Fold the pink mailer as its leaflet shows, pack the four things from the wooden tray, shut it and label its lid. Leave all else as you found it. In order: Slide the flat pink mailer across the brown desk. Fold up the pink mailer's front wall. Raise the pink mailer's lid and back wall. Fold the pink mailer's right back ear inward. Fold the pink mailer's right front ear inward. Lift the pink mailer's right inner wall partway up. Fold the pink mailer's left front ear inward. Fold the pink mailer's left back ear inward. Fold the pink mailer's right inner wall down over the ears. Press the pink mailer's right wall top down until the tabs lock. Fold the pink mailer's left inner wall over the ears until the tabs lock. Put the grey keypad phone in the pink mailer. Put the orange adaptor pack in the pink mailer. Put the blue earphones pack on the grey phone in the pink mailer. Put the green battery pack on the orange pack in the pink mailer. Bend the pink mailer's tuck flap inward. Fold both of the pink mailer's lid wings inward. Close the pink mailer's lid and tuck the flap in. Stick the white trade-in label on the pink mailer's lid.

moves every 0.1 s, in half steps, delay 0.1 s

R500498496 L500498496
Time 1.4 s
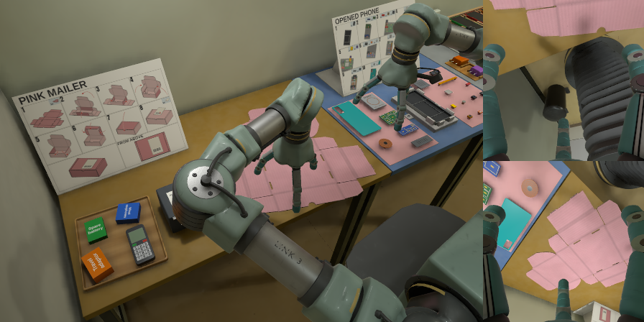C547 R599656446500600500420500441142t500418647i571541647m429541647e666617438 L527667389500600500580500560142t500582647i571459647m429459647e485610333

Lt500492503i496502502m504502502
Lt500463510i487506506m512507506
R500496498 Lt500431507i466516510m532519510
Lt500408489i448526507m550530507
Lt500420476i458521504m540524504
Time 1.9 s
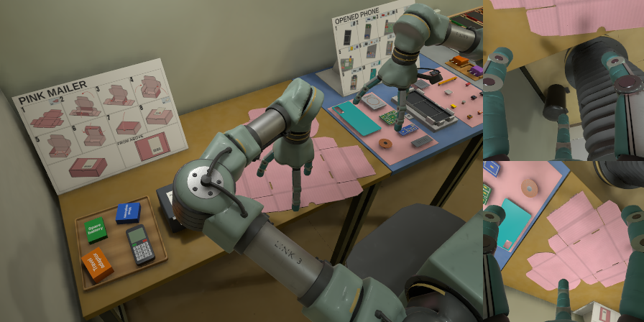C547 R599656446500600500420500440142t500418647i571541647m429541647e666618438 L527667389500600500580500560109t500548656i559464652m440465652e485610333

Lt500453478i475513500
Lt500482488
Lt500495496i492504498m508504498
Lt500505503i491506491m509505491
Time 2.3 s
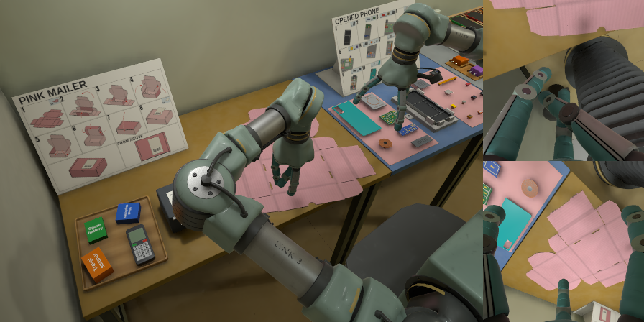C547 R599656446500600500420500441142t500418647i571541647m429541647e666617438 L527667389500600500580500560036t500471634i519485656m479489656e485610333

Lt500516509i493507474m508504474
Lt500528514i499505459m503501459
Lt500521510i508499462m494496463
Lt500516508m494495475
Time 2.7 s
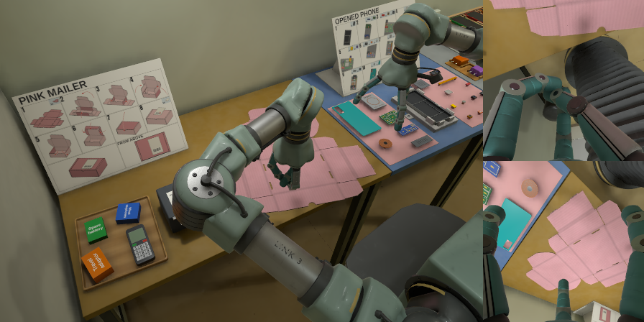C547 R599656446500600500420500441142t500418647i571541647m429541647e666617438 L527667389500600500580500560014t500479637i511495635m489496634e485610333

Li502497490m498497490
Lt500506501i502498497m498498497
Lm499499498
Rt500508503i497498502m503498502 Li501499498
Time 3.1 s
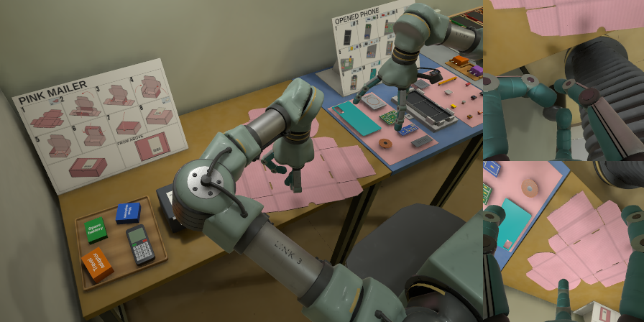C547 R599656446500600500420500441142t500418647i571541647m429541647e666617438 L527667389500600500580500560011t500496646i516491610m484491610e485610333

Rt500537510i482491507m517490507
Rt500569507i462482510m536479510
Rt500592489i451476507m547472507
Rt500579476i457479502m543475502
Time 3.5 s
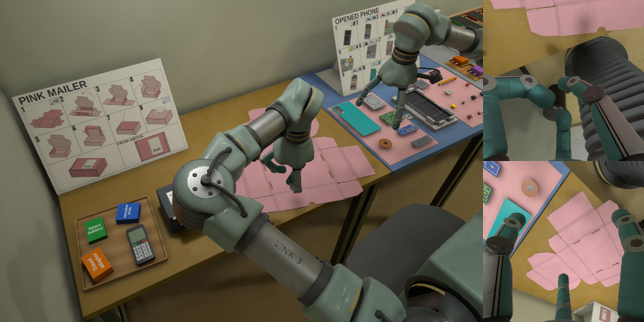C547 R599656446500600500420500441103t500452656i556534653m443533653e666617438 L527667389500600500580500560010t500500647i517490608m484491608e485610333

Rt500547478m527484499
Rt500518488i494498500m505497500
Rt500505496i497498499m502499499
Rt500493504i493494491m505497492
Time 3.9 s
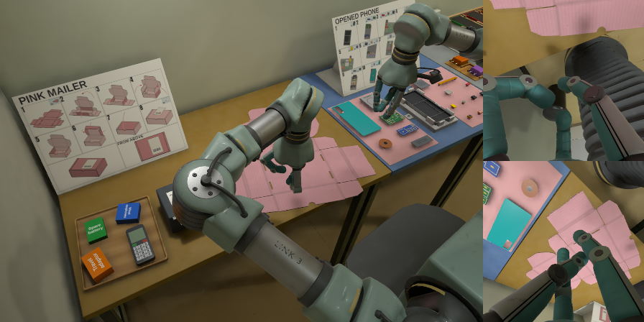C547 R599656446500600500420500441033t500529634i517515656m481510656e666617438 L527667389500600500580500560010t500500647i517490608m484491608e485610333

Rt500480512i494493473m507496473
Rt500473513i499495458m503499459
Rt500478509i506500463m496503462
Rt500481508i504504477m496504478
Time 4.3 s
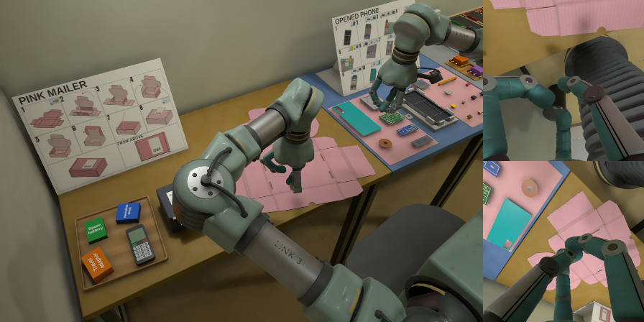C547 R599656446500600500420500441014t500520639i512505634m488504634e666617438 L527667389500600500580500560010t500500647i517490608m484491608e485610333

Ri502503488m497503489
Ri503502496m497502496
Rt500499500
R487506511505504507500 L488502517504508502500
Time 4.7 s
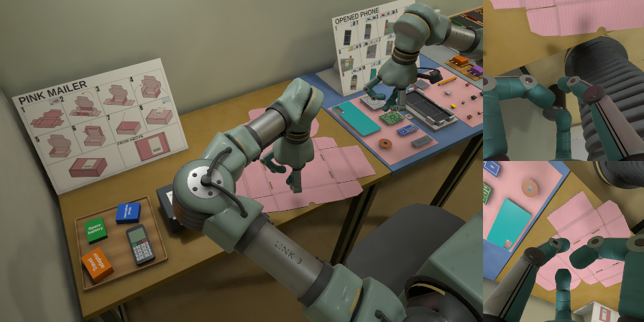C547 R599656446500600500420500441008t500501647i515509609m484509610e666617438 L527667389500600500580500560010t500500647i517490608m484491608e485610333

R466522533514510516500 L471508545508522505500
R448540551522516524500 L456512568511532507500
R441554560525520529500 L449514577511538507500
R446570555523518527500 L449516577511538507500
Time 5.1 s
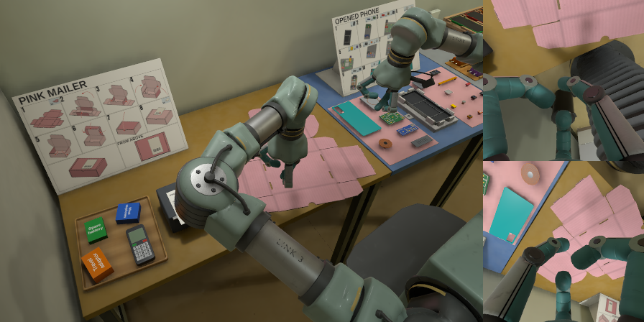C547 R594660452492599507417497445009t500500647i516509608m483509609e665622439 L523668396498600504586500550010t500500647i517490608m484491608e486610335

R457586546520514520500 L449514577513538509500
R468600533515508514500 L450514575513538509500
R478608522507504509500 L449514577513538509500
R485614512504502504500 L449516577513538507500
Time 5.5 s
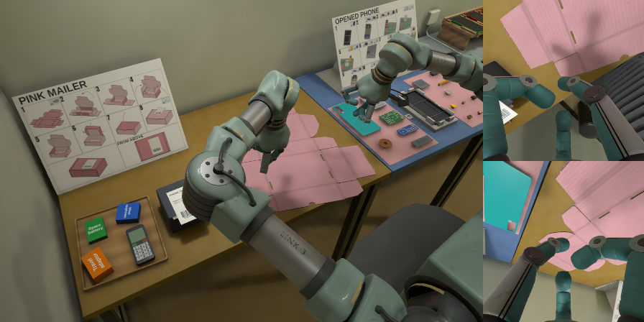C547 R585675462480596521412492452009t500500647i516509608m483509609e664635440 L513671411495599512596502528010t500500647i517490608m484491608e489612340

R489616509 L449516579515538508500
R491590505 L447526579513538507500
R496546500 L445536579513536509500
R498510498 L450552575511530507500
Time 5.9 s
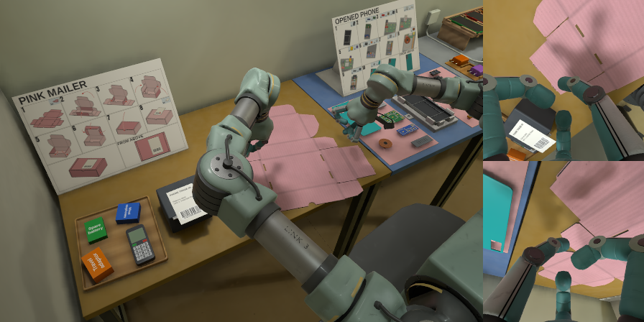C547 R582697464479595522412491453009t500500647i516509608m483509609e664648439 L503676429494597522600506501010t500500647i517490608m484491608e493618347

L457570566510522505500
L464586554506512503500
L471596545
L481578530
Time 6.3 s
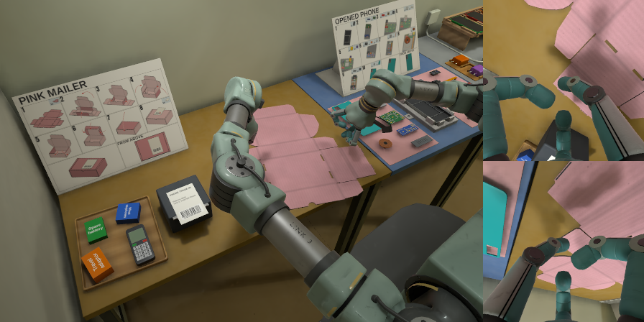C547 R582698464478595522412491453009t500500647i516509608m483509609e664649439 L495687440495596527599509489010t500500647i517490608m484491608e498627354

L491542513
R500496496 L498510500
hold
hold
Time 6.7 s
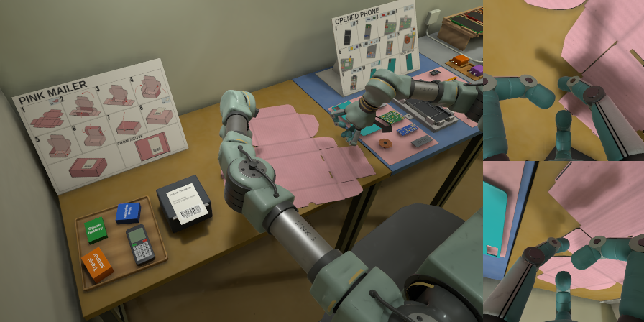C547 R582698464478595522412491453009t500500647i516509608m483509609e664649439 L493698445494596527599509488010t500500647i517490608m484491608e503634358

hold
hold
hold
R498494496 L503494492
hold
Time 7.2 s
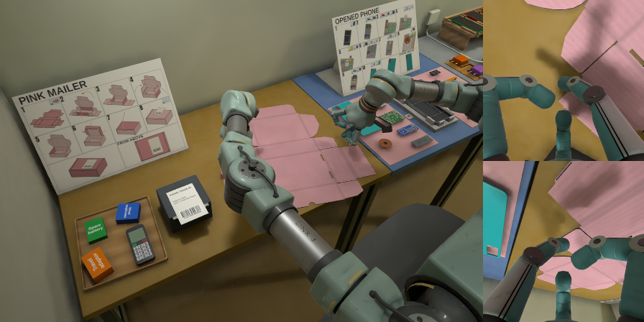C547 R582698464478595522412491453009t500500647i516509608m483509609e664649439 L493698445494596527599509488010t500500647i517490608m484491608e503635358

hold
hold
hold
R498520498 L498520496500502500500
R498538498 L496540496
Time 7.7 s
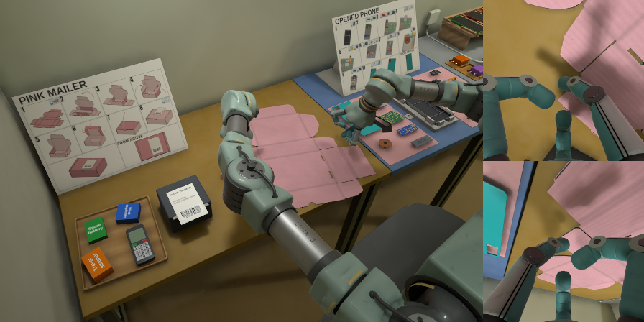C547 R582698464478595522412491453009t500500647i516509608m483509609e664649439 L493698445494596527599509488010t500500647i517490608m484491608e502635358

R498544498 L498544496
R498530498 L500530498
R500520498 L500518496
R500514496 L501516494
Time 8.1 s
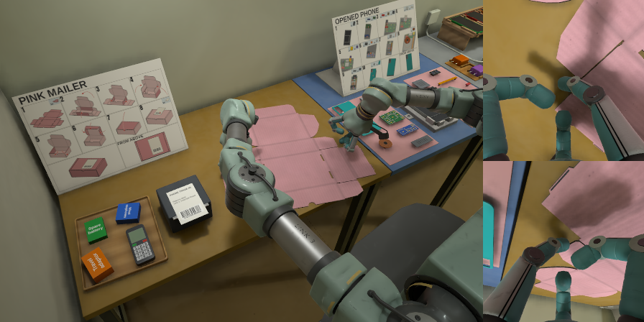C547 R582705464479595522412491453009t500500647i516509608m483509609e664652438 L492705445494596527599509488010t500500647i517490608m484491608e503639358

R500508496 L501510494
hold
Rt500498501
Rt500497502 Lt500502502
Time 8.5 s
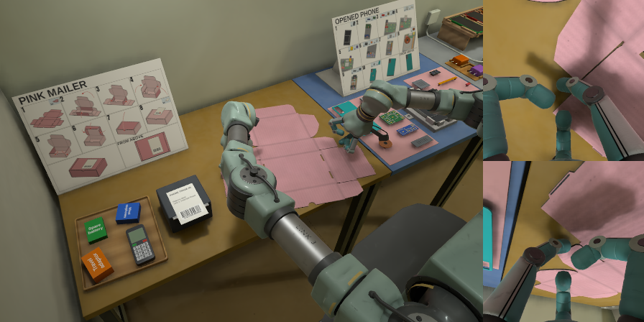C547 R582706464478595523412491453011t500502645i516509608m483509609e664653438 L493706445494596527599509487011t500498645i517490608m484491608e504640359

Rt500496502
L499504494t500503502
R495500487t500495503 L505500490
R490498479 L512498481t500504502
R493498475500498500500 L515496469500496500500t500505503
R499500476500494500500 L514496459500494500500
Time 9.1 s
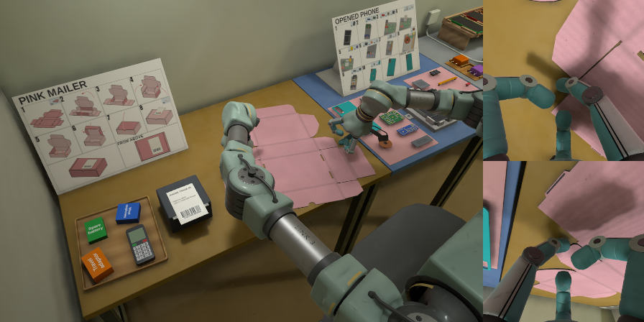C547 R581706463478595522412491453009t500500646i516509608m483509609e663653438 L493706444494596527599509488011t500498645i517490608m484491608e502639357

R505500476500490500500t500497502 L513498451500490500500
R505500474498488500500 L516500443498490500500t500504502e460502461
R505500470498488498500 L517500433498488500500e457498455
R505502468498488498500 L518500427498486500500
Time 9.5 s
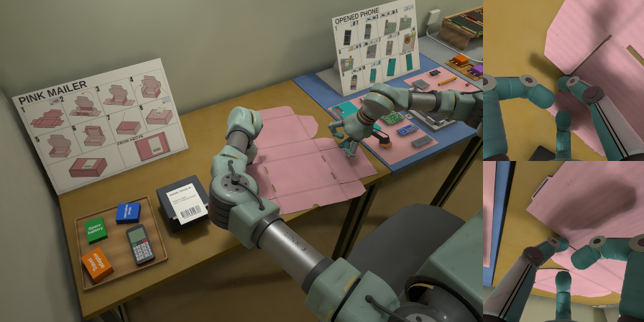C547 R581706459477595522415491449010t500499647i516509608m483509609e665653438 L496706436492596527599510493010t500500647i517490608m484491608e494637351

R506502464500486498500t500498501 L520500424500484500500
R506502464500484500500 L523500422500484498500
R506502462500484500500 L523500422500486498500
R506502464498486500500t500499500 L522502424498486500500t500502501
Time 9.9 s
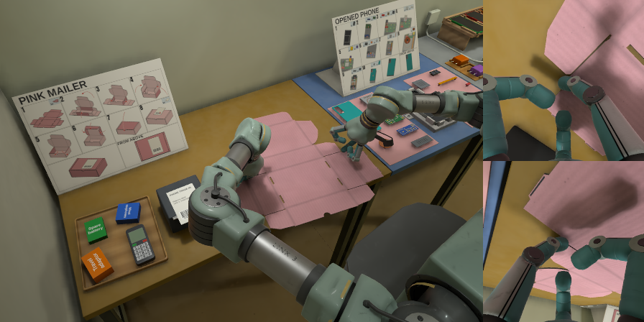C547 R582705454475595520419491441010t500499647i516509608m483509609e666653437 L500706423490596526599510502010t500501647i517490608m484491608e486635341

R506502466498486500500 L522502430498486500500
R505502470498488500500t500499500 L519502436498488500500
R503500474500488498500t500499501 L516500443498490498500t500502501
R502496478500490498500t500499501 L513496453498492500500
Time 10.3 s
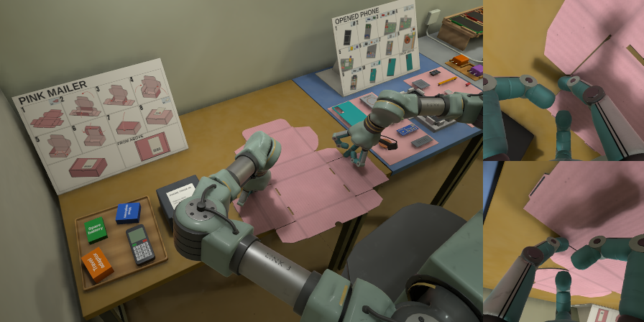C547 R583706448473595517425490434010t500499647i516509608m483509609e669653437 L504706410488596525599510511010t500500647i517490608m484491608e480634332

R499480492 L505480476500494500500
R494462503496500500500 L501462494500500500500
R479462492486506497500t500501500 L526460483496520502500t500499500
R465478468475514493500t500501499 L559474454492540503500t500498499
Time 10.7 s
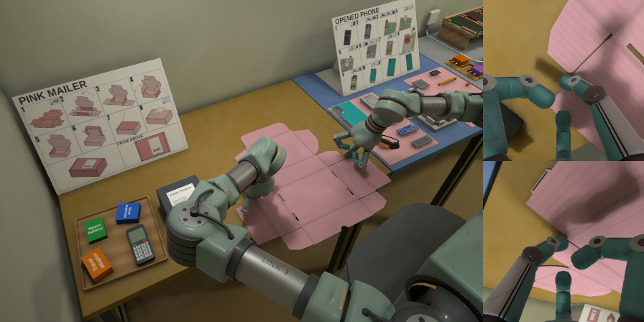C547 R582703447473595516427491432010t500499648i516509608m483509609e668652437 L505703406487596525599510514011t500502648i517490608m484491608e479632331

R453490449467516490500 L584486433490554503500
R452494444463518490500t500501499 L590490427490556503500
R452494444463518490500 L592492429490556503500
R453496447463520490500 L594494430489556505500
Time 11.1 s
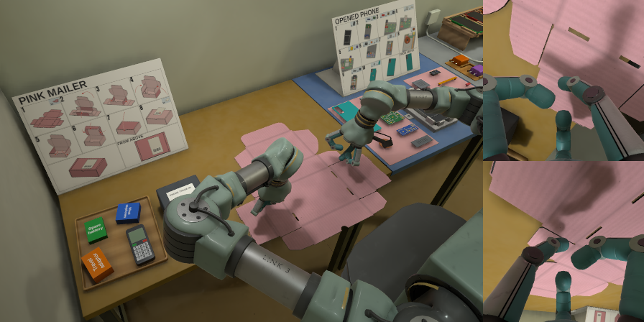C547 R575700439479598499421483441009t500500647i516509608m483509609e657651439 L518699396492597523598512484010t500500647i517490608m484491608e479627330

R453496447463520490500 L594498432489552505500
R456496445463520490500 L596502432489548507500
R454496445463518490500 L597508436491544509500
R455498447463518490500 L599512436493542511500
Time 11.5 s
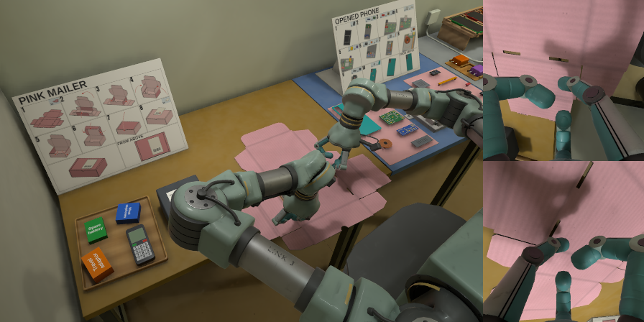C547 R566700429484596478413476457009t500500646i516509608m483509609e645654439 L535699383495598518586513451010t500500647i517490608m484491608e482623335

R457512449465518492500 L599516438495538512500
R463526454469516493500 L593516444497534512500
R479530470480510496500 L563512460497522508500
R495528487
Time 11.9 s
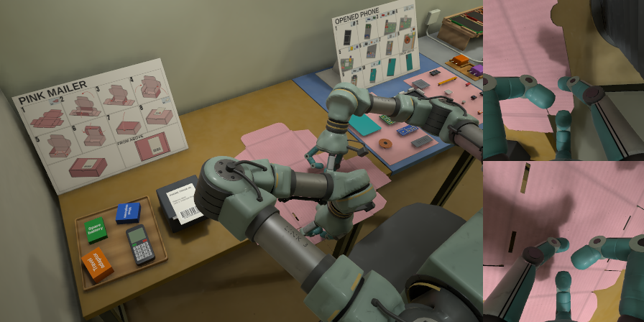C547 R558702419486590458407473473009t500500646i516509608m483509609e636660437 L553702372492598516570517431010t500500647i517490608m484491608e493622349

R506524499 L507500495
R508522501
R506518501 L500498498
Rt500496503
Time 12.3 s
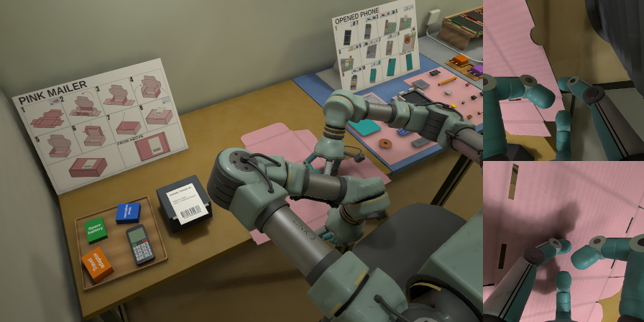C547 R558706418486588455407473476012t500504644i516509608m483509609e636663436 L557703370491598516567518428010t500500647i517490608m484491608e497622352

hold
Rt500493505
Rt500491506
Rt500490506
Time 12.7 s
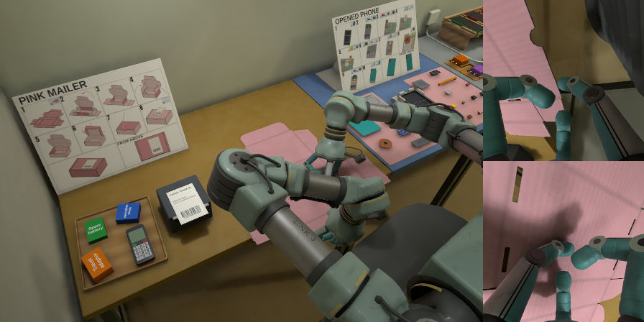C547 R559707418485588455407472476014t500507642i516509608m483509609e636664436 L557703370491598516567517428010t500500647i517490608m484491608e497623352

Rt500489507
Rt500488507 L498498500
Rt500487508
Rt500486508
Rt500484509
Rt500483509
Rt500482509
Rt500481510
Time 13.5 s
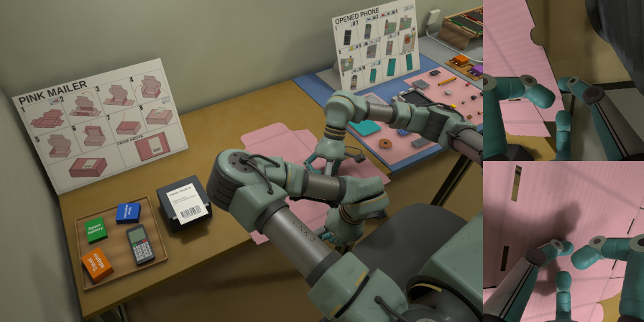C547 R558706418485588455407472476013t500505643i516509608m483509609e636664436 L557703370491598516567518428010t500500647i517490608m484491608e497623352

R502514498t500480510 L500516502
R504516498t500479510 L501546506e501544506
R504518498t500478510 L496558516e498554504
Rt500477511 L487546529
R504518500t500476511 L482506534502500498500
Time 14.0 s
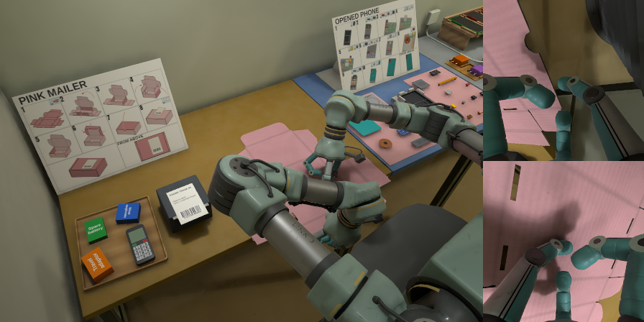C547 R558706418485588455407472476013t500505643i516509608m483509609e636664436 L557710371491598516567517428010t500500647i517490608m484491608e497629353

Rt500475511 L485466525503500494500
Rt500474511 L488438517503502490500
Rt500473512 L488426515503502486500
Rt500472512 L483430526502502484500t500497498
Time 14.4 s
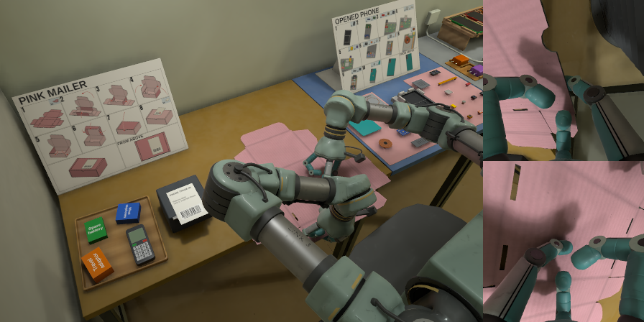C547 R558706418485588455407471476012t500505644i516509608m483509609e636664436 L554707376494598517567516428012t500503648i517490608m484491608e494627350

Rt500471512 L478438540500500486500t500495497
Rt500470512 L472452553500500486500t500494497
R506520499t500470512 L467468563503502488500
Rt500469512 L465490567506502485500t500491496
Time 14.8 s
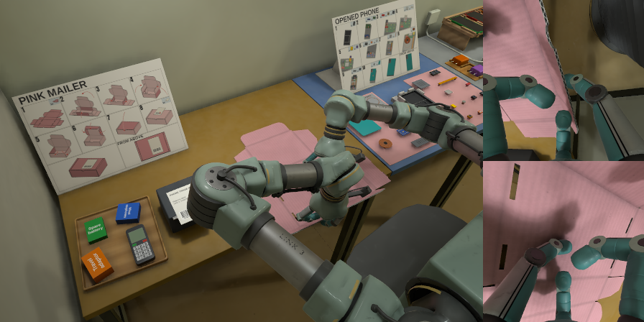C547 R558706418484588455407471476012t500504644i516509608m483509609e636664436 L551696382504599517568510427013t500505649i517490608m484491608e488622342

Rt500468512 L463510564508502479500t500490495
L468520555507502477500t500490495
Rt500467512 L476522540506502479500t500490494
L487518523503500486500
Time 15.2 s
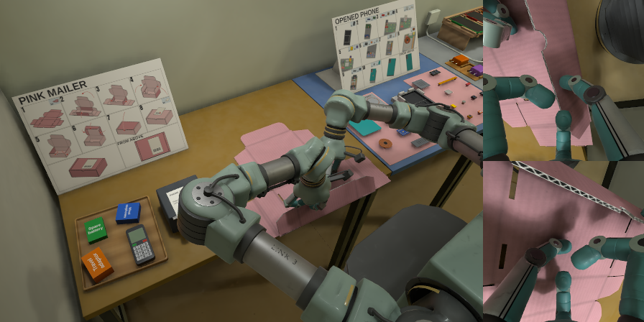C547 R558706418484588455407471476011t500503645i516509608m483509609e636664436 L545697394516597520568504426011t500502648i517490608m484491608e483627337

Rt500467511
Rt500467511 L497510508500500498500
Rt500466511 L497508508t500493496
hold
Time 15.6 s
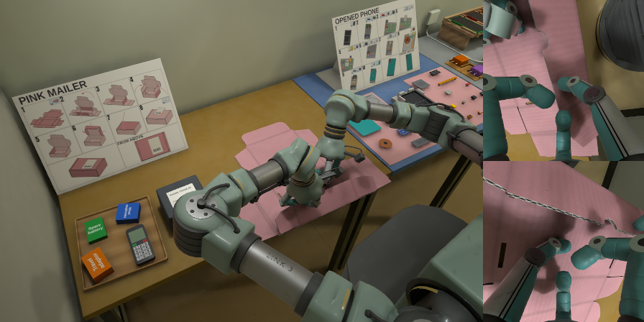C547 R558706418484588455407471476011t500502645i516509608m483509609e636664436 L544698396523595521567500426010t500500646i517490608m484491608e482630335

hold
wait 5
Lt500492497
hold
hold
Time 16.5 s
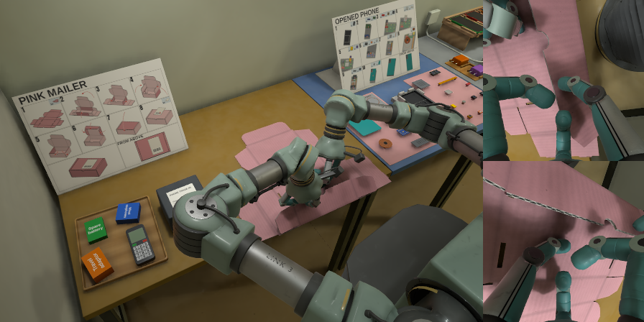C547 R558706418484588455407471476010t500502645i516509608m483509609e636664436 L543698396523595520567500426010t500500647i517490608m484491608e481631335

Lt500492496
hold
hold
hold
Lt500492495
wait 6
Rt500466512 Lt500493495
hold
hold
hold
hold
Lt500492496
hold
hold
hold
Lt500492496
hold
hold
L502506504502498504500
L511492489498498514500
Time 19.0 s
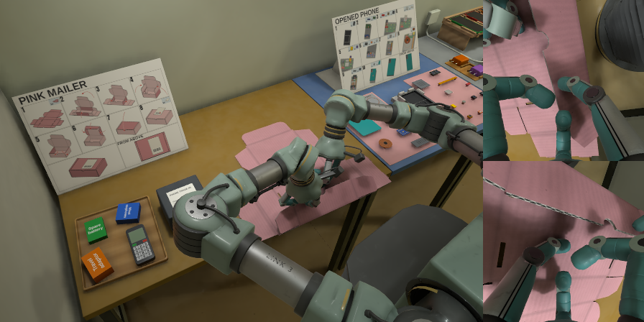C547 R558706418484588455407471476010t500502645i516509608m483509609e636664436 L543698396523595520567500426010t500500647i517490608m484491608e481631335

L521478470497498526500
L531476451495498530500
R508520497 L537484440493498525500t500497499
R499510494 L537500438494498515500
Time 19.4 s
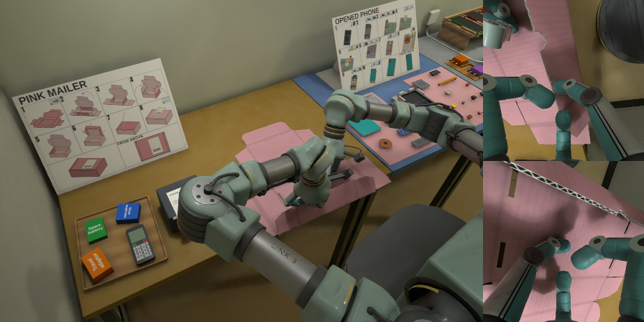C547 R558706418484588455407471476010t500502645i516509608m483509609e636664437 L546695392511597519568507427014t500494643i517490608m484491608e485624339

R485496490 L529510439495492508500
R475484487 L498494447490464495500t500505503
R473478485 L463470454484428484500t500507503
R481478488t500478505 L438454459478404476500t500507503
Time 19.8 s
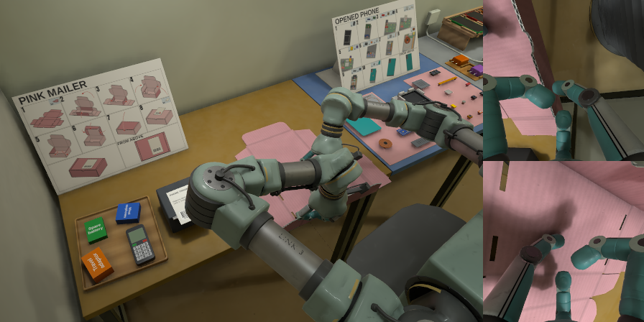C547 R555703418485588455407472476016t500489651i516509608m483509609e633662437 L550695381504599516573508432014t500493644i517490608m484491608e487621341

R492478497502500500500t500483503 L434454463478398476500
R508482537507498511500t500499500 L435466471480396478500
R521488581514496522500t500519496 L436478477484394484500
R528494610517496528500t500528492 L435488485485392488500
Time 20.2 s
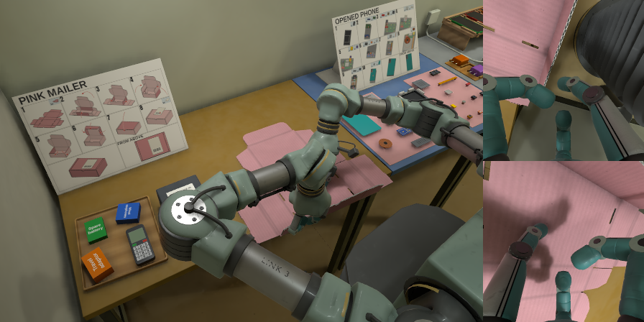C547 R553700419484589456407471476030t500468656i516509608m483510609e631660437 L539688374512599508599489489010t500500647i517490608m484491608e477623326

R530496616519496530500t500524492 L435492487485392490500
R528496614519496530500t500514494 L437496489485394492500
R528496612521496530500 L437500489485394492500
R528496612521496530500t500503499 L442508494487392493500
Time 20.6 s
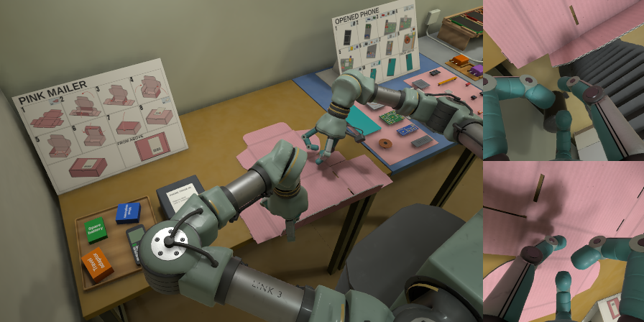C547 R557699440469589466415458469011t500497648i516509608m483509609e642658439 L526686371514599507582485556010t500500647i517490608m484491608e472626314

R528496614521496530500 L446516496487392493500
R526496613519496530500 L452526501485392492500
R526502611519496530500 L455536505485396492500
R524524595517496526500 L463558506487412495500
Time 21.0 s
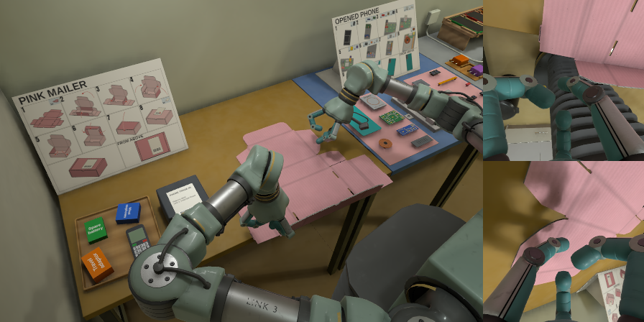C547 R562699462453584475425446461009t500500647i516509608m483509609e649658439 L516689371514599507526489596010t500500647i517490608m484491608e470631307

R520544577514498520500 L474574503490434497500
R511538543509498511500 L486558500496462498500
L494528499500484500500
R500500500502500502500
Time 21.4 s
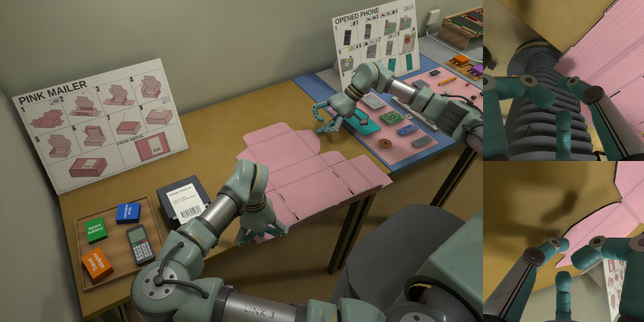C547 R565705478442579481434440454009t500500647i516509608m483509609e649661438 L510701372514599507479496598010t500500647i517490608m484491608e469641305

hold
L502496498500500500500
L502500498
L504510500
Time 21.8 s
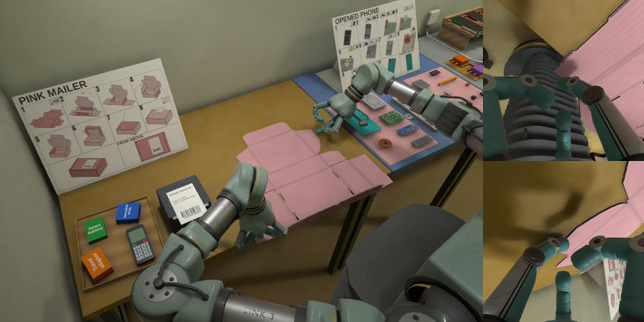C547 R565705478441579481434440454009t500500647i516509608m483509609e649662438 L510701372514599507478496598010t500500647i517490608m484491608e469641305

L506522503500502500500
L506528503
L504524500500502500500
L502514498
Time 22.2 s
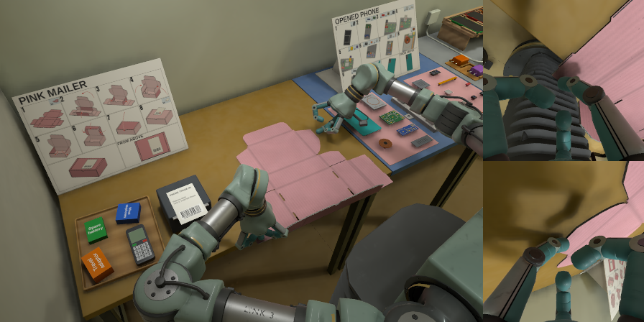C547 R565705478441579481434440454009t500500647i516509608m483509609e649662438 L511705373514599507479496598010t500500647i517490608m484491608e470643306

hold
hold
Lt500502501
hold
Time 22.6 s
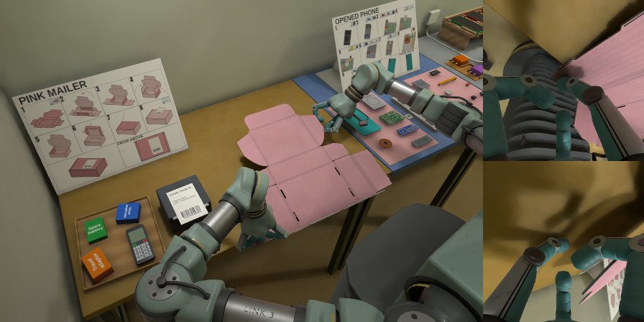C547 R565705478441579481434440454009t500500647i516509608m483509609e649662438 L511707373514599507479496598011t500499646i517490608m484491608e470644306

R502494496 Lt500503502
R503480494
R505462490
R507450489500502500500
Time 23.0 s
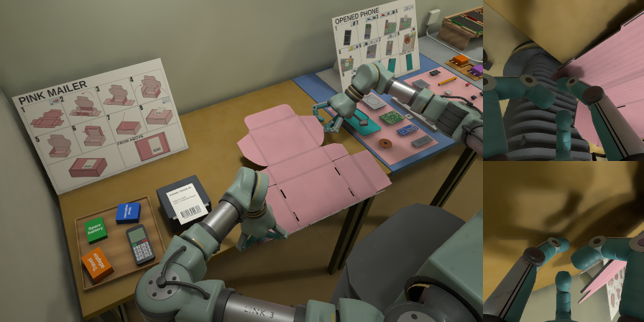C547 R565704477441579481434440454009t500500647i516509608m483509609e649661438 L511707373514599507479496598010t500499646i517490608m484491608e470644306

R505452487 Lt500503502
R490468483 Lt500504502
R470484479
R458494475
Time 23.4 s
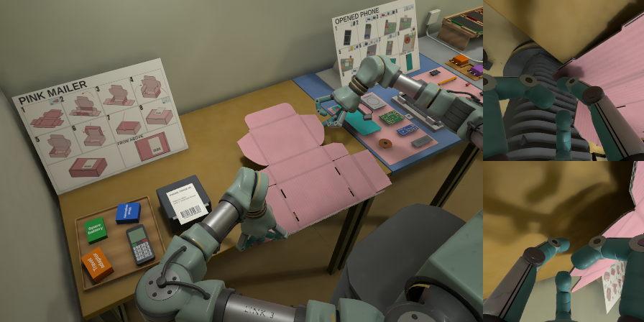C547 R566697475441579482434440455009t500500647i516509608m483509609e652658438 L511706373514599507479496598010t500499646i517490608m484491608e470644306

R458496475 L500498498
R472496483 L498476500
L497456506500498500500
L496456518502486496500t500501501
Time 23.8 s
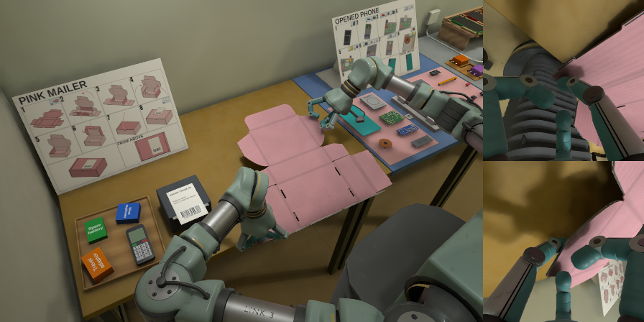C547 R558696472441579482434440455009t500500647i516509608m483509609e648659438 L511706373514599507479496598010t500501647i517490608m484491608e470643306

L499472528503474494500t500498499
L499488532503466492500
L496492534503462490500
L496492534505462490500
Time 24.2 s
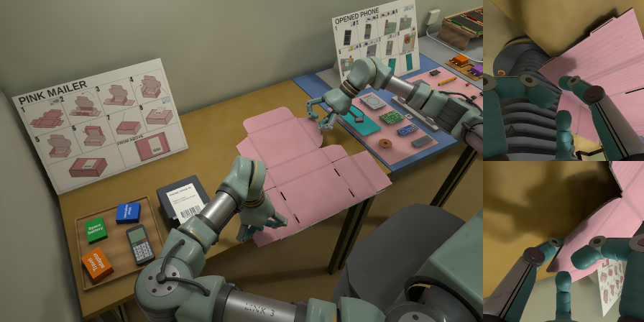C547 R558696472441579482434440455009t500500647i516509608m483509609e648659438 L510700377516598510466496594010t500501647i517490608m484491608e470642308

L498492536505462490500
L502492536505462490500
L506494537505462490500
L510494537505462492500
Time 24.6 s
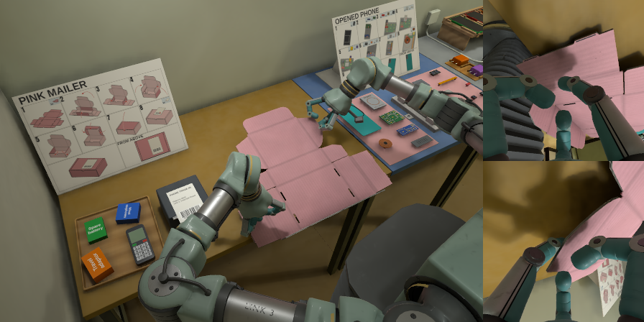C547 R558696472441579482434440455009t500500647i516509608m483509609e648659438 L510699384519597517444496583010t500500647i517490608m484491608e471645310

L518494538507462493500
L536494540509464493500
L558498540511466493500
L580502543513470493500
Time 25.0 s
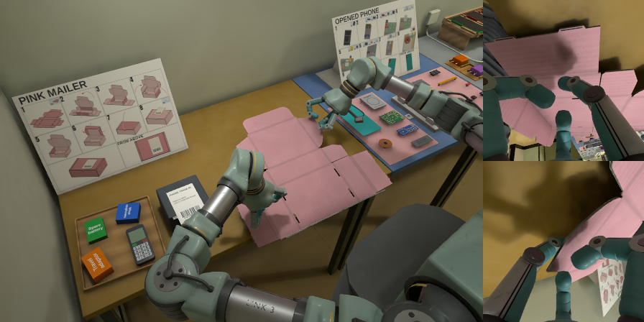C547 R558696472441579482434440455009t500500647i516509608m483509609e648659438 L513698392519595525425497567010t500500647i517490608m484491608e472648314

L592506542515472496500
L592518538513476495500
L581530533510478497500
L548534521
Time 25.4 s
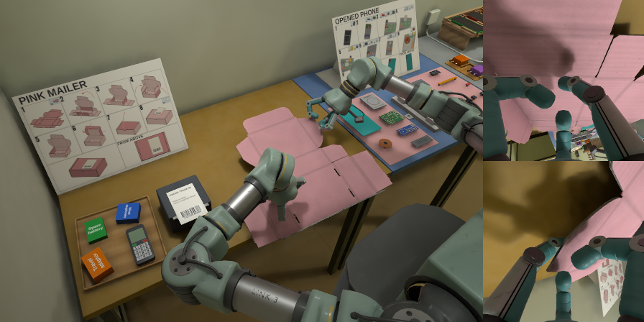C547 R558696472441579482434440455009t500500647i516509608m483509609e648659438 L529700401516592536414495552010t500500647i517490608m484491608e477654324

R500494496 L517530510504494498500
R503480492498496500500 L498526502
R505462487496492500500t500501499 L494526499
R513438477496490498500 L494522499
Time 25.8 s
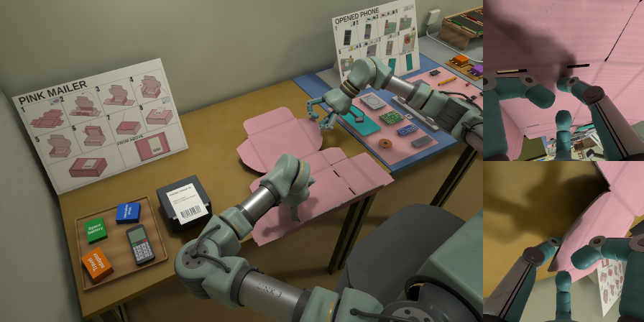C547 R558696471441579481434440455010t500499648i516509608m483509609e648659439 L534705404515590540411494546011t500498645i517490608m484491608e481660327

R518426464496490498500t500503498 Lt500504503
R523420454498492498500
R526426444496492500500t500504497 Lt500507505
R531434439496492500500t500504497 Lt500508505
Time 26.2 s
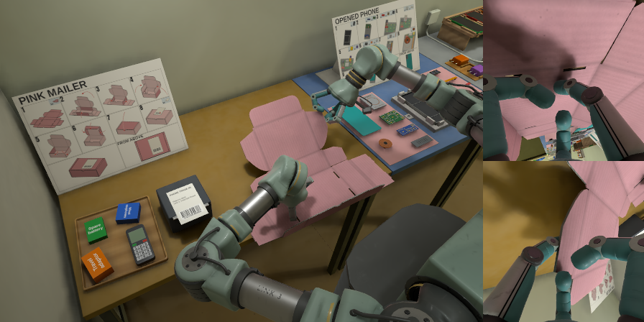C547 R561684466443579476436440452011t500498648i516509608m483509609e651653440 L533706405515590541411494546014t500494643i517490608m484491608e481660327

R533442433496492500500t500504497 Lt500509506
R534450425496492498500t500504498 Lt500510506
R537460421496492498500 L501514492498500502500t500511507
R539470420496492498500 Lt500512507
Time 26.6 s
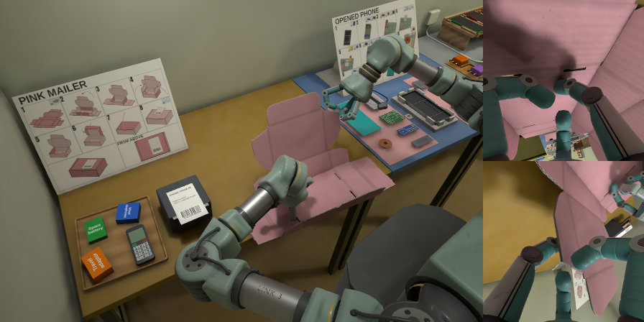C547 R567673454445579472438439450010t500500646i516509608m483509609e659649440 L534706405515590541411494546014t500494643i517490608m484491608e481661327

R539480418496492498500t500503499 Lt500513508
R539490416496492498500 Lt500514508
R539498422496492500500 Lt500515508
R526500446t500501500 L496516496t500516509
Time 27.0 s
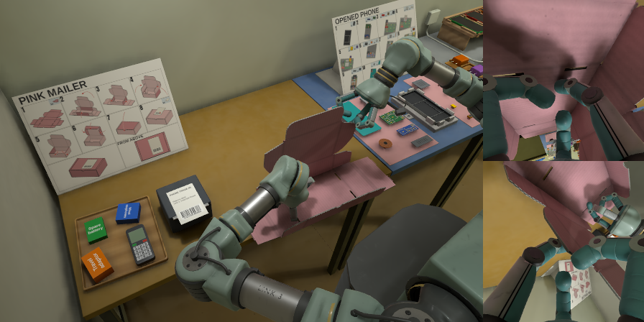C547 R575669439447579468440439448010t500502646i516509608m483510609e667649438 L534706405515590541411494546013t500495644i517490608m484491608e481660327

R511500475 Lt500517509
R501498492t500499500 Lt500517509
Rt500499500 Lt500518509
Lt500519509
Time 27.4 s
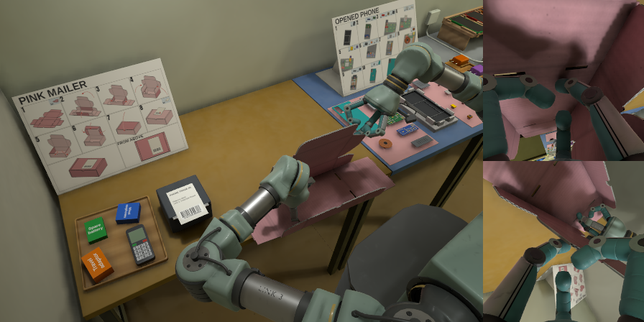C547 R578669432448578466441438448010t500502646i516509608m483509609e672650437 L534706405515590541411494546012t500496644i517490608m484491608e481660327

Lt500520509
Rt500498501 Lt500521510
R495500506 Lt500521510
R480502536502502500500 Lt500522510
R462506570502506500500t500498501 Lt500522510
R450508593504508500500 Lt500523510
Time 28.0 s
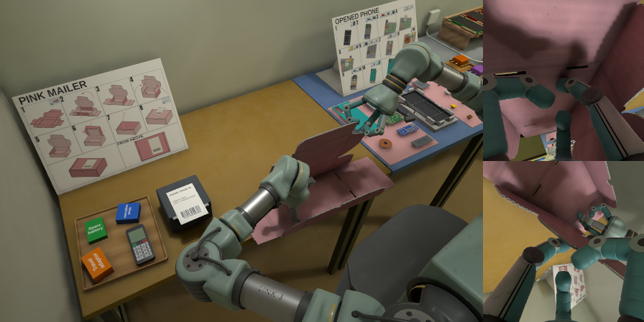C547 R578669434448578466441438448010t500501646i516509608m483509609e670650437 L535705404515590541412494546012t500497645i517490608m484491608e481660327

R447512599504510500500
R457528596506510503500 Lt500524510
R470546593506510503500
R485560585506510503500 Lt500525510
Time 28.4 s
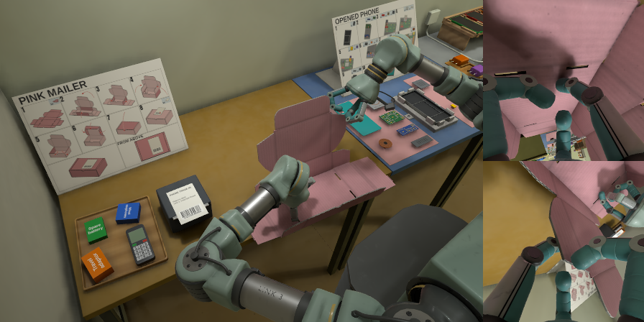C547 R569672452446579470439439450010t500499647i516509608m483510609e660649439 L534705404515590541412494546012t500497645i517490608m484491608e481660327

R500562574504508500500t500501500 Lt500526510
R535560548
R566556519504504498500
R568556489513510495500 Lt500526510
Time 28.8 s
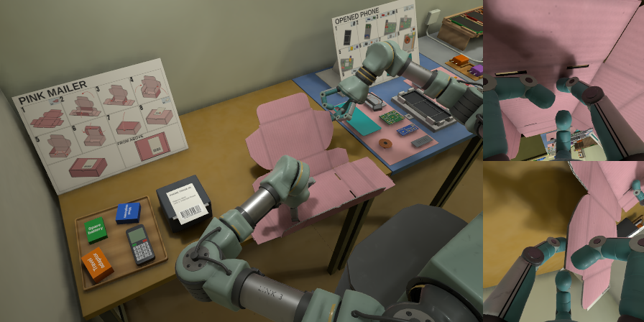C547 R569683466444579475437439452010t500500647i516509608m483510609e656652439 L535705404515590541412494546011t500498645i517490608m484491608e481660327

R548556469523516490500
R527556459530520487500
R521556456530522487500
R519556456530522487500 Lt500524510
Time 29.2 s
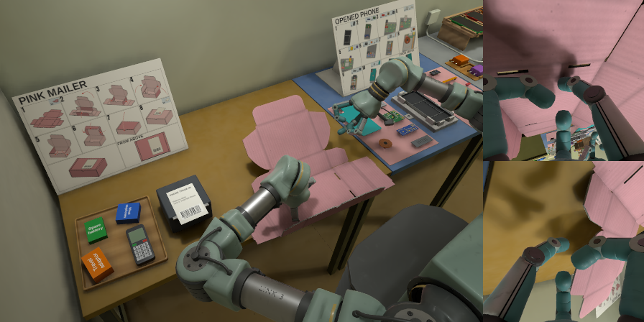C547 R579695463446584489430449451009t500500647i516509608m483509609e671657435 L535705404515590541412494546010t500500646i517490608m484491608e481660327

R519552458529520489500
R511534471521514492500
R505514487
hold
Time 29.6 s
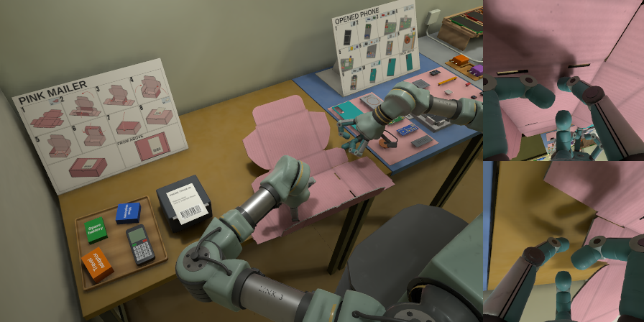C547 R583704456452587511421463452009t500500647i516509608m483509609e678660432 L535705404515590541412494546010t500500646i517490608m484491608e481660327

hold
hold
R501500494498502500500
R499504488498504500500
R478502478500504500500
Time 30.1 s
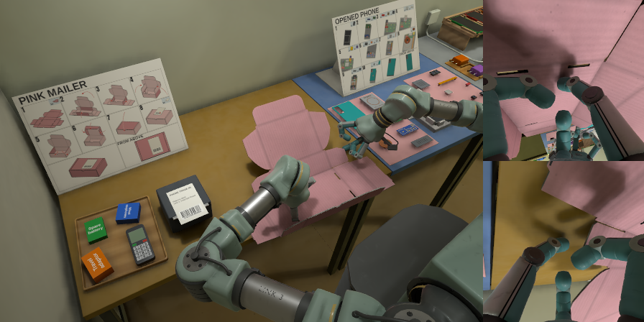C547 R583705455453587512420463453009t500500647i516509608m483509609e678661432 L535705404515590541412494546010t500499646i517490608m484491608e481660327

R457494467 Lt500524509
R467470454497500508500 Lt500524509
R492448447495498513500
R500438442492496519500
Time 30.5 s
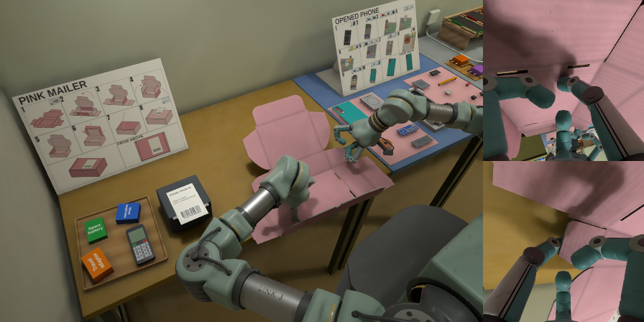C547 R578702449451586512420461455009t500500647i516509608m483510609e675662432 L535705404515590541412494546011t500499646i517490608m484491608e481660327

R485444436490496519500
R458458437493496513500t500501499
R436472445 Lt500524509
R420492457t500502498
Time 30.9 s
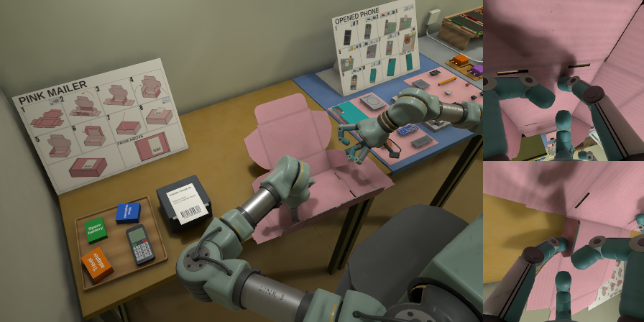C547 R574693438442581507426451455010t500499648i516509608m483509609e677662432 L535705404515590541412494546010t500500646i517490608m484491608e481660327

R416512473
R420534491t500502499
R429544504
R455534509t500501500
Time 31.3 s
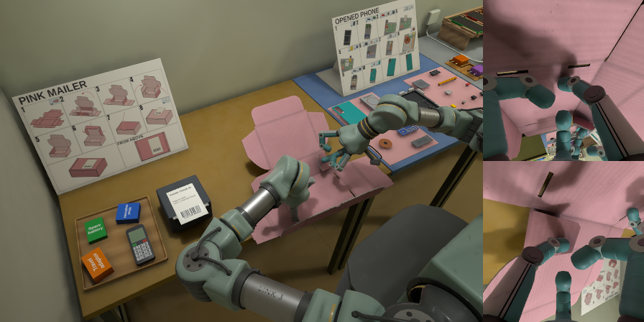C547 R558697434442581506426450455010t500501646i516509608m483509609e659668435 L535705404515590541412494546010t500500646i517490608m484491608e481660327

R479516504 Lt500523509
R496502502
hold
Rt500499501
R502496498 Lt500522509
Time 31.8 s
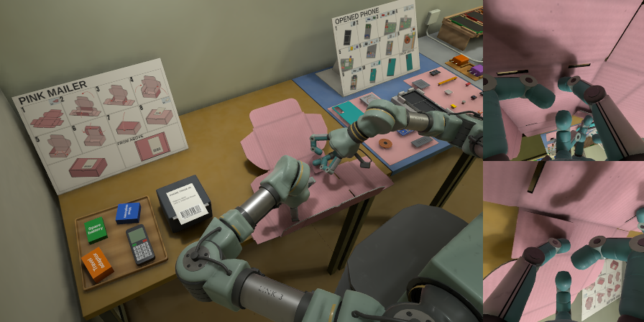C547 R555699435442581506426450455010t500502646i516509608m483509609e657669434 L535705404515590541412494546010t500500646i517490608m484491608e481660327

R523478492t500498501
R546458487
R567454493 Lt500522509
R576464506
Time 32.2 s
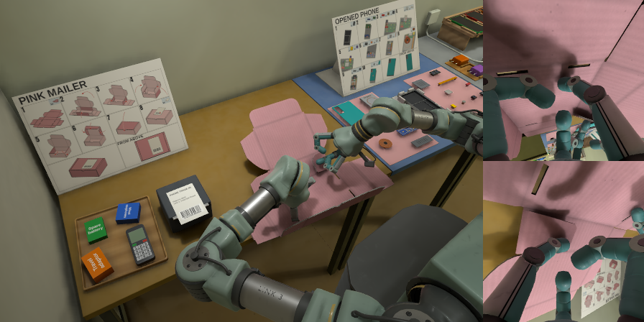C547 R559696433442581507426450455009t500500647i516509608m483509609e661667435 L535705404515590541412494546010t500500646i517490608m484491608e481660327

R580486525 Lt500521509
R575500534498500500500
R571506518487498493500
R565504491476494483500
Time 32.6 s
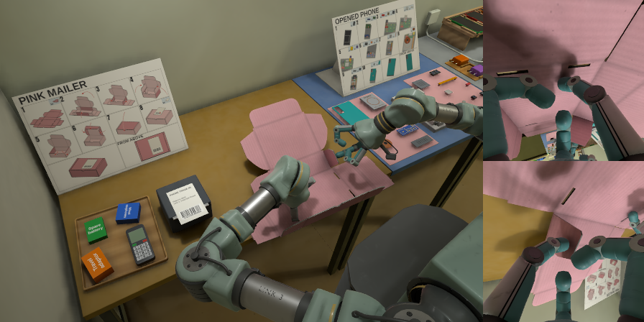C547 R574692437442581506426450455009t500500647i516509608m483509609e675663432 L535705404515590541412494546010t500500646i517490608m484491608e481660327

R566500471470490477500 Lt500520509
R567502459471490475500
R576508450473492473500
R581512436475492471500 Lt500520509
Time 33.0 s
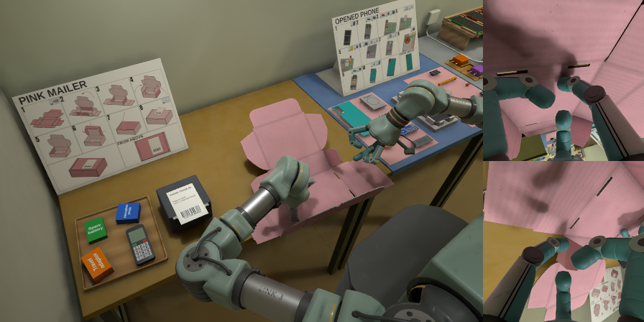C547 R587693433452587490422452459010t500500647i516509608m483509609e682658431 L535705404515590541412494546010t500499646i517490608m484491608e481660327

R582516428481492472500e542476486
R577520420485494474500
R554524409486496478500
R524524404488496483500
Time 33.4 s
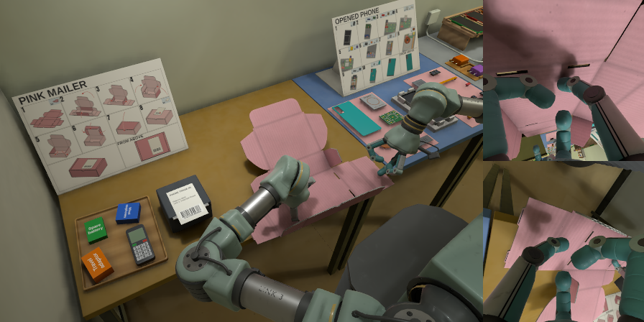C547 R602697420468592477416461462010t500500647i516509608m483509609e690654428 L535705404515590541412494546010t500499646i517490608m484491608e481660327

R480516423493496489500
R449504454
R439490505
R443482546
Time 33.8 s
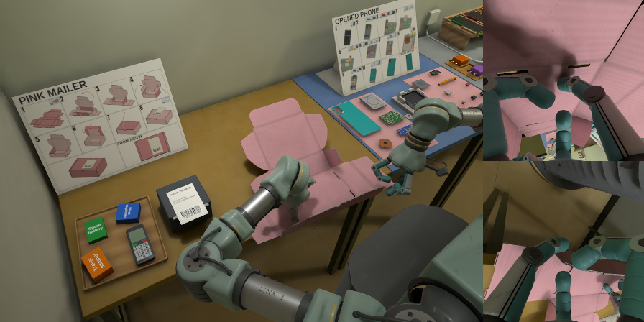C547 R602700406476593471414466462010t500500647i516509608m483509609e684658430 L535705404515590541412494546010t500499646i517490608m484491608e481660327

R439480560
R429482547t500501500
R415486519
R412490497t500502499
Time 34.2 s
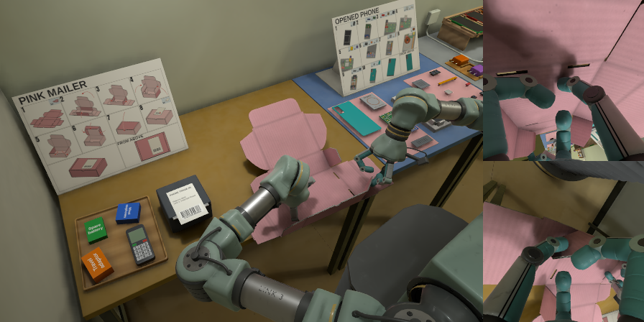C547 R591697414476593471414466462010t500498647i516509608m483510609e673658434 L534705405515590541412494546010t500499646i517490608m484491608e481660327

R417496467
R429502446t500502498
R450508426t500502499
R470510422t500502499
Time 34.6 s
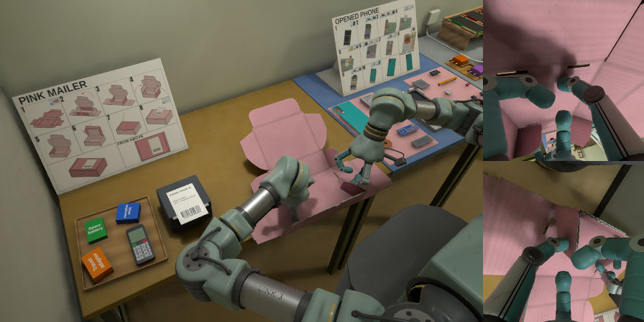C547 R576696410476593471414466462010t500499647i516509608m483510609e656661437 L534705405515590541412494546010t500499646i517490608m484491608e481660327

R486508442
R496502477
R503494525 Lt500520509
R511488562
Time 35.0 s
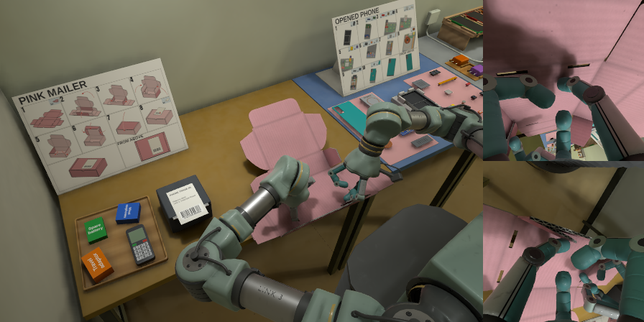C547 R572698400476593471414466462010t500501646i516509608m483510609e649664437 L534705405515590541412494546010t500499646i517490608m484491608e481660327

R528486575
R547488569t500499501
R567496551
R581498533
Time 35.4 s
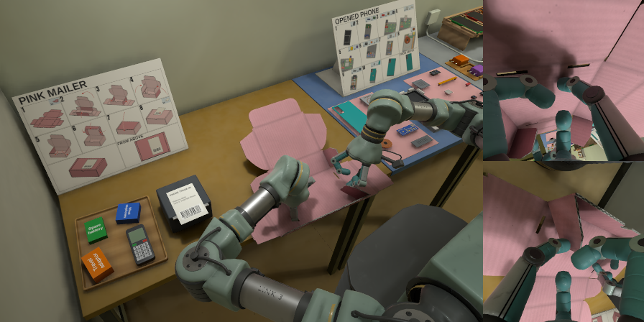C547 R578696413476593471414466462010t500501646i516509608m483510609e661659437 L534705405515590541412494546010t500499646i517490608m484491608e481660327

R599498519504500504500
R611494514509500509500 Lt500520509
R617502517513500511500
R612514522515500510500
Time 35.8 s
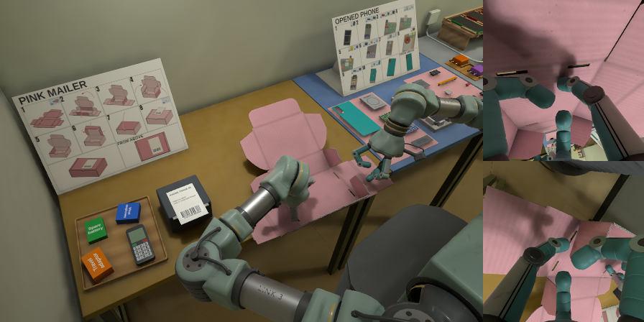C547 R594696417473593473415464461010t500500647i516509608m483510609e678657433 L534705405515590541412494546010t500499646i517490608m484491608e481660327

R603532535515500510500 Lt500520509
R588544542513500507500
R557534532510500505500
R525516515
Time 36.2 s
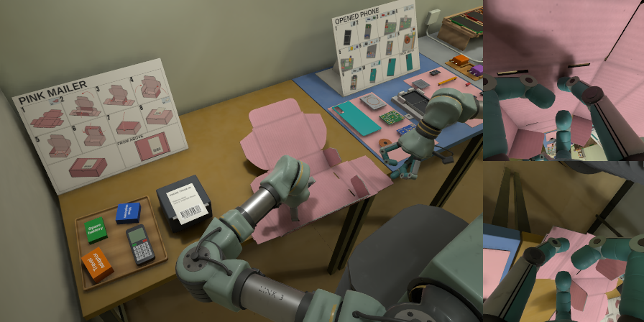C547 R613701423467593482418462458010t500500647i516509608m483510609e701649421 L534705404515590541412494546010t500499647i517490608m484491608e481660327

R504502504 Lt500521509
hold
Lt500522509
R498498498 Lt500520508
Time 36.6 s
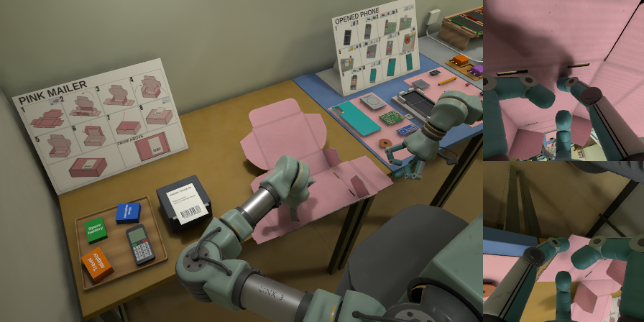C547 R617703425466593484418462457010t500500647i516509608m483510609e705648419 L534705404515590541412494546011t500498647i517490608m484491608e481660327

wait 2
R496500498
Lt500521508
hold
Lt500523508
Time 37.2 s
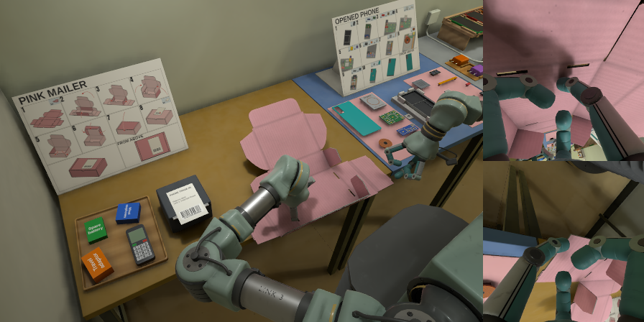C547 R617703425466593484418462457010t500500647i516509608m483510609e704648419 L534705404515590541412494546010t500499646i517490608m484491608e481660327

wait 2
R496528502500498500500
R488552501
R469552491 Lt500521508
R454524481500498500500e461534522 Lt500520508
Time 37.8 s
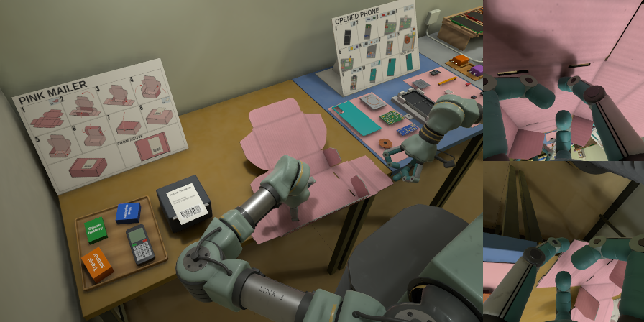C547 R616708425466593483418462456010t500500647i516509608m483510609e704650419 L535705404515590541412494546010t500500646i517490608m484491608e481660327

R458476479e467512523
R473434487 Lt500519509
R479410492 Lt500519509
R473408491
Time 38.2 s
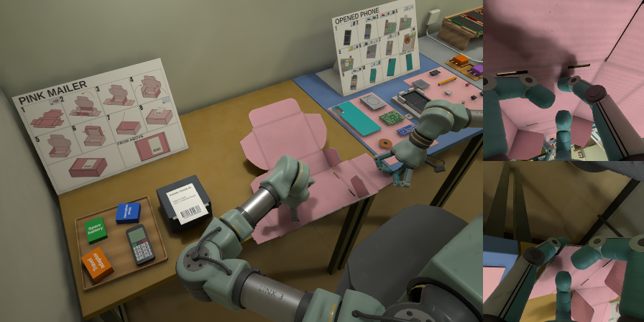C547 R609707422466593483419462456009t500500647i516509608m483510609e698653423 L535705405515590541412494546010t500500645i517490608m484491608e481660327

R459416488
R447422484t500501499
R435432483
R428440480 Lt500518509
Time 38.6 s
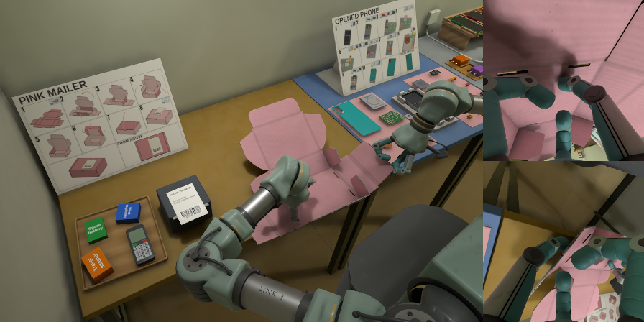C547 R603691420466593483419462456010t500499648i516509608m483510609e691651428 L535705405515590541412494546010t500500646i517490608m484491608e481660327

R420454477t500502498
R416466473
R413482466
R423494468t500502499 Lt500520509
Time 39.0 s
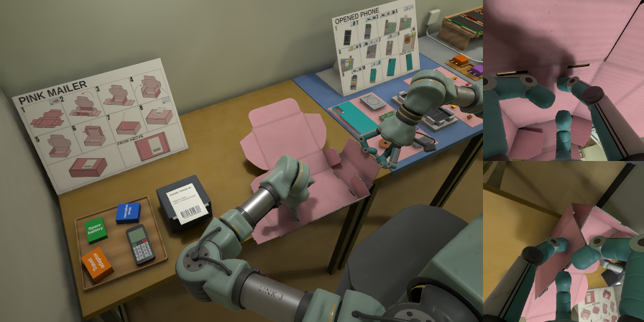C547 R589682417466593483419462456010t500499646i516509608m483510609e673651436 L534705405515590541412494546010t500499646i517490608m484491608e481660327

R475500491
R536504518
R576512538t500501500
R586522539 Lt500521508
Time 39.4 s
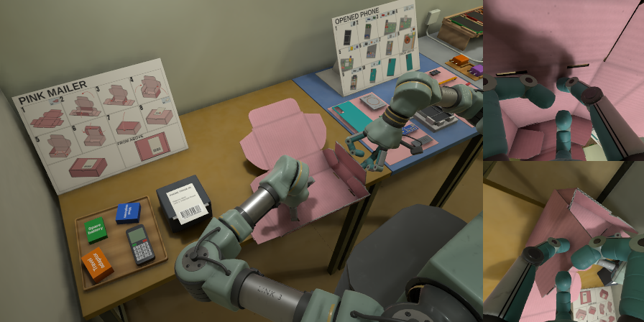C547 R582681415467593483419463456010t500501646i516509608m483510609e666652438 L534705405515590541412494546011t500498646i517490608m484491608e481660327

R580536539 Lt500522508
R576540538500500498500
R578524541503502494500t500499501 Lt500520508
R572494538503504490500
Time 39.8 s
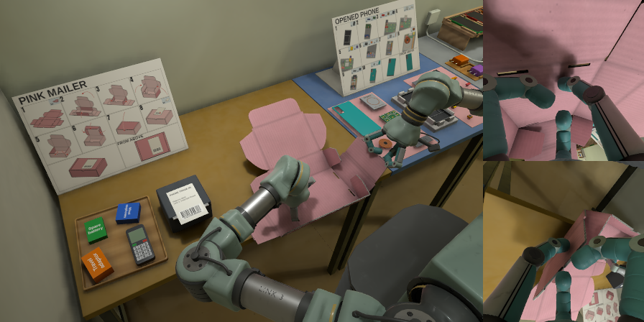C547 R598687422466593483419462456010t500501646i516509608m483510609e685652431 L535705404515590541412494546010t500500646i517490608m484491608e481660327

R528454523505506487500 Lt500519508
R471426507506506485500
R419438487504506484500
R392468476502508484500
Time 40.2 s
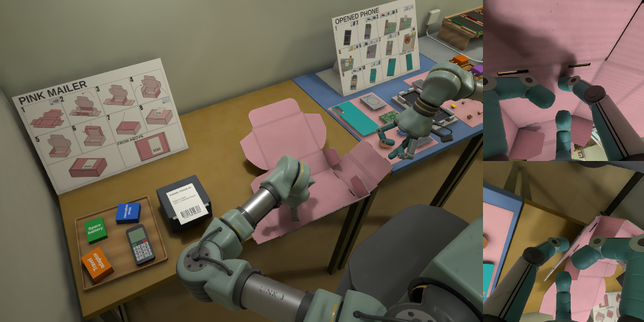C547 R603680427473595487415470457009t500500647i516509608m483510609e681646434 L535705404515590541412493546010t500500646i517490608m484491608e481660327

R383498467500510486500 Lt500518508
R381510467499510490500
R389520468501502492500
R399530471504490496500
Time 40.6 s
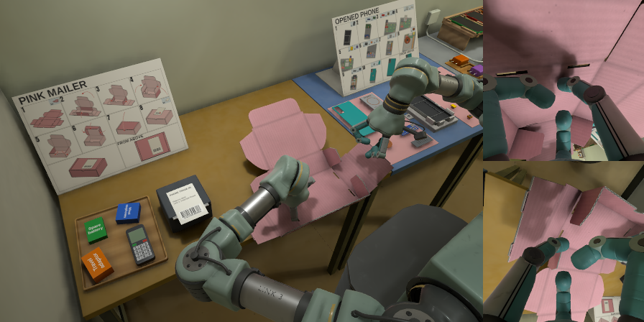C547 R585679423480597488410477462009t500500647i516509608m483510609e661647440 L534705405515590541412494546010t500499645i517490608m484491608e481660327

R418540477510476499500
R439546485514466503500
R459546492515462506500
R469546493515460506500
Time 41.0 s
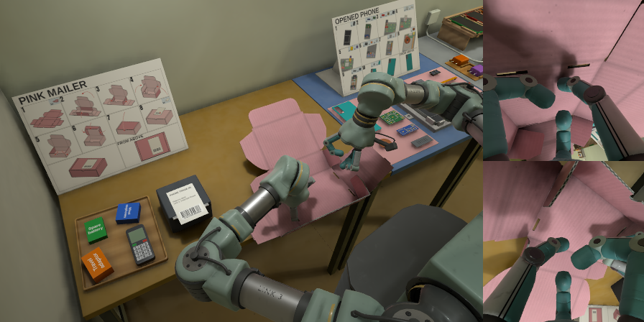C547 R569686418483598491415481450009t500500647i516509608m483510609e643649441 L534705405515590541412494546010t500499645i517490608m484491608e481660327

R472544495515460506500
R472544495515460506500 Lt500518509
R472544495515460508500
R474544495515462506500
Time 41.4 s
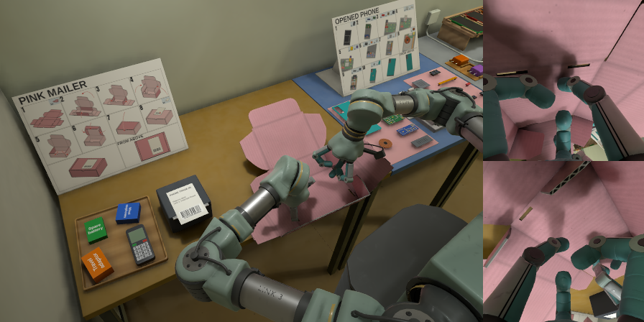C547 R563695418482598496432484429009t500500647i516509608m483510609e639652440 L534705405515590541412494546010t500499646i517490608m484491608e481660327

R484538496510474505500
R494532501
R502528504 Lt500519508
R503528506
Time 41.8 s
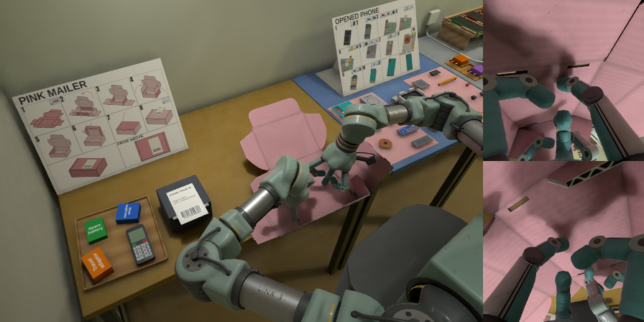C547 R560702417479598499446487417009t500500647i516509608m483510609e638655439 L534705405515590541412494546010t500499646i517490608m484491608e481660327

R503526506
R504524504 L496518496t500520508
R502524500500500498500 L501510494
R500520498t500494503 L503500492
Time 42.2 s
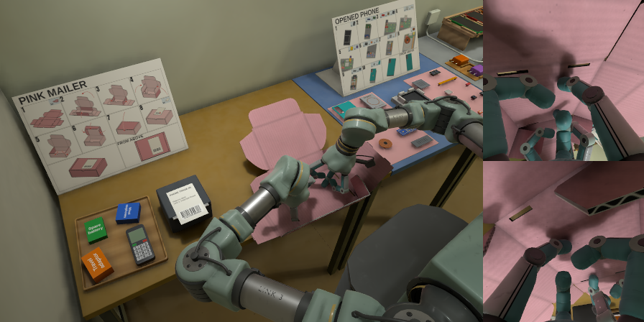C547 R560706419478598499446487417012t500505644i516509608m483510609e640658439 L535705404515590541412494546010t500500647i517490608m484491608e481660327

L501492494t500517507
Rt500491506 L496482496496498500500t500514506
L491468491491488493500t500512504
Rt500489507 L483454486483478486500t500496499
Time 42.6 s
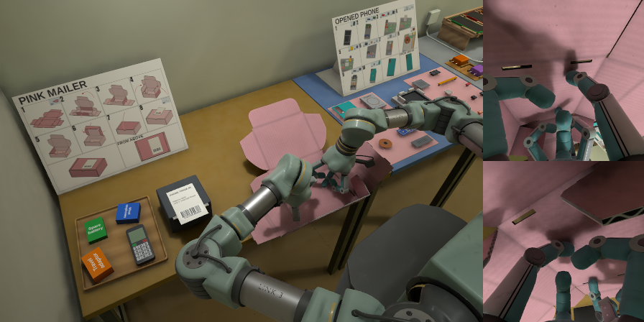C547 R561707420479598499446487417014t500507641i516509608m483510609e640658439 L535704404514591540411494546020t500515653i517490608m484491608e481659328

Rt500488508 L478446482478470484500t500487495
Rt500486509 L478448482476468481500t500484494
Rt500485509 L480450480476468481500t500488494
Rt500484510 L480452478476468481500
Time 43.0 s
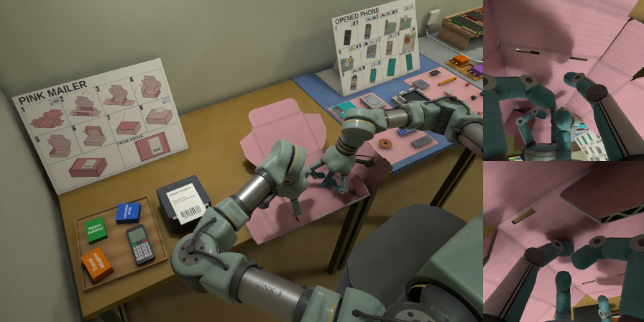C547 R561707419479598499446487417014t500507642i516509608m483510609e640658439 L532695401517594531405508530014t500507650i517490608m484491608e480653328

Rt500483510 L481458470476468483500t500497498
Rt500482510 L484466462475468485500
Rt500480511 L487478448475468485500t500499500
Rt500479511 L492486441475466485500
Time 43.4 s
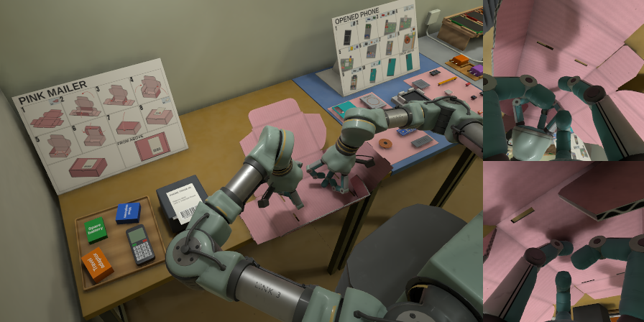C547 R560706419479598499446487417013t500505643i516509608m483510609e640658439 L529688395523595520403521507010t500501647i517490608m484491608e478649327

Rt500478511 L495492433475466487500
Rt500478511 L495496431473466487500
Rt500477511 L496496429473468487500
Rt500476511 L496500429475468487500
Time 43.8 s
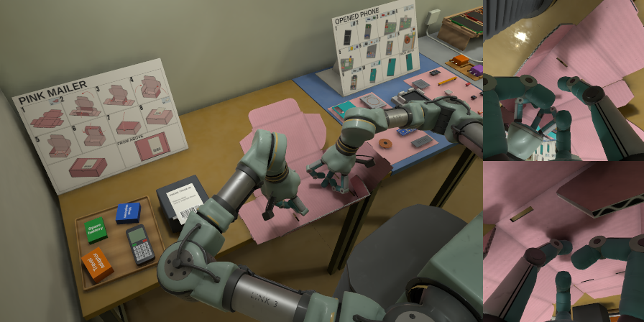C547 R560706419478598499446487417012t500504644i516509608m483510609e640658439 L528686381528595509407530479010t500500647i517490608m484491608e475650319

Rt500475511 L491518431477470487500
Rt500475511 L489544434479474488500
Rt500474511 L485576450485482488500
Rt500473511 L486594466493492491500
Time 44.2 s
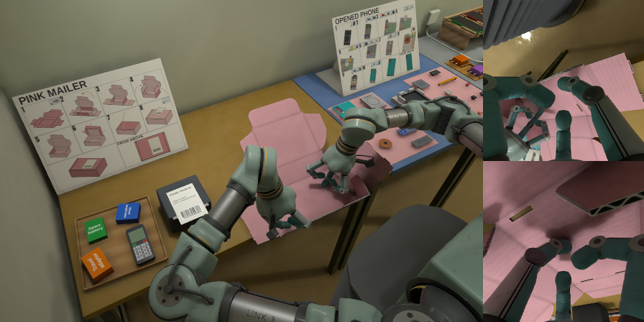C547 R560706419478598499446487417012t500504644i516509608m483510609e640658439 L526689370534594503414532460010t500500647i517490608m484491608e473654311

Rt500473511 L490574483
Rt500472511
hold
Rt500472511
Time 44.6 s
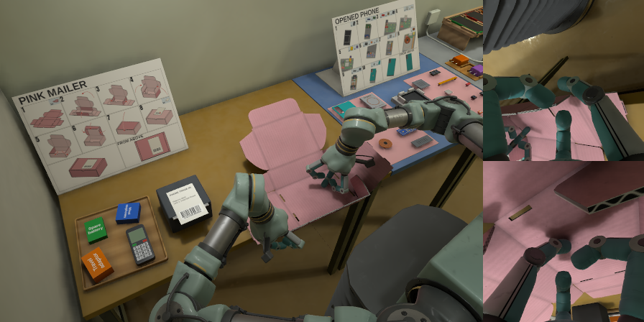C547 R560706418479598499446487417011t500503645i516509608m483510609e640658439 L524702365538593501417534456010t500500647i517490608m484491608e473662303

Rt500472511
Rt500471511
hold
Rt500470511 L502498502
L502498504
hold
Rt500470511
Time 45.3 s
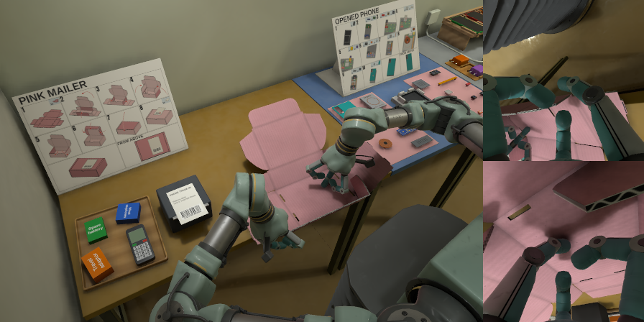C547 R560706418478598499446487417010t500502645i516509608m483510609e639658439 L524702366538593501417534456010t500500647i517490608m484491608e473662304

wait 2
L520498516
L535494534
L520482554
L494468570
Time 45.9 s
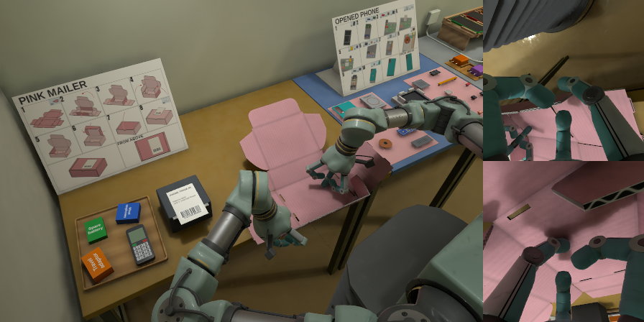C547 R560706418479598499446487417010t500501645i516509608m483510609e639658439 L527702368538593501417534456010t500500647i517490608m484491608e474662307

L491464580
L509466583
L538474577
L559482565
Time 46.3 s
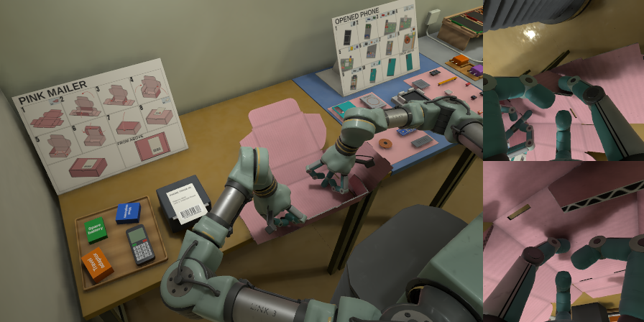C547 R560706418479598499446487417010t500501645i516509608m483510609e639658439 L527696382538593501417534456010t500501647i517490608m484491608e477658320

Rt500470512 L576496544t500498499
L584506523
L587518497
Rt500469511 L579524480t500498499
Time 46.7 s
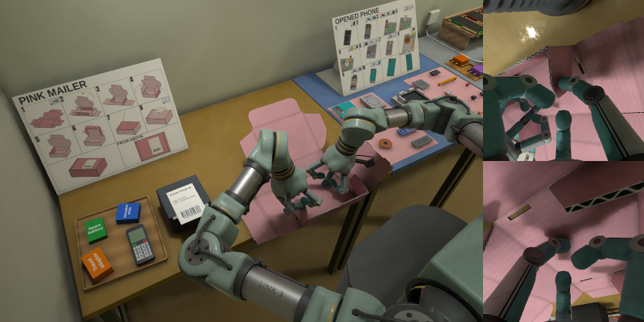C547 R560705418478598498446487417011t500502645i516509608m483510609e639657439 L540695391537593501417534456010t500501647i517490608m484491608e483658332

L551518479t500498499
Rt500468511 L519506492t500499499
Rt500467511 L479490512
L447478524
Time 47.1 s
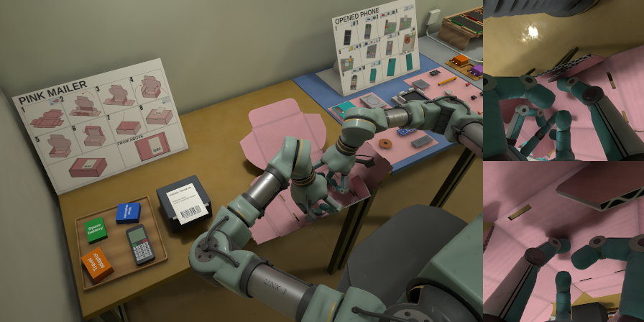C547 R560705418478598498446487417011t500502645i516509608m483510609e639658439 L550698388537593501417534456010t500499646i517490608m484491608e487663335

Rt500467511 L423474520t500501500
L417480503t500501501
L420492479t500501501
L430502456502500500500
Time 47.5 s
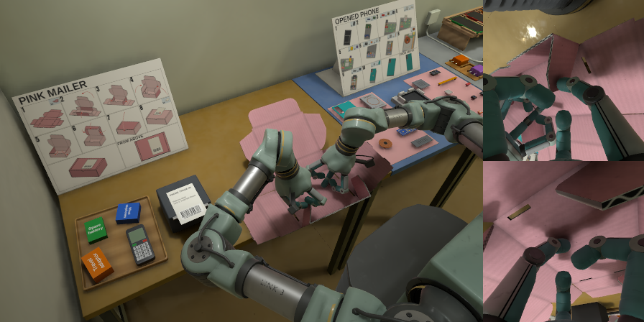C547 R560705418478598498446487417010t500502645i516509608m483510609e639658439 L538694391538593501417534456010t500499646i517490608m484491608e483658332

L461510433508498499500
Rt500468511 L499516419515498496500
L540520426514498500500
L566522447510498505500
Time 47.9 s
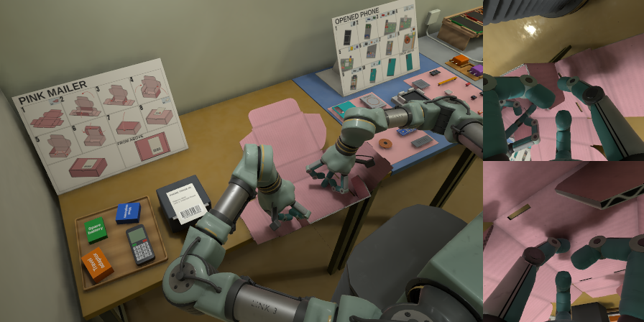C547 R560705418478598498446487417010t500501645i516509608m483510609e639658439 L530696381539592506418537457010t500500647i517490608m484491608e476660317

Rt500469511 L578514484505498507500
L575506514
Rt500470511 L551492534
L522484539
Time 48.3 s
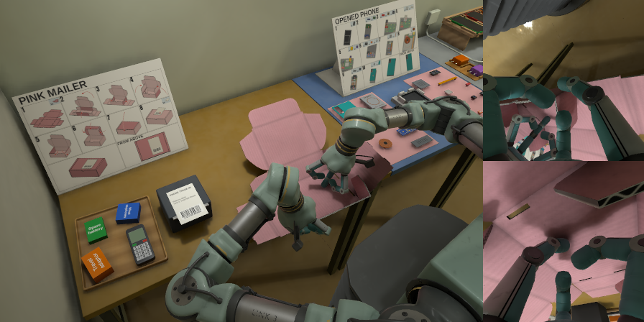C547 R560705418478598498446487417010t500501645i516509608m483510609e639658439 L544699376536593511417537458010t500500647i517490608m483491608e480665321

L498480538
Rt500470511 L489484531
L491494509
L494502483
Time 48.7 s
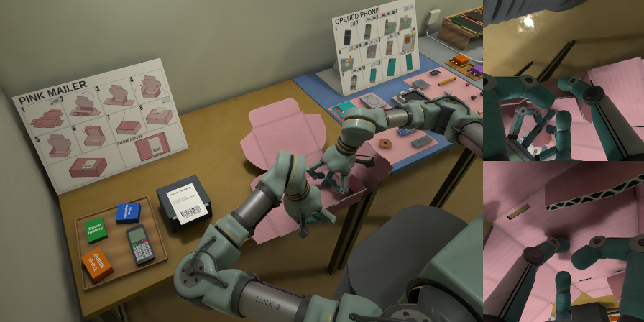C547 R560705418478598498446487417010t500501645i516509608m483510609e639658439 L544696382536593511417537458010t500500647i517490608m483491608e481663324

L468506460
L436504455
L412496478504500498500
L408490510508500499500
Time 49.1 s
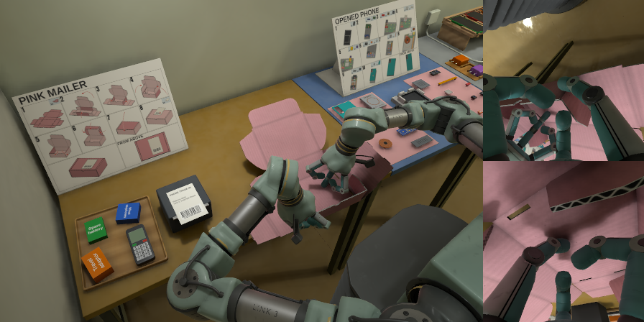C547 R560705418478598498447487417010t500501645i516509608m483510609e639658439 L538697377536593511417537457010t500500647i517490608m484491608e477663317

Rt500471510 L411488541512498501500
L415494557515496506500
L424502568517496510500
Rt500471511 L430508573519496512500
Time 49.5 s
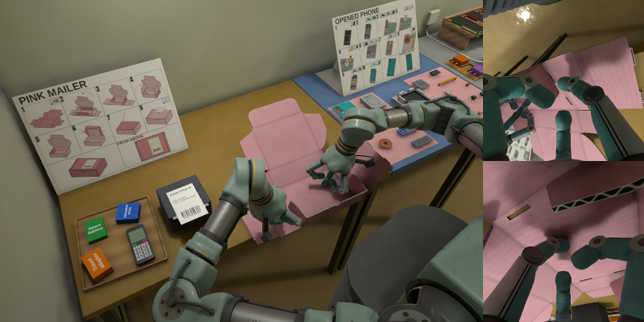C547 R560706418479598498446487417010t500501645i516509608m483510609e639658439 L521696382536592518418540459010t500500647i517490608m484491608e474660309

Rt500472511 L433512577521496514500
L437514578521494514500
L443520580521494514500
Rt500473512 L451528583521494512500
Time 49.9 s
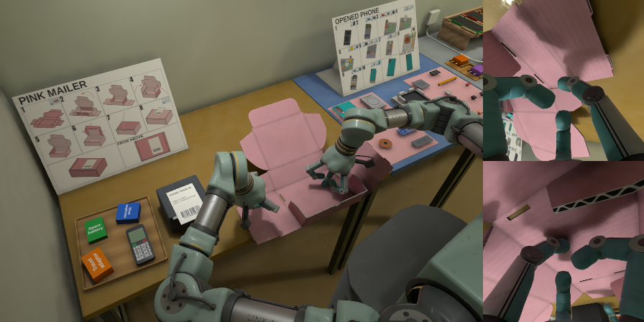C547 R560706418479598499446487417010t500501644i516509608m483510609e639658439 L508698396528591530416538462010t500500647i517490608m484491608e474660312

L461536586521494512500
Rt500474512 L469538583519496510500
Rt500472512 L482528556513496507500
hold
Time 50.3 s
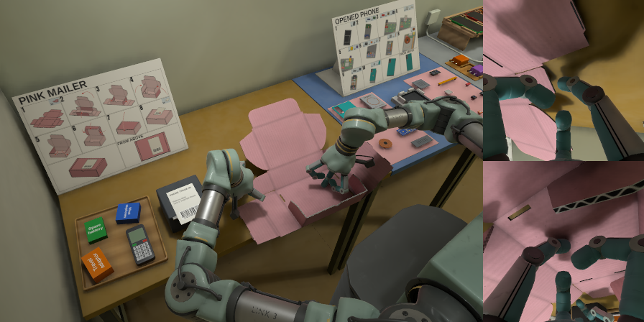C547 R560706418479598499446487417011t500502645i516509608m483510609e639658439 L499704412520588542414537464010t500500647i517490608m484491608e478664319

Rt500471511
L502498500
Rt500470511
L506500503
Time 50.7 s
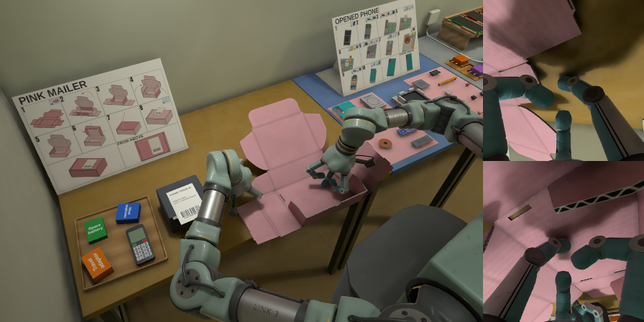C547 R560706418478598499446487417011t500502645i516509608m483510609e639658439 L498705415518587545414536464010t500500647i517490608m484491608e479665320

L529500511
L552496518500500498500
L556472500505502492500
L545448477508504485500
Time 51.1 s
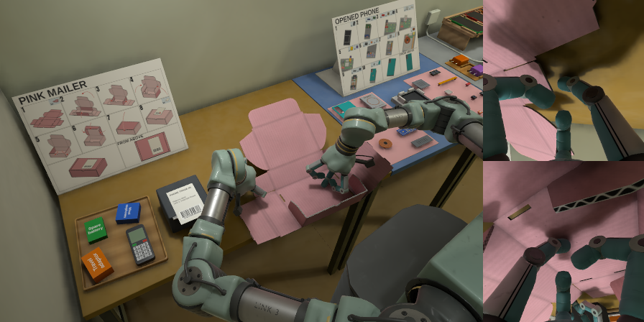C547 R560706418478598499446487417011t500502645i516509608m483510609e639658439 L503705416519587545414537464010t500500647i517490608m484491608e480666322

Rt500470511 L544436468510504481500
L559442478508504481500
L574456500505502487500
L580472521
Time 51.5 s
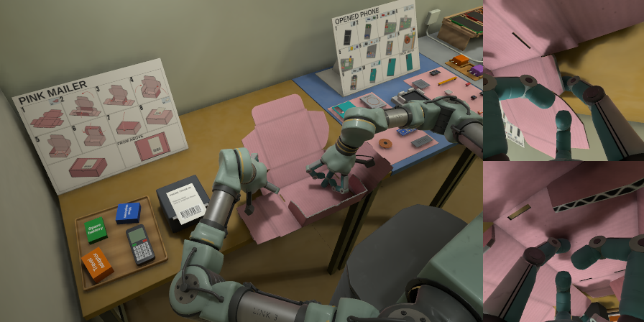C547 R560705418479598499446487417010t500501646i516509608m483510609e639658439 L514695412529582550418548469010t500501647i517490608m484491608e479667319

L580494539
Rt500471510 L573514548t500498499
L557536552
L541548553t500498499
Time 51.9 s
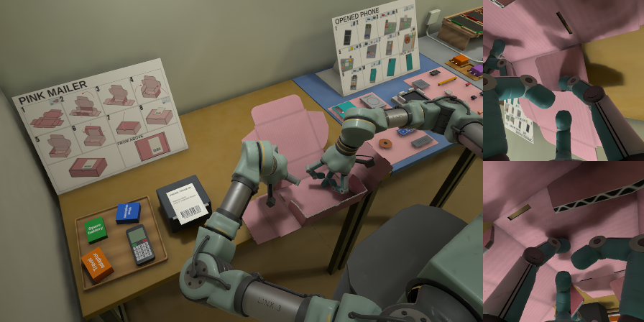C547 R560706418478598498446487417010t500502645i516509608m483510609e639658439 L526693418531581550419550469010t500501647i517490608m484491608e484668327

L522538537t500499499
Rt500472511 L508516515
L492480483
Rt500472511 L480456460t500501500
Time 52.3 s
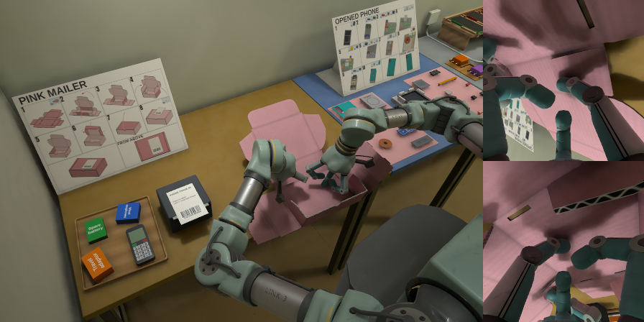C547 R560706418478598498446487417010t500501644i516509608m483510609e639658439 L532700425531581550419550469011t500498646i517490608m484491608e489671333

Rt500473512 L459450447t500502501
L444462446
L428484456
Rt500472511 L425498464500502500500
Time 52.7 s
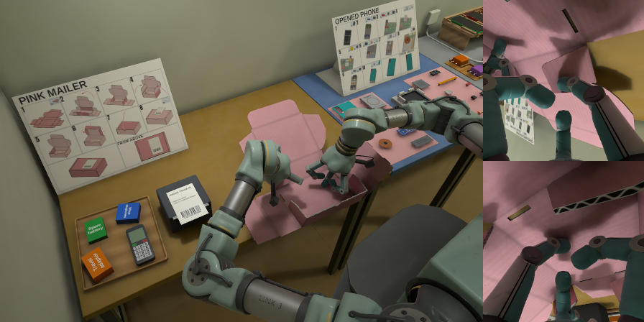C547 R560706418478598499446487417010t500502644i516509608m483510609e639658439 L525693417530581550419550469010t500500646i517490608m484491608e483667326

Rt500472511 L439494471500510502500
L456478477497518506500
L477480491497526510500
Rt500472511 L489494507495532512500
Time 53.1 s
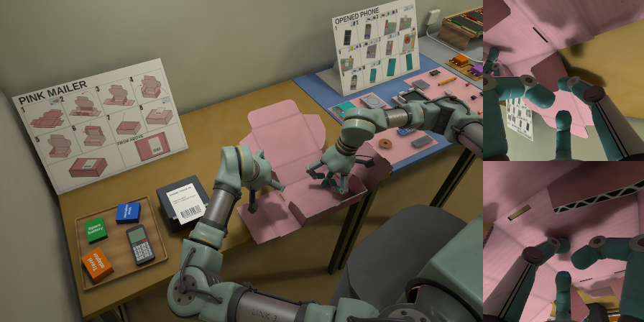C547 R560706418479598499446487417010t500502645i516509608m483510609e639658439 L514691411532581548417549474010t500500646i517490608m484491608e478664318

L498504518497536512500
L498508522497538512500
Rt500471512 L498510522497536512500
L497510524495536513500
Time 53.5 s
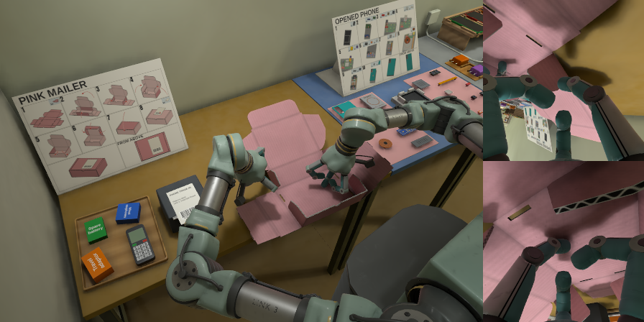C547 R560706418478598499446487417010t500502644i516509608m483510609e639658439 L512691412536585539410542492010t500500646i517490608m484491608e478659323

L499510524495536513500
L499512524497536514500
L500512522497536512500
Rt500470511 L500510522497534512500
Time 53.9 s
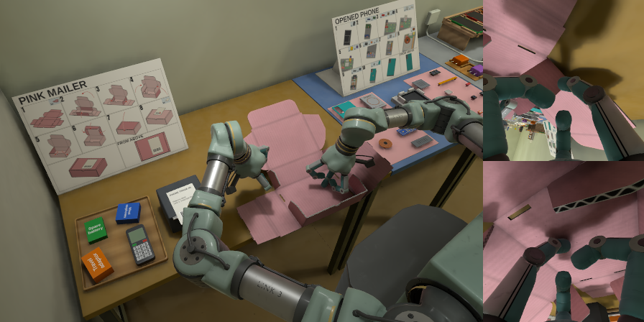C547 R560706418478598499446487417011t500502645i516509608m483510609e639658439 L511693416537589528407534512010t500500646i517490608m484491608e481653331

L498506514497524508500
hold
L500500500500502502500
hold
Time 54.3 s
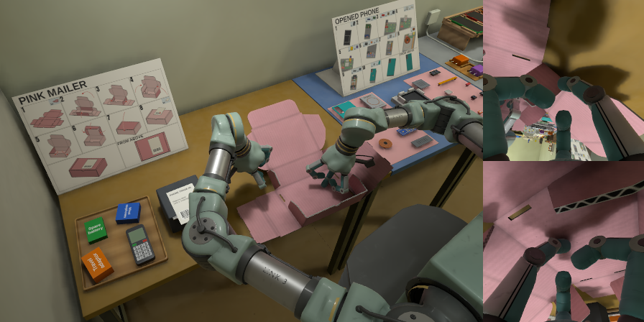C547 R560706418478598498446487417011t500502645i516509608m483510609e639658439 L511695419536591520409530527010t500500646i517490608m484491608e484650337

hold
Rt500469511
hold
hold
L500500500
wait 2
L508514505498500500500
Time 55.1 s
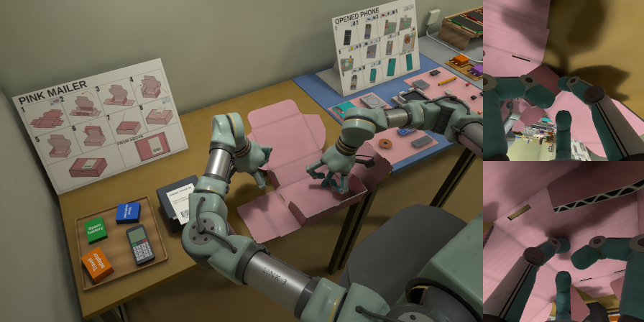C547 R560706418478598498446487417010t500502645i516509608m483510609e639658439 L511695419535591521408530527010t500500646i517490608m484491608e484650337

L515528510496502498500
L521536512
L521532512496502500500
Rt500470511 L520522498498500500500
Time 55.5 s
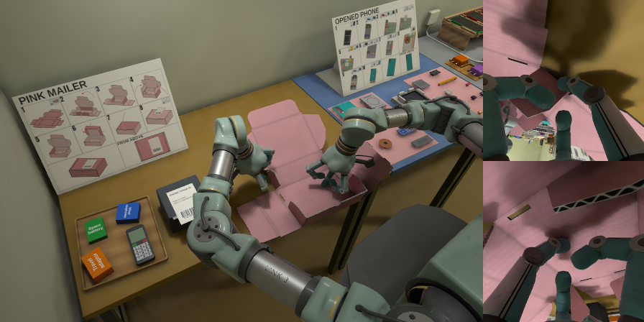C547 R560706418478598498446487417010t500502645i516509608m483510609e639658439 L514700420537591519409531527010t500500646i517490608m484491608e486652339

L520510484
L517498474504498500500
L515492473506498503500
Rt500470510 L515492471508498505500
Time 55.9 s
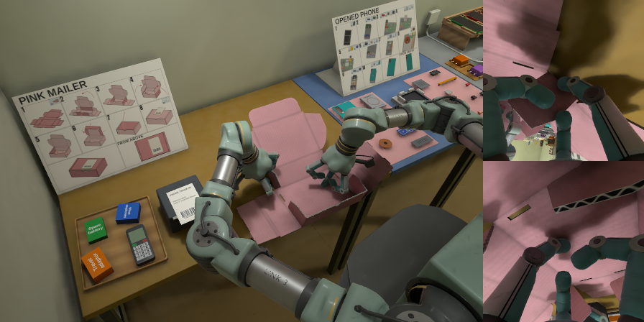C547 R560706418478598498446487417010t500502645i516509608m483510609e639658439 L517702418536591520409530527010t500500646i517490608m483491608e486654338

Rt500471510 L515494469511498507500
L517498470513498507500
L517502470515498508500
Rt500473511 L517506470513498505500m501499501
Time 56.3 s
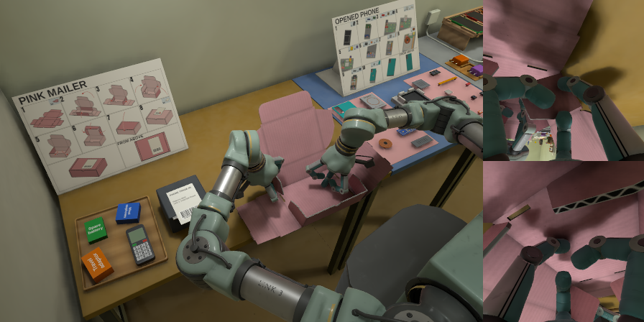C547 R560706418478598498446487417010t500501644i516509608m483510609e639658439 L520700412531591528407524527010t500500646i517490608m483491607e481657329

L515510469513496505500
L515514469513496507500m501499502
R504518500t500474511 L515514473513496507500
R500508496 L512512481510498505500m501500502
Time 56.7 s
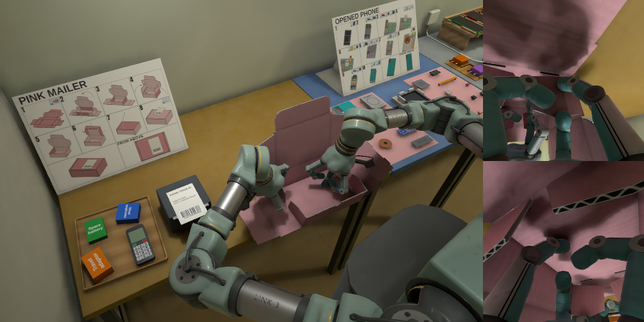C547 R560706418478598499446487417010t500501644i516509608m483510609e639658439 L522702407527589536405518527010t500500646i517490608m483490608e479660323

R497494492
R497482492t500475511
R502470496500504500500t500476509
R521446496496514502500 Lm501501501
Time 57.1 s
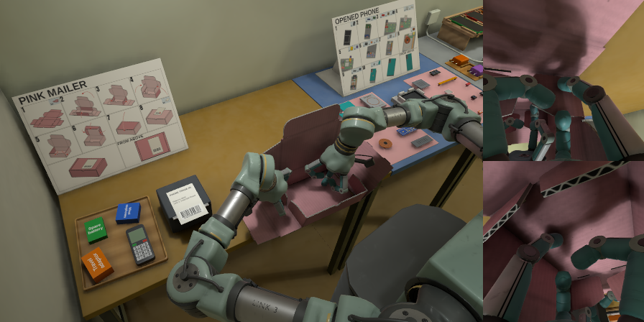C547 R559703417479598499446487417018t500487652i516509608m483510609e637656439 L523702406526588539405516527010t500500646i517490608m483490608e478662320

R537420494491526505500t500490503
R553412496487532507500t500514496
R561422498483534508500t500520494e568476505
R568442505479532510500t500520493
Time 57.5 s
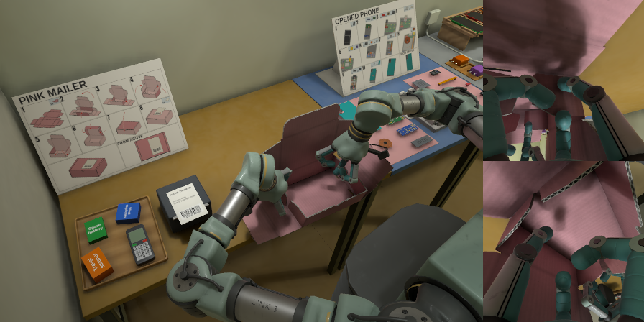C547 R566690417476597497434481427022t500481654i516509608m483510609e643651440 L523702406526588539405516527010t500500646i517490608m484490608e478662320

R573452510479530510500t500514494
R581460515479528508500t500509496
R589460518481528504500
R594464522488524495500
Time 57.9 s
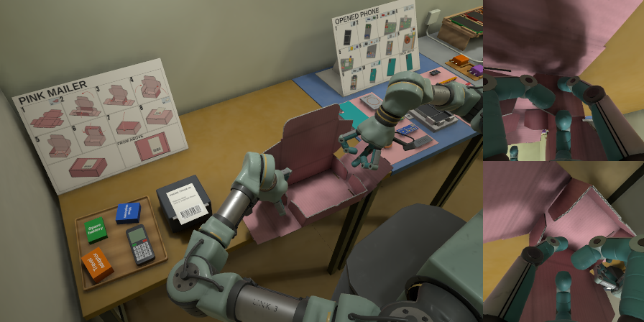C547 R580681418469594489423468445010t500499647i516509608m483510609e660650439 L523702406526588539405516527010t500500646i517490608m484490608e478662320

R598468525496518483500
R600472527500512478500
R594474526503510476500
R565482517502506482500
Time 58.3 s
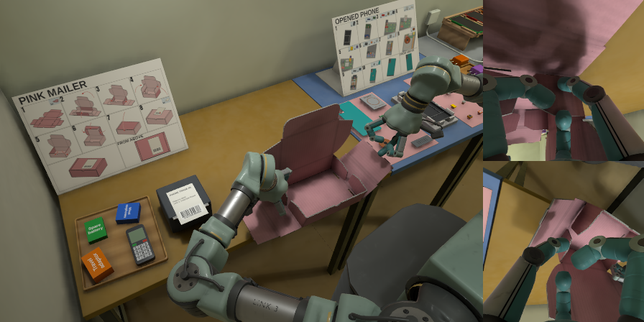C547 R598676423476597490414474455009t500500647i516509608m483510609e676645436 L523702406526588539405516527010t500500646i517490608m484490608e478662320

R529490507
hold
Lm500500502
R498498498500500500500
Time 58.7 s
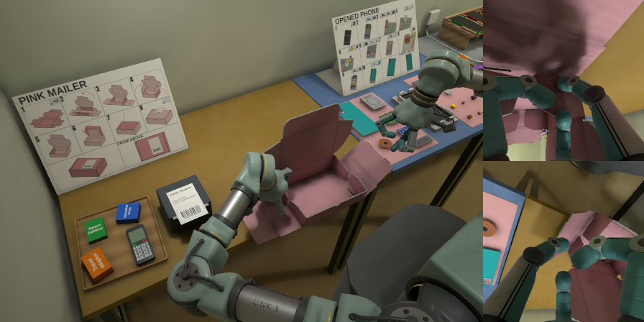C547 R604674425481598491412479457009t500500647i516509608m483510609e681641434 L523702406526588539405516527010t500500646i517490608m484490608e478662320

Rt500499500
Rt500488504i503502511m497502511
Rt500461509i518510531m483510531
Rt500440506i540523538m460523538
Rt500436497i549528526m452528526
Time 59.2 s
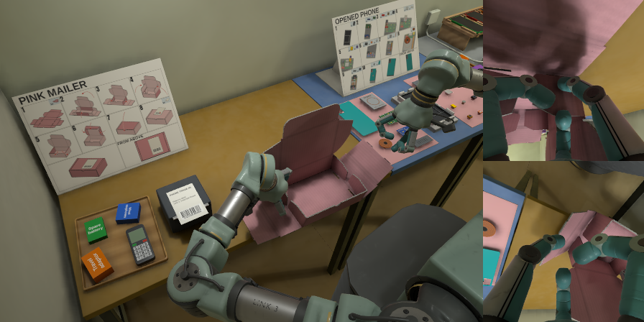C547 R604674425481598491412479457024t500487651i520511621m480512621e681641434 L523702406526588539405516527010t500500646i517490608m484490608e478662320

Rt500453491i536521510m465521510
Ri521512499m480512499
hold
Rm496502499 Lm500501501
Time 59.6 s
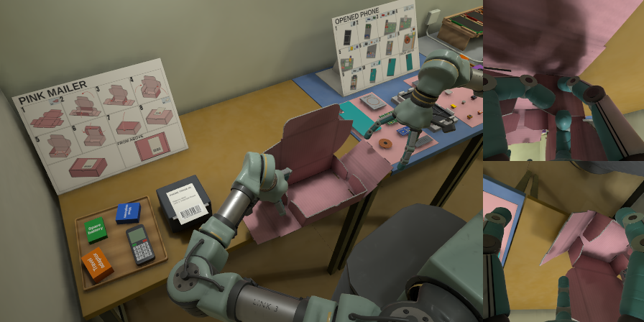C547 R604674425481598491412479457140t500421648i567539648m433539648e681641434 L523702406526588539405516527010t500500646i517490608m484490608e478662320

R500498498t500504500i497498500m503498500
R505506507498500504500t500515500i490494500m510494500
R512516515495500510500t500513500i490494500 L500502498
R518522522495500513500t500510499i491495499m509495499
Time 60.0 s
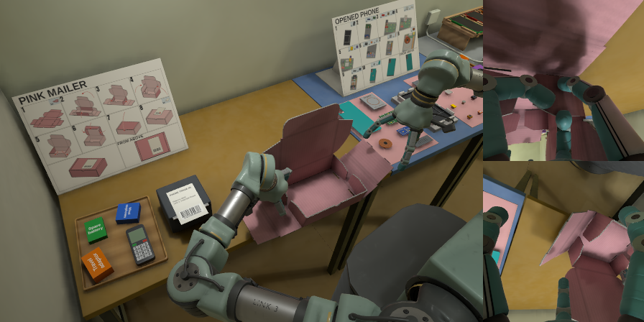C547 R604675426481598490412478457136t500424647i566538647m434538647e681641434 L523702406526588539405516527010t500500646i517490608m483491608e478662320

R518524522495500513500t500505499i491495499m509495499 Lm500500502
R516524522495500512500t500504500i490495500m509494500
R516524520495500512500t500504500i489494500m510494500
R516522520495500513500t500506500i489494500m511494500
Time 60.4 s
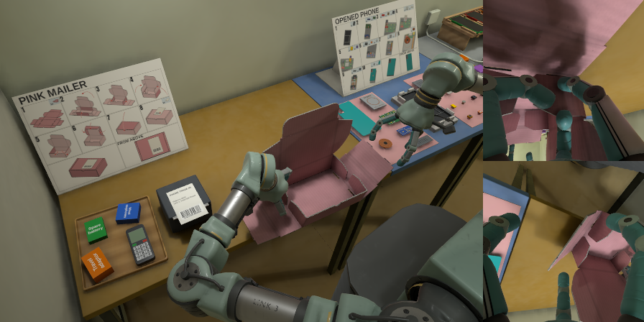C547 R607679430473595486415470458110t500436646i554531646m446531647e690644430 L523702406526588539405516527010t500500646i517490608m483491608e478662320

R516522520495502513500t500507500i490494500m510494500
R512524517495502512500t500508500i490494500m510494500
R507526511495500512500t500508500i496497500m504497500
R498528502495500510500t500509500i496497500m504498500 Lm501499501
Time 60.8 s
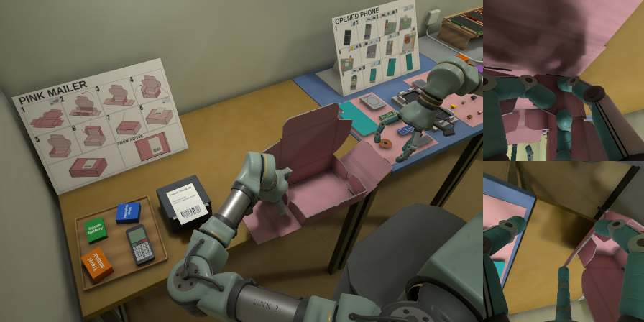C547 R610684434465592483417461459087t500443647i542524647m458524647e696645425 L523702406526588539405516527010t500500646i517490608m483491609e478662320

R490530495495500510500t500509500i497499500m503498500
R487532493497500508500t500499500i499500500m501499500
R489530493497500508500t500508499i487493498m513493498
R493518493t500503500i499499500m501500500
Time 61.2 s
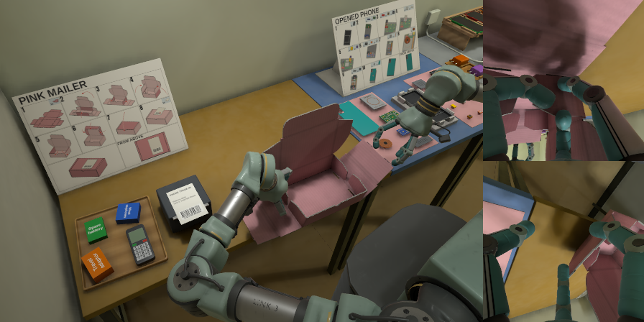C547 R609690434460589480420455461075t500452647i538522647m462522647e698647424 L523702406526588539405516527010t500500646i517490608m483490609e478662320

R496506496t500505500 Lm501500500
hold
Rt500501500
Rm499500500
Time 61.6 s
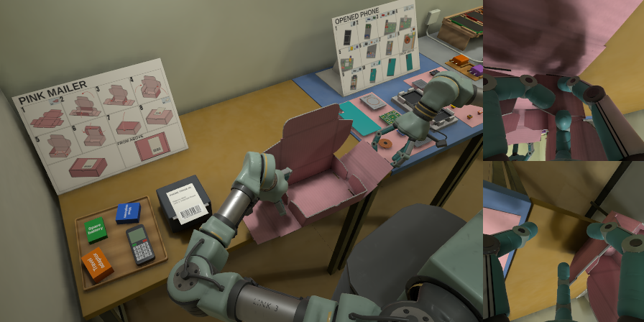C547 R608693434458588479421453461069t500456646i536521646m464521647e699649423 L523702406526588539405516527010t500500646i517490608m483490608e478662320

hold
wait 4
R479482486
R456468475502500498500 Lm501501501
R439454467503500494500
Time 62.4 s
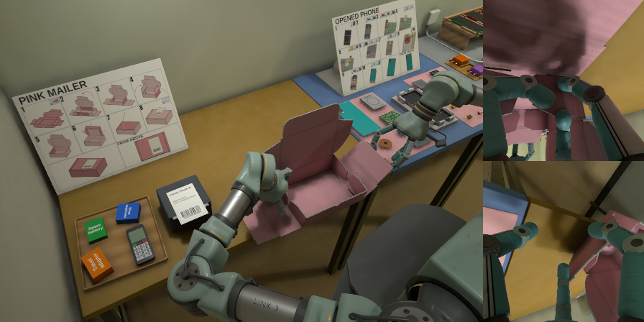C547 R606691433458588479421453461070t500457646i537521647m463521647e698649424 L523702406526588539405516527010t500500646i517490608m484490608e478662320

R437450467503500492500
R437452467505500490500m500501500
R435458465505500492500 Lm500500501
R432468462505500492500
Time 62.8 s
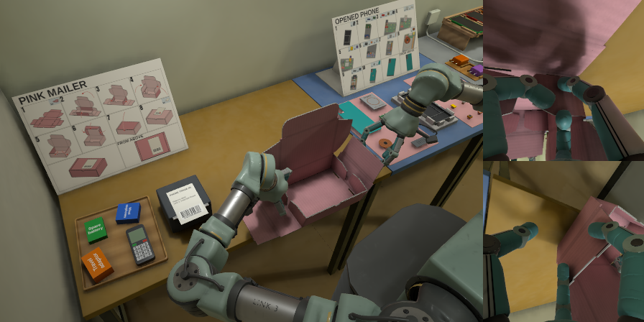C547 R594683427462591482418458460070t500457646i537521647m463521647e685650431 L523702406526588539405516527009t500500646i517490608m484491608e478662320

R431476464503500492500
R451484473503500494500 L500508496
R471492485 L501512494
R489496493 L503516492
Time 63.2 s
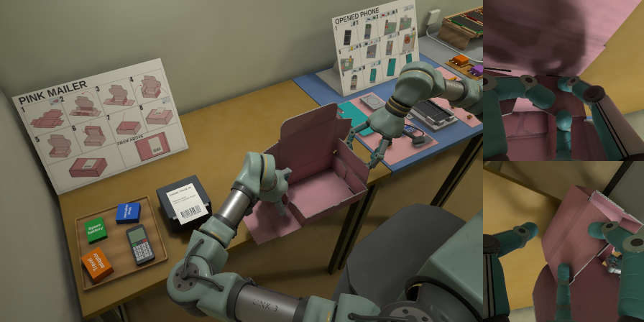C547 R584679422466593483417463459070t500457646i537521647m463521647e669649437 L523702406526588539405516527010t500500646i517490608m484491607e478662320

R493500493i500501500 L503518492m500500502
R481504488 Lm500500503
R470512483
R462518480 L500514498
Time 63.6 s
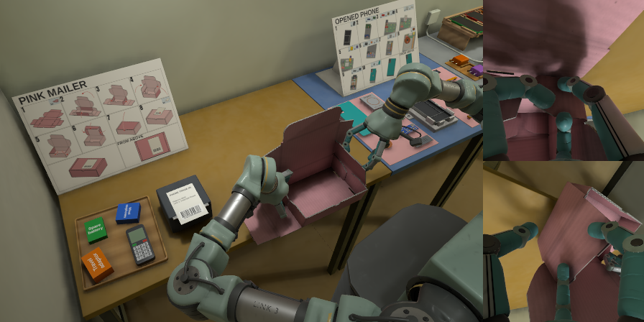C547 R581680420466593483417462459070t500457646i537521646m463521647e667650438 L523703405526588540405516527010t500500646i517490608m483491606e478663319

R462524480i501502500
R466530482 Lm502500504
R469536485
R477542489i501503500m500503500 L498510498
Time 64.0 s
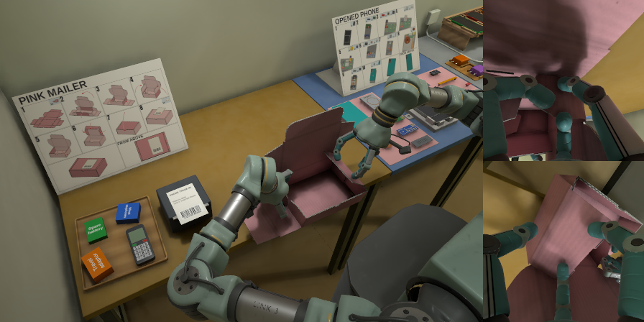C547 R575685417466593483417462459069t500457646i537520646m463520646e660653439 L523703405526588540405516527010t500500646i517490608m482490606e478663319

R483542494 L498506500m503500504
R490530497i500502501 L498502502m503500505
Rm498502501 L498498504
hold
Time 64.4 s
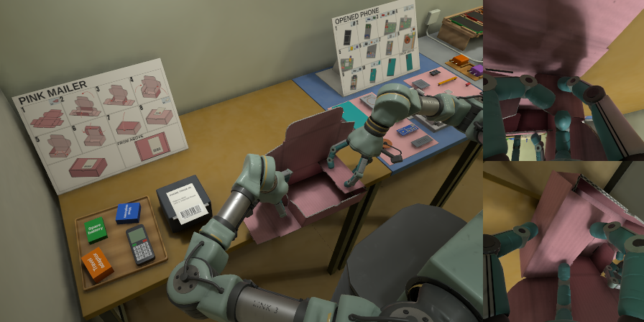C547 R572691416466593483417462459071t500457646i538523646m464522646e658658438 L523703405526588540405516527010t500500646i517490608m484489609e478663319

Rm498501501 L498502502m501501503
Lm499502502
Ri500499500
Rm499499500 Lm498502502
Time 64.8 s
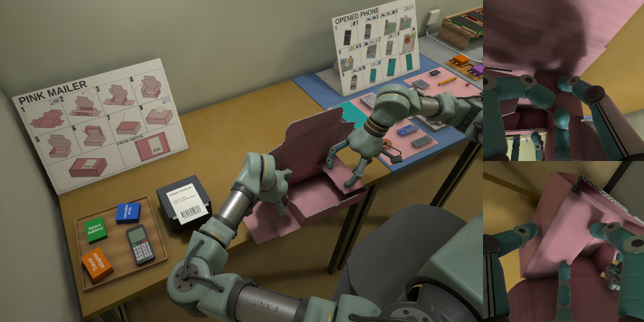C547 R572691416466593483417462459072t500457646i537523647m463523647e657658438 L523702405526588539405516527009t500500646i517490608m486490610e478662320

R500502498502500498500t500504500i497497500m503497500
R500508498505500488500t500505500i496496500m504496500
R500514498510500481500 Lm498501501
R500520498513500473500t500505500i496496500m504497500
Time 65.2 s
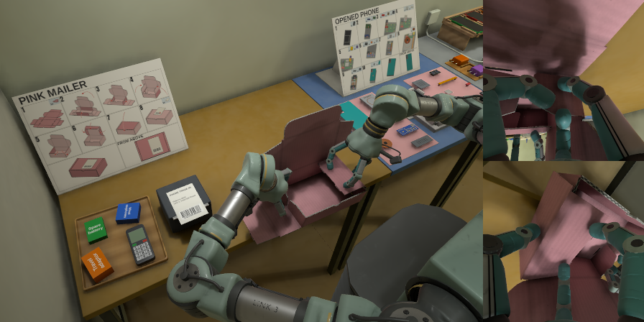C547 R572692416469594485416466459067t500460646i536522647m464522647e656657438 L523702406526588540405516527009t500500646i517490608m484491610e478662320

R502522498513500473500t500505500i496496500m504497500 Lm499501500
R502520500511500475500t500505500i495497500m504497500
R504518500510500481500t500498500i495497500m505497500
R506514501i495497500m505497500
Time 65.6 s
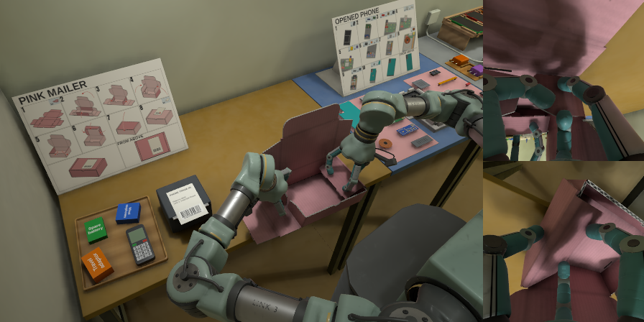C547 R572696416484598492412482457059t500465646i533520647m467520647e648653440 L523702406526588540405516527010t500500646i517490608m483491609e478662320

R506510501t500497500i495496500m505496500
R508508501i495496500m505496500
R508508501m505496499 Lm501500501
R508508501i495496499m505496499
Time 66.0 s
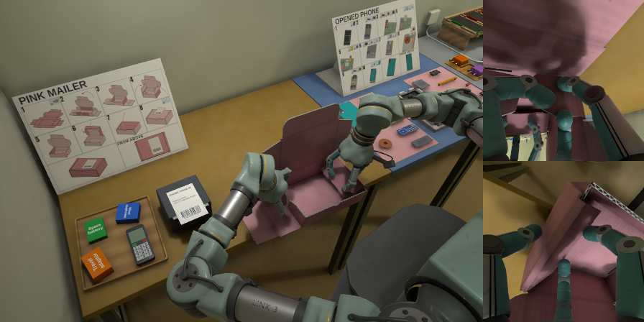C547 R573698416487599494411485456056t500462646i529519647m471518647e646653440 L523702406526588540405516527010t500500646i517490608m483491608e478662320

R508506503i495495499m505496499
R510506503i495495499
R510508503498500500500m504496499 Lm501500501
R510508501i495495500m504496500
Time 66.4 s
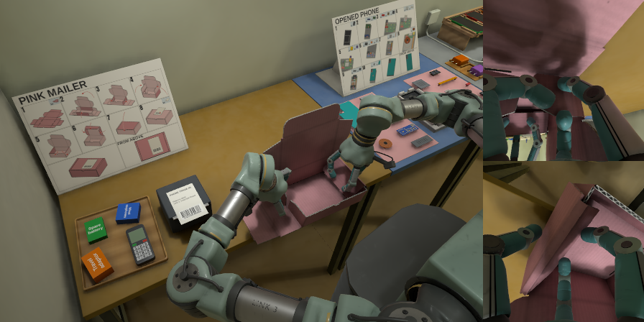C547 R573699417487599494411485456052t500462646i527517647m474517647e647653440 L523702406526588539405516527010t500500646i517490608m483491608e478662320

R510508501m504496500
R508508501i496495500
R506506501i495495499m505496499 Lm501500501
R506504501i494495499m505495499
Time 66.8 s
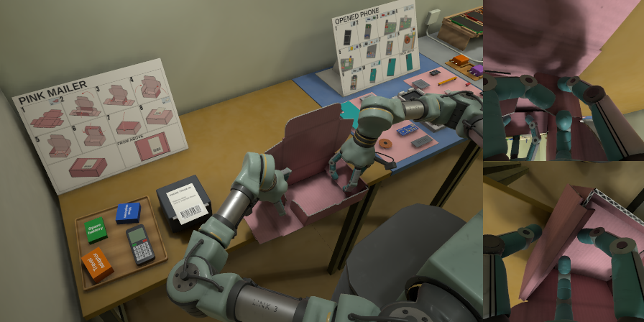C547 R574700417486599493411485456047t500462646i523515647m476515647e648654439 L523702406526588539405516527010t500500646i517490608m483491608e478662320

R508506503
R508506503i495496500m504496500 Lm502500501
R506504501500500502500i495496500m504496500
Ri495496499m504496500
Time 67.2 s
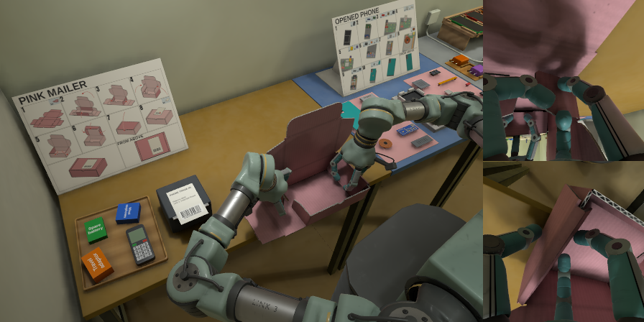C547 R575701418486599493411485456040t500462646i519512647m480513647e649655439 L523702406526588539405516527010t500500646i517490608m483490608e478662320

R504500498i494495499m505496499
Ri494495499m506495499
Ri495496499m506496499
Ri495495499m505496499
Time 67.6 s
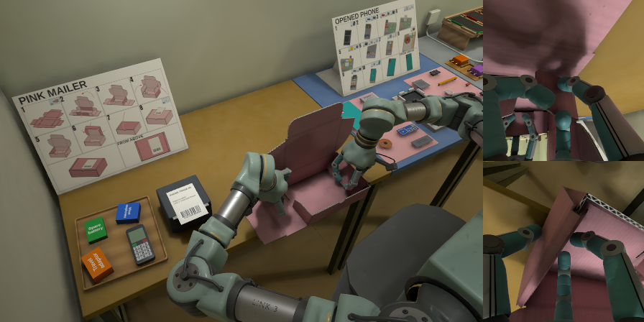C547 R575701417486599493412484456033t500462646i514509648m484510647e650655439 L523702406526588539405516527009t500500646i517490608m484490608e478662320

Ri494495499m505495499 Lm500500501
Rm505495499
Ri499498499m505496499
Rm505496499 Lm500501500
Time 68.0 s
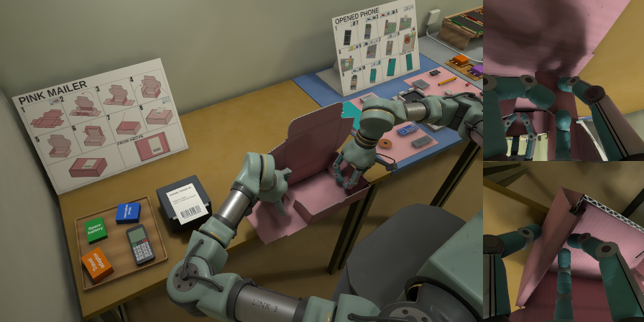C547 R575701417486599493412484456028t500461647i510507648m488508648e650655439 L523702406526588539405516527010t500500646i517490608m484490609e478662320

Rm505495499
Rm505495499
Rm506494499
Rt500501500i498498499m503496498
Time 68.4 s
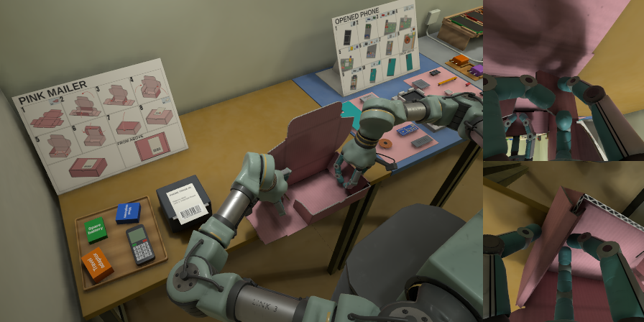C547 R575701418485599493412484456027t500461647i511507647m491508648e650655439 L523702406526588539405516527010t500500646i517490608m483491608e478662320

Rt500513497i485491491m516488489
Rt500524492i473484479m527481476
Rt500531487i469481471m532479468 Lm501500501
hold
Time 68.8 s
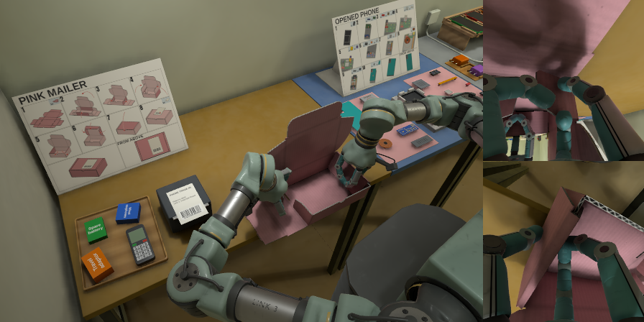C547 R575702418486599493411484456016t500465646i506503644m496504645e651655439 L523702406526588539405516527010t500500646i517490608m483491608e478662320

Rt500529488i470483473m531481470
Rt500528489
hold
hold
Lm501499502
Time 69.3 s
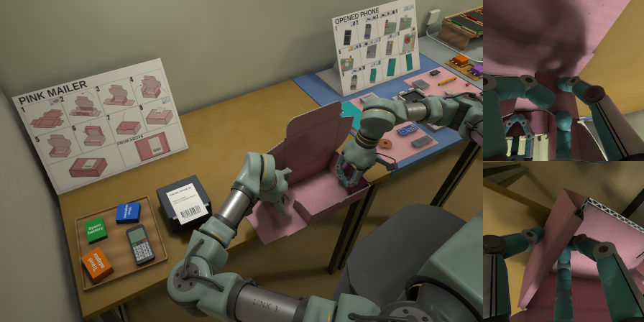C547 R576701418486599493411484456014t500467645i506503644m496503645e651655439 L523702406526588539405516527010t500500646i517490608m483491608e478662320

hold
hold
hold
Lm500500501
Rt500522492i475486479m525485477 L500496498
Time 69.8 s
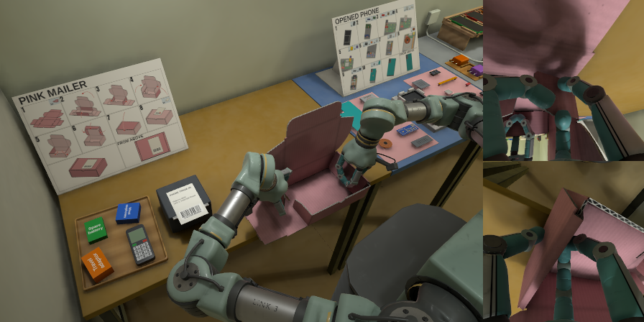C547 R576701418486599493411484456014t500467645i506503644m496503645e651655439 L523702406526588539405516527010t500500646i517490608m484490609e478662320

Rt500517495i479489485m521487483 L502484498
Rt500514496i483491488m518489486 L504476496494492499500m500501501
R500498498t500512497i485492491m515490489 L511476489484478498500m500501500
Rt500511497i487493492m514491490 L518480484476464499500m500500499
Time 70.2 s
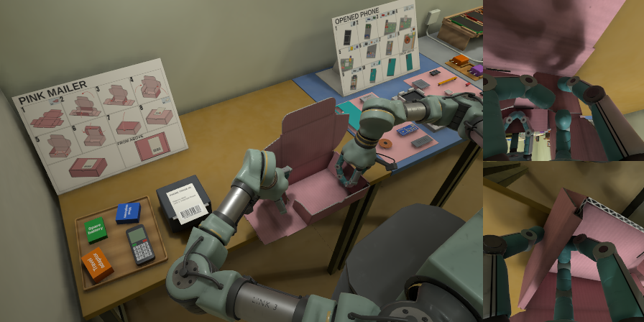C547 R575702418486599493412484456015t500466646i506503644m496503645e651655439 L523700405525589538404517524010t500500646i517490608m483490609e478661321

Rt500510498i488494493m512492492 L520486480472458499500m500500499
Rt500509497i489495493 L518488482472456499500
Rt500509498i490495494m511493493 L518488482470458497500
L518488482470458499500
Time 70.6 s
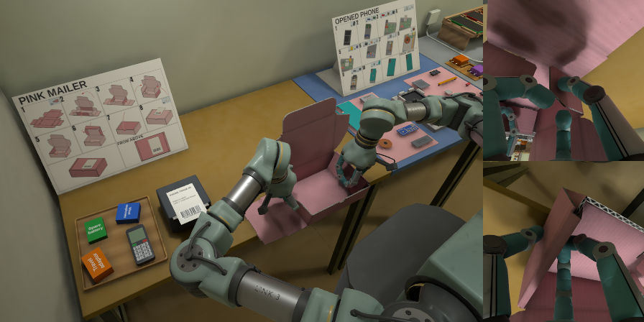C547 R575702418486599493412484456015t500465646i506503645m496503646e651655439 L526698402517595527402519495010t500500646i517490608m484491609e479656326

Rt500508498m510493493 L518488480470458499500
Ri491496495m510494493 L518488480472456499500
L518488480472456497500
L514490485478466498500
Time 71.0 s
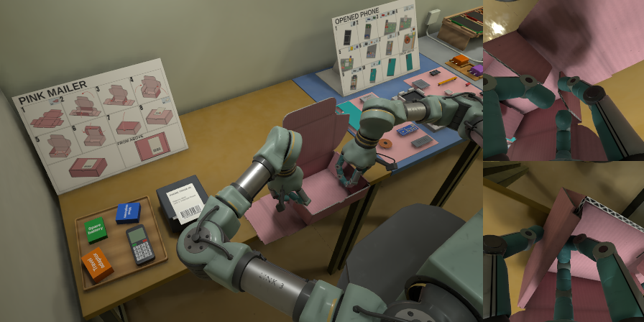C547 R575702418486599493412484456016t500465646i506503645m495503646e651655439 L529696398513598513408517464010t500500646i517490608m484491609e482652333

Rm510494494 L507492491486480498500
hold
hold
hold
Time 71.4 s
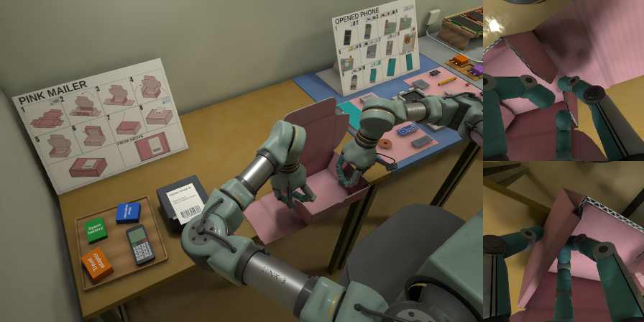C547 R575702418486599493412484456016t500465646i506503645m495503646e651655439 L531695397512599506413514452010t500500646i517490608m484491609e484651336

hold
hold
Rt500507498 L500498496
L500496496
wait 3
L499504494500494502500
L499510492498490504500
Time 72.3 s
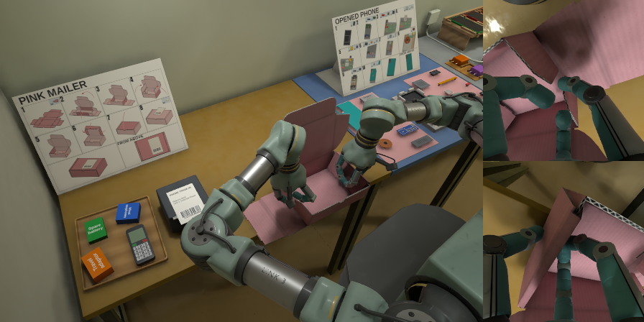C547 R575702418486599493412484456016t500465646i506503645m495503646e651655439 L531695397512599507413514452010t500500646i517490608m484491609e484651336

L499514492498490502500
L500510496
L500508498
Rt500508498 L500508500
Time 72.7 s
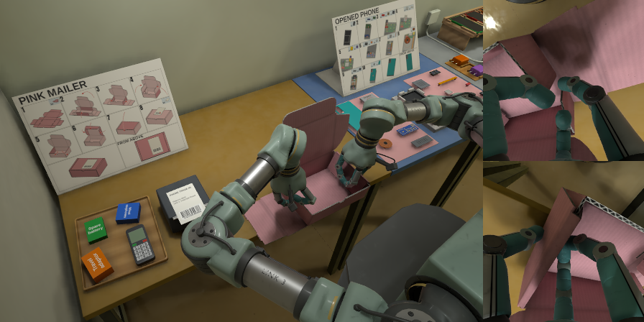C547 R575702418486599493412484456016t500465646i506503645m495503646e651655439 L530698396511599506416513447010t500500646i517490608m484491609e484652336

L500508498
L500508498
hold
L500506498500500502500
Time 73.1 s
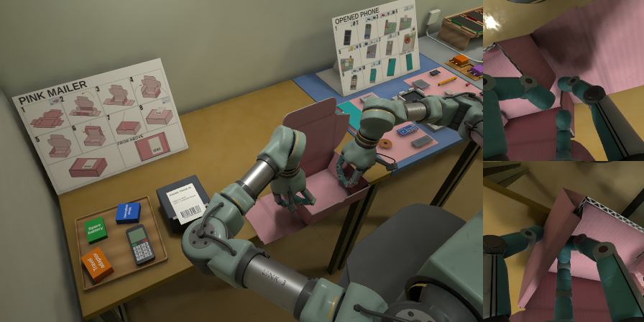C547 R575702418486599493412484456016t500465646i506503645m495503646e651655439 L530699396511599506416513447010t500500646i517490607m484491608e484653336

Li500501502
hold
Li499501502
hold
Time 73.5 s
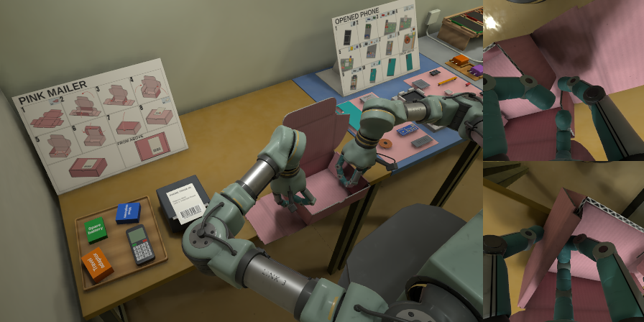C547 R575702418486599493412484456016t500465646i506503645m495503646e651655439 L531699396511599506416513447009t500500646i517491607m484491608e484653336

Li499500503
Rt500507498i492496496m509494494 L498508498
Ri493497496m508495495 L498510498
Rt500506499i493497497 L498512498
R498498498i494497497m507495496 L498514500i500501502
R496498498t500505499 L498516500
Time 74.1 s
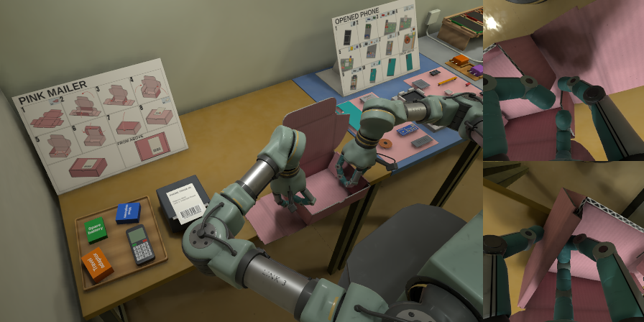C547 R575701418486599493412484456016t500465646i507503645m495503646e651655439 L531699396512599506416513447009t500500646i516490608m484491608e484653336

Ri494498497m507496496 L498518500
R496498498 L500518498
L500518496
Li502500503
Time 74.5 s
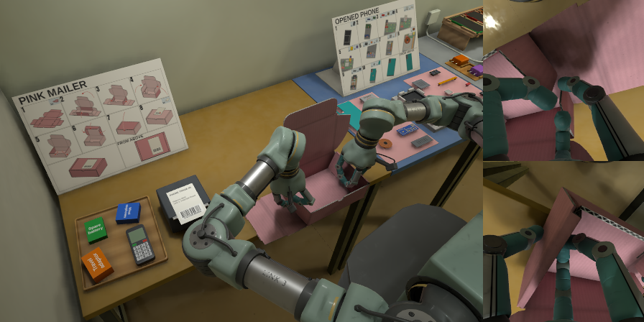C547 R575702418486599493411484456016t500465646i507502645m495502646e650655439 L530699396511599507416513447006t500500646i514491608m486491606e484653336

Li503500503m497500503
Lm496500504
hold
Li504500503m495500505
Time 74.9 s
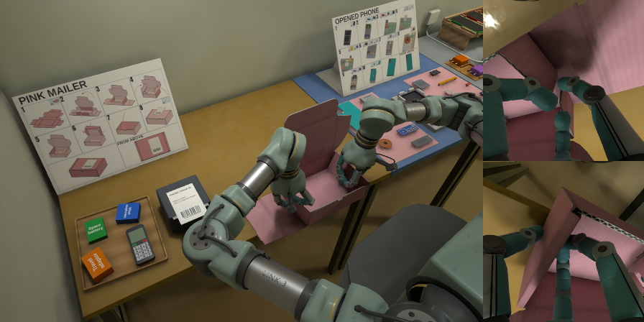C547 R575702418486599493411484456016t500464646i507502645m495502646e650655439 L530700396511599507416513447006t500500646i513491607m486491605e484654335

Li504500503
Rt500507498i493498496m508496495 Li505499503
Ri492498496m509496495 L500516496m494499506
Rt500508498 L501516494
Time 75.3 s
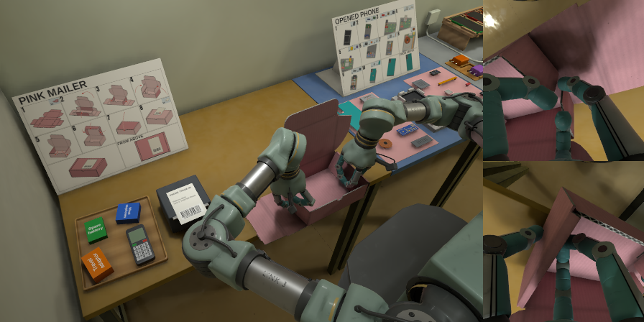C547 R575702417486599493411484456016t500464646i507501645m495502646e650655439 L530700396511599508416513448007t500500646i515491608m486491605e484654335

L501518494i504499503m494499506
L501520494m494499507
R500498500 L501520494
R502500500 Li503500503
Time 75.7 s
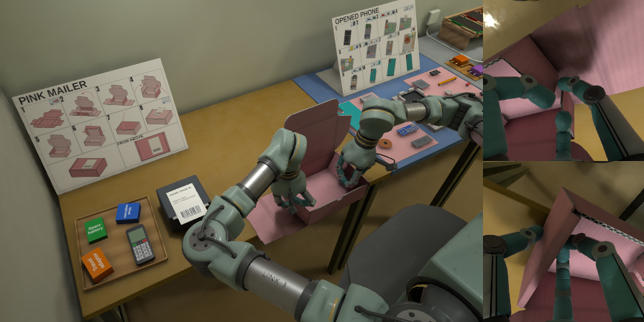C547 R575702417486599493411484456016t500465646i507501645m495501646e650655439 L531700396511599508416513448009t500500646i516490608m484491606e484654335

R504500500 Lm495499507
R504500500i491498496m510496495
R504498502
R504500502t500506499i491497496 L500520496
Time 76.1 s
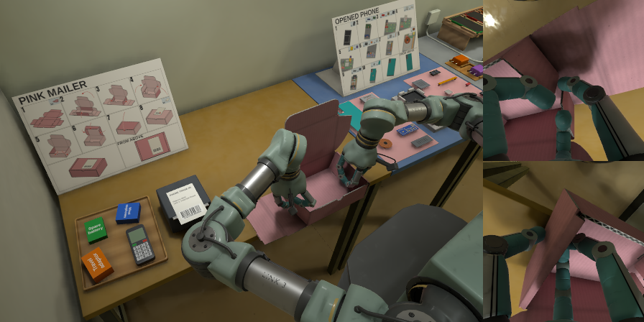C547 R576702418486599493411484456014t500467646i507501645m495502646e651656439 L531700395511599508416514448009t500500646i516490608m484491608e484654335

R506500503i490497496m510495494 Lm494499506
R506500503t500505499m511495494 Li503501503
R506498503i489497495
R506500503t500504499m512495494
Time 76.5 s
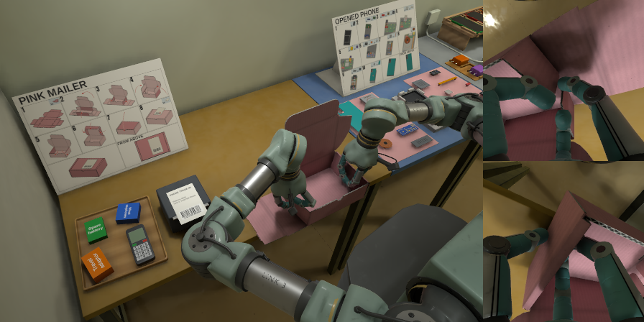C547 R577702418486599493412484456011t500471645i506500646m495501646e652656439 L531700395511599508416514448009t500500646i516490608m484491608e484654335

R506500503
R506500503m513495493 Li504500504
Rt500502499i488497494
Rt500502500 Lm495499506
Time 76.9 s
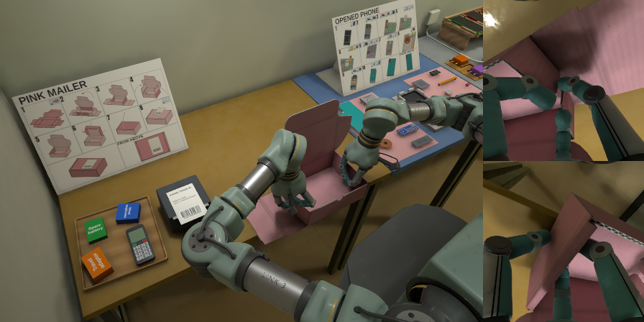C547 R578702419486599493412484456008t500474645i506500646m495500647e653656439 L531700395511599508416514448008t500500646i516491608m484491608e484654335

Rm513495493
Rt500500503i500504501m501502500
Rt500497501i497502499m504500498
Rt500502499i490498495m511496494 Lm495499505
Rt500512494i479490485m522488483 L502520496
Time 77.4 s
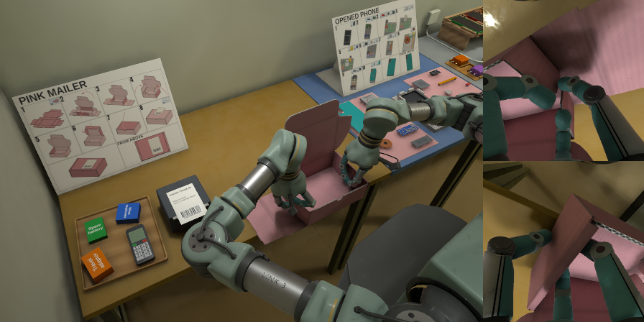C547 R578702419486599493411484456010t500475646i507502647m495502648e654656439 L531700395511599508416514448009t500500646i516491608m484491609e484654335

Rt500522489i469484473m532482471 L503520492
R502498500t500500501i494500497m508498496 Lm495500505
R502498500t500509497i481494488m520492486 Lm495500504
R500502500t500519491i470487475m531485472
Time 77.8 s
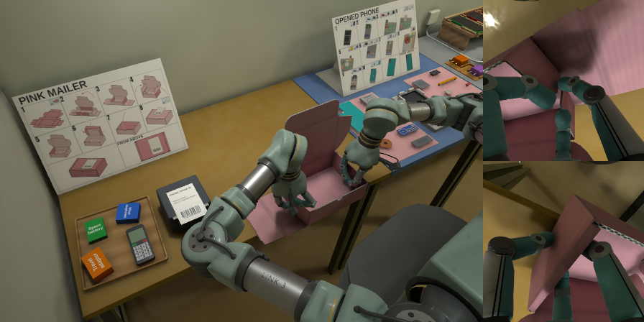C547 R578702419486599493411484456005t500479644i506499645m496499646e654656439 L531700395511599508416514448009t500500646i516491608m483490609e484654335

R500508500t500523487i466484468m535482465
R500512500t500523488 Lm497500503
R500516498i466485469
R500522498
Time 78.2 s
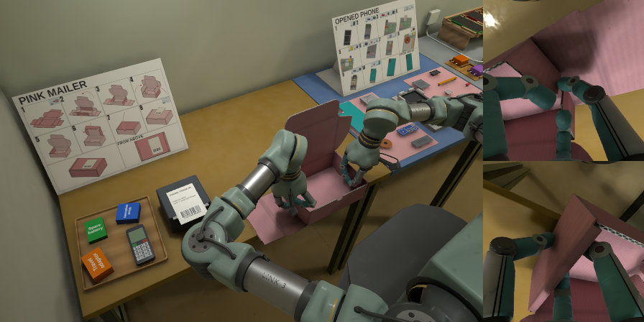C547 R578703419485599493411484456003t500481643i506499645m497500646e654656439 L531700395511599508416514447009t500500646i516491608m483491609e484654335

R500526498
R500530498 Lm498500502
R498534498t500521489
Lm499501502
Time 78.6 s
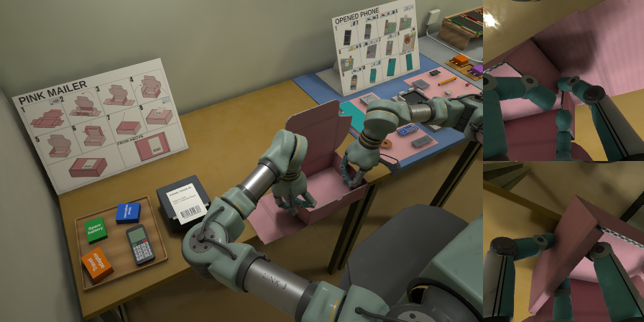C547 R579703419485599494411484456002t500482643i506500645m497500646e654656439 L531700395511599508416514447009t500500646i516491608m483490609e484654335

hold
L500520496496502502500
Lm499500502
hold
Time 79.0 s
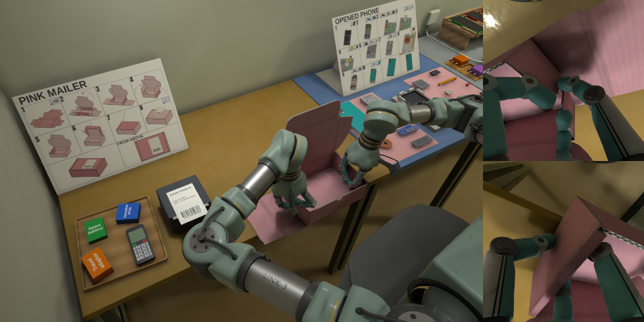C547 R579704419486599494411484457002t500482642i506500645m497501646e654657439 L531700395511599508416514448009t500500646i516491608m483491609e484654335

hold
R498532498t500522489i464482466m536480462
R498538498t500523487i463482463m538479459
R500542498i463481462m538479458
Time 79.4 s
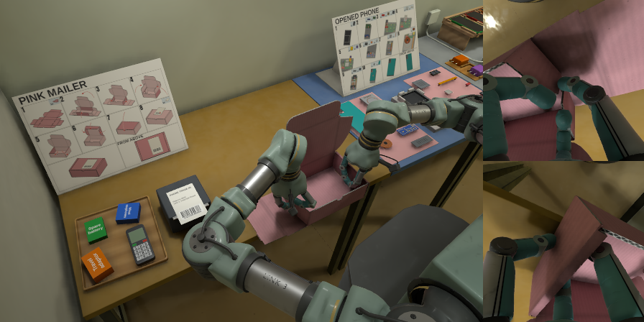C547 R579704419485599494411484456002t500483642i506500645m497501646e654657439 L531700395511599507416514448009t500500646i516491608m484491609e484654335

R500542498 Lm499500501
Rt500523487
R500540498498500498500 Li504499504
hold
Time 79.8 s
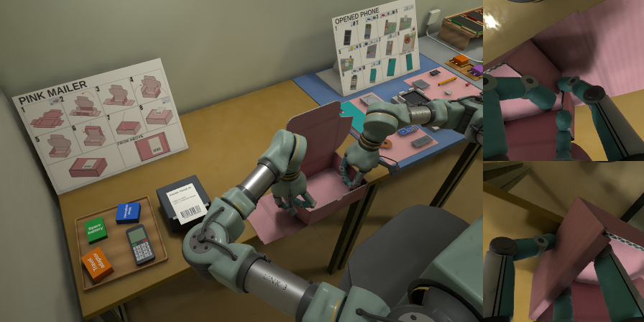C547 R579705420485599494411484456001t500483641i506500645m497501646e655657438 L531700395511599507416514448009t500500646i516491608m483491608e484654335

hold
hold
R500532498t500521489i464482465m536480462 L502508500i504500504m500500502
R500524498t500516493i469485474m531483472 L502498500
R500518498t500510497i475489482m525486480 L500488502
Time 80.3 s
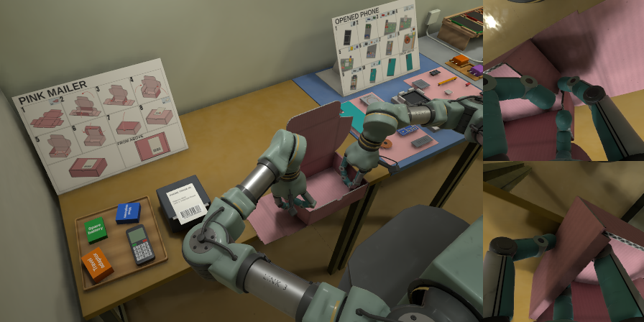C547 R579705420485599494411484457001t500483641i506500645m497501646e654657438 L531700395512599507416514448009t500500646i516490608m483491608e484654335

R500510498t500507498i479491486m521488484 L502476504500502502500
R500504498t500505500i481492489m519490487 L511454513504514500500i499500500m499499500e506476517
R500498498t500504499i483493490m517491488 L522438522508528501500i498500497m500500499
R502498498t500503500i485494491m516492490 L539448532512536501500i497500497m500500498
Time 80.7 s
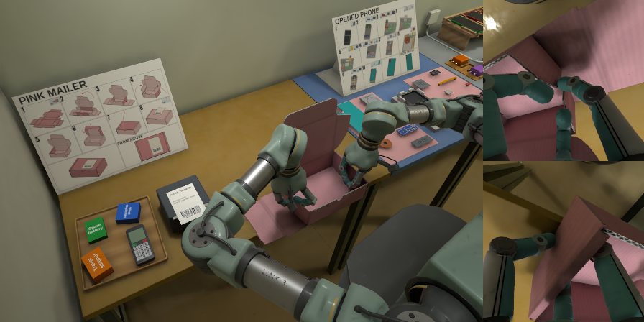C547 R578705420486599493411485457004t500481643i507501646m497501647e654657439 L532694397511599507413513452011t500500646i519490612m483491610e485650338

Ri486495491m515493490 L550470538514538503500i498500497
Rt500503499i486495492m514493491 L560490541514540503500
R500500496t500503499i487496493 L560496543514540503500
Rt500502499m513494491 L560502543512540503500
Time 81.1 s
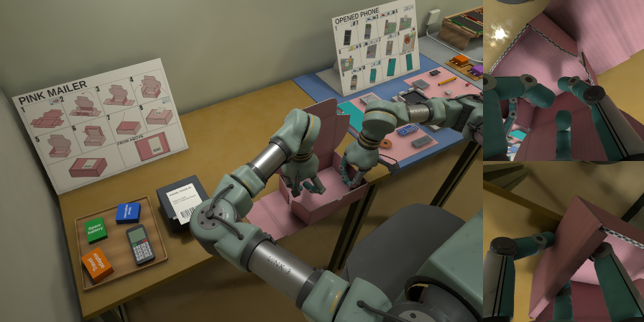C547 R578705420486599493411485457004t500480644i507501646m496501647e654657439 L539689403512599511405515473010t500500646i517490608m483491608e489647344

Ri488496494m513494492 L558514542512538503500
L546546537510530503500
Rt500503500 L531576529508522503500
L512574515
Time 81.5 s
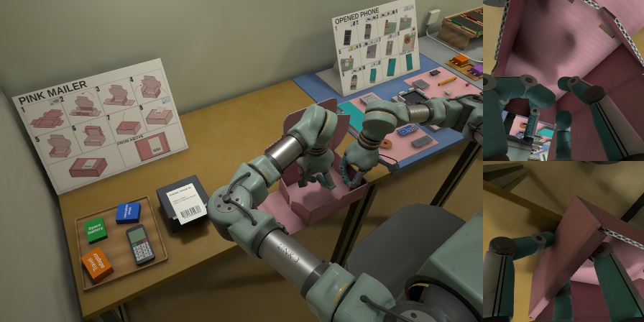C547 R579705420486599493411484457005t500479644i507501646m496501647e654657439 L550692412513598515401513498010t500500646i517490608m483491608e496648351

L502550504
L494530499
L492526497500500500500
L492526497
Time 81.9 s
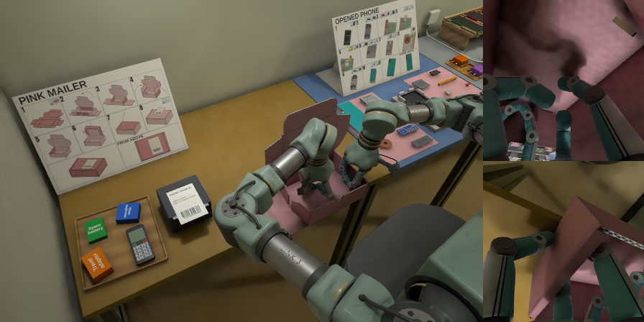C547 R579705420486599493411485457005t500479645i507501646m496501647e654657439 L551704414513598516401513503010t500500646i517490608m483491608e498655352

R500498498 L492526497
R500492498 L496522496t500502502
R500486498500498498500 Lt500504503
R498478498t500504498
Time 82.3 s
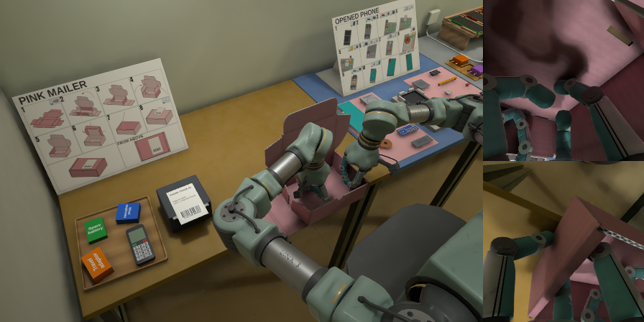C547 R579704419486599493411485456005t500479645i507500647m496501647e654657439 L549707414513598517401513503014t500494642i517490608m483491608e498656350

R496474498502496498500t500505498i487496494 Lt500509506
R496474498502496498500 Lt500510507
R498474498502496496500 Lt500511508
R498474498 Lt500513508
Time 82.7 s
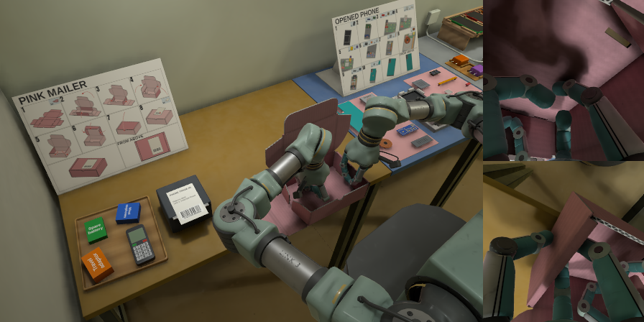C547 R578701419488599494412486455006t500477646i506499647m495500647e653654439 L549707414513598517401513503015t500492641i517490608m483491608e498657350

R498474498502498496500 Lt500514509
R498476498502498496500 Lt500515509
R498474498 Lt500516510
R498480498500498498500 Lt500518510
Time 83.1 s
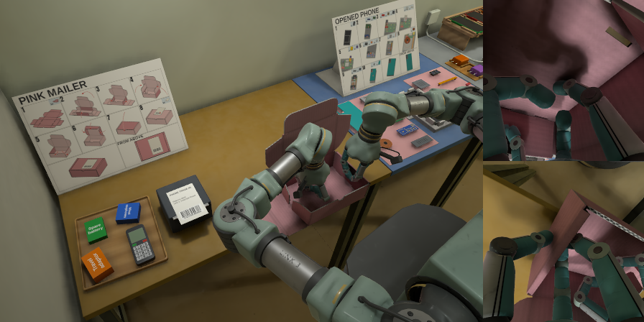C547 R578697419490599495412489453007t500477646i506499647m495500647e651651440 L550707414513598517401513503014t500493642i517490608m483491608e498657350

Lt500518510
Rt500507497 Lt500519510
Lt500520510
Lt500521510
R500496498502500500500i487496493m515494492 L502518496t500522511
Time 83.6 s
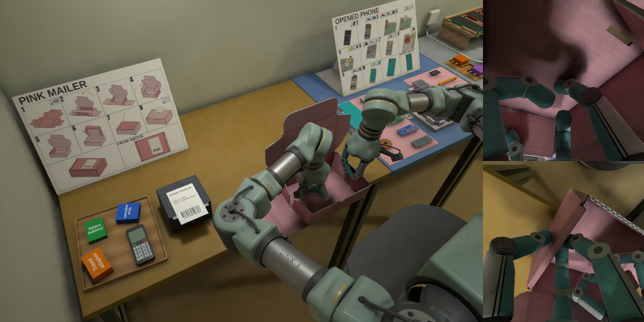C547 R578695419491599495413489452007t500477646i506500647m495500648e650649440 L550706414514598517401513503013t500494643i517490608m483491608e498656350

R503496494505500507500t500508497i486496492m516494491e512494501 Lt500523511
R505496490511498511500 Lt500524511
R509496487514498516500 Lt500524511
R510496485514500516500 Lt500525511
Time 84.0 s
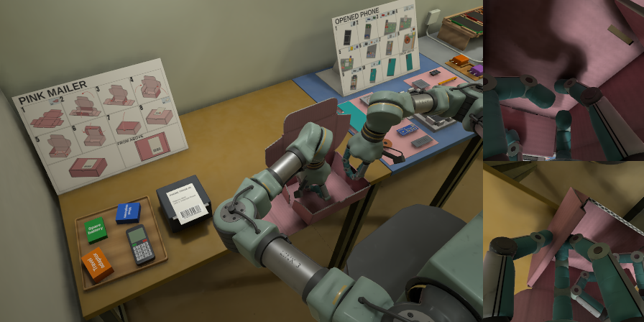C547 R578695419486599499414487451007t500477646i506500647m495500648e652649440 L550706414514598517401513503013t500495644i517490608m483491608e498657351

R510498483514500518500 Lt500526511
R510498483514500518500 Lt500527511
R512500483514498518500 Lt500527511
R512500483514500516500 L500518496t500528511
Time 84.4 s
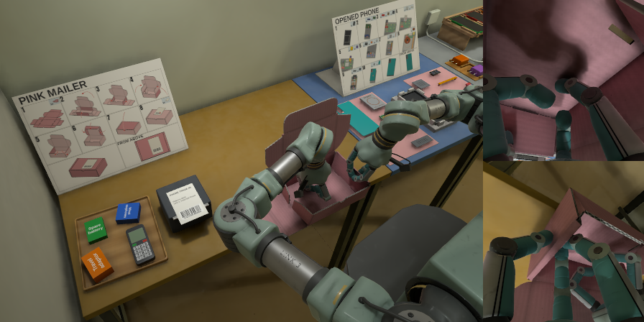C547 R580694417474596509416482449006t500477646i506500647m495500648e657650440 L550706414514598517401513504012t500496645i517490608m483491608e498657351

R507502487509500509500m517493490 L506508497t500529511
L510494497t500529511
L508486497
L502476498502502500500
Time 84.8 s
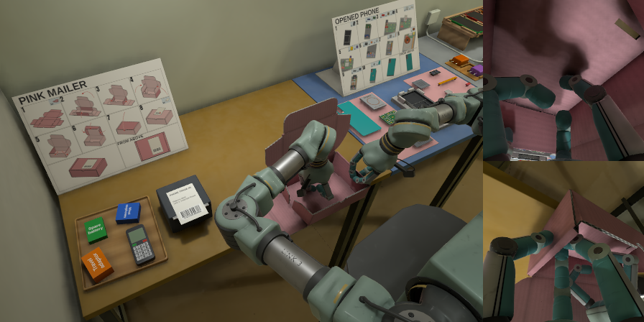C547 R580694416468594514417480448006t500478646i505500647m495500648e660651439 L552704414514598516401513504013t500506649i517490608m483491608e498656351

L500460504512516497500t500521506
L503442510525532497500t500513503
R503500494 L512434519535542496500t500485496
L520440524539544496500t500475492
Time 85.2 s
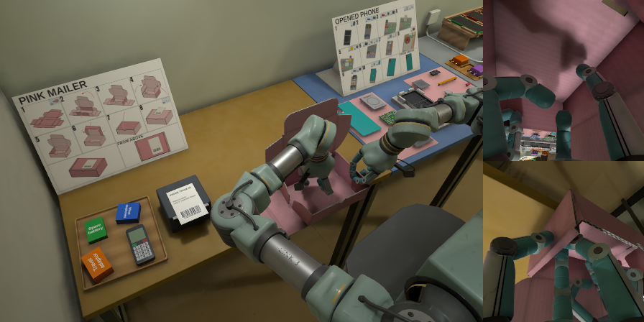C547 R580694416469594514417480448006t500478646i506500647m495500648e659651439 L553697416517596523402514517028t500528656i517490608m483491608e497653351

L529452529541542496500t500476491
L537464532543542497500
L546472537545540497500t500495497
L554480540545538497500
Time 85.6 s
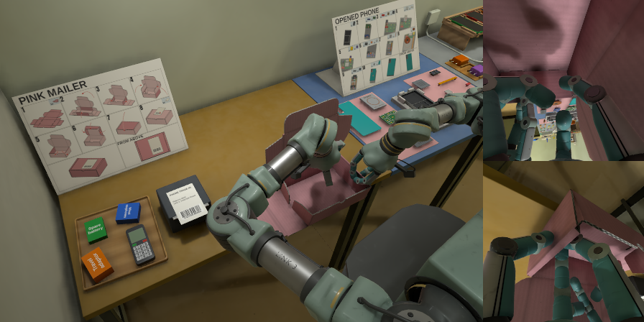C547 R581694415469594514417480448006t500478646i506500647m495500648e660651439 L559688422528587541412507546011t500501647i517490608m483491608e495653349

L566488545538530498500t500499500
L571498546528520497500
L553502532516510498500
hold
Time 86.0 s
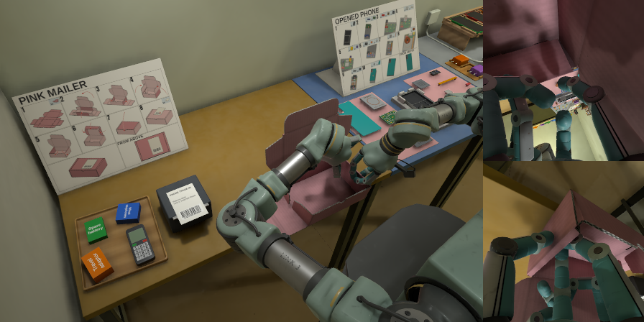C547 R581694415469594514417480448006t500478646i506500647m495500648e660651439 L571687431538576553421496562010t500500647i517490608m483491608e500660351

hold
Ri486495492
hold
Rt500509497i483493490m520492488
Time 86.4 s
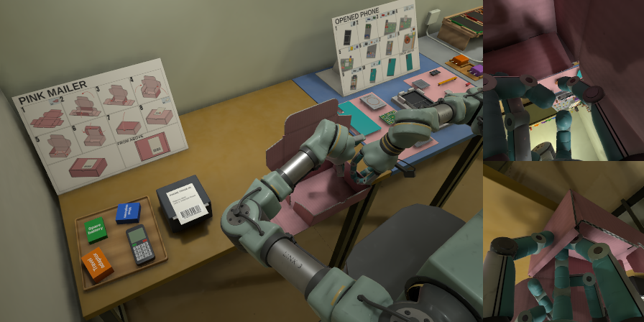C547 R581694415469594514417480448006t500478645i506500647m495500648e660651439 L572687432539575554422496562010t500500647i517490608m483491608e502661353

Rt500517493i474488481m529486478 L500502498
Rt500522488i468485472m535483469 L498506496502498500500
Rt500522488m535483468 L498508496
Rt500522488i467485471 L498508496
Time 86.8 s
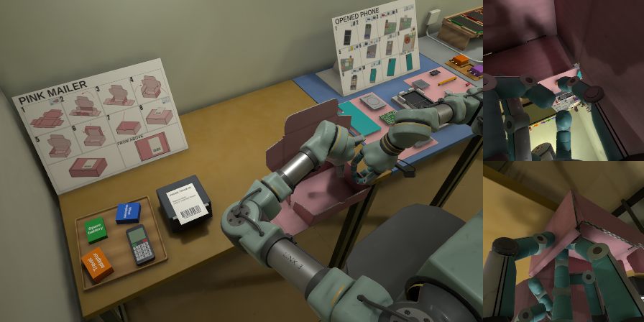C547 R581695415469594514417480448003t500480645i505500647m496499648e660651439 L572688432538574555421495562010t500500647i517490608m483491608e502662352

R498500498 L498506498
R498504498 L498506498
R498506498 L498506498
R498508498 L500508500
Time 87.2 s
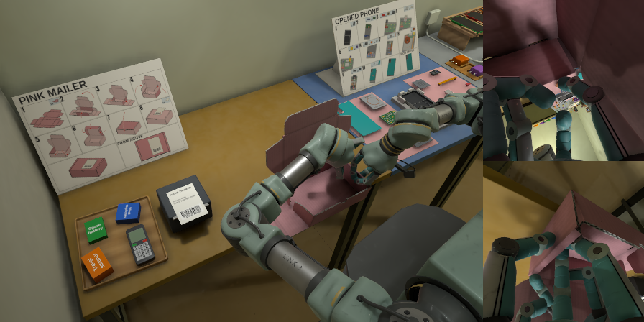C547 R581695415469594514417480448003t500481645i505500647m496499648e660651439 L572689432538574555421495561010t500500647i517490608m483491608e502663352

R498510498i468485472 L500510500
R498512498 L500512500
R498514498 L500514498
R498516498 L500518498
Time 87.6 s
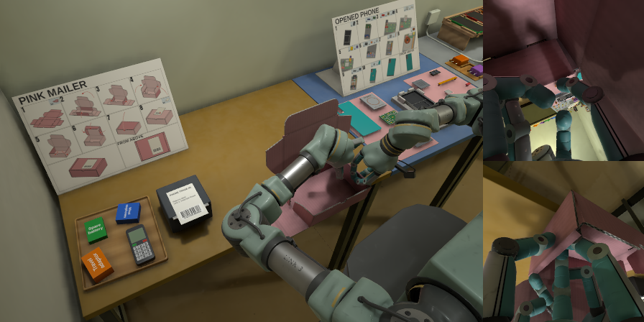C547 R581695415469594514417480448003t500481644i505500646m496500648e660652439 L572690433538574556421494561011t500498646i517490608m483491608e502664352

L500520498t500503502
L500522498
Lt500505503
Rt500520490 L498520496
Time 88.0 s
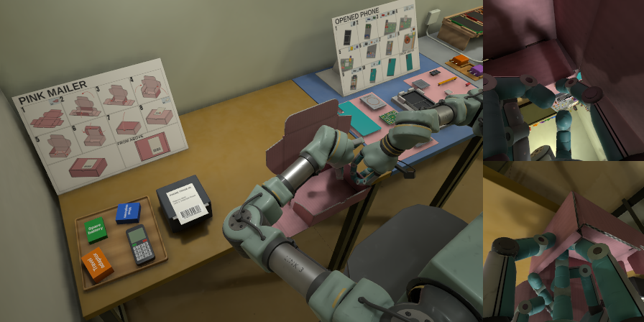C547 R581695415469594514417480448002t500482644i505500647m496500648e660652439 L573690433539573556421494561012t500497645i517490608m483491608e502665352

Lt500506504
Lt500507504
hold
Rm534483469 Lt500508504
Rt500519490i469485473 L495510493t500509505
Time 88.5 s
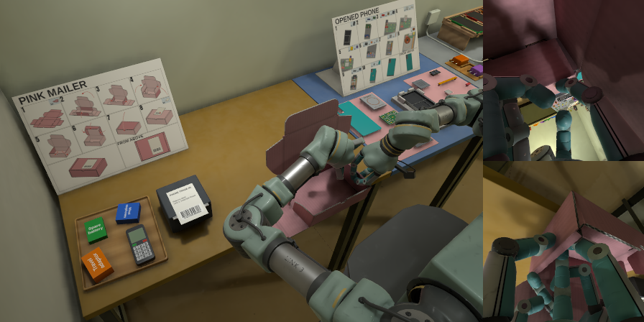C547 R581695415469594514417480448002t500482644i505500647m496500648e660652439 L573690433539573556421494562012t500497645i517490608m483491608e503665352

Rm533483470 L495502491
Rt500519491i469485474 L495494491t500509505
Rt500518491m533483471 L493488491
L493490493t500507503
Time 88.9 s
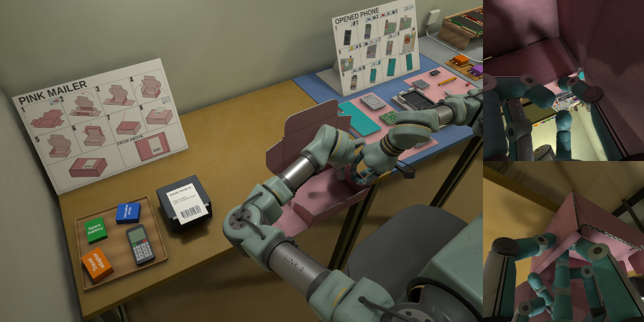C547 R581695415469594514417480448002t500482644i505500647m496500648e660652439 L573690432539574555421495562010t500501648i517490608m483491608e502664352

L493496493
R498514496 L492504495
R498516496 L492510497t500501500
L492514497t500499500
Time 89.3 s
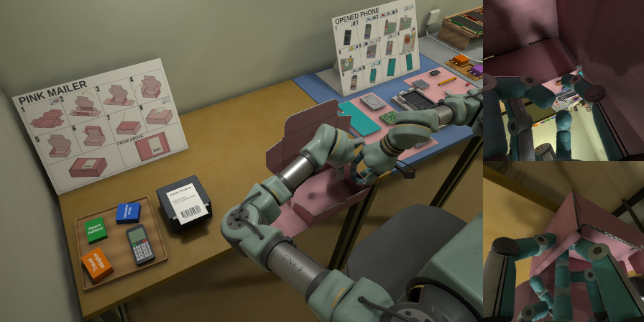C547 R581695415469594514417480448002t500482644i505500647m496500648e660652439 L572689432539574555421495562013t500505649i517490608m483491608e501663351

R498518498 L492518497t500499499
L492522495t500499499
L492526495t500499499
R498520498i470485474 L493528493t500499500
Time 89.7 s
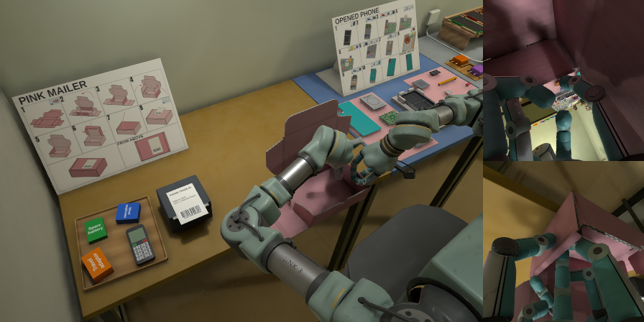C547 R581695415469594515417480448002t500482643i505501647m496500648e660652439 L572689432539573557421494562011t500502647i517490608m483491608e501664351

L493532491t500499500
R498520496 L493536491
R498522496t500517492 L491540489t500500501
Lt500500501
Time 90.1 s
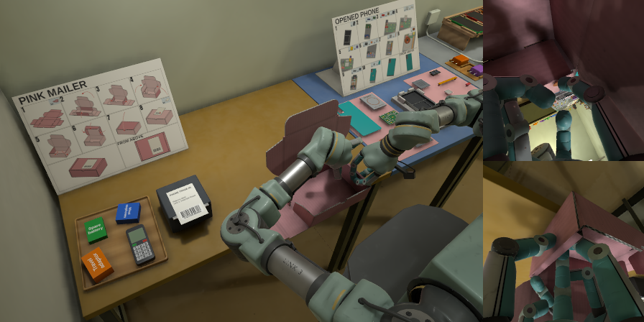C547 R581696415469594515417480448002t500482643i505501647m496501648e660652439 L571689433539572558421493561010t500500646i517490608m483491608e501665350

hold
hold
R498516496t500516493i471485476m531484473 L497524488
R498510496498498500500t500515494i472486478m530484475 L500510486t500502502
R498506496498496500500t500514494i473486479m529484476 L500494486490498501500
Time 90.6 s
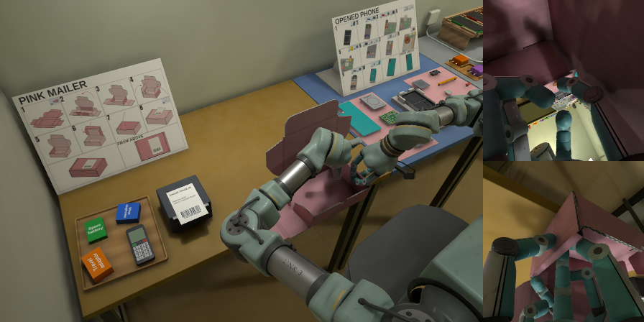C547 R581696416469594515417480448002t500482643i505501647m496501648e660652439 L571689433539571558421493561010t500499646i517490608m483491608e501666350

R497502494498496498500m529485476 L496482483490496501500
R496502496495498493500t500514494i473487479m528485477 L472476465484490500500
R496502496491500489500t500514494i474487480 L446476444476482501500t500500499
R496504498489502487500m528486478 L424482421472476499500
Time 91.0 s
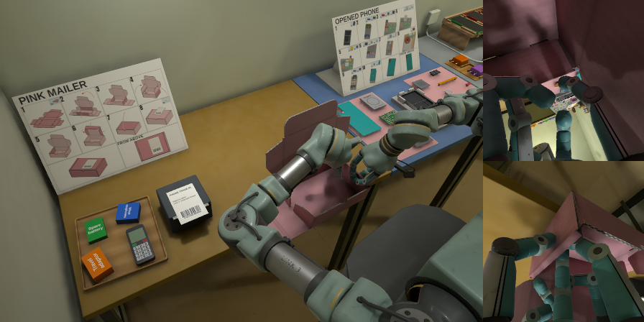C547 R581695415470594513418481447003t500482644i505501647m496501648e659652439 L569688430537575554419497559010t500501648i517490608m483491608e499662350

R496504498490502485500t500514494 L421490411474476497500t500499499
R496504498490502483500 L422496405480476496500
R496504498490502485500i474488481 L424500403482476496500
R498504496493502489500m527486478 L426500402484476496500
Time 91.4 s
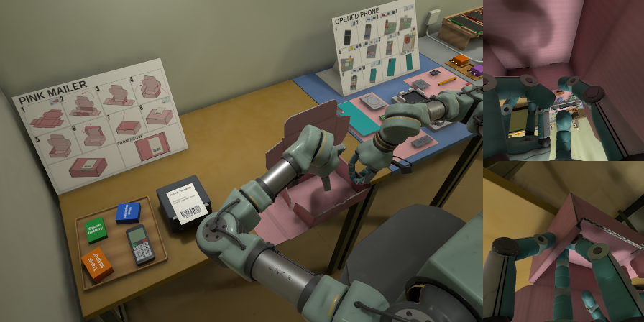C547 R580695415479597507415485449003t500481644i505500647m496500648e655650440 L555686415531583547411507546010t500500647i517490608m483491608e489657340

L426500402484478496500
R500504496 L426500402486478497500
L432508406486478497500
L455536429488482497500
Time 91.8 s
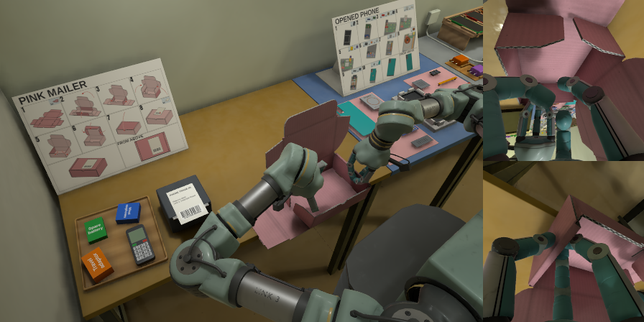C547 R580695415483598505414488450003t500481644i505500647m496500648e653649440 L539686394525587543405513529010t500500647i517490608m483491608e476657320

L485566456492488497500
L504568482
L507550495
L504532500
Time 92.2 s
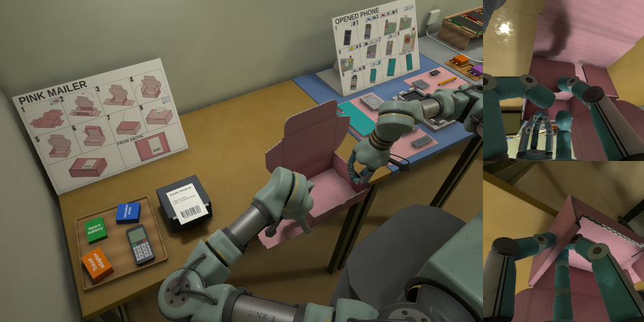C547 R580695415483598505414488450003t500481644i505500647m496500648e653649440 L535696386524588541404516522010t500500647i517490608m483491608e475662313

L504526502
L502520502
L500514504
L498510504
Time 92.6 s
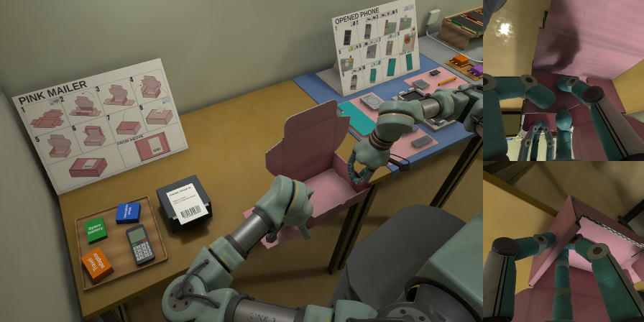C547 R580695415483598505414488450003t500481644i505500647m496500648e653649440 L536701387524588541404516522010t500500647i517490608m483491608e476666312

L497512506
L497512506
Lm501499501
L498486498
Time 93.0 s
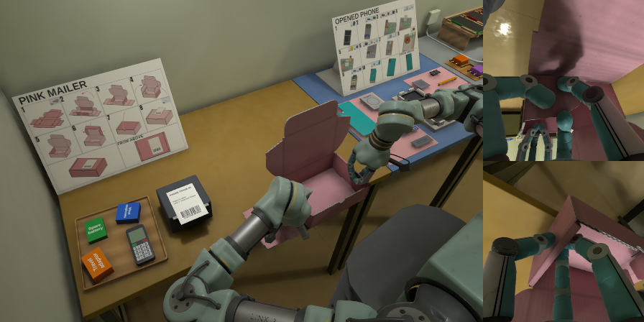C547 R580695415483598505414488450003t500481644i505500647m496500648e653649440 L535703388524588541404516522010t500500647i517490608m482491607e477667312

L496464500m502499502
L483462524498500500500
L468476551
L458494572m500501499
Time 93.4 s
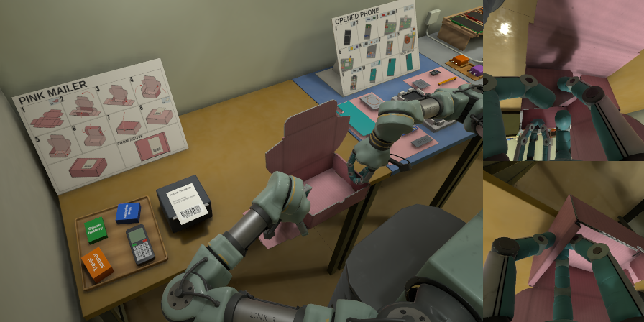C547 R580695415483598505414488450003t500481644i505500647m496500648e653649440 L534699389524588541404516522010t500500647i517490608m484490609e476664314

L458500574
Rt500514494 L467510559498500500500
Ri475488481 L482520536t500501500
L494522515500500500500
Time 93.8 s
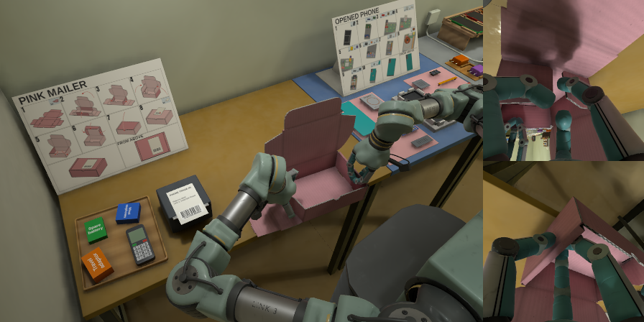C547 R580695415483598505414488450003t500481644i505501647m495500648e653649440 L526699402524589539404517522010t500499646i517490608m484491608e478662320

L502516500
L505510494t500502501
L505508492502498502500
L505510492t500500501
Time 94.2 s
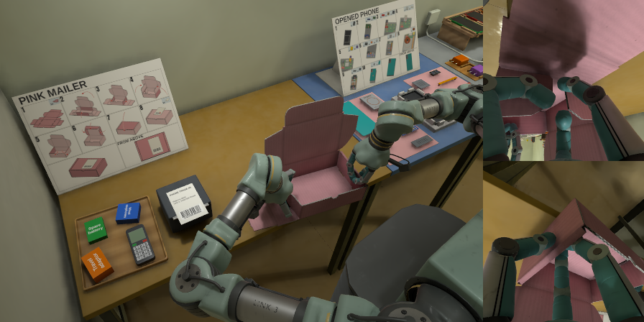C547 R580695415483598505414488450003t500481644i504501647m495500648e653649440 L526703404524589539404517522009t500500646i517490608m484491608e479664320

L505508492504500500500
L503504494502500500500t500499500
hold
L500498498
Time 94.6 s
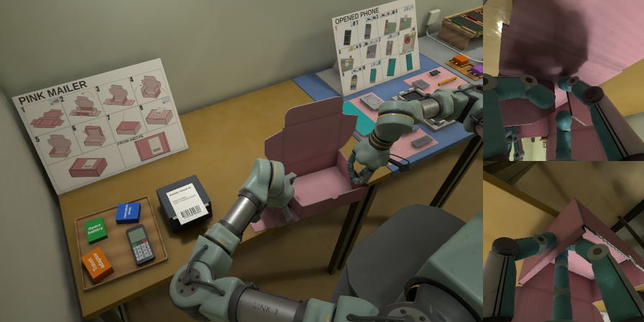C547 R580695415483598505414488450003t500481644i504501647m495500648e653649440 L526705403524588540404516521009t500500647i517490608m484491608e479666319

hold
hold
L500476500500502500500
L498458504500504500500
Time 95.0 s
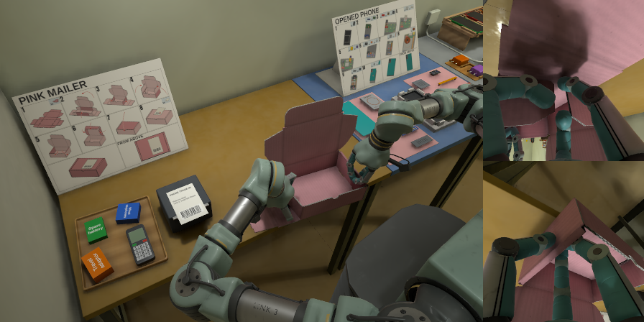C547 R580695415483598505414488450003t500481644i504501647m495500648e653649440 L526705403523588540404516521010t500500647i517490608m484491608e479666319

L492454521500510500500
L486470537498516500500
L482486552498522500500
L484496553498524500500
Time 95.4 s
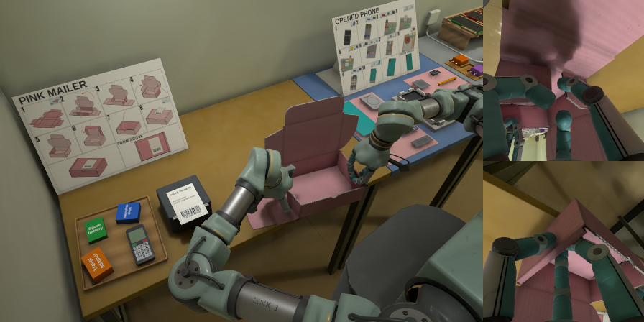C547 R580695415483598505414488450003t500481644i504501647m494499648e653649440 L525698406526589538405516526010t500500647i517490608m484491608e479661323

L492512537498516498500t500501500
L500522516
Ri478485482 L506526501500502500500
L507516495502500502500
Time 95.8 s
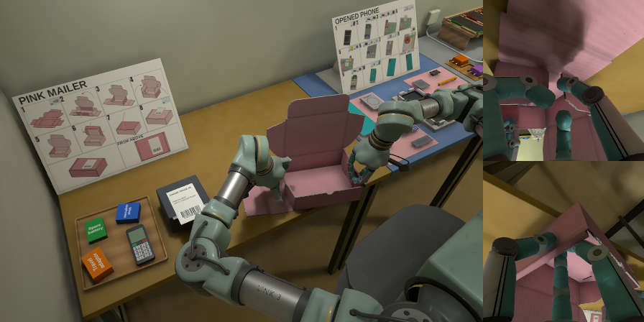C547 R580695415483598505414488450003t500481644i502503647m494499649e653649440 L523700414531589534409518536010t500499646i517490608m484491608e481660328

L505510492
Ri479484482 L503508492504498500500t500502500
L503508492
L503508490
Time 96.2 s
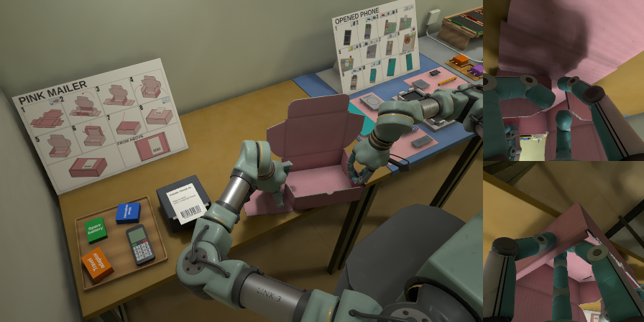C547 R580695415483598505414488450003t500481644i502502646m493498648e653649440 L524703413530589535408517537009t500500646i517490608m484491608e482662327

L503504486502496502500t500500501
Ri479485482 L504500480502492502500
L505498472500488500500t500499500
L505498468500486500500
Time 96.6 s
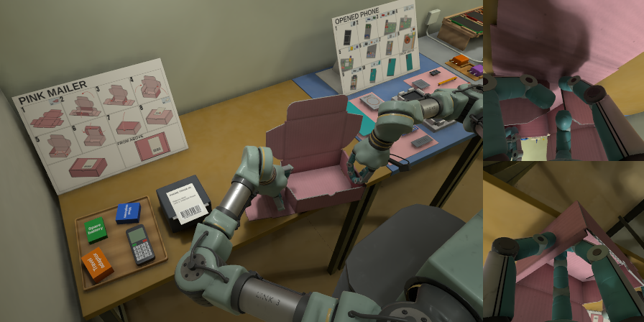C547 R580695415483598505414488450003t500481645i503502647m494498648e653649440 L524704411528588537407515535010t500501647i517490608m484491608e481664325

L505498470500486500500
Ri479484482 L505498476500488500500
L504498484
hold
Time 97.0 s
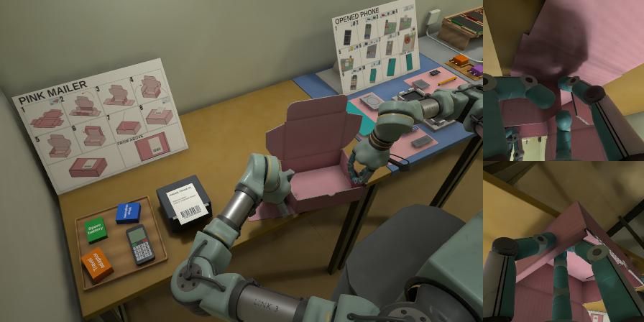C547 R580695415483598505414488450003t500481645i503502647m494498648e653649440 L525704406525588539405515526010t500500647i517490608m484491608e479665321

Ri480484482
hold
hold
L486472497
L474450501
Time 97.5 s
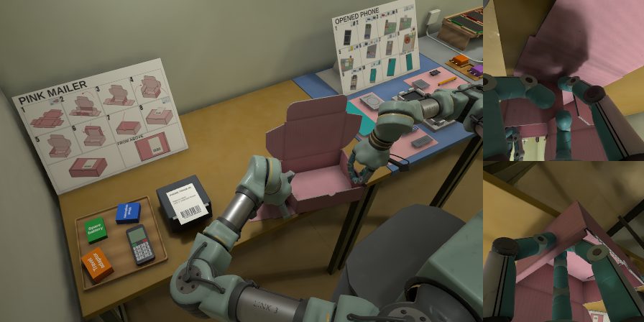C547 R580695415483598505414488450003t500481645i503502647m494498648e653649440 L525704405525588539405516525010t500500647i517490608m484491608e479665320

L471454525500512500500
L478478554498526500500
Rt500515493 L484496573496534498500
L488500575496534498500
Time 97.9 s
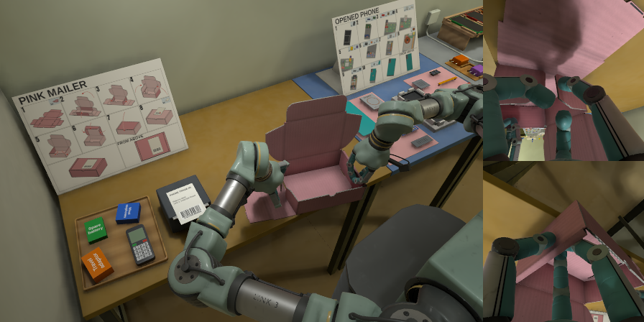C547 R580695415483598505414488450003t500481645i503501647m494498648e653649440 L520698411529589536408516535010t500500647i517490608m484491608e479660323

L500506552498522500500
Ri480483482 L513510526
L521516506
L522514502
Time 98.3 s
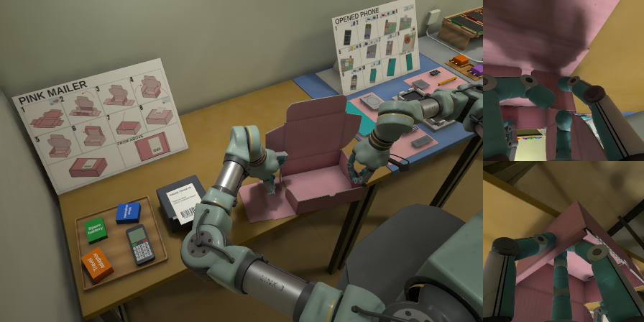C547 R580695415483598505414488450003t500481644i503501647m494498648e653649440 L521699420534589530413517546010t500500647i517490608m484491608e484657334

L518512500502500500500
L513510495
L509508493502500500500
L509510491502500500500
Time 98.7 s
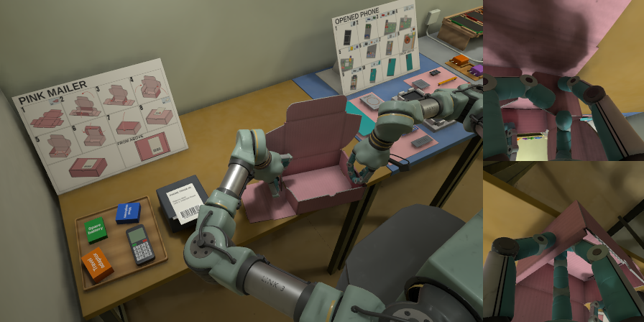C547 R580695415483598505414488450003t500481644i503501647m494498648e653649440 L524702420534589531413517546010t500500647i517490608m483491607e485659334

L511512491502500500500m501499501
L509514489502498500500
Ri481483482 L506512479502492500500
L504510466500486502500m502499502
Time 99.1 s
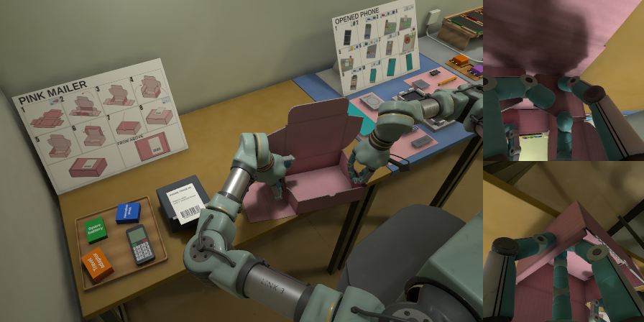C547 R580695415483598505414488450003t500481644i503501647m494498648e653649440 L525703418533588534412516545010t500500647i517490608m482491607e484661332

L505508452498478502500m502499502
L506506444498474500500m502499502
L506506444498474500500m503499502
Ri481482483 L505500454500478500500m501500501
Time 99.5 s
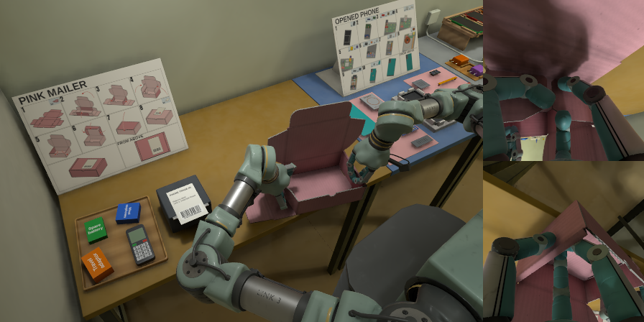C547 R580695415483598505414488450003t500481644i503501647m494498648e653649440 L526704411528588537407516533010t500500647i517490608m484490609e482663327

Rt499515493 L505498472m500501499
Rt499515493 L503496488500494500500m499501499
Rt499515493
Rt499515493
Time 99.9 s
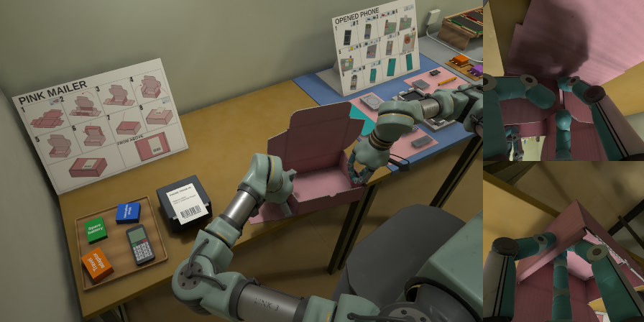C547 R580695415483598505414488450003t500481645i503501647m494498648e653649440 L526704406525588539405516525009t500500647i517490608m484491609e480665322

Rt499515493 L500498498
Rt499518491i477480478m533486473
R502510498t499526485i469477466m540482461
R502514500t499527484i468476465m541481459
R500520500i468476464m541481458
R500524500
R500528502t500525485i465480463
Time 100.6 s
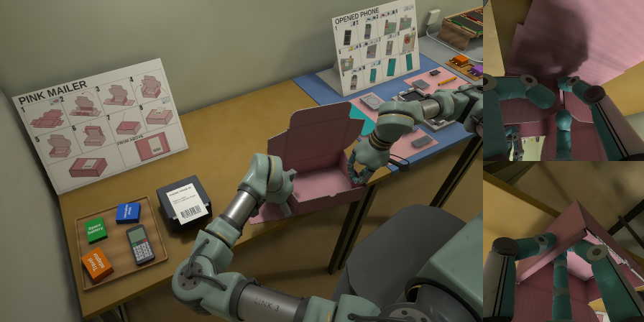C547 R580696415483598505414488450002t500482644i503501646m494498648e653650440 L527704406525588539405516525010t500500647i517490608m484491609e480665322

R500534502
R500538504t500525486
R500540504
Rt500523488
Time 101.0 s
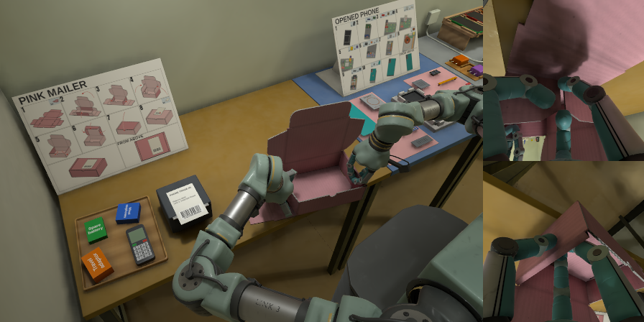C547 R580696416483598506414488450001t500483642i502502646m494499648e653650440 L527704406525588539405516525010t500500647i517490608m484491609e480665322

R498532502
hold
hold
R498522500t500520490i469481469m539482464 L492480499
R498514498t500518492i472482473m536483468 L486458497500502500500
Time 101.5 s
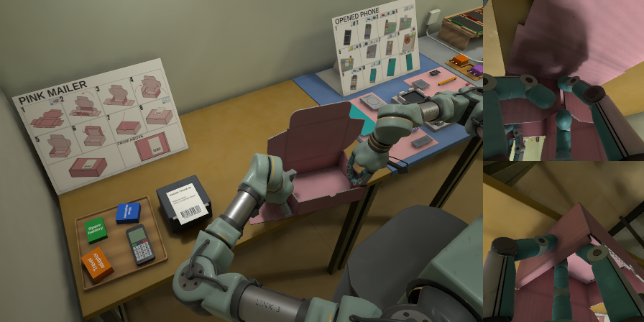C547 R580698416483598506414488450002t500483642i502503646m494499648e653651440 L527704406525588539405516525010t500500647i517490608m484491609e480665322

R500508498t500516493i473483475m535484471 L486438498494514497500
R500504496t500515494i475484477m533485473 L498430500490526495500
R500504496t500515494i476484479m532486474 L517430508489534493500
R500504496t500514494i476485480m532486475 L537436514491534491500
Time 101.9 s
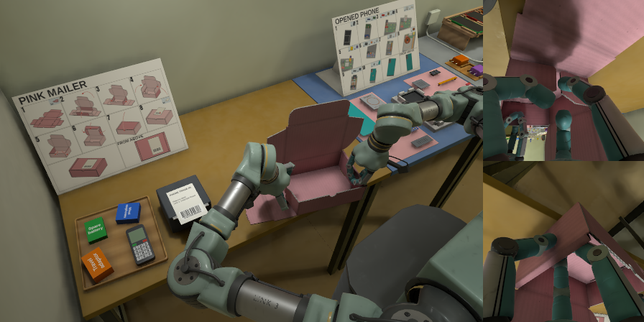C547 R580697416484599505414488450002t500482643i502502646m493499649e653651440 L525695406529589535407518532010t500500647i517490608m484491609e478658324

Rt500514494i477486480m531487476 L564458525495528489500
Ri477486481 L583482533501520488500
Rm531487477 L594506538505514487500
Ri478486481 L594518540507510487500
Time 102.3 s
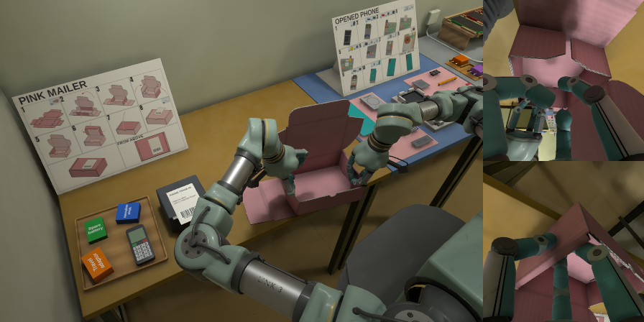C547 R580697416483598505414488450003t500482643i502502646m493499649e653651440 L535687410540588525416525548010t500500647i517490608m484491609e482652334

Rt500513495i478486482 L592528540505508487500
Rm530487477 L592532540505506487500
L590536540506506485500
L590534542506506485500
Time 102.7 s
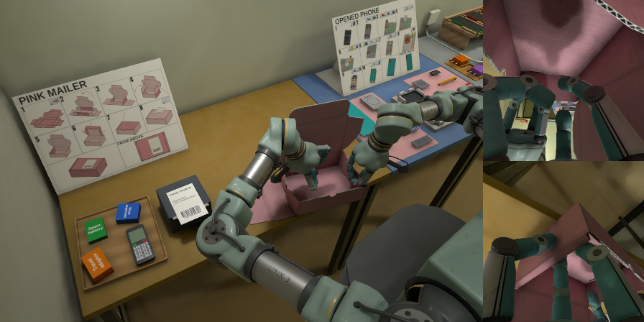C547 R580697416483598505414488450003t500482643i502502646m493499649e653651440 L553691418549583525421530554010t500500647i517490608m484491609e491660343

L590532544505506487500
L586528541503506488500
L559522529
L529518511
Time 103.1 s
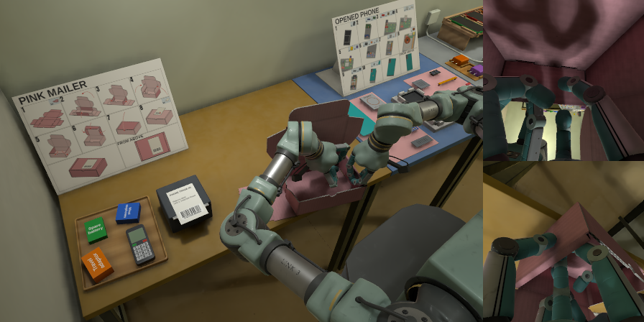C547 R580697416483598505414488450003t500482644i502502646m493499649e653651440 L570698426558578525427536558010t500500647i517490608m484491609e503667351

L508514501
Ri479486482 L504512498
L502508498
hold
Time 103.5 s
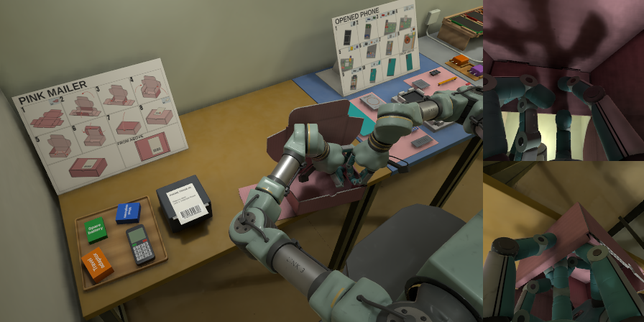C547 R580697416483598505414488450003t500482644i502503646m493499649e653651440 L574701428559577525427537558010t500500647i517490608m484491609e506669353

hold
L500498498
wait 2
L498502498
L498508498
L498512496m500500499
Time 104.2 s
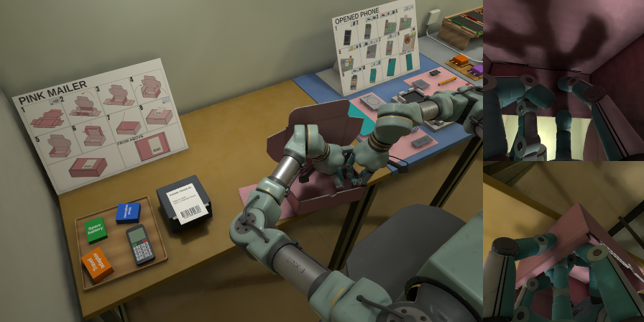C547 R580697416483598505414488450003t500482644i502503646m493499649e653651440 L574702428559577525427537558010t500500647i517490608m483490608e506670353

Ri479486483 L498516496
L498520496
L498522498m502501500
L498526498m502501501
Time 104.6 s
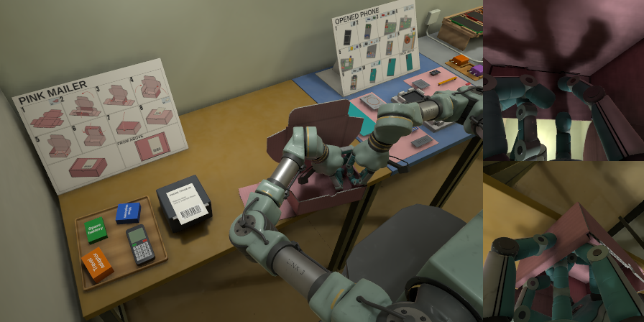C547 R580697415483598505414488450003t500482644i502503646m493499649e653651440 L573703428559576526428536559012t500500647i517490608m481489608e506671352

L498528496m504503500
L500528496m505504500
Lm507506500
Rt500514494
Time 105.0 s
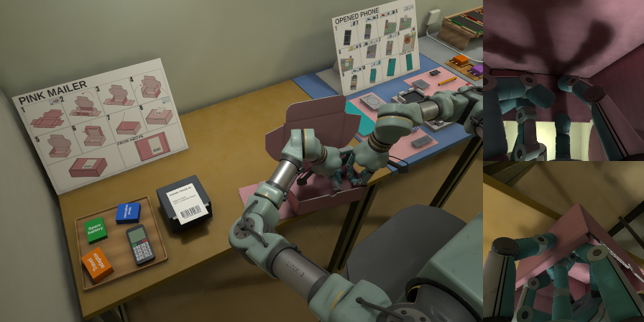C547 R580697415483598505414488450003t500482644i502503646m493499649e653651440 L573703428560575526428537559014t500500647i517490608m479487609e506672351

Lm508507499
Lm509507498
Lm509507498
R500506498 L500532498m510508497
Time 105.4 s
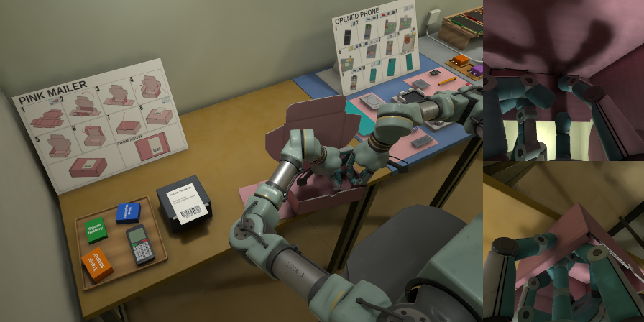C547 R580697415483598505414488450003t500482644i502503646m493499649e653651440 L573703428561575527428537559013t500500647i517490608m479487610e506672351

R500508498 L498538496
L496544496m510508496
R498510498 L496548496m511509496
R498510498 L500546496m510507496
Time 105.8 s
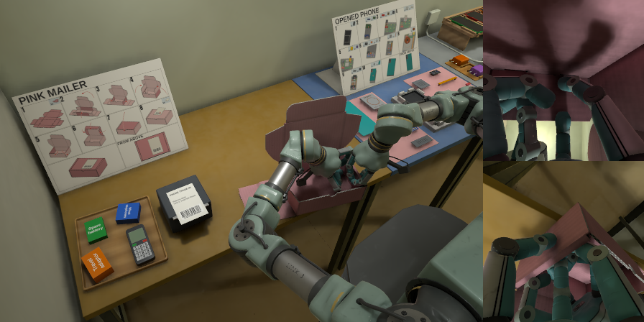C547 R580697415483598505414488450003t500482643i502503647m493499649e653651440 L572707428560575527428537559011t500496644i517490608m484492609e506673350

R500512498 L503528492t500505503m499499500
L503526490496500502500t500509506m495496501
L505526490t500511507m494495502
Lt500512508
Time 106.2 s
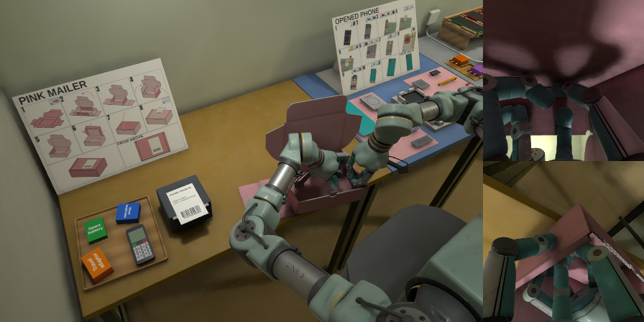C547 R580698415483598505414488450003t500482643i502503647m493499649e653651440 L571708429559576527428536559013t500491640i517490608m486493607e506673350

Lt500514509
Lt500515510
L505522488t500517511
R498512498500502502500 L503508486t500518511
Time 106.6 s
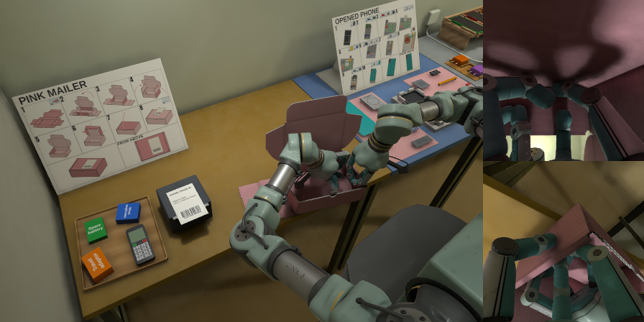C547 R580698415483598505414488450003t500482643i502503647m493499649e653651440 L571708429560576527428536559015t500491640i517490608m484491608e506673350

R498512498502504502500 L500492484496502502500t500519511
R500512498502506504500 L497472492497512506500t500519510
R500512498502506504500t500512495i478485481 L494456501499522510500t500518509
R500512496502508504500 L499452508498520514500t500514506
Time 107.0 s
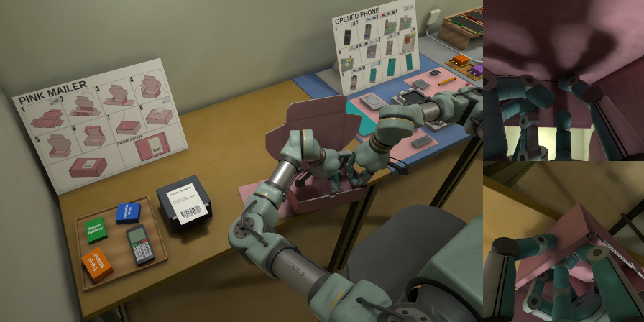C547 R580698416482598507413487453003t500482643i502503647m493500649e653651440 L571704427559577523430536561013t500505650i517490608m484491608e505671351

R500512496502508502500 L512464505497510514500t500498499
R500512496502508502500i478486482 L520482502497502512500t500489495
R500512498502508502500 L518496502497500508500t500489495
L512506501t500492496
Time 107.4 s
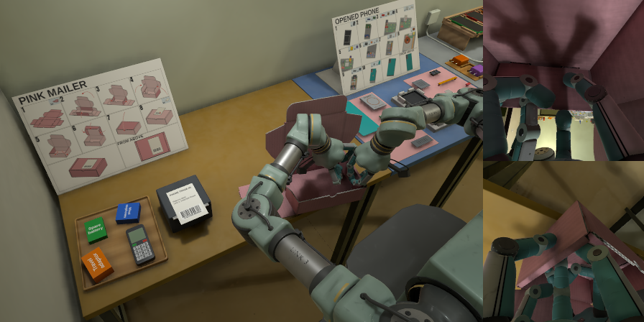C547 R580698416480598510411486457003t500482643i502503646m493500649e654652440 L573699428554582518431532565013t500505650i517490608m484491608e507662357

L504514500
L500518498
L500516498
R498514498 L500518498
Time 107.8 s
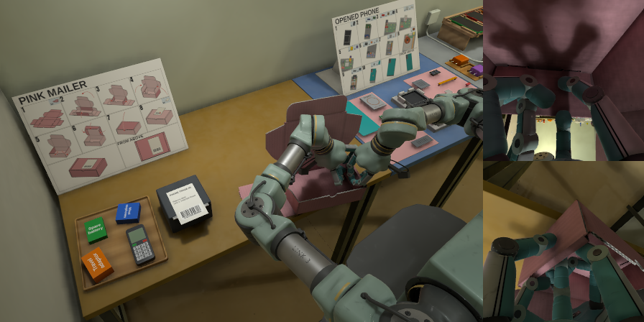C547 R580698416480597510410486458003t500482643i502503647m493500649e654652440 L574701428554583517431531565010t500500647i517490608m483490608e509662358

L500522498
R498516498 L498526498
L498532498
R498516498 L500536498m502501503
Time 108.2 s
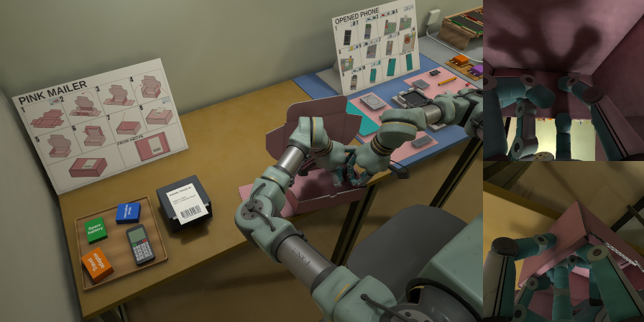C547 R580698416480597511410486458003t500482643i502502646m493500649e654652440 L574702429554582518431531566011t500500647i517490608m482489606e509664357

R498516498 L500540498m502502504
Rt500513495 L500544496m502502505
R498518498 L502548496m503503505
L504546498
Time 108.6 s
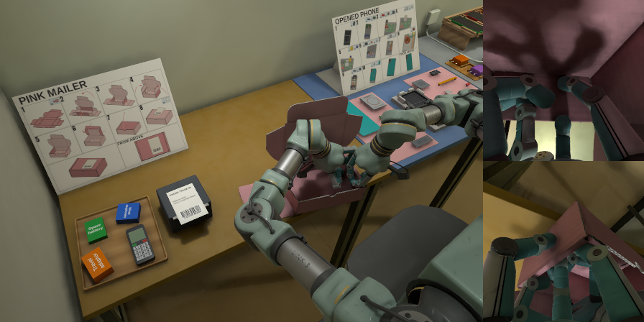C547 R580698415480597511410486458003t500482643i502502646m493499649e654653440 L574704428556581519432531566013t500500647i517490608m479487605e509665356

L504544498m506505505
Rm530487478 Lm507506505
Lm508507505
Lm509507506
Lm509508505
Lm510508506
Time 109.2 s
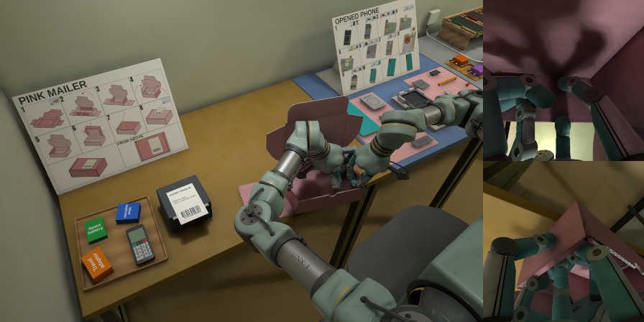C547 R580698415480597511410486458003t500481644i502502646m493499649e654653440 L574704429557580519432532566014t500500647i517490608m479487606e509666356

Rt500513495i479487483m529488479 L504542496m510509506
R500512500t500511496i480488484m528489480 L504530496m510509506
R500510500i481488485m527489481 L504516498m510509505
R500506500t500510496i482489486m526490482 L502502498m510508504
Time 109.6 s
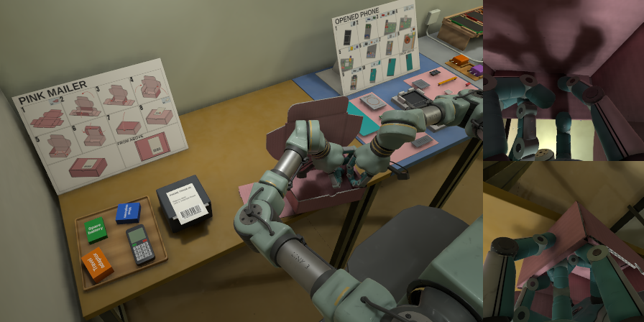C547 R580698415480597511410486458003t500481644i502502646m493499649e654653440 L574703428556580519432532566012t500500647i517490608m481489610e508666356

R500504498t500510497i482489487m525490483 L502492498m512509501
R502504498t500509497i483489487 L494486497
L485478492m507505498
Rm524490484 L454466475498490502500m503502497
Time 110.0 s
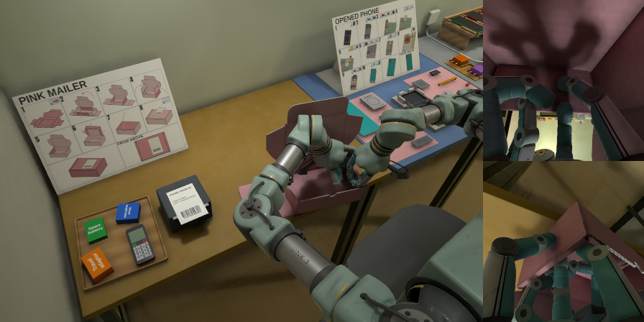C547 R580698416480597510410486458003t500481644i503502647m493500649e654653440 L573700428554582517431532565004t500500647i517490608m491496613e508663357

R500504498i483489487 L426452456500480500500m495496497e437490453
L403450447496472504500m491493501e424486438
L397454447493470507500m492494498
R500504498496504498500 L397458451489468511500
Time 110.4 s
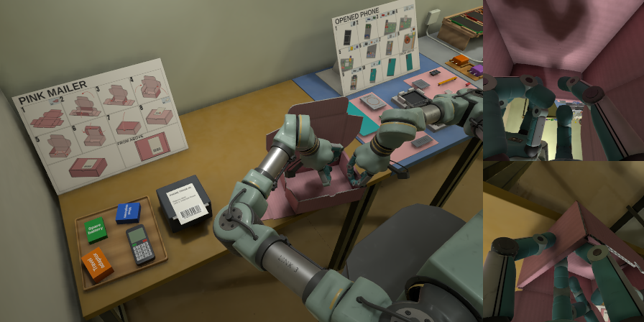C547 R580698416480597510410486458004t500481644i503502647m493500649e654652440 L559693421550583523423531555007t500500647i517490608m487493611e498660350

R500504498495506493500 L396460453489468511500
R498504500491508491500i483489488 L392466458487462511500m499499499
R498502500491506491500 L389478462485456512500
R498502500489508491500t500509497 L387492466483450512500
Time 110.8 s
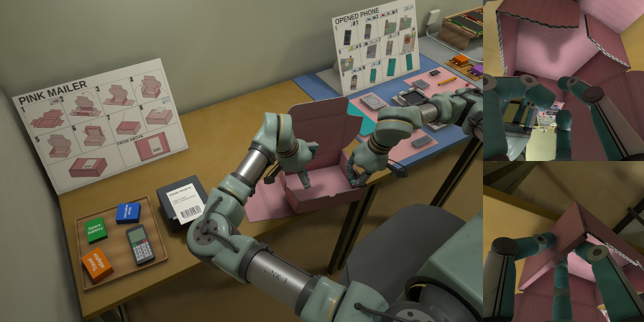C547 R580698416484598507408488462004t500481644i503502647m493500649e652652440 L539686413539588527410529534009t500500647i517490608m484491608e486653339

R500502500491508491500 L388504472485448510500
R500502500491508491500 L387522482489452509500
R500502498491506491500 L392540496491456507500
R500502498489508489500 L402554518493462505500
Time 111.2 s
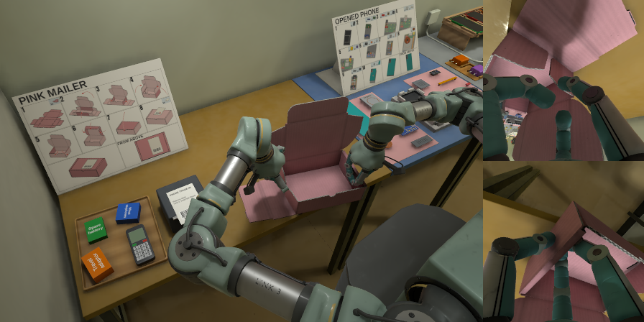C547 R580698416489599502406491467004t500480645i503502647m494500649e650652440 L518688409524593529403525501010t500500647i517490608m484491608e479649329

R500502500489508489500 L415558541496466504500
R500502500491508491500 L432558567498470502500
R500502500491508491500 L449556579500476502500
R500502500491508491500 L472550557500486502500
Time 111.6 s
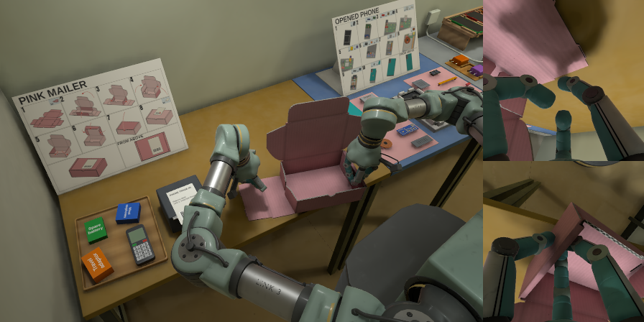C547 R580698416496600496404495471004t500480645i503502647m494499649e648651440 L502699418517594530405523479010t500500647i517490608m484491608e480653330

R500502500491506491500 L489540523
R500500498493500493500 L501522490502494500500
R502500498496494496500 L503506470502492500500
R502500496500490498500 L503500456502488500500
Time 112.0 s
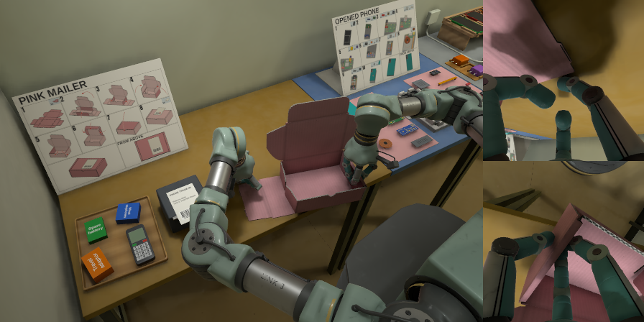C547 R579698416501600491404498473004t500479645i504501647m494499649e646651440 L499706421514594531406523473010t500499646i517490608m484490608e483657333

R502500496500486500500 L503500450500486500500
R500500496500484500500 L504500446500484500500
R500500498500482500500 L506500444500482500500t500502501
R500500498500482500500 L506500444500482500500
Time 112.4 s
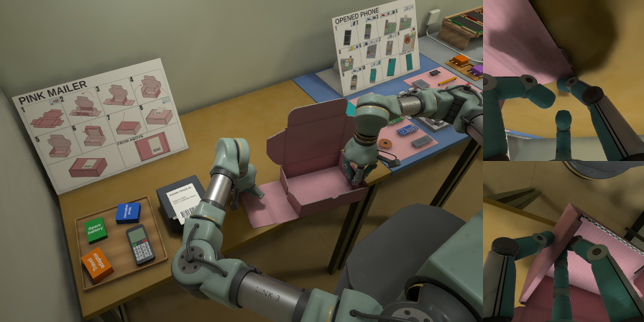C547 R580698416501600491406498465005t500479646i504501647m494499649e645650440 L500706413511594533409523466010t500499646i517490608m484491608e480658327

R500500498500484500500t500511495 L508500449498484500500
R500500498500486500500 L509500455498486500500t500502501
R500500498500488500500 L508496465498490498500t500503501
L504480480500494498500
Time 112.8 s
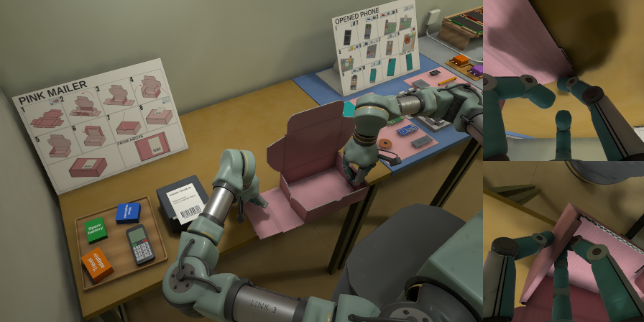C547 R580698416502600491410498456005t500479645i504501647m494499649e645649441 L500706404507594533413522456010t500499646i517490608m484491608e477660318

L500466496
L498466504
L500482502t500499500
Lt500498499
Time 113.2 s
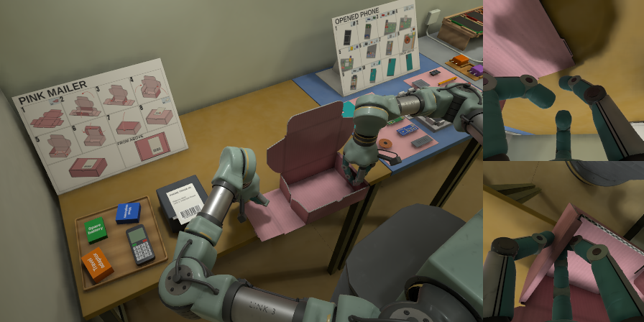C547 R580698415503600491411498454005t500479645i504501647m494499649e645649441 L500702403508594534414523455011t500502647i517490608m484491608e476658317

hold
hold
R500496498
hold
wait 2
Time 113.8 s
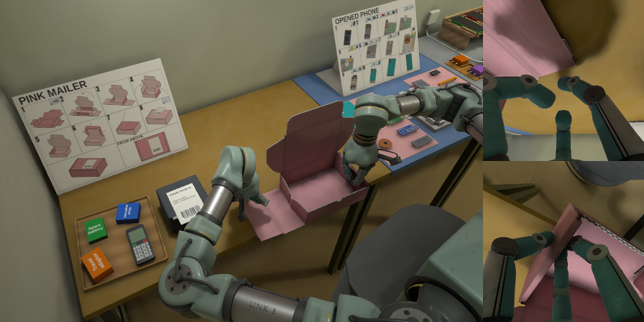C547 R580698415503600491411498454005t500479645i504501647m494499649e645649441 L500701403508594534414523455010t500500646i517490608m484491608e476657317

R502496498
hold
Ri483491487
R500496498m522491484
Ri484491487
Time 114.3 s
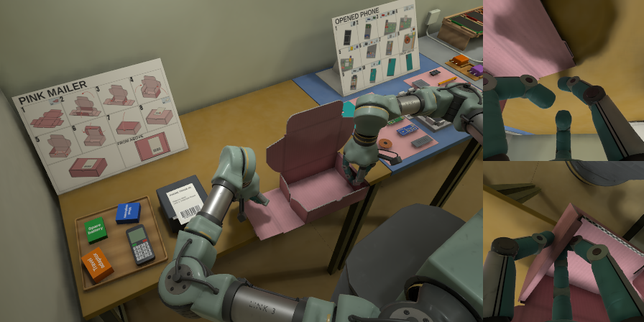C547 R580698415502600491411498454005t500479645i504501647m494499649e645648441 L500701403508594534414523455010t500500646i517490608m484491608e476657317

R500500498t500506498i493495495m510495494 L503496486498502498500
Rt500501500i503500500m497500500 L506494466497504492500
Rt500498500i504501500m495500500 L508492449495506487500
Rt500497500i505502500m494501500 L508492441496508485500
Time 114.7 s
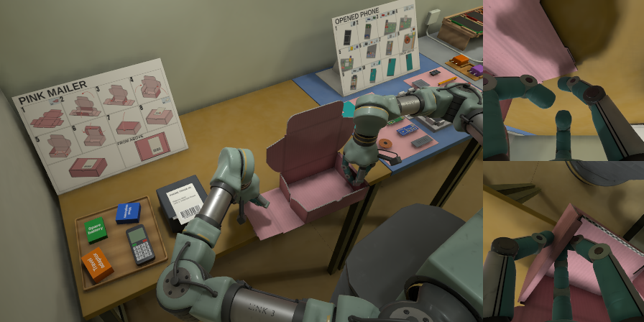C547 R580698415503600491411498454007t500478646i506502647m493500649e645649441 L501701400511594532414525456010t500500646i517490608m484490608e475657316

R502496500t500496499i505502500m494501500 L509494439496510483500
R502496504t500492500i510506500m490506499 L509496439494510483500
R503484510504502504500t500488500i516510500m483513498 L508498441494508485500
R501466512511504509500t500492501m488511498 L508502441491508489500
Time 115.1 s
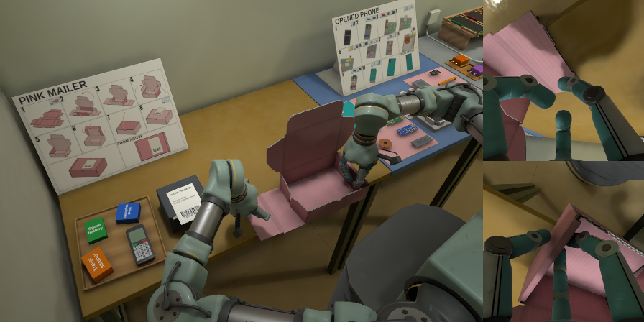C547 R580698416503600491411498454022t500472646i513505646m485503648e645648441 L503700389522593528414532460010t500500646i517490608m484490608e472658306

R500448514515506512500t500498500i509506500m493508499 L510504441491508489500
R497442512t500504501m499503500 L510506441491508491500
R483450504504508504500t500506500i500501500 L510508441491506491500
R461470492499518506500t500507500m501500500 L510512443489506491500
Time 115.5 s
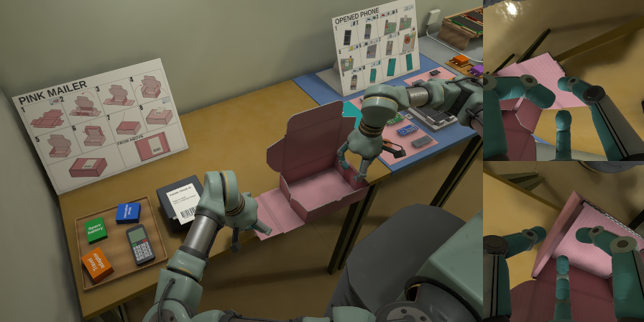C547 R579689419497600498410496457041t500468646i524512646m476513647e647644441 L505701378529593522415536462010t500500646i517490608m484490608e471658298

R442484482499526510500t500505500m501500500 L507510454491506493500
R434494477501532510500m501500500 L505506472
R438508475501530510500m501500500
R450536477499524508500
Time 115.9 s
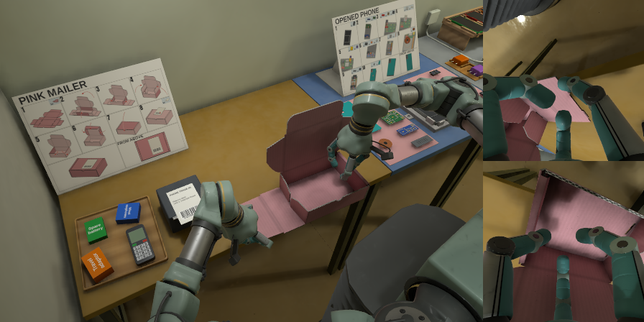C547 R568686416491600500404491472037t500474646i523513646m477513647e639644441 L506703370534593517415537463010t500500646i517490608m484490608e470659293

R470560483497514506500
R485574492
R496570498500502502500
R502554498
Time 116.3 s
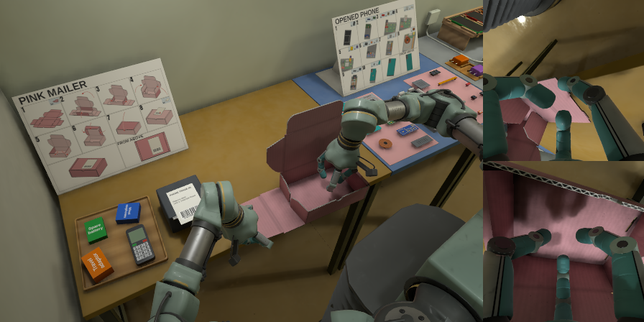C547 R562698413488599499403488481036t500474646i523513646m477513647e633652439 L506704370534593517415537463010t500500646i517490608m484490608e470659293

R502538498
R502532498
R502524498
R502516498
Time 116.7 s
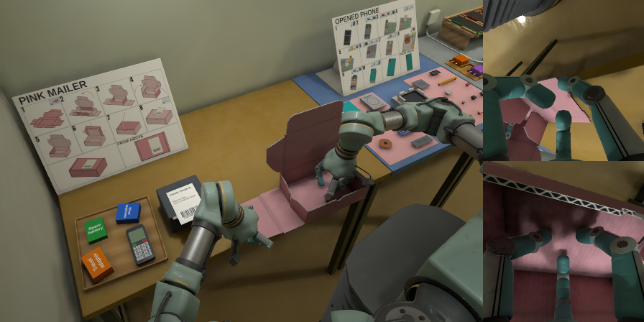C547 R562705413488599500403488481036t500475646i523513646m477513647e634658438 L506703370534593517415537463010t500500646i517490608m484490608e470659293

hold
Rt500497502
Rt500496503
hold
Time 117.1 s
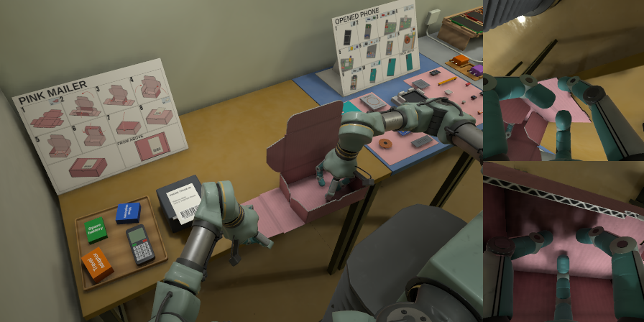C547 R563705413489599500402489481035t500476645i523513646m477513647e634658438 L506703370534593517415537463010t500500646i517490608m484490608e470659293

Rt500495503 L502514502
Rt500495503 L503542506
L517554512
Rt500494504 L538540520
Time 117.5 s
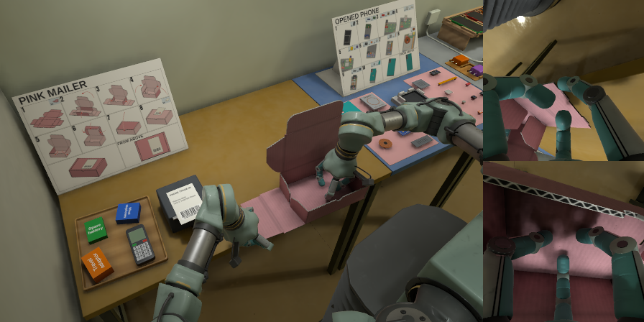C547 R563705413489599500402489481035t500476645i523513646m477513647e634658438 L507710371534593517415537463010t500500646i517490608m484490608e471662294

L546500521
L535452516
Rt500494503 L521420514
Rt500493503 L518408522
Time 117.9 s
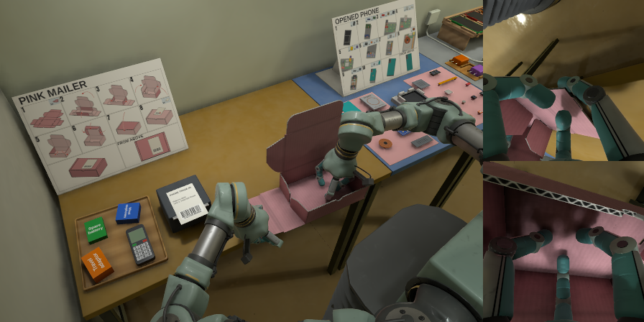C547 R563705413489599500402489481035t500476646i523513646m477513647e633658438 L513707374533593517415537463010t500500647i517490608m484490608e472663298

L525412531
Rt500493503 L532418538t500499500
Rt500493503 L544426541
L554434544
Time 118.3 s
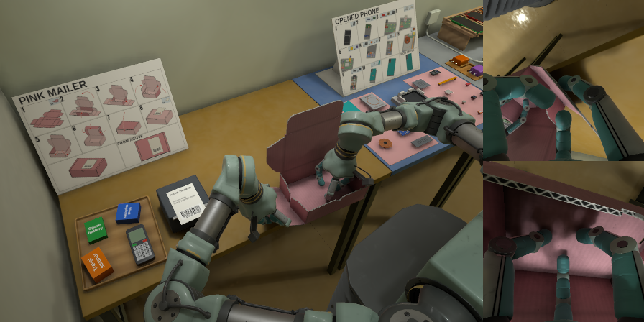C547 R562704413489599500402489481036t500475646i523513646m477513647e633658438 L517691380533593517415537463011t500502647i517490608m484490608e472655306

Rt500492503 L563446547t500497499
L571460550
L577476549
Rt500492503 L581490547t500498499
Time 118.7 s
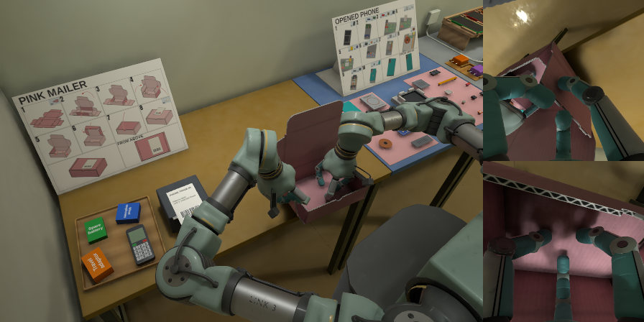C547 R562704413489599500402489481036t500475646i523513646m477513647e633658438 L529682389533593517415537463010t500500647i517490608m484490608e475651320

L551498530
Rt500491503 L492500499t500499499
L439506471
L416516459
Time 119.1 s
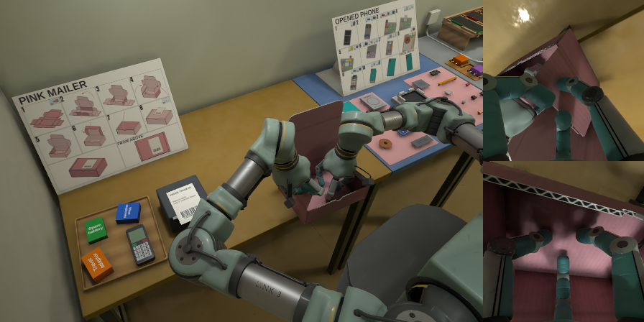C547 R563705413489599500402489481035t500475646i523513646m477513647e633658438 L534681392533593516415537463010t500499646i517490608m484490608e479650329

L416530457
Rt500491503 L420540459
L422534461498500502500t500501500
L420512461495498506500
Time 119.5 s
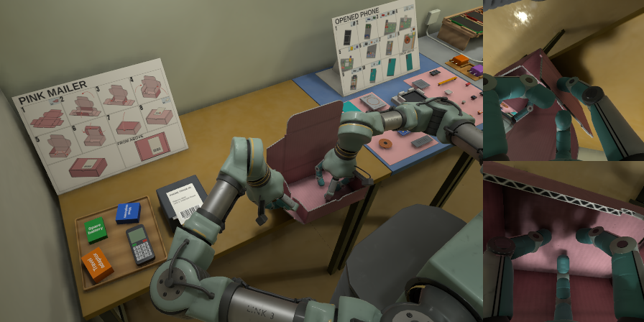C547 R562705413489599500402489481036t500474646i523513646m477513647e633658438 L519687385534593517415538463010t500499646i517490608m484490608e473652315

L435478469493496509500
Rt500491504 L466444482493496513500
L502428500490496517500
L527428513490498521500
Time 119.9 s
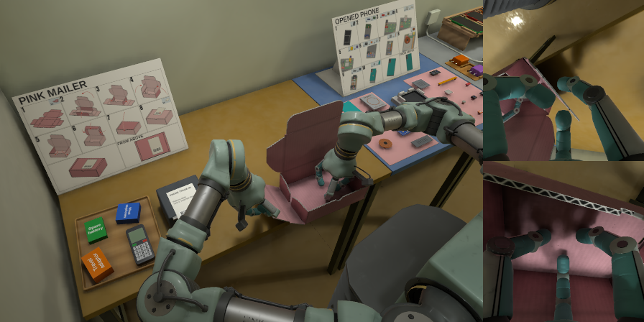C547 R562704413489599500402489481036t500474646i523513646m477513647e633658438 L508683379528595514414531460010t500500646i517490608m484490608e470647307

Rt500491503 L531446515490498517500
L521470510
L508490503498500504500
hold
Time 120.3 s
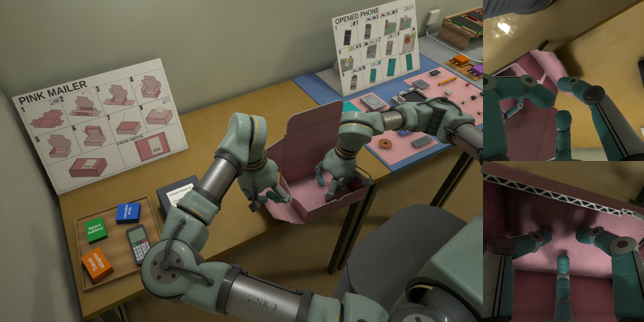C547 R562705413489599500402489481036t500475646i523513646m477513647e633658438 L512674381519598509412521458010t500500646i517490608m484490608e472637316

hold
L502498500
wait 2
Rt500492503 L504498502
hold
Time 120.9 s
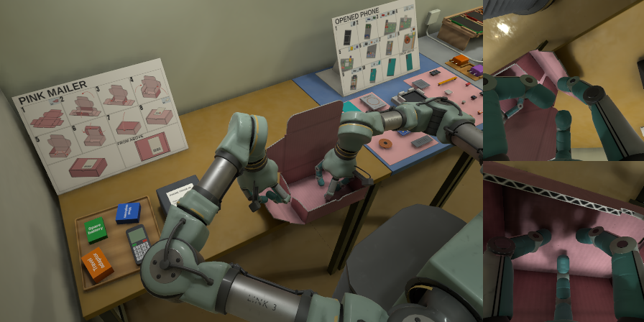C547 R562704413489599500402489481036t500474646i523513646m477513647e633658438 L512674381519598509412521458010t500500646i517490608m484490608e472637316

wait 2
Lt500501501i500500501m500500501
Lt500512505i503498511m497498511
Rt500492503 Lt500539509i517490531m483490531
Lt500561505i540477537m460477537
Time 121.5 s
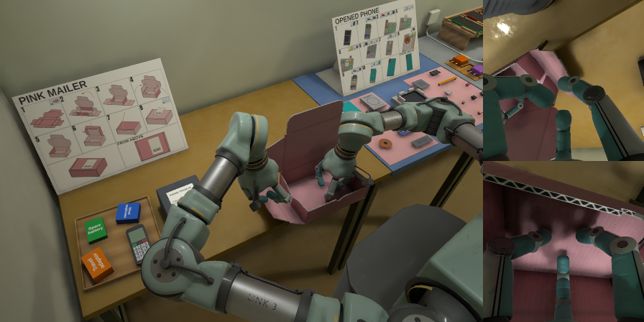C547 R562705413489599500402489481036t500474646i523513646m477513647e633658438 L512674382519598509412521458016t500506649i518490615m482490614e472637316

Lt500565496i548472526m451472526
Lt500544493i536480510m464479510
Lt500525493
Rt500493503 Li508495499m492495499
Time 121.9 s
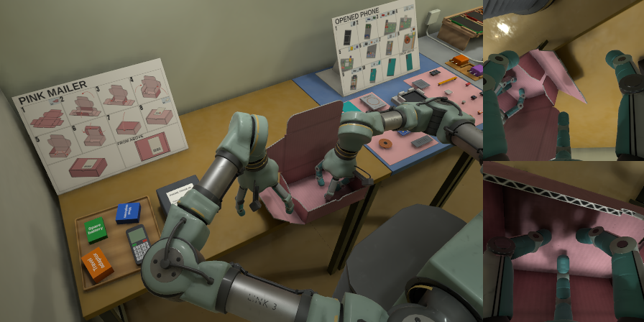C547 R562705413489599500402489481036t500474646i523513646m477513647e633658438 L513674382519598509412521458129t500572650i563464648m437464648e472637316

Li504497499
L500500500t500496499i497501499m503502499
L492508501502500496500t500487500i490506500m510506500
L480518502505500490500t500487500
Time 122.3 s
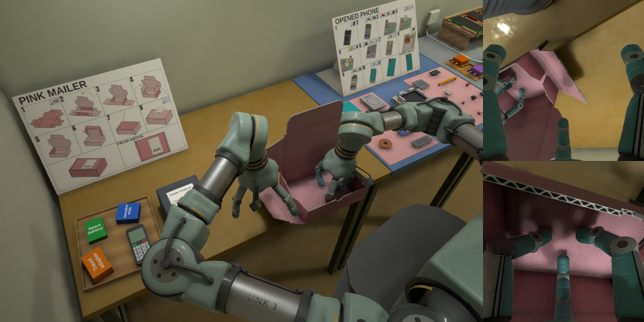C547 R562705413489599500402489481036t500475646i523513646m477513647e633658438 L512674382519598509412521458141t500579647i567461647m432461647e472637316

L474524501505500487500t500490499i491505499m509505499
L470524501505500487500t500494499i491505499m509505499
L472524499505500488500t500496500i491505500m509505500
L472524501507498489500t500495500i490506500m510506500
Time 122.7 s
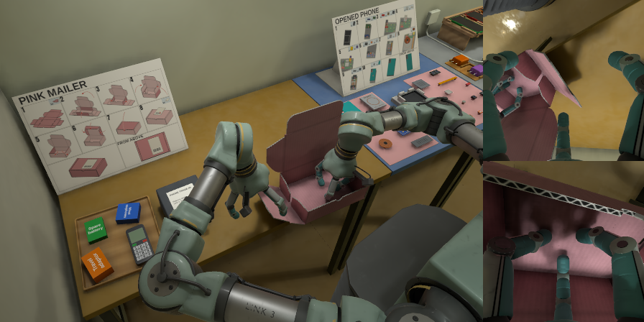C547 R562705413489599500402489481036t500475646i523513646m477513647e633658438 L508678382525596512413528459115t500566647i557467647m443467647e471642312

L474526501507500489500t500494500i489506500m511506500
L474526501505500487500t500492500i490506500m510506500
L480526502505500488500t500492500i490506500m510506500
L486526502505500488500t500492500i496503500m504503500
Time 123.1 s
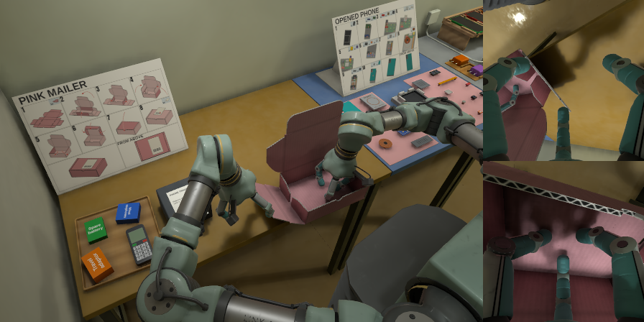C547 R562705413489599500402489481036t500475646i523513646m477513647e633658438 L503683382533593516416536460092t500559647i545474646m455474647e470647307

L498530504505500490500t500492500i496503500m504503500
L508532505505500490500t500492500i497502500m503502500
L515532506505500492500t500499500i499500500m501500500
L515530506503500492500t500492499i488507498m512507498
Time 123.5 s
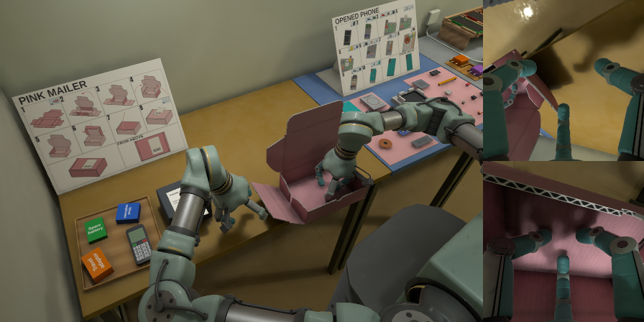C547 R562705413489599500402489481036t500475646i523513646m477513647e633658438 L502689383539590519419544461077t500549647i539478647m461478647e470652304

L512520505t500497500i499500500m501501500
Lt500495500
hold
hold
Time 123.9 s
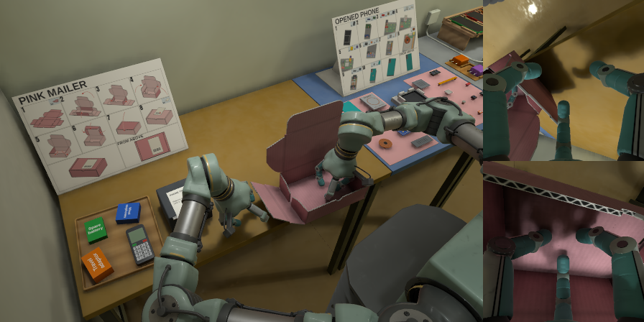C547 R562705413489599500402489481036t500475646i523513646m477513647e633658438 L504693384542588520420547462067t500544646i535480646m465480646e471656304

Lm499499500
L504496502
L525484511500500502500
L546468521
L561454529499500506500
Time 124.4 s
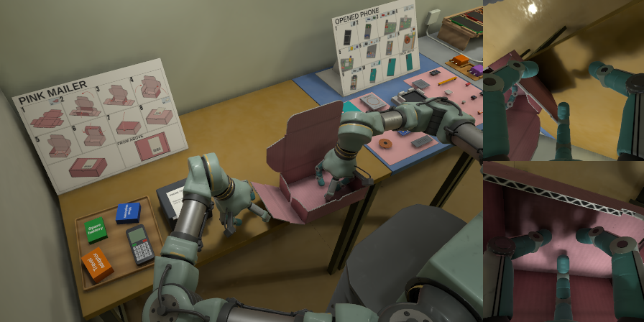C547 R562705413489599500402489481036t500475646i523513646m477513647e633658438 L505693384542588520420547462070t500543647i537478647m463479647e471655305

L563448531497500508500
L565450531497500510500
L567458531495500508500
L573468532495500508500
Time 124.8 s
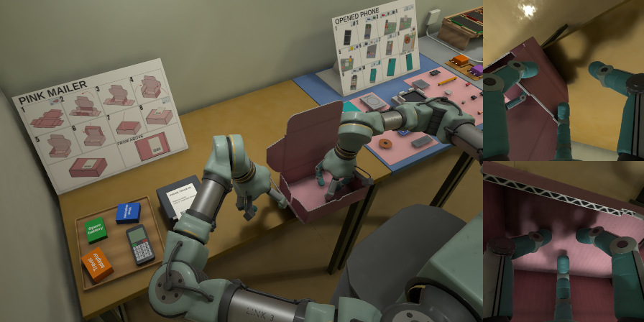C547 R562705413489599500402489481036t500475646i523513646m477513647e633658438 L516684390538590519418543461070t500543647i537478647m463479647e473651315

L573478534495500508500
Rt500493503 L565490531
L556502526
L546514521
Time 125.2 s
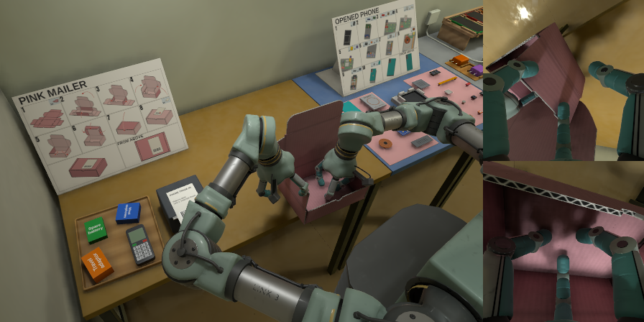C547 R562705413489599500402489481036t500475646i523513646m477513647e633658438 L529680396534593516417538460070t500543647i537479647m463479647e478647328

L542522519500500500500
L536532518
L533538516
L525544513i500498500m500498500
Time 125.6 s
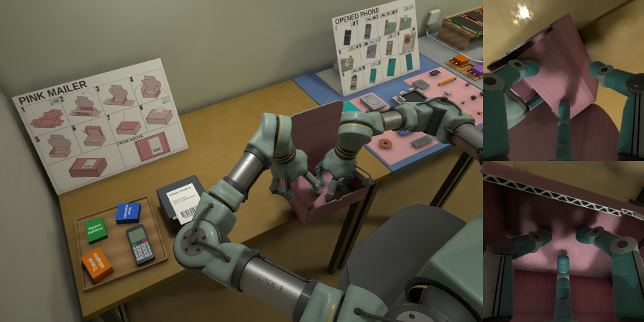C547 R562705413489599500402489481036t500475646i523513646m477513647e633658438 L537684400534593516416537460069t500543647i537480646m463480646e483651334

L517544510
L507532507i500498500
L504516502
hold
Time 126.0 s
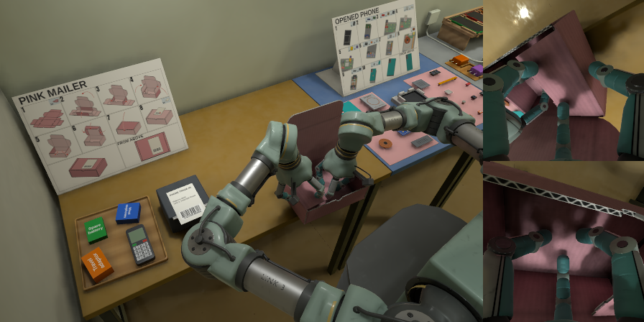C547 R562705413489599500402489481036t500475646i523513646m477513647e633658438 L540691402534593516417537460070t500543647i537478646m463478646e484655335

hold
Li500500501
Rt500492503 L500500500500500502500t500496500i497503500m503502500
L500506500495500510500t500495500i496503500m504503500
L500514500492500519500t500495500
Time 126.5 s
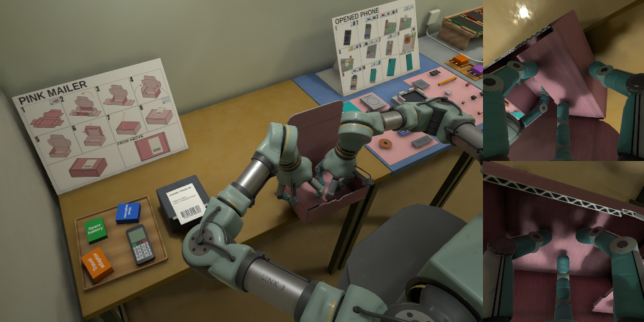C547 R562705413489599500402489481036t500475646i523513646m477513647e633658438 L540692402534593516416537460069t500542647i537478647m463478646e484655335

L500518500487500525500t500495500i496503500m504503500
L500520500487500527500t500495500i496503500m504503500
L500518498489500523500t500495500i496503500
L498518496492500519500t500501500i496503500m504503500
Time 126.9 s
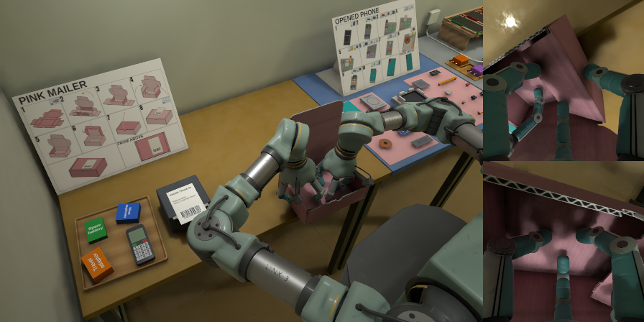C547 R562705413489599500402489481036t500475646i523513646m477513647e633658438 L540695402521597510412523458060t500536647i533480647m467480646e487651340

L498514496i496503500m504503500
L496510496i496503500m504503500
L497508494i496503500m504503500
L497508494i496503500m504503500
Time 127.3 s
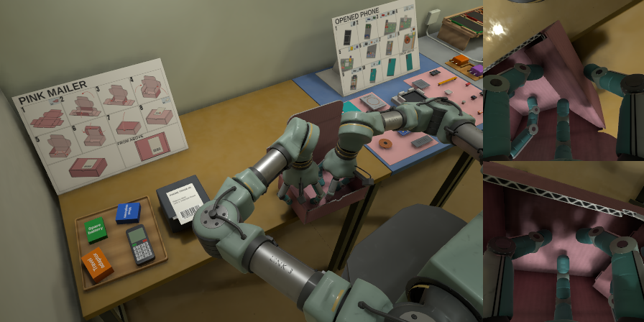C547 R563705413489599500402489481036t500475646i523513646m477513647e633658438 L539697401513599507411514457056t500537647i530481647m470482647e489649343

Rt500491503 L497506494i496504500m504503500
L496506496i496504500m504503500
L497504494i495504500m505504500
L497504494i495504500m505504500
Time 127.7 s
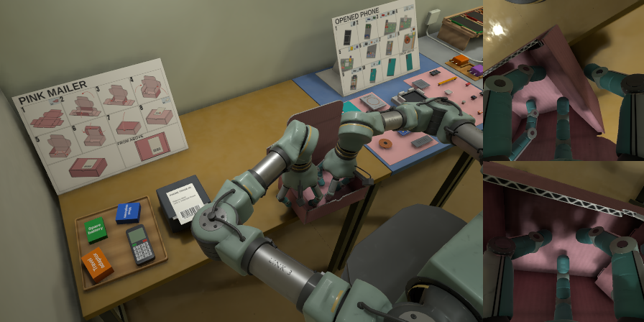C547 R563705413489599500402489481036t500475646i523513646m477513647e633658438 L539699400513599507411514457051t500537647i527483647m473483647e488649342

Rt500491504 L497504494i495504499m505504499
L496504496500500498500i494505499m506504499
L496504496i494504499m506504499
L496504496i495504499
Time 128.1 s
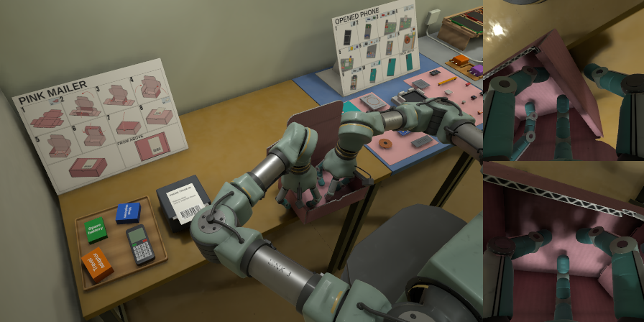C547 R563705413489599500402489481036t500475646i523513646m477513647e633658438 L538700399513599507411515457045t500537647i523486647m477486647e487651341

L496504496i495504499m505504499
L497504494i495504499m505504499
L497504494
L497504494i495504500m504504500
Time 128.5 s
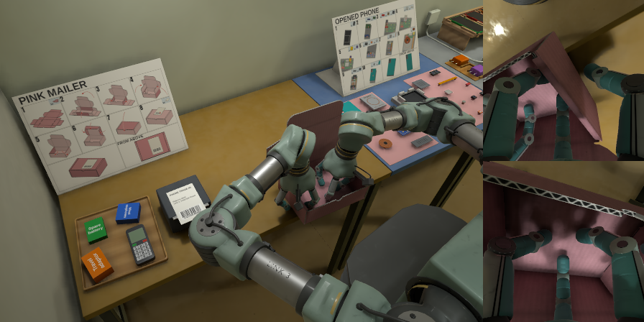C547 R563705413489599500402489481036t500475646i523513646m477513647e633658438 L538700399514599507411515457039t500537647i519487647m481487647e487651340

Lm504504500
Rt500490503 Li496505499m505505499
Li495506499m506506499
Li494506499m506506499
Lm506506499
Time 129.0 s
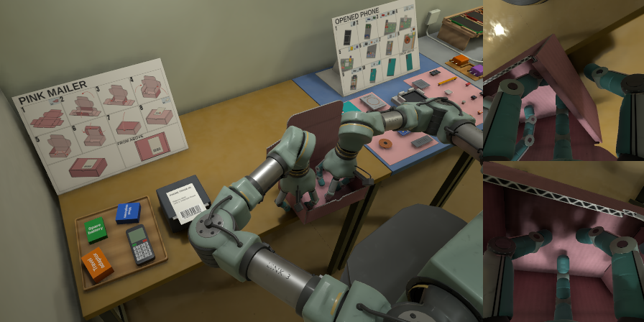C547 R563705413489599500402489481035t500475646i523513646m477513647e633658438 L538701398514599507411516458036t500537647i516488648m483488648e487651340

Li494507498m507507498
Li493507498m508507498
Li493508498m508508498
Rt500489504 Li493508498m508508498
Li492508498m509508497
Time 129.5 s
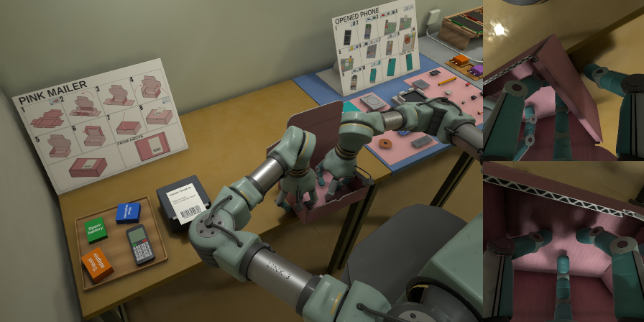C547 R563705413489599500402489481035t500475646i523513646m477513647e633658438 L538701398514599507411516458032t500537647i513488649m486489649e487651340

L494504497i492508497m509509497
Li491509497m509509497
Lt500492499i487512492m513512492
Lt500480494i474519480m526520480
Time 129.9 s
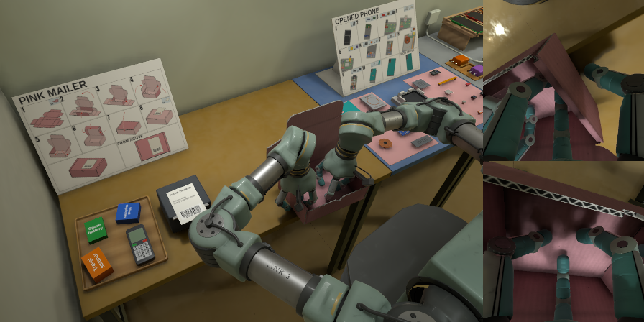C547 R563705413489599500402489481035t500475646i523513646m477513647e633658438 L538701398514599507411516458029t500537647i511489650m490489650e487652340

Lt500470487i464525466m536526465
Rt500487505 Lt500474488i465524466m535525465
Rt500486505
hold
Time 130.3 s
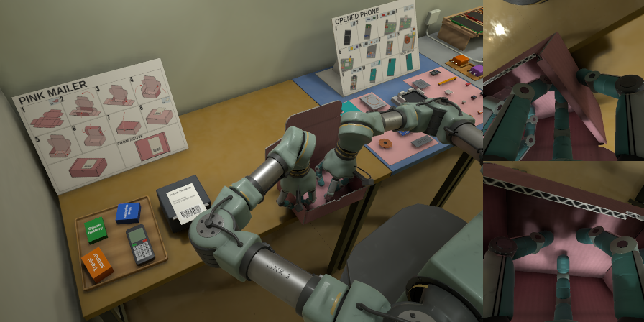C547 R562705413488599500403488481034t500478645i523513646m477513647e633658438 L538701399514599507411516458012t500525644i505494646m495494647e487652340

Rt500485505 Lt500478489m535521466
Lm535518467
Rt500485504 Li466515469
Rt500485504
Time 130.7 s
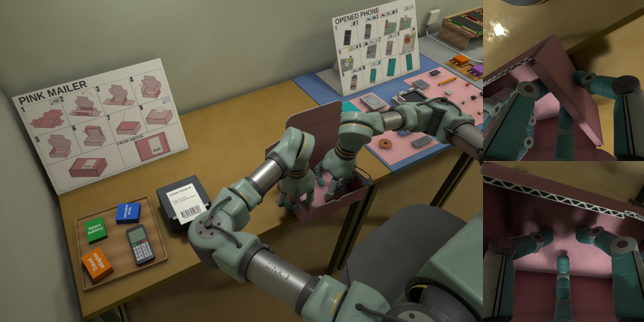C547 R562705413488599500403489481035t500477646i523513646m477513647e633658438 L538701398514599507411516457005t500521643i504502645m495502645e487652340

Rt500484504
Lm536516468
hold
Lt500480490m536516467
hold
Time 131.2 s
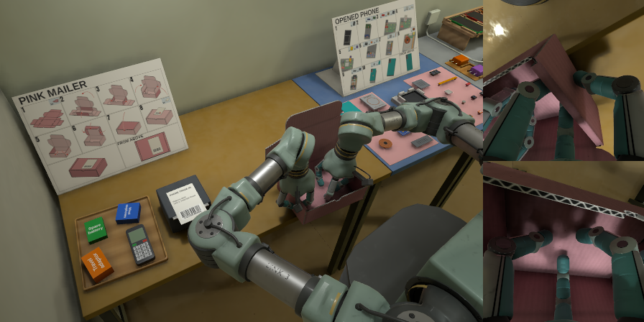C547 R562705413488599500403488481035t500476646i523513646m477513647e633658438 L538701398514599507411515457005t500521643i504502645m495502646e487652340

Rt500484504 Li465516468
L498500498
L498504498m536516466
Rt500484505 L498510498
L498516498
L498520500
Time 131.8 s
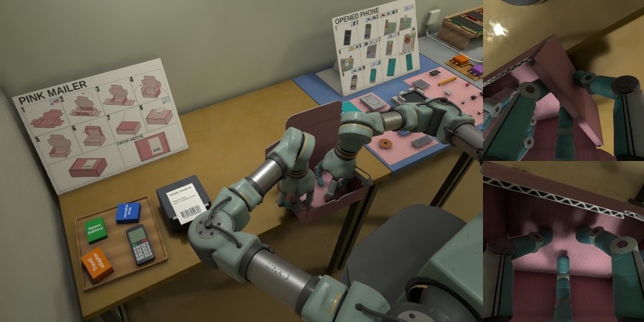C547 R562705413488599500403488481035t500476645i523513646m477513647e633658438 L538702398514599507411515458005t500521643i504502645m495502646e487652340

Rt500483505 L498524500
L498528498t500480490
L500532498
L500534498
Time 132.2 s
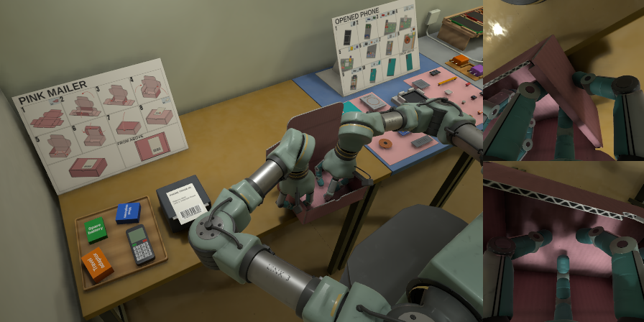C547 R562705413488599500403488481035t500476646i523513646m477513647e633658438 L537702398513599507411515457003t500520642i504501646m495501646e487652340

Li465517467
L500530500498500498500t500483492m536518466
hold
hold
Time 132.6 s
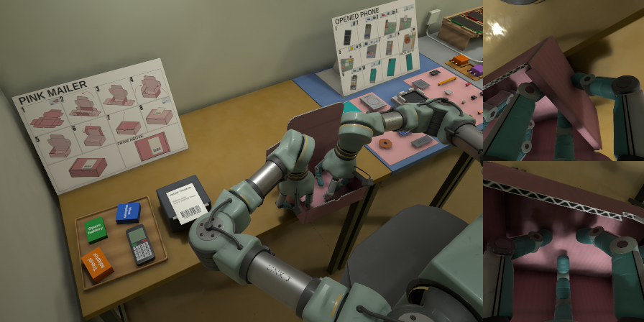C547 R562705413488599500403488481035t500476646i523513646m477513647e633658438 L537703398513599507411515457002t500518641i504500646m495500647e487653339

R506496501 L502520500495500508500
R506476501 L504512500490500515500
R504450502 L506504501487500523500
R500428502500502502500t500501500 L504498502487500523500
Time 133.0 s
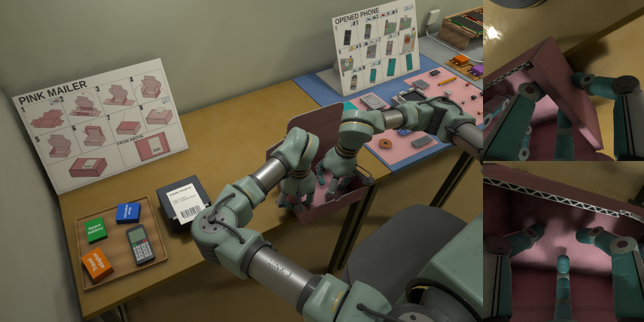C547 R562702413488599499403489481044t500462650i523513646m477513647e633657438 L537703398507600504410508457003t500519641i504500646m495500647e488651342

R496414500t500509498 L492498501492500515500m537518465
R500414500t500512497 L476498501t500481491
R524424505502486504500t500509497 L462498502500498502500
R551434514501472506500 L451498503
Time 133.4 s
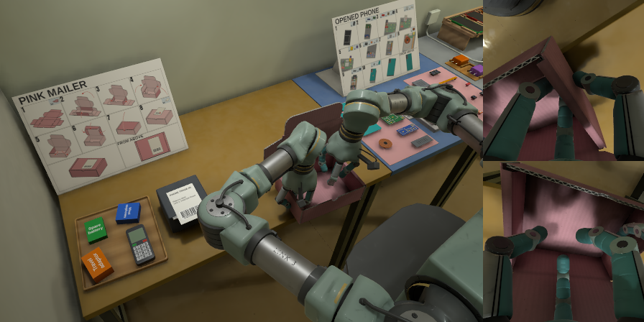C547 R562688414487599500403488481039t500470648i523513646m477513647e632649440 L535703399499600499410498457004t500520643i505501646m495501647e491646346

R562446521501462508500t500503499 L445498504500496500500i464517466
R553456528499460508500 L439498507500496500500
R537466530501460506500t500501500 L435498509500496500500
R525474531502460504500 L431498507500496502500t500480490
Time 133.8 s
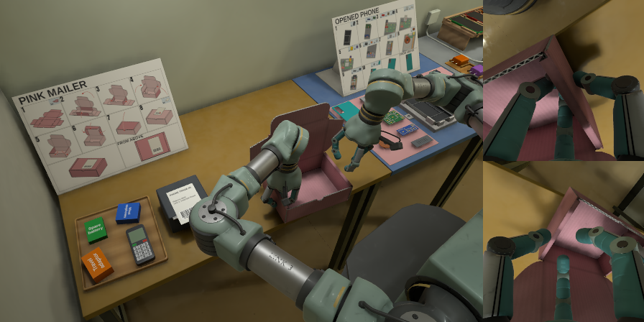C547 R572678418483598496410483459036t500474647i523513646m477513647e644642441 L524703400499600499411498455004t500521643i505501646m496501647e487645342

R517480532504460502500 L433498505502496500500
R514482534504462502500 L435498505502496500500
R512482534504460502500 L441498508502496500500
R512482534504460504500 L445498506500496502500
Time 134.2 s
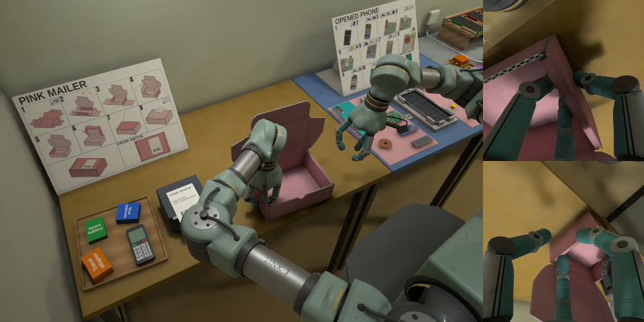C547 R576675425482598494424482438036t500474647i523513646m477513647e651638441 L512703402499600499412499453004t500520643i505501646m496501647e484643338

R512484534504460504500 L453498505
R512484534506460505500 L462498502
R510484533506460503500 L476498501500498500500
R509484531506464503500
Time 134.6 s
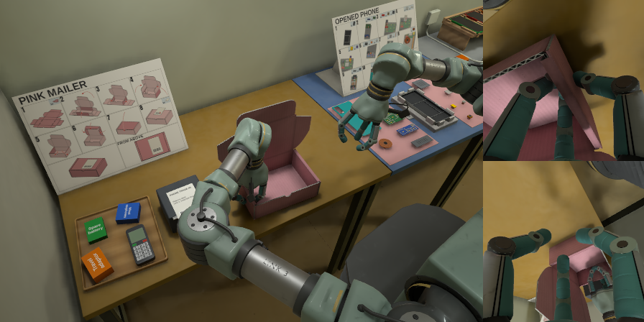C547 R578672431481598491443482420036t500474647i523513646m477513647e656635441 L503703403498600499413498451004t500520643i505501646m496501647e483642336

R506488521502476502500 L498498498
R503494508502488500500
hold
R500498496
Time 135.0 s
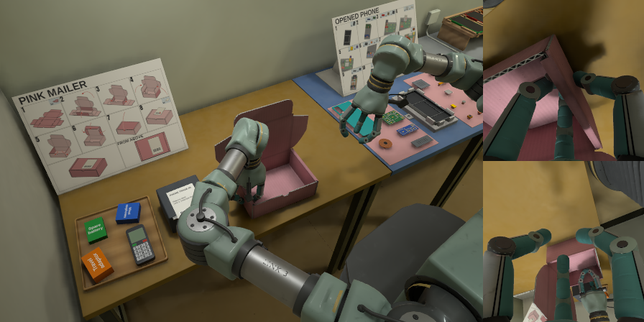C547 R579671435482598490456483412036t500474647i523513646m477513647e657632441 L503703403499600499413498451004t500521643i505501646m496501647e483642336

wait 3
L500498496
L499498494
hold
hold
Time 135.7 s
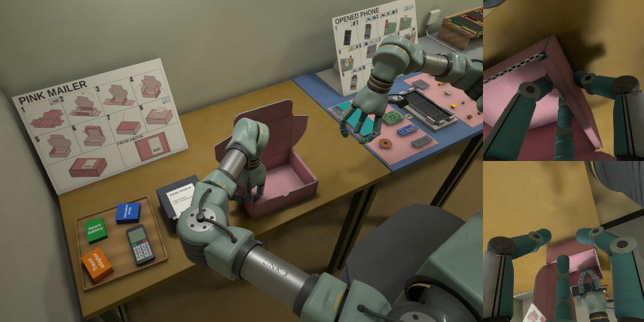C547 R579671435482598491456483412036t500474647i523513646m477513647e657632441 L503703403499600499413498451004t500520643i505501646m496501647e482642336

hold
Lt500485493i471513476m529514475
Lt500495498i489505494m511505494
Lt500501500i501500500m499500500
Lt500502500i502499500m498499500
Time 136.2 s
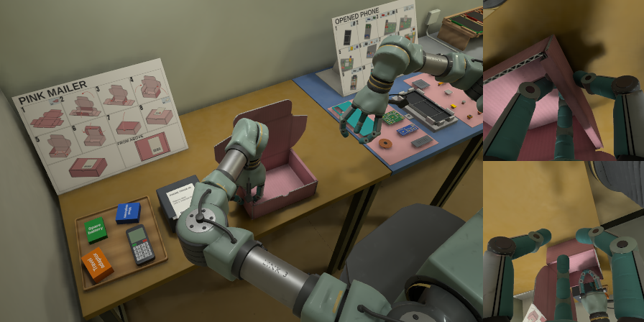C547 R579671435482598491456483412036t500474647i523513646m477513647e657632441 L502703403499600499413498451005t500521643i506501647m495500648e482642336

L500500498t500503500i502499499m497499499
Lt500503500i503499499m497499499
Lt500512502i512491499m486491499
Lt500512503i515488500m480486499
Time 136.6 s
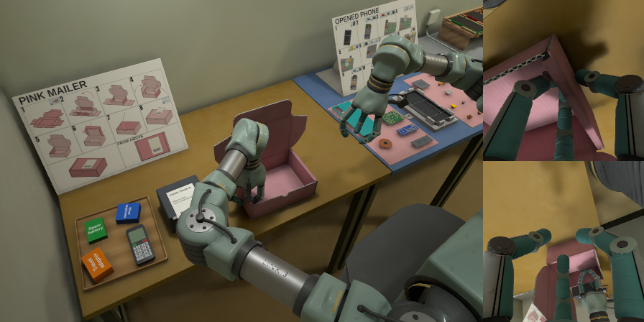C547 R579671435482598491456483412036t500474647i523513646m477513647e657632441 L502703403499600499413498451012t500525643i509499646m492498647e482642336

Lm485489499
Lt500502501m493494500
Lt500497500i503497500
Lt500495500m501500501
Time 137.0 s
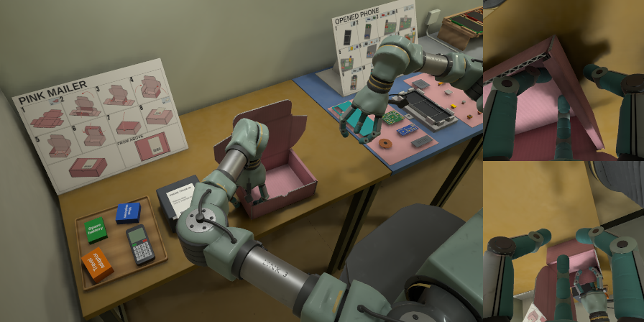C547 R579671435482598491456483412036t500474647i523513646m477513647e657632441 L502703403498600499413498451043t500536646i522488647m476487646e482642336

Lt500494500
Lt500494500
Lt500495500
hold
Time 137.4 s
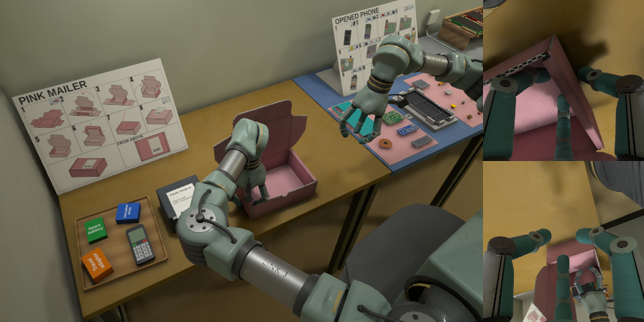C547 R579671435482598491456483412036t500474647i523513646m477513647e657632441 L502703403499600499413498451038t500528646i523487646m477487647e482642336

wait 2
L498496498502502500500
L490488501505508494500
L483482506507514489500
L483484504505512488500
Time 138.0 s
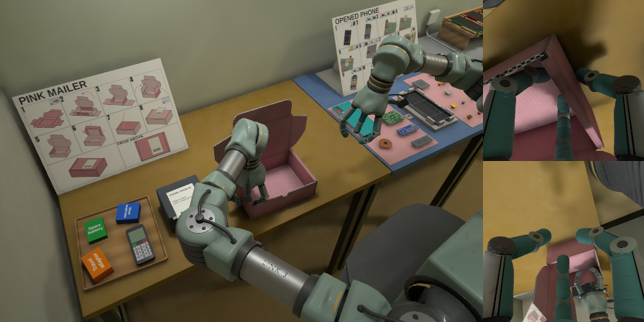C547 R579671435482598491456483412036t500474647i523513646m477513647e657632441 L502702403499600500412499452037t500526646i523487646m477487647e482642335

hold
hold
hold
L502472500500502504500
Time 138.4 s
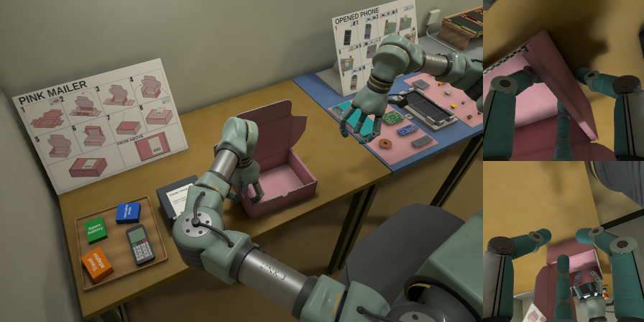C547 R579671435482598491456483412036t500474647i523513646m477513647e657632441 L500701404504600502410505457037t500526646i523487646m477487647e481642334

L500448502497502508500
L498428502497502508500
L496432498497500506500
L485452490
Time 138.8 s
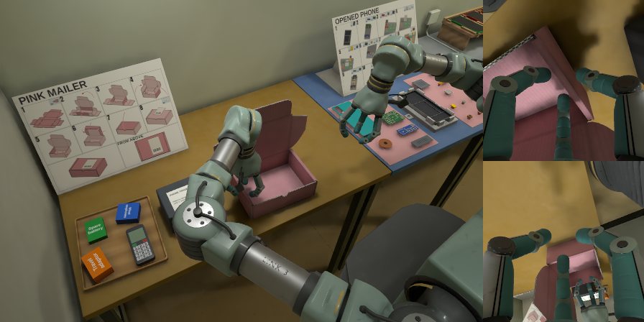C547 R579671435482598491456483412036t500474647i523513646m477513647e657632441 L499692404501600501409501458037t500526646i523487646m477487647e482636335

L475480485
L475502485
L487514493
L496518498
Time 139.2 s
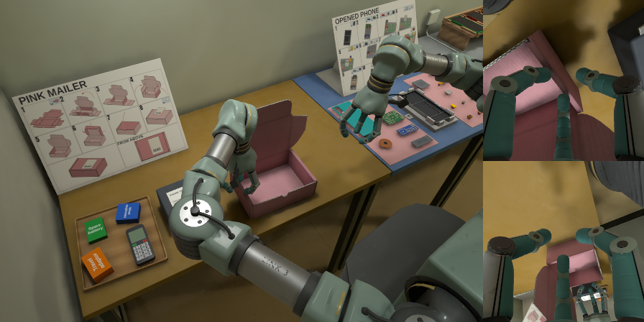C547 R579671435482598491456483412036t500474647i523513646m477513647e657632441 L496689403500600500409500458037t500526646i523487646m477487647e481632334

L502518498
L500524498
L498530496i499499501
L498530496
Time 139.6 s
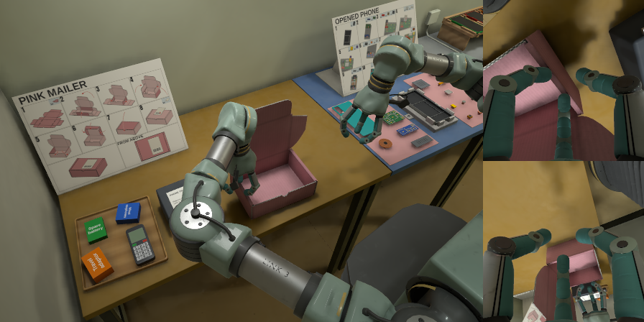C547 R579671435482598491456483412036t500474647i523513646m477513647e657632441 L496690403500600501409501458036t500526646i523488645m478488646e480634333

Lm500498501
Li499497503m500497502
L496528496
Li499496503m500496502
R501498492t500504500i497499500m504498500 L496522496t500506500i504492503m495492502
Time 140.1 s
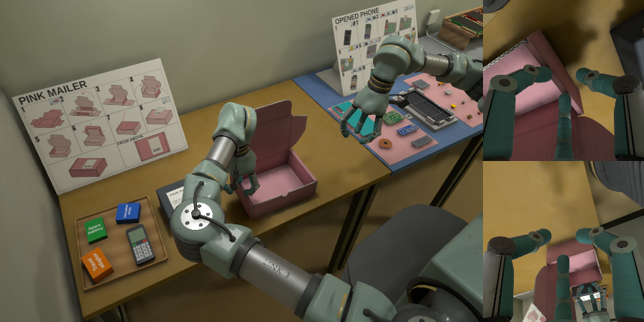C547 R579671435482598491456483412036t500474647i523513646m477513647e657632441 L496690403501600501409501458035t500526646i523489645m477489646e481634333

R514500461500502496500t500505500i496498500m505498500 L493490493498502500500t500514501i513487503m485487502
R528502425503504494500t500505500m505498500 L487456487500506500500t500516500i519484502m480484501
R539502398505506490500t500505500i496498500m505498500 L467436470502510498500t500511500i521486501m479486500
R544502394505506490500t500505500i496498500m505497500 L449434450504512496500i508497499m493497499
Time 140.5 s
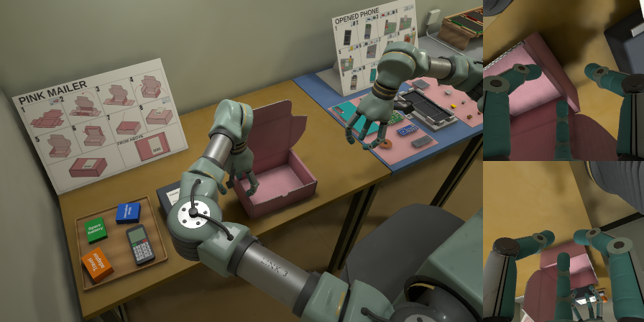C547 R582671427484598492454485413027t500479647i520511646m482511647e658633441 L494686402501600501408501460068t500540647i535476648m464476647e480632333

R532500427t500505500 L429454434505512494500i500503499m501503499
R514498465500502498500t500505500i496498500m505497500 L421472429503512494500i496505499m505505500
Rt500505500i496498500m505497500 L415482430503512494500
Rt500505500m505497500 L417484433503512494500m502502500
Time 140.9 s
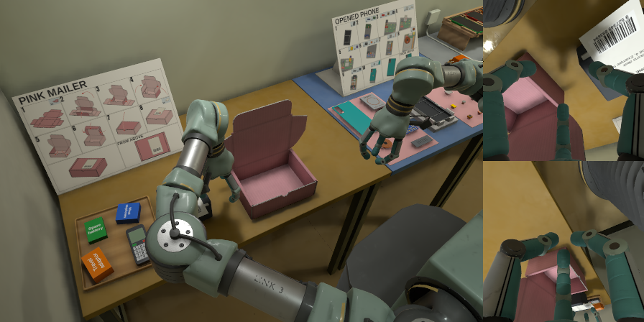C547 R587672415487599494451489413016t500485647i516509646m487508647e658633441 L481678390505600503406505467072t500543646i538477647m461477646e474626320

Rt500505500i496498500m505497500 L417482431503512494500
Rt500505500i496498501m505497500 L419480429502512496500
Rt500505500m505497500 L419480429504510496500
Rt500505500i496497500m505497500 L419480429505510494500
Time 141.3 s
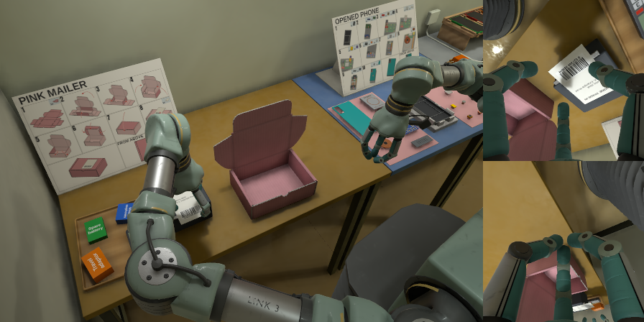C547 R587672415487599494451488414004t500492647i511507647m493504647e658633441 L464675376509599505403510476071t500543646i538478646m463478646e470624304

Ri495497499 L417482431503512494500
Ri494497499 L422484435502512496500
Rt500503499i495497500 L448488456502508498500
Rt500504498i497498498m505496497 L478492478
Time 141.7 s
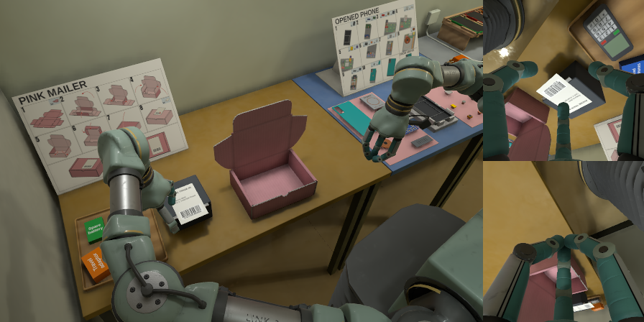C547 R587672415487599494451488414000t500493648i508505647m494505649e658633441 L451672366512599506403513482071t500543646i538478646m463478646e469623297

Rt500506497i496497497m507495496
Ri496498497m506496496
Rt500506497i495497497m507495496
hold
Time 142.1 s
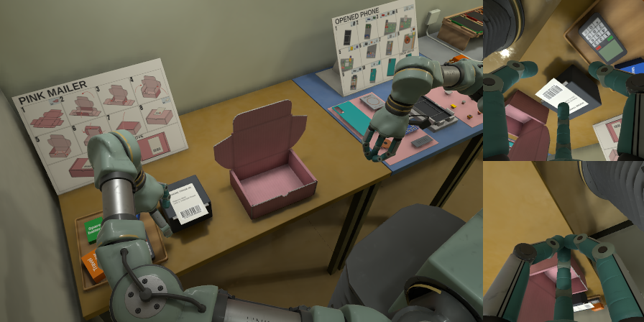C547 R587672415487599494451488414000t500494648i508504647m494504648e658633441 L449672364513599506402513483071t500543646i538478646m463478646e468622295

Rm507495496
hold
Rt500505497 L504496500
Rm506496496
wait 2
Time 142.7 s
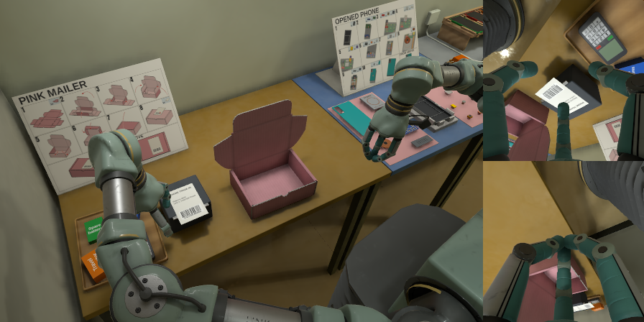C547 R587672415487599494451488414000t500494647i507504647m494504648e658633441 L449672364512599506402513483071t500543646i538478646m463478646e468622296

R502500498 B501500499
B507502494
Rt500504497 B519504483
B532506473
R495502508m506497496 B540508466
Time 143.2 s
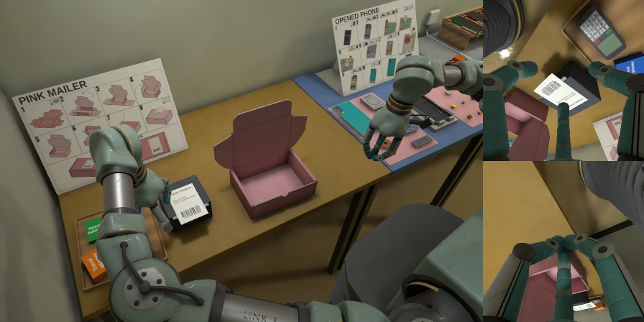C547 R587671417487599495449488415000t500494647i507504647m494504648e658633442 L449671369512599507402513485071t500543646i538478646m463478646e466622301

B541508465
L502498498 B536507468
Rt500504498 B526505477
B513503489
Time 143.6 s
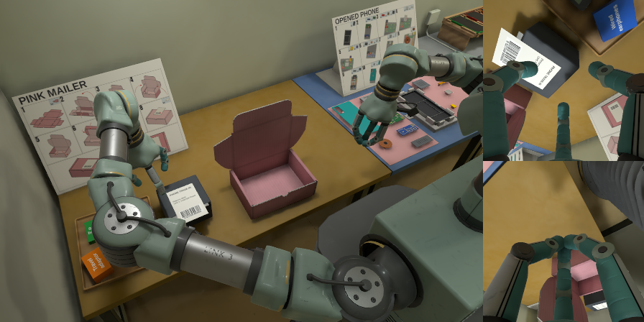C547 R584673432487599495441488420000t500493646i507504647m494504647e659633448 L441673398514599504401514494071t500543646i537478646m463478646e453622327

hold
hold
hold
hold
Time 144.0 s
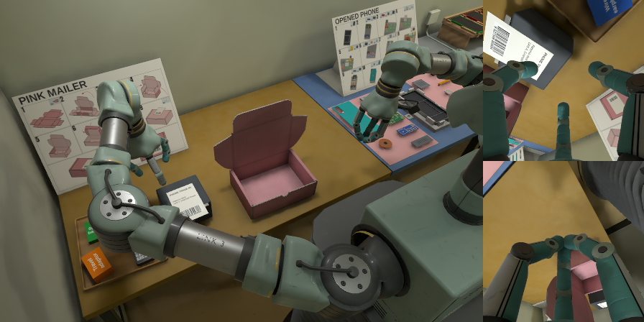C547 R586672433486599496440488421000t500493646i507504647m494504647e660633449 L442671402513599505401513496070t500543646i537478646m463478646e451622331

Rm505497497
hold
hold
hold
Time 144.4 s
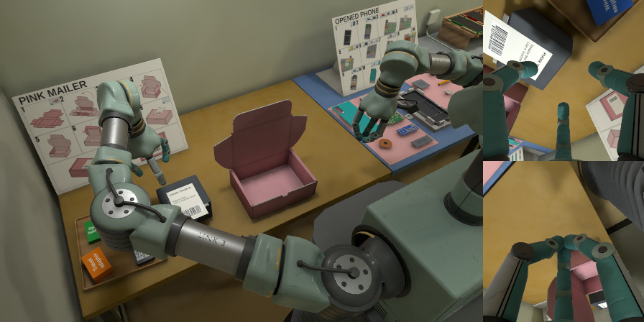C547 R585672434486599495440488421000t500493646i507504647m494504647e659633449 L442672403513599504401513496070t500543646i537478646m463478646e451622332

L494506461498486504500t500507500i506497500m494497500
L484516426495470510500t500509500i508496500m492496500
L475524399493460511500m493496500
R500498498m505498497 L475526397495458512500i504498500
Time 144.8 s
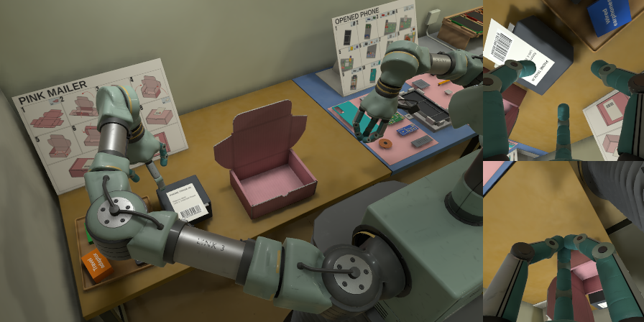C547 R585672434486599496440488421000t500493646i507504647m494504647e659633449 L440674397510599504401511488080t500548647i541476647m459476647e450623326

L476536401495462510500
L478546407495466510500
Rt500503498 L481562419493472507500
L485568432495478506500
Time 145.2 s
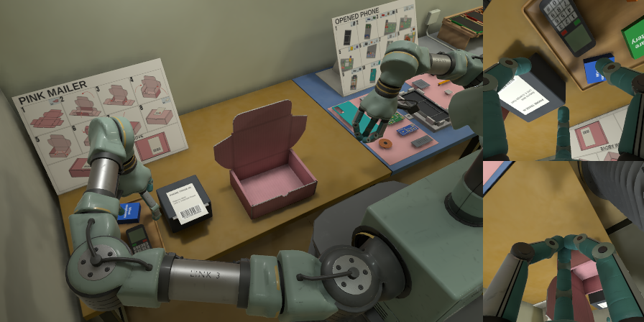C547 R585672434486599496440488421000t500493646i507504647m494505647e659633449 L435680378503600502407503464088t500552646i545474647m455474646e448628308

L493550457
L498522480
hold
Rt500504498
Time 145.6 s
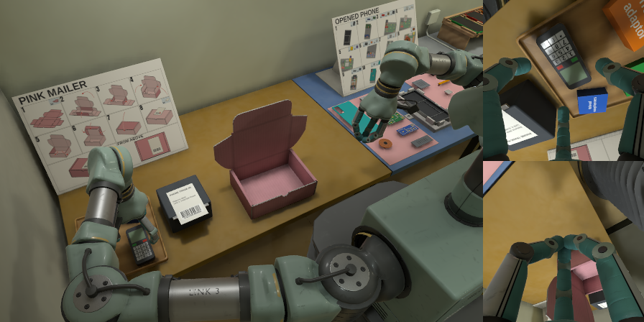C547 R585672434486599496440488421000t500493646i507504647m494505647e659633449 L433690369500600501411500455088t500552646i545474647m455474646e448632300

hold
L502496500
hold
L502508500i499500500m501500500
L504530500500498502500
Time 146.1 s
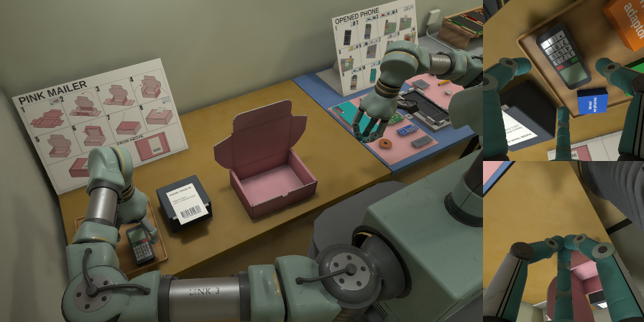C547 R585672434486599496440488421000t500493646i507504647m494505647e659633449 L433690369500600500411500455088t500552646i545474647m455474646e448632300

Rm505497497 L504546500t500499500
L504550498
L502544498498500500500
L502540498
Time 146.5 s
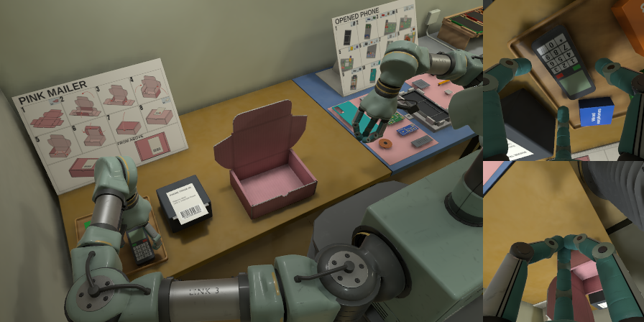C547 R585672434486599496440488421000t500493646i507504647m494504647e659633449 L433699369499600500411500454087t500551646i544474647m456474646e448635300

L502530500500500500500
L502516498
hold
hold
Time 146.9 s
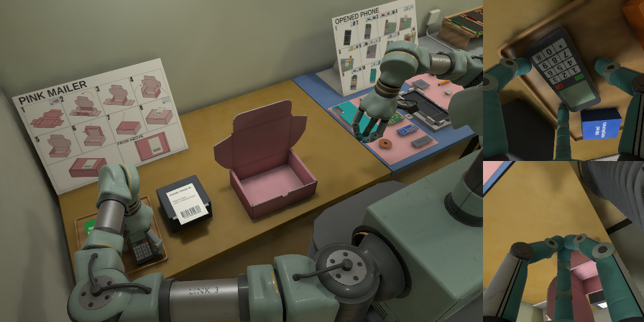C547 R585672434486599496440488421000t500493646i507504647m494504647e659633449 L433704369500600500411500454086t500551646i544474647m456474646e448637301

hold
Lt500496500i496502500m504502500
L504496498t500488500i490506500m510506500
Lt500488500i490506500m510506500
Lt500488500i490506500m510506500
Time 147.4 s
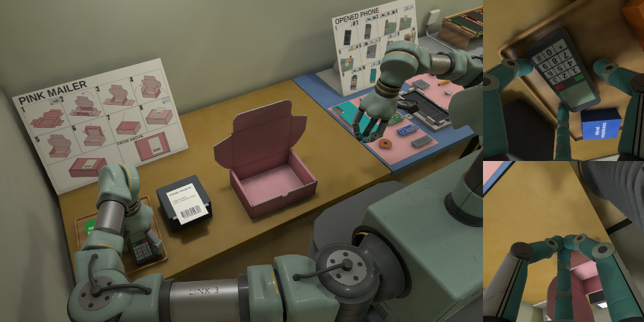C547 R585672434486599496440488421000t500493646i507504647m494504647e659633449 L433704369500600500411500454079t500547647i541476647m459476646e448637301

Lt500498499i497502499m503502499
L504496498t500494498i494505498m506505498
L504498496t500490497i489509497m511508497
L504494496i489508497m511508497
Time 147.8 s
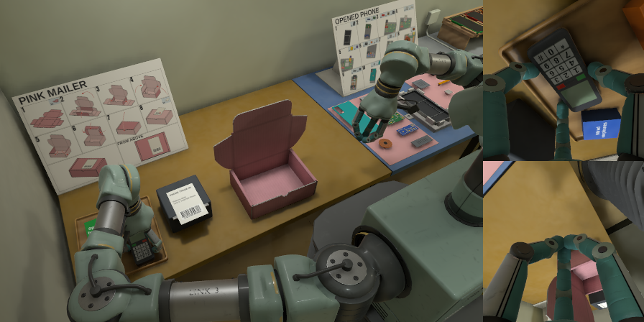C547 R585672434486599496440488421000t500493646i507504647m494504647e659633449 L433704369500600500411500454065t500542646i534479646m466479646e448637301

L502480498t500486497i488509497m511508497
L504460500i492508497m509509497
L506428501i494509498m506509498
L514400503
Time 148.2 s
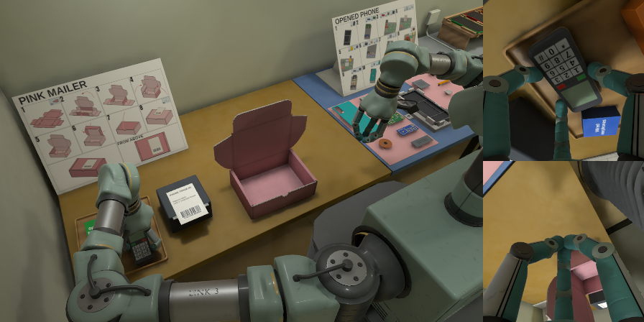C547 R585672434486599496440488421000t500493646i507504647m494504647e659633449 L433702369500600500411500454058t500541646i528480645m472480645e448637300

L527388511500502500500
L544396519i495510498m504510498
L569424530
L590454538500502500500e499476544
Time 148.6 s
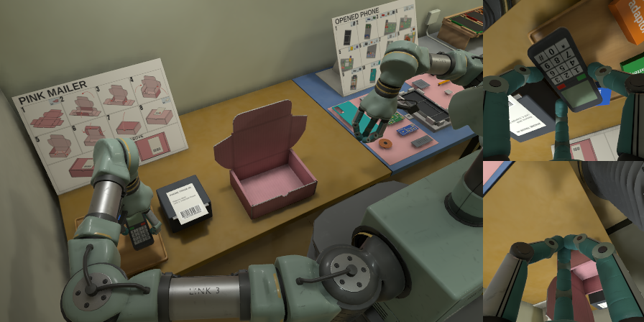C547 R585672434486599496440488421000t500493646i507504647m494504647e659633449 L437683371500600500411500455058t500541646i528480645m472480645e448630301

L606480546i492508497m508507497
L612494546
L612500546500502500500
L612500546
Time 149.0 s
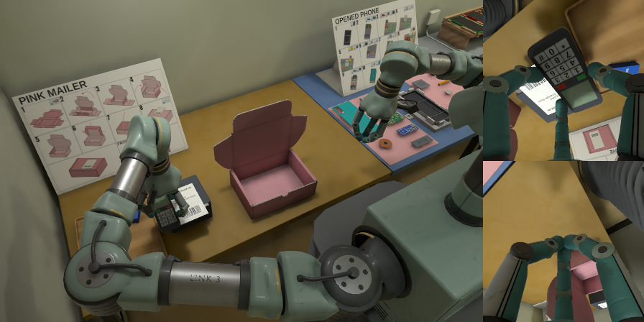C547 R585672434486599496440488421000t500493646i507504647m494504647e659633449 L455678379499600500410499455057t500541646i528480645m472480645e448627309

L612500546500502498500
L612498546500502498500
L609500548m506509498
L607500552
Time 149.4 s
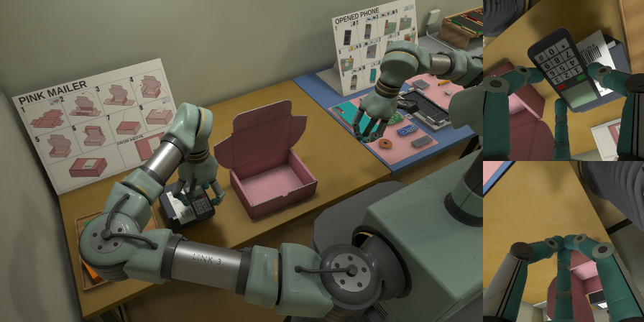C547 R585672434486599496440488421000t500493646i507504647m494504647e659633449 L476679388499600500410499457056t500541646i527480645m473480645e449628324

L605500556
L602500559
L600500561
L600500563
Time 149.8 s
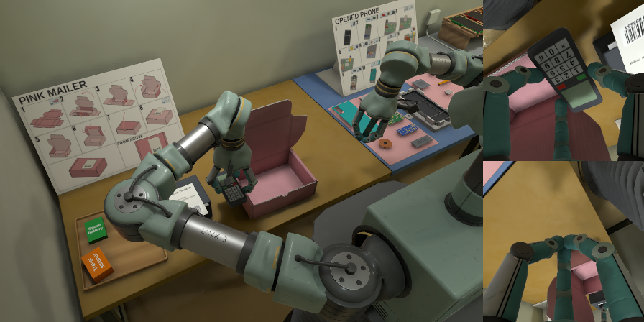C547 R585672434486599496440488421000t500493646i507504647m494504647e659633449 L495679398499600500410499457056t500541646i527480645m473480645e454629343

L600502563i494509498m505509498
L600502563
L600502563
L596506561
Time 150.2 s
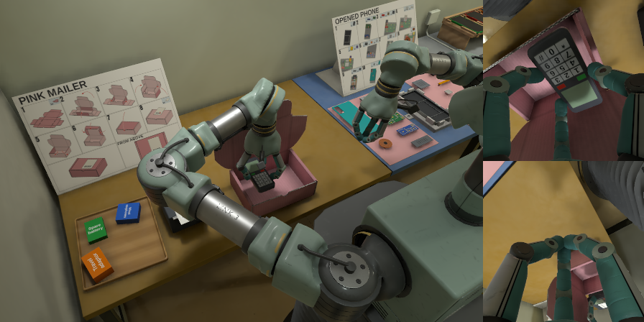C547 R585672434486599496440488421000t500493646i507504647m494504647e659633449 L514680410500600499410499457056t500541646i527480645m473480645e464630362

L583528551i494508498m506508498
L564550539
L536544520
L513520507
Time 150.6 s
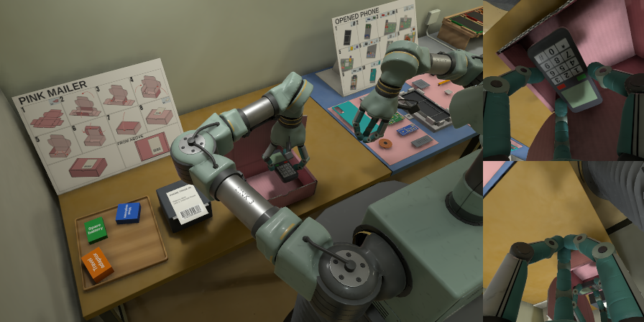C547 R585672434486599496440488421000t500493646i507504647m494504647e659633449 L530685421499600499410499457056t500541646i527480645m473480645e476633376

hold
hold
hold
hold
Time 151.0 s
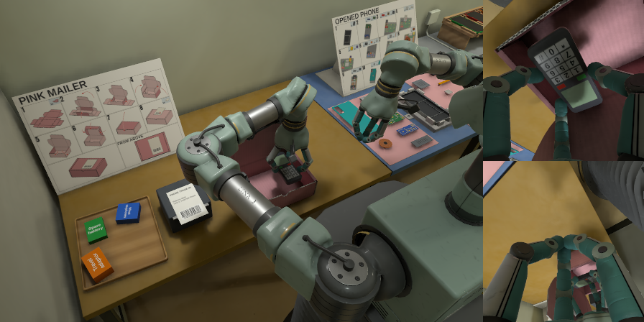C547 R585672434486599496440488421000t500493646i507504647m494504647e659633449 L532688422500600500410500457056t500541646i527480645m473480645e478635378

hold
hold
L496496498
hold
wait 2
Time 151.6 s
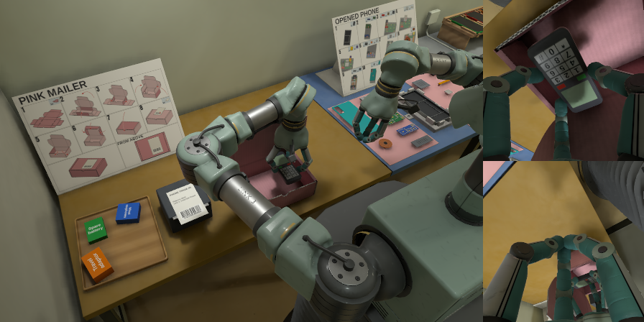C547 R585672434486599496440488421000t500493646i507504647m494504647e659633449 L531688422500600500410500457056t500541646i527480645m473480645e478635377

Rt500503498m505498497 L500520500t500487498i495507498m505507498
L502542502t500489498i496507498m504507498
L502560500i497506499m503506499
L500558500t500490498i498506499m502506499
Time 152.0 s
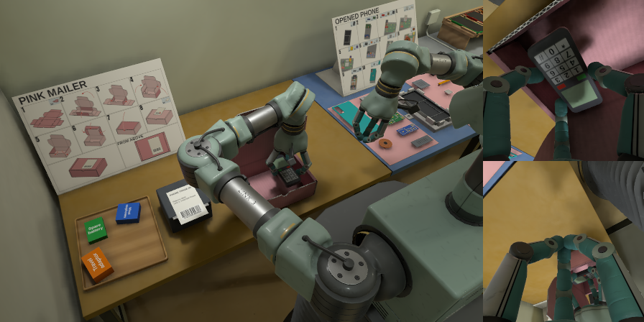C547 R585672434486599496440488421000t500493646i507504647m494504647e659633449 L531693423500600500410500457056t500541647i527480645m473480645e478638377

Rm505498498 L498552498i498505499m502505499
L498542498
L500532496t500491498i498505499m502505499
L500522496
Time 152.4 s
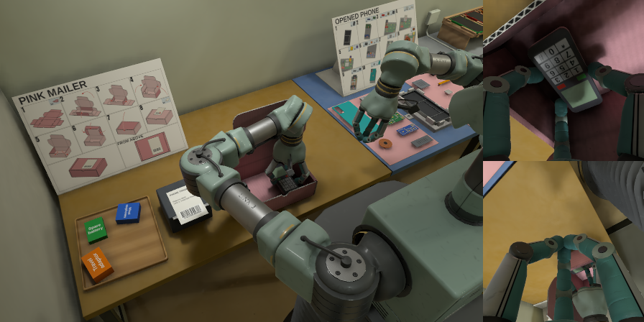C547 R585672434486599496440488421000t500493646i507504647m494505647e659633449 L531703423500600500410500457057t500541647i527480646m473480645e478646377

hold
L498502498i499505499m501505499
hold
hold
Rt500504499 Lt500496500i499503500m501503500
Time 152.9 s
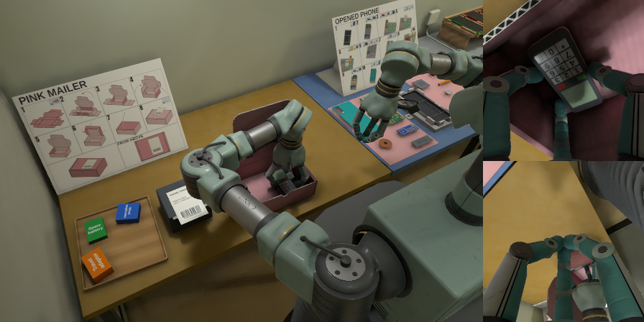C547 R585672434486599496440488421000t500493646i507504647m494505647e659633449 L531705423500600500410499457058t500542647i528479646m473479645e478647377

Lt500501500i499500500m501500500
Rm506498497 Lt500502500i501499500m499499500
Rt500504498 Lt500503500i503499500m497499500
Lt500503500i504499500m496499500
Lt500506500i510496501m490497501
Lt500503500i510498501m490498501
Lt500501500
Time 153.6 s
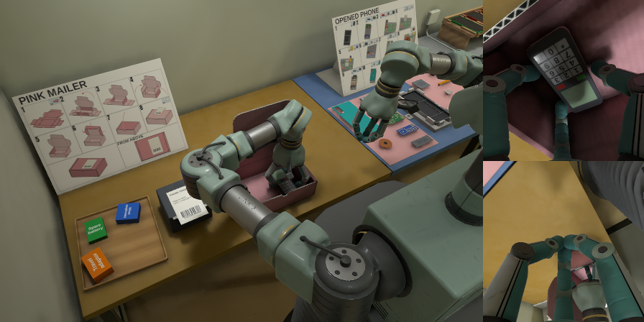C547 R585672434486599496440488421000t500493646i507504647m494505647e659633449 L531705423500600500410500457070t500547647i534477646m466477646e478647377

Lm495500500
L500498498i502500500
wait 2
L500492498i501500500
L500480498m499500501
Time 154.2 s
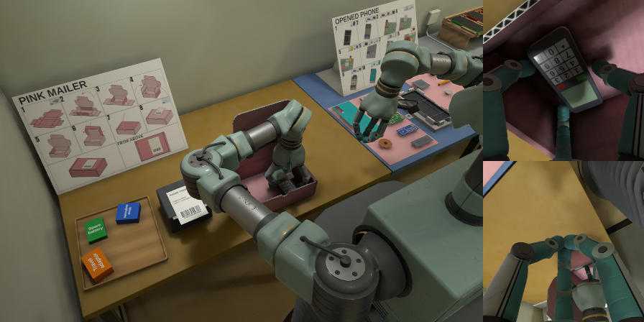C547 R585672434486599496440488421000t500493646i507504647m494505647e659633449 L531705423500600500410500457077t500547647i540476647m460477646e478647377

L500452498
Rt500503498 L500414498
L489392491
L470390477
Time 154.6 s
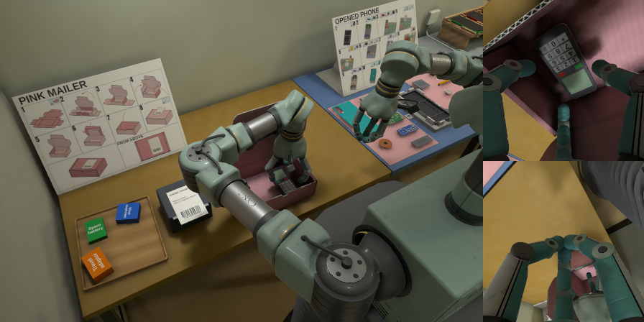C547 R585672434486599496440488421000t500493646i507504647m494505647e659633449 L531695423500600500410500457078t500547647i540476647m459477647e478642377

L444414460
L420444443
L403472433
L395488428
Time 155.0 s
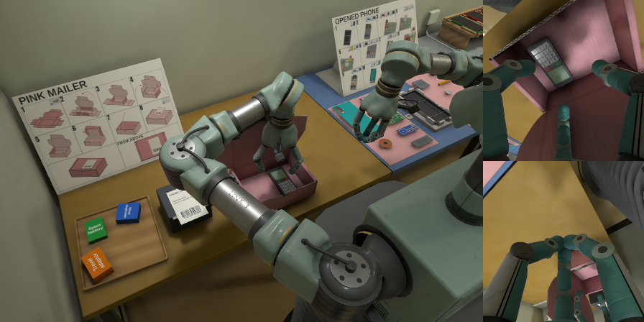C547 R585672434486599496440488421000t500493646i507504647m494505647e659633449 L520680415500600500410500457078t500547647i540476647m459477647e471630370

L395492428
L397494429
L397494431
L397494431500498500500
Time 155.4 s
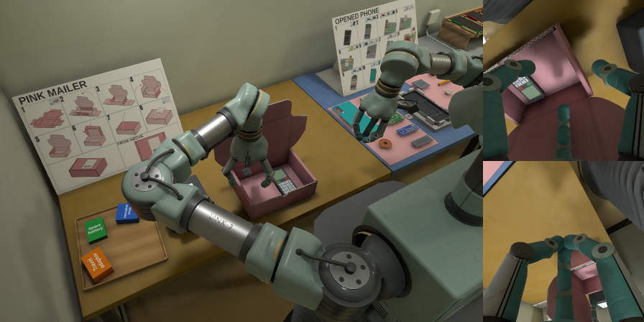C547 R585672434486599496440488421000t500493646i507504647m494505647e659633449 L501679402500600500410500457078t500547647i540476647m459477647e458629351

L395494432500492500500
L392496436500486502500
L390496442498480502500
L387498444498476502500
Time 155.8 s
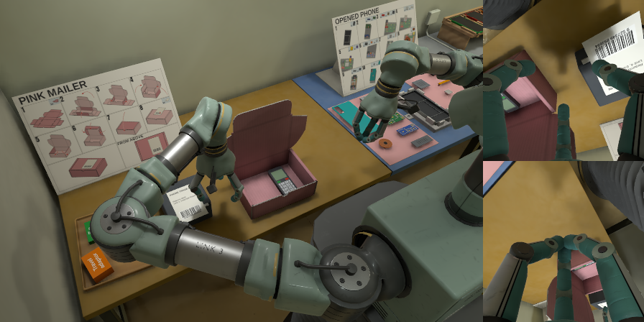C547 R585672434486599496440488421000t500493646i507504647m494505647e659633449 L481679390500600500412500452078t500547647i540476647m459477647e450629330

L387498446500472500500
L387498446500470500500
L387496448500468502500
L389496448500470502500
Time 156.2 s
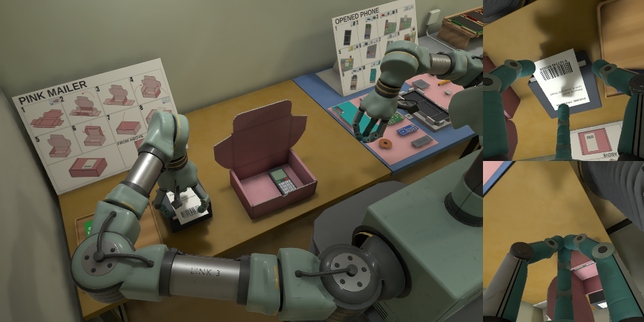C547 R585672434486599496440488421000t500493646i507504647m494505647e659633449 L459679380501600500422500437078t500547647i540476647m459477647e448629313

L389496448500470502500
L389498446500470502500
L387498446500470502500
L389496446500470500500
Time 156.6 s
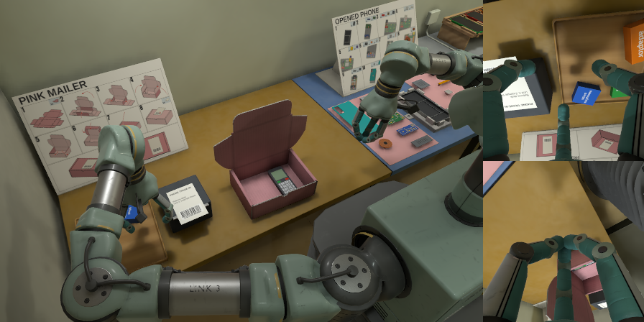C547 R585672434486599496440488421000t500493646i507504647m494505647e659633449 L438679371500600500436500423078t500547647i540476647m459477647e448630302

L389498448500468500500
Rt500504498 L391504448500468502500
L397522451500468502500
L407548452500466502500
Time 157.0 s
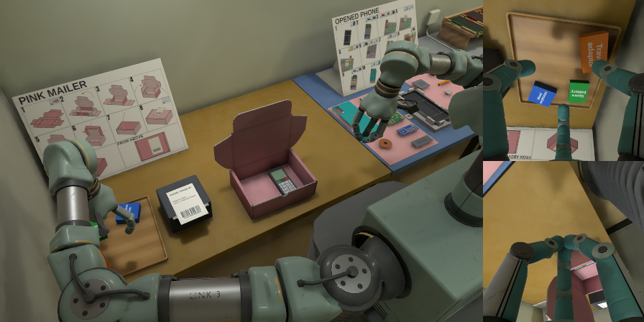C547 R585672434486599496440488421000t500493646i507504647m494505647e659633449 L417680361501600500453500412078t500547647i540476647m459477647e448630298

L432554462500470502500
L464534480
L490508495
hold
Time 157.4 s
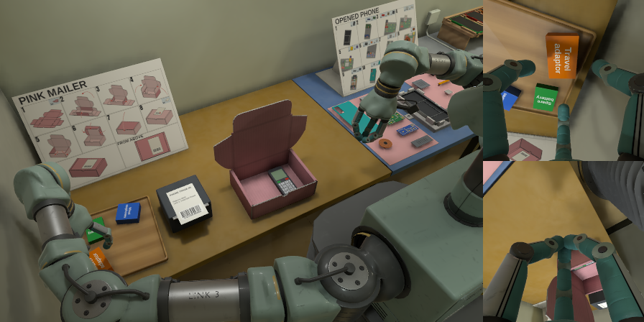C547 R585672434487599496440488421000t500493646i507504647m494505647e659633449 L405688355501600500468500405078t500547647i540476647m459477647e448633299

hold
hold
hold
hold
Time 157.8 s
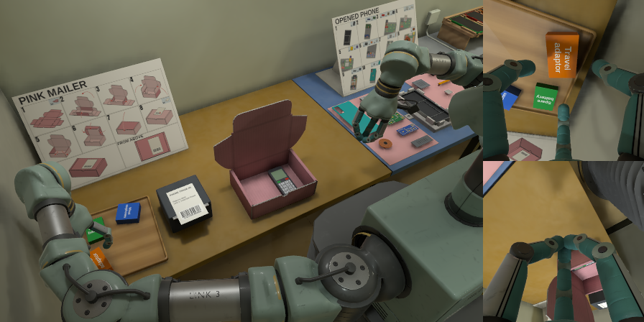C547 R585672434486599496440488421000t500493646i507504647m494505647e659633449 L405688355500600500468500405078t500547647i540476647m459477647e448633299

L506496501
hold
hold
hold
L506518499t500497500i498501500m503501499
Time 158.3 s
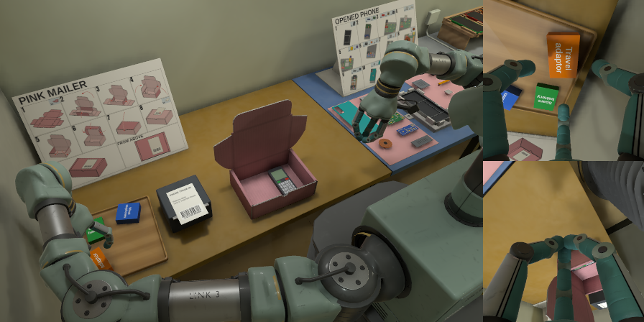C547 R585672434486599496440488421000t500493646i507504647m494505647e659633449 L405688355500600500468500405078t500547647i540476647m459477647e448633299

L510538497t500491499i490506499m511506498e502510498
L510550497t500497500i498501500m502501500
L508548497t500489498i487508497m513508497
L506544499500502500500t500503500i504498500m496498500
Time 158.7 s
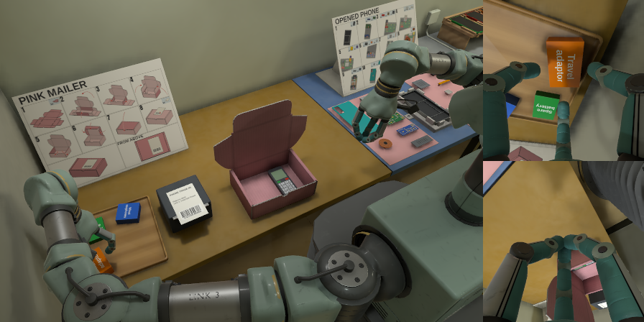C547 R585672434486599496440488421000t500493646i507504647m494505647e659633449 L406695355500600500467500405066t500542646i535479646m465480646e448635298

L504536498
L502522500m493496501
hold
hold
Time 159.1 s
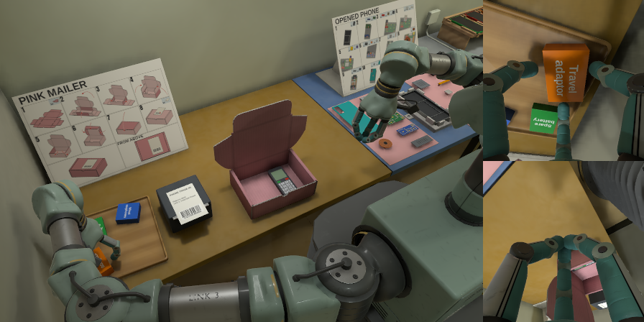C547 R585672434486599496440488421000t500493646i507504647m494505647e659633449 L407702355500600500467500406071t500544646i538478646m462479646e448637298

hold
L502496498t500496500i497502500m503502500
Lt500488500i490506500m510506500
L500496500
L500496500t500489500i490506500m510505500
L500496500t500501500i499500500m507503500
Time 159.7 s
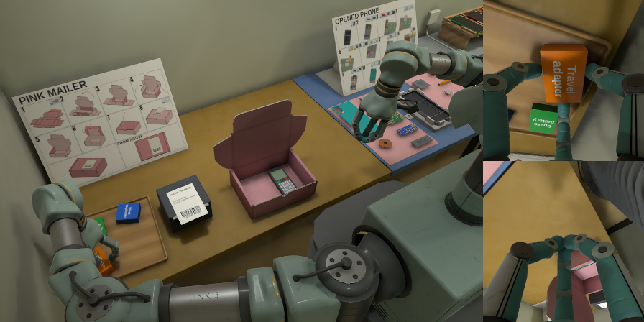C547 R585672434486599496440488421000t500493646i507504647m494505647e659633449 L407702355500600500467500406056t500535646i532482646m469482646e448637298

L500496500t500497499i495503499m504502499
L498498500t500492497i489507496m508505496
L500494500t500488497i486509495m510506496
L500480500t500489497
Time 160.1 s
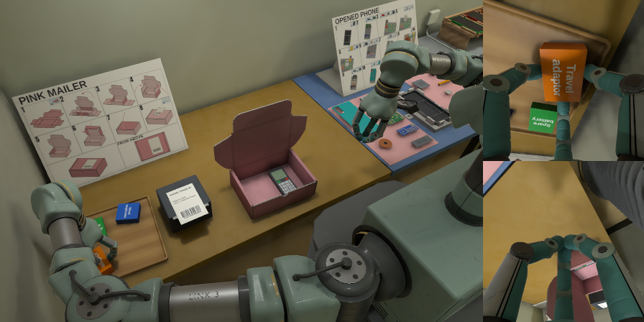C547 R585672434486599496440488421000t500493646i507504647m494505647e659633449 L406702355500600500467500406051t500534646i530482646m473484646e448637298

L504460500500502500500i488509496
L510426503500518500500
L519400508500536500500
L538392518500554502500
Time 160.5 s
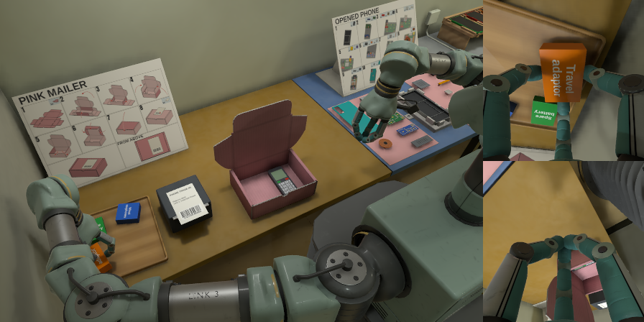C547 R585672434486599496440488421000t500493646i507504647m494505647e659633449 L406696355500600500464500407050t500533646i529482646m473485646e448635298

L561406527500564500500
L586438537500568500500
L604468545500568500500i489510496
L613490550500566500500
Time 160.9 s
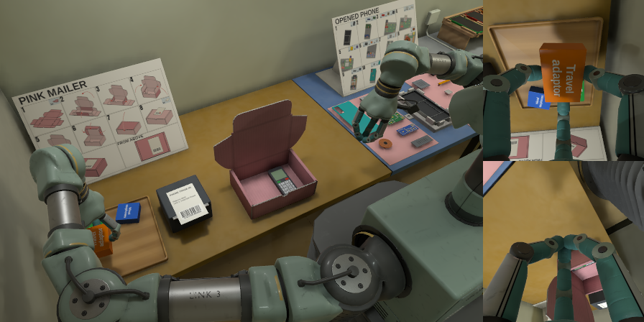C547 R585672434486599496440488421000t500493646i507504647m494505647e659633449 L416679360500600500431500427050t500533646i529482646m473485646e448629298

L615496551500566500500
L617498551500564498500e498488534
L617498553500564498500e498490540
L615498551500564498500e498490554
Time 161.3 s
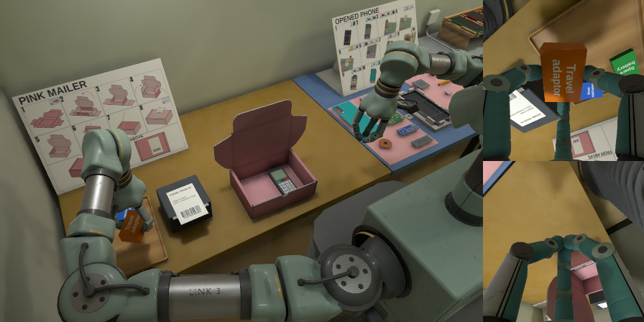C547 R585672434486599496440488421000t500493646i507504647m494505647e659633449 L437678370499600500407499462050t500533646i530483646m473485646e448628301

L615496553500566500500
L615498551500564500500i489511495m505503498
L615498551500564500500
L615500551500564498500
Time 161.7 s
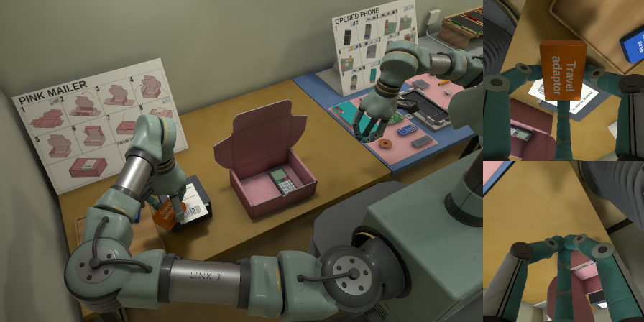C547 R585672434486599496440488421000t500493646i507504647m494505647e659633449 L458678380499600500400499503048t500533646i530483646m476486645e448626310

L615500551500564498500i490512496
L613500552500556498500
L610500558500546500500
L608500564500532500500
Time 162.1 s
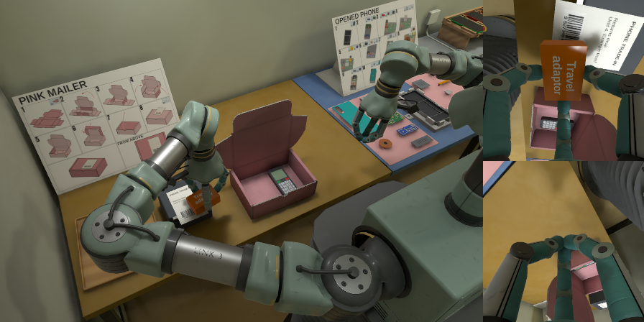C547 R585672434486599496440488421000t500493646i507504647m494505647e659633449 L479679389500600500409500542048t500533646i530483646m476486645e449625326

L605500568500520500500t500489497m504503499
L603502569
L599506571
L589522566
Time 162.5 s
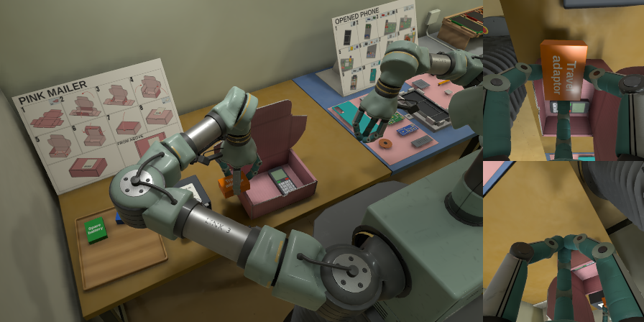C547 R585672434486599496440488421000t500493646i507504647m494505647e659633449 L499679402499600499417500556048t500533646i530483646m476486645e456624347

L576536557i489512495m503502499
L547530533
L521514514
L502500500
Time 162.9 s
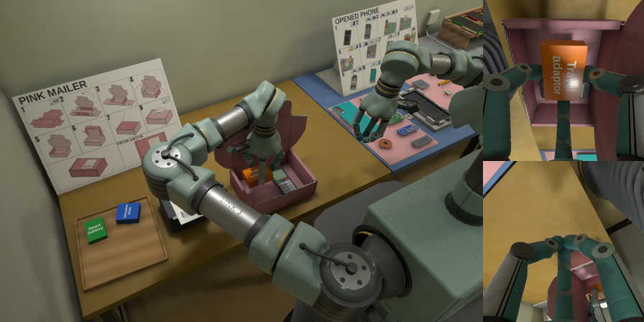C547 R585672434486599496440488421000t500493646i507504647m494505647e659633449 L513685413499600499417500556048t500533646i530483646m476486645e465628363

hold
Li489513495m502502499
hold
hold
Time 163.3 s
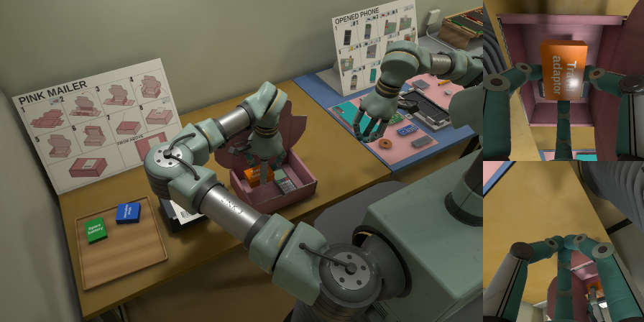C547 R585672434486599496440488421000t500493646i507504647m494505647e659633449 L513685413499600500417500556048t500533646i530483646m475486645e465628363

hold
L498498496
hold
hold
Lm501502500
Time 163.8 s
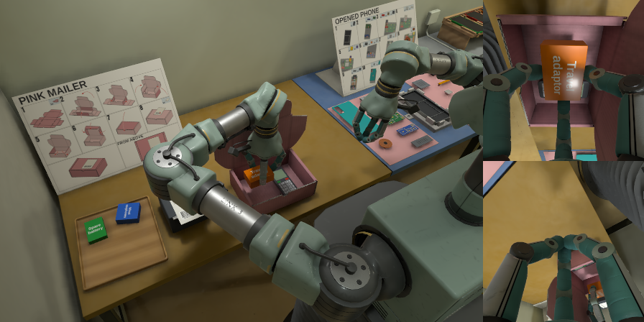C547 R585672434486599496440488421000t500493646i507504647m494505647e659633449 L513685413500600500417500556048t500533646i530483646m475486645e465628363

hold
hold
L500518496t501491497i491511496m501501499
L503542494500502500500t501492498i492510497m500501500
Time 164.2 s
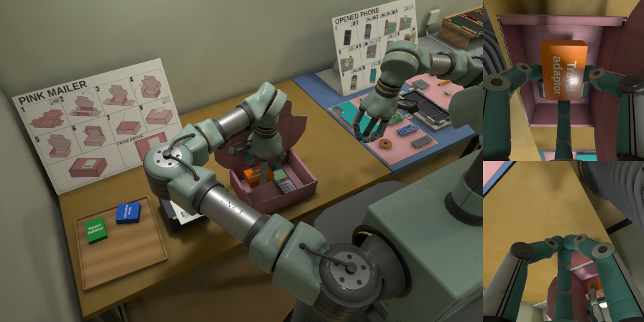C547 R585672434486599496440488421000t500493646i507504647m494505647e659633449 L513686413499600500417500556048t500533646i530483646m475486646e465629363

L503558494i493509497m499500500
L502558496t500493498i493508497
L500552498i494508498m499500500
L500544498t500494498i494506498m505502498
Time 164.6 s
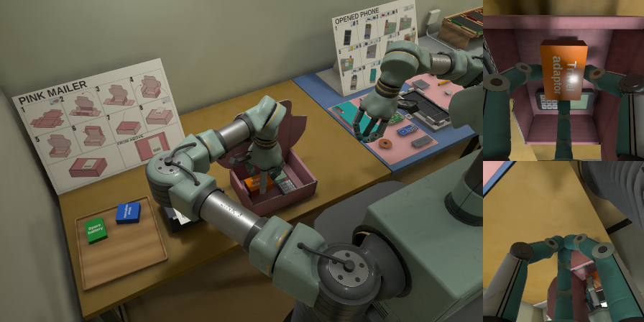C547 R585672434486599496440488421000t500493646i507504647m494505647e659633449 L513696413500600500418500557049t500534646i530483646m474486646e465634363

L500532498m504501498
L500522498i494507498m501500500
L500510498t500493498
hold
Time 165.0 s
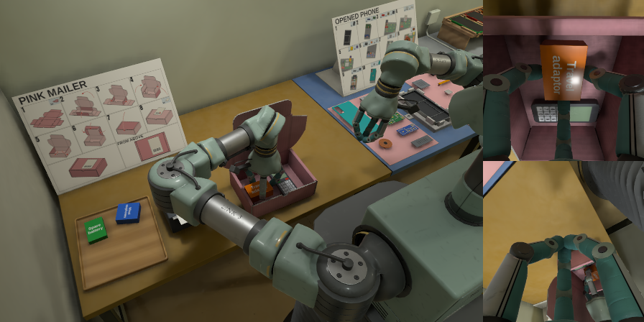C547 R585672434486599496440488421000t500493646i507504647m494505647e659633449 L513702413500600500418500557049t500534646i530483646m475486645e465639363

Lt500494499
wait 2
Lt500497499i497504499
Lt500500499i499500500m500500499
Lt500501500i501499500m499499500
Lt500503500i503499500m497498500
Lt500504500i504499500m496498500
Lt500505500i505498500m493496501
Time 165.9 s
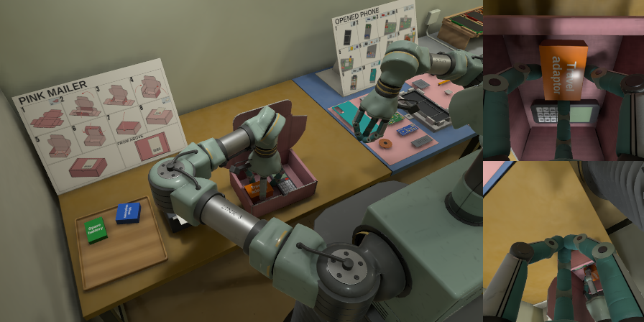C547 R585672434486599496440488421000t500493646i507504647m494505647e659633449 L513702413499600500418500557055t500537646i533481646m472484645e465640363

Li502499500m494496501
L500498498m495497501
hold
Lm498499500
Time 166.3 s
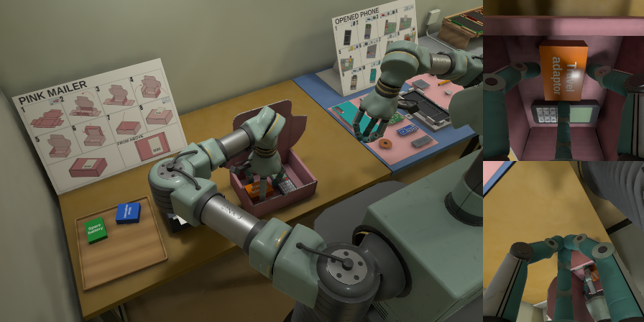C547 R585672434486599496440488421000t500493646i507504647m494505647e659633449 L513702413499600500418500557064t500540646i535480646m466481646e465640363

L500492498
L500480498
L500454498
L498420496
L487400487
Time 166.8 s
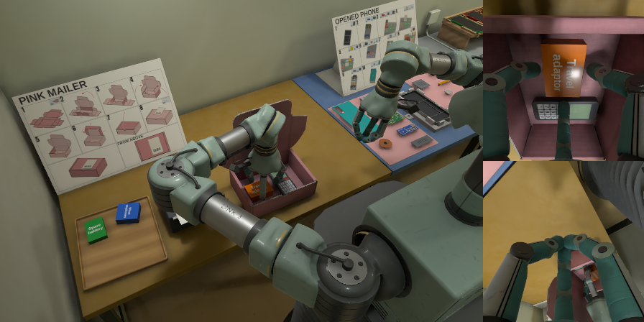C547 R585672434486599496440488421000t500493646i507504647m494505647e659633449 L513699413500600500418500557064t500540646i535480646m465480646e465638363

L469400472
L444424456
L424450441
L411474434
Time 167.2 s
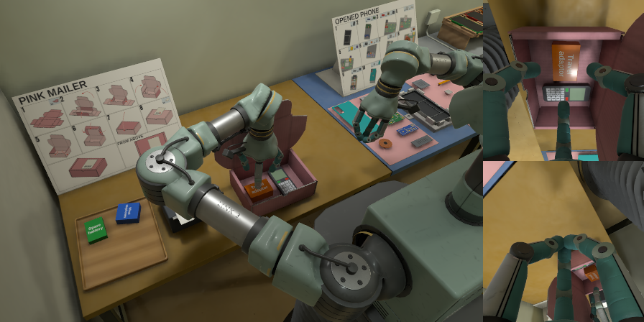C547 R585672434486599496440488421000t500493646i507504647m494505647e659633449 L508682409499600500418499557064t500540646i535480646m465480646e461626357

L405488431500502500500
L400494439500508500500
L394494452500514500500
L391494468500522500500
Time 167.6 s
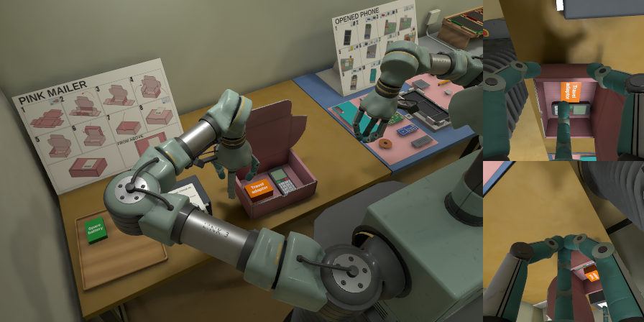C547 R585672434486599496440488421000t500493646i507504647m494505647e659633449 L491679397500600500419500558064t500540646i535480646m465480646e453624338

L387496484500530500500
L386496494500536502500
L383498501500540502500
L383496503500542502500
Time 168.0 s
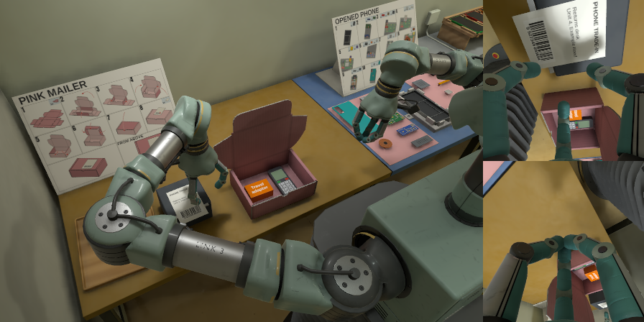C547 R585672434486599496440488421000t500493646i507504647m494505647e659633449 L470679393501600500430500571064t500540646i535480646m465480646e450623326

L385498506500544502500
L385496506500544502500
L385496506500542502500
L385502504500542502500
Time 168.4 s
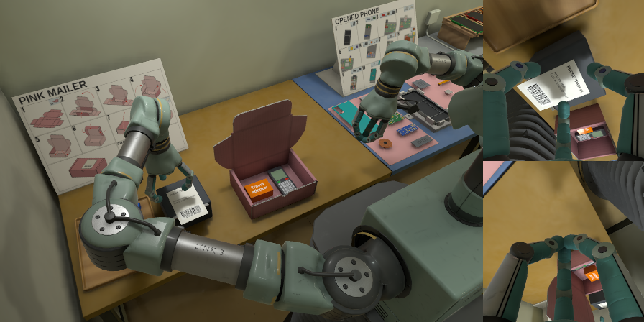C547 R585672434486599496440488421000t500493646i507504647m494505647e659633449 L445679394500600500455500589064t500540646i535480646m465480646e450621324

L387512502500544502500
L396532497502544502500
L408554492502540502500
L435556491500532502500
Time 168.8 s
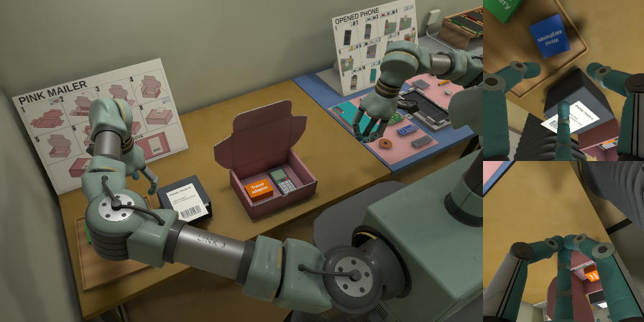C547 R585672434486599496440488421000t500493646i507504647m494505647e659633449 L427681395500600500477500597064t500540646i535480646m465480646e450622328

L466536494500518502500
hold
hold
hold
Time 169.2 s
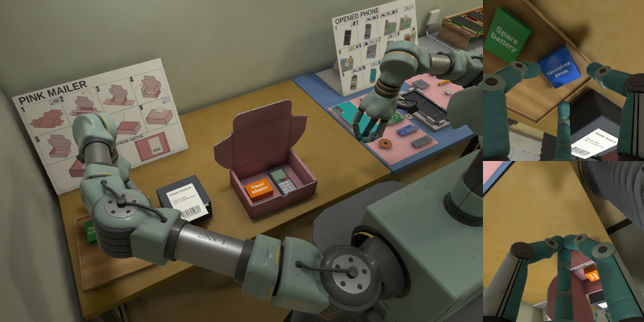C547 R585672434486599496440488421000t500493646i507504647m494505647e659633449 L418690394500600500491500600064t500540646i535480646m465480646e450626331

hold
L502496498
L504496500
hold
hold
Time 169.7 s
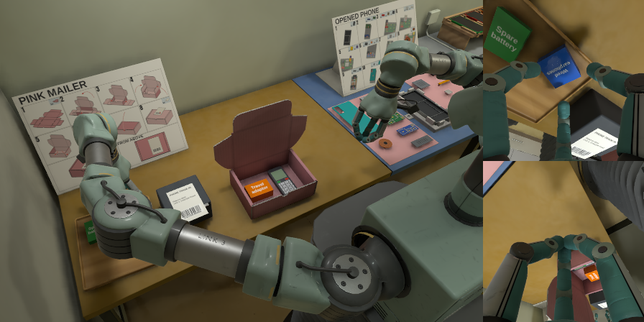C547 R585672434486599496440488421000t500493646i507504647m494505647e659633449 L418689394500600500491500600064t500540646i535480646m465480646e450626331

hold
L502506498t500505500i504497500m496497500
L502518498t500510500i509494500m491494500
L502528498
L502530498
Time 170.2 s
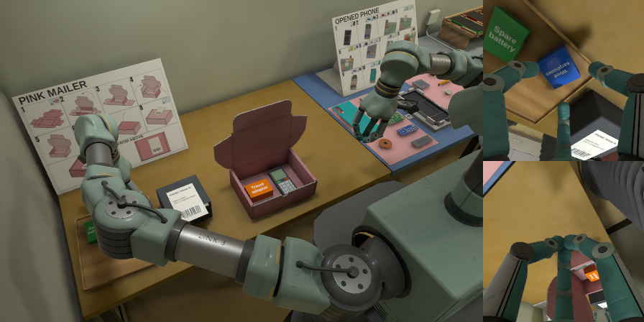C547 R585672434486599496440488421000t500493646i507504647m494505647e659633449 L418691394499600500491500600072t500545646i538478646m462478646e450627331

L502532498
L502534498
L502536498
L502536498
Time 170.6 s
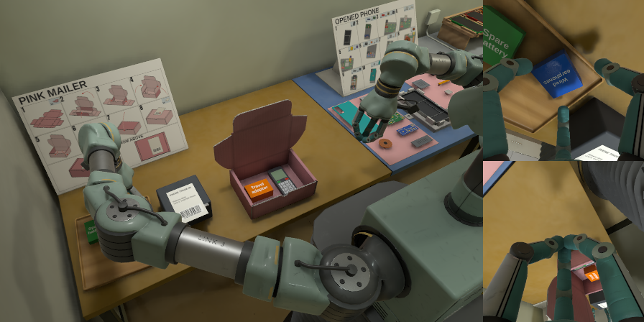C547 R585672434486599496440488421000t500493646i507504647m494505647e659633449 L418697394500600500491500600085t500550646i544475646m456475646e450630332

L502524498
hold
hold
hold
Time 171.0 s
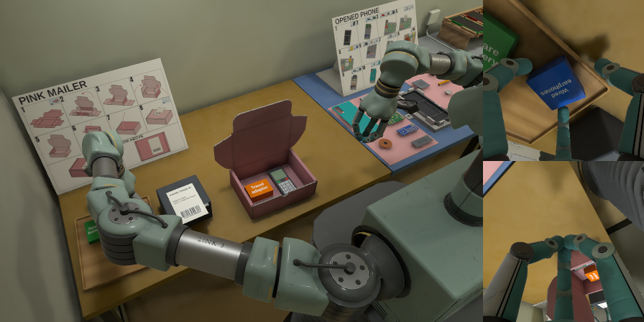C547 R585672434486599496440488421000t500493646i507504647m494505647e659633449 L418703394500600500491500600085t500550646i544475646m456475646e450633332

Lt500496500i496502500m504502500
Rm506497497 L502496496500500498500t500488500i489506500m511506500
Lt500488500
Lt500488500i490506500m510506500
Lt500489500i501500500m499500500
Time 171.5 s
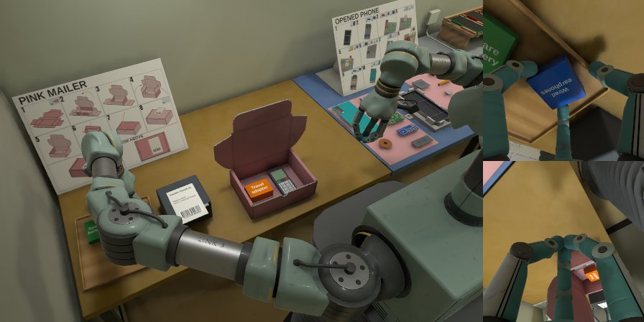C547 R585672434486599496440488421000t500493646i507504647m494505647e659633449 L418703394500600500491500600068t500541646i537479646m463479646e450633332

Lt500489500
Lt500489500
Lt500499500i497501500m503501500
Lt500498499i491505499m509505499
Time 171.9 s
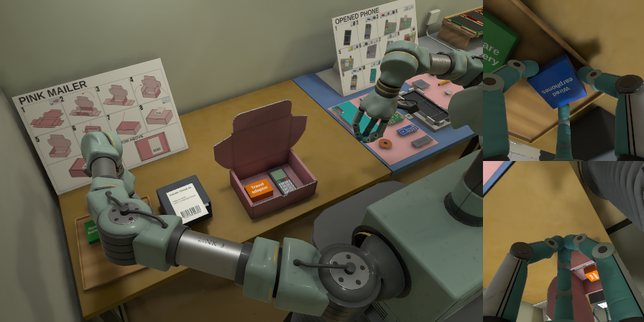C547 R585672434486599496440488421000t500493646i507504647m494505647e659633449 L418703394501600500491500600060t500528646i538479647m462479647e450633332

L502496498t500495497i485508497m515508497
L502482498t500491497i482509496m518509496
L504462498500498500500
L508426499500484502500
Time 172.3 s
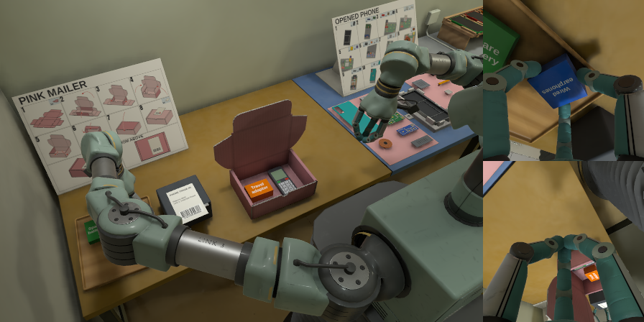C547 R585672434486599496440488421000t500493646i507504647m494505647e659633449 L418702394501600500491500600055t500526645i535482647m465482647e450633332

L516400500500466502500
L534392500500446500500
L554404500500434500500
L575432498500428500500
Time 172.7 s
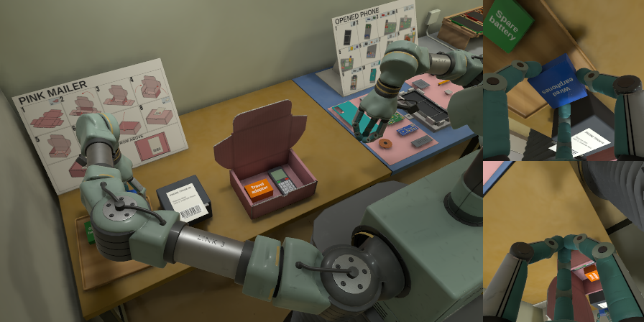C547 R585672434486599496440488421000t500493646i507504647m494505647e659633449 L420687394500600500473500596054t500526646i535482647m465482647e450625330

L591460498500424500500
L603484495500422498500
L609494496500422500500
L609498494500422498500
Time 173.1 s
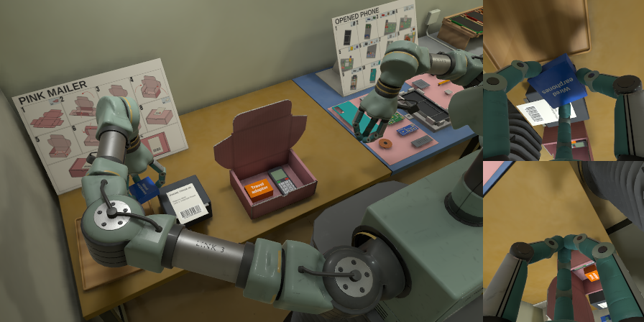C547 R585672434486599496440488421000t500493646i507504647m494505647e659633449 L436678394500600500432499573054t500526646i535482647m465482647e450622324

L609500496500422498500
L609500496500420498500
L609500496498422498500
L609498496498422500500
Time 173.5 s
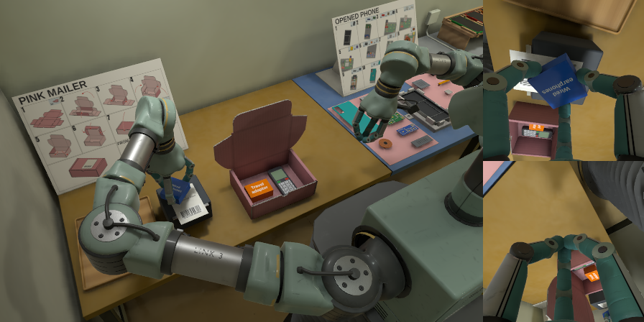C547 R585672434486599496440488421000t500493646i507504647m494505647e659633449 L456678393500600501405500531054t500526646i535482647m465482647e449624323

L611498496500422498500
L615498500500424500500e507510543
L616500506500430498500
L616500525500448498500
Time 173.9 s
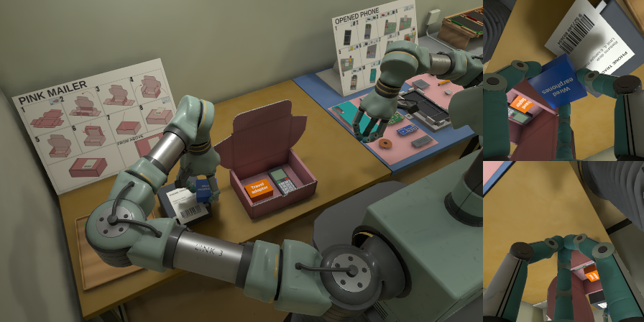C547 R585672434486599496440488421000t500493646i507504647m494505647e659633449 L476678393500600500402500482054t500526646i535482647m465482647e450627328

L612500540500466498500
L609500554500482500500
L604502560
L604500564t500496498i482504495m517504495
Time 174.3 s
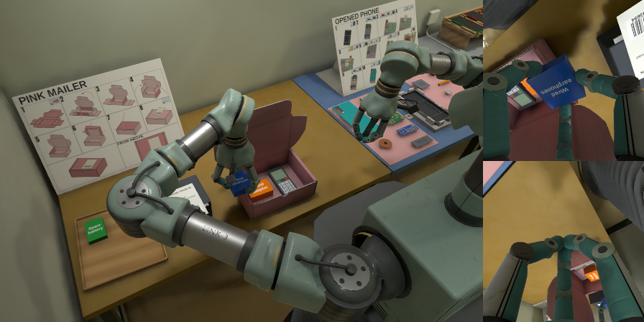C547 R585672434486599496440488421000t500493646i507504647m494505647e659633449 L497679399500600500409500458051t500524645i535483647m465483647e455629345

L602500563500500498500m518504495
L602502563m518503495
L600506563i482502496
L589524556
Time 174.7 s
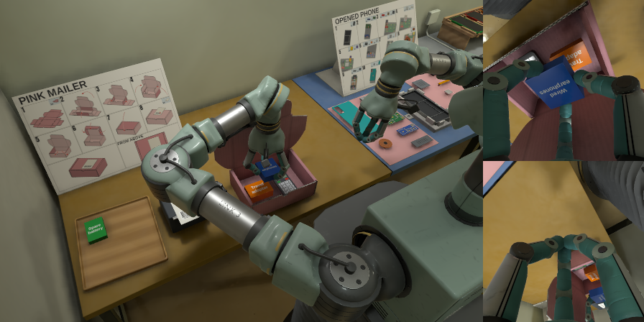C547 R585672434486599496440488421000t500493646i507504647m494505647e659633449 L516679412500600500410500457050t500523644i535484646m465484646e466629364

L571540546t500498500
L544536525m518502496
hold
L502500498
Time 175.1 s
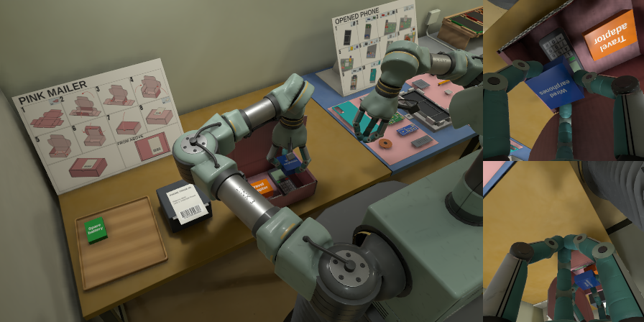C547 R585672434486599496440488421000t500493646i507504647m494505647e659633449 L531685421500600499410500457051t500523645i535483646m465483646e477633377

Lt500499499
hold
hold
Lt500499500
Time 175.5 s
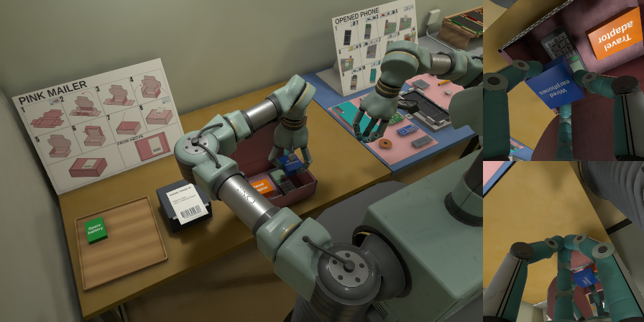C547 R585672434486599496440488421000t500493646i507504647m494505647e659633449 L531686421500600500410500457051t500523644i535483647m465483646e477634377

L498498498i482502495m519502495
L496498496
hold
Lt500500499
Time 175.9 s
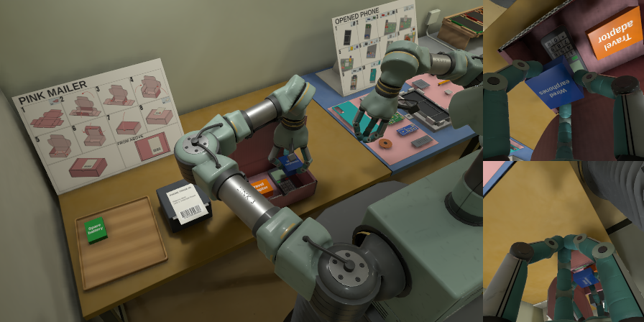C547 R585672434486599496440488421000t500493646i507504647m494505647e659633449 L531686421500600500410500457051t500523645i535483646m465483646e477634377

hold
Lt500501500i481502495m519502495
Lt500496499i484506496m516506496
L498512496t500497499i486505496m514505496
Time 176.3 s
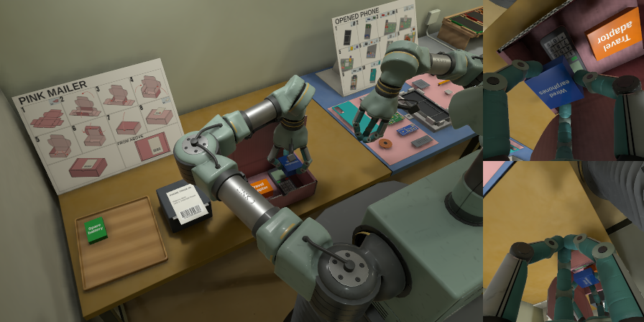C547 R585672434486599496440488421000t500493646i507504647m494505647e659633449 L531686421500600500410500457051t500523644i535483646m465483646e477634376

L495534493t500498499i487504497m513504497
L493554493t500499500m512503498
L494556495t500499500i488502498m512502498
L498548496
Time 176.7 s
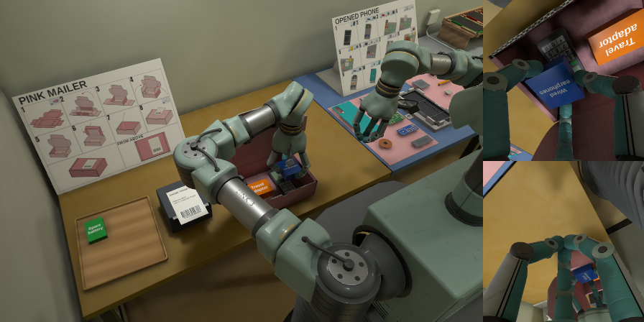C547 R585672434486599496440488421000t500493646i507504647m494505647e659633449 L530691421500600500410500457051t500523644i535484646m465484646e476638376

L500534496i489501498m512502498
L500520496t500499500m511502498
hold
Lt500500499
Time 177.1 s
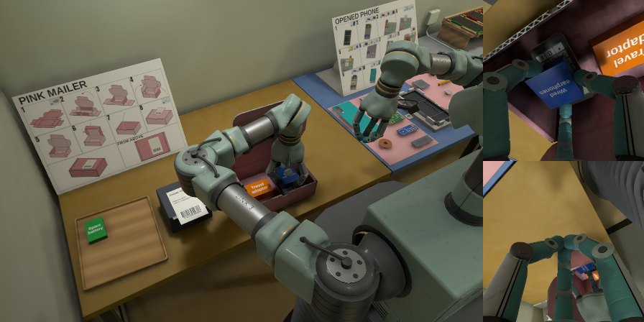C547 R585672434486599496440488421000t500493646i507504647m494505647e659633449 L530699420500600500410500457051t500523645i535484646m465484647e476643375

Lm511501498
hold
hold
Li495501499m506501499
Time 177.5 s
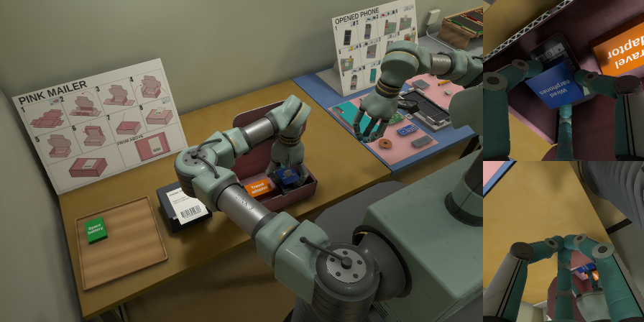C547 R585672434486599496440488421000t500493646i507504647m494505647e659633449 L530699420500600500410500457052t500524644i535484646m465483647e476643375

Li499500500m500501500
Lt500502500i501499500m499499500
L500498498t500503500i502498500m498498500
Lt500505501i503498500m497497500
Lt500513502i506495500m494495500
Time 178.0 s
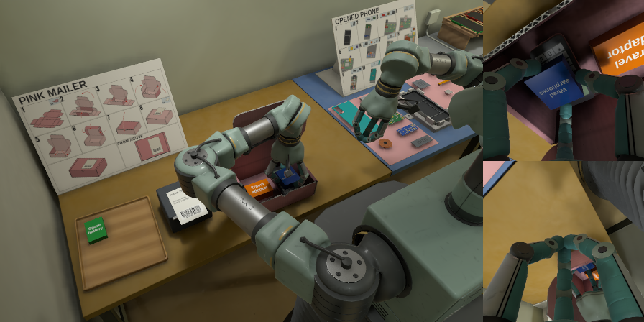C547 R585672434486599496440488421000t500493646i507504647m494505647e659633449 L530699420500600500410500457057t500526644i538482646m463483647e476643375

Lt500516502i506494500m494494500
Lt500514501i502496500m498496500
Lt500508501i498499500m502499500
Li496500500
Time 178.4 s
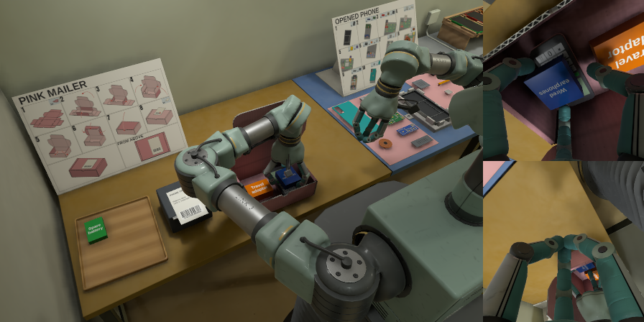C547 R585672434486599496440488421000t500493646i507504647m494505647e659633449 L530699420500600500410500457076t500542646i542477646m458477647e476643375

Lm503501500
Lt500501500m502500500
L498492498t500502500
L498480498
L496454496t500501500
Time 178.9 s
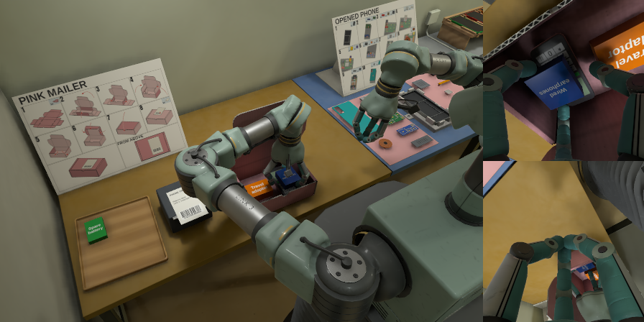C547 R585672434486599496440488421000t500493646i507504647m494505647e659633449 L530699420500600500410500457073t500544647i539477647m461478647e476643375

L495420493
L480404484
L455412469
L429438452
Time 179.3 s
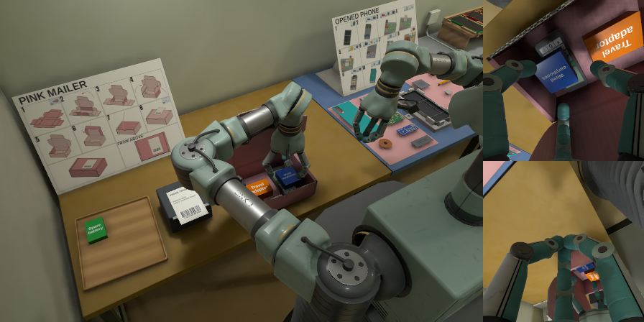C547 R585672434486599496440488421000t500493646i507504647m494505647e659633449 L528687420500600500410500457074t500545647i539477647m461477647e475635375

L410466438
L401486433
L399494433
L399494433500502500500
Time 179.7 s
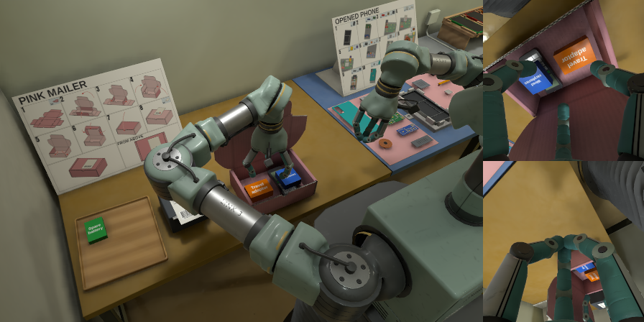C547 R585672434486599496440488421000t500493646i507504647m494505647e659633449 L511679408500600500410501457074t500545647i539477647m461477647e460629356

L401494433
L398496437500508502500
L396496442500520502500
L393496452500538502500
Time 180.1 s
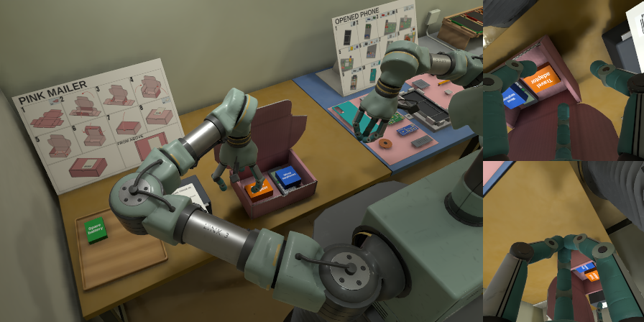C547 R585672434486599496440488421000t500493646i507504647m494505647e659633449 L494679398501600501409501459074t500545647i539477647m461477647e453629341

L394496460498556500500
L397496471498568500500
L400496477500574502500
L403498482502576502500
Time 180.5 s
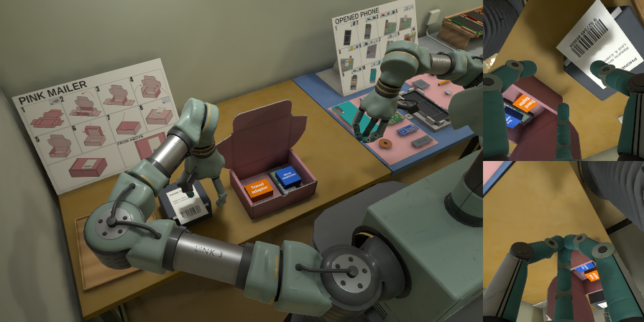C547 R585672434486599496440488421000t500493646i507504647m494505647e659633449 L472679390501600500400501495074t500545647i539477647m461477647e449626322

L405498484500578502500
L407498484500578502500
Rm505497497 L407496484500578502500
L407496482500578500500
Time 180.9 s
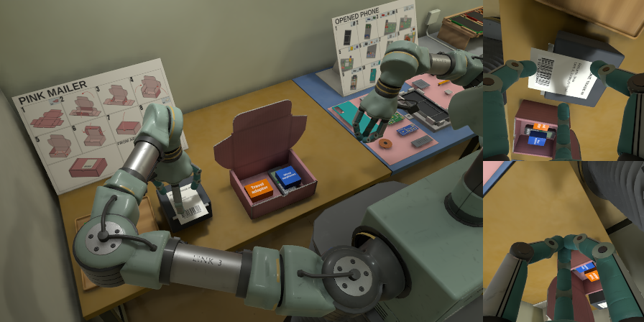C547 R585672434486599496440488421000t500493646i507504647m494505647e659633449 L456679387500600500407501537074t500545647i539477647m461477647e448624317

Rt500505498 L405496482500578500500
L405498482502578502500
L407498484502578502500
Rt500504498 L407498484500578502500
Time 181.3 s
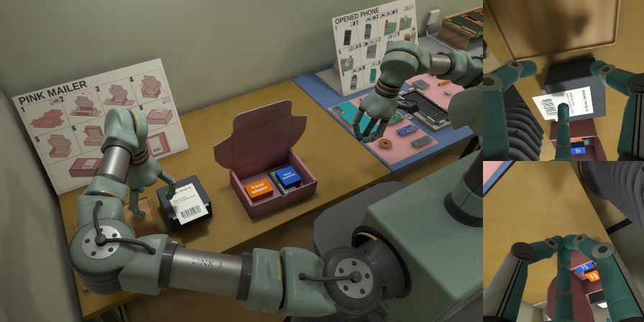C547 R585672434486599496440488421000t500493646i507504647m494505647e659633449 L438679384501600500436501577074t500545647i539477647m461477647e448622314

L407496484500578502500
L409498482500578502500
Rm505498497 L411502482502578500500
Ri496498497 L415510483500578502500
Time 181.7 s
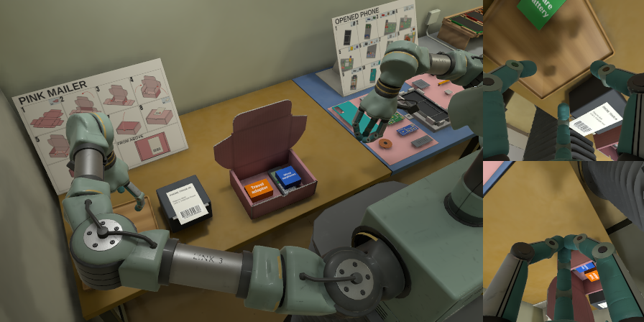C547 R585672434486599496440488421000t500493646i507504647m494505647e659633449 L420679381501600500480500598074t500545647i539477647m461477647e449621316

L423524484500578502500
L431540483500578502500
Ri496498498 L442556482502576500500
L457552485502562502500
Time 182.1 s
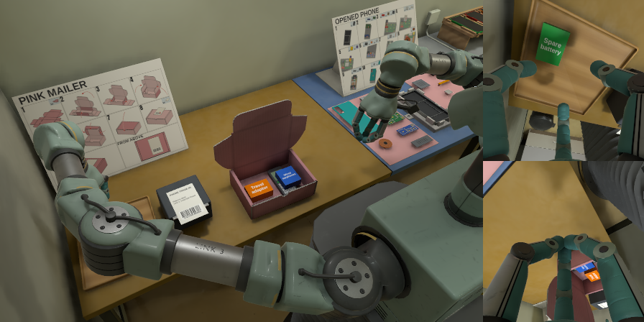C547 R585672434486599496440488421000t500493646i508504646m494505647e659633449 L404685378501600500535500594074t500545647i539477647m461477647e449624325

L479530492500536502500
L496506496500514502500
Ri496497498 L504496498
hold
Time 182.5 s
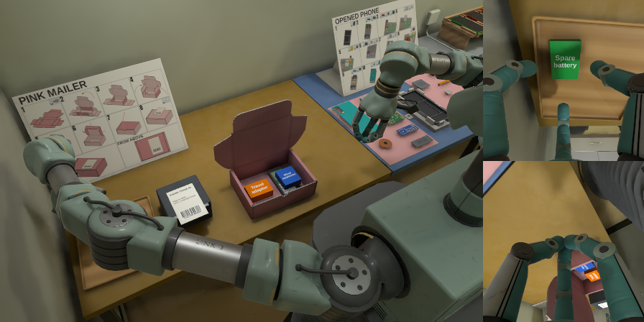C547 R585672434486599496440488421000t500494646i508504646m494505647e659633449 L399691376500600500554500584074t500545647i539477647m461477647e449627327

hold
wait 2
L506496499
L508496499
hold
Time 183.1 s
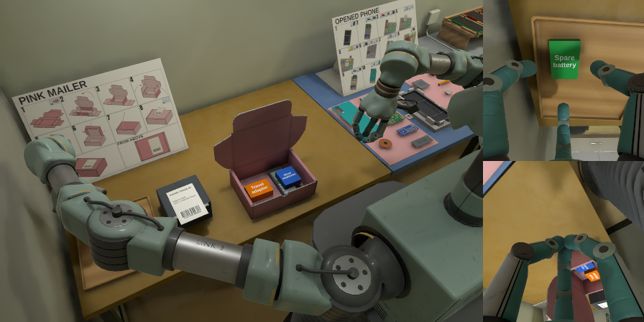C547 R585672434486599496440488421000t500494646i508504646m494505647e659633449 L399691377500600500555500584074t500545647i539477647m461477647e449627326

hold
hold
Ri495497498 L504518500t500495500i496503500m504503500
L504538500
L504552500t500499500i499501500m501501500
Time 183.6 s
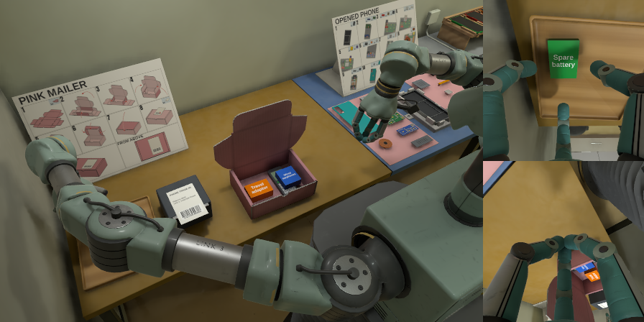C547 R585672434486599496440488421000t500493646i508504646m494505647e659633449 L400691377500600500555500584073t500544647i538478647m462478647e449627326

L502546500t500491499i489506498m511506498
L504542498t500499500i499501500m502501500
L504536498t500488497i486508496m514508496
L504522498t500503501i503498501m497498501
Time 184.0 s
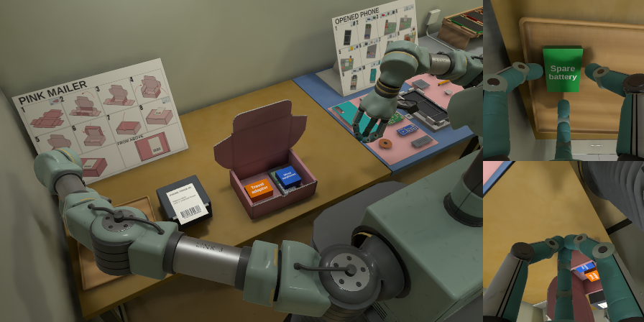C547 R585672434486599496440488421000t500493646i507504647m494505647e659633449 L400701377500600500555500584056t500537646i531482646m469482646e449632327

Lt500503501
L502500498t500505501i506497502m493496502
Lt500502500
Li501500500
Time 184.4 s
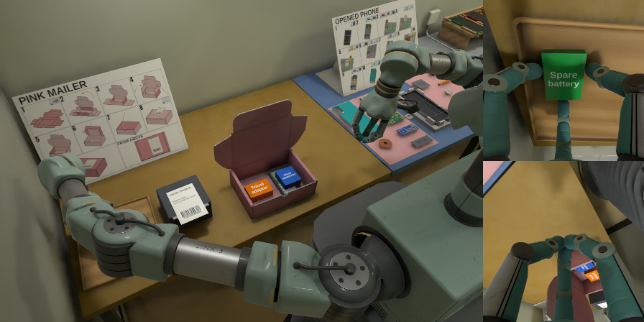C547 R585672434486599496440488421000t500493646i507504647m494505647e659633449 L400704377500600500554500584061t500539647i533480647m467481647e449634327

Lt500495500i496503500m504502500
Lt500488500i489507500m511506500
Lt500488500
Lt500494500i495503500m504503500
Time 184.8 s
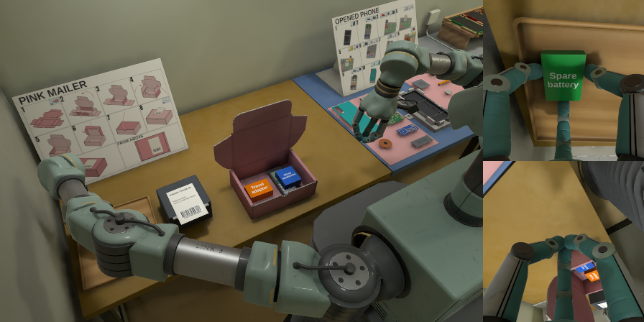C547 R585672434486599496440488421000t500493646i507504647m494505647e659633449 L400704377500600500555500584053t500534647i530482648m471483647e449634327

Lt500497498i494505497m504502498
Lt500492496i488508494m510506495
Lt500489495i485510493m513508494
Lt500489496i486509494m512506495
L502492498i487509495
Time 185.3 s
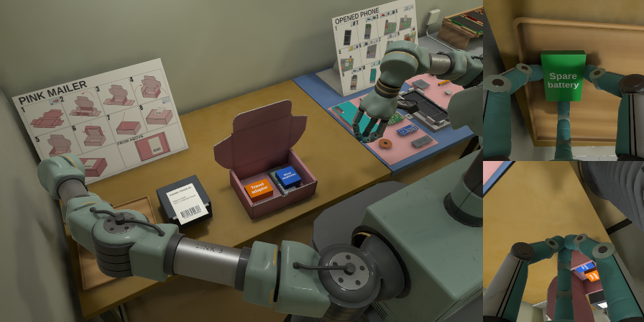C547 R585672434486599496440488421000t500493646i507504647m494505647e659633449 L400704377500600500555500584050t500534646i529483646m473485646e449634327

L502480498
L504460498500498500500i487510495
L508428501500488500500
L514402502500476500500
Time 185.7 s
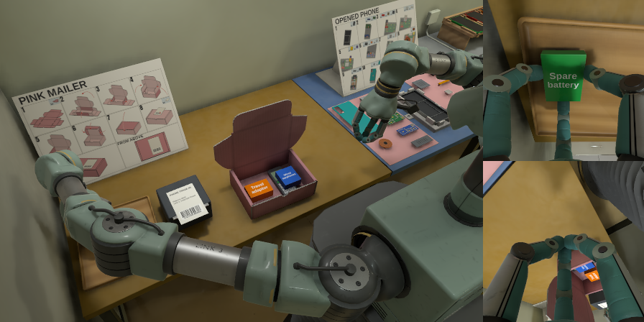C547 R585672434486599496440488421000t500493646i507504647m494505647e659633449 L400700377500600500554500584050t500534646i529483646m473484646e449633327

L528388503500464500500
L546394507500456500500
L571422512500450500500
L597454516500448500500
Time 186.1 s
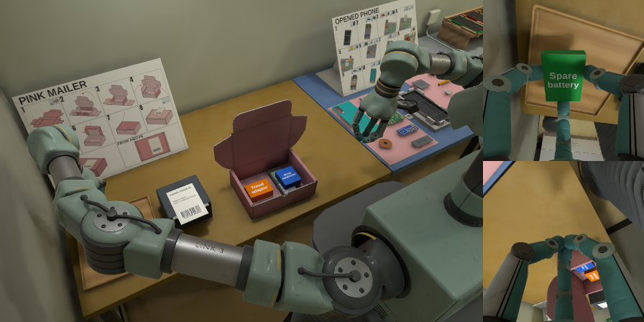C547 R585672434486599496440488421000t500493646i507504647m494505647e659633449 L405681378500600500533500595050t500534646i529483646m473484646e449623323

L613478518500446500500
L617490519500446500500
L619496519500448498500i488511495m510506497
L617500519500448498500
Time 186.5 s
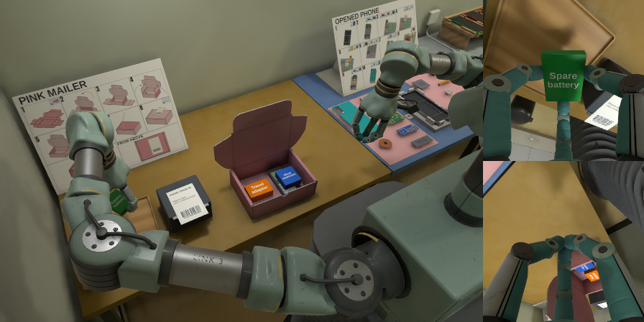C547 R585672434486599496440488421000t500493646i507504647m494505647e659633449 L425678382499600500499500600050t500534646i529483646m473484646e449620315

L618500521500448498500
L617498519500446498500
L617498519500446498500
L617498519498448498500
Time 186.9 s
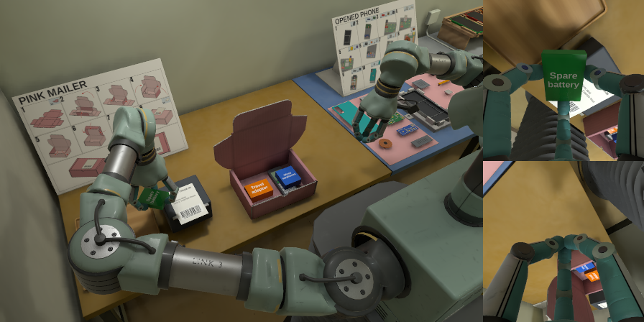C547 R585672434486599496440488421000t500493646i507504647m494505647e659633449 L447678385500600500466499594050t500534646i529484646m473485646e448622314

L618498521500448500500
L616498521500448500500e505500549
L616498521500448500500e506500553
L614498522500450498500e511502566
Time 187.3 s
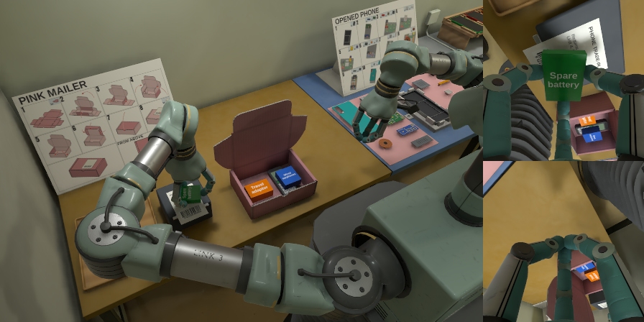C547 R585672434486599496440488421000t500493646i507504647m494505647e659633449 L471678390499600500434499575050t500534646i529484646m473485646e449622323

L613500530500458498500
L610500540500466498500
L605502552500478498500
L600502559500488498500
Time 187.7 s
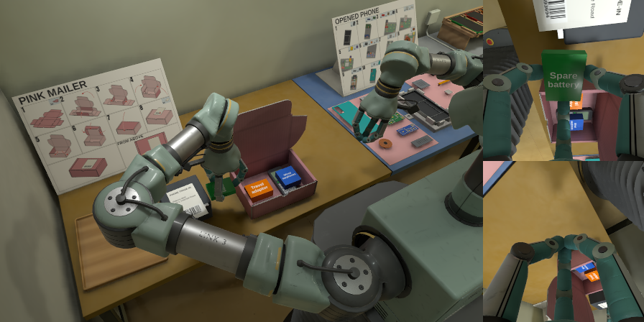C547 R585672434486599496440488421000t500493646i507504647m494505647e659633449 L489679396500600500420500560050t500534646i529484646m473485646e451623334

L596504565500494500500
L591510566
L576532557
L560550543
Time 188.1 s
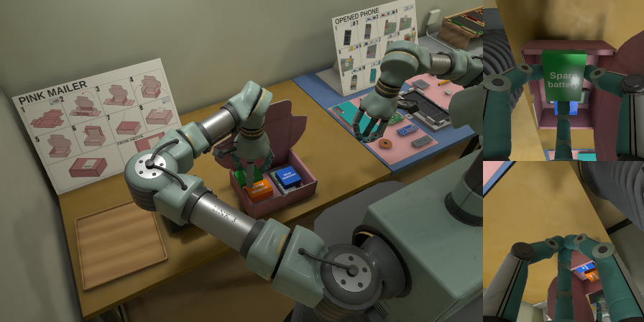C547 R585672434486599496440488421000t500493646i507504647m494505647e659633449 L506681408500600499417500556050t500534646i529484646m473485646e459624353

L534544524
hold
Lt500488497i488512495m509506497
hold
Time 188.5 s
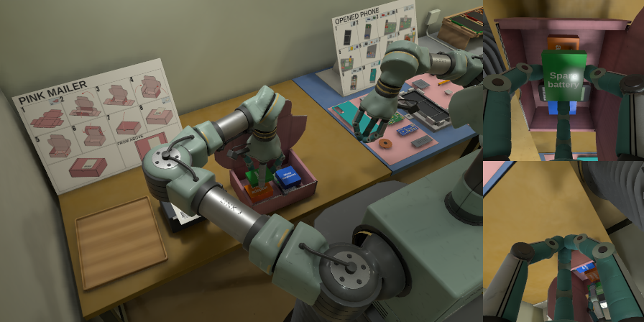C547 R585672434486599496440488421000t500493646i507504647m494505647e659633449 L512687413500600500417500556050t500534646i529484646m473485646e464629362

hold
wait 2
L498498498
L496498498
Lm508505498
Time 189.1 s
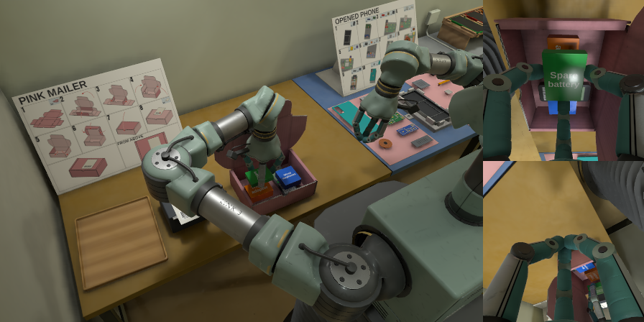C547 R585672434486599496440488421000t500493646i507504647m494505647e659633449 L512687413500600500417500556050t500535646i530484646m473485646e464629362

hold
hold
L501518494t500489497i489510496m507505498
L501538490500502500500t500490497i490509496m505504498
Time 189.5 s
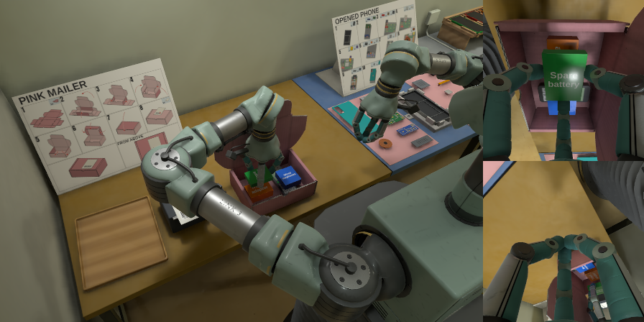C547 R585672434486599496440488421000t500493646i507504647m494505647e659633449 L512687413500600500417500556050t500535646i530484646m473485646e464629361

L499548490t500491497i491509496m504503498
L498542496i491508497m503503499
Rt500503498 L500530498t500492498i492508497m503502499
L500522498m502502499
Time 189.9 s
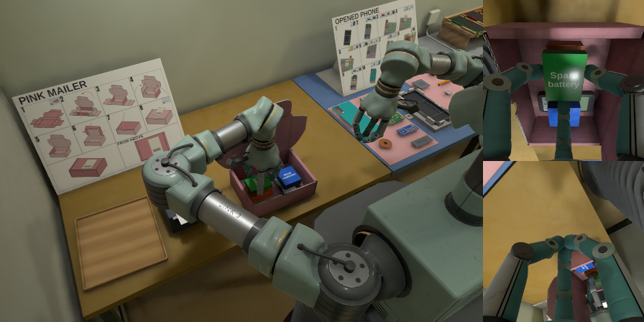C547 R585672434486599496440488421000t500493646i507504647m494505647e659633449 L512695412500600500418500557051t500535646i530484646m473485646e463634361

Li493508497
Ri496498498 L500504498i493507497
hold
Rm506497498 Lt500493498
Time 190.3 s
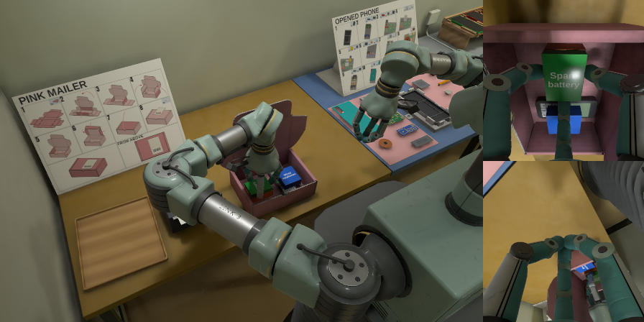C547 R585672434486599496440488421000t500493646i507504647m494505647e659633449 L512698412500600500418500557051t500535646i530484646m472485646e463636361

hold
Lt500495499i495505499m502502500
Lt500498500i498502500m501501500
Rm505497497 Lt500501500i501500500m499500500
Lt500502500i502499500m498499500
Lt500503500i503499500m497498500
Lt500504500i504498500m496497500
Lt500505500i504498500m494496500
Lt500503500i503498500
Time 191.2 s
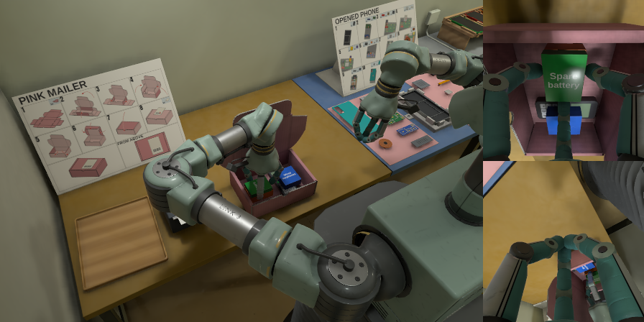C547 R585672434486599496440488421000t500493646i508504647m495505647e659633449 L512698412500600500418500557058t500538646i533482647m469483646e463636361

Lt500501500
Li501499500
hold
Li500499500
L500496498
L500486498
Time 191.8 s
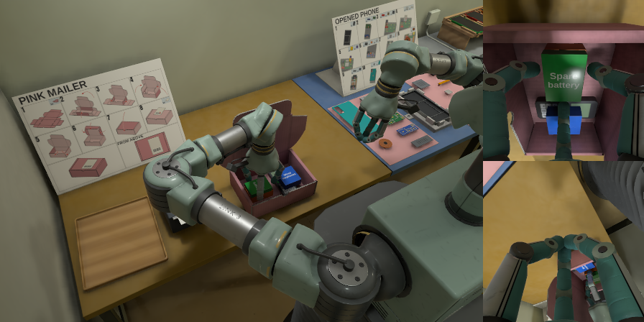C547 R585672434486599496440488421000t500493646i508504647m495505647e659633449 L512698412500600500418500557066t500541646i536480647m464480646e463636361

L500470498
L498440496
L493416493500500498500
L476408483502500496500
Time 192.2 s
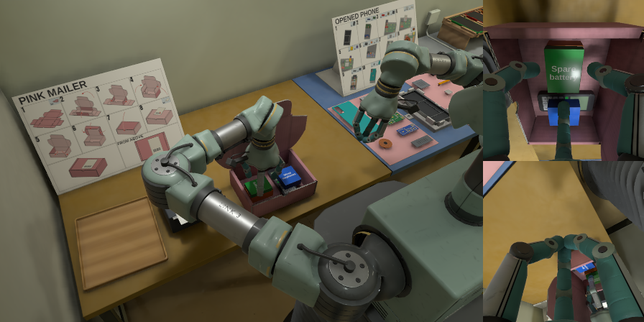C547 R585672434486599496440488421000t500493646i508504647m495505647e659633449 L512692411500600500418500557066t500541646i535480647m464480646e463633361

L457418471503500494500
L434440457503500492500
L421458447505500490500
L412470442505500490500
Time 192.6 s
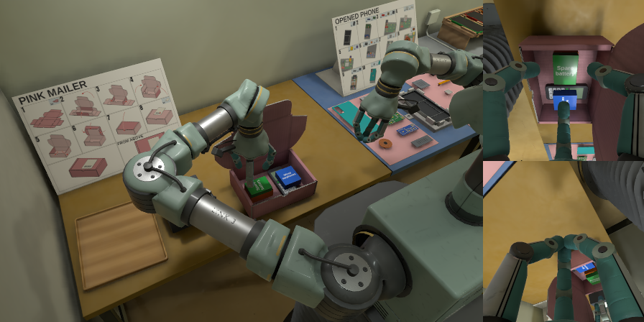C547 R585672434486599496440488421000t500493646i508504647m495505647e659633449 L503678406504600502418502557066t500541646i535480647m464480646e459624352

L412474442505500490500
L412474442505500490500
L417476447503500490500
L444482464503500492500
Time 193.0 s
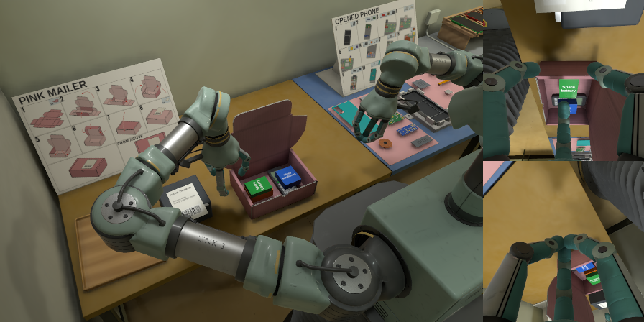C547 R585672434486599496440488421000t500493646i508504647m495505647e659633449 L486673396510599505418505557066t500541646i535480647m464480646e451624332

hold
L496496496500500500500
hold
hold
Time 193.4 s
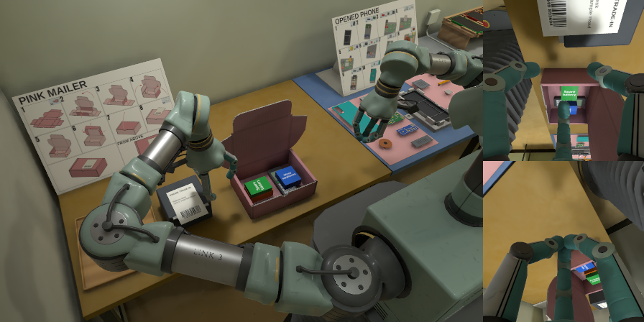C547 R585672434486599496440488421000t500493646i508504647m495505647e659633449 L481672393513599506418507557066t500541646i535480647m464480646e449624324

hold
L502498498
hold
L504498498
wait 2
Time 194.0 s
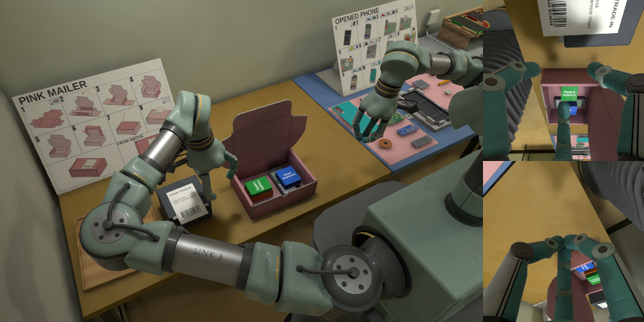C547 R585672434486599496440488421000t500493646i508504647m495505647e659633449 L481672393513599506418507557066t500541646i535480647m464480646e449624324

hold
R474466501504498504500m505498497 L529510511510500481500t500496500i497502500m504501500
R447432506509498507500t500497500i501501499m499501499 L556522524518500460500t500495500i496502500m504502500
R427410508511498509500t500486501i509506500m489507500 L573534532524500446500i496502500m504502500
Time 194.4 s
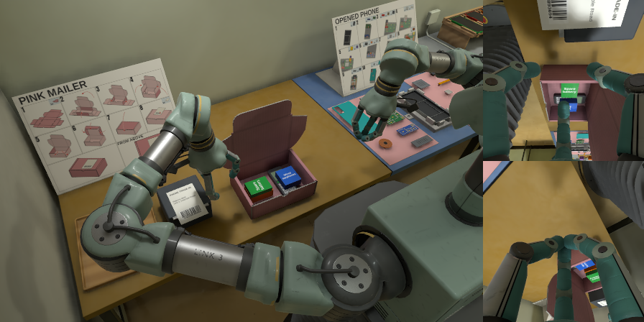C547 R583669435485599497440488421000t500493646i508504647m495505647e658632449 L485673394519598509419510558063t500539646i534480647m466480646e449625324

R424408510513498511500t500480500i515509500m483510500 L571538532526500446500t500495500i496502500m504502500
R427408508511496511500t500483500m484509500 L569546530521500456500t500495500i496503500m504502500
R427410508513496511500 L562552525516500467500t500499500i499501500m501501500
R421416508511498509500t500497500 L542540517t500492498i489507497m511507497
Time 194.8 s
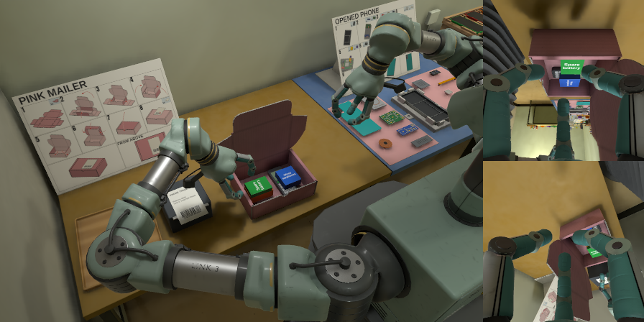C547 R568652437479598504442491419033t500474646i520512646m480513647e646622451 L498681400548585522425527560052t500533646i530483647m470483646e448639321

R413426505512498505500m498500500 L519518506505498492500t500499500i498501500m502501500
R401442499510500501500t500501500m500499500 Lt500489497i487507496m513507496
R394460493509500495500 L500498498t500502501i503498501m497498501
R387478488507500491500 Lt500503501
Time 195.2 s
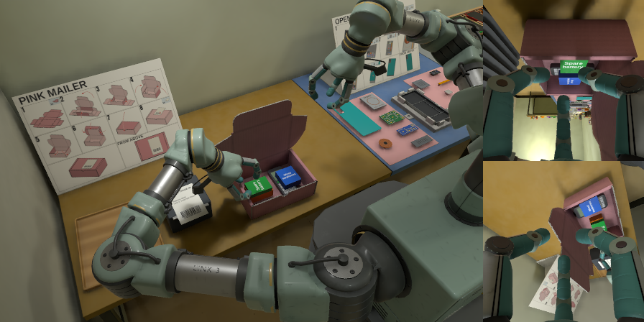C547 R551640438476597510443495418038t500473646i523513647m477514647e630610449 L502684402552582525426529561035t500527645i522487645m478487644e449645321

R385488486505500487500t500501500m500499500
R385492484505502487500m500499500
R385494484505502487500 Lm498499501
R385494484505502487500
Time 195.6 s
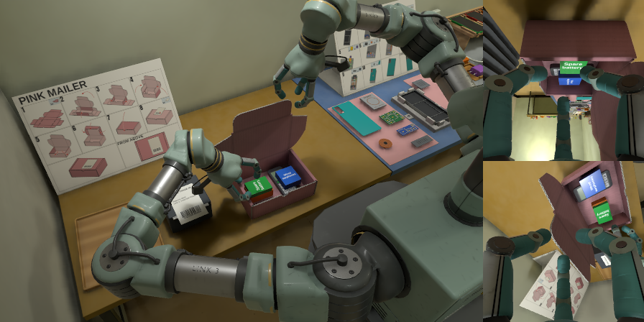C547 R529638435486598513443502418037t500474646i523513647m477513647e607602442 L502685402552582525426529561047t500532646i527484646m473484646e449645321

R393494484505500488500
R431494491505500492500
R470496495
hold
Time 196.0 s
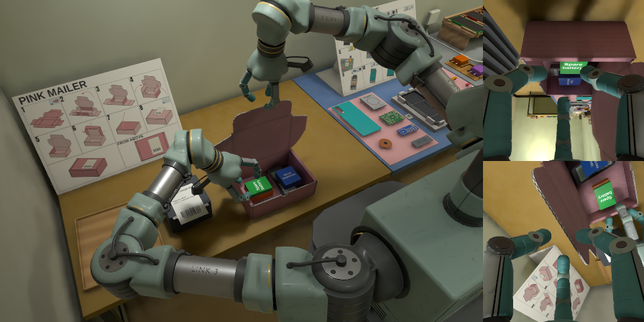C547 R512637433493599516443509418036t500474646i523513647m477513647e585597428 L501685402552582525426529561048t500532646i527484646m472484647e449645322

hold
R506498501
hold
hold
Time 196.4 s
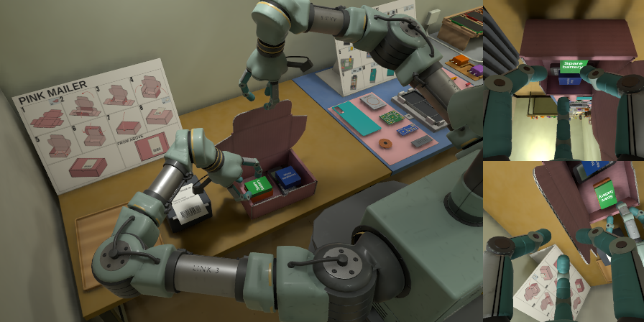C547 R512637433493598516443509418036t500474646i523513647m477513647e584597428 L502685402552582525426529561048t500532646i527484646m472484647e449645322

hold
hold
L502496498
hold
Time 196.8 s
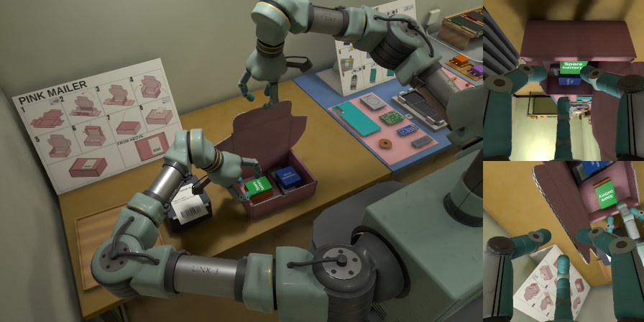C547 R512637433493598516443509418036t500474646i523513647m477513647e584597428 L502685402552582525426529561048t500532646i527484646m472484647e449645322

hold
L502498500
hold
R504508498498500500500t500504500i496498500m504498500 L502504500
R504524496 L504512498
R504538496496500500500t500504500i496497500m504498500 L504520498
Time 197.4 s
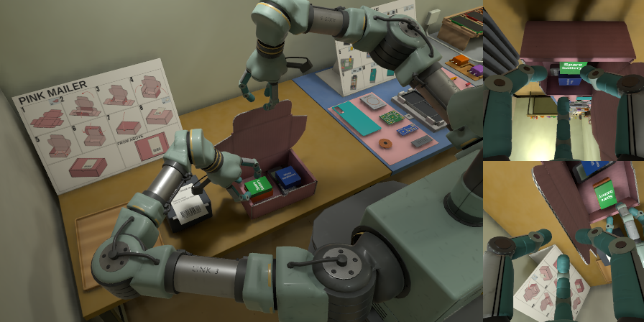C547 R512638433493599515443509418033t500476646i521512647m479512647e584597428 L501685402552582525426529561048t500532646i527484646m472484647e449645322

R504544496t500504500i495497500m504497500 L504524498
R504536496498502500500t500504500m504497500 L502518500
R504520496t500504500i495498500m504497500
Rt500504500i495497500m505498500 L504514496i502501501
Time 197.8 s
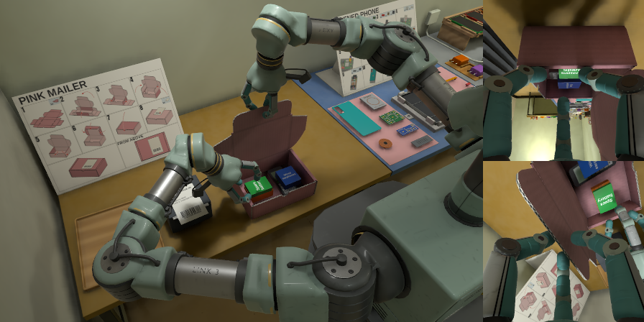C547 R512646433493599514442508419022t500481646i516509647m483509647e585602431 L501688403552582526426528561046t500529645i526483646m472484647e449646321

R502500498t500504500i495497500m505498500 Lt500504502
R504500496506500503500t500504500i495497500m505498500 Lt500505502
R507500491519500508500t500504501i496497500m505497500 L504514496496500500500i503502502
R510500485531500513500t500504501 Lt500506503i504502502
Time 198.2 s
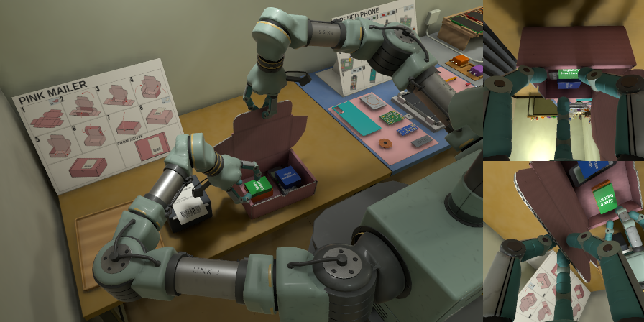C547 R512646432492598516442509419011t500485646i511506647m488507647e585603431 L501688403552582526426527561045t500529645i526483646m472484647e449646321

R512498481536500516500t500501500i498499499m502499499 Lt500507503
R510500481536498518500t500510494i485492491m515492491e513502509 Li505502502
R510500483536498518500t500518488i475486482m524487482e509502507 L504514496t500508502
R508502485536500518500t500518489i475486481m523487482 Li506503501
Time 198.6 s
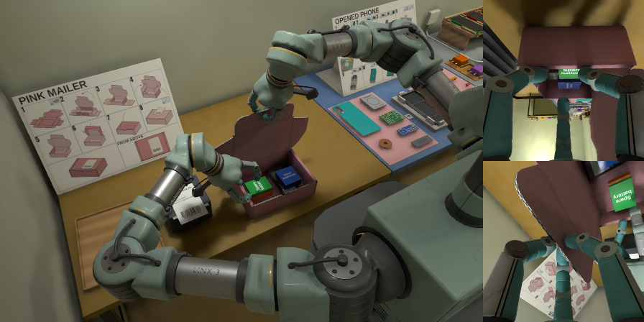C547 R514646430482591538441521422003t500489646i509505647m493503645e588602433 L501688402551582526426527561045t500529646i525483647m472484647e449646321

R508502485536500518500t500518489i474484479m523489482 Lt500509503i507503501
R507504487536500518500t500515491i476486482m520491485e499478490
R505508490536500518500t500520487i471483476m524489480e496468481 Lt500509503i508502501
R502514498536500518500t500523485i468482472m527487476e492464477
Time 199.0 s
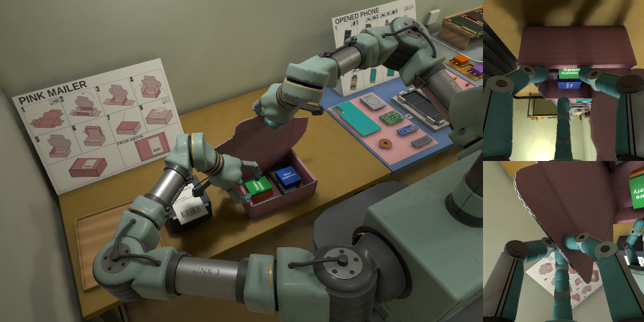C547 R515647428473577557438532428001t500490645i509505646m494500644e589601433 L501687402551582526426527561046t500530646i526484647m472484647e449646321

R499520506535502516500t500525482i466480467m530486471e487472474 Lt500510502i508502501
R497524514527502513500e484480478
R492530521517502508500e485496486 Lt500510502i509501501
R491534523510500503500i467481469 Lt500510503
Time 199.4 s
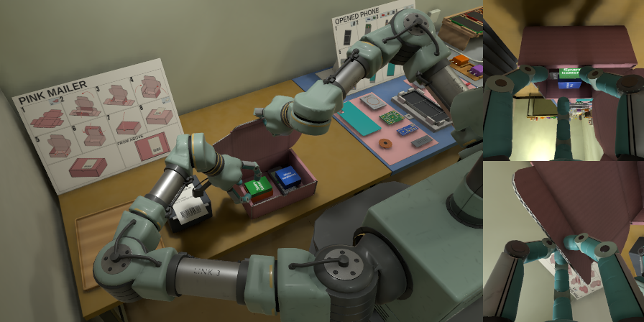C547 R514650429466561571435539435000t500491644i508504645m495500643e587595429 L502687402551582526426527561046t500531646i526485646m472484647e449646321

R491540523
R494542519m529486473 Lt500511503i510501502
R494544517 Li510500502
R497538514498502500500
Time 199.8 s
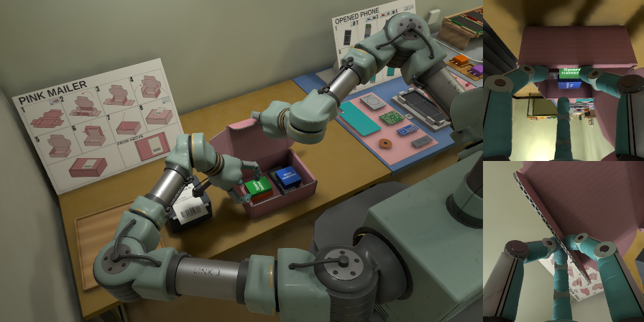C547 R512655433465558574434541437000t500491644i508504646m494499643e586597429 L502687402551582526426527561046t500531646i527485646m472484647e449646321

R499528508i466481467
Lt500512503
Ri464480466
Li511500502
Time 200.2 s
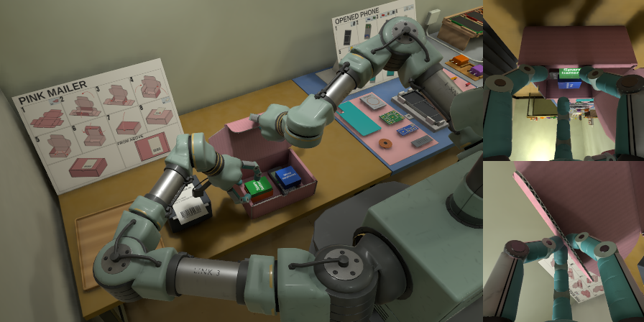C547 R511658434465557574434541437000t500491644i509505647m495499643e585599429 L502687402551582526426527561046t500531646i527485646m472484647e449646321

Lt500513503
R507506493 Li511499502
R512492481
R517478472
R520472466492500497500 Li512499503
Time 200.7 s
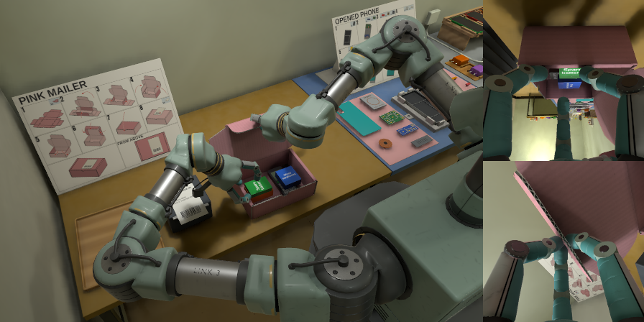C547 R512656432465557574434541437000t500491644i509504647m495499643e585598429 L501687402551582526426527561047t500531646i527485646m472484647e449646321

R520472464492500495500
R520472462492500495500
R517478470492502495500
R512484481 Li513498502
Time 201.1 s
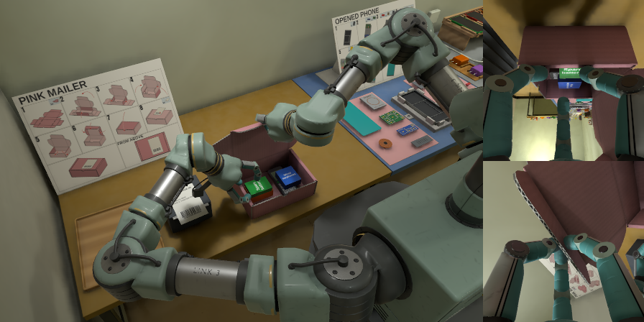C547 R516651425466560572435540436000t500492644i507504646m495500643e586593426 L501687402551582526426528561047t500531646i527485646m472484647e449646321

Lt500513502
R504494498500500502500i467481467
hold
hold
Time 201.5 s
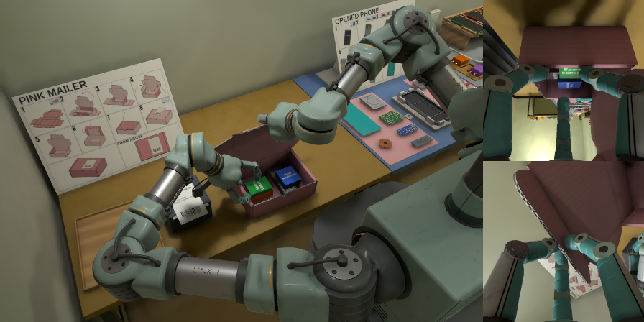C547 R516650424467562571435539435000t500492644i507504646m495500643e586592426 L502687402552582525426528561047t500531646i527485646m472484647e449646321

Ri467481468 Lt500513503i514497503
Rt500513492i481489486m516492488
Rt500501500i499500500m501500500
Rt500499500i501501500m499501500
Rt500497500i502501500m498501500
Rt500497499i502501499m498501499 Li515496503
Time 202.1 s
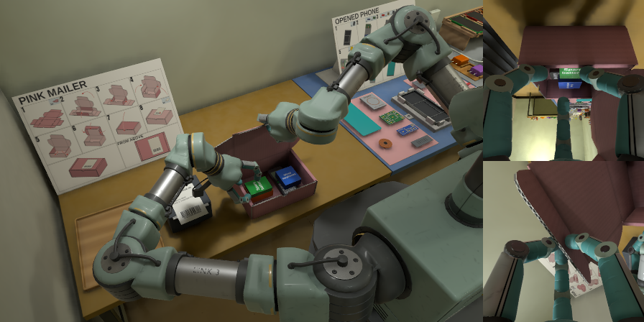C547 R516650424466562571435539435003t500490645i509506647m493501644e586592426 L502687402552582525426528561047t500531646i527485646m472484647e449646321

Rt500492500i508504499m492505500
Rt500481501i517510499m482512502
Rt500480502i516509500m482513503
Rt500487502i511507501 Li515495503
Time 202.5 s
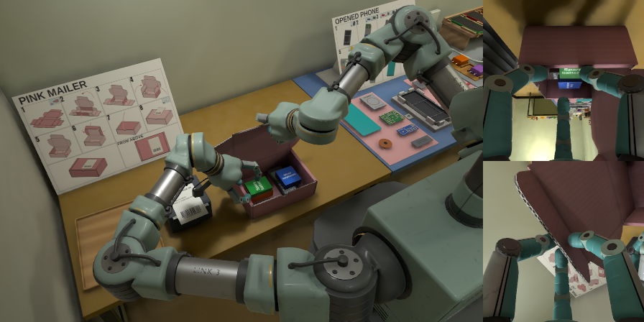C547 R516650424466562571435539435019t500481645i516509646m486505644e586592426 L502687402552582525426528561047t500531646i527485646m472484647e449646321

Rt500496501i505503501m493506501 Li516495504
Rm497503501
hold
Lt500512503i516494503
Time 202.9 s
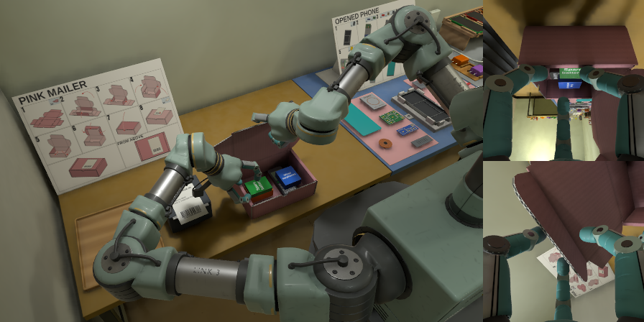C547 R516650424466562571435539435047t500468647i527516646m473516646e586592426 L502687402552582525426528561047t500531646i527485646m472484647e449646321

Li517494503
R503492494
R508480485498500498500
R513468475496500498500 Li517494503
R515462471494500497500 Lt500512503
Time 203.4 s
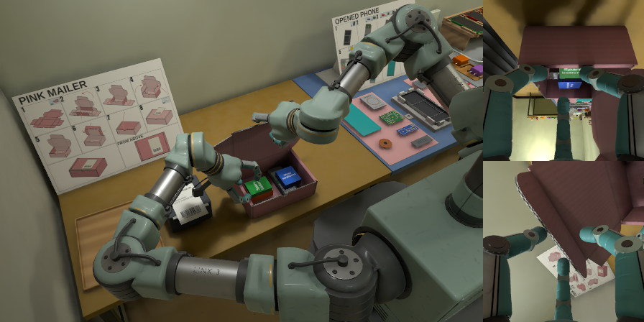C547 R517648422467562571435539435048t500468646i527516647m472516647e586591425 L502687402552582525426528561047t500531646i527485646m472484647e449646322

R536472486484496498500 L492498497500506502500i518494503
R571492510466490500500 L473466493503518508500i518493503
R605508533448484500500 L452444495508534517500
R622516543439482502500 L442438500515552526500t500495499i496501499
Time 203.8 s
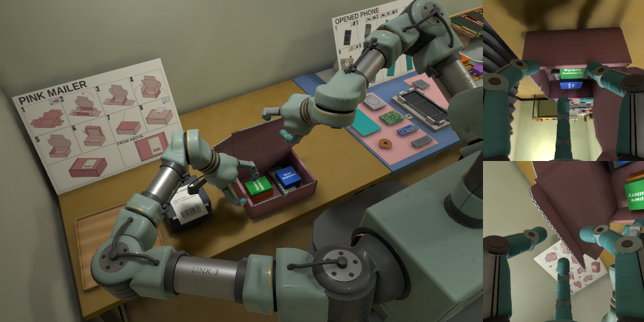C547 R525645420465572560438530428048t500468646i527516647m472516647e594589429 L498685401551583523430525566064t500542649i541479649m472484647e449645322

R626516544439480502500 L437454503517562532500t500491498i487505498
R622518541439480502500 L433468503518566534500t500491498i486505498
R608522542450468497500 L430472500518568534500i491503498
R590528544467450492500 L430474500518570534500
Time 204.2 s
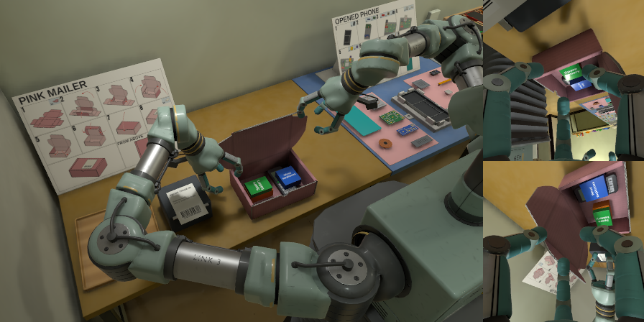C547 R548649428459588523448498414048t500468646i527516647m472516647e627607448 L485677402541590514457505590052t500534647i531483648m472484647e449635325

R568532544487434489500 L433474505518570534500i498501499
R546534541501426488500 L439478507518568534500t500499500
R528534537513424489500 L448482515518570534500
R517532532519424492500 L463490526517572532500
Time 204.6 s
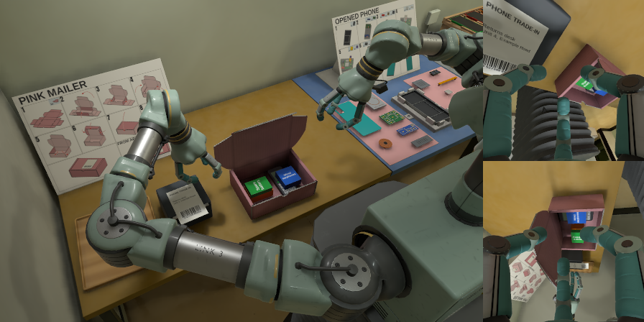C547 R559655435461592498487493401048t500468646i527516647m472516647e648619450 L473673403526596510501489599049t500532647i528484647m472484647e449628327

R513530530523422492500 L485500545515572528500
R513530530523422492500 L513510564514574524500
R513530532523424492500 L524514561508560519500
R513530532523424492500 L520508538505536511500
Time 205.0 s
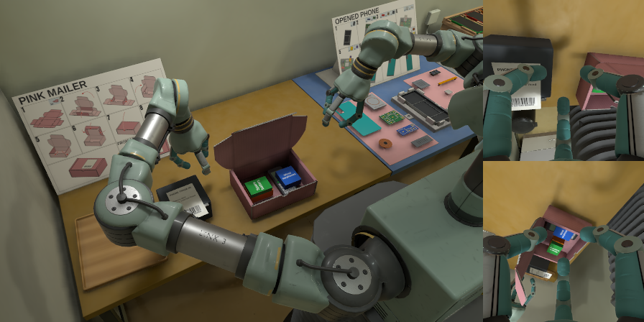C547 R562661441468594493535505407048t500468646i527516647m472516647e650620450 L470674412514598510548484586048t500532647i528484646m472484647e452623335

R509530529523424492500
R503528526523422492500
R493528525523424492500
R481530526521424492500
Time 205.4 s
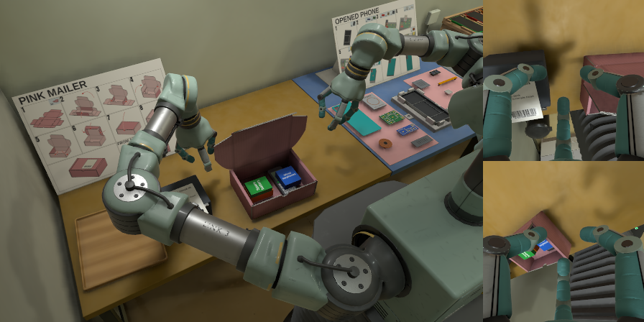C547 R563668447476597493576514436048t500468646i527516647m472516647e648619450 L472675415512599510557485581048t500532647i528484646m472484647e454622340

R461532526521424494500
R437530523521422494500
R438522517517438496500
R459510508510464497500
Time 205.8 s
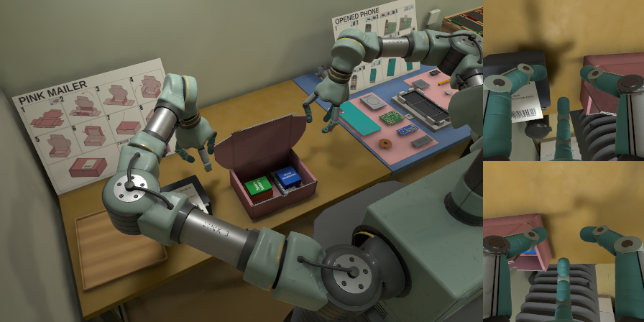C547 R554674452484599496598515486048t500468646i527516647m472516647e633618451 L471675415512599510556485581048t500532647i528484646m472484647e453623340

R488502503
hold
hold
hold
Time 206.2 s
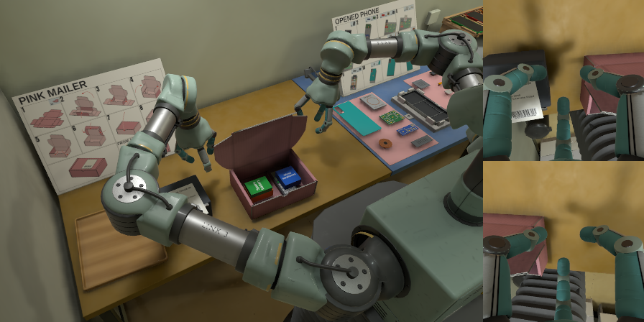C547 R552675453485599497598515491048t500468646i527516647m472516647e631617451 L471675415512599510556485581048t500532647i528484646m472484647e453623340

hold
R487498487t500504500i497498500m504498500 L520498504t500495500i497502500m504502500
R474496477t500512500i490494500m510494500 L537498508t500488500i490506500m511506500
R461496472t500508498i490494497m510494497 L551498516i490506500m510506500
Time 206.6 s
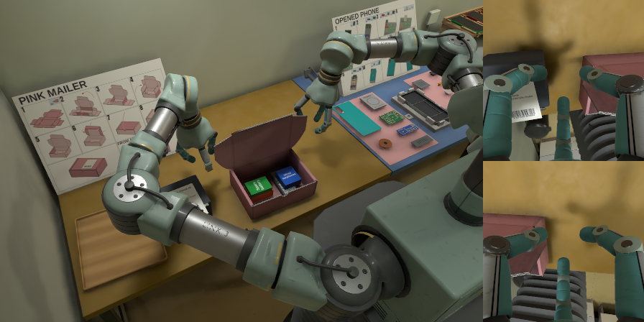C547 R550675452485599497598515491044t500470646i526515647m474515647e631617451 L473675416512599510556485581045t500529647i527485646m474485647e454623340

R459496473t500502500i498499500m502499500 L550498518t500492497i490506496m510506496
R456498475t500502500i498499500m502499500 L548498519t500498500i498501500m503502500
R460498478500504500500t500512496i486492494m514492494 L546496519500496500500t500493498i493504497m508505497
R471498485496528500500t500502501i499499501m502499501 L531496513496472498500t500484493i482510490m519511489
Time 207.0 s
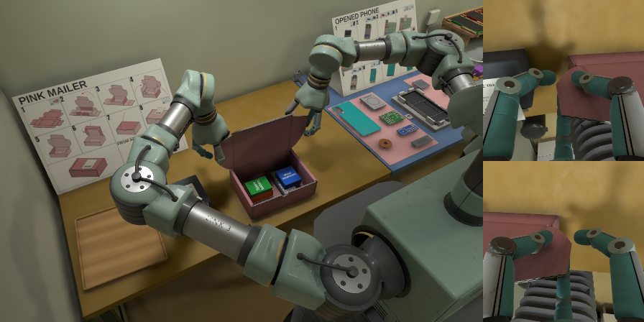C547 R541675447485599497598515490024t500480645i517510645m483510645e621617450 L483675420512599510556485582022t500519646i517490645m484491646e456623346

R487496493492554499500t500505498i493496497m507496497 L517496508494446495500t500498499i498501499m503502499
R500496498488572501500t500513494i484491490m516491490 L504496500493428491500t500506503i505497504m493496504
R504496496488576503500t500498501i503502502m497502502 L502496496493424487500t500511505i509493506m489494505
R509496491485576506500i507505504m493504504 L503496488494424483500i507493505
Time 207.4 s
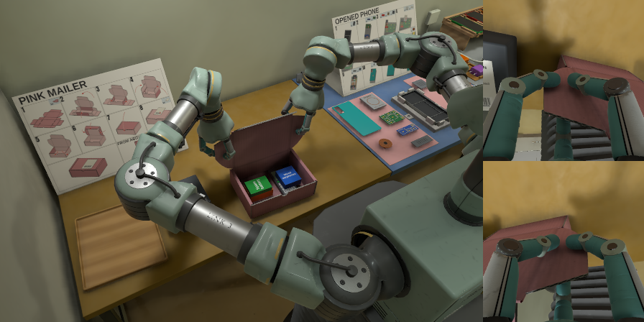C547 R540675446484599497590513458005t500490642i509503641m491505642e619618450 L485675421512599511526486596016t500517645i515493645m486492645e457624348

R509494487485576510500i510510506m490506505 L506496483498424482500t500502501i505495503m497499501
R512496483484576514500i507508504m493504503 L508496479502424480500m501500500
R512496481488576517500i505506503m495502502 L510494479506424481500t500499500
R511496477493574523500i503505502 L512494479512426479500i500497500e480530447
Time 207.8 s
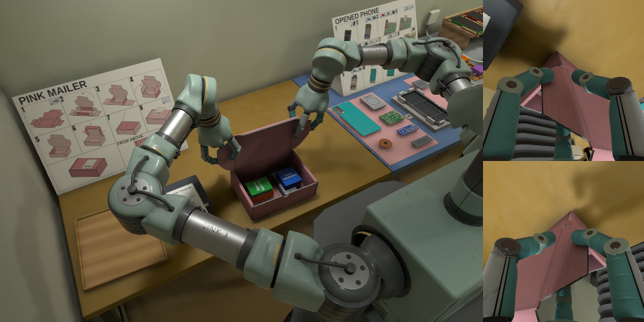C547 R541674444475597497558513420027t500480646i519510647m481512648e624622451 L486674418517597517476487596028t500520647i520490648m481488647e454628343

R509496477499574528500m499498500e524526503 L516494482520428482500m502504499e480536444
R507496475503572530500i499504500m501496499 L518494482526428483500i497496499
R505494474505572531500i497503499m502496498 L520494482528428483500i496496499m502506498
R499496474507574527500i496502499m503496498 L522496484526426487500i494497498m502506498
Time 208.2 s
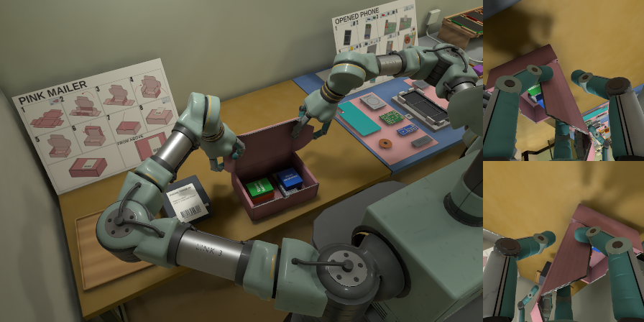C547 R542673440461591512514519403031t500480646i523511648m479512648e631627452 L488673416515591538434481573028t500520647i522490648m482487647e450634333

R493496475508576523500i495502499m503497498 L523496490521424492500i494497499m502506498
R489498475508578521500i495502499 L527496495519424492500i494497499
R486498476506576521500i494502499m502500500 L528498497521424490500i494497499m502505498
R480498476503574526500i494502499e419468485 L532498499522426484500
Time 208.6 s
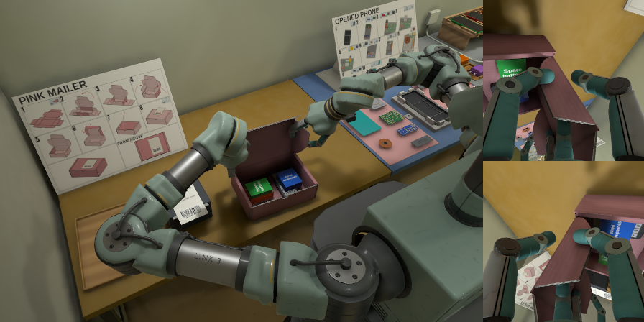C547 R540673437460584536464522409026t500480646i520511647m482509646e626628452 L492673414498584554408478532025t500520647i519489647m482491647e449639329

R478498478499568530500e427458482 L532498503524432478500i495498499
R484496484499546524500i495502499e449464484 L524496503518454484500m502501499
L514498502509478491500
Lm502499500
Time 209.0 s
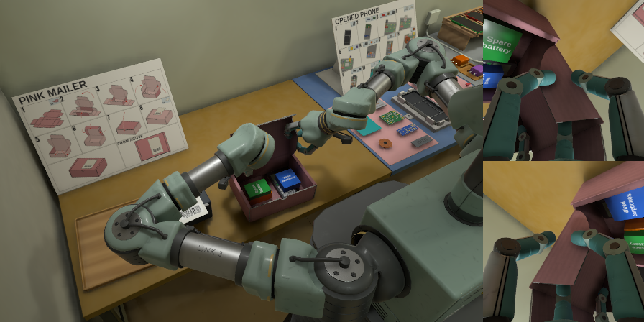C547 R537673434463578550431513429024t500480646i517510647m483510647e613621449 L495673415485577562401486493023t500520647i517490646m483493646e451641335

L504498500i497498500
Lm502499500
R502498500500498498500t500496500i501506499m496502499 L502496498498502502500t500504499i501495500m498497500
R508498501503482490500t500488500i510510499m488507499 L498496496493518509500t500512499i510490500m489492500
R512498501508466481500i512511499m489506500 L495498493488536519500i513489500m488492501
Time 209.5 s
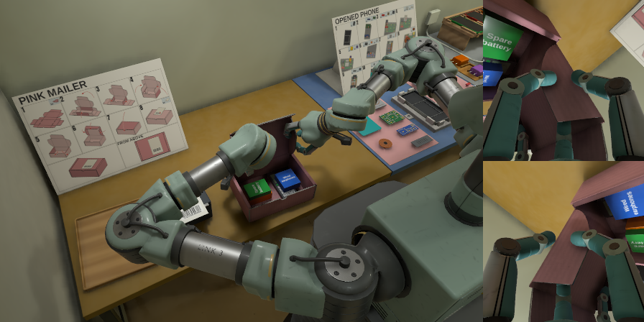C547 R537673434463578551431513429024t500479646i517510646m482510647e612620449 L496673415485578561401487492022t500520647i516490646m484491646e451641336

R516496502511454475500i512511499m493504500 L491498491485548525500t500508500i513490500
R518498502511450473500i509508500 L489498489485550527500i509493500m496498501
R520498504509448473500i506505500 L487496489487550525500i506496500
R519498506507446475500i504502501 L487498491488552521500
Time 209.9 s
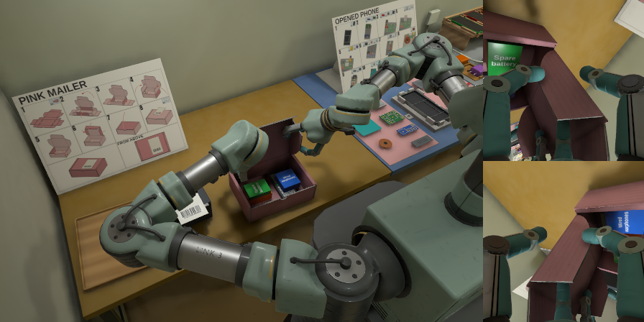C547 R539673434462580546454526415050t500468646i529520645m472516646e617618449 L494673413490581558406474520050t500531646i530480646m473484647e450639332

R519498510502446480500i500498501 L485498492486554515500i499502500
R521498512500444484500i497495501 L483498494487556511500i496505500
R521500512498444486500i496495501 L479496494487558507500
R523498513495444487500i496496500 L479498492487556507500
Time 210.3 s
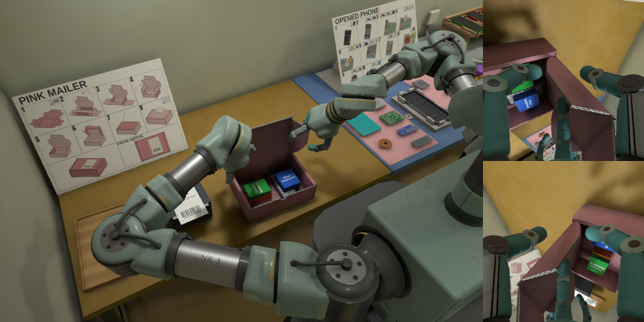C547 R542673435460585534490533406051t500468646i531520646m472516646e626618451 L491673412500585553421468553051t500532646i531480646m472484647e449637327

R531498507493452489500i498498500 L476498481488548503500
R544498501491464491500e559502498 L475498469488536501500
R559498490489482493500 L471496451486518497500
R566496485485500494500 L470496442485500492500
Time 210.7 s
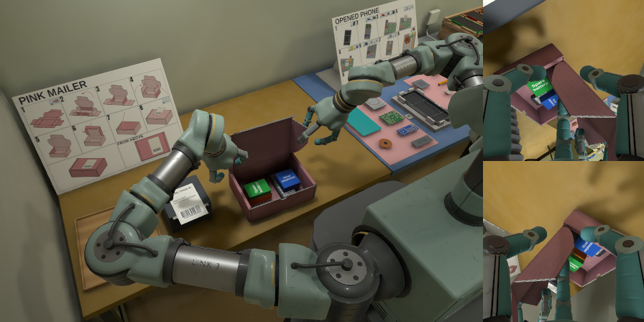C547 R547673437458589517522528407048t500468646i528517646m472516646e638620451 L487673409514589543442472577048t500532646i528483646m472484647e448635322

R551490493474520495500 L472490457482480484500
R529484507466534496500 L478484482476466477500
R512480519462542496500 L482480502473458473500
R510480521460544496500e502508500 L483478508471456473500e505482533
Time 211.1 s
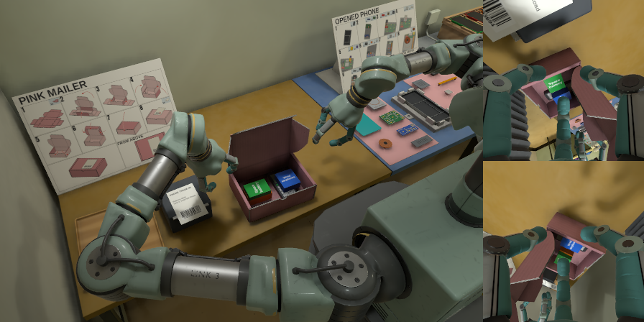C547 R557672435462592507515514402048t500468646i528516646m472516646e647620450 L482672400519592534434486574048t500532646i528483646m472484647e448634316

R510478519462544496500 L483478508473456473500
R510478517462546496500 L481476504473456473500
R510478517462546496500 L481478504473456473500
R508480519462544498500 L481478506473456475500
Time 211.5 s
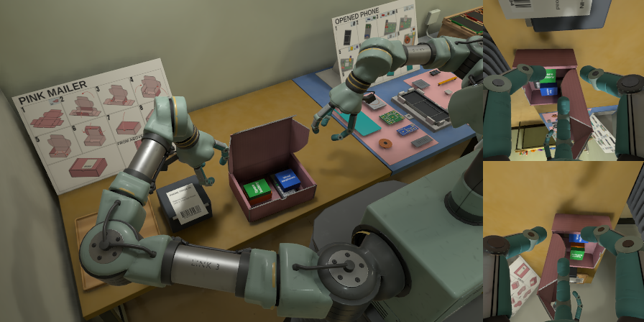C547 R558669439464593495486489402048t500468646i528516646m472516646e649622450 L478669402528593524416511553048t500532646i528483646m472484647e448631321

R495482524468536499500 L490482521478464480500
R477488528478526498500 L498486538484474484500
R452492533488514499500 L508492559491486491500
R436496533 L516496572
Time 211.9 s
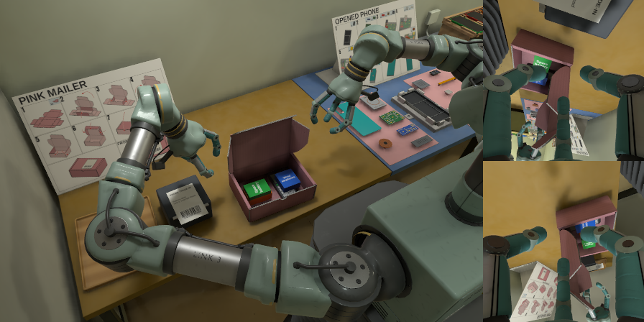C547 R557666443463592484463470412048t500468646i528516646m472516646e648624451 L476666405536592518409530529048t500532646i528483646m472484647e449630327

R424498534 L524498579
R426498530 L526498575
R450496519 L521498551
hold
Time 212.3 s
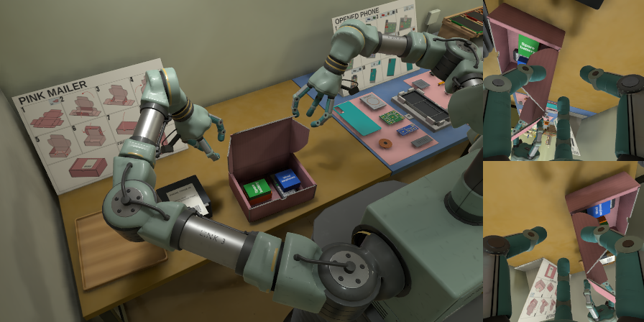C547 R543666450463591482461468414048t500468646i528516646m472516646e632623452 L480666421537591517409533526048t500532646i528483646m472484647e454629344

R498496498 L504496502
hold
hold
hold
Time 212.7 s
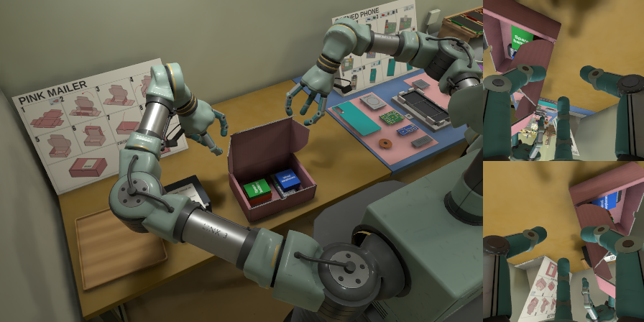C547 R541665451463591483461468414048t500468646i528516646m472516646e632623452 L480665422537591517409532526048t500532646i528483646m472484647e454629344

hold
R502498500
R504498500 L504498498
hold
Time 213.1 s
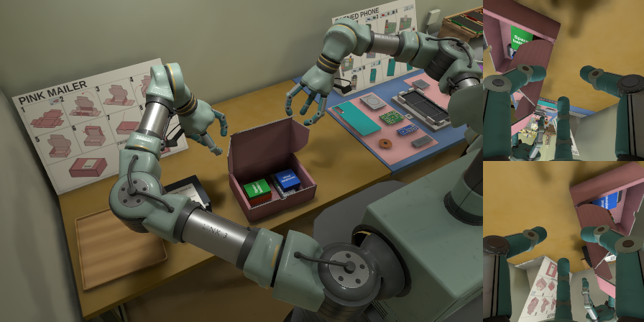C547 R541665451463591483461468414048t500468646i528516646m472516646e632623452 L480665423537591517409532526048t500532646i528483646m472484647e454629344

hold
hold
R496498483500502500500 L517496490500502500500
R489498469 L530496479500504500500
R486498458500504500500 L543496476
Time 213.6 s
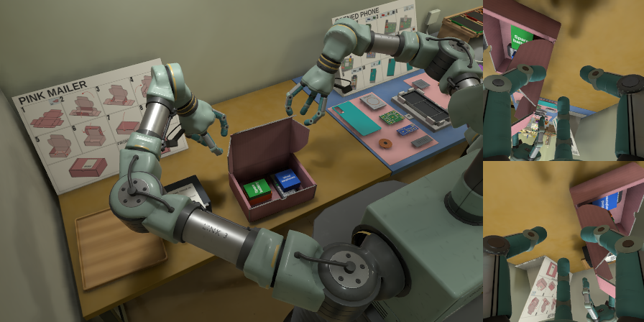C547 R541666451463591483460468414048t500468646i528516646m472516646e632623452 L481666422537591517409532526048t500532646i528483646m472484647e454629344

R486496458 L544498481502502502500
R486498458502504500500 L548498487504500502500
R484498460 L547500493506500503500
R482500460504502502500 L535500496i499499501
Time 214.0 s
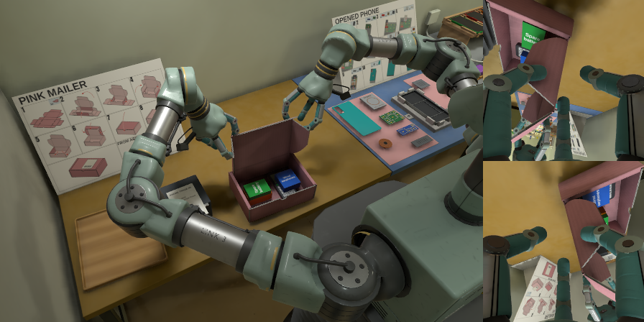C547 R538666443463591484458468415048t500468646i528516646m472516646e630623452 L489665419536592517409531528048t500532646i528485646m472484647e454630342

R482500462506500505500 L519500496
R494506461510502505500 L512504483508498503500
R506510458513502507500i499503501 L515510469513496505500i498497500
R515516457517504508500i499504501 L518516462517496508500i498497500
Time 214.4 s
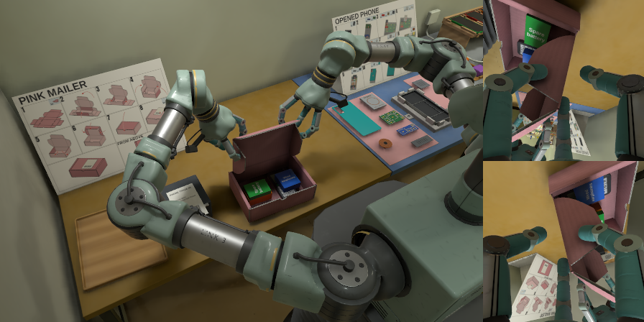C547 R535666437461591488458471414047t500468646i528513646m472516646e627623452 L493666418535591520409529528048t500532646i529486647m472484647e453632341

R518518460517504508500i499505501 L518518462519496508500
R518522464517506508500 L518522464519496506500
R518526466517506508500i499505501 L516524464519494506500i499497500
R516530467519504508500 L514530467517494506500
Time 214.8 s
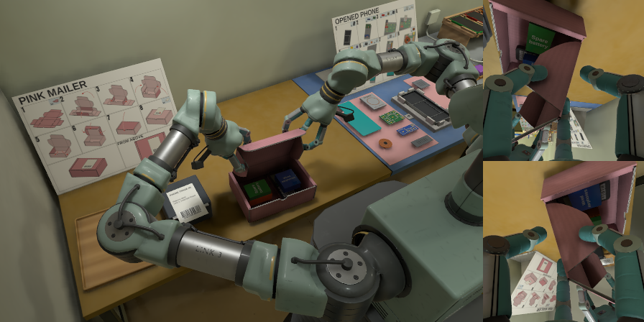C547 R538670430456590499457478412048t500468646i528515646m472516646e630624452 L496670412530590532407521529048t500532646i528485647m472485647e450636332

R515532471519504508500e502508502 L511532469517496508500m501499499
R513534475519504508500i499503500e496510502 L507536473517496508500
R513538477517504508500i499503500m502501501e492514501 L505536476519496508500
R510540481517504508500 L502538478519496508500
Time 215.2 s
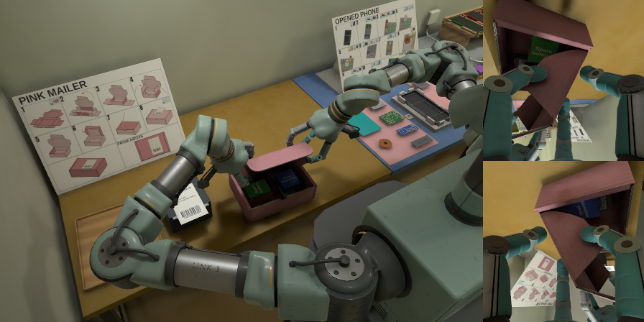C547 R540676425452587511455487411049t500468646i528517647m471516646e630625452 L497676406525587543405513528049t500532646i527483647m471484647e448641322

R510538485517504510500i499502500 L502536482517496508500
R507526491 L503526488512498505500m502500500
R504512496506502503500 Li499500500
Ri499500499m504500499 L502500500502500500500
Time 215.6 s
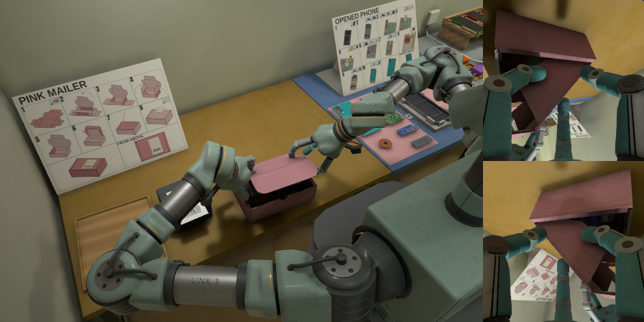C547 R542682422448582521454493411050t500468646i528518647m471516647e628629452 L497682403520583553404506527049t500532646i528483647m471484646e448646314

Ri498500499 L502498500m503500500
Li499500500
Ri497500500m504499499
R502500498500498500500i497499500 L502498500498502500500i499501500
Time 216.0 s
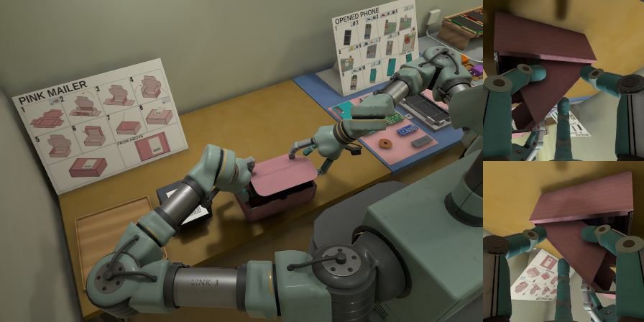C547 R542683422448582522454494412050t500468646i529517647m471517647e628629452 L497683403520582553404506527049t500532646i528483647m472484647e448646314

R500502502494488503500 L502502504497512494500
R499504506487478507500 L499504508496524485500
R499504510483472508500m505500498 L497506512494532481500i498500500
R497506510483470508500i497500499m504500499 L497506512494536479500m502500500
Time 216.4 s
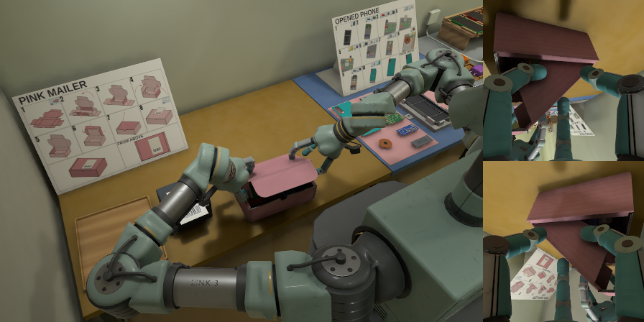C547 R541683423445582516460490409049t500468646i528516647m472516647e632632452 L497683404527582550406510533048t500532646i529484647m472484647e448647314

R497506510483468508500 L499506512494536479500i497500500
R497506510483468508500 L499506512494536479500
R497506510483468508500i497500499e534520498 L499506512494536479500m501500500
R495506510483470508500 L499506512494534481500i497499499e505506543
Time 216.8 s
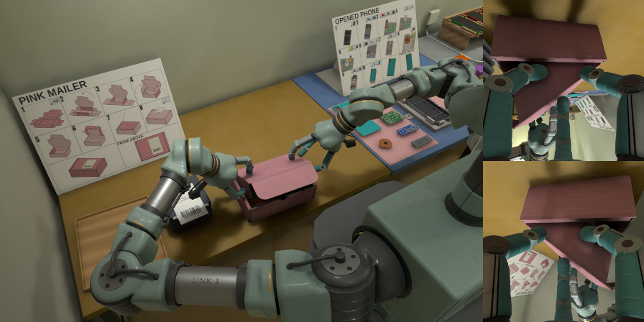C547 R541685424440580495479478405048t500468646i528516647m473516646e641638452 L497685406548579538419524553047t500532646i528484647m473484647e449649316

R495508508485474508500 L501510508496524485500
R495506506487480509500 L502514504
R500506502491488505500 L502522500500504498500m499500500
Rm501499500 L502522498500502500500
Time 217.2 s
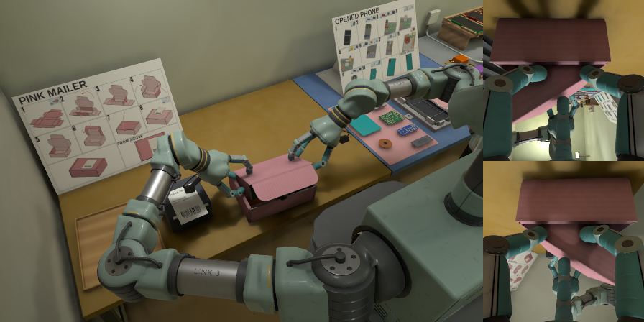C547 R539686425438575476497468405047t500468646i528516646m474516646e645641452 L497687407561574527431533564047t500532646i527484647m473484647e449650322

R500498498500498500500m499500500 L502520496i499500500m501501500
Ri498501500m498500500 L504518496i500501500
Lt500504502
Rm498500501 Li501502500m503501499
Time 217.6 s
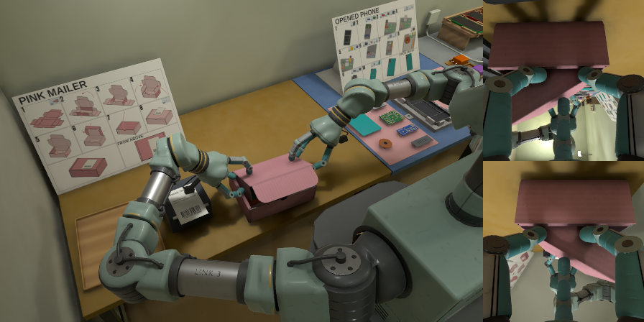C547 R540686425438574474500467406047t500468646i527516646m474516646e645642452 L496688408562574528432532566047t500529645i526482646m471484647e449651322

Lt500505502i502503500
R500496500t500495501i503504501m495503501 Lt500506502
R506484501t500485501i511509501m489507500 Lt500507503m504501499
R512468503500502498500t500486500i514510500 Li503504501
R516454500503508488500t500492500i513509500 Lt500508503
R515446494506516479500t500499499i505502499 Li503504501
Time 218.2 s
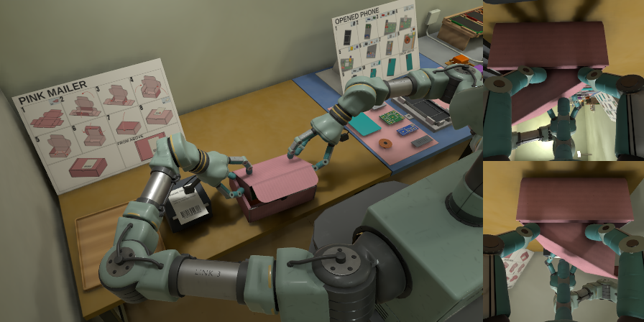C547 R541684426439575474500467406068t500456647i535522647m464521647e646641452 L496687408561574528432532566046t500529645i526482646m471484647e449651322

R511442489509522471500i500499500 Lt500509503i504504501m505501499
R509442487510524467500i498497500 Lt500509503i504504501
R505444487510524467500 Lt500510503
R502448482510524467500 Li505505500
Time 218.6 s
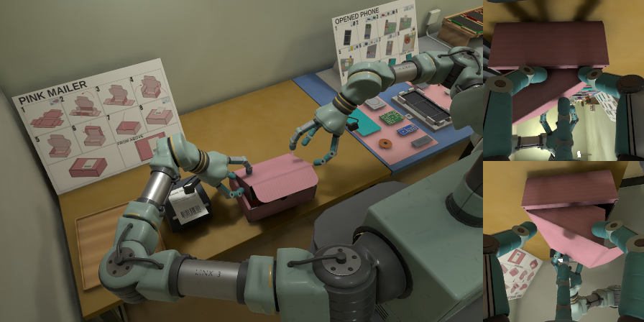C547 R543674425449585485483473405075t500455646i540524647m461523647e641627452 L496687407561574528432532566046t500529646i526483646m471484647e449651322

R493454475509524469500 Lt500511503i505505500
R482460466509524469500
R467470454507524469500 Lt500512503i506504501m505501499
R456478445507526469500
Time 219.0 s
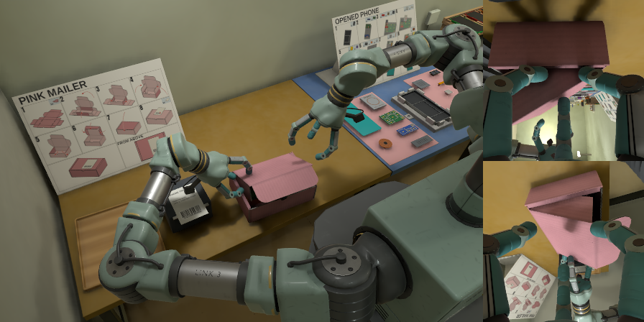C547 R543666421466594497464484408074t500455646i539522647m461523647e627611449 L496687407561574528431532565046t500530646i526484646m472484647e449651322

R447484436507526469500 Lm505500499
R447490436507526471500 Lt500512503i507503501
R450510442507522475500 Lt500513504i507503502
R461530454504518478500
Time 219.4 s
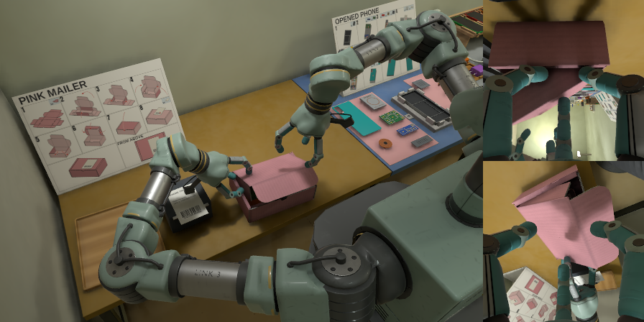C547 R534663410486599505447497415074t500455646i539522647m461523647e604600440 L496687407561574528432532565046t500530646i526485646m472485647e449651322

R477530471502512486500 Lt500514504i508503502m506500500
R491516489 Lt500514503
Li508502501m505499499
Li509502501m505499499
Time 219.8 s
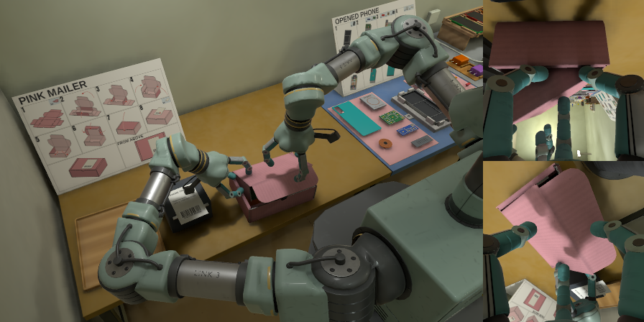C547 R529667404497600508440505420074t500455646i539522647m461523647e591600434 L496687407562574528432532565045t500530647i526485647m473485647e449651322

Lt500514503i509501501
R502500500
R502508500 Lt500514502
R502518502 Lm504498499
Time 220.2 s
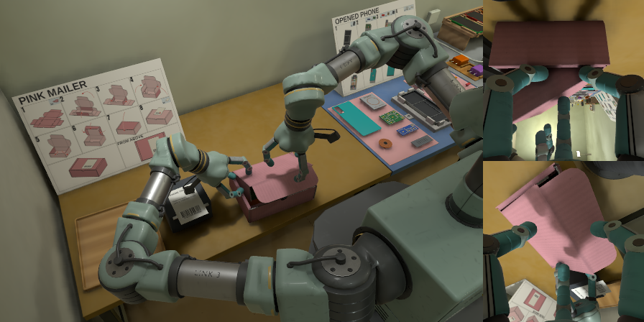C547 R529668404497600508440504420074t500455646i539522647m461523647e591601434 L496687407562574528432532565045t500531647i526485646m473485647e449651322

R502526502 Li510500502
R500528502502500500500
R500526504506500503500
R497524508510500505500 Li510499502
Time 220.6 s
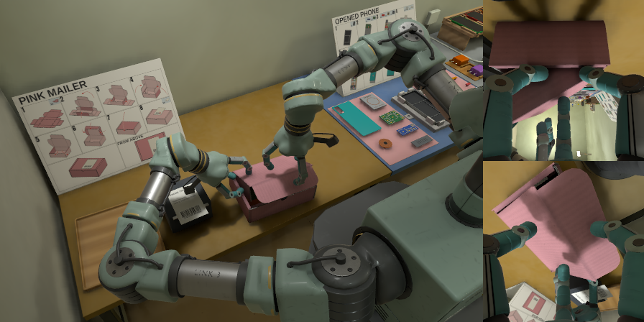C547 R529672404497600508440504420074t500455646i539522647m461523647e590603435 L496687407562574527432533565046t500531646i527485646m473485646e449651322

R497522512510500505500
R497522514512500505500 Li511499502m504497499
R494520517513500505500
R494518517515500508500i497499500 Li511498503m503497500
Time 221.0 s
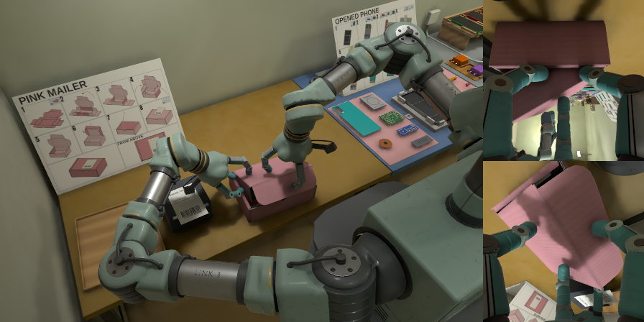C547 R528676406494599514440508421075t500455646i541524647m461523647e589605435 L496687407562574527432533565046t500531646i527485646m473484646e450651322

R494516521517500508500 Lm502498500
R494516519521500508500i495498500 Li512497503
R497520512521500508500i494497500e483492486 Lm501500500
R500524500519500508500i493496500 Lm499501500
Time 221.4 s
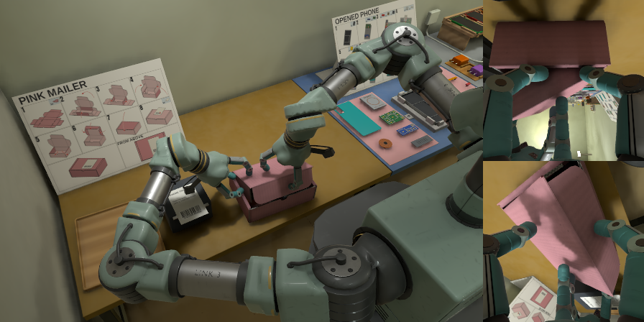C547 R527679409490597524439513422077t500455646i543525647m461523647e588605434 L497687407562574527432532566046t500531646i526486646m475482646e450651322

R505524492519500508500i493495500 Lt500513503i513496503m497502501
R507522489517500508500i492495500
R505514490 Lm498501500
R502506496506500503500i493496500
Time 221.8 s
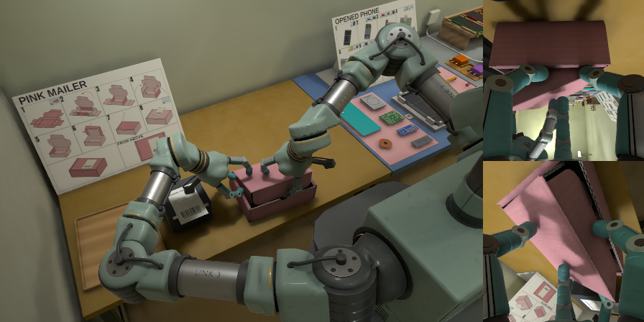C547 R527684408485592535439519423075t500455646i541523647m461523647e584604431 L497687407562574527432532566046t500531646i526485646m473484647e450651322

Rm501500500 Li514495503
R502500502
Ri495497499 Lt500512503
R502500502500500500500m502501499 Li515494503
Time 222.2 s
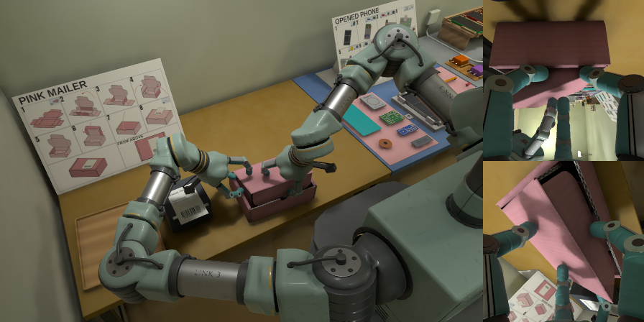C547 R527684408484592537438520424074t500455646i538522647m460522647e583604431 L496687407562574527432532566046t500531646i526485646m472484646e450651322

R500504504490500497500
R497508506479500492500m503501500
R500508502473500489500i496498500m503502500 Li516494503
R502508498477500489500m503502501
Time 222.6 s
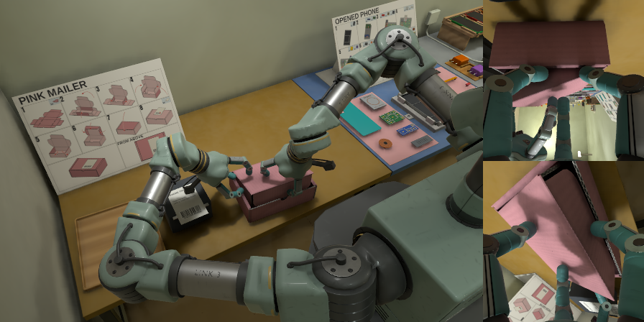C547 R527685408487594530439516423075t500455646i540522646m460521646e585605432 L496687407562574527432532566046t500531646i526485646m472484646e450651322

R505506492481500490500i494497500
R505504488483500492500t500500501 Li516493503
R507504487483498492500i494498499m504503501 Li517493503
R507506487483498492500
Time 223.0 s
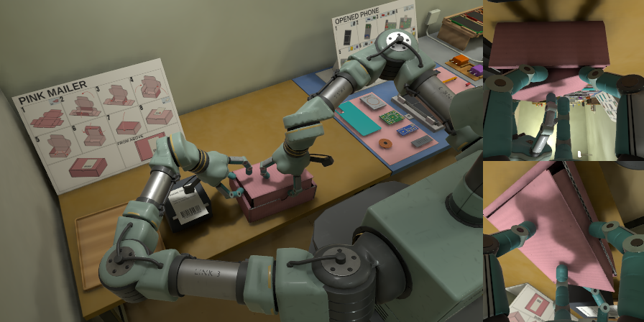C547 R527686407491598519439510421074t500454647i537521647m459521647e587609435 L496687407562574527432533566046t500530646i527485646m472484646e450651322

R509508487483500492500t500502500i498500499m505504500
R507508487483500492500i503501500m506504500
R507510487483500492500i505502501 Li518493503
R507512489483500492500t500502500m506503500
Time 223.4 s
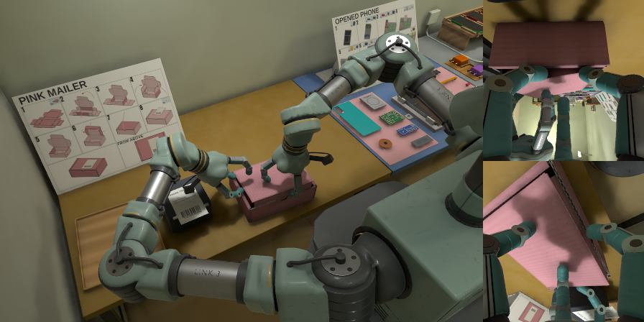C547 R528686405495599509440505420073t500454647i535521646m459522647e588612437 L496687407562574527432532566046t500530646i527485646m472484646e449651322

R507514489485498492500 Lt500513503
R507514491485498492500m506502500
R505512494487498493500
R504512496488500495500m503500500
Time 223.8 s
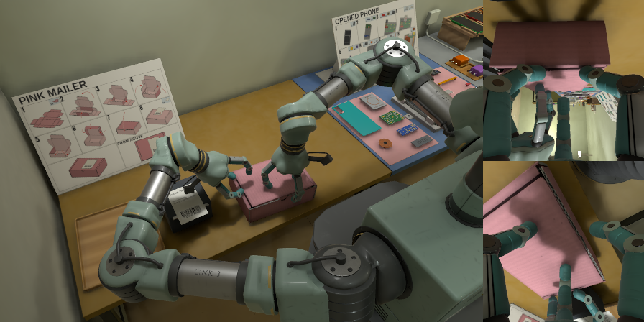C547 R529689403499600500440500420073t500456647i538522647m463525647e588615438 L496687407562574527432533566048t500531646i528483646m472484646e450651323

R502514498490500495500t500500499m502499500
Rm501499500 Li516495503
Rt500499500 Li516496503
R504506498m499498500 Li516496504
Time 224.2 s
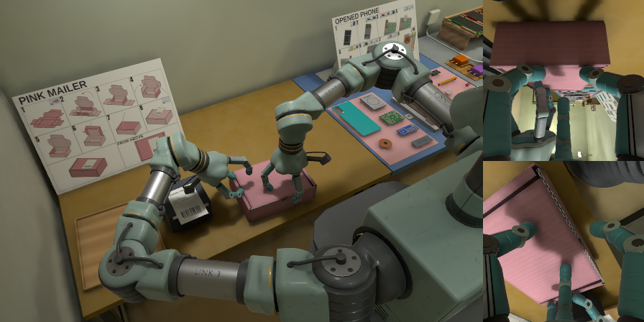C547 R529690403501600496440497420073t500455646i538522647m464524646e588618438 L496687407562574527432533566048t500531646i528483646m472484646e450651323

hold
Rm498498500
R504504498t500503501i497498500m502496501 Lt500514502i518495503m498499500
R504488500t500512501i490494500m509492501 L502510498t500515502
R504470502t500512500i489494500 L498498496
R512462519500490504500t500513500i489494500m510492500 L496486496i519495503
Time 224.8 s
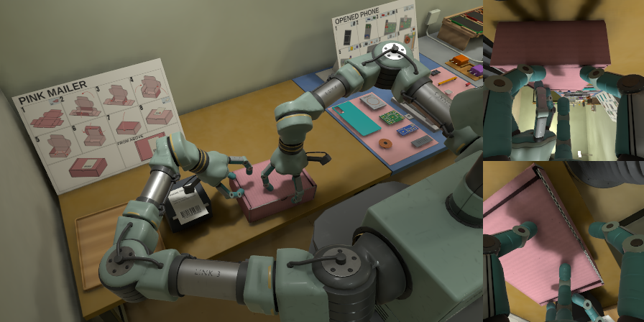C547 R529690402502600496441498420067t500458647i536521647m465522647e588617438 L497687407562574526432533566050t500532646i528483647m471483646e450650323

R526466537501476506500t500514499i489493499m511493499 L493478493500498502500
R537476550503466510500t500513500i489493500m511493500 L492472485507500513500t500501500i512499500
R540478555503462510500t500507500i494497500m505497500 L490466477513500526500t500491499i494503498
R538478554503462510500t500511495i485492493m515492493 L489468471516500536500t500489498i486504497
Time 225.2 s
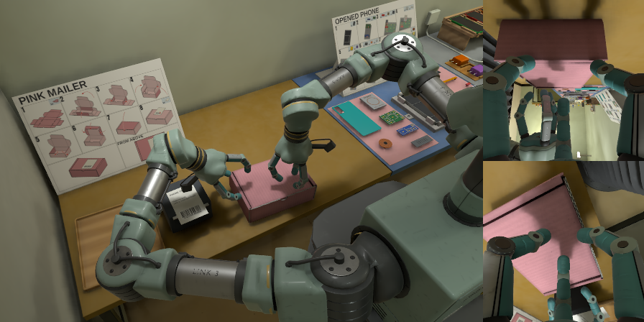C547 R532684408499600496451496413034t500476647i522513647m478513647e595613441 L495684406560575527431532566070t500545648i545478650m471483646e449648321

R538478554503462510500t500503500i497499500m503498500 L487470468518502538500i486504497
R536478556503462510500t500507498i492495497m508495497 L483472470518502538500
R536480556503462510500t500514493i483490490m517490490 L483472470518502538500i496501499
R536478556503464510500t500501500i499499500m501499500 L485472470518502538500
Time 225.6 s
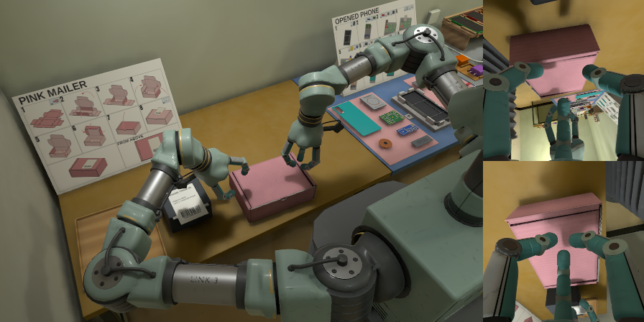C547 R539680419493600497474495404017t500483645i514508645m486508645e608611445 L491679401542584536427507568054t500535646i531483647m471483646e448643314

R536480554503464510500t500508497i490494495m510494495 L487474470516502536500
R526484537503474508500t500491505i509506506m491506506 L492480479511502525500
R514492518
hold
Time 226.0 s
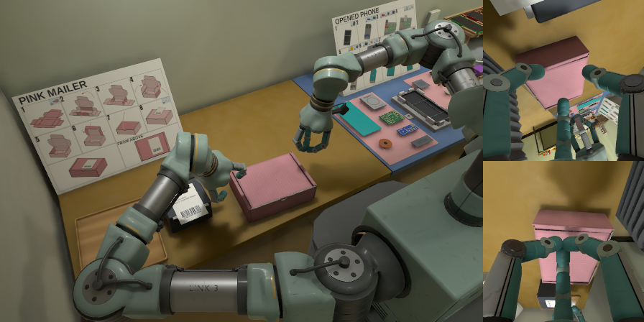C547 R545677429487599497496496400001t500490643i507504642m493503642e620610448 L488675396523587544429484569053t500534646i530483646m471483646e447638307

Rt500497501
hold
hold
hold
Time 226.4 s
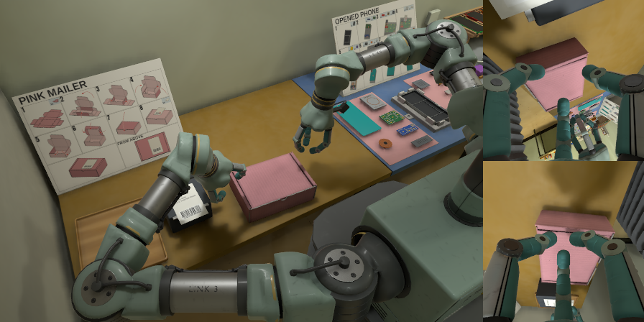C547 R545677429487599497497496400019t500482647i515509647m485509647e621610448 L488675396522587544429483569053t500534646i530483646m471483646e447638307

R504498498
R504498498 L504498498
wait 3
B498500504
B493500516
B486500534
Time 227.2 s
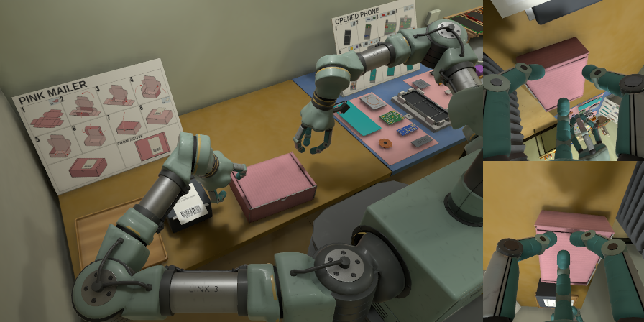C547 R545677429487599497498496400019t500482647i515509647m485509647e620610448 L488675396522587544429483569053t500534646i530483646m471483646e447638306

B480500550
B476500559
B475500559
B479501551
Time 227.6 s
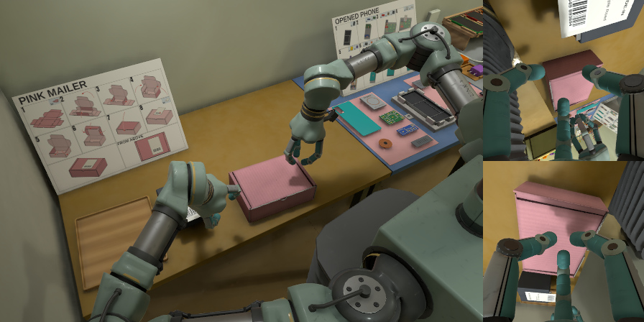C547 R536677415487599495511496401019t500482647i515509647m485509647e608610444 L484675375516587547421483559053t500534646i530483646m471483646e455638281

R504500504 L503498506500500500500 B485501536
B493500517
hold
hold
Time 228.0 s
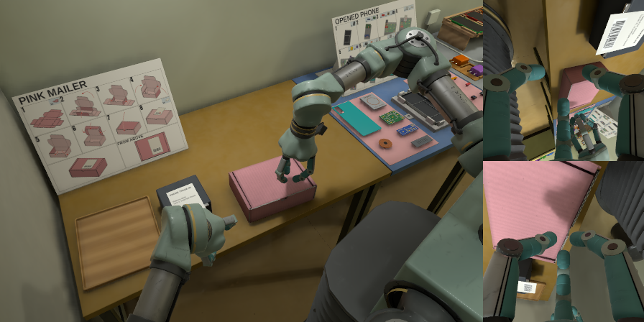C547 R529677402488599494522497402019t500482647i515509647m485509647e598610439 L482674356511586549415483549053t500534646i530483646m471483646e464638261

hold
hold
hold
hold
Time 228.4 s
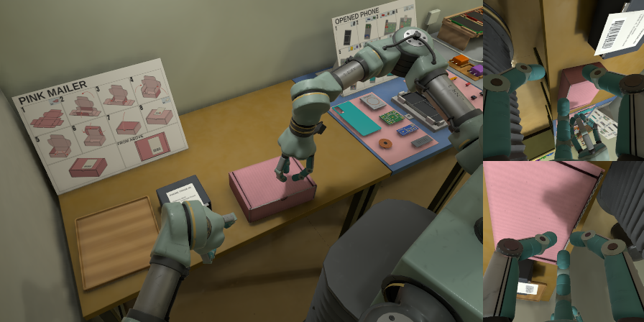C547 R529677403488599494522496402019t500482647i515509647m485509647e598610439 L482675357511587549415483550053t500534646i530483646m471483646e464638261

hold
hold
L495500510505510509500t500496500i496502500m503502500
L488504517512520519500
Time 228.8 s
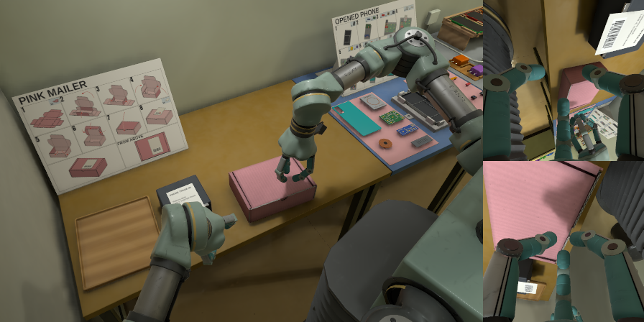C547 R529677403488599494522496402019t500482647i515509647m485509647e598610439 L482675357511587549415483550053t500534646i530483646m471483646e464638261

L484508522515526526500t500499500i499500500m501500500
L482508522515526526500t500492498i490506497m511506497
L481508524515526526500t500499500i499501500m501501500
L481508524517526526500t500490497i488507496m512507496
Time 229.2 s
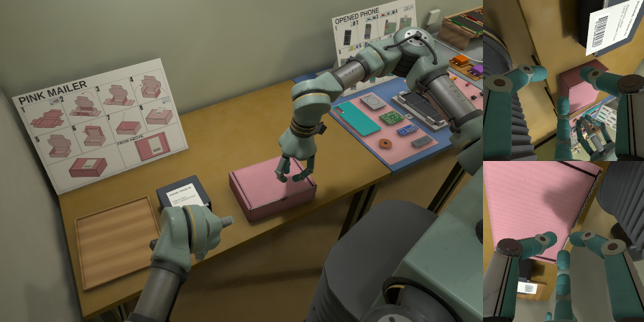C547 R529677403488599494522496402019t500482647i515509647m485509647e598610439 L479676361507584554426468559045t500531646i526485646m474485646e464640261

L481510524517526526500t500503501i503498501m496498501
L481512524517526526500t500503501
L481514526515528526500
L479520528515526526500i503498501m497498501
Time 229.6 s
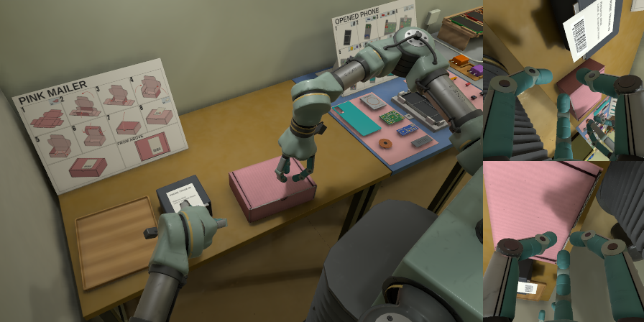C547 R529677403488599494522496402019t500482647i515509647m485509647e598610439 L475678366504578562444450566038t500528646i523487645m477487645e464642260

L476536534514522524500
L478552536512518517500
L487544527507510511500
L495520513504504504500
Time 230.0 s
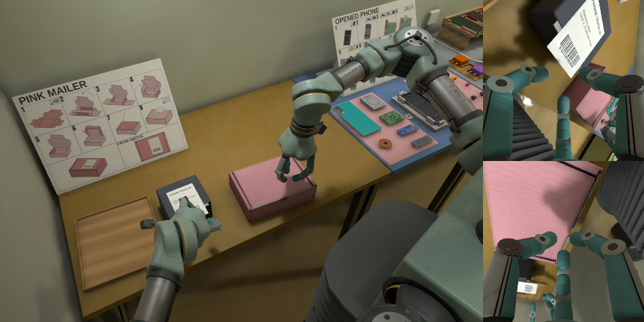C547 R529677403488599494522496402019t500482647i515509647m485509647e598610439 L470685372503573568462437568044t500530646i525485646m474485646e464646262

L502500502
R504496498
hold
hold
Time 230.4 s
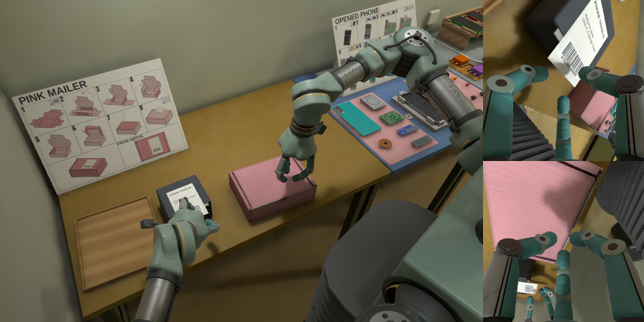C547 R529677403488599494522496402019t500482647i515509647m485509647e598610439 L469687374503572569465436568044t500530646i525485646m474485646e464648262

L502498500
hold
L500498500
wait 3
L502508504
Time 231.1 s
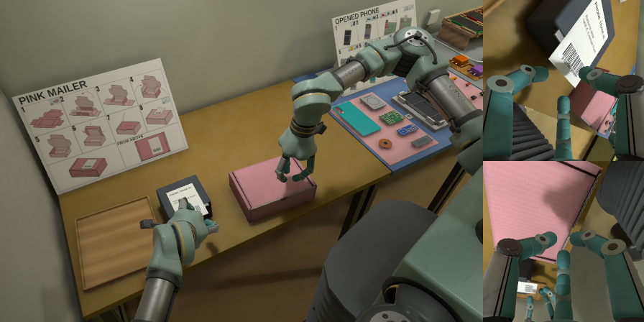C547 R529677403488599494522496402019t500482647i515509647m485509647e598610439 L469688374503572569465436568044t500530646i525485646m474485646e464648262

L499518510
L496520518500498500500
L491510523
L489502527
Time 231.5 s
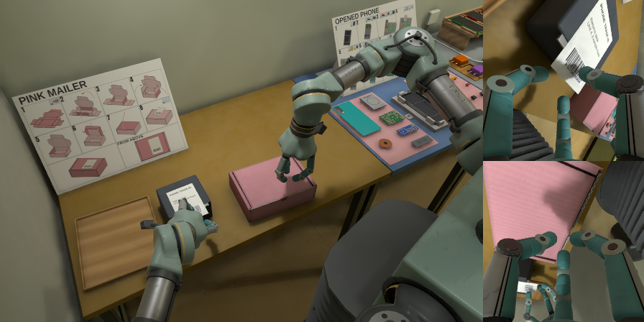C547 R529677403488599494522496402019t500482647i515509647m485509647e598610439 L468691376502572569464436568044t500530646i525485646m474485646e464650264

L489498529
L494496519
hold
hold
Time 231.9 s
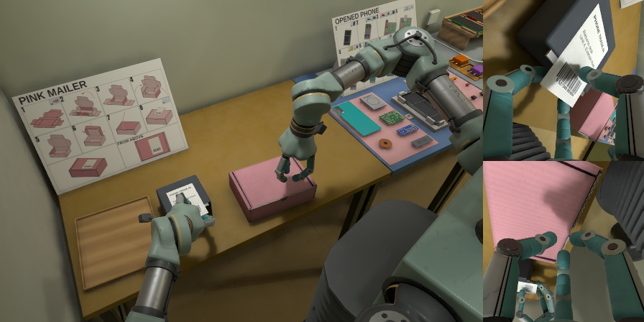C547 R529677403488599494522496402019t500482647i515509647m485509647e598610439 L466691380502572569464436568044t500530646i525485646m474485646e463651269

hold
hold
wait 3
L504494498t500496500i497502500m504502500
L504492498
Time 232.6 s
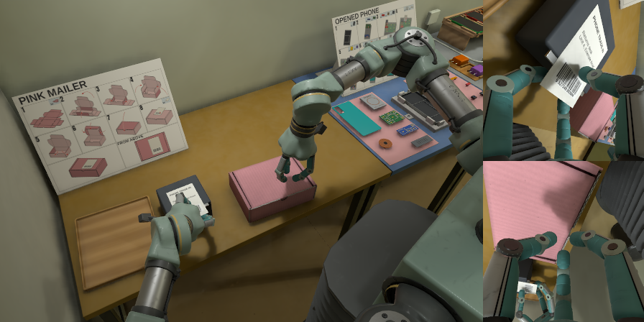C547 R529677403488599494522496402019t500482647i515509647m485509647e598610439 L466691380502572569464436568043t500530646i525485646m474485646e463651269

L504490498t500495500i497502500m504502500
L504490498t500496500i497502500m504502500
L504490496t500496500i497502500m504502500
L504490496t500496500i497502500m504502500
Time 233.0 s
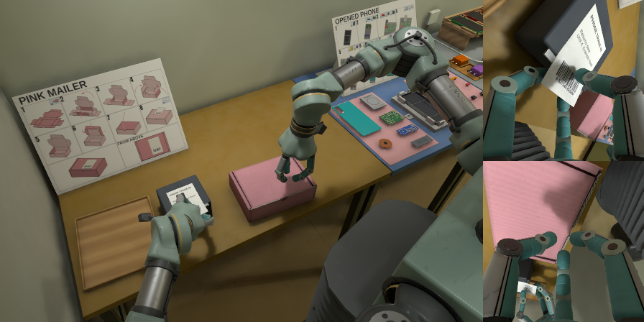C547 R529677403488599494522496402019t500482647i515509647m485509647e598610439 L466690380502572569464436568033t500524646i522487646m479488646e463650269

L504490496t500496500i497502500m504503500
L504490498t500496500i497502500m504503500
L504490498t500496500i497502500m504503500
L504488498t500496500i496502500m504502500
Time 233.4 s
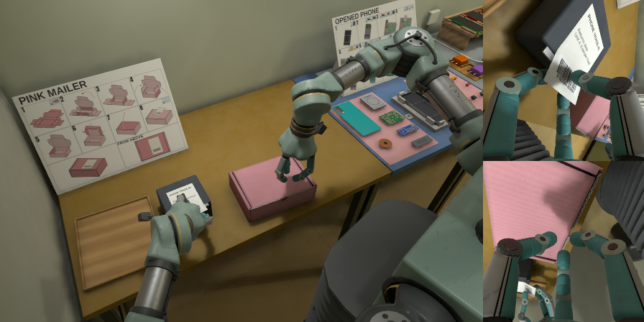C547 R529677403488599494522496402019t500482647i515509647m485509647e598610439 L466688379502572569464436568023t500519646i518490646m484491646e463649268

L504488498t500496500m504502500
L502488498t500496500i496502500m504502500
L502488496t500496500i496502500m504503500
L504488496t500496500m504503500
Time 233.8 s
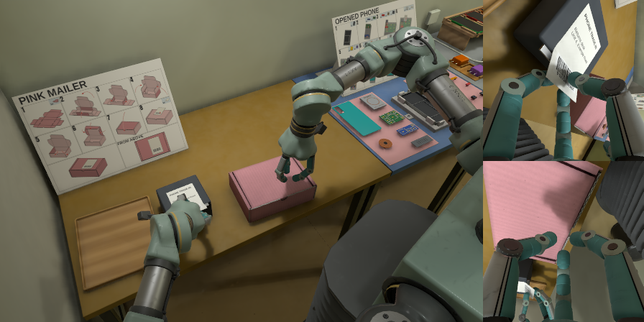C547 R529677403488599494522496402019t500482647i515509647m485509647e598610439 L466687379502572569464436568014t500514646i515492646m488493647e463649268

L504488496t500496500i496502500m504503500
L504490498t500496500i496502500m505502500
L502492498t500495500i496502500m505503500
L502490500t500501500i496502500m505503499
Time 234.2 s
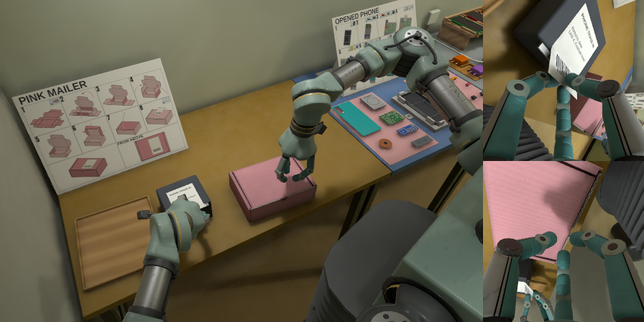C547 R529677403488599494522496402019t500482647i515509647m485509647e598610439 L467686379502572569464436568005t500510647i510494646m492495647e463648268

L499476506i496503500m504503499
R506498505 L497456512i496503500e494478519
R518498534502500500500 L494428519i495503500
R533498566504500502500 L499406526t500496499i496502498m505503497
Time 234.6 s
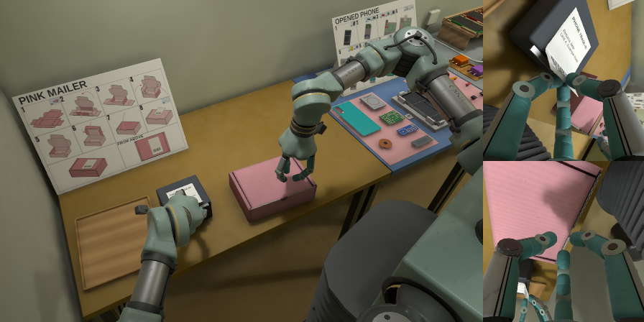C547 R530677403488599494522497402019t500482647i515509647m485509647e598610439 L466681380502572569464436568002t500512647i508496647m494497648e463647269

R543498589504500502500 L518406536500502502500t500491496i491504494m511506493
R544498593504498502500 L541418545t500487494i486507490m516508489
R544498593504498500500 L567446551500504500500
R542498593506498501500 L585470551
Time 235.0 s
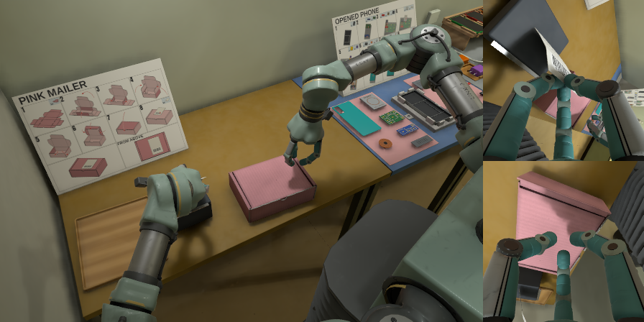C547 R537677419487599496522499402019t500482647i515509647m485509647e610610443 L469665387502572569465436568000t500509646i506497646m495497647e461639276

R542498593506500501500 L597488551500504500500
R541498587 L601496549500504500500
R528498557504500500500 L603498549500504500500
R515498526 L603498551500504500500e509488587
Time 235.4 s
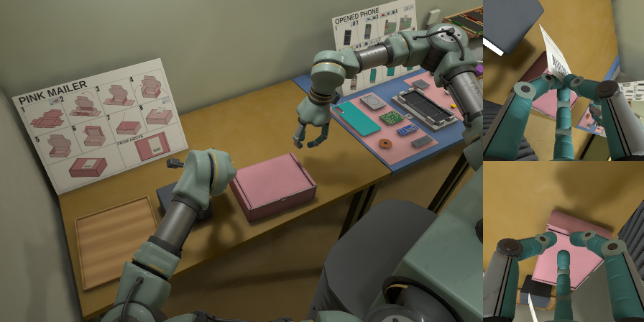C547 R544677436486599498522501403019t500482647i515509647m485509647e621611446 L487663397504572569466436569000t500509646i506497646m495497647e461637290

Re498502500 L601498549500504500500e514490592
L599498549500504500500e518490594
L601498549500504500500
L599500549502504500500
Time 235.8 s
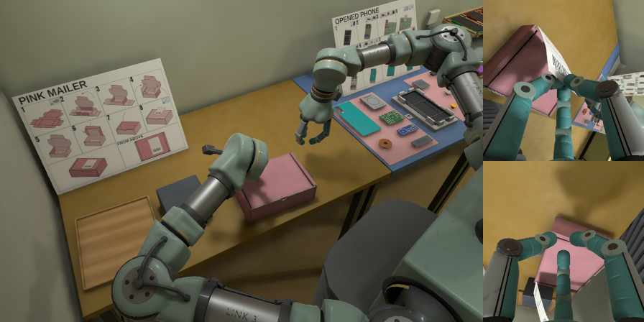C547 R545677438486599499523503403019t500482647i515509647m485509647e623611446 L506663406506572569468436570000t500509646i506497646m495497647e463635307

L594512546502504500500
L582520539502504500500
L554518524
hold
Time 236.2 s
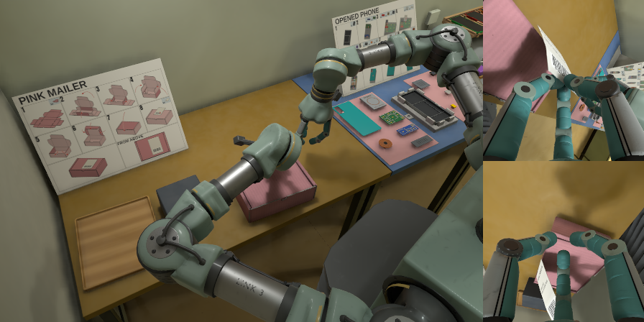C547 R545677438486599499523503403019t500482647i515509647m485509647e623611446 L522666415507572569470436570000t500509646i506497646m495497647e469635323

L504498498500500500500
hold
hold
L500498498
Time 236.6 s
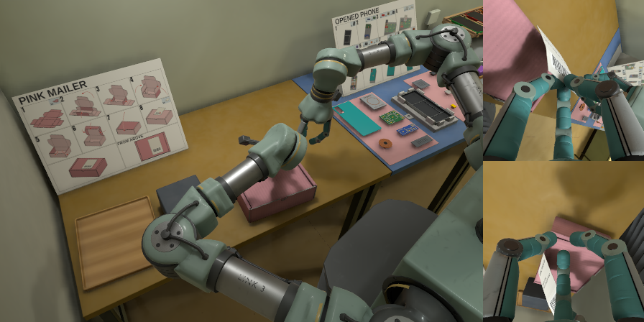C547 R545677438486599499523503403019t500482647i515509647m485509647e623611446 L524666415507572569470436570000t500509646i506497646m495497647e471636326

hold
R498496498
R496496496 L498498498
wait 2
L500498496
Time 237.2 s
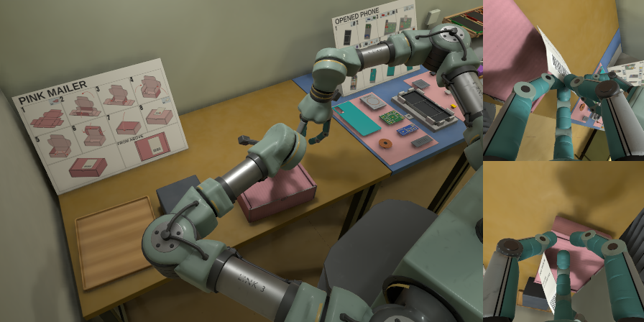C547 R545677438486599499523503403019t500482647i515509647m485509647e622611446 L523666416507572569470436570000t500509646i506497646m495497647e471636326

hold
hold
L503500486500504500500
L505502474498506502500
L508514465
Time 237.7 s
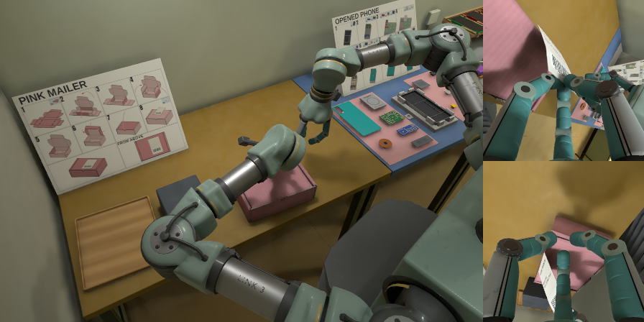C547 R545677438486599499523503403019t500482647i515509647m485509647e622611446 L524667414508572569471436571000t500509646i506497646m495497647e470636326

L512526463500502502500
L514540463
R494498495 L514544467
R465502484504494496500 L513548471
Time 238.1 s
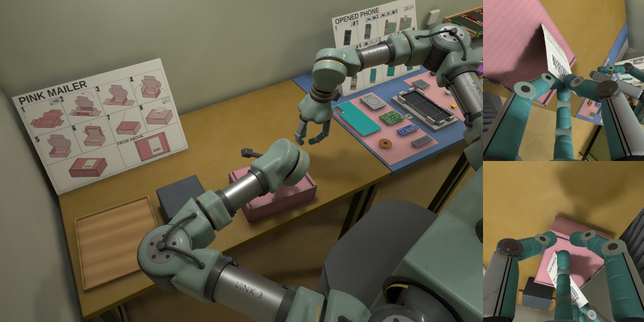C547 R545677438486599499523503403019t500482647i515509647m485509647e622611446 L526672408509573568473436572000t500509646i506497646m495497647e469639322

R435508471509488493500 L511546475
R412512460511482489500 L508546479
R406512458511482489500 L504542482
R408516458513482491500 L505526488
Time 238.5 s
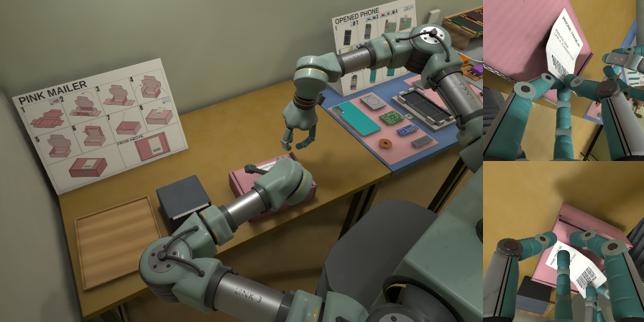C547 R533679433491600503530506405020t500482647i515509647m485509647e610610443 L527682404509573568473436572000t500509646i506497646m495497647e469646320

R418522459513484493500
R445536466509490495500 L502500498
R475544473504494496500
R496540485
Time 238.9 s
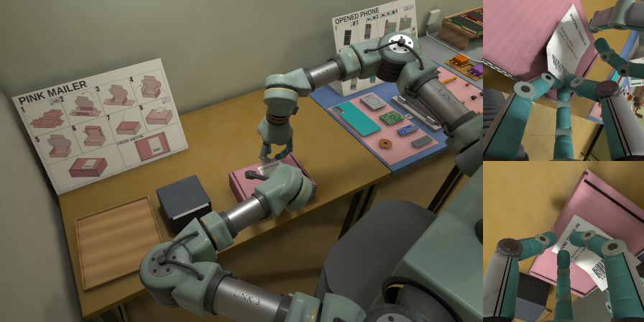C547 R519684426496599509539510408020t500482647i515509647m485509647e590611436 L528684403509572568473436572000t500509646i506497646m495497647e469648320

R503528492
R504518498
R502514500
R502514500
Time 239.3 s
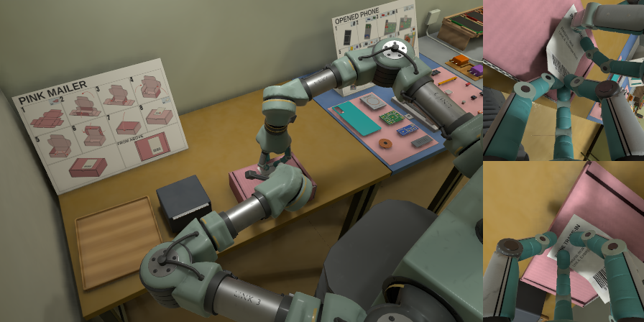C547 R519689425496599510540511409019t500482647i515508646m485508646e588614436 L528684403509573568473436572000t500509646i506497646m495497647e469649319

L502498500m515509490
Rm499501501
hold
Rm498502501
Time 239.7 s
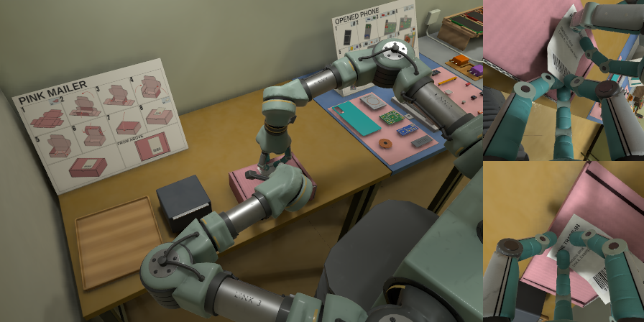C547 R519689425496599509540510409019t500482647i516508646m485508646e588615436 L528684403509573568473436572000t500509646i506497646m495497647e469649319

hold
Ri500502501
Lt500504499
Ri500502502m498502502
Lt500504499
Lt500505500
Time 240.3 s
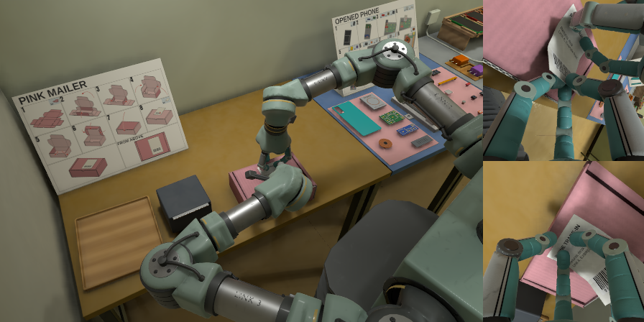C547 R519689425496599509540510409019t500482647i516509646m485508646e588615436 L528684403509573568473436572000t500513646i506499646m495500646e469649319

Rm497503502 Lt500505499
Lt500505499
Lt500505499
Ri501502502 Lt500504501
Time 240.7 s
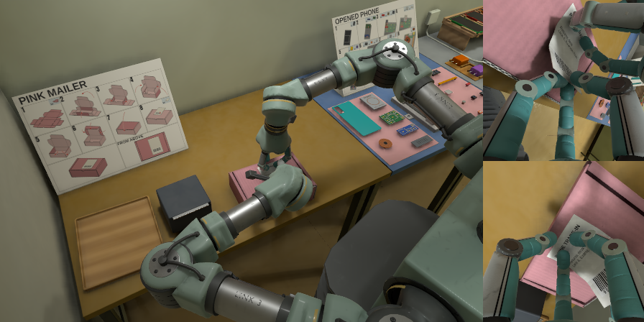C547 R519689425496599509540510409019t500482647i515509646m485509646e588615436 L528684403509573568473436572005t500520645i506502645m496503645e469649320

hold
Rm497503502
Lt500500501
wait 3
L505500487
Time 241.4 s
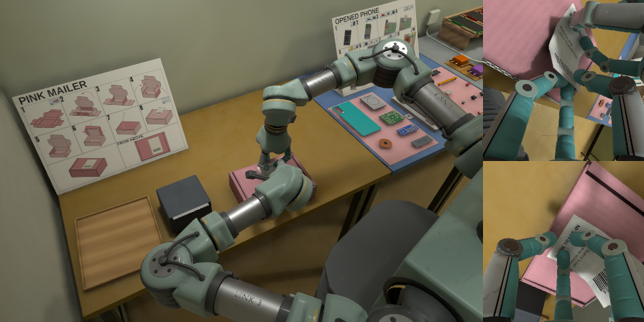C547 R519689425496599509540510409019t500482647i515509646m485509646e588615436 L528684403509573568473436572007t500523647i506502645m496503645e469649320

Ri502503502 L511502473
L516504464
L512500461
Rm496503502 L488478461500502500500e484480462
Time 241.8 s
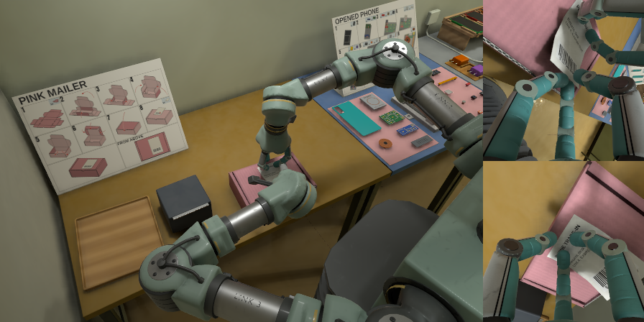C547 R519689425496599509540510409020t500482647i515509646m485509646e588615436 L530685398509572568473436572007t500523647i506502645m496503645e468649318

Rm496503503 L460454459500506500500
L432446460500514500500
R502512498i502502503 L416458461500520500500
R504500498 L405468464500524500500
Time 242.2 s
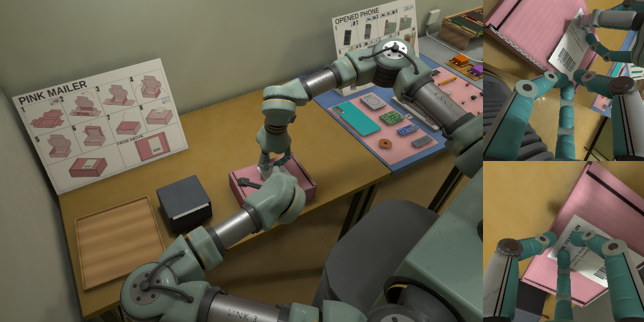C547 R519689425496599509540510409019t500482647i515509647m485509647e588615436 L520677390513573567478436574007t500523647i506502645m496503645e463643301

R504486496i502502502 L405470466500524498500
R513484477 L405472466500524498500
R523484456m497502500 L413472466500524500500
R531490441i499499498m502499498 L444480476500518500500
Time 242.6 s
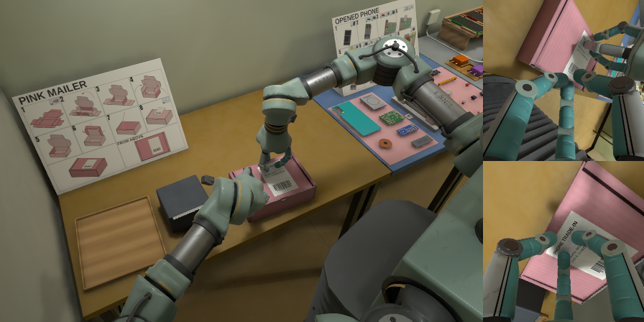C547 R519688423496599509540510409024t500482647i517511649m482511649e588613436 L504673385523572565488436576007t500523647i506502645m496503645e461641286

R531494439m503498498 L477488487
R531504441
R528510445e492498495
R518514462
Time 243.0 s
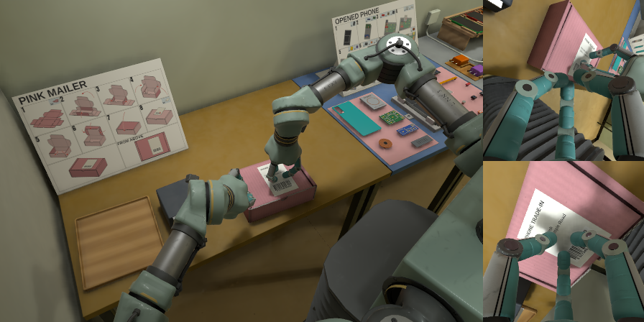C547 R525688412496599510540511409021t500482647i516509647m484510647e589612436 L498671382527572564492436576007t500523647i506502645m496503645e461639279

R510516481
R504518496
R504518498
R504518500
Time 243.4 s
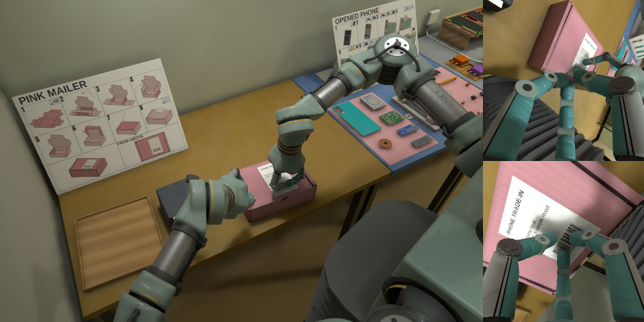C547 R526690408495599510540511409020t500482647i516509646m485509646e588612435 L498671382527572564492436576007t500523647i506502645m496503645e461639279

R504514502
R504500504
R501484506
R496478520i500502501
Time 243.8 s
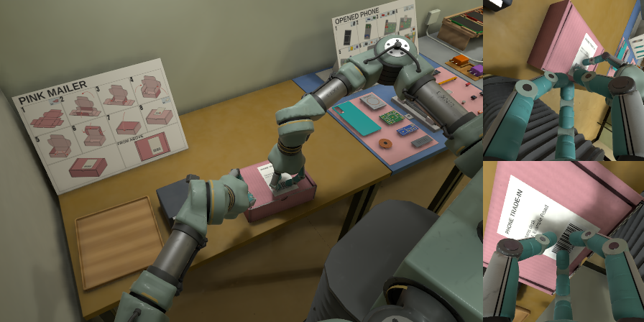C547 R526690408496599509540510409020t500482647i516509646m484508646e588613435 L498671382527572563492436576007t500523647i506502645m496503645e461639279

R489476531
R486488541i500499500
R486502541i500499500
R491514529
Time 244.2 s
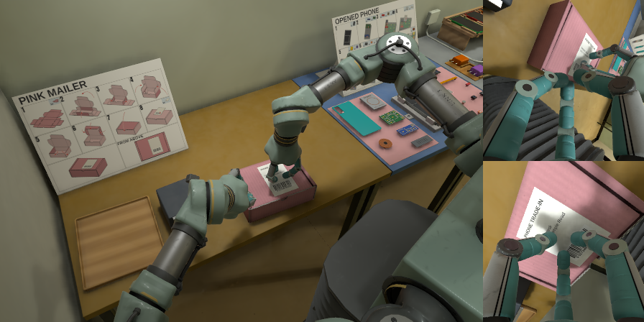C547 R524687414496599509540510409021t500482647i516509647m484509647e589611435 L499671382527572563492436576007t500523647i506502645m496503645e461639279

R497518514
R502518502
R502516498
R504518500
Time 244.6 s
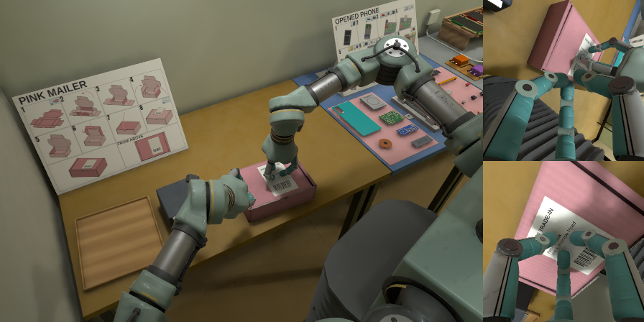C547 R522690416496599509540510409020t500482647i516508646m485509646e588613436 L499671382527572564492436576007t500523647i506502645m496503645e461639279

R504514502i499502501
R504500502
R501484506
R496478518i499503501
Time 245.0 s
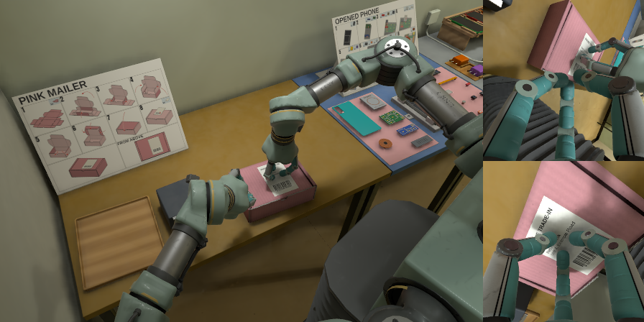C547 R522690416496599509540510409020t500482647i515508646m484509646e588613436 L498671382527572564492436576007t500523647i506502645m496503645e461639279

R489476529i500501500
R486488539
R486502541i501499500
R491514529
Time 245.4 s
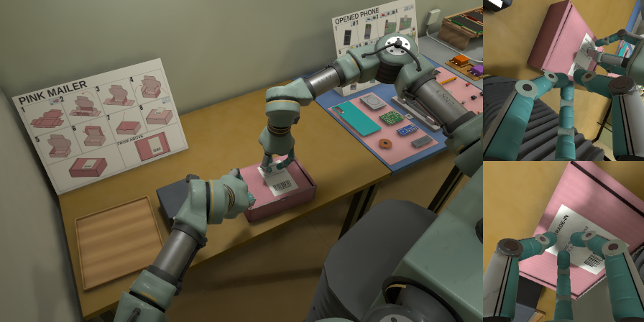C547 R520687422496599509540510409020t500482647i515510647m484509647e589612435 L499671382527572563492436576007t500523647i506502645m496503645e461639279

R497518512i500499500
R502518502
R504516498
R504518500
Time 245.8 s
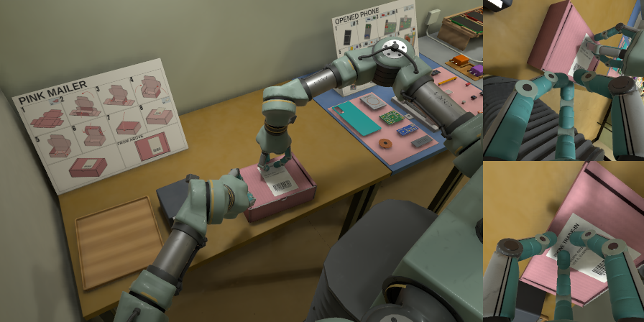C547 R519689425496599509540510409020t500482647i516508646m485509646e588614436 L499671382527572564492436576007t500523647i506502645m496503645e461639279

hold
Ri500502501
hold
Ri500503501
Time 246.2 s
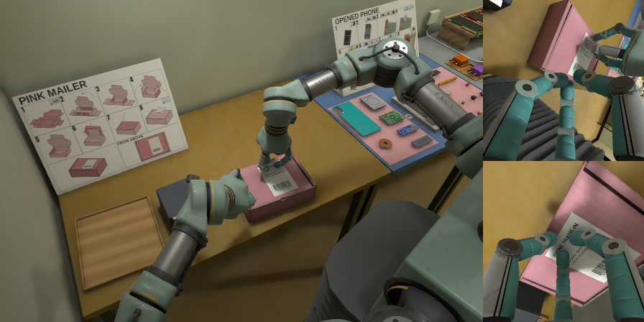C547 R519689424496599509540510409019t500482647i516508646m485508646e588614436 L499671382527572564492436576007t500523647i506502645m496503645e461639279

hold
Ri499503502
Ri499503502m499502502
hold
Ri499504502 L504498502
Rm499502502 L504498504
hold
Ri499504502
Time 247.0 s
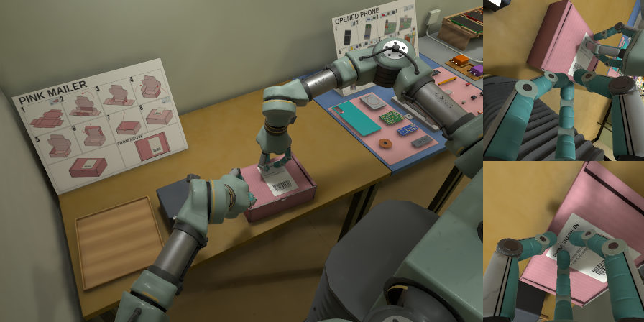C547 R519689425496599509540510409020t500482647i516508646m485509646e588614436 L499671382527572564492436576007t500523647i506502645m496503645e461640280

hold
Rm498502502
Ri499505502
R504508500t500492500i508510502m490507502 Li514488502m485487502
R504488500t500490500i511511501m487509501 Lt500505500i520485502m478484502
R514462502500502500500i513512501m486510501 Li518486502
R534434504500504502500i511509501m488508501 Li511491501m487491501
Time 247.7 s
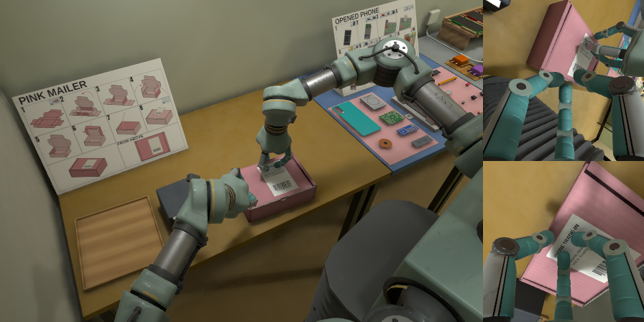C547 R519689425496599509540510409030t500476647i518513647m481512647e588614436 L499671383527572563492436576019t500524647i514495646m488495646e461640280

R560422502496508504500i502499499m499500499 L504496496i504496500m496495500
R583434495491514507500i498495499m503497499 Li501498500
R594452488487520507500i497494499m505496499
R600466483487524509500
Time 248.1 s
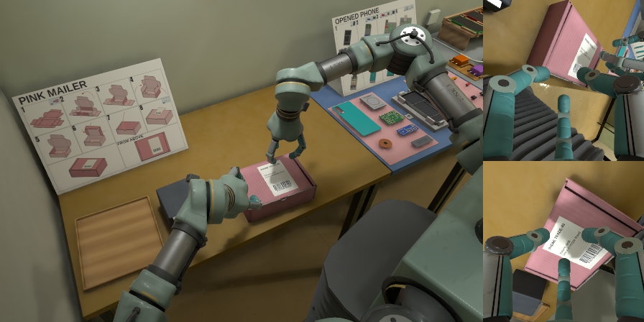C547 R527677425494600507535509407045t500472647i526518647m473517647e598607438 L499671382527572564492436576040t500528647i525486647m475486647e461639279

R601470479485524508500
R603474475485526508500
R603474475483526508500
R603476475483526508500
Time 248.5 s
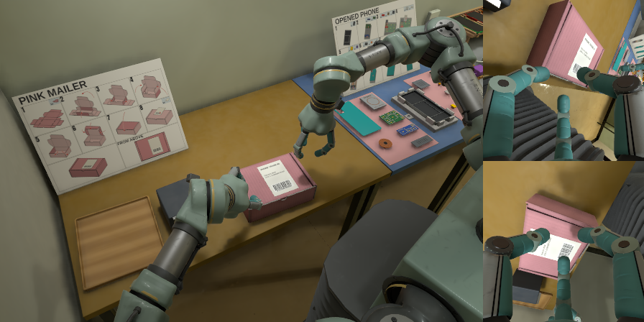C547 R548671421488599499518501402041t500472647i525514647m476515647e624607445 L499671383527572563492436576040t500528647i525486647m476486647e461640279

R583480481487520507500
R548488487
hold
hold
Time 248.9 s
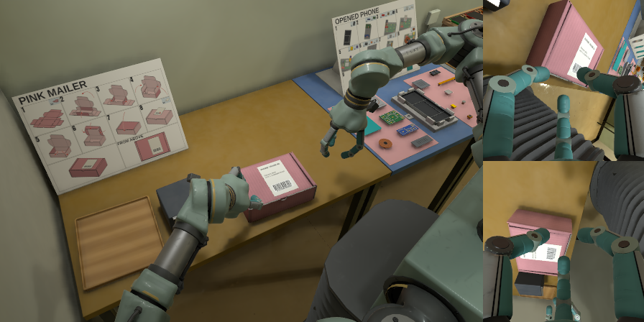C547 R561668417483598494507495400041t500472647i525514647m476515647e636609446 L499671383527572563492436576040t500528647i525486647m476486647e461640279

hold
hold
hold
hold
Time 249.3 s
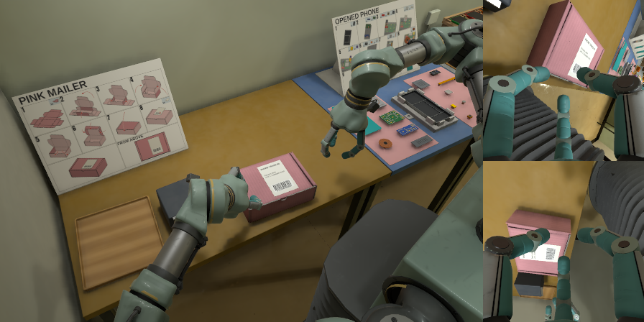C547 R561668417484598493507494400041t500472647i525514647m476515647e636609446 L499671383527573563492436576040t500528647i525486647m476486647e461640279

R502498500 L502496496
R502498500 L502496496
hold
hold
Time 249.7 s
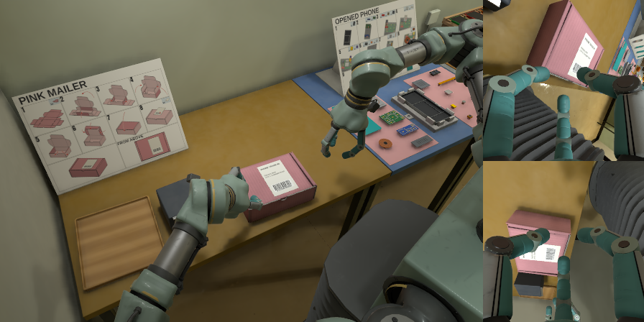C547 R561668417484598493507494400041t500472647i525514647m476515647e636609446 L499671382527573563492436576040t500528647i525486647m476486647e461639279

hold
R502498498
hold
hold
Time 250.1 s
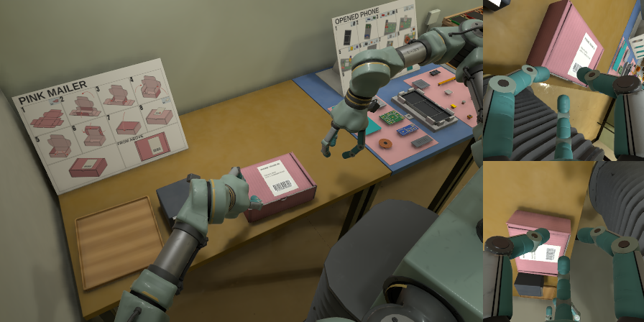C547 R561668417484598493507494400041t500472647i525514647m476515647e636609446 L499671382527573563492436576040t500528647i525486647m476486647e461639279

hold
hold
hold
hold
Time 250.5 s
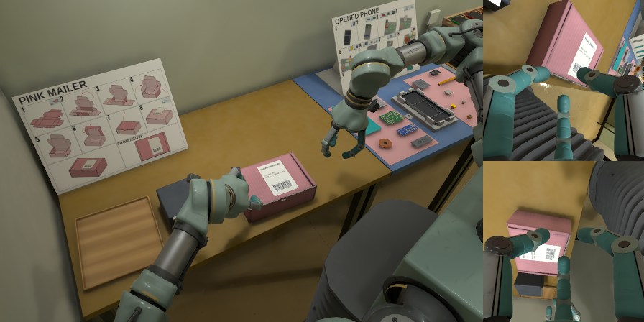C547 R561668417484598493507494400041t500472647i525514647m476515647e637609446 L499671382527572563492436576040t500528647i525486647m476486647e461639279

done
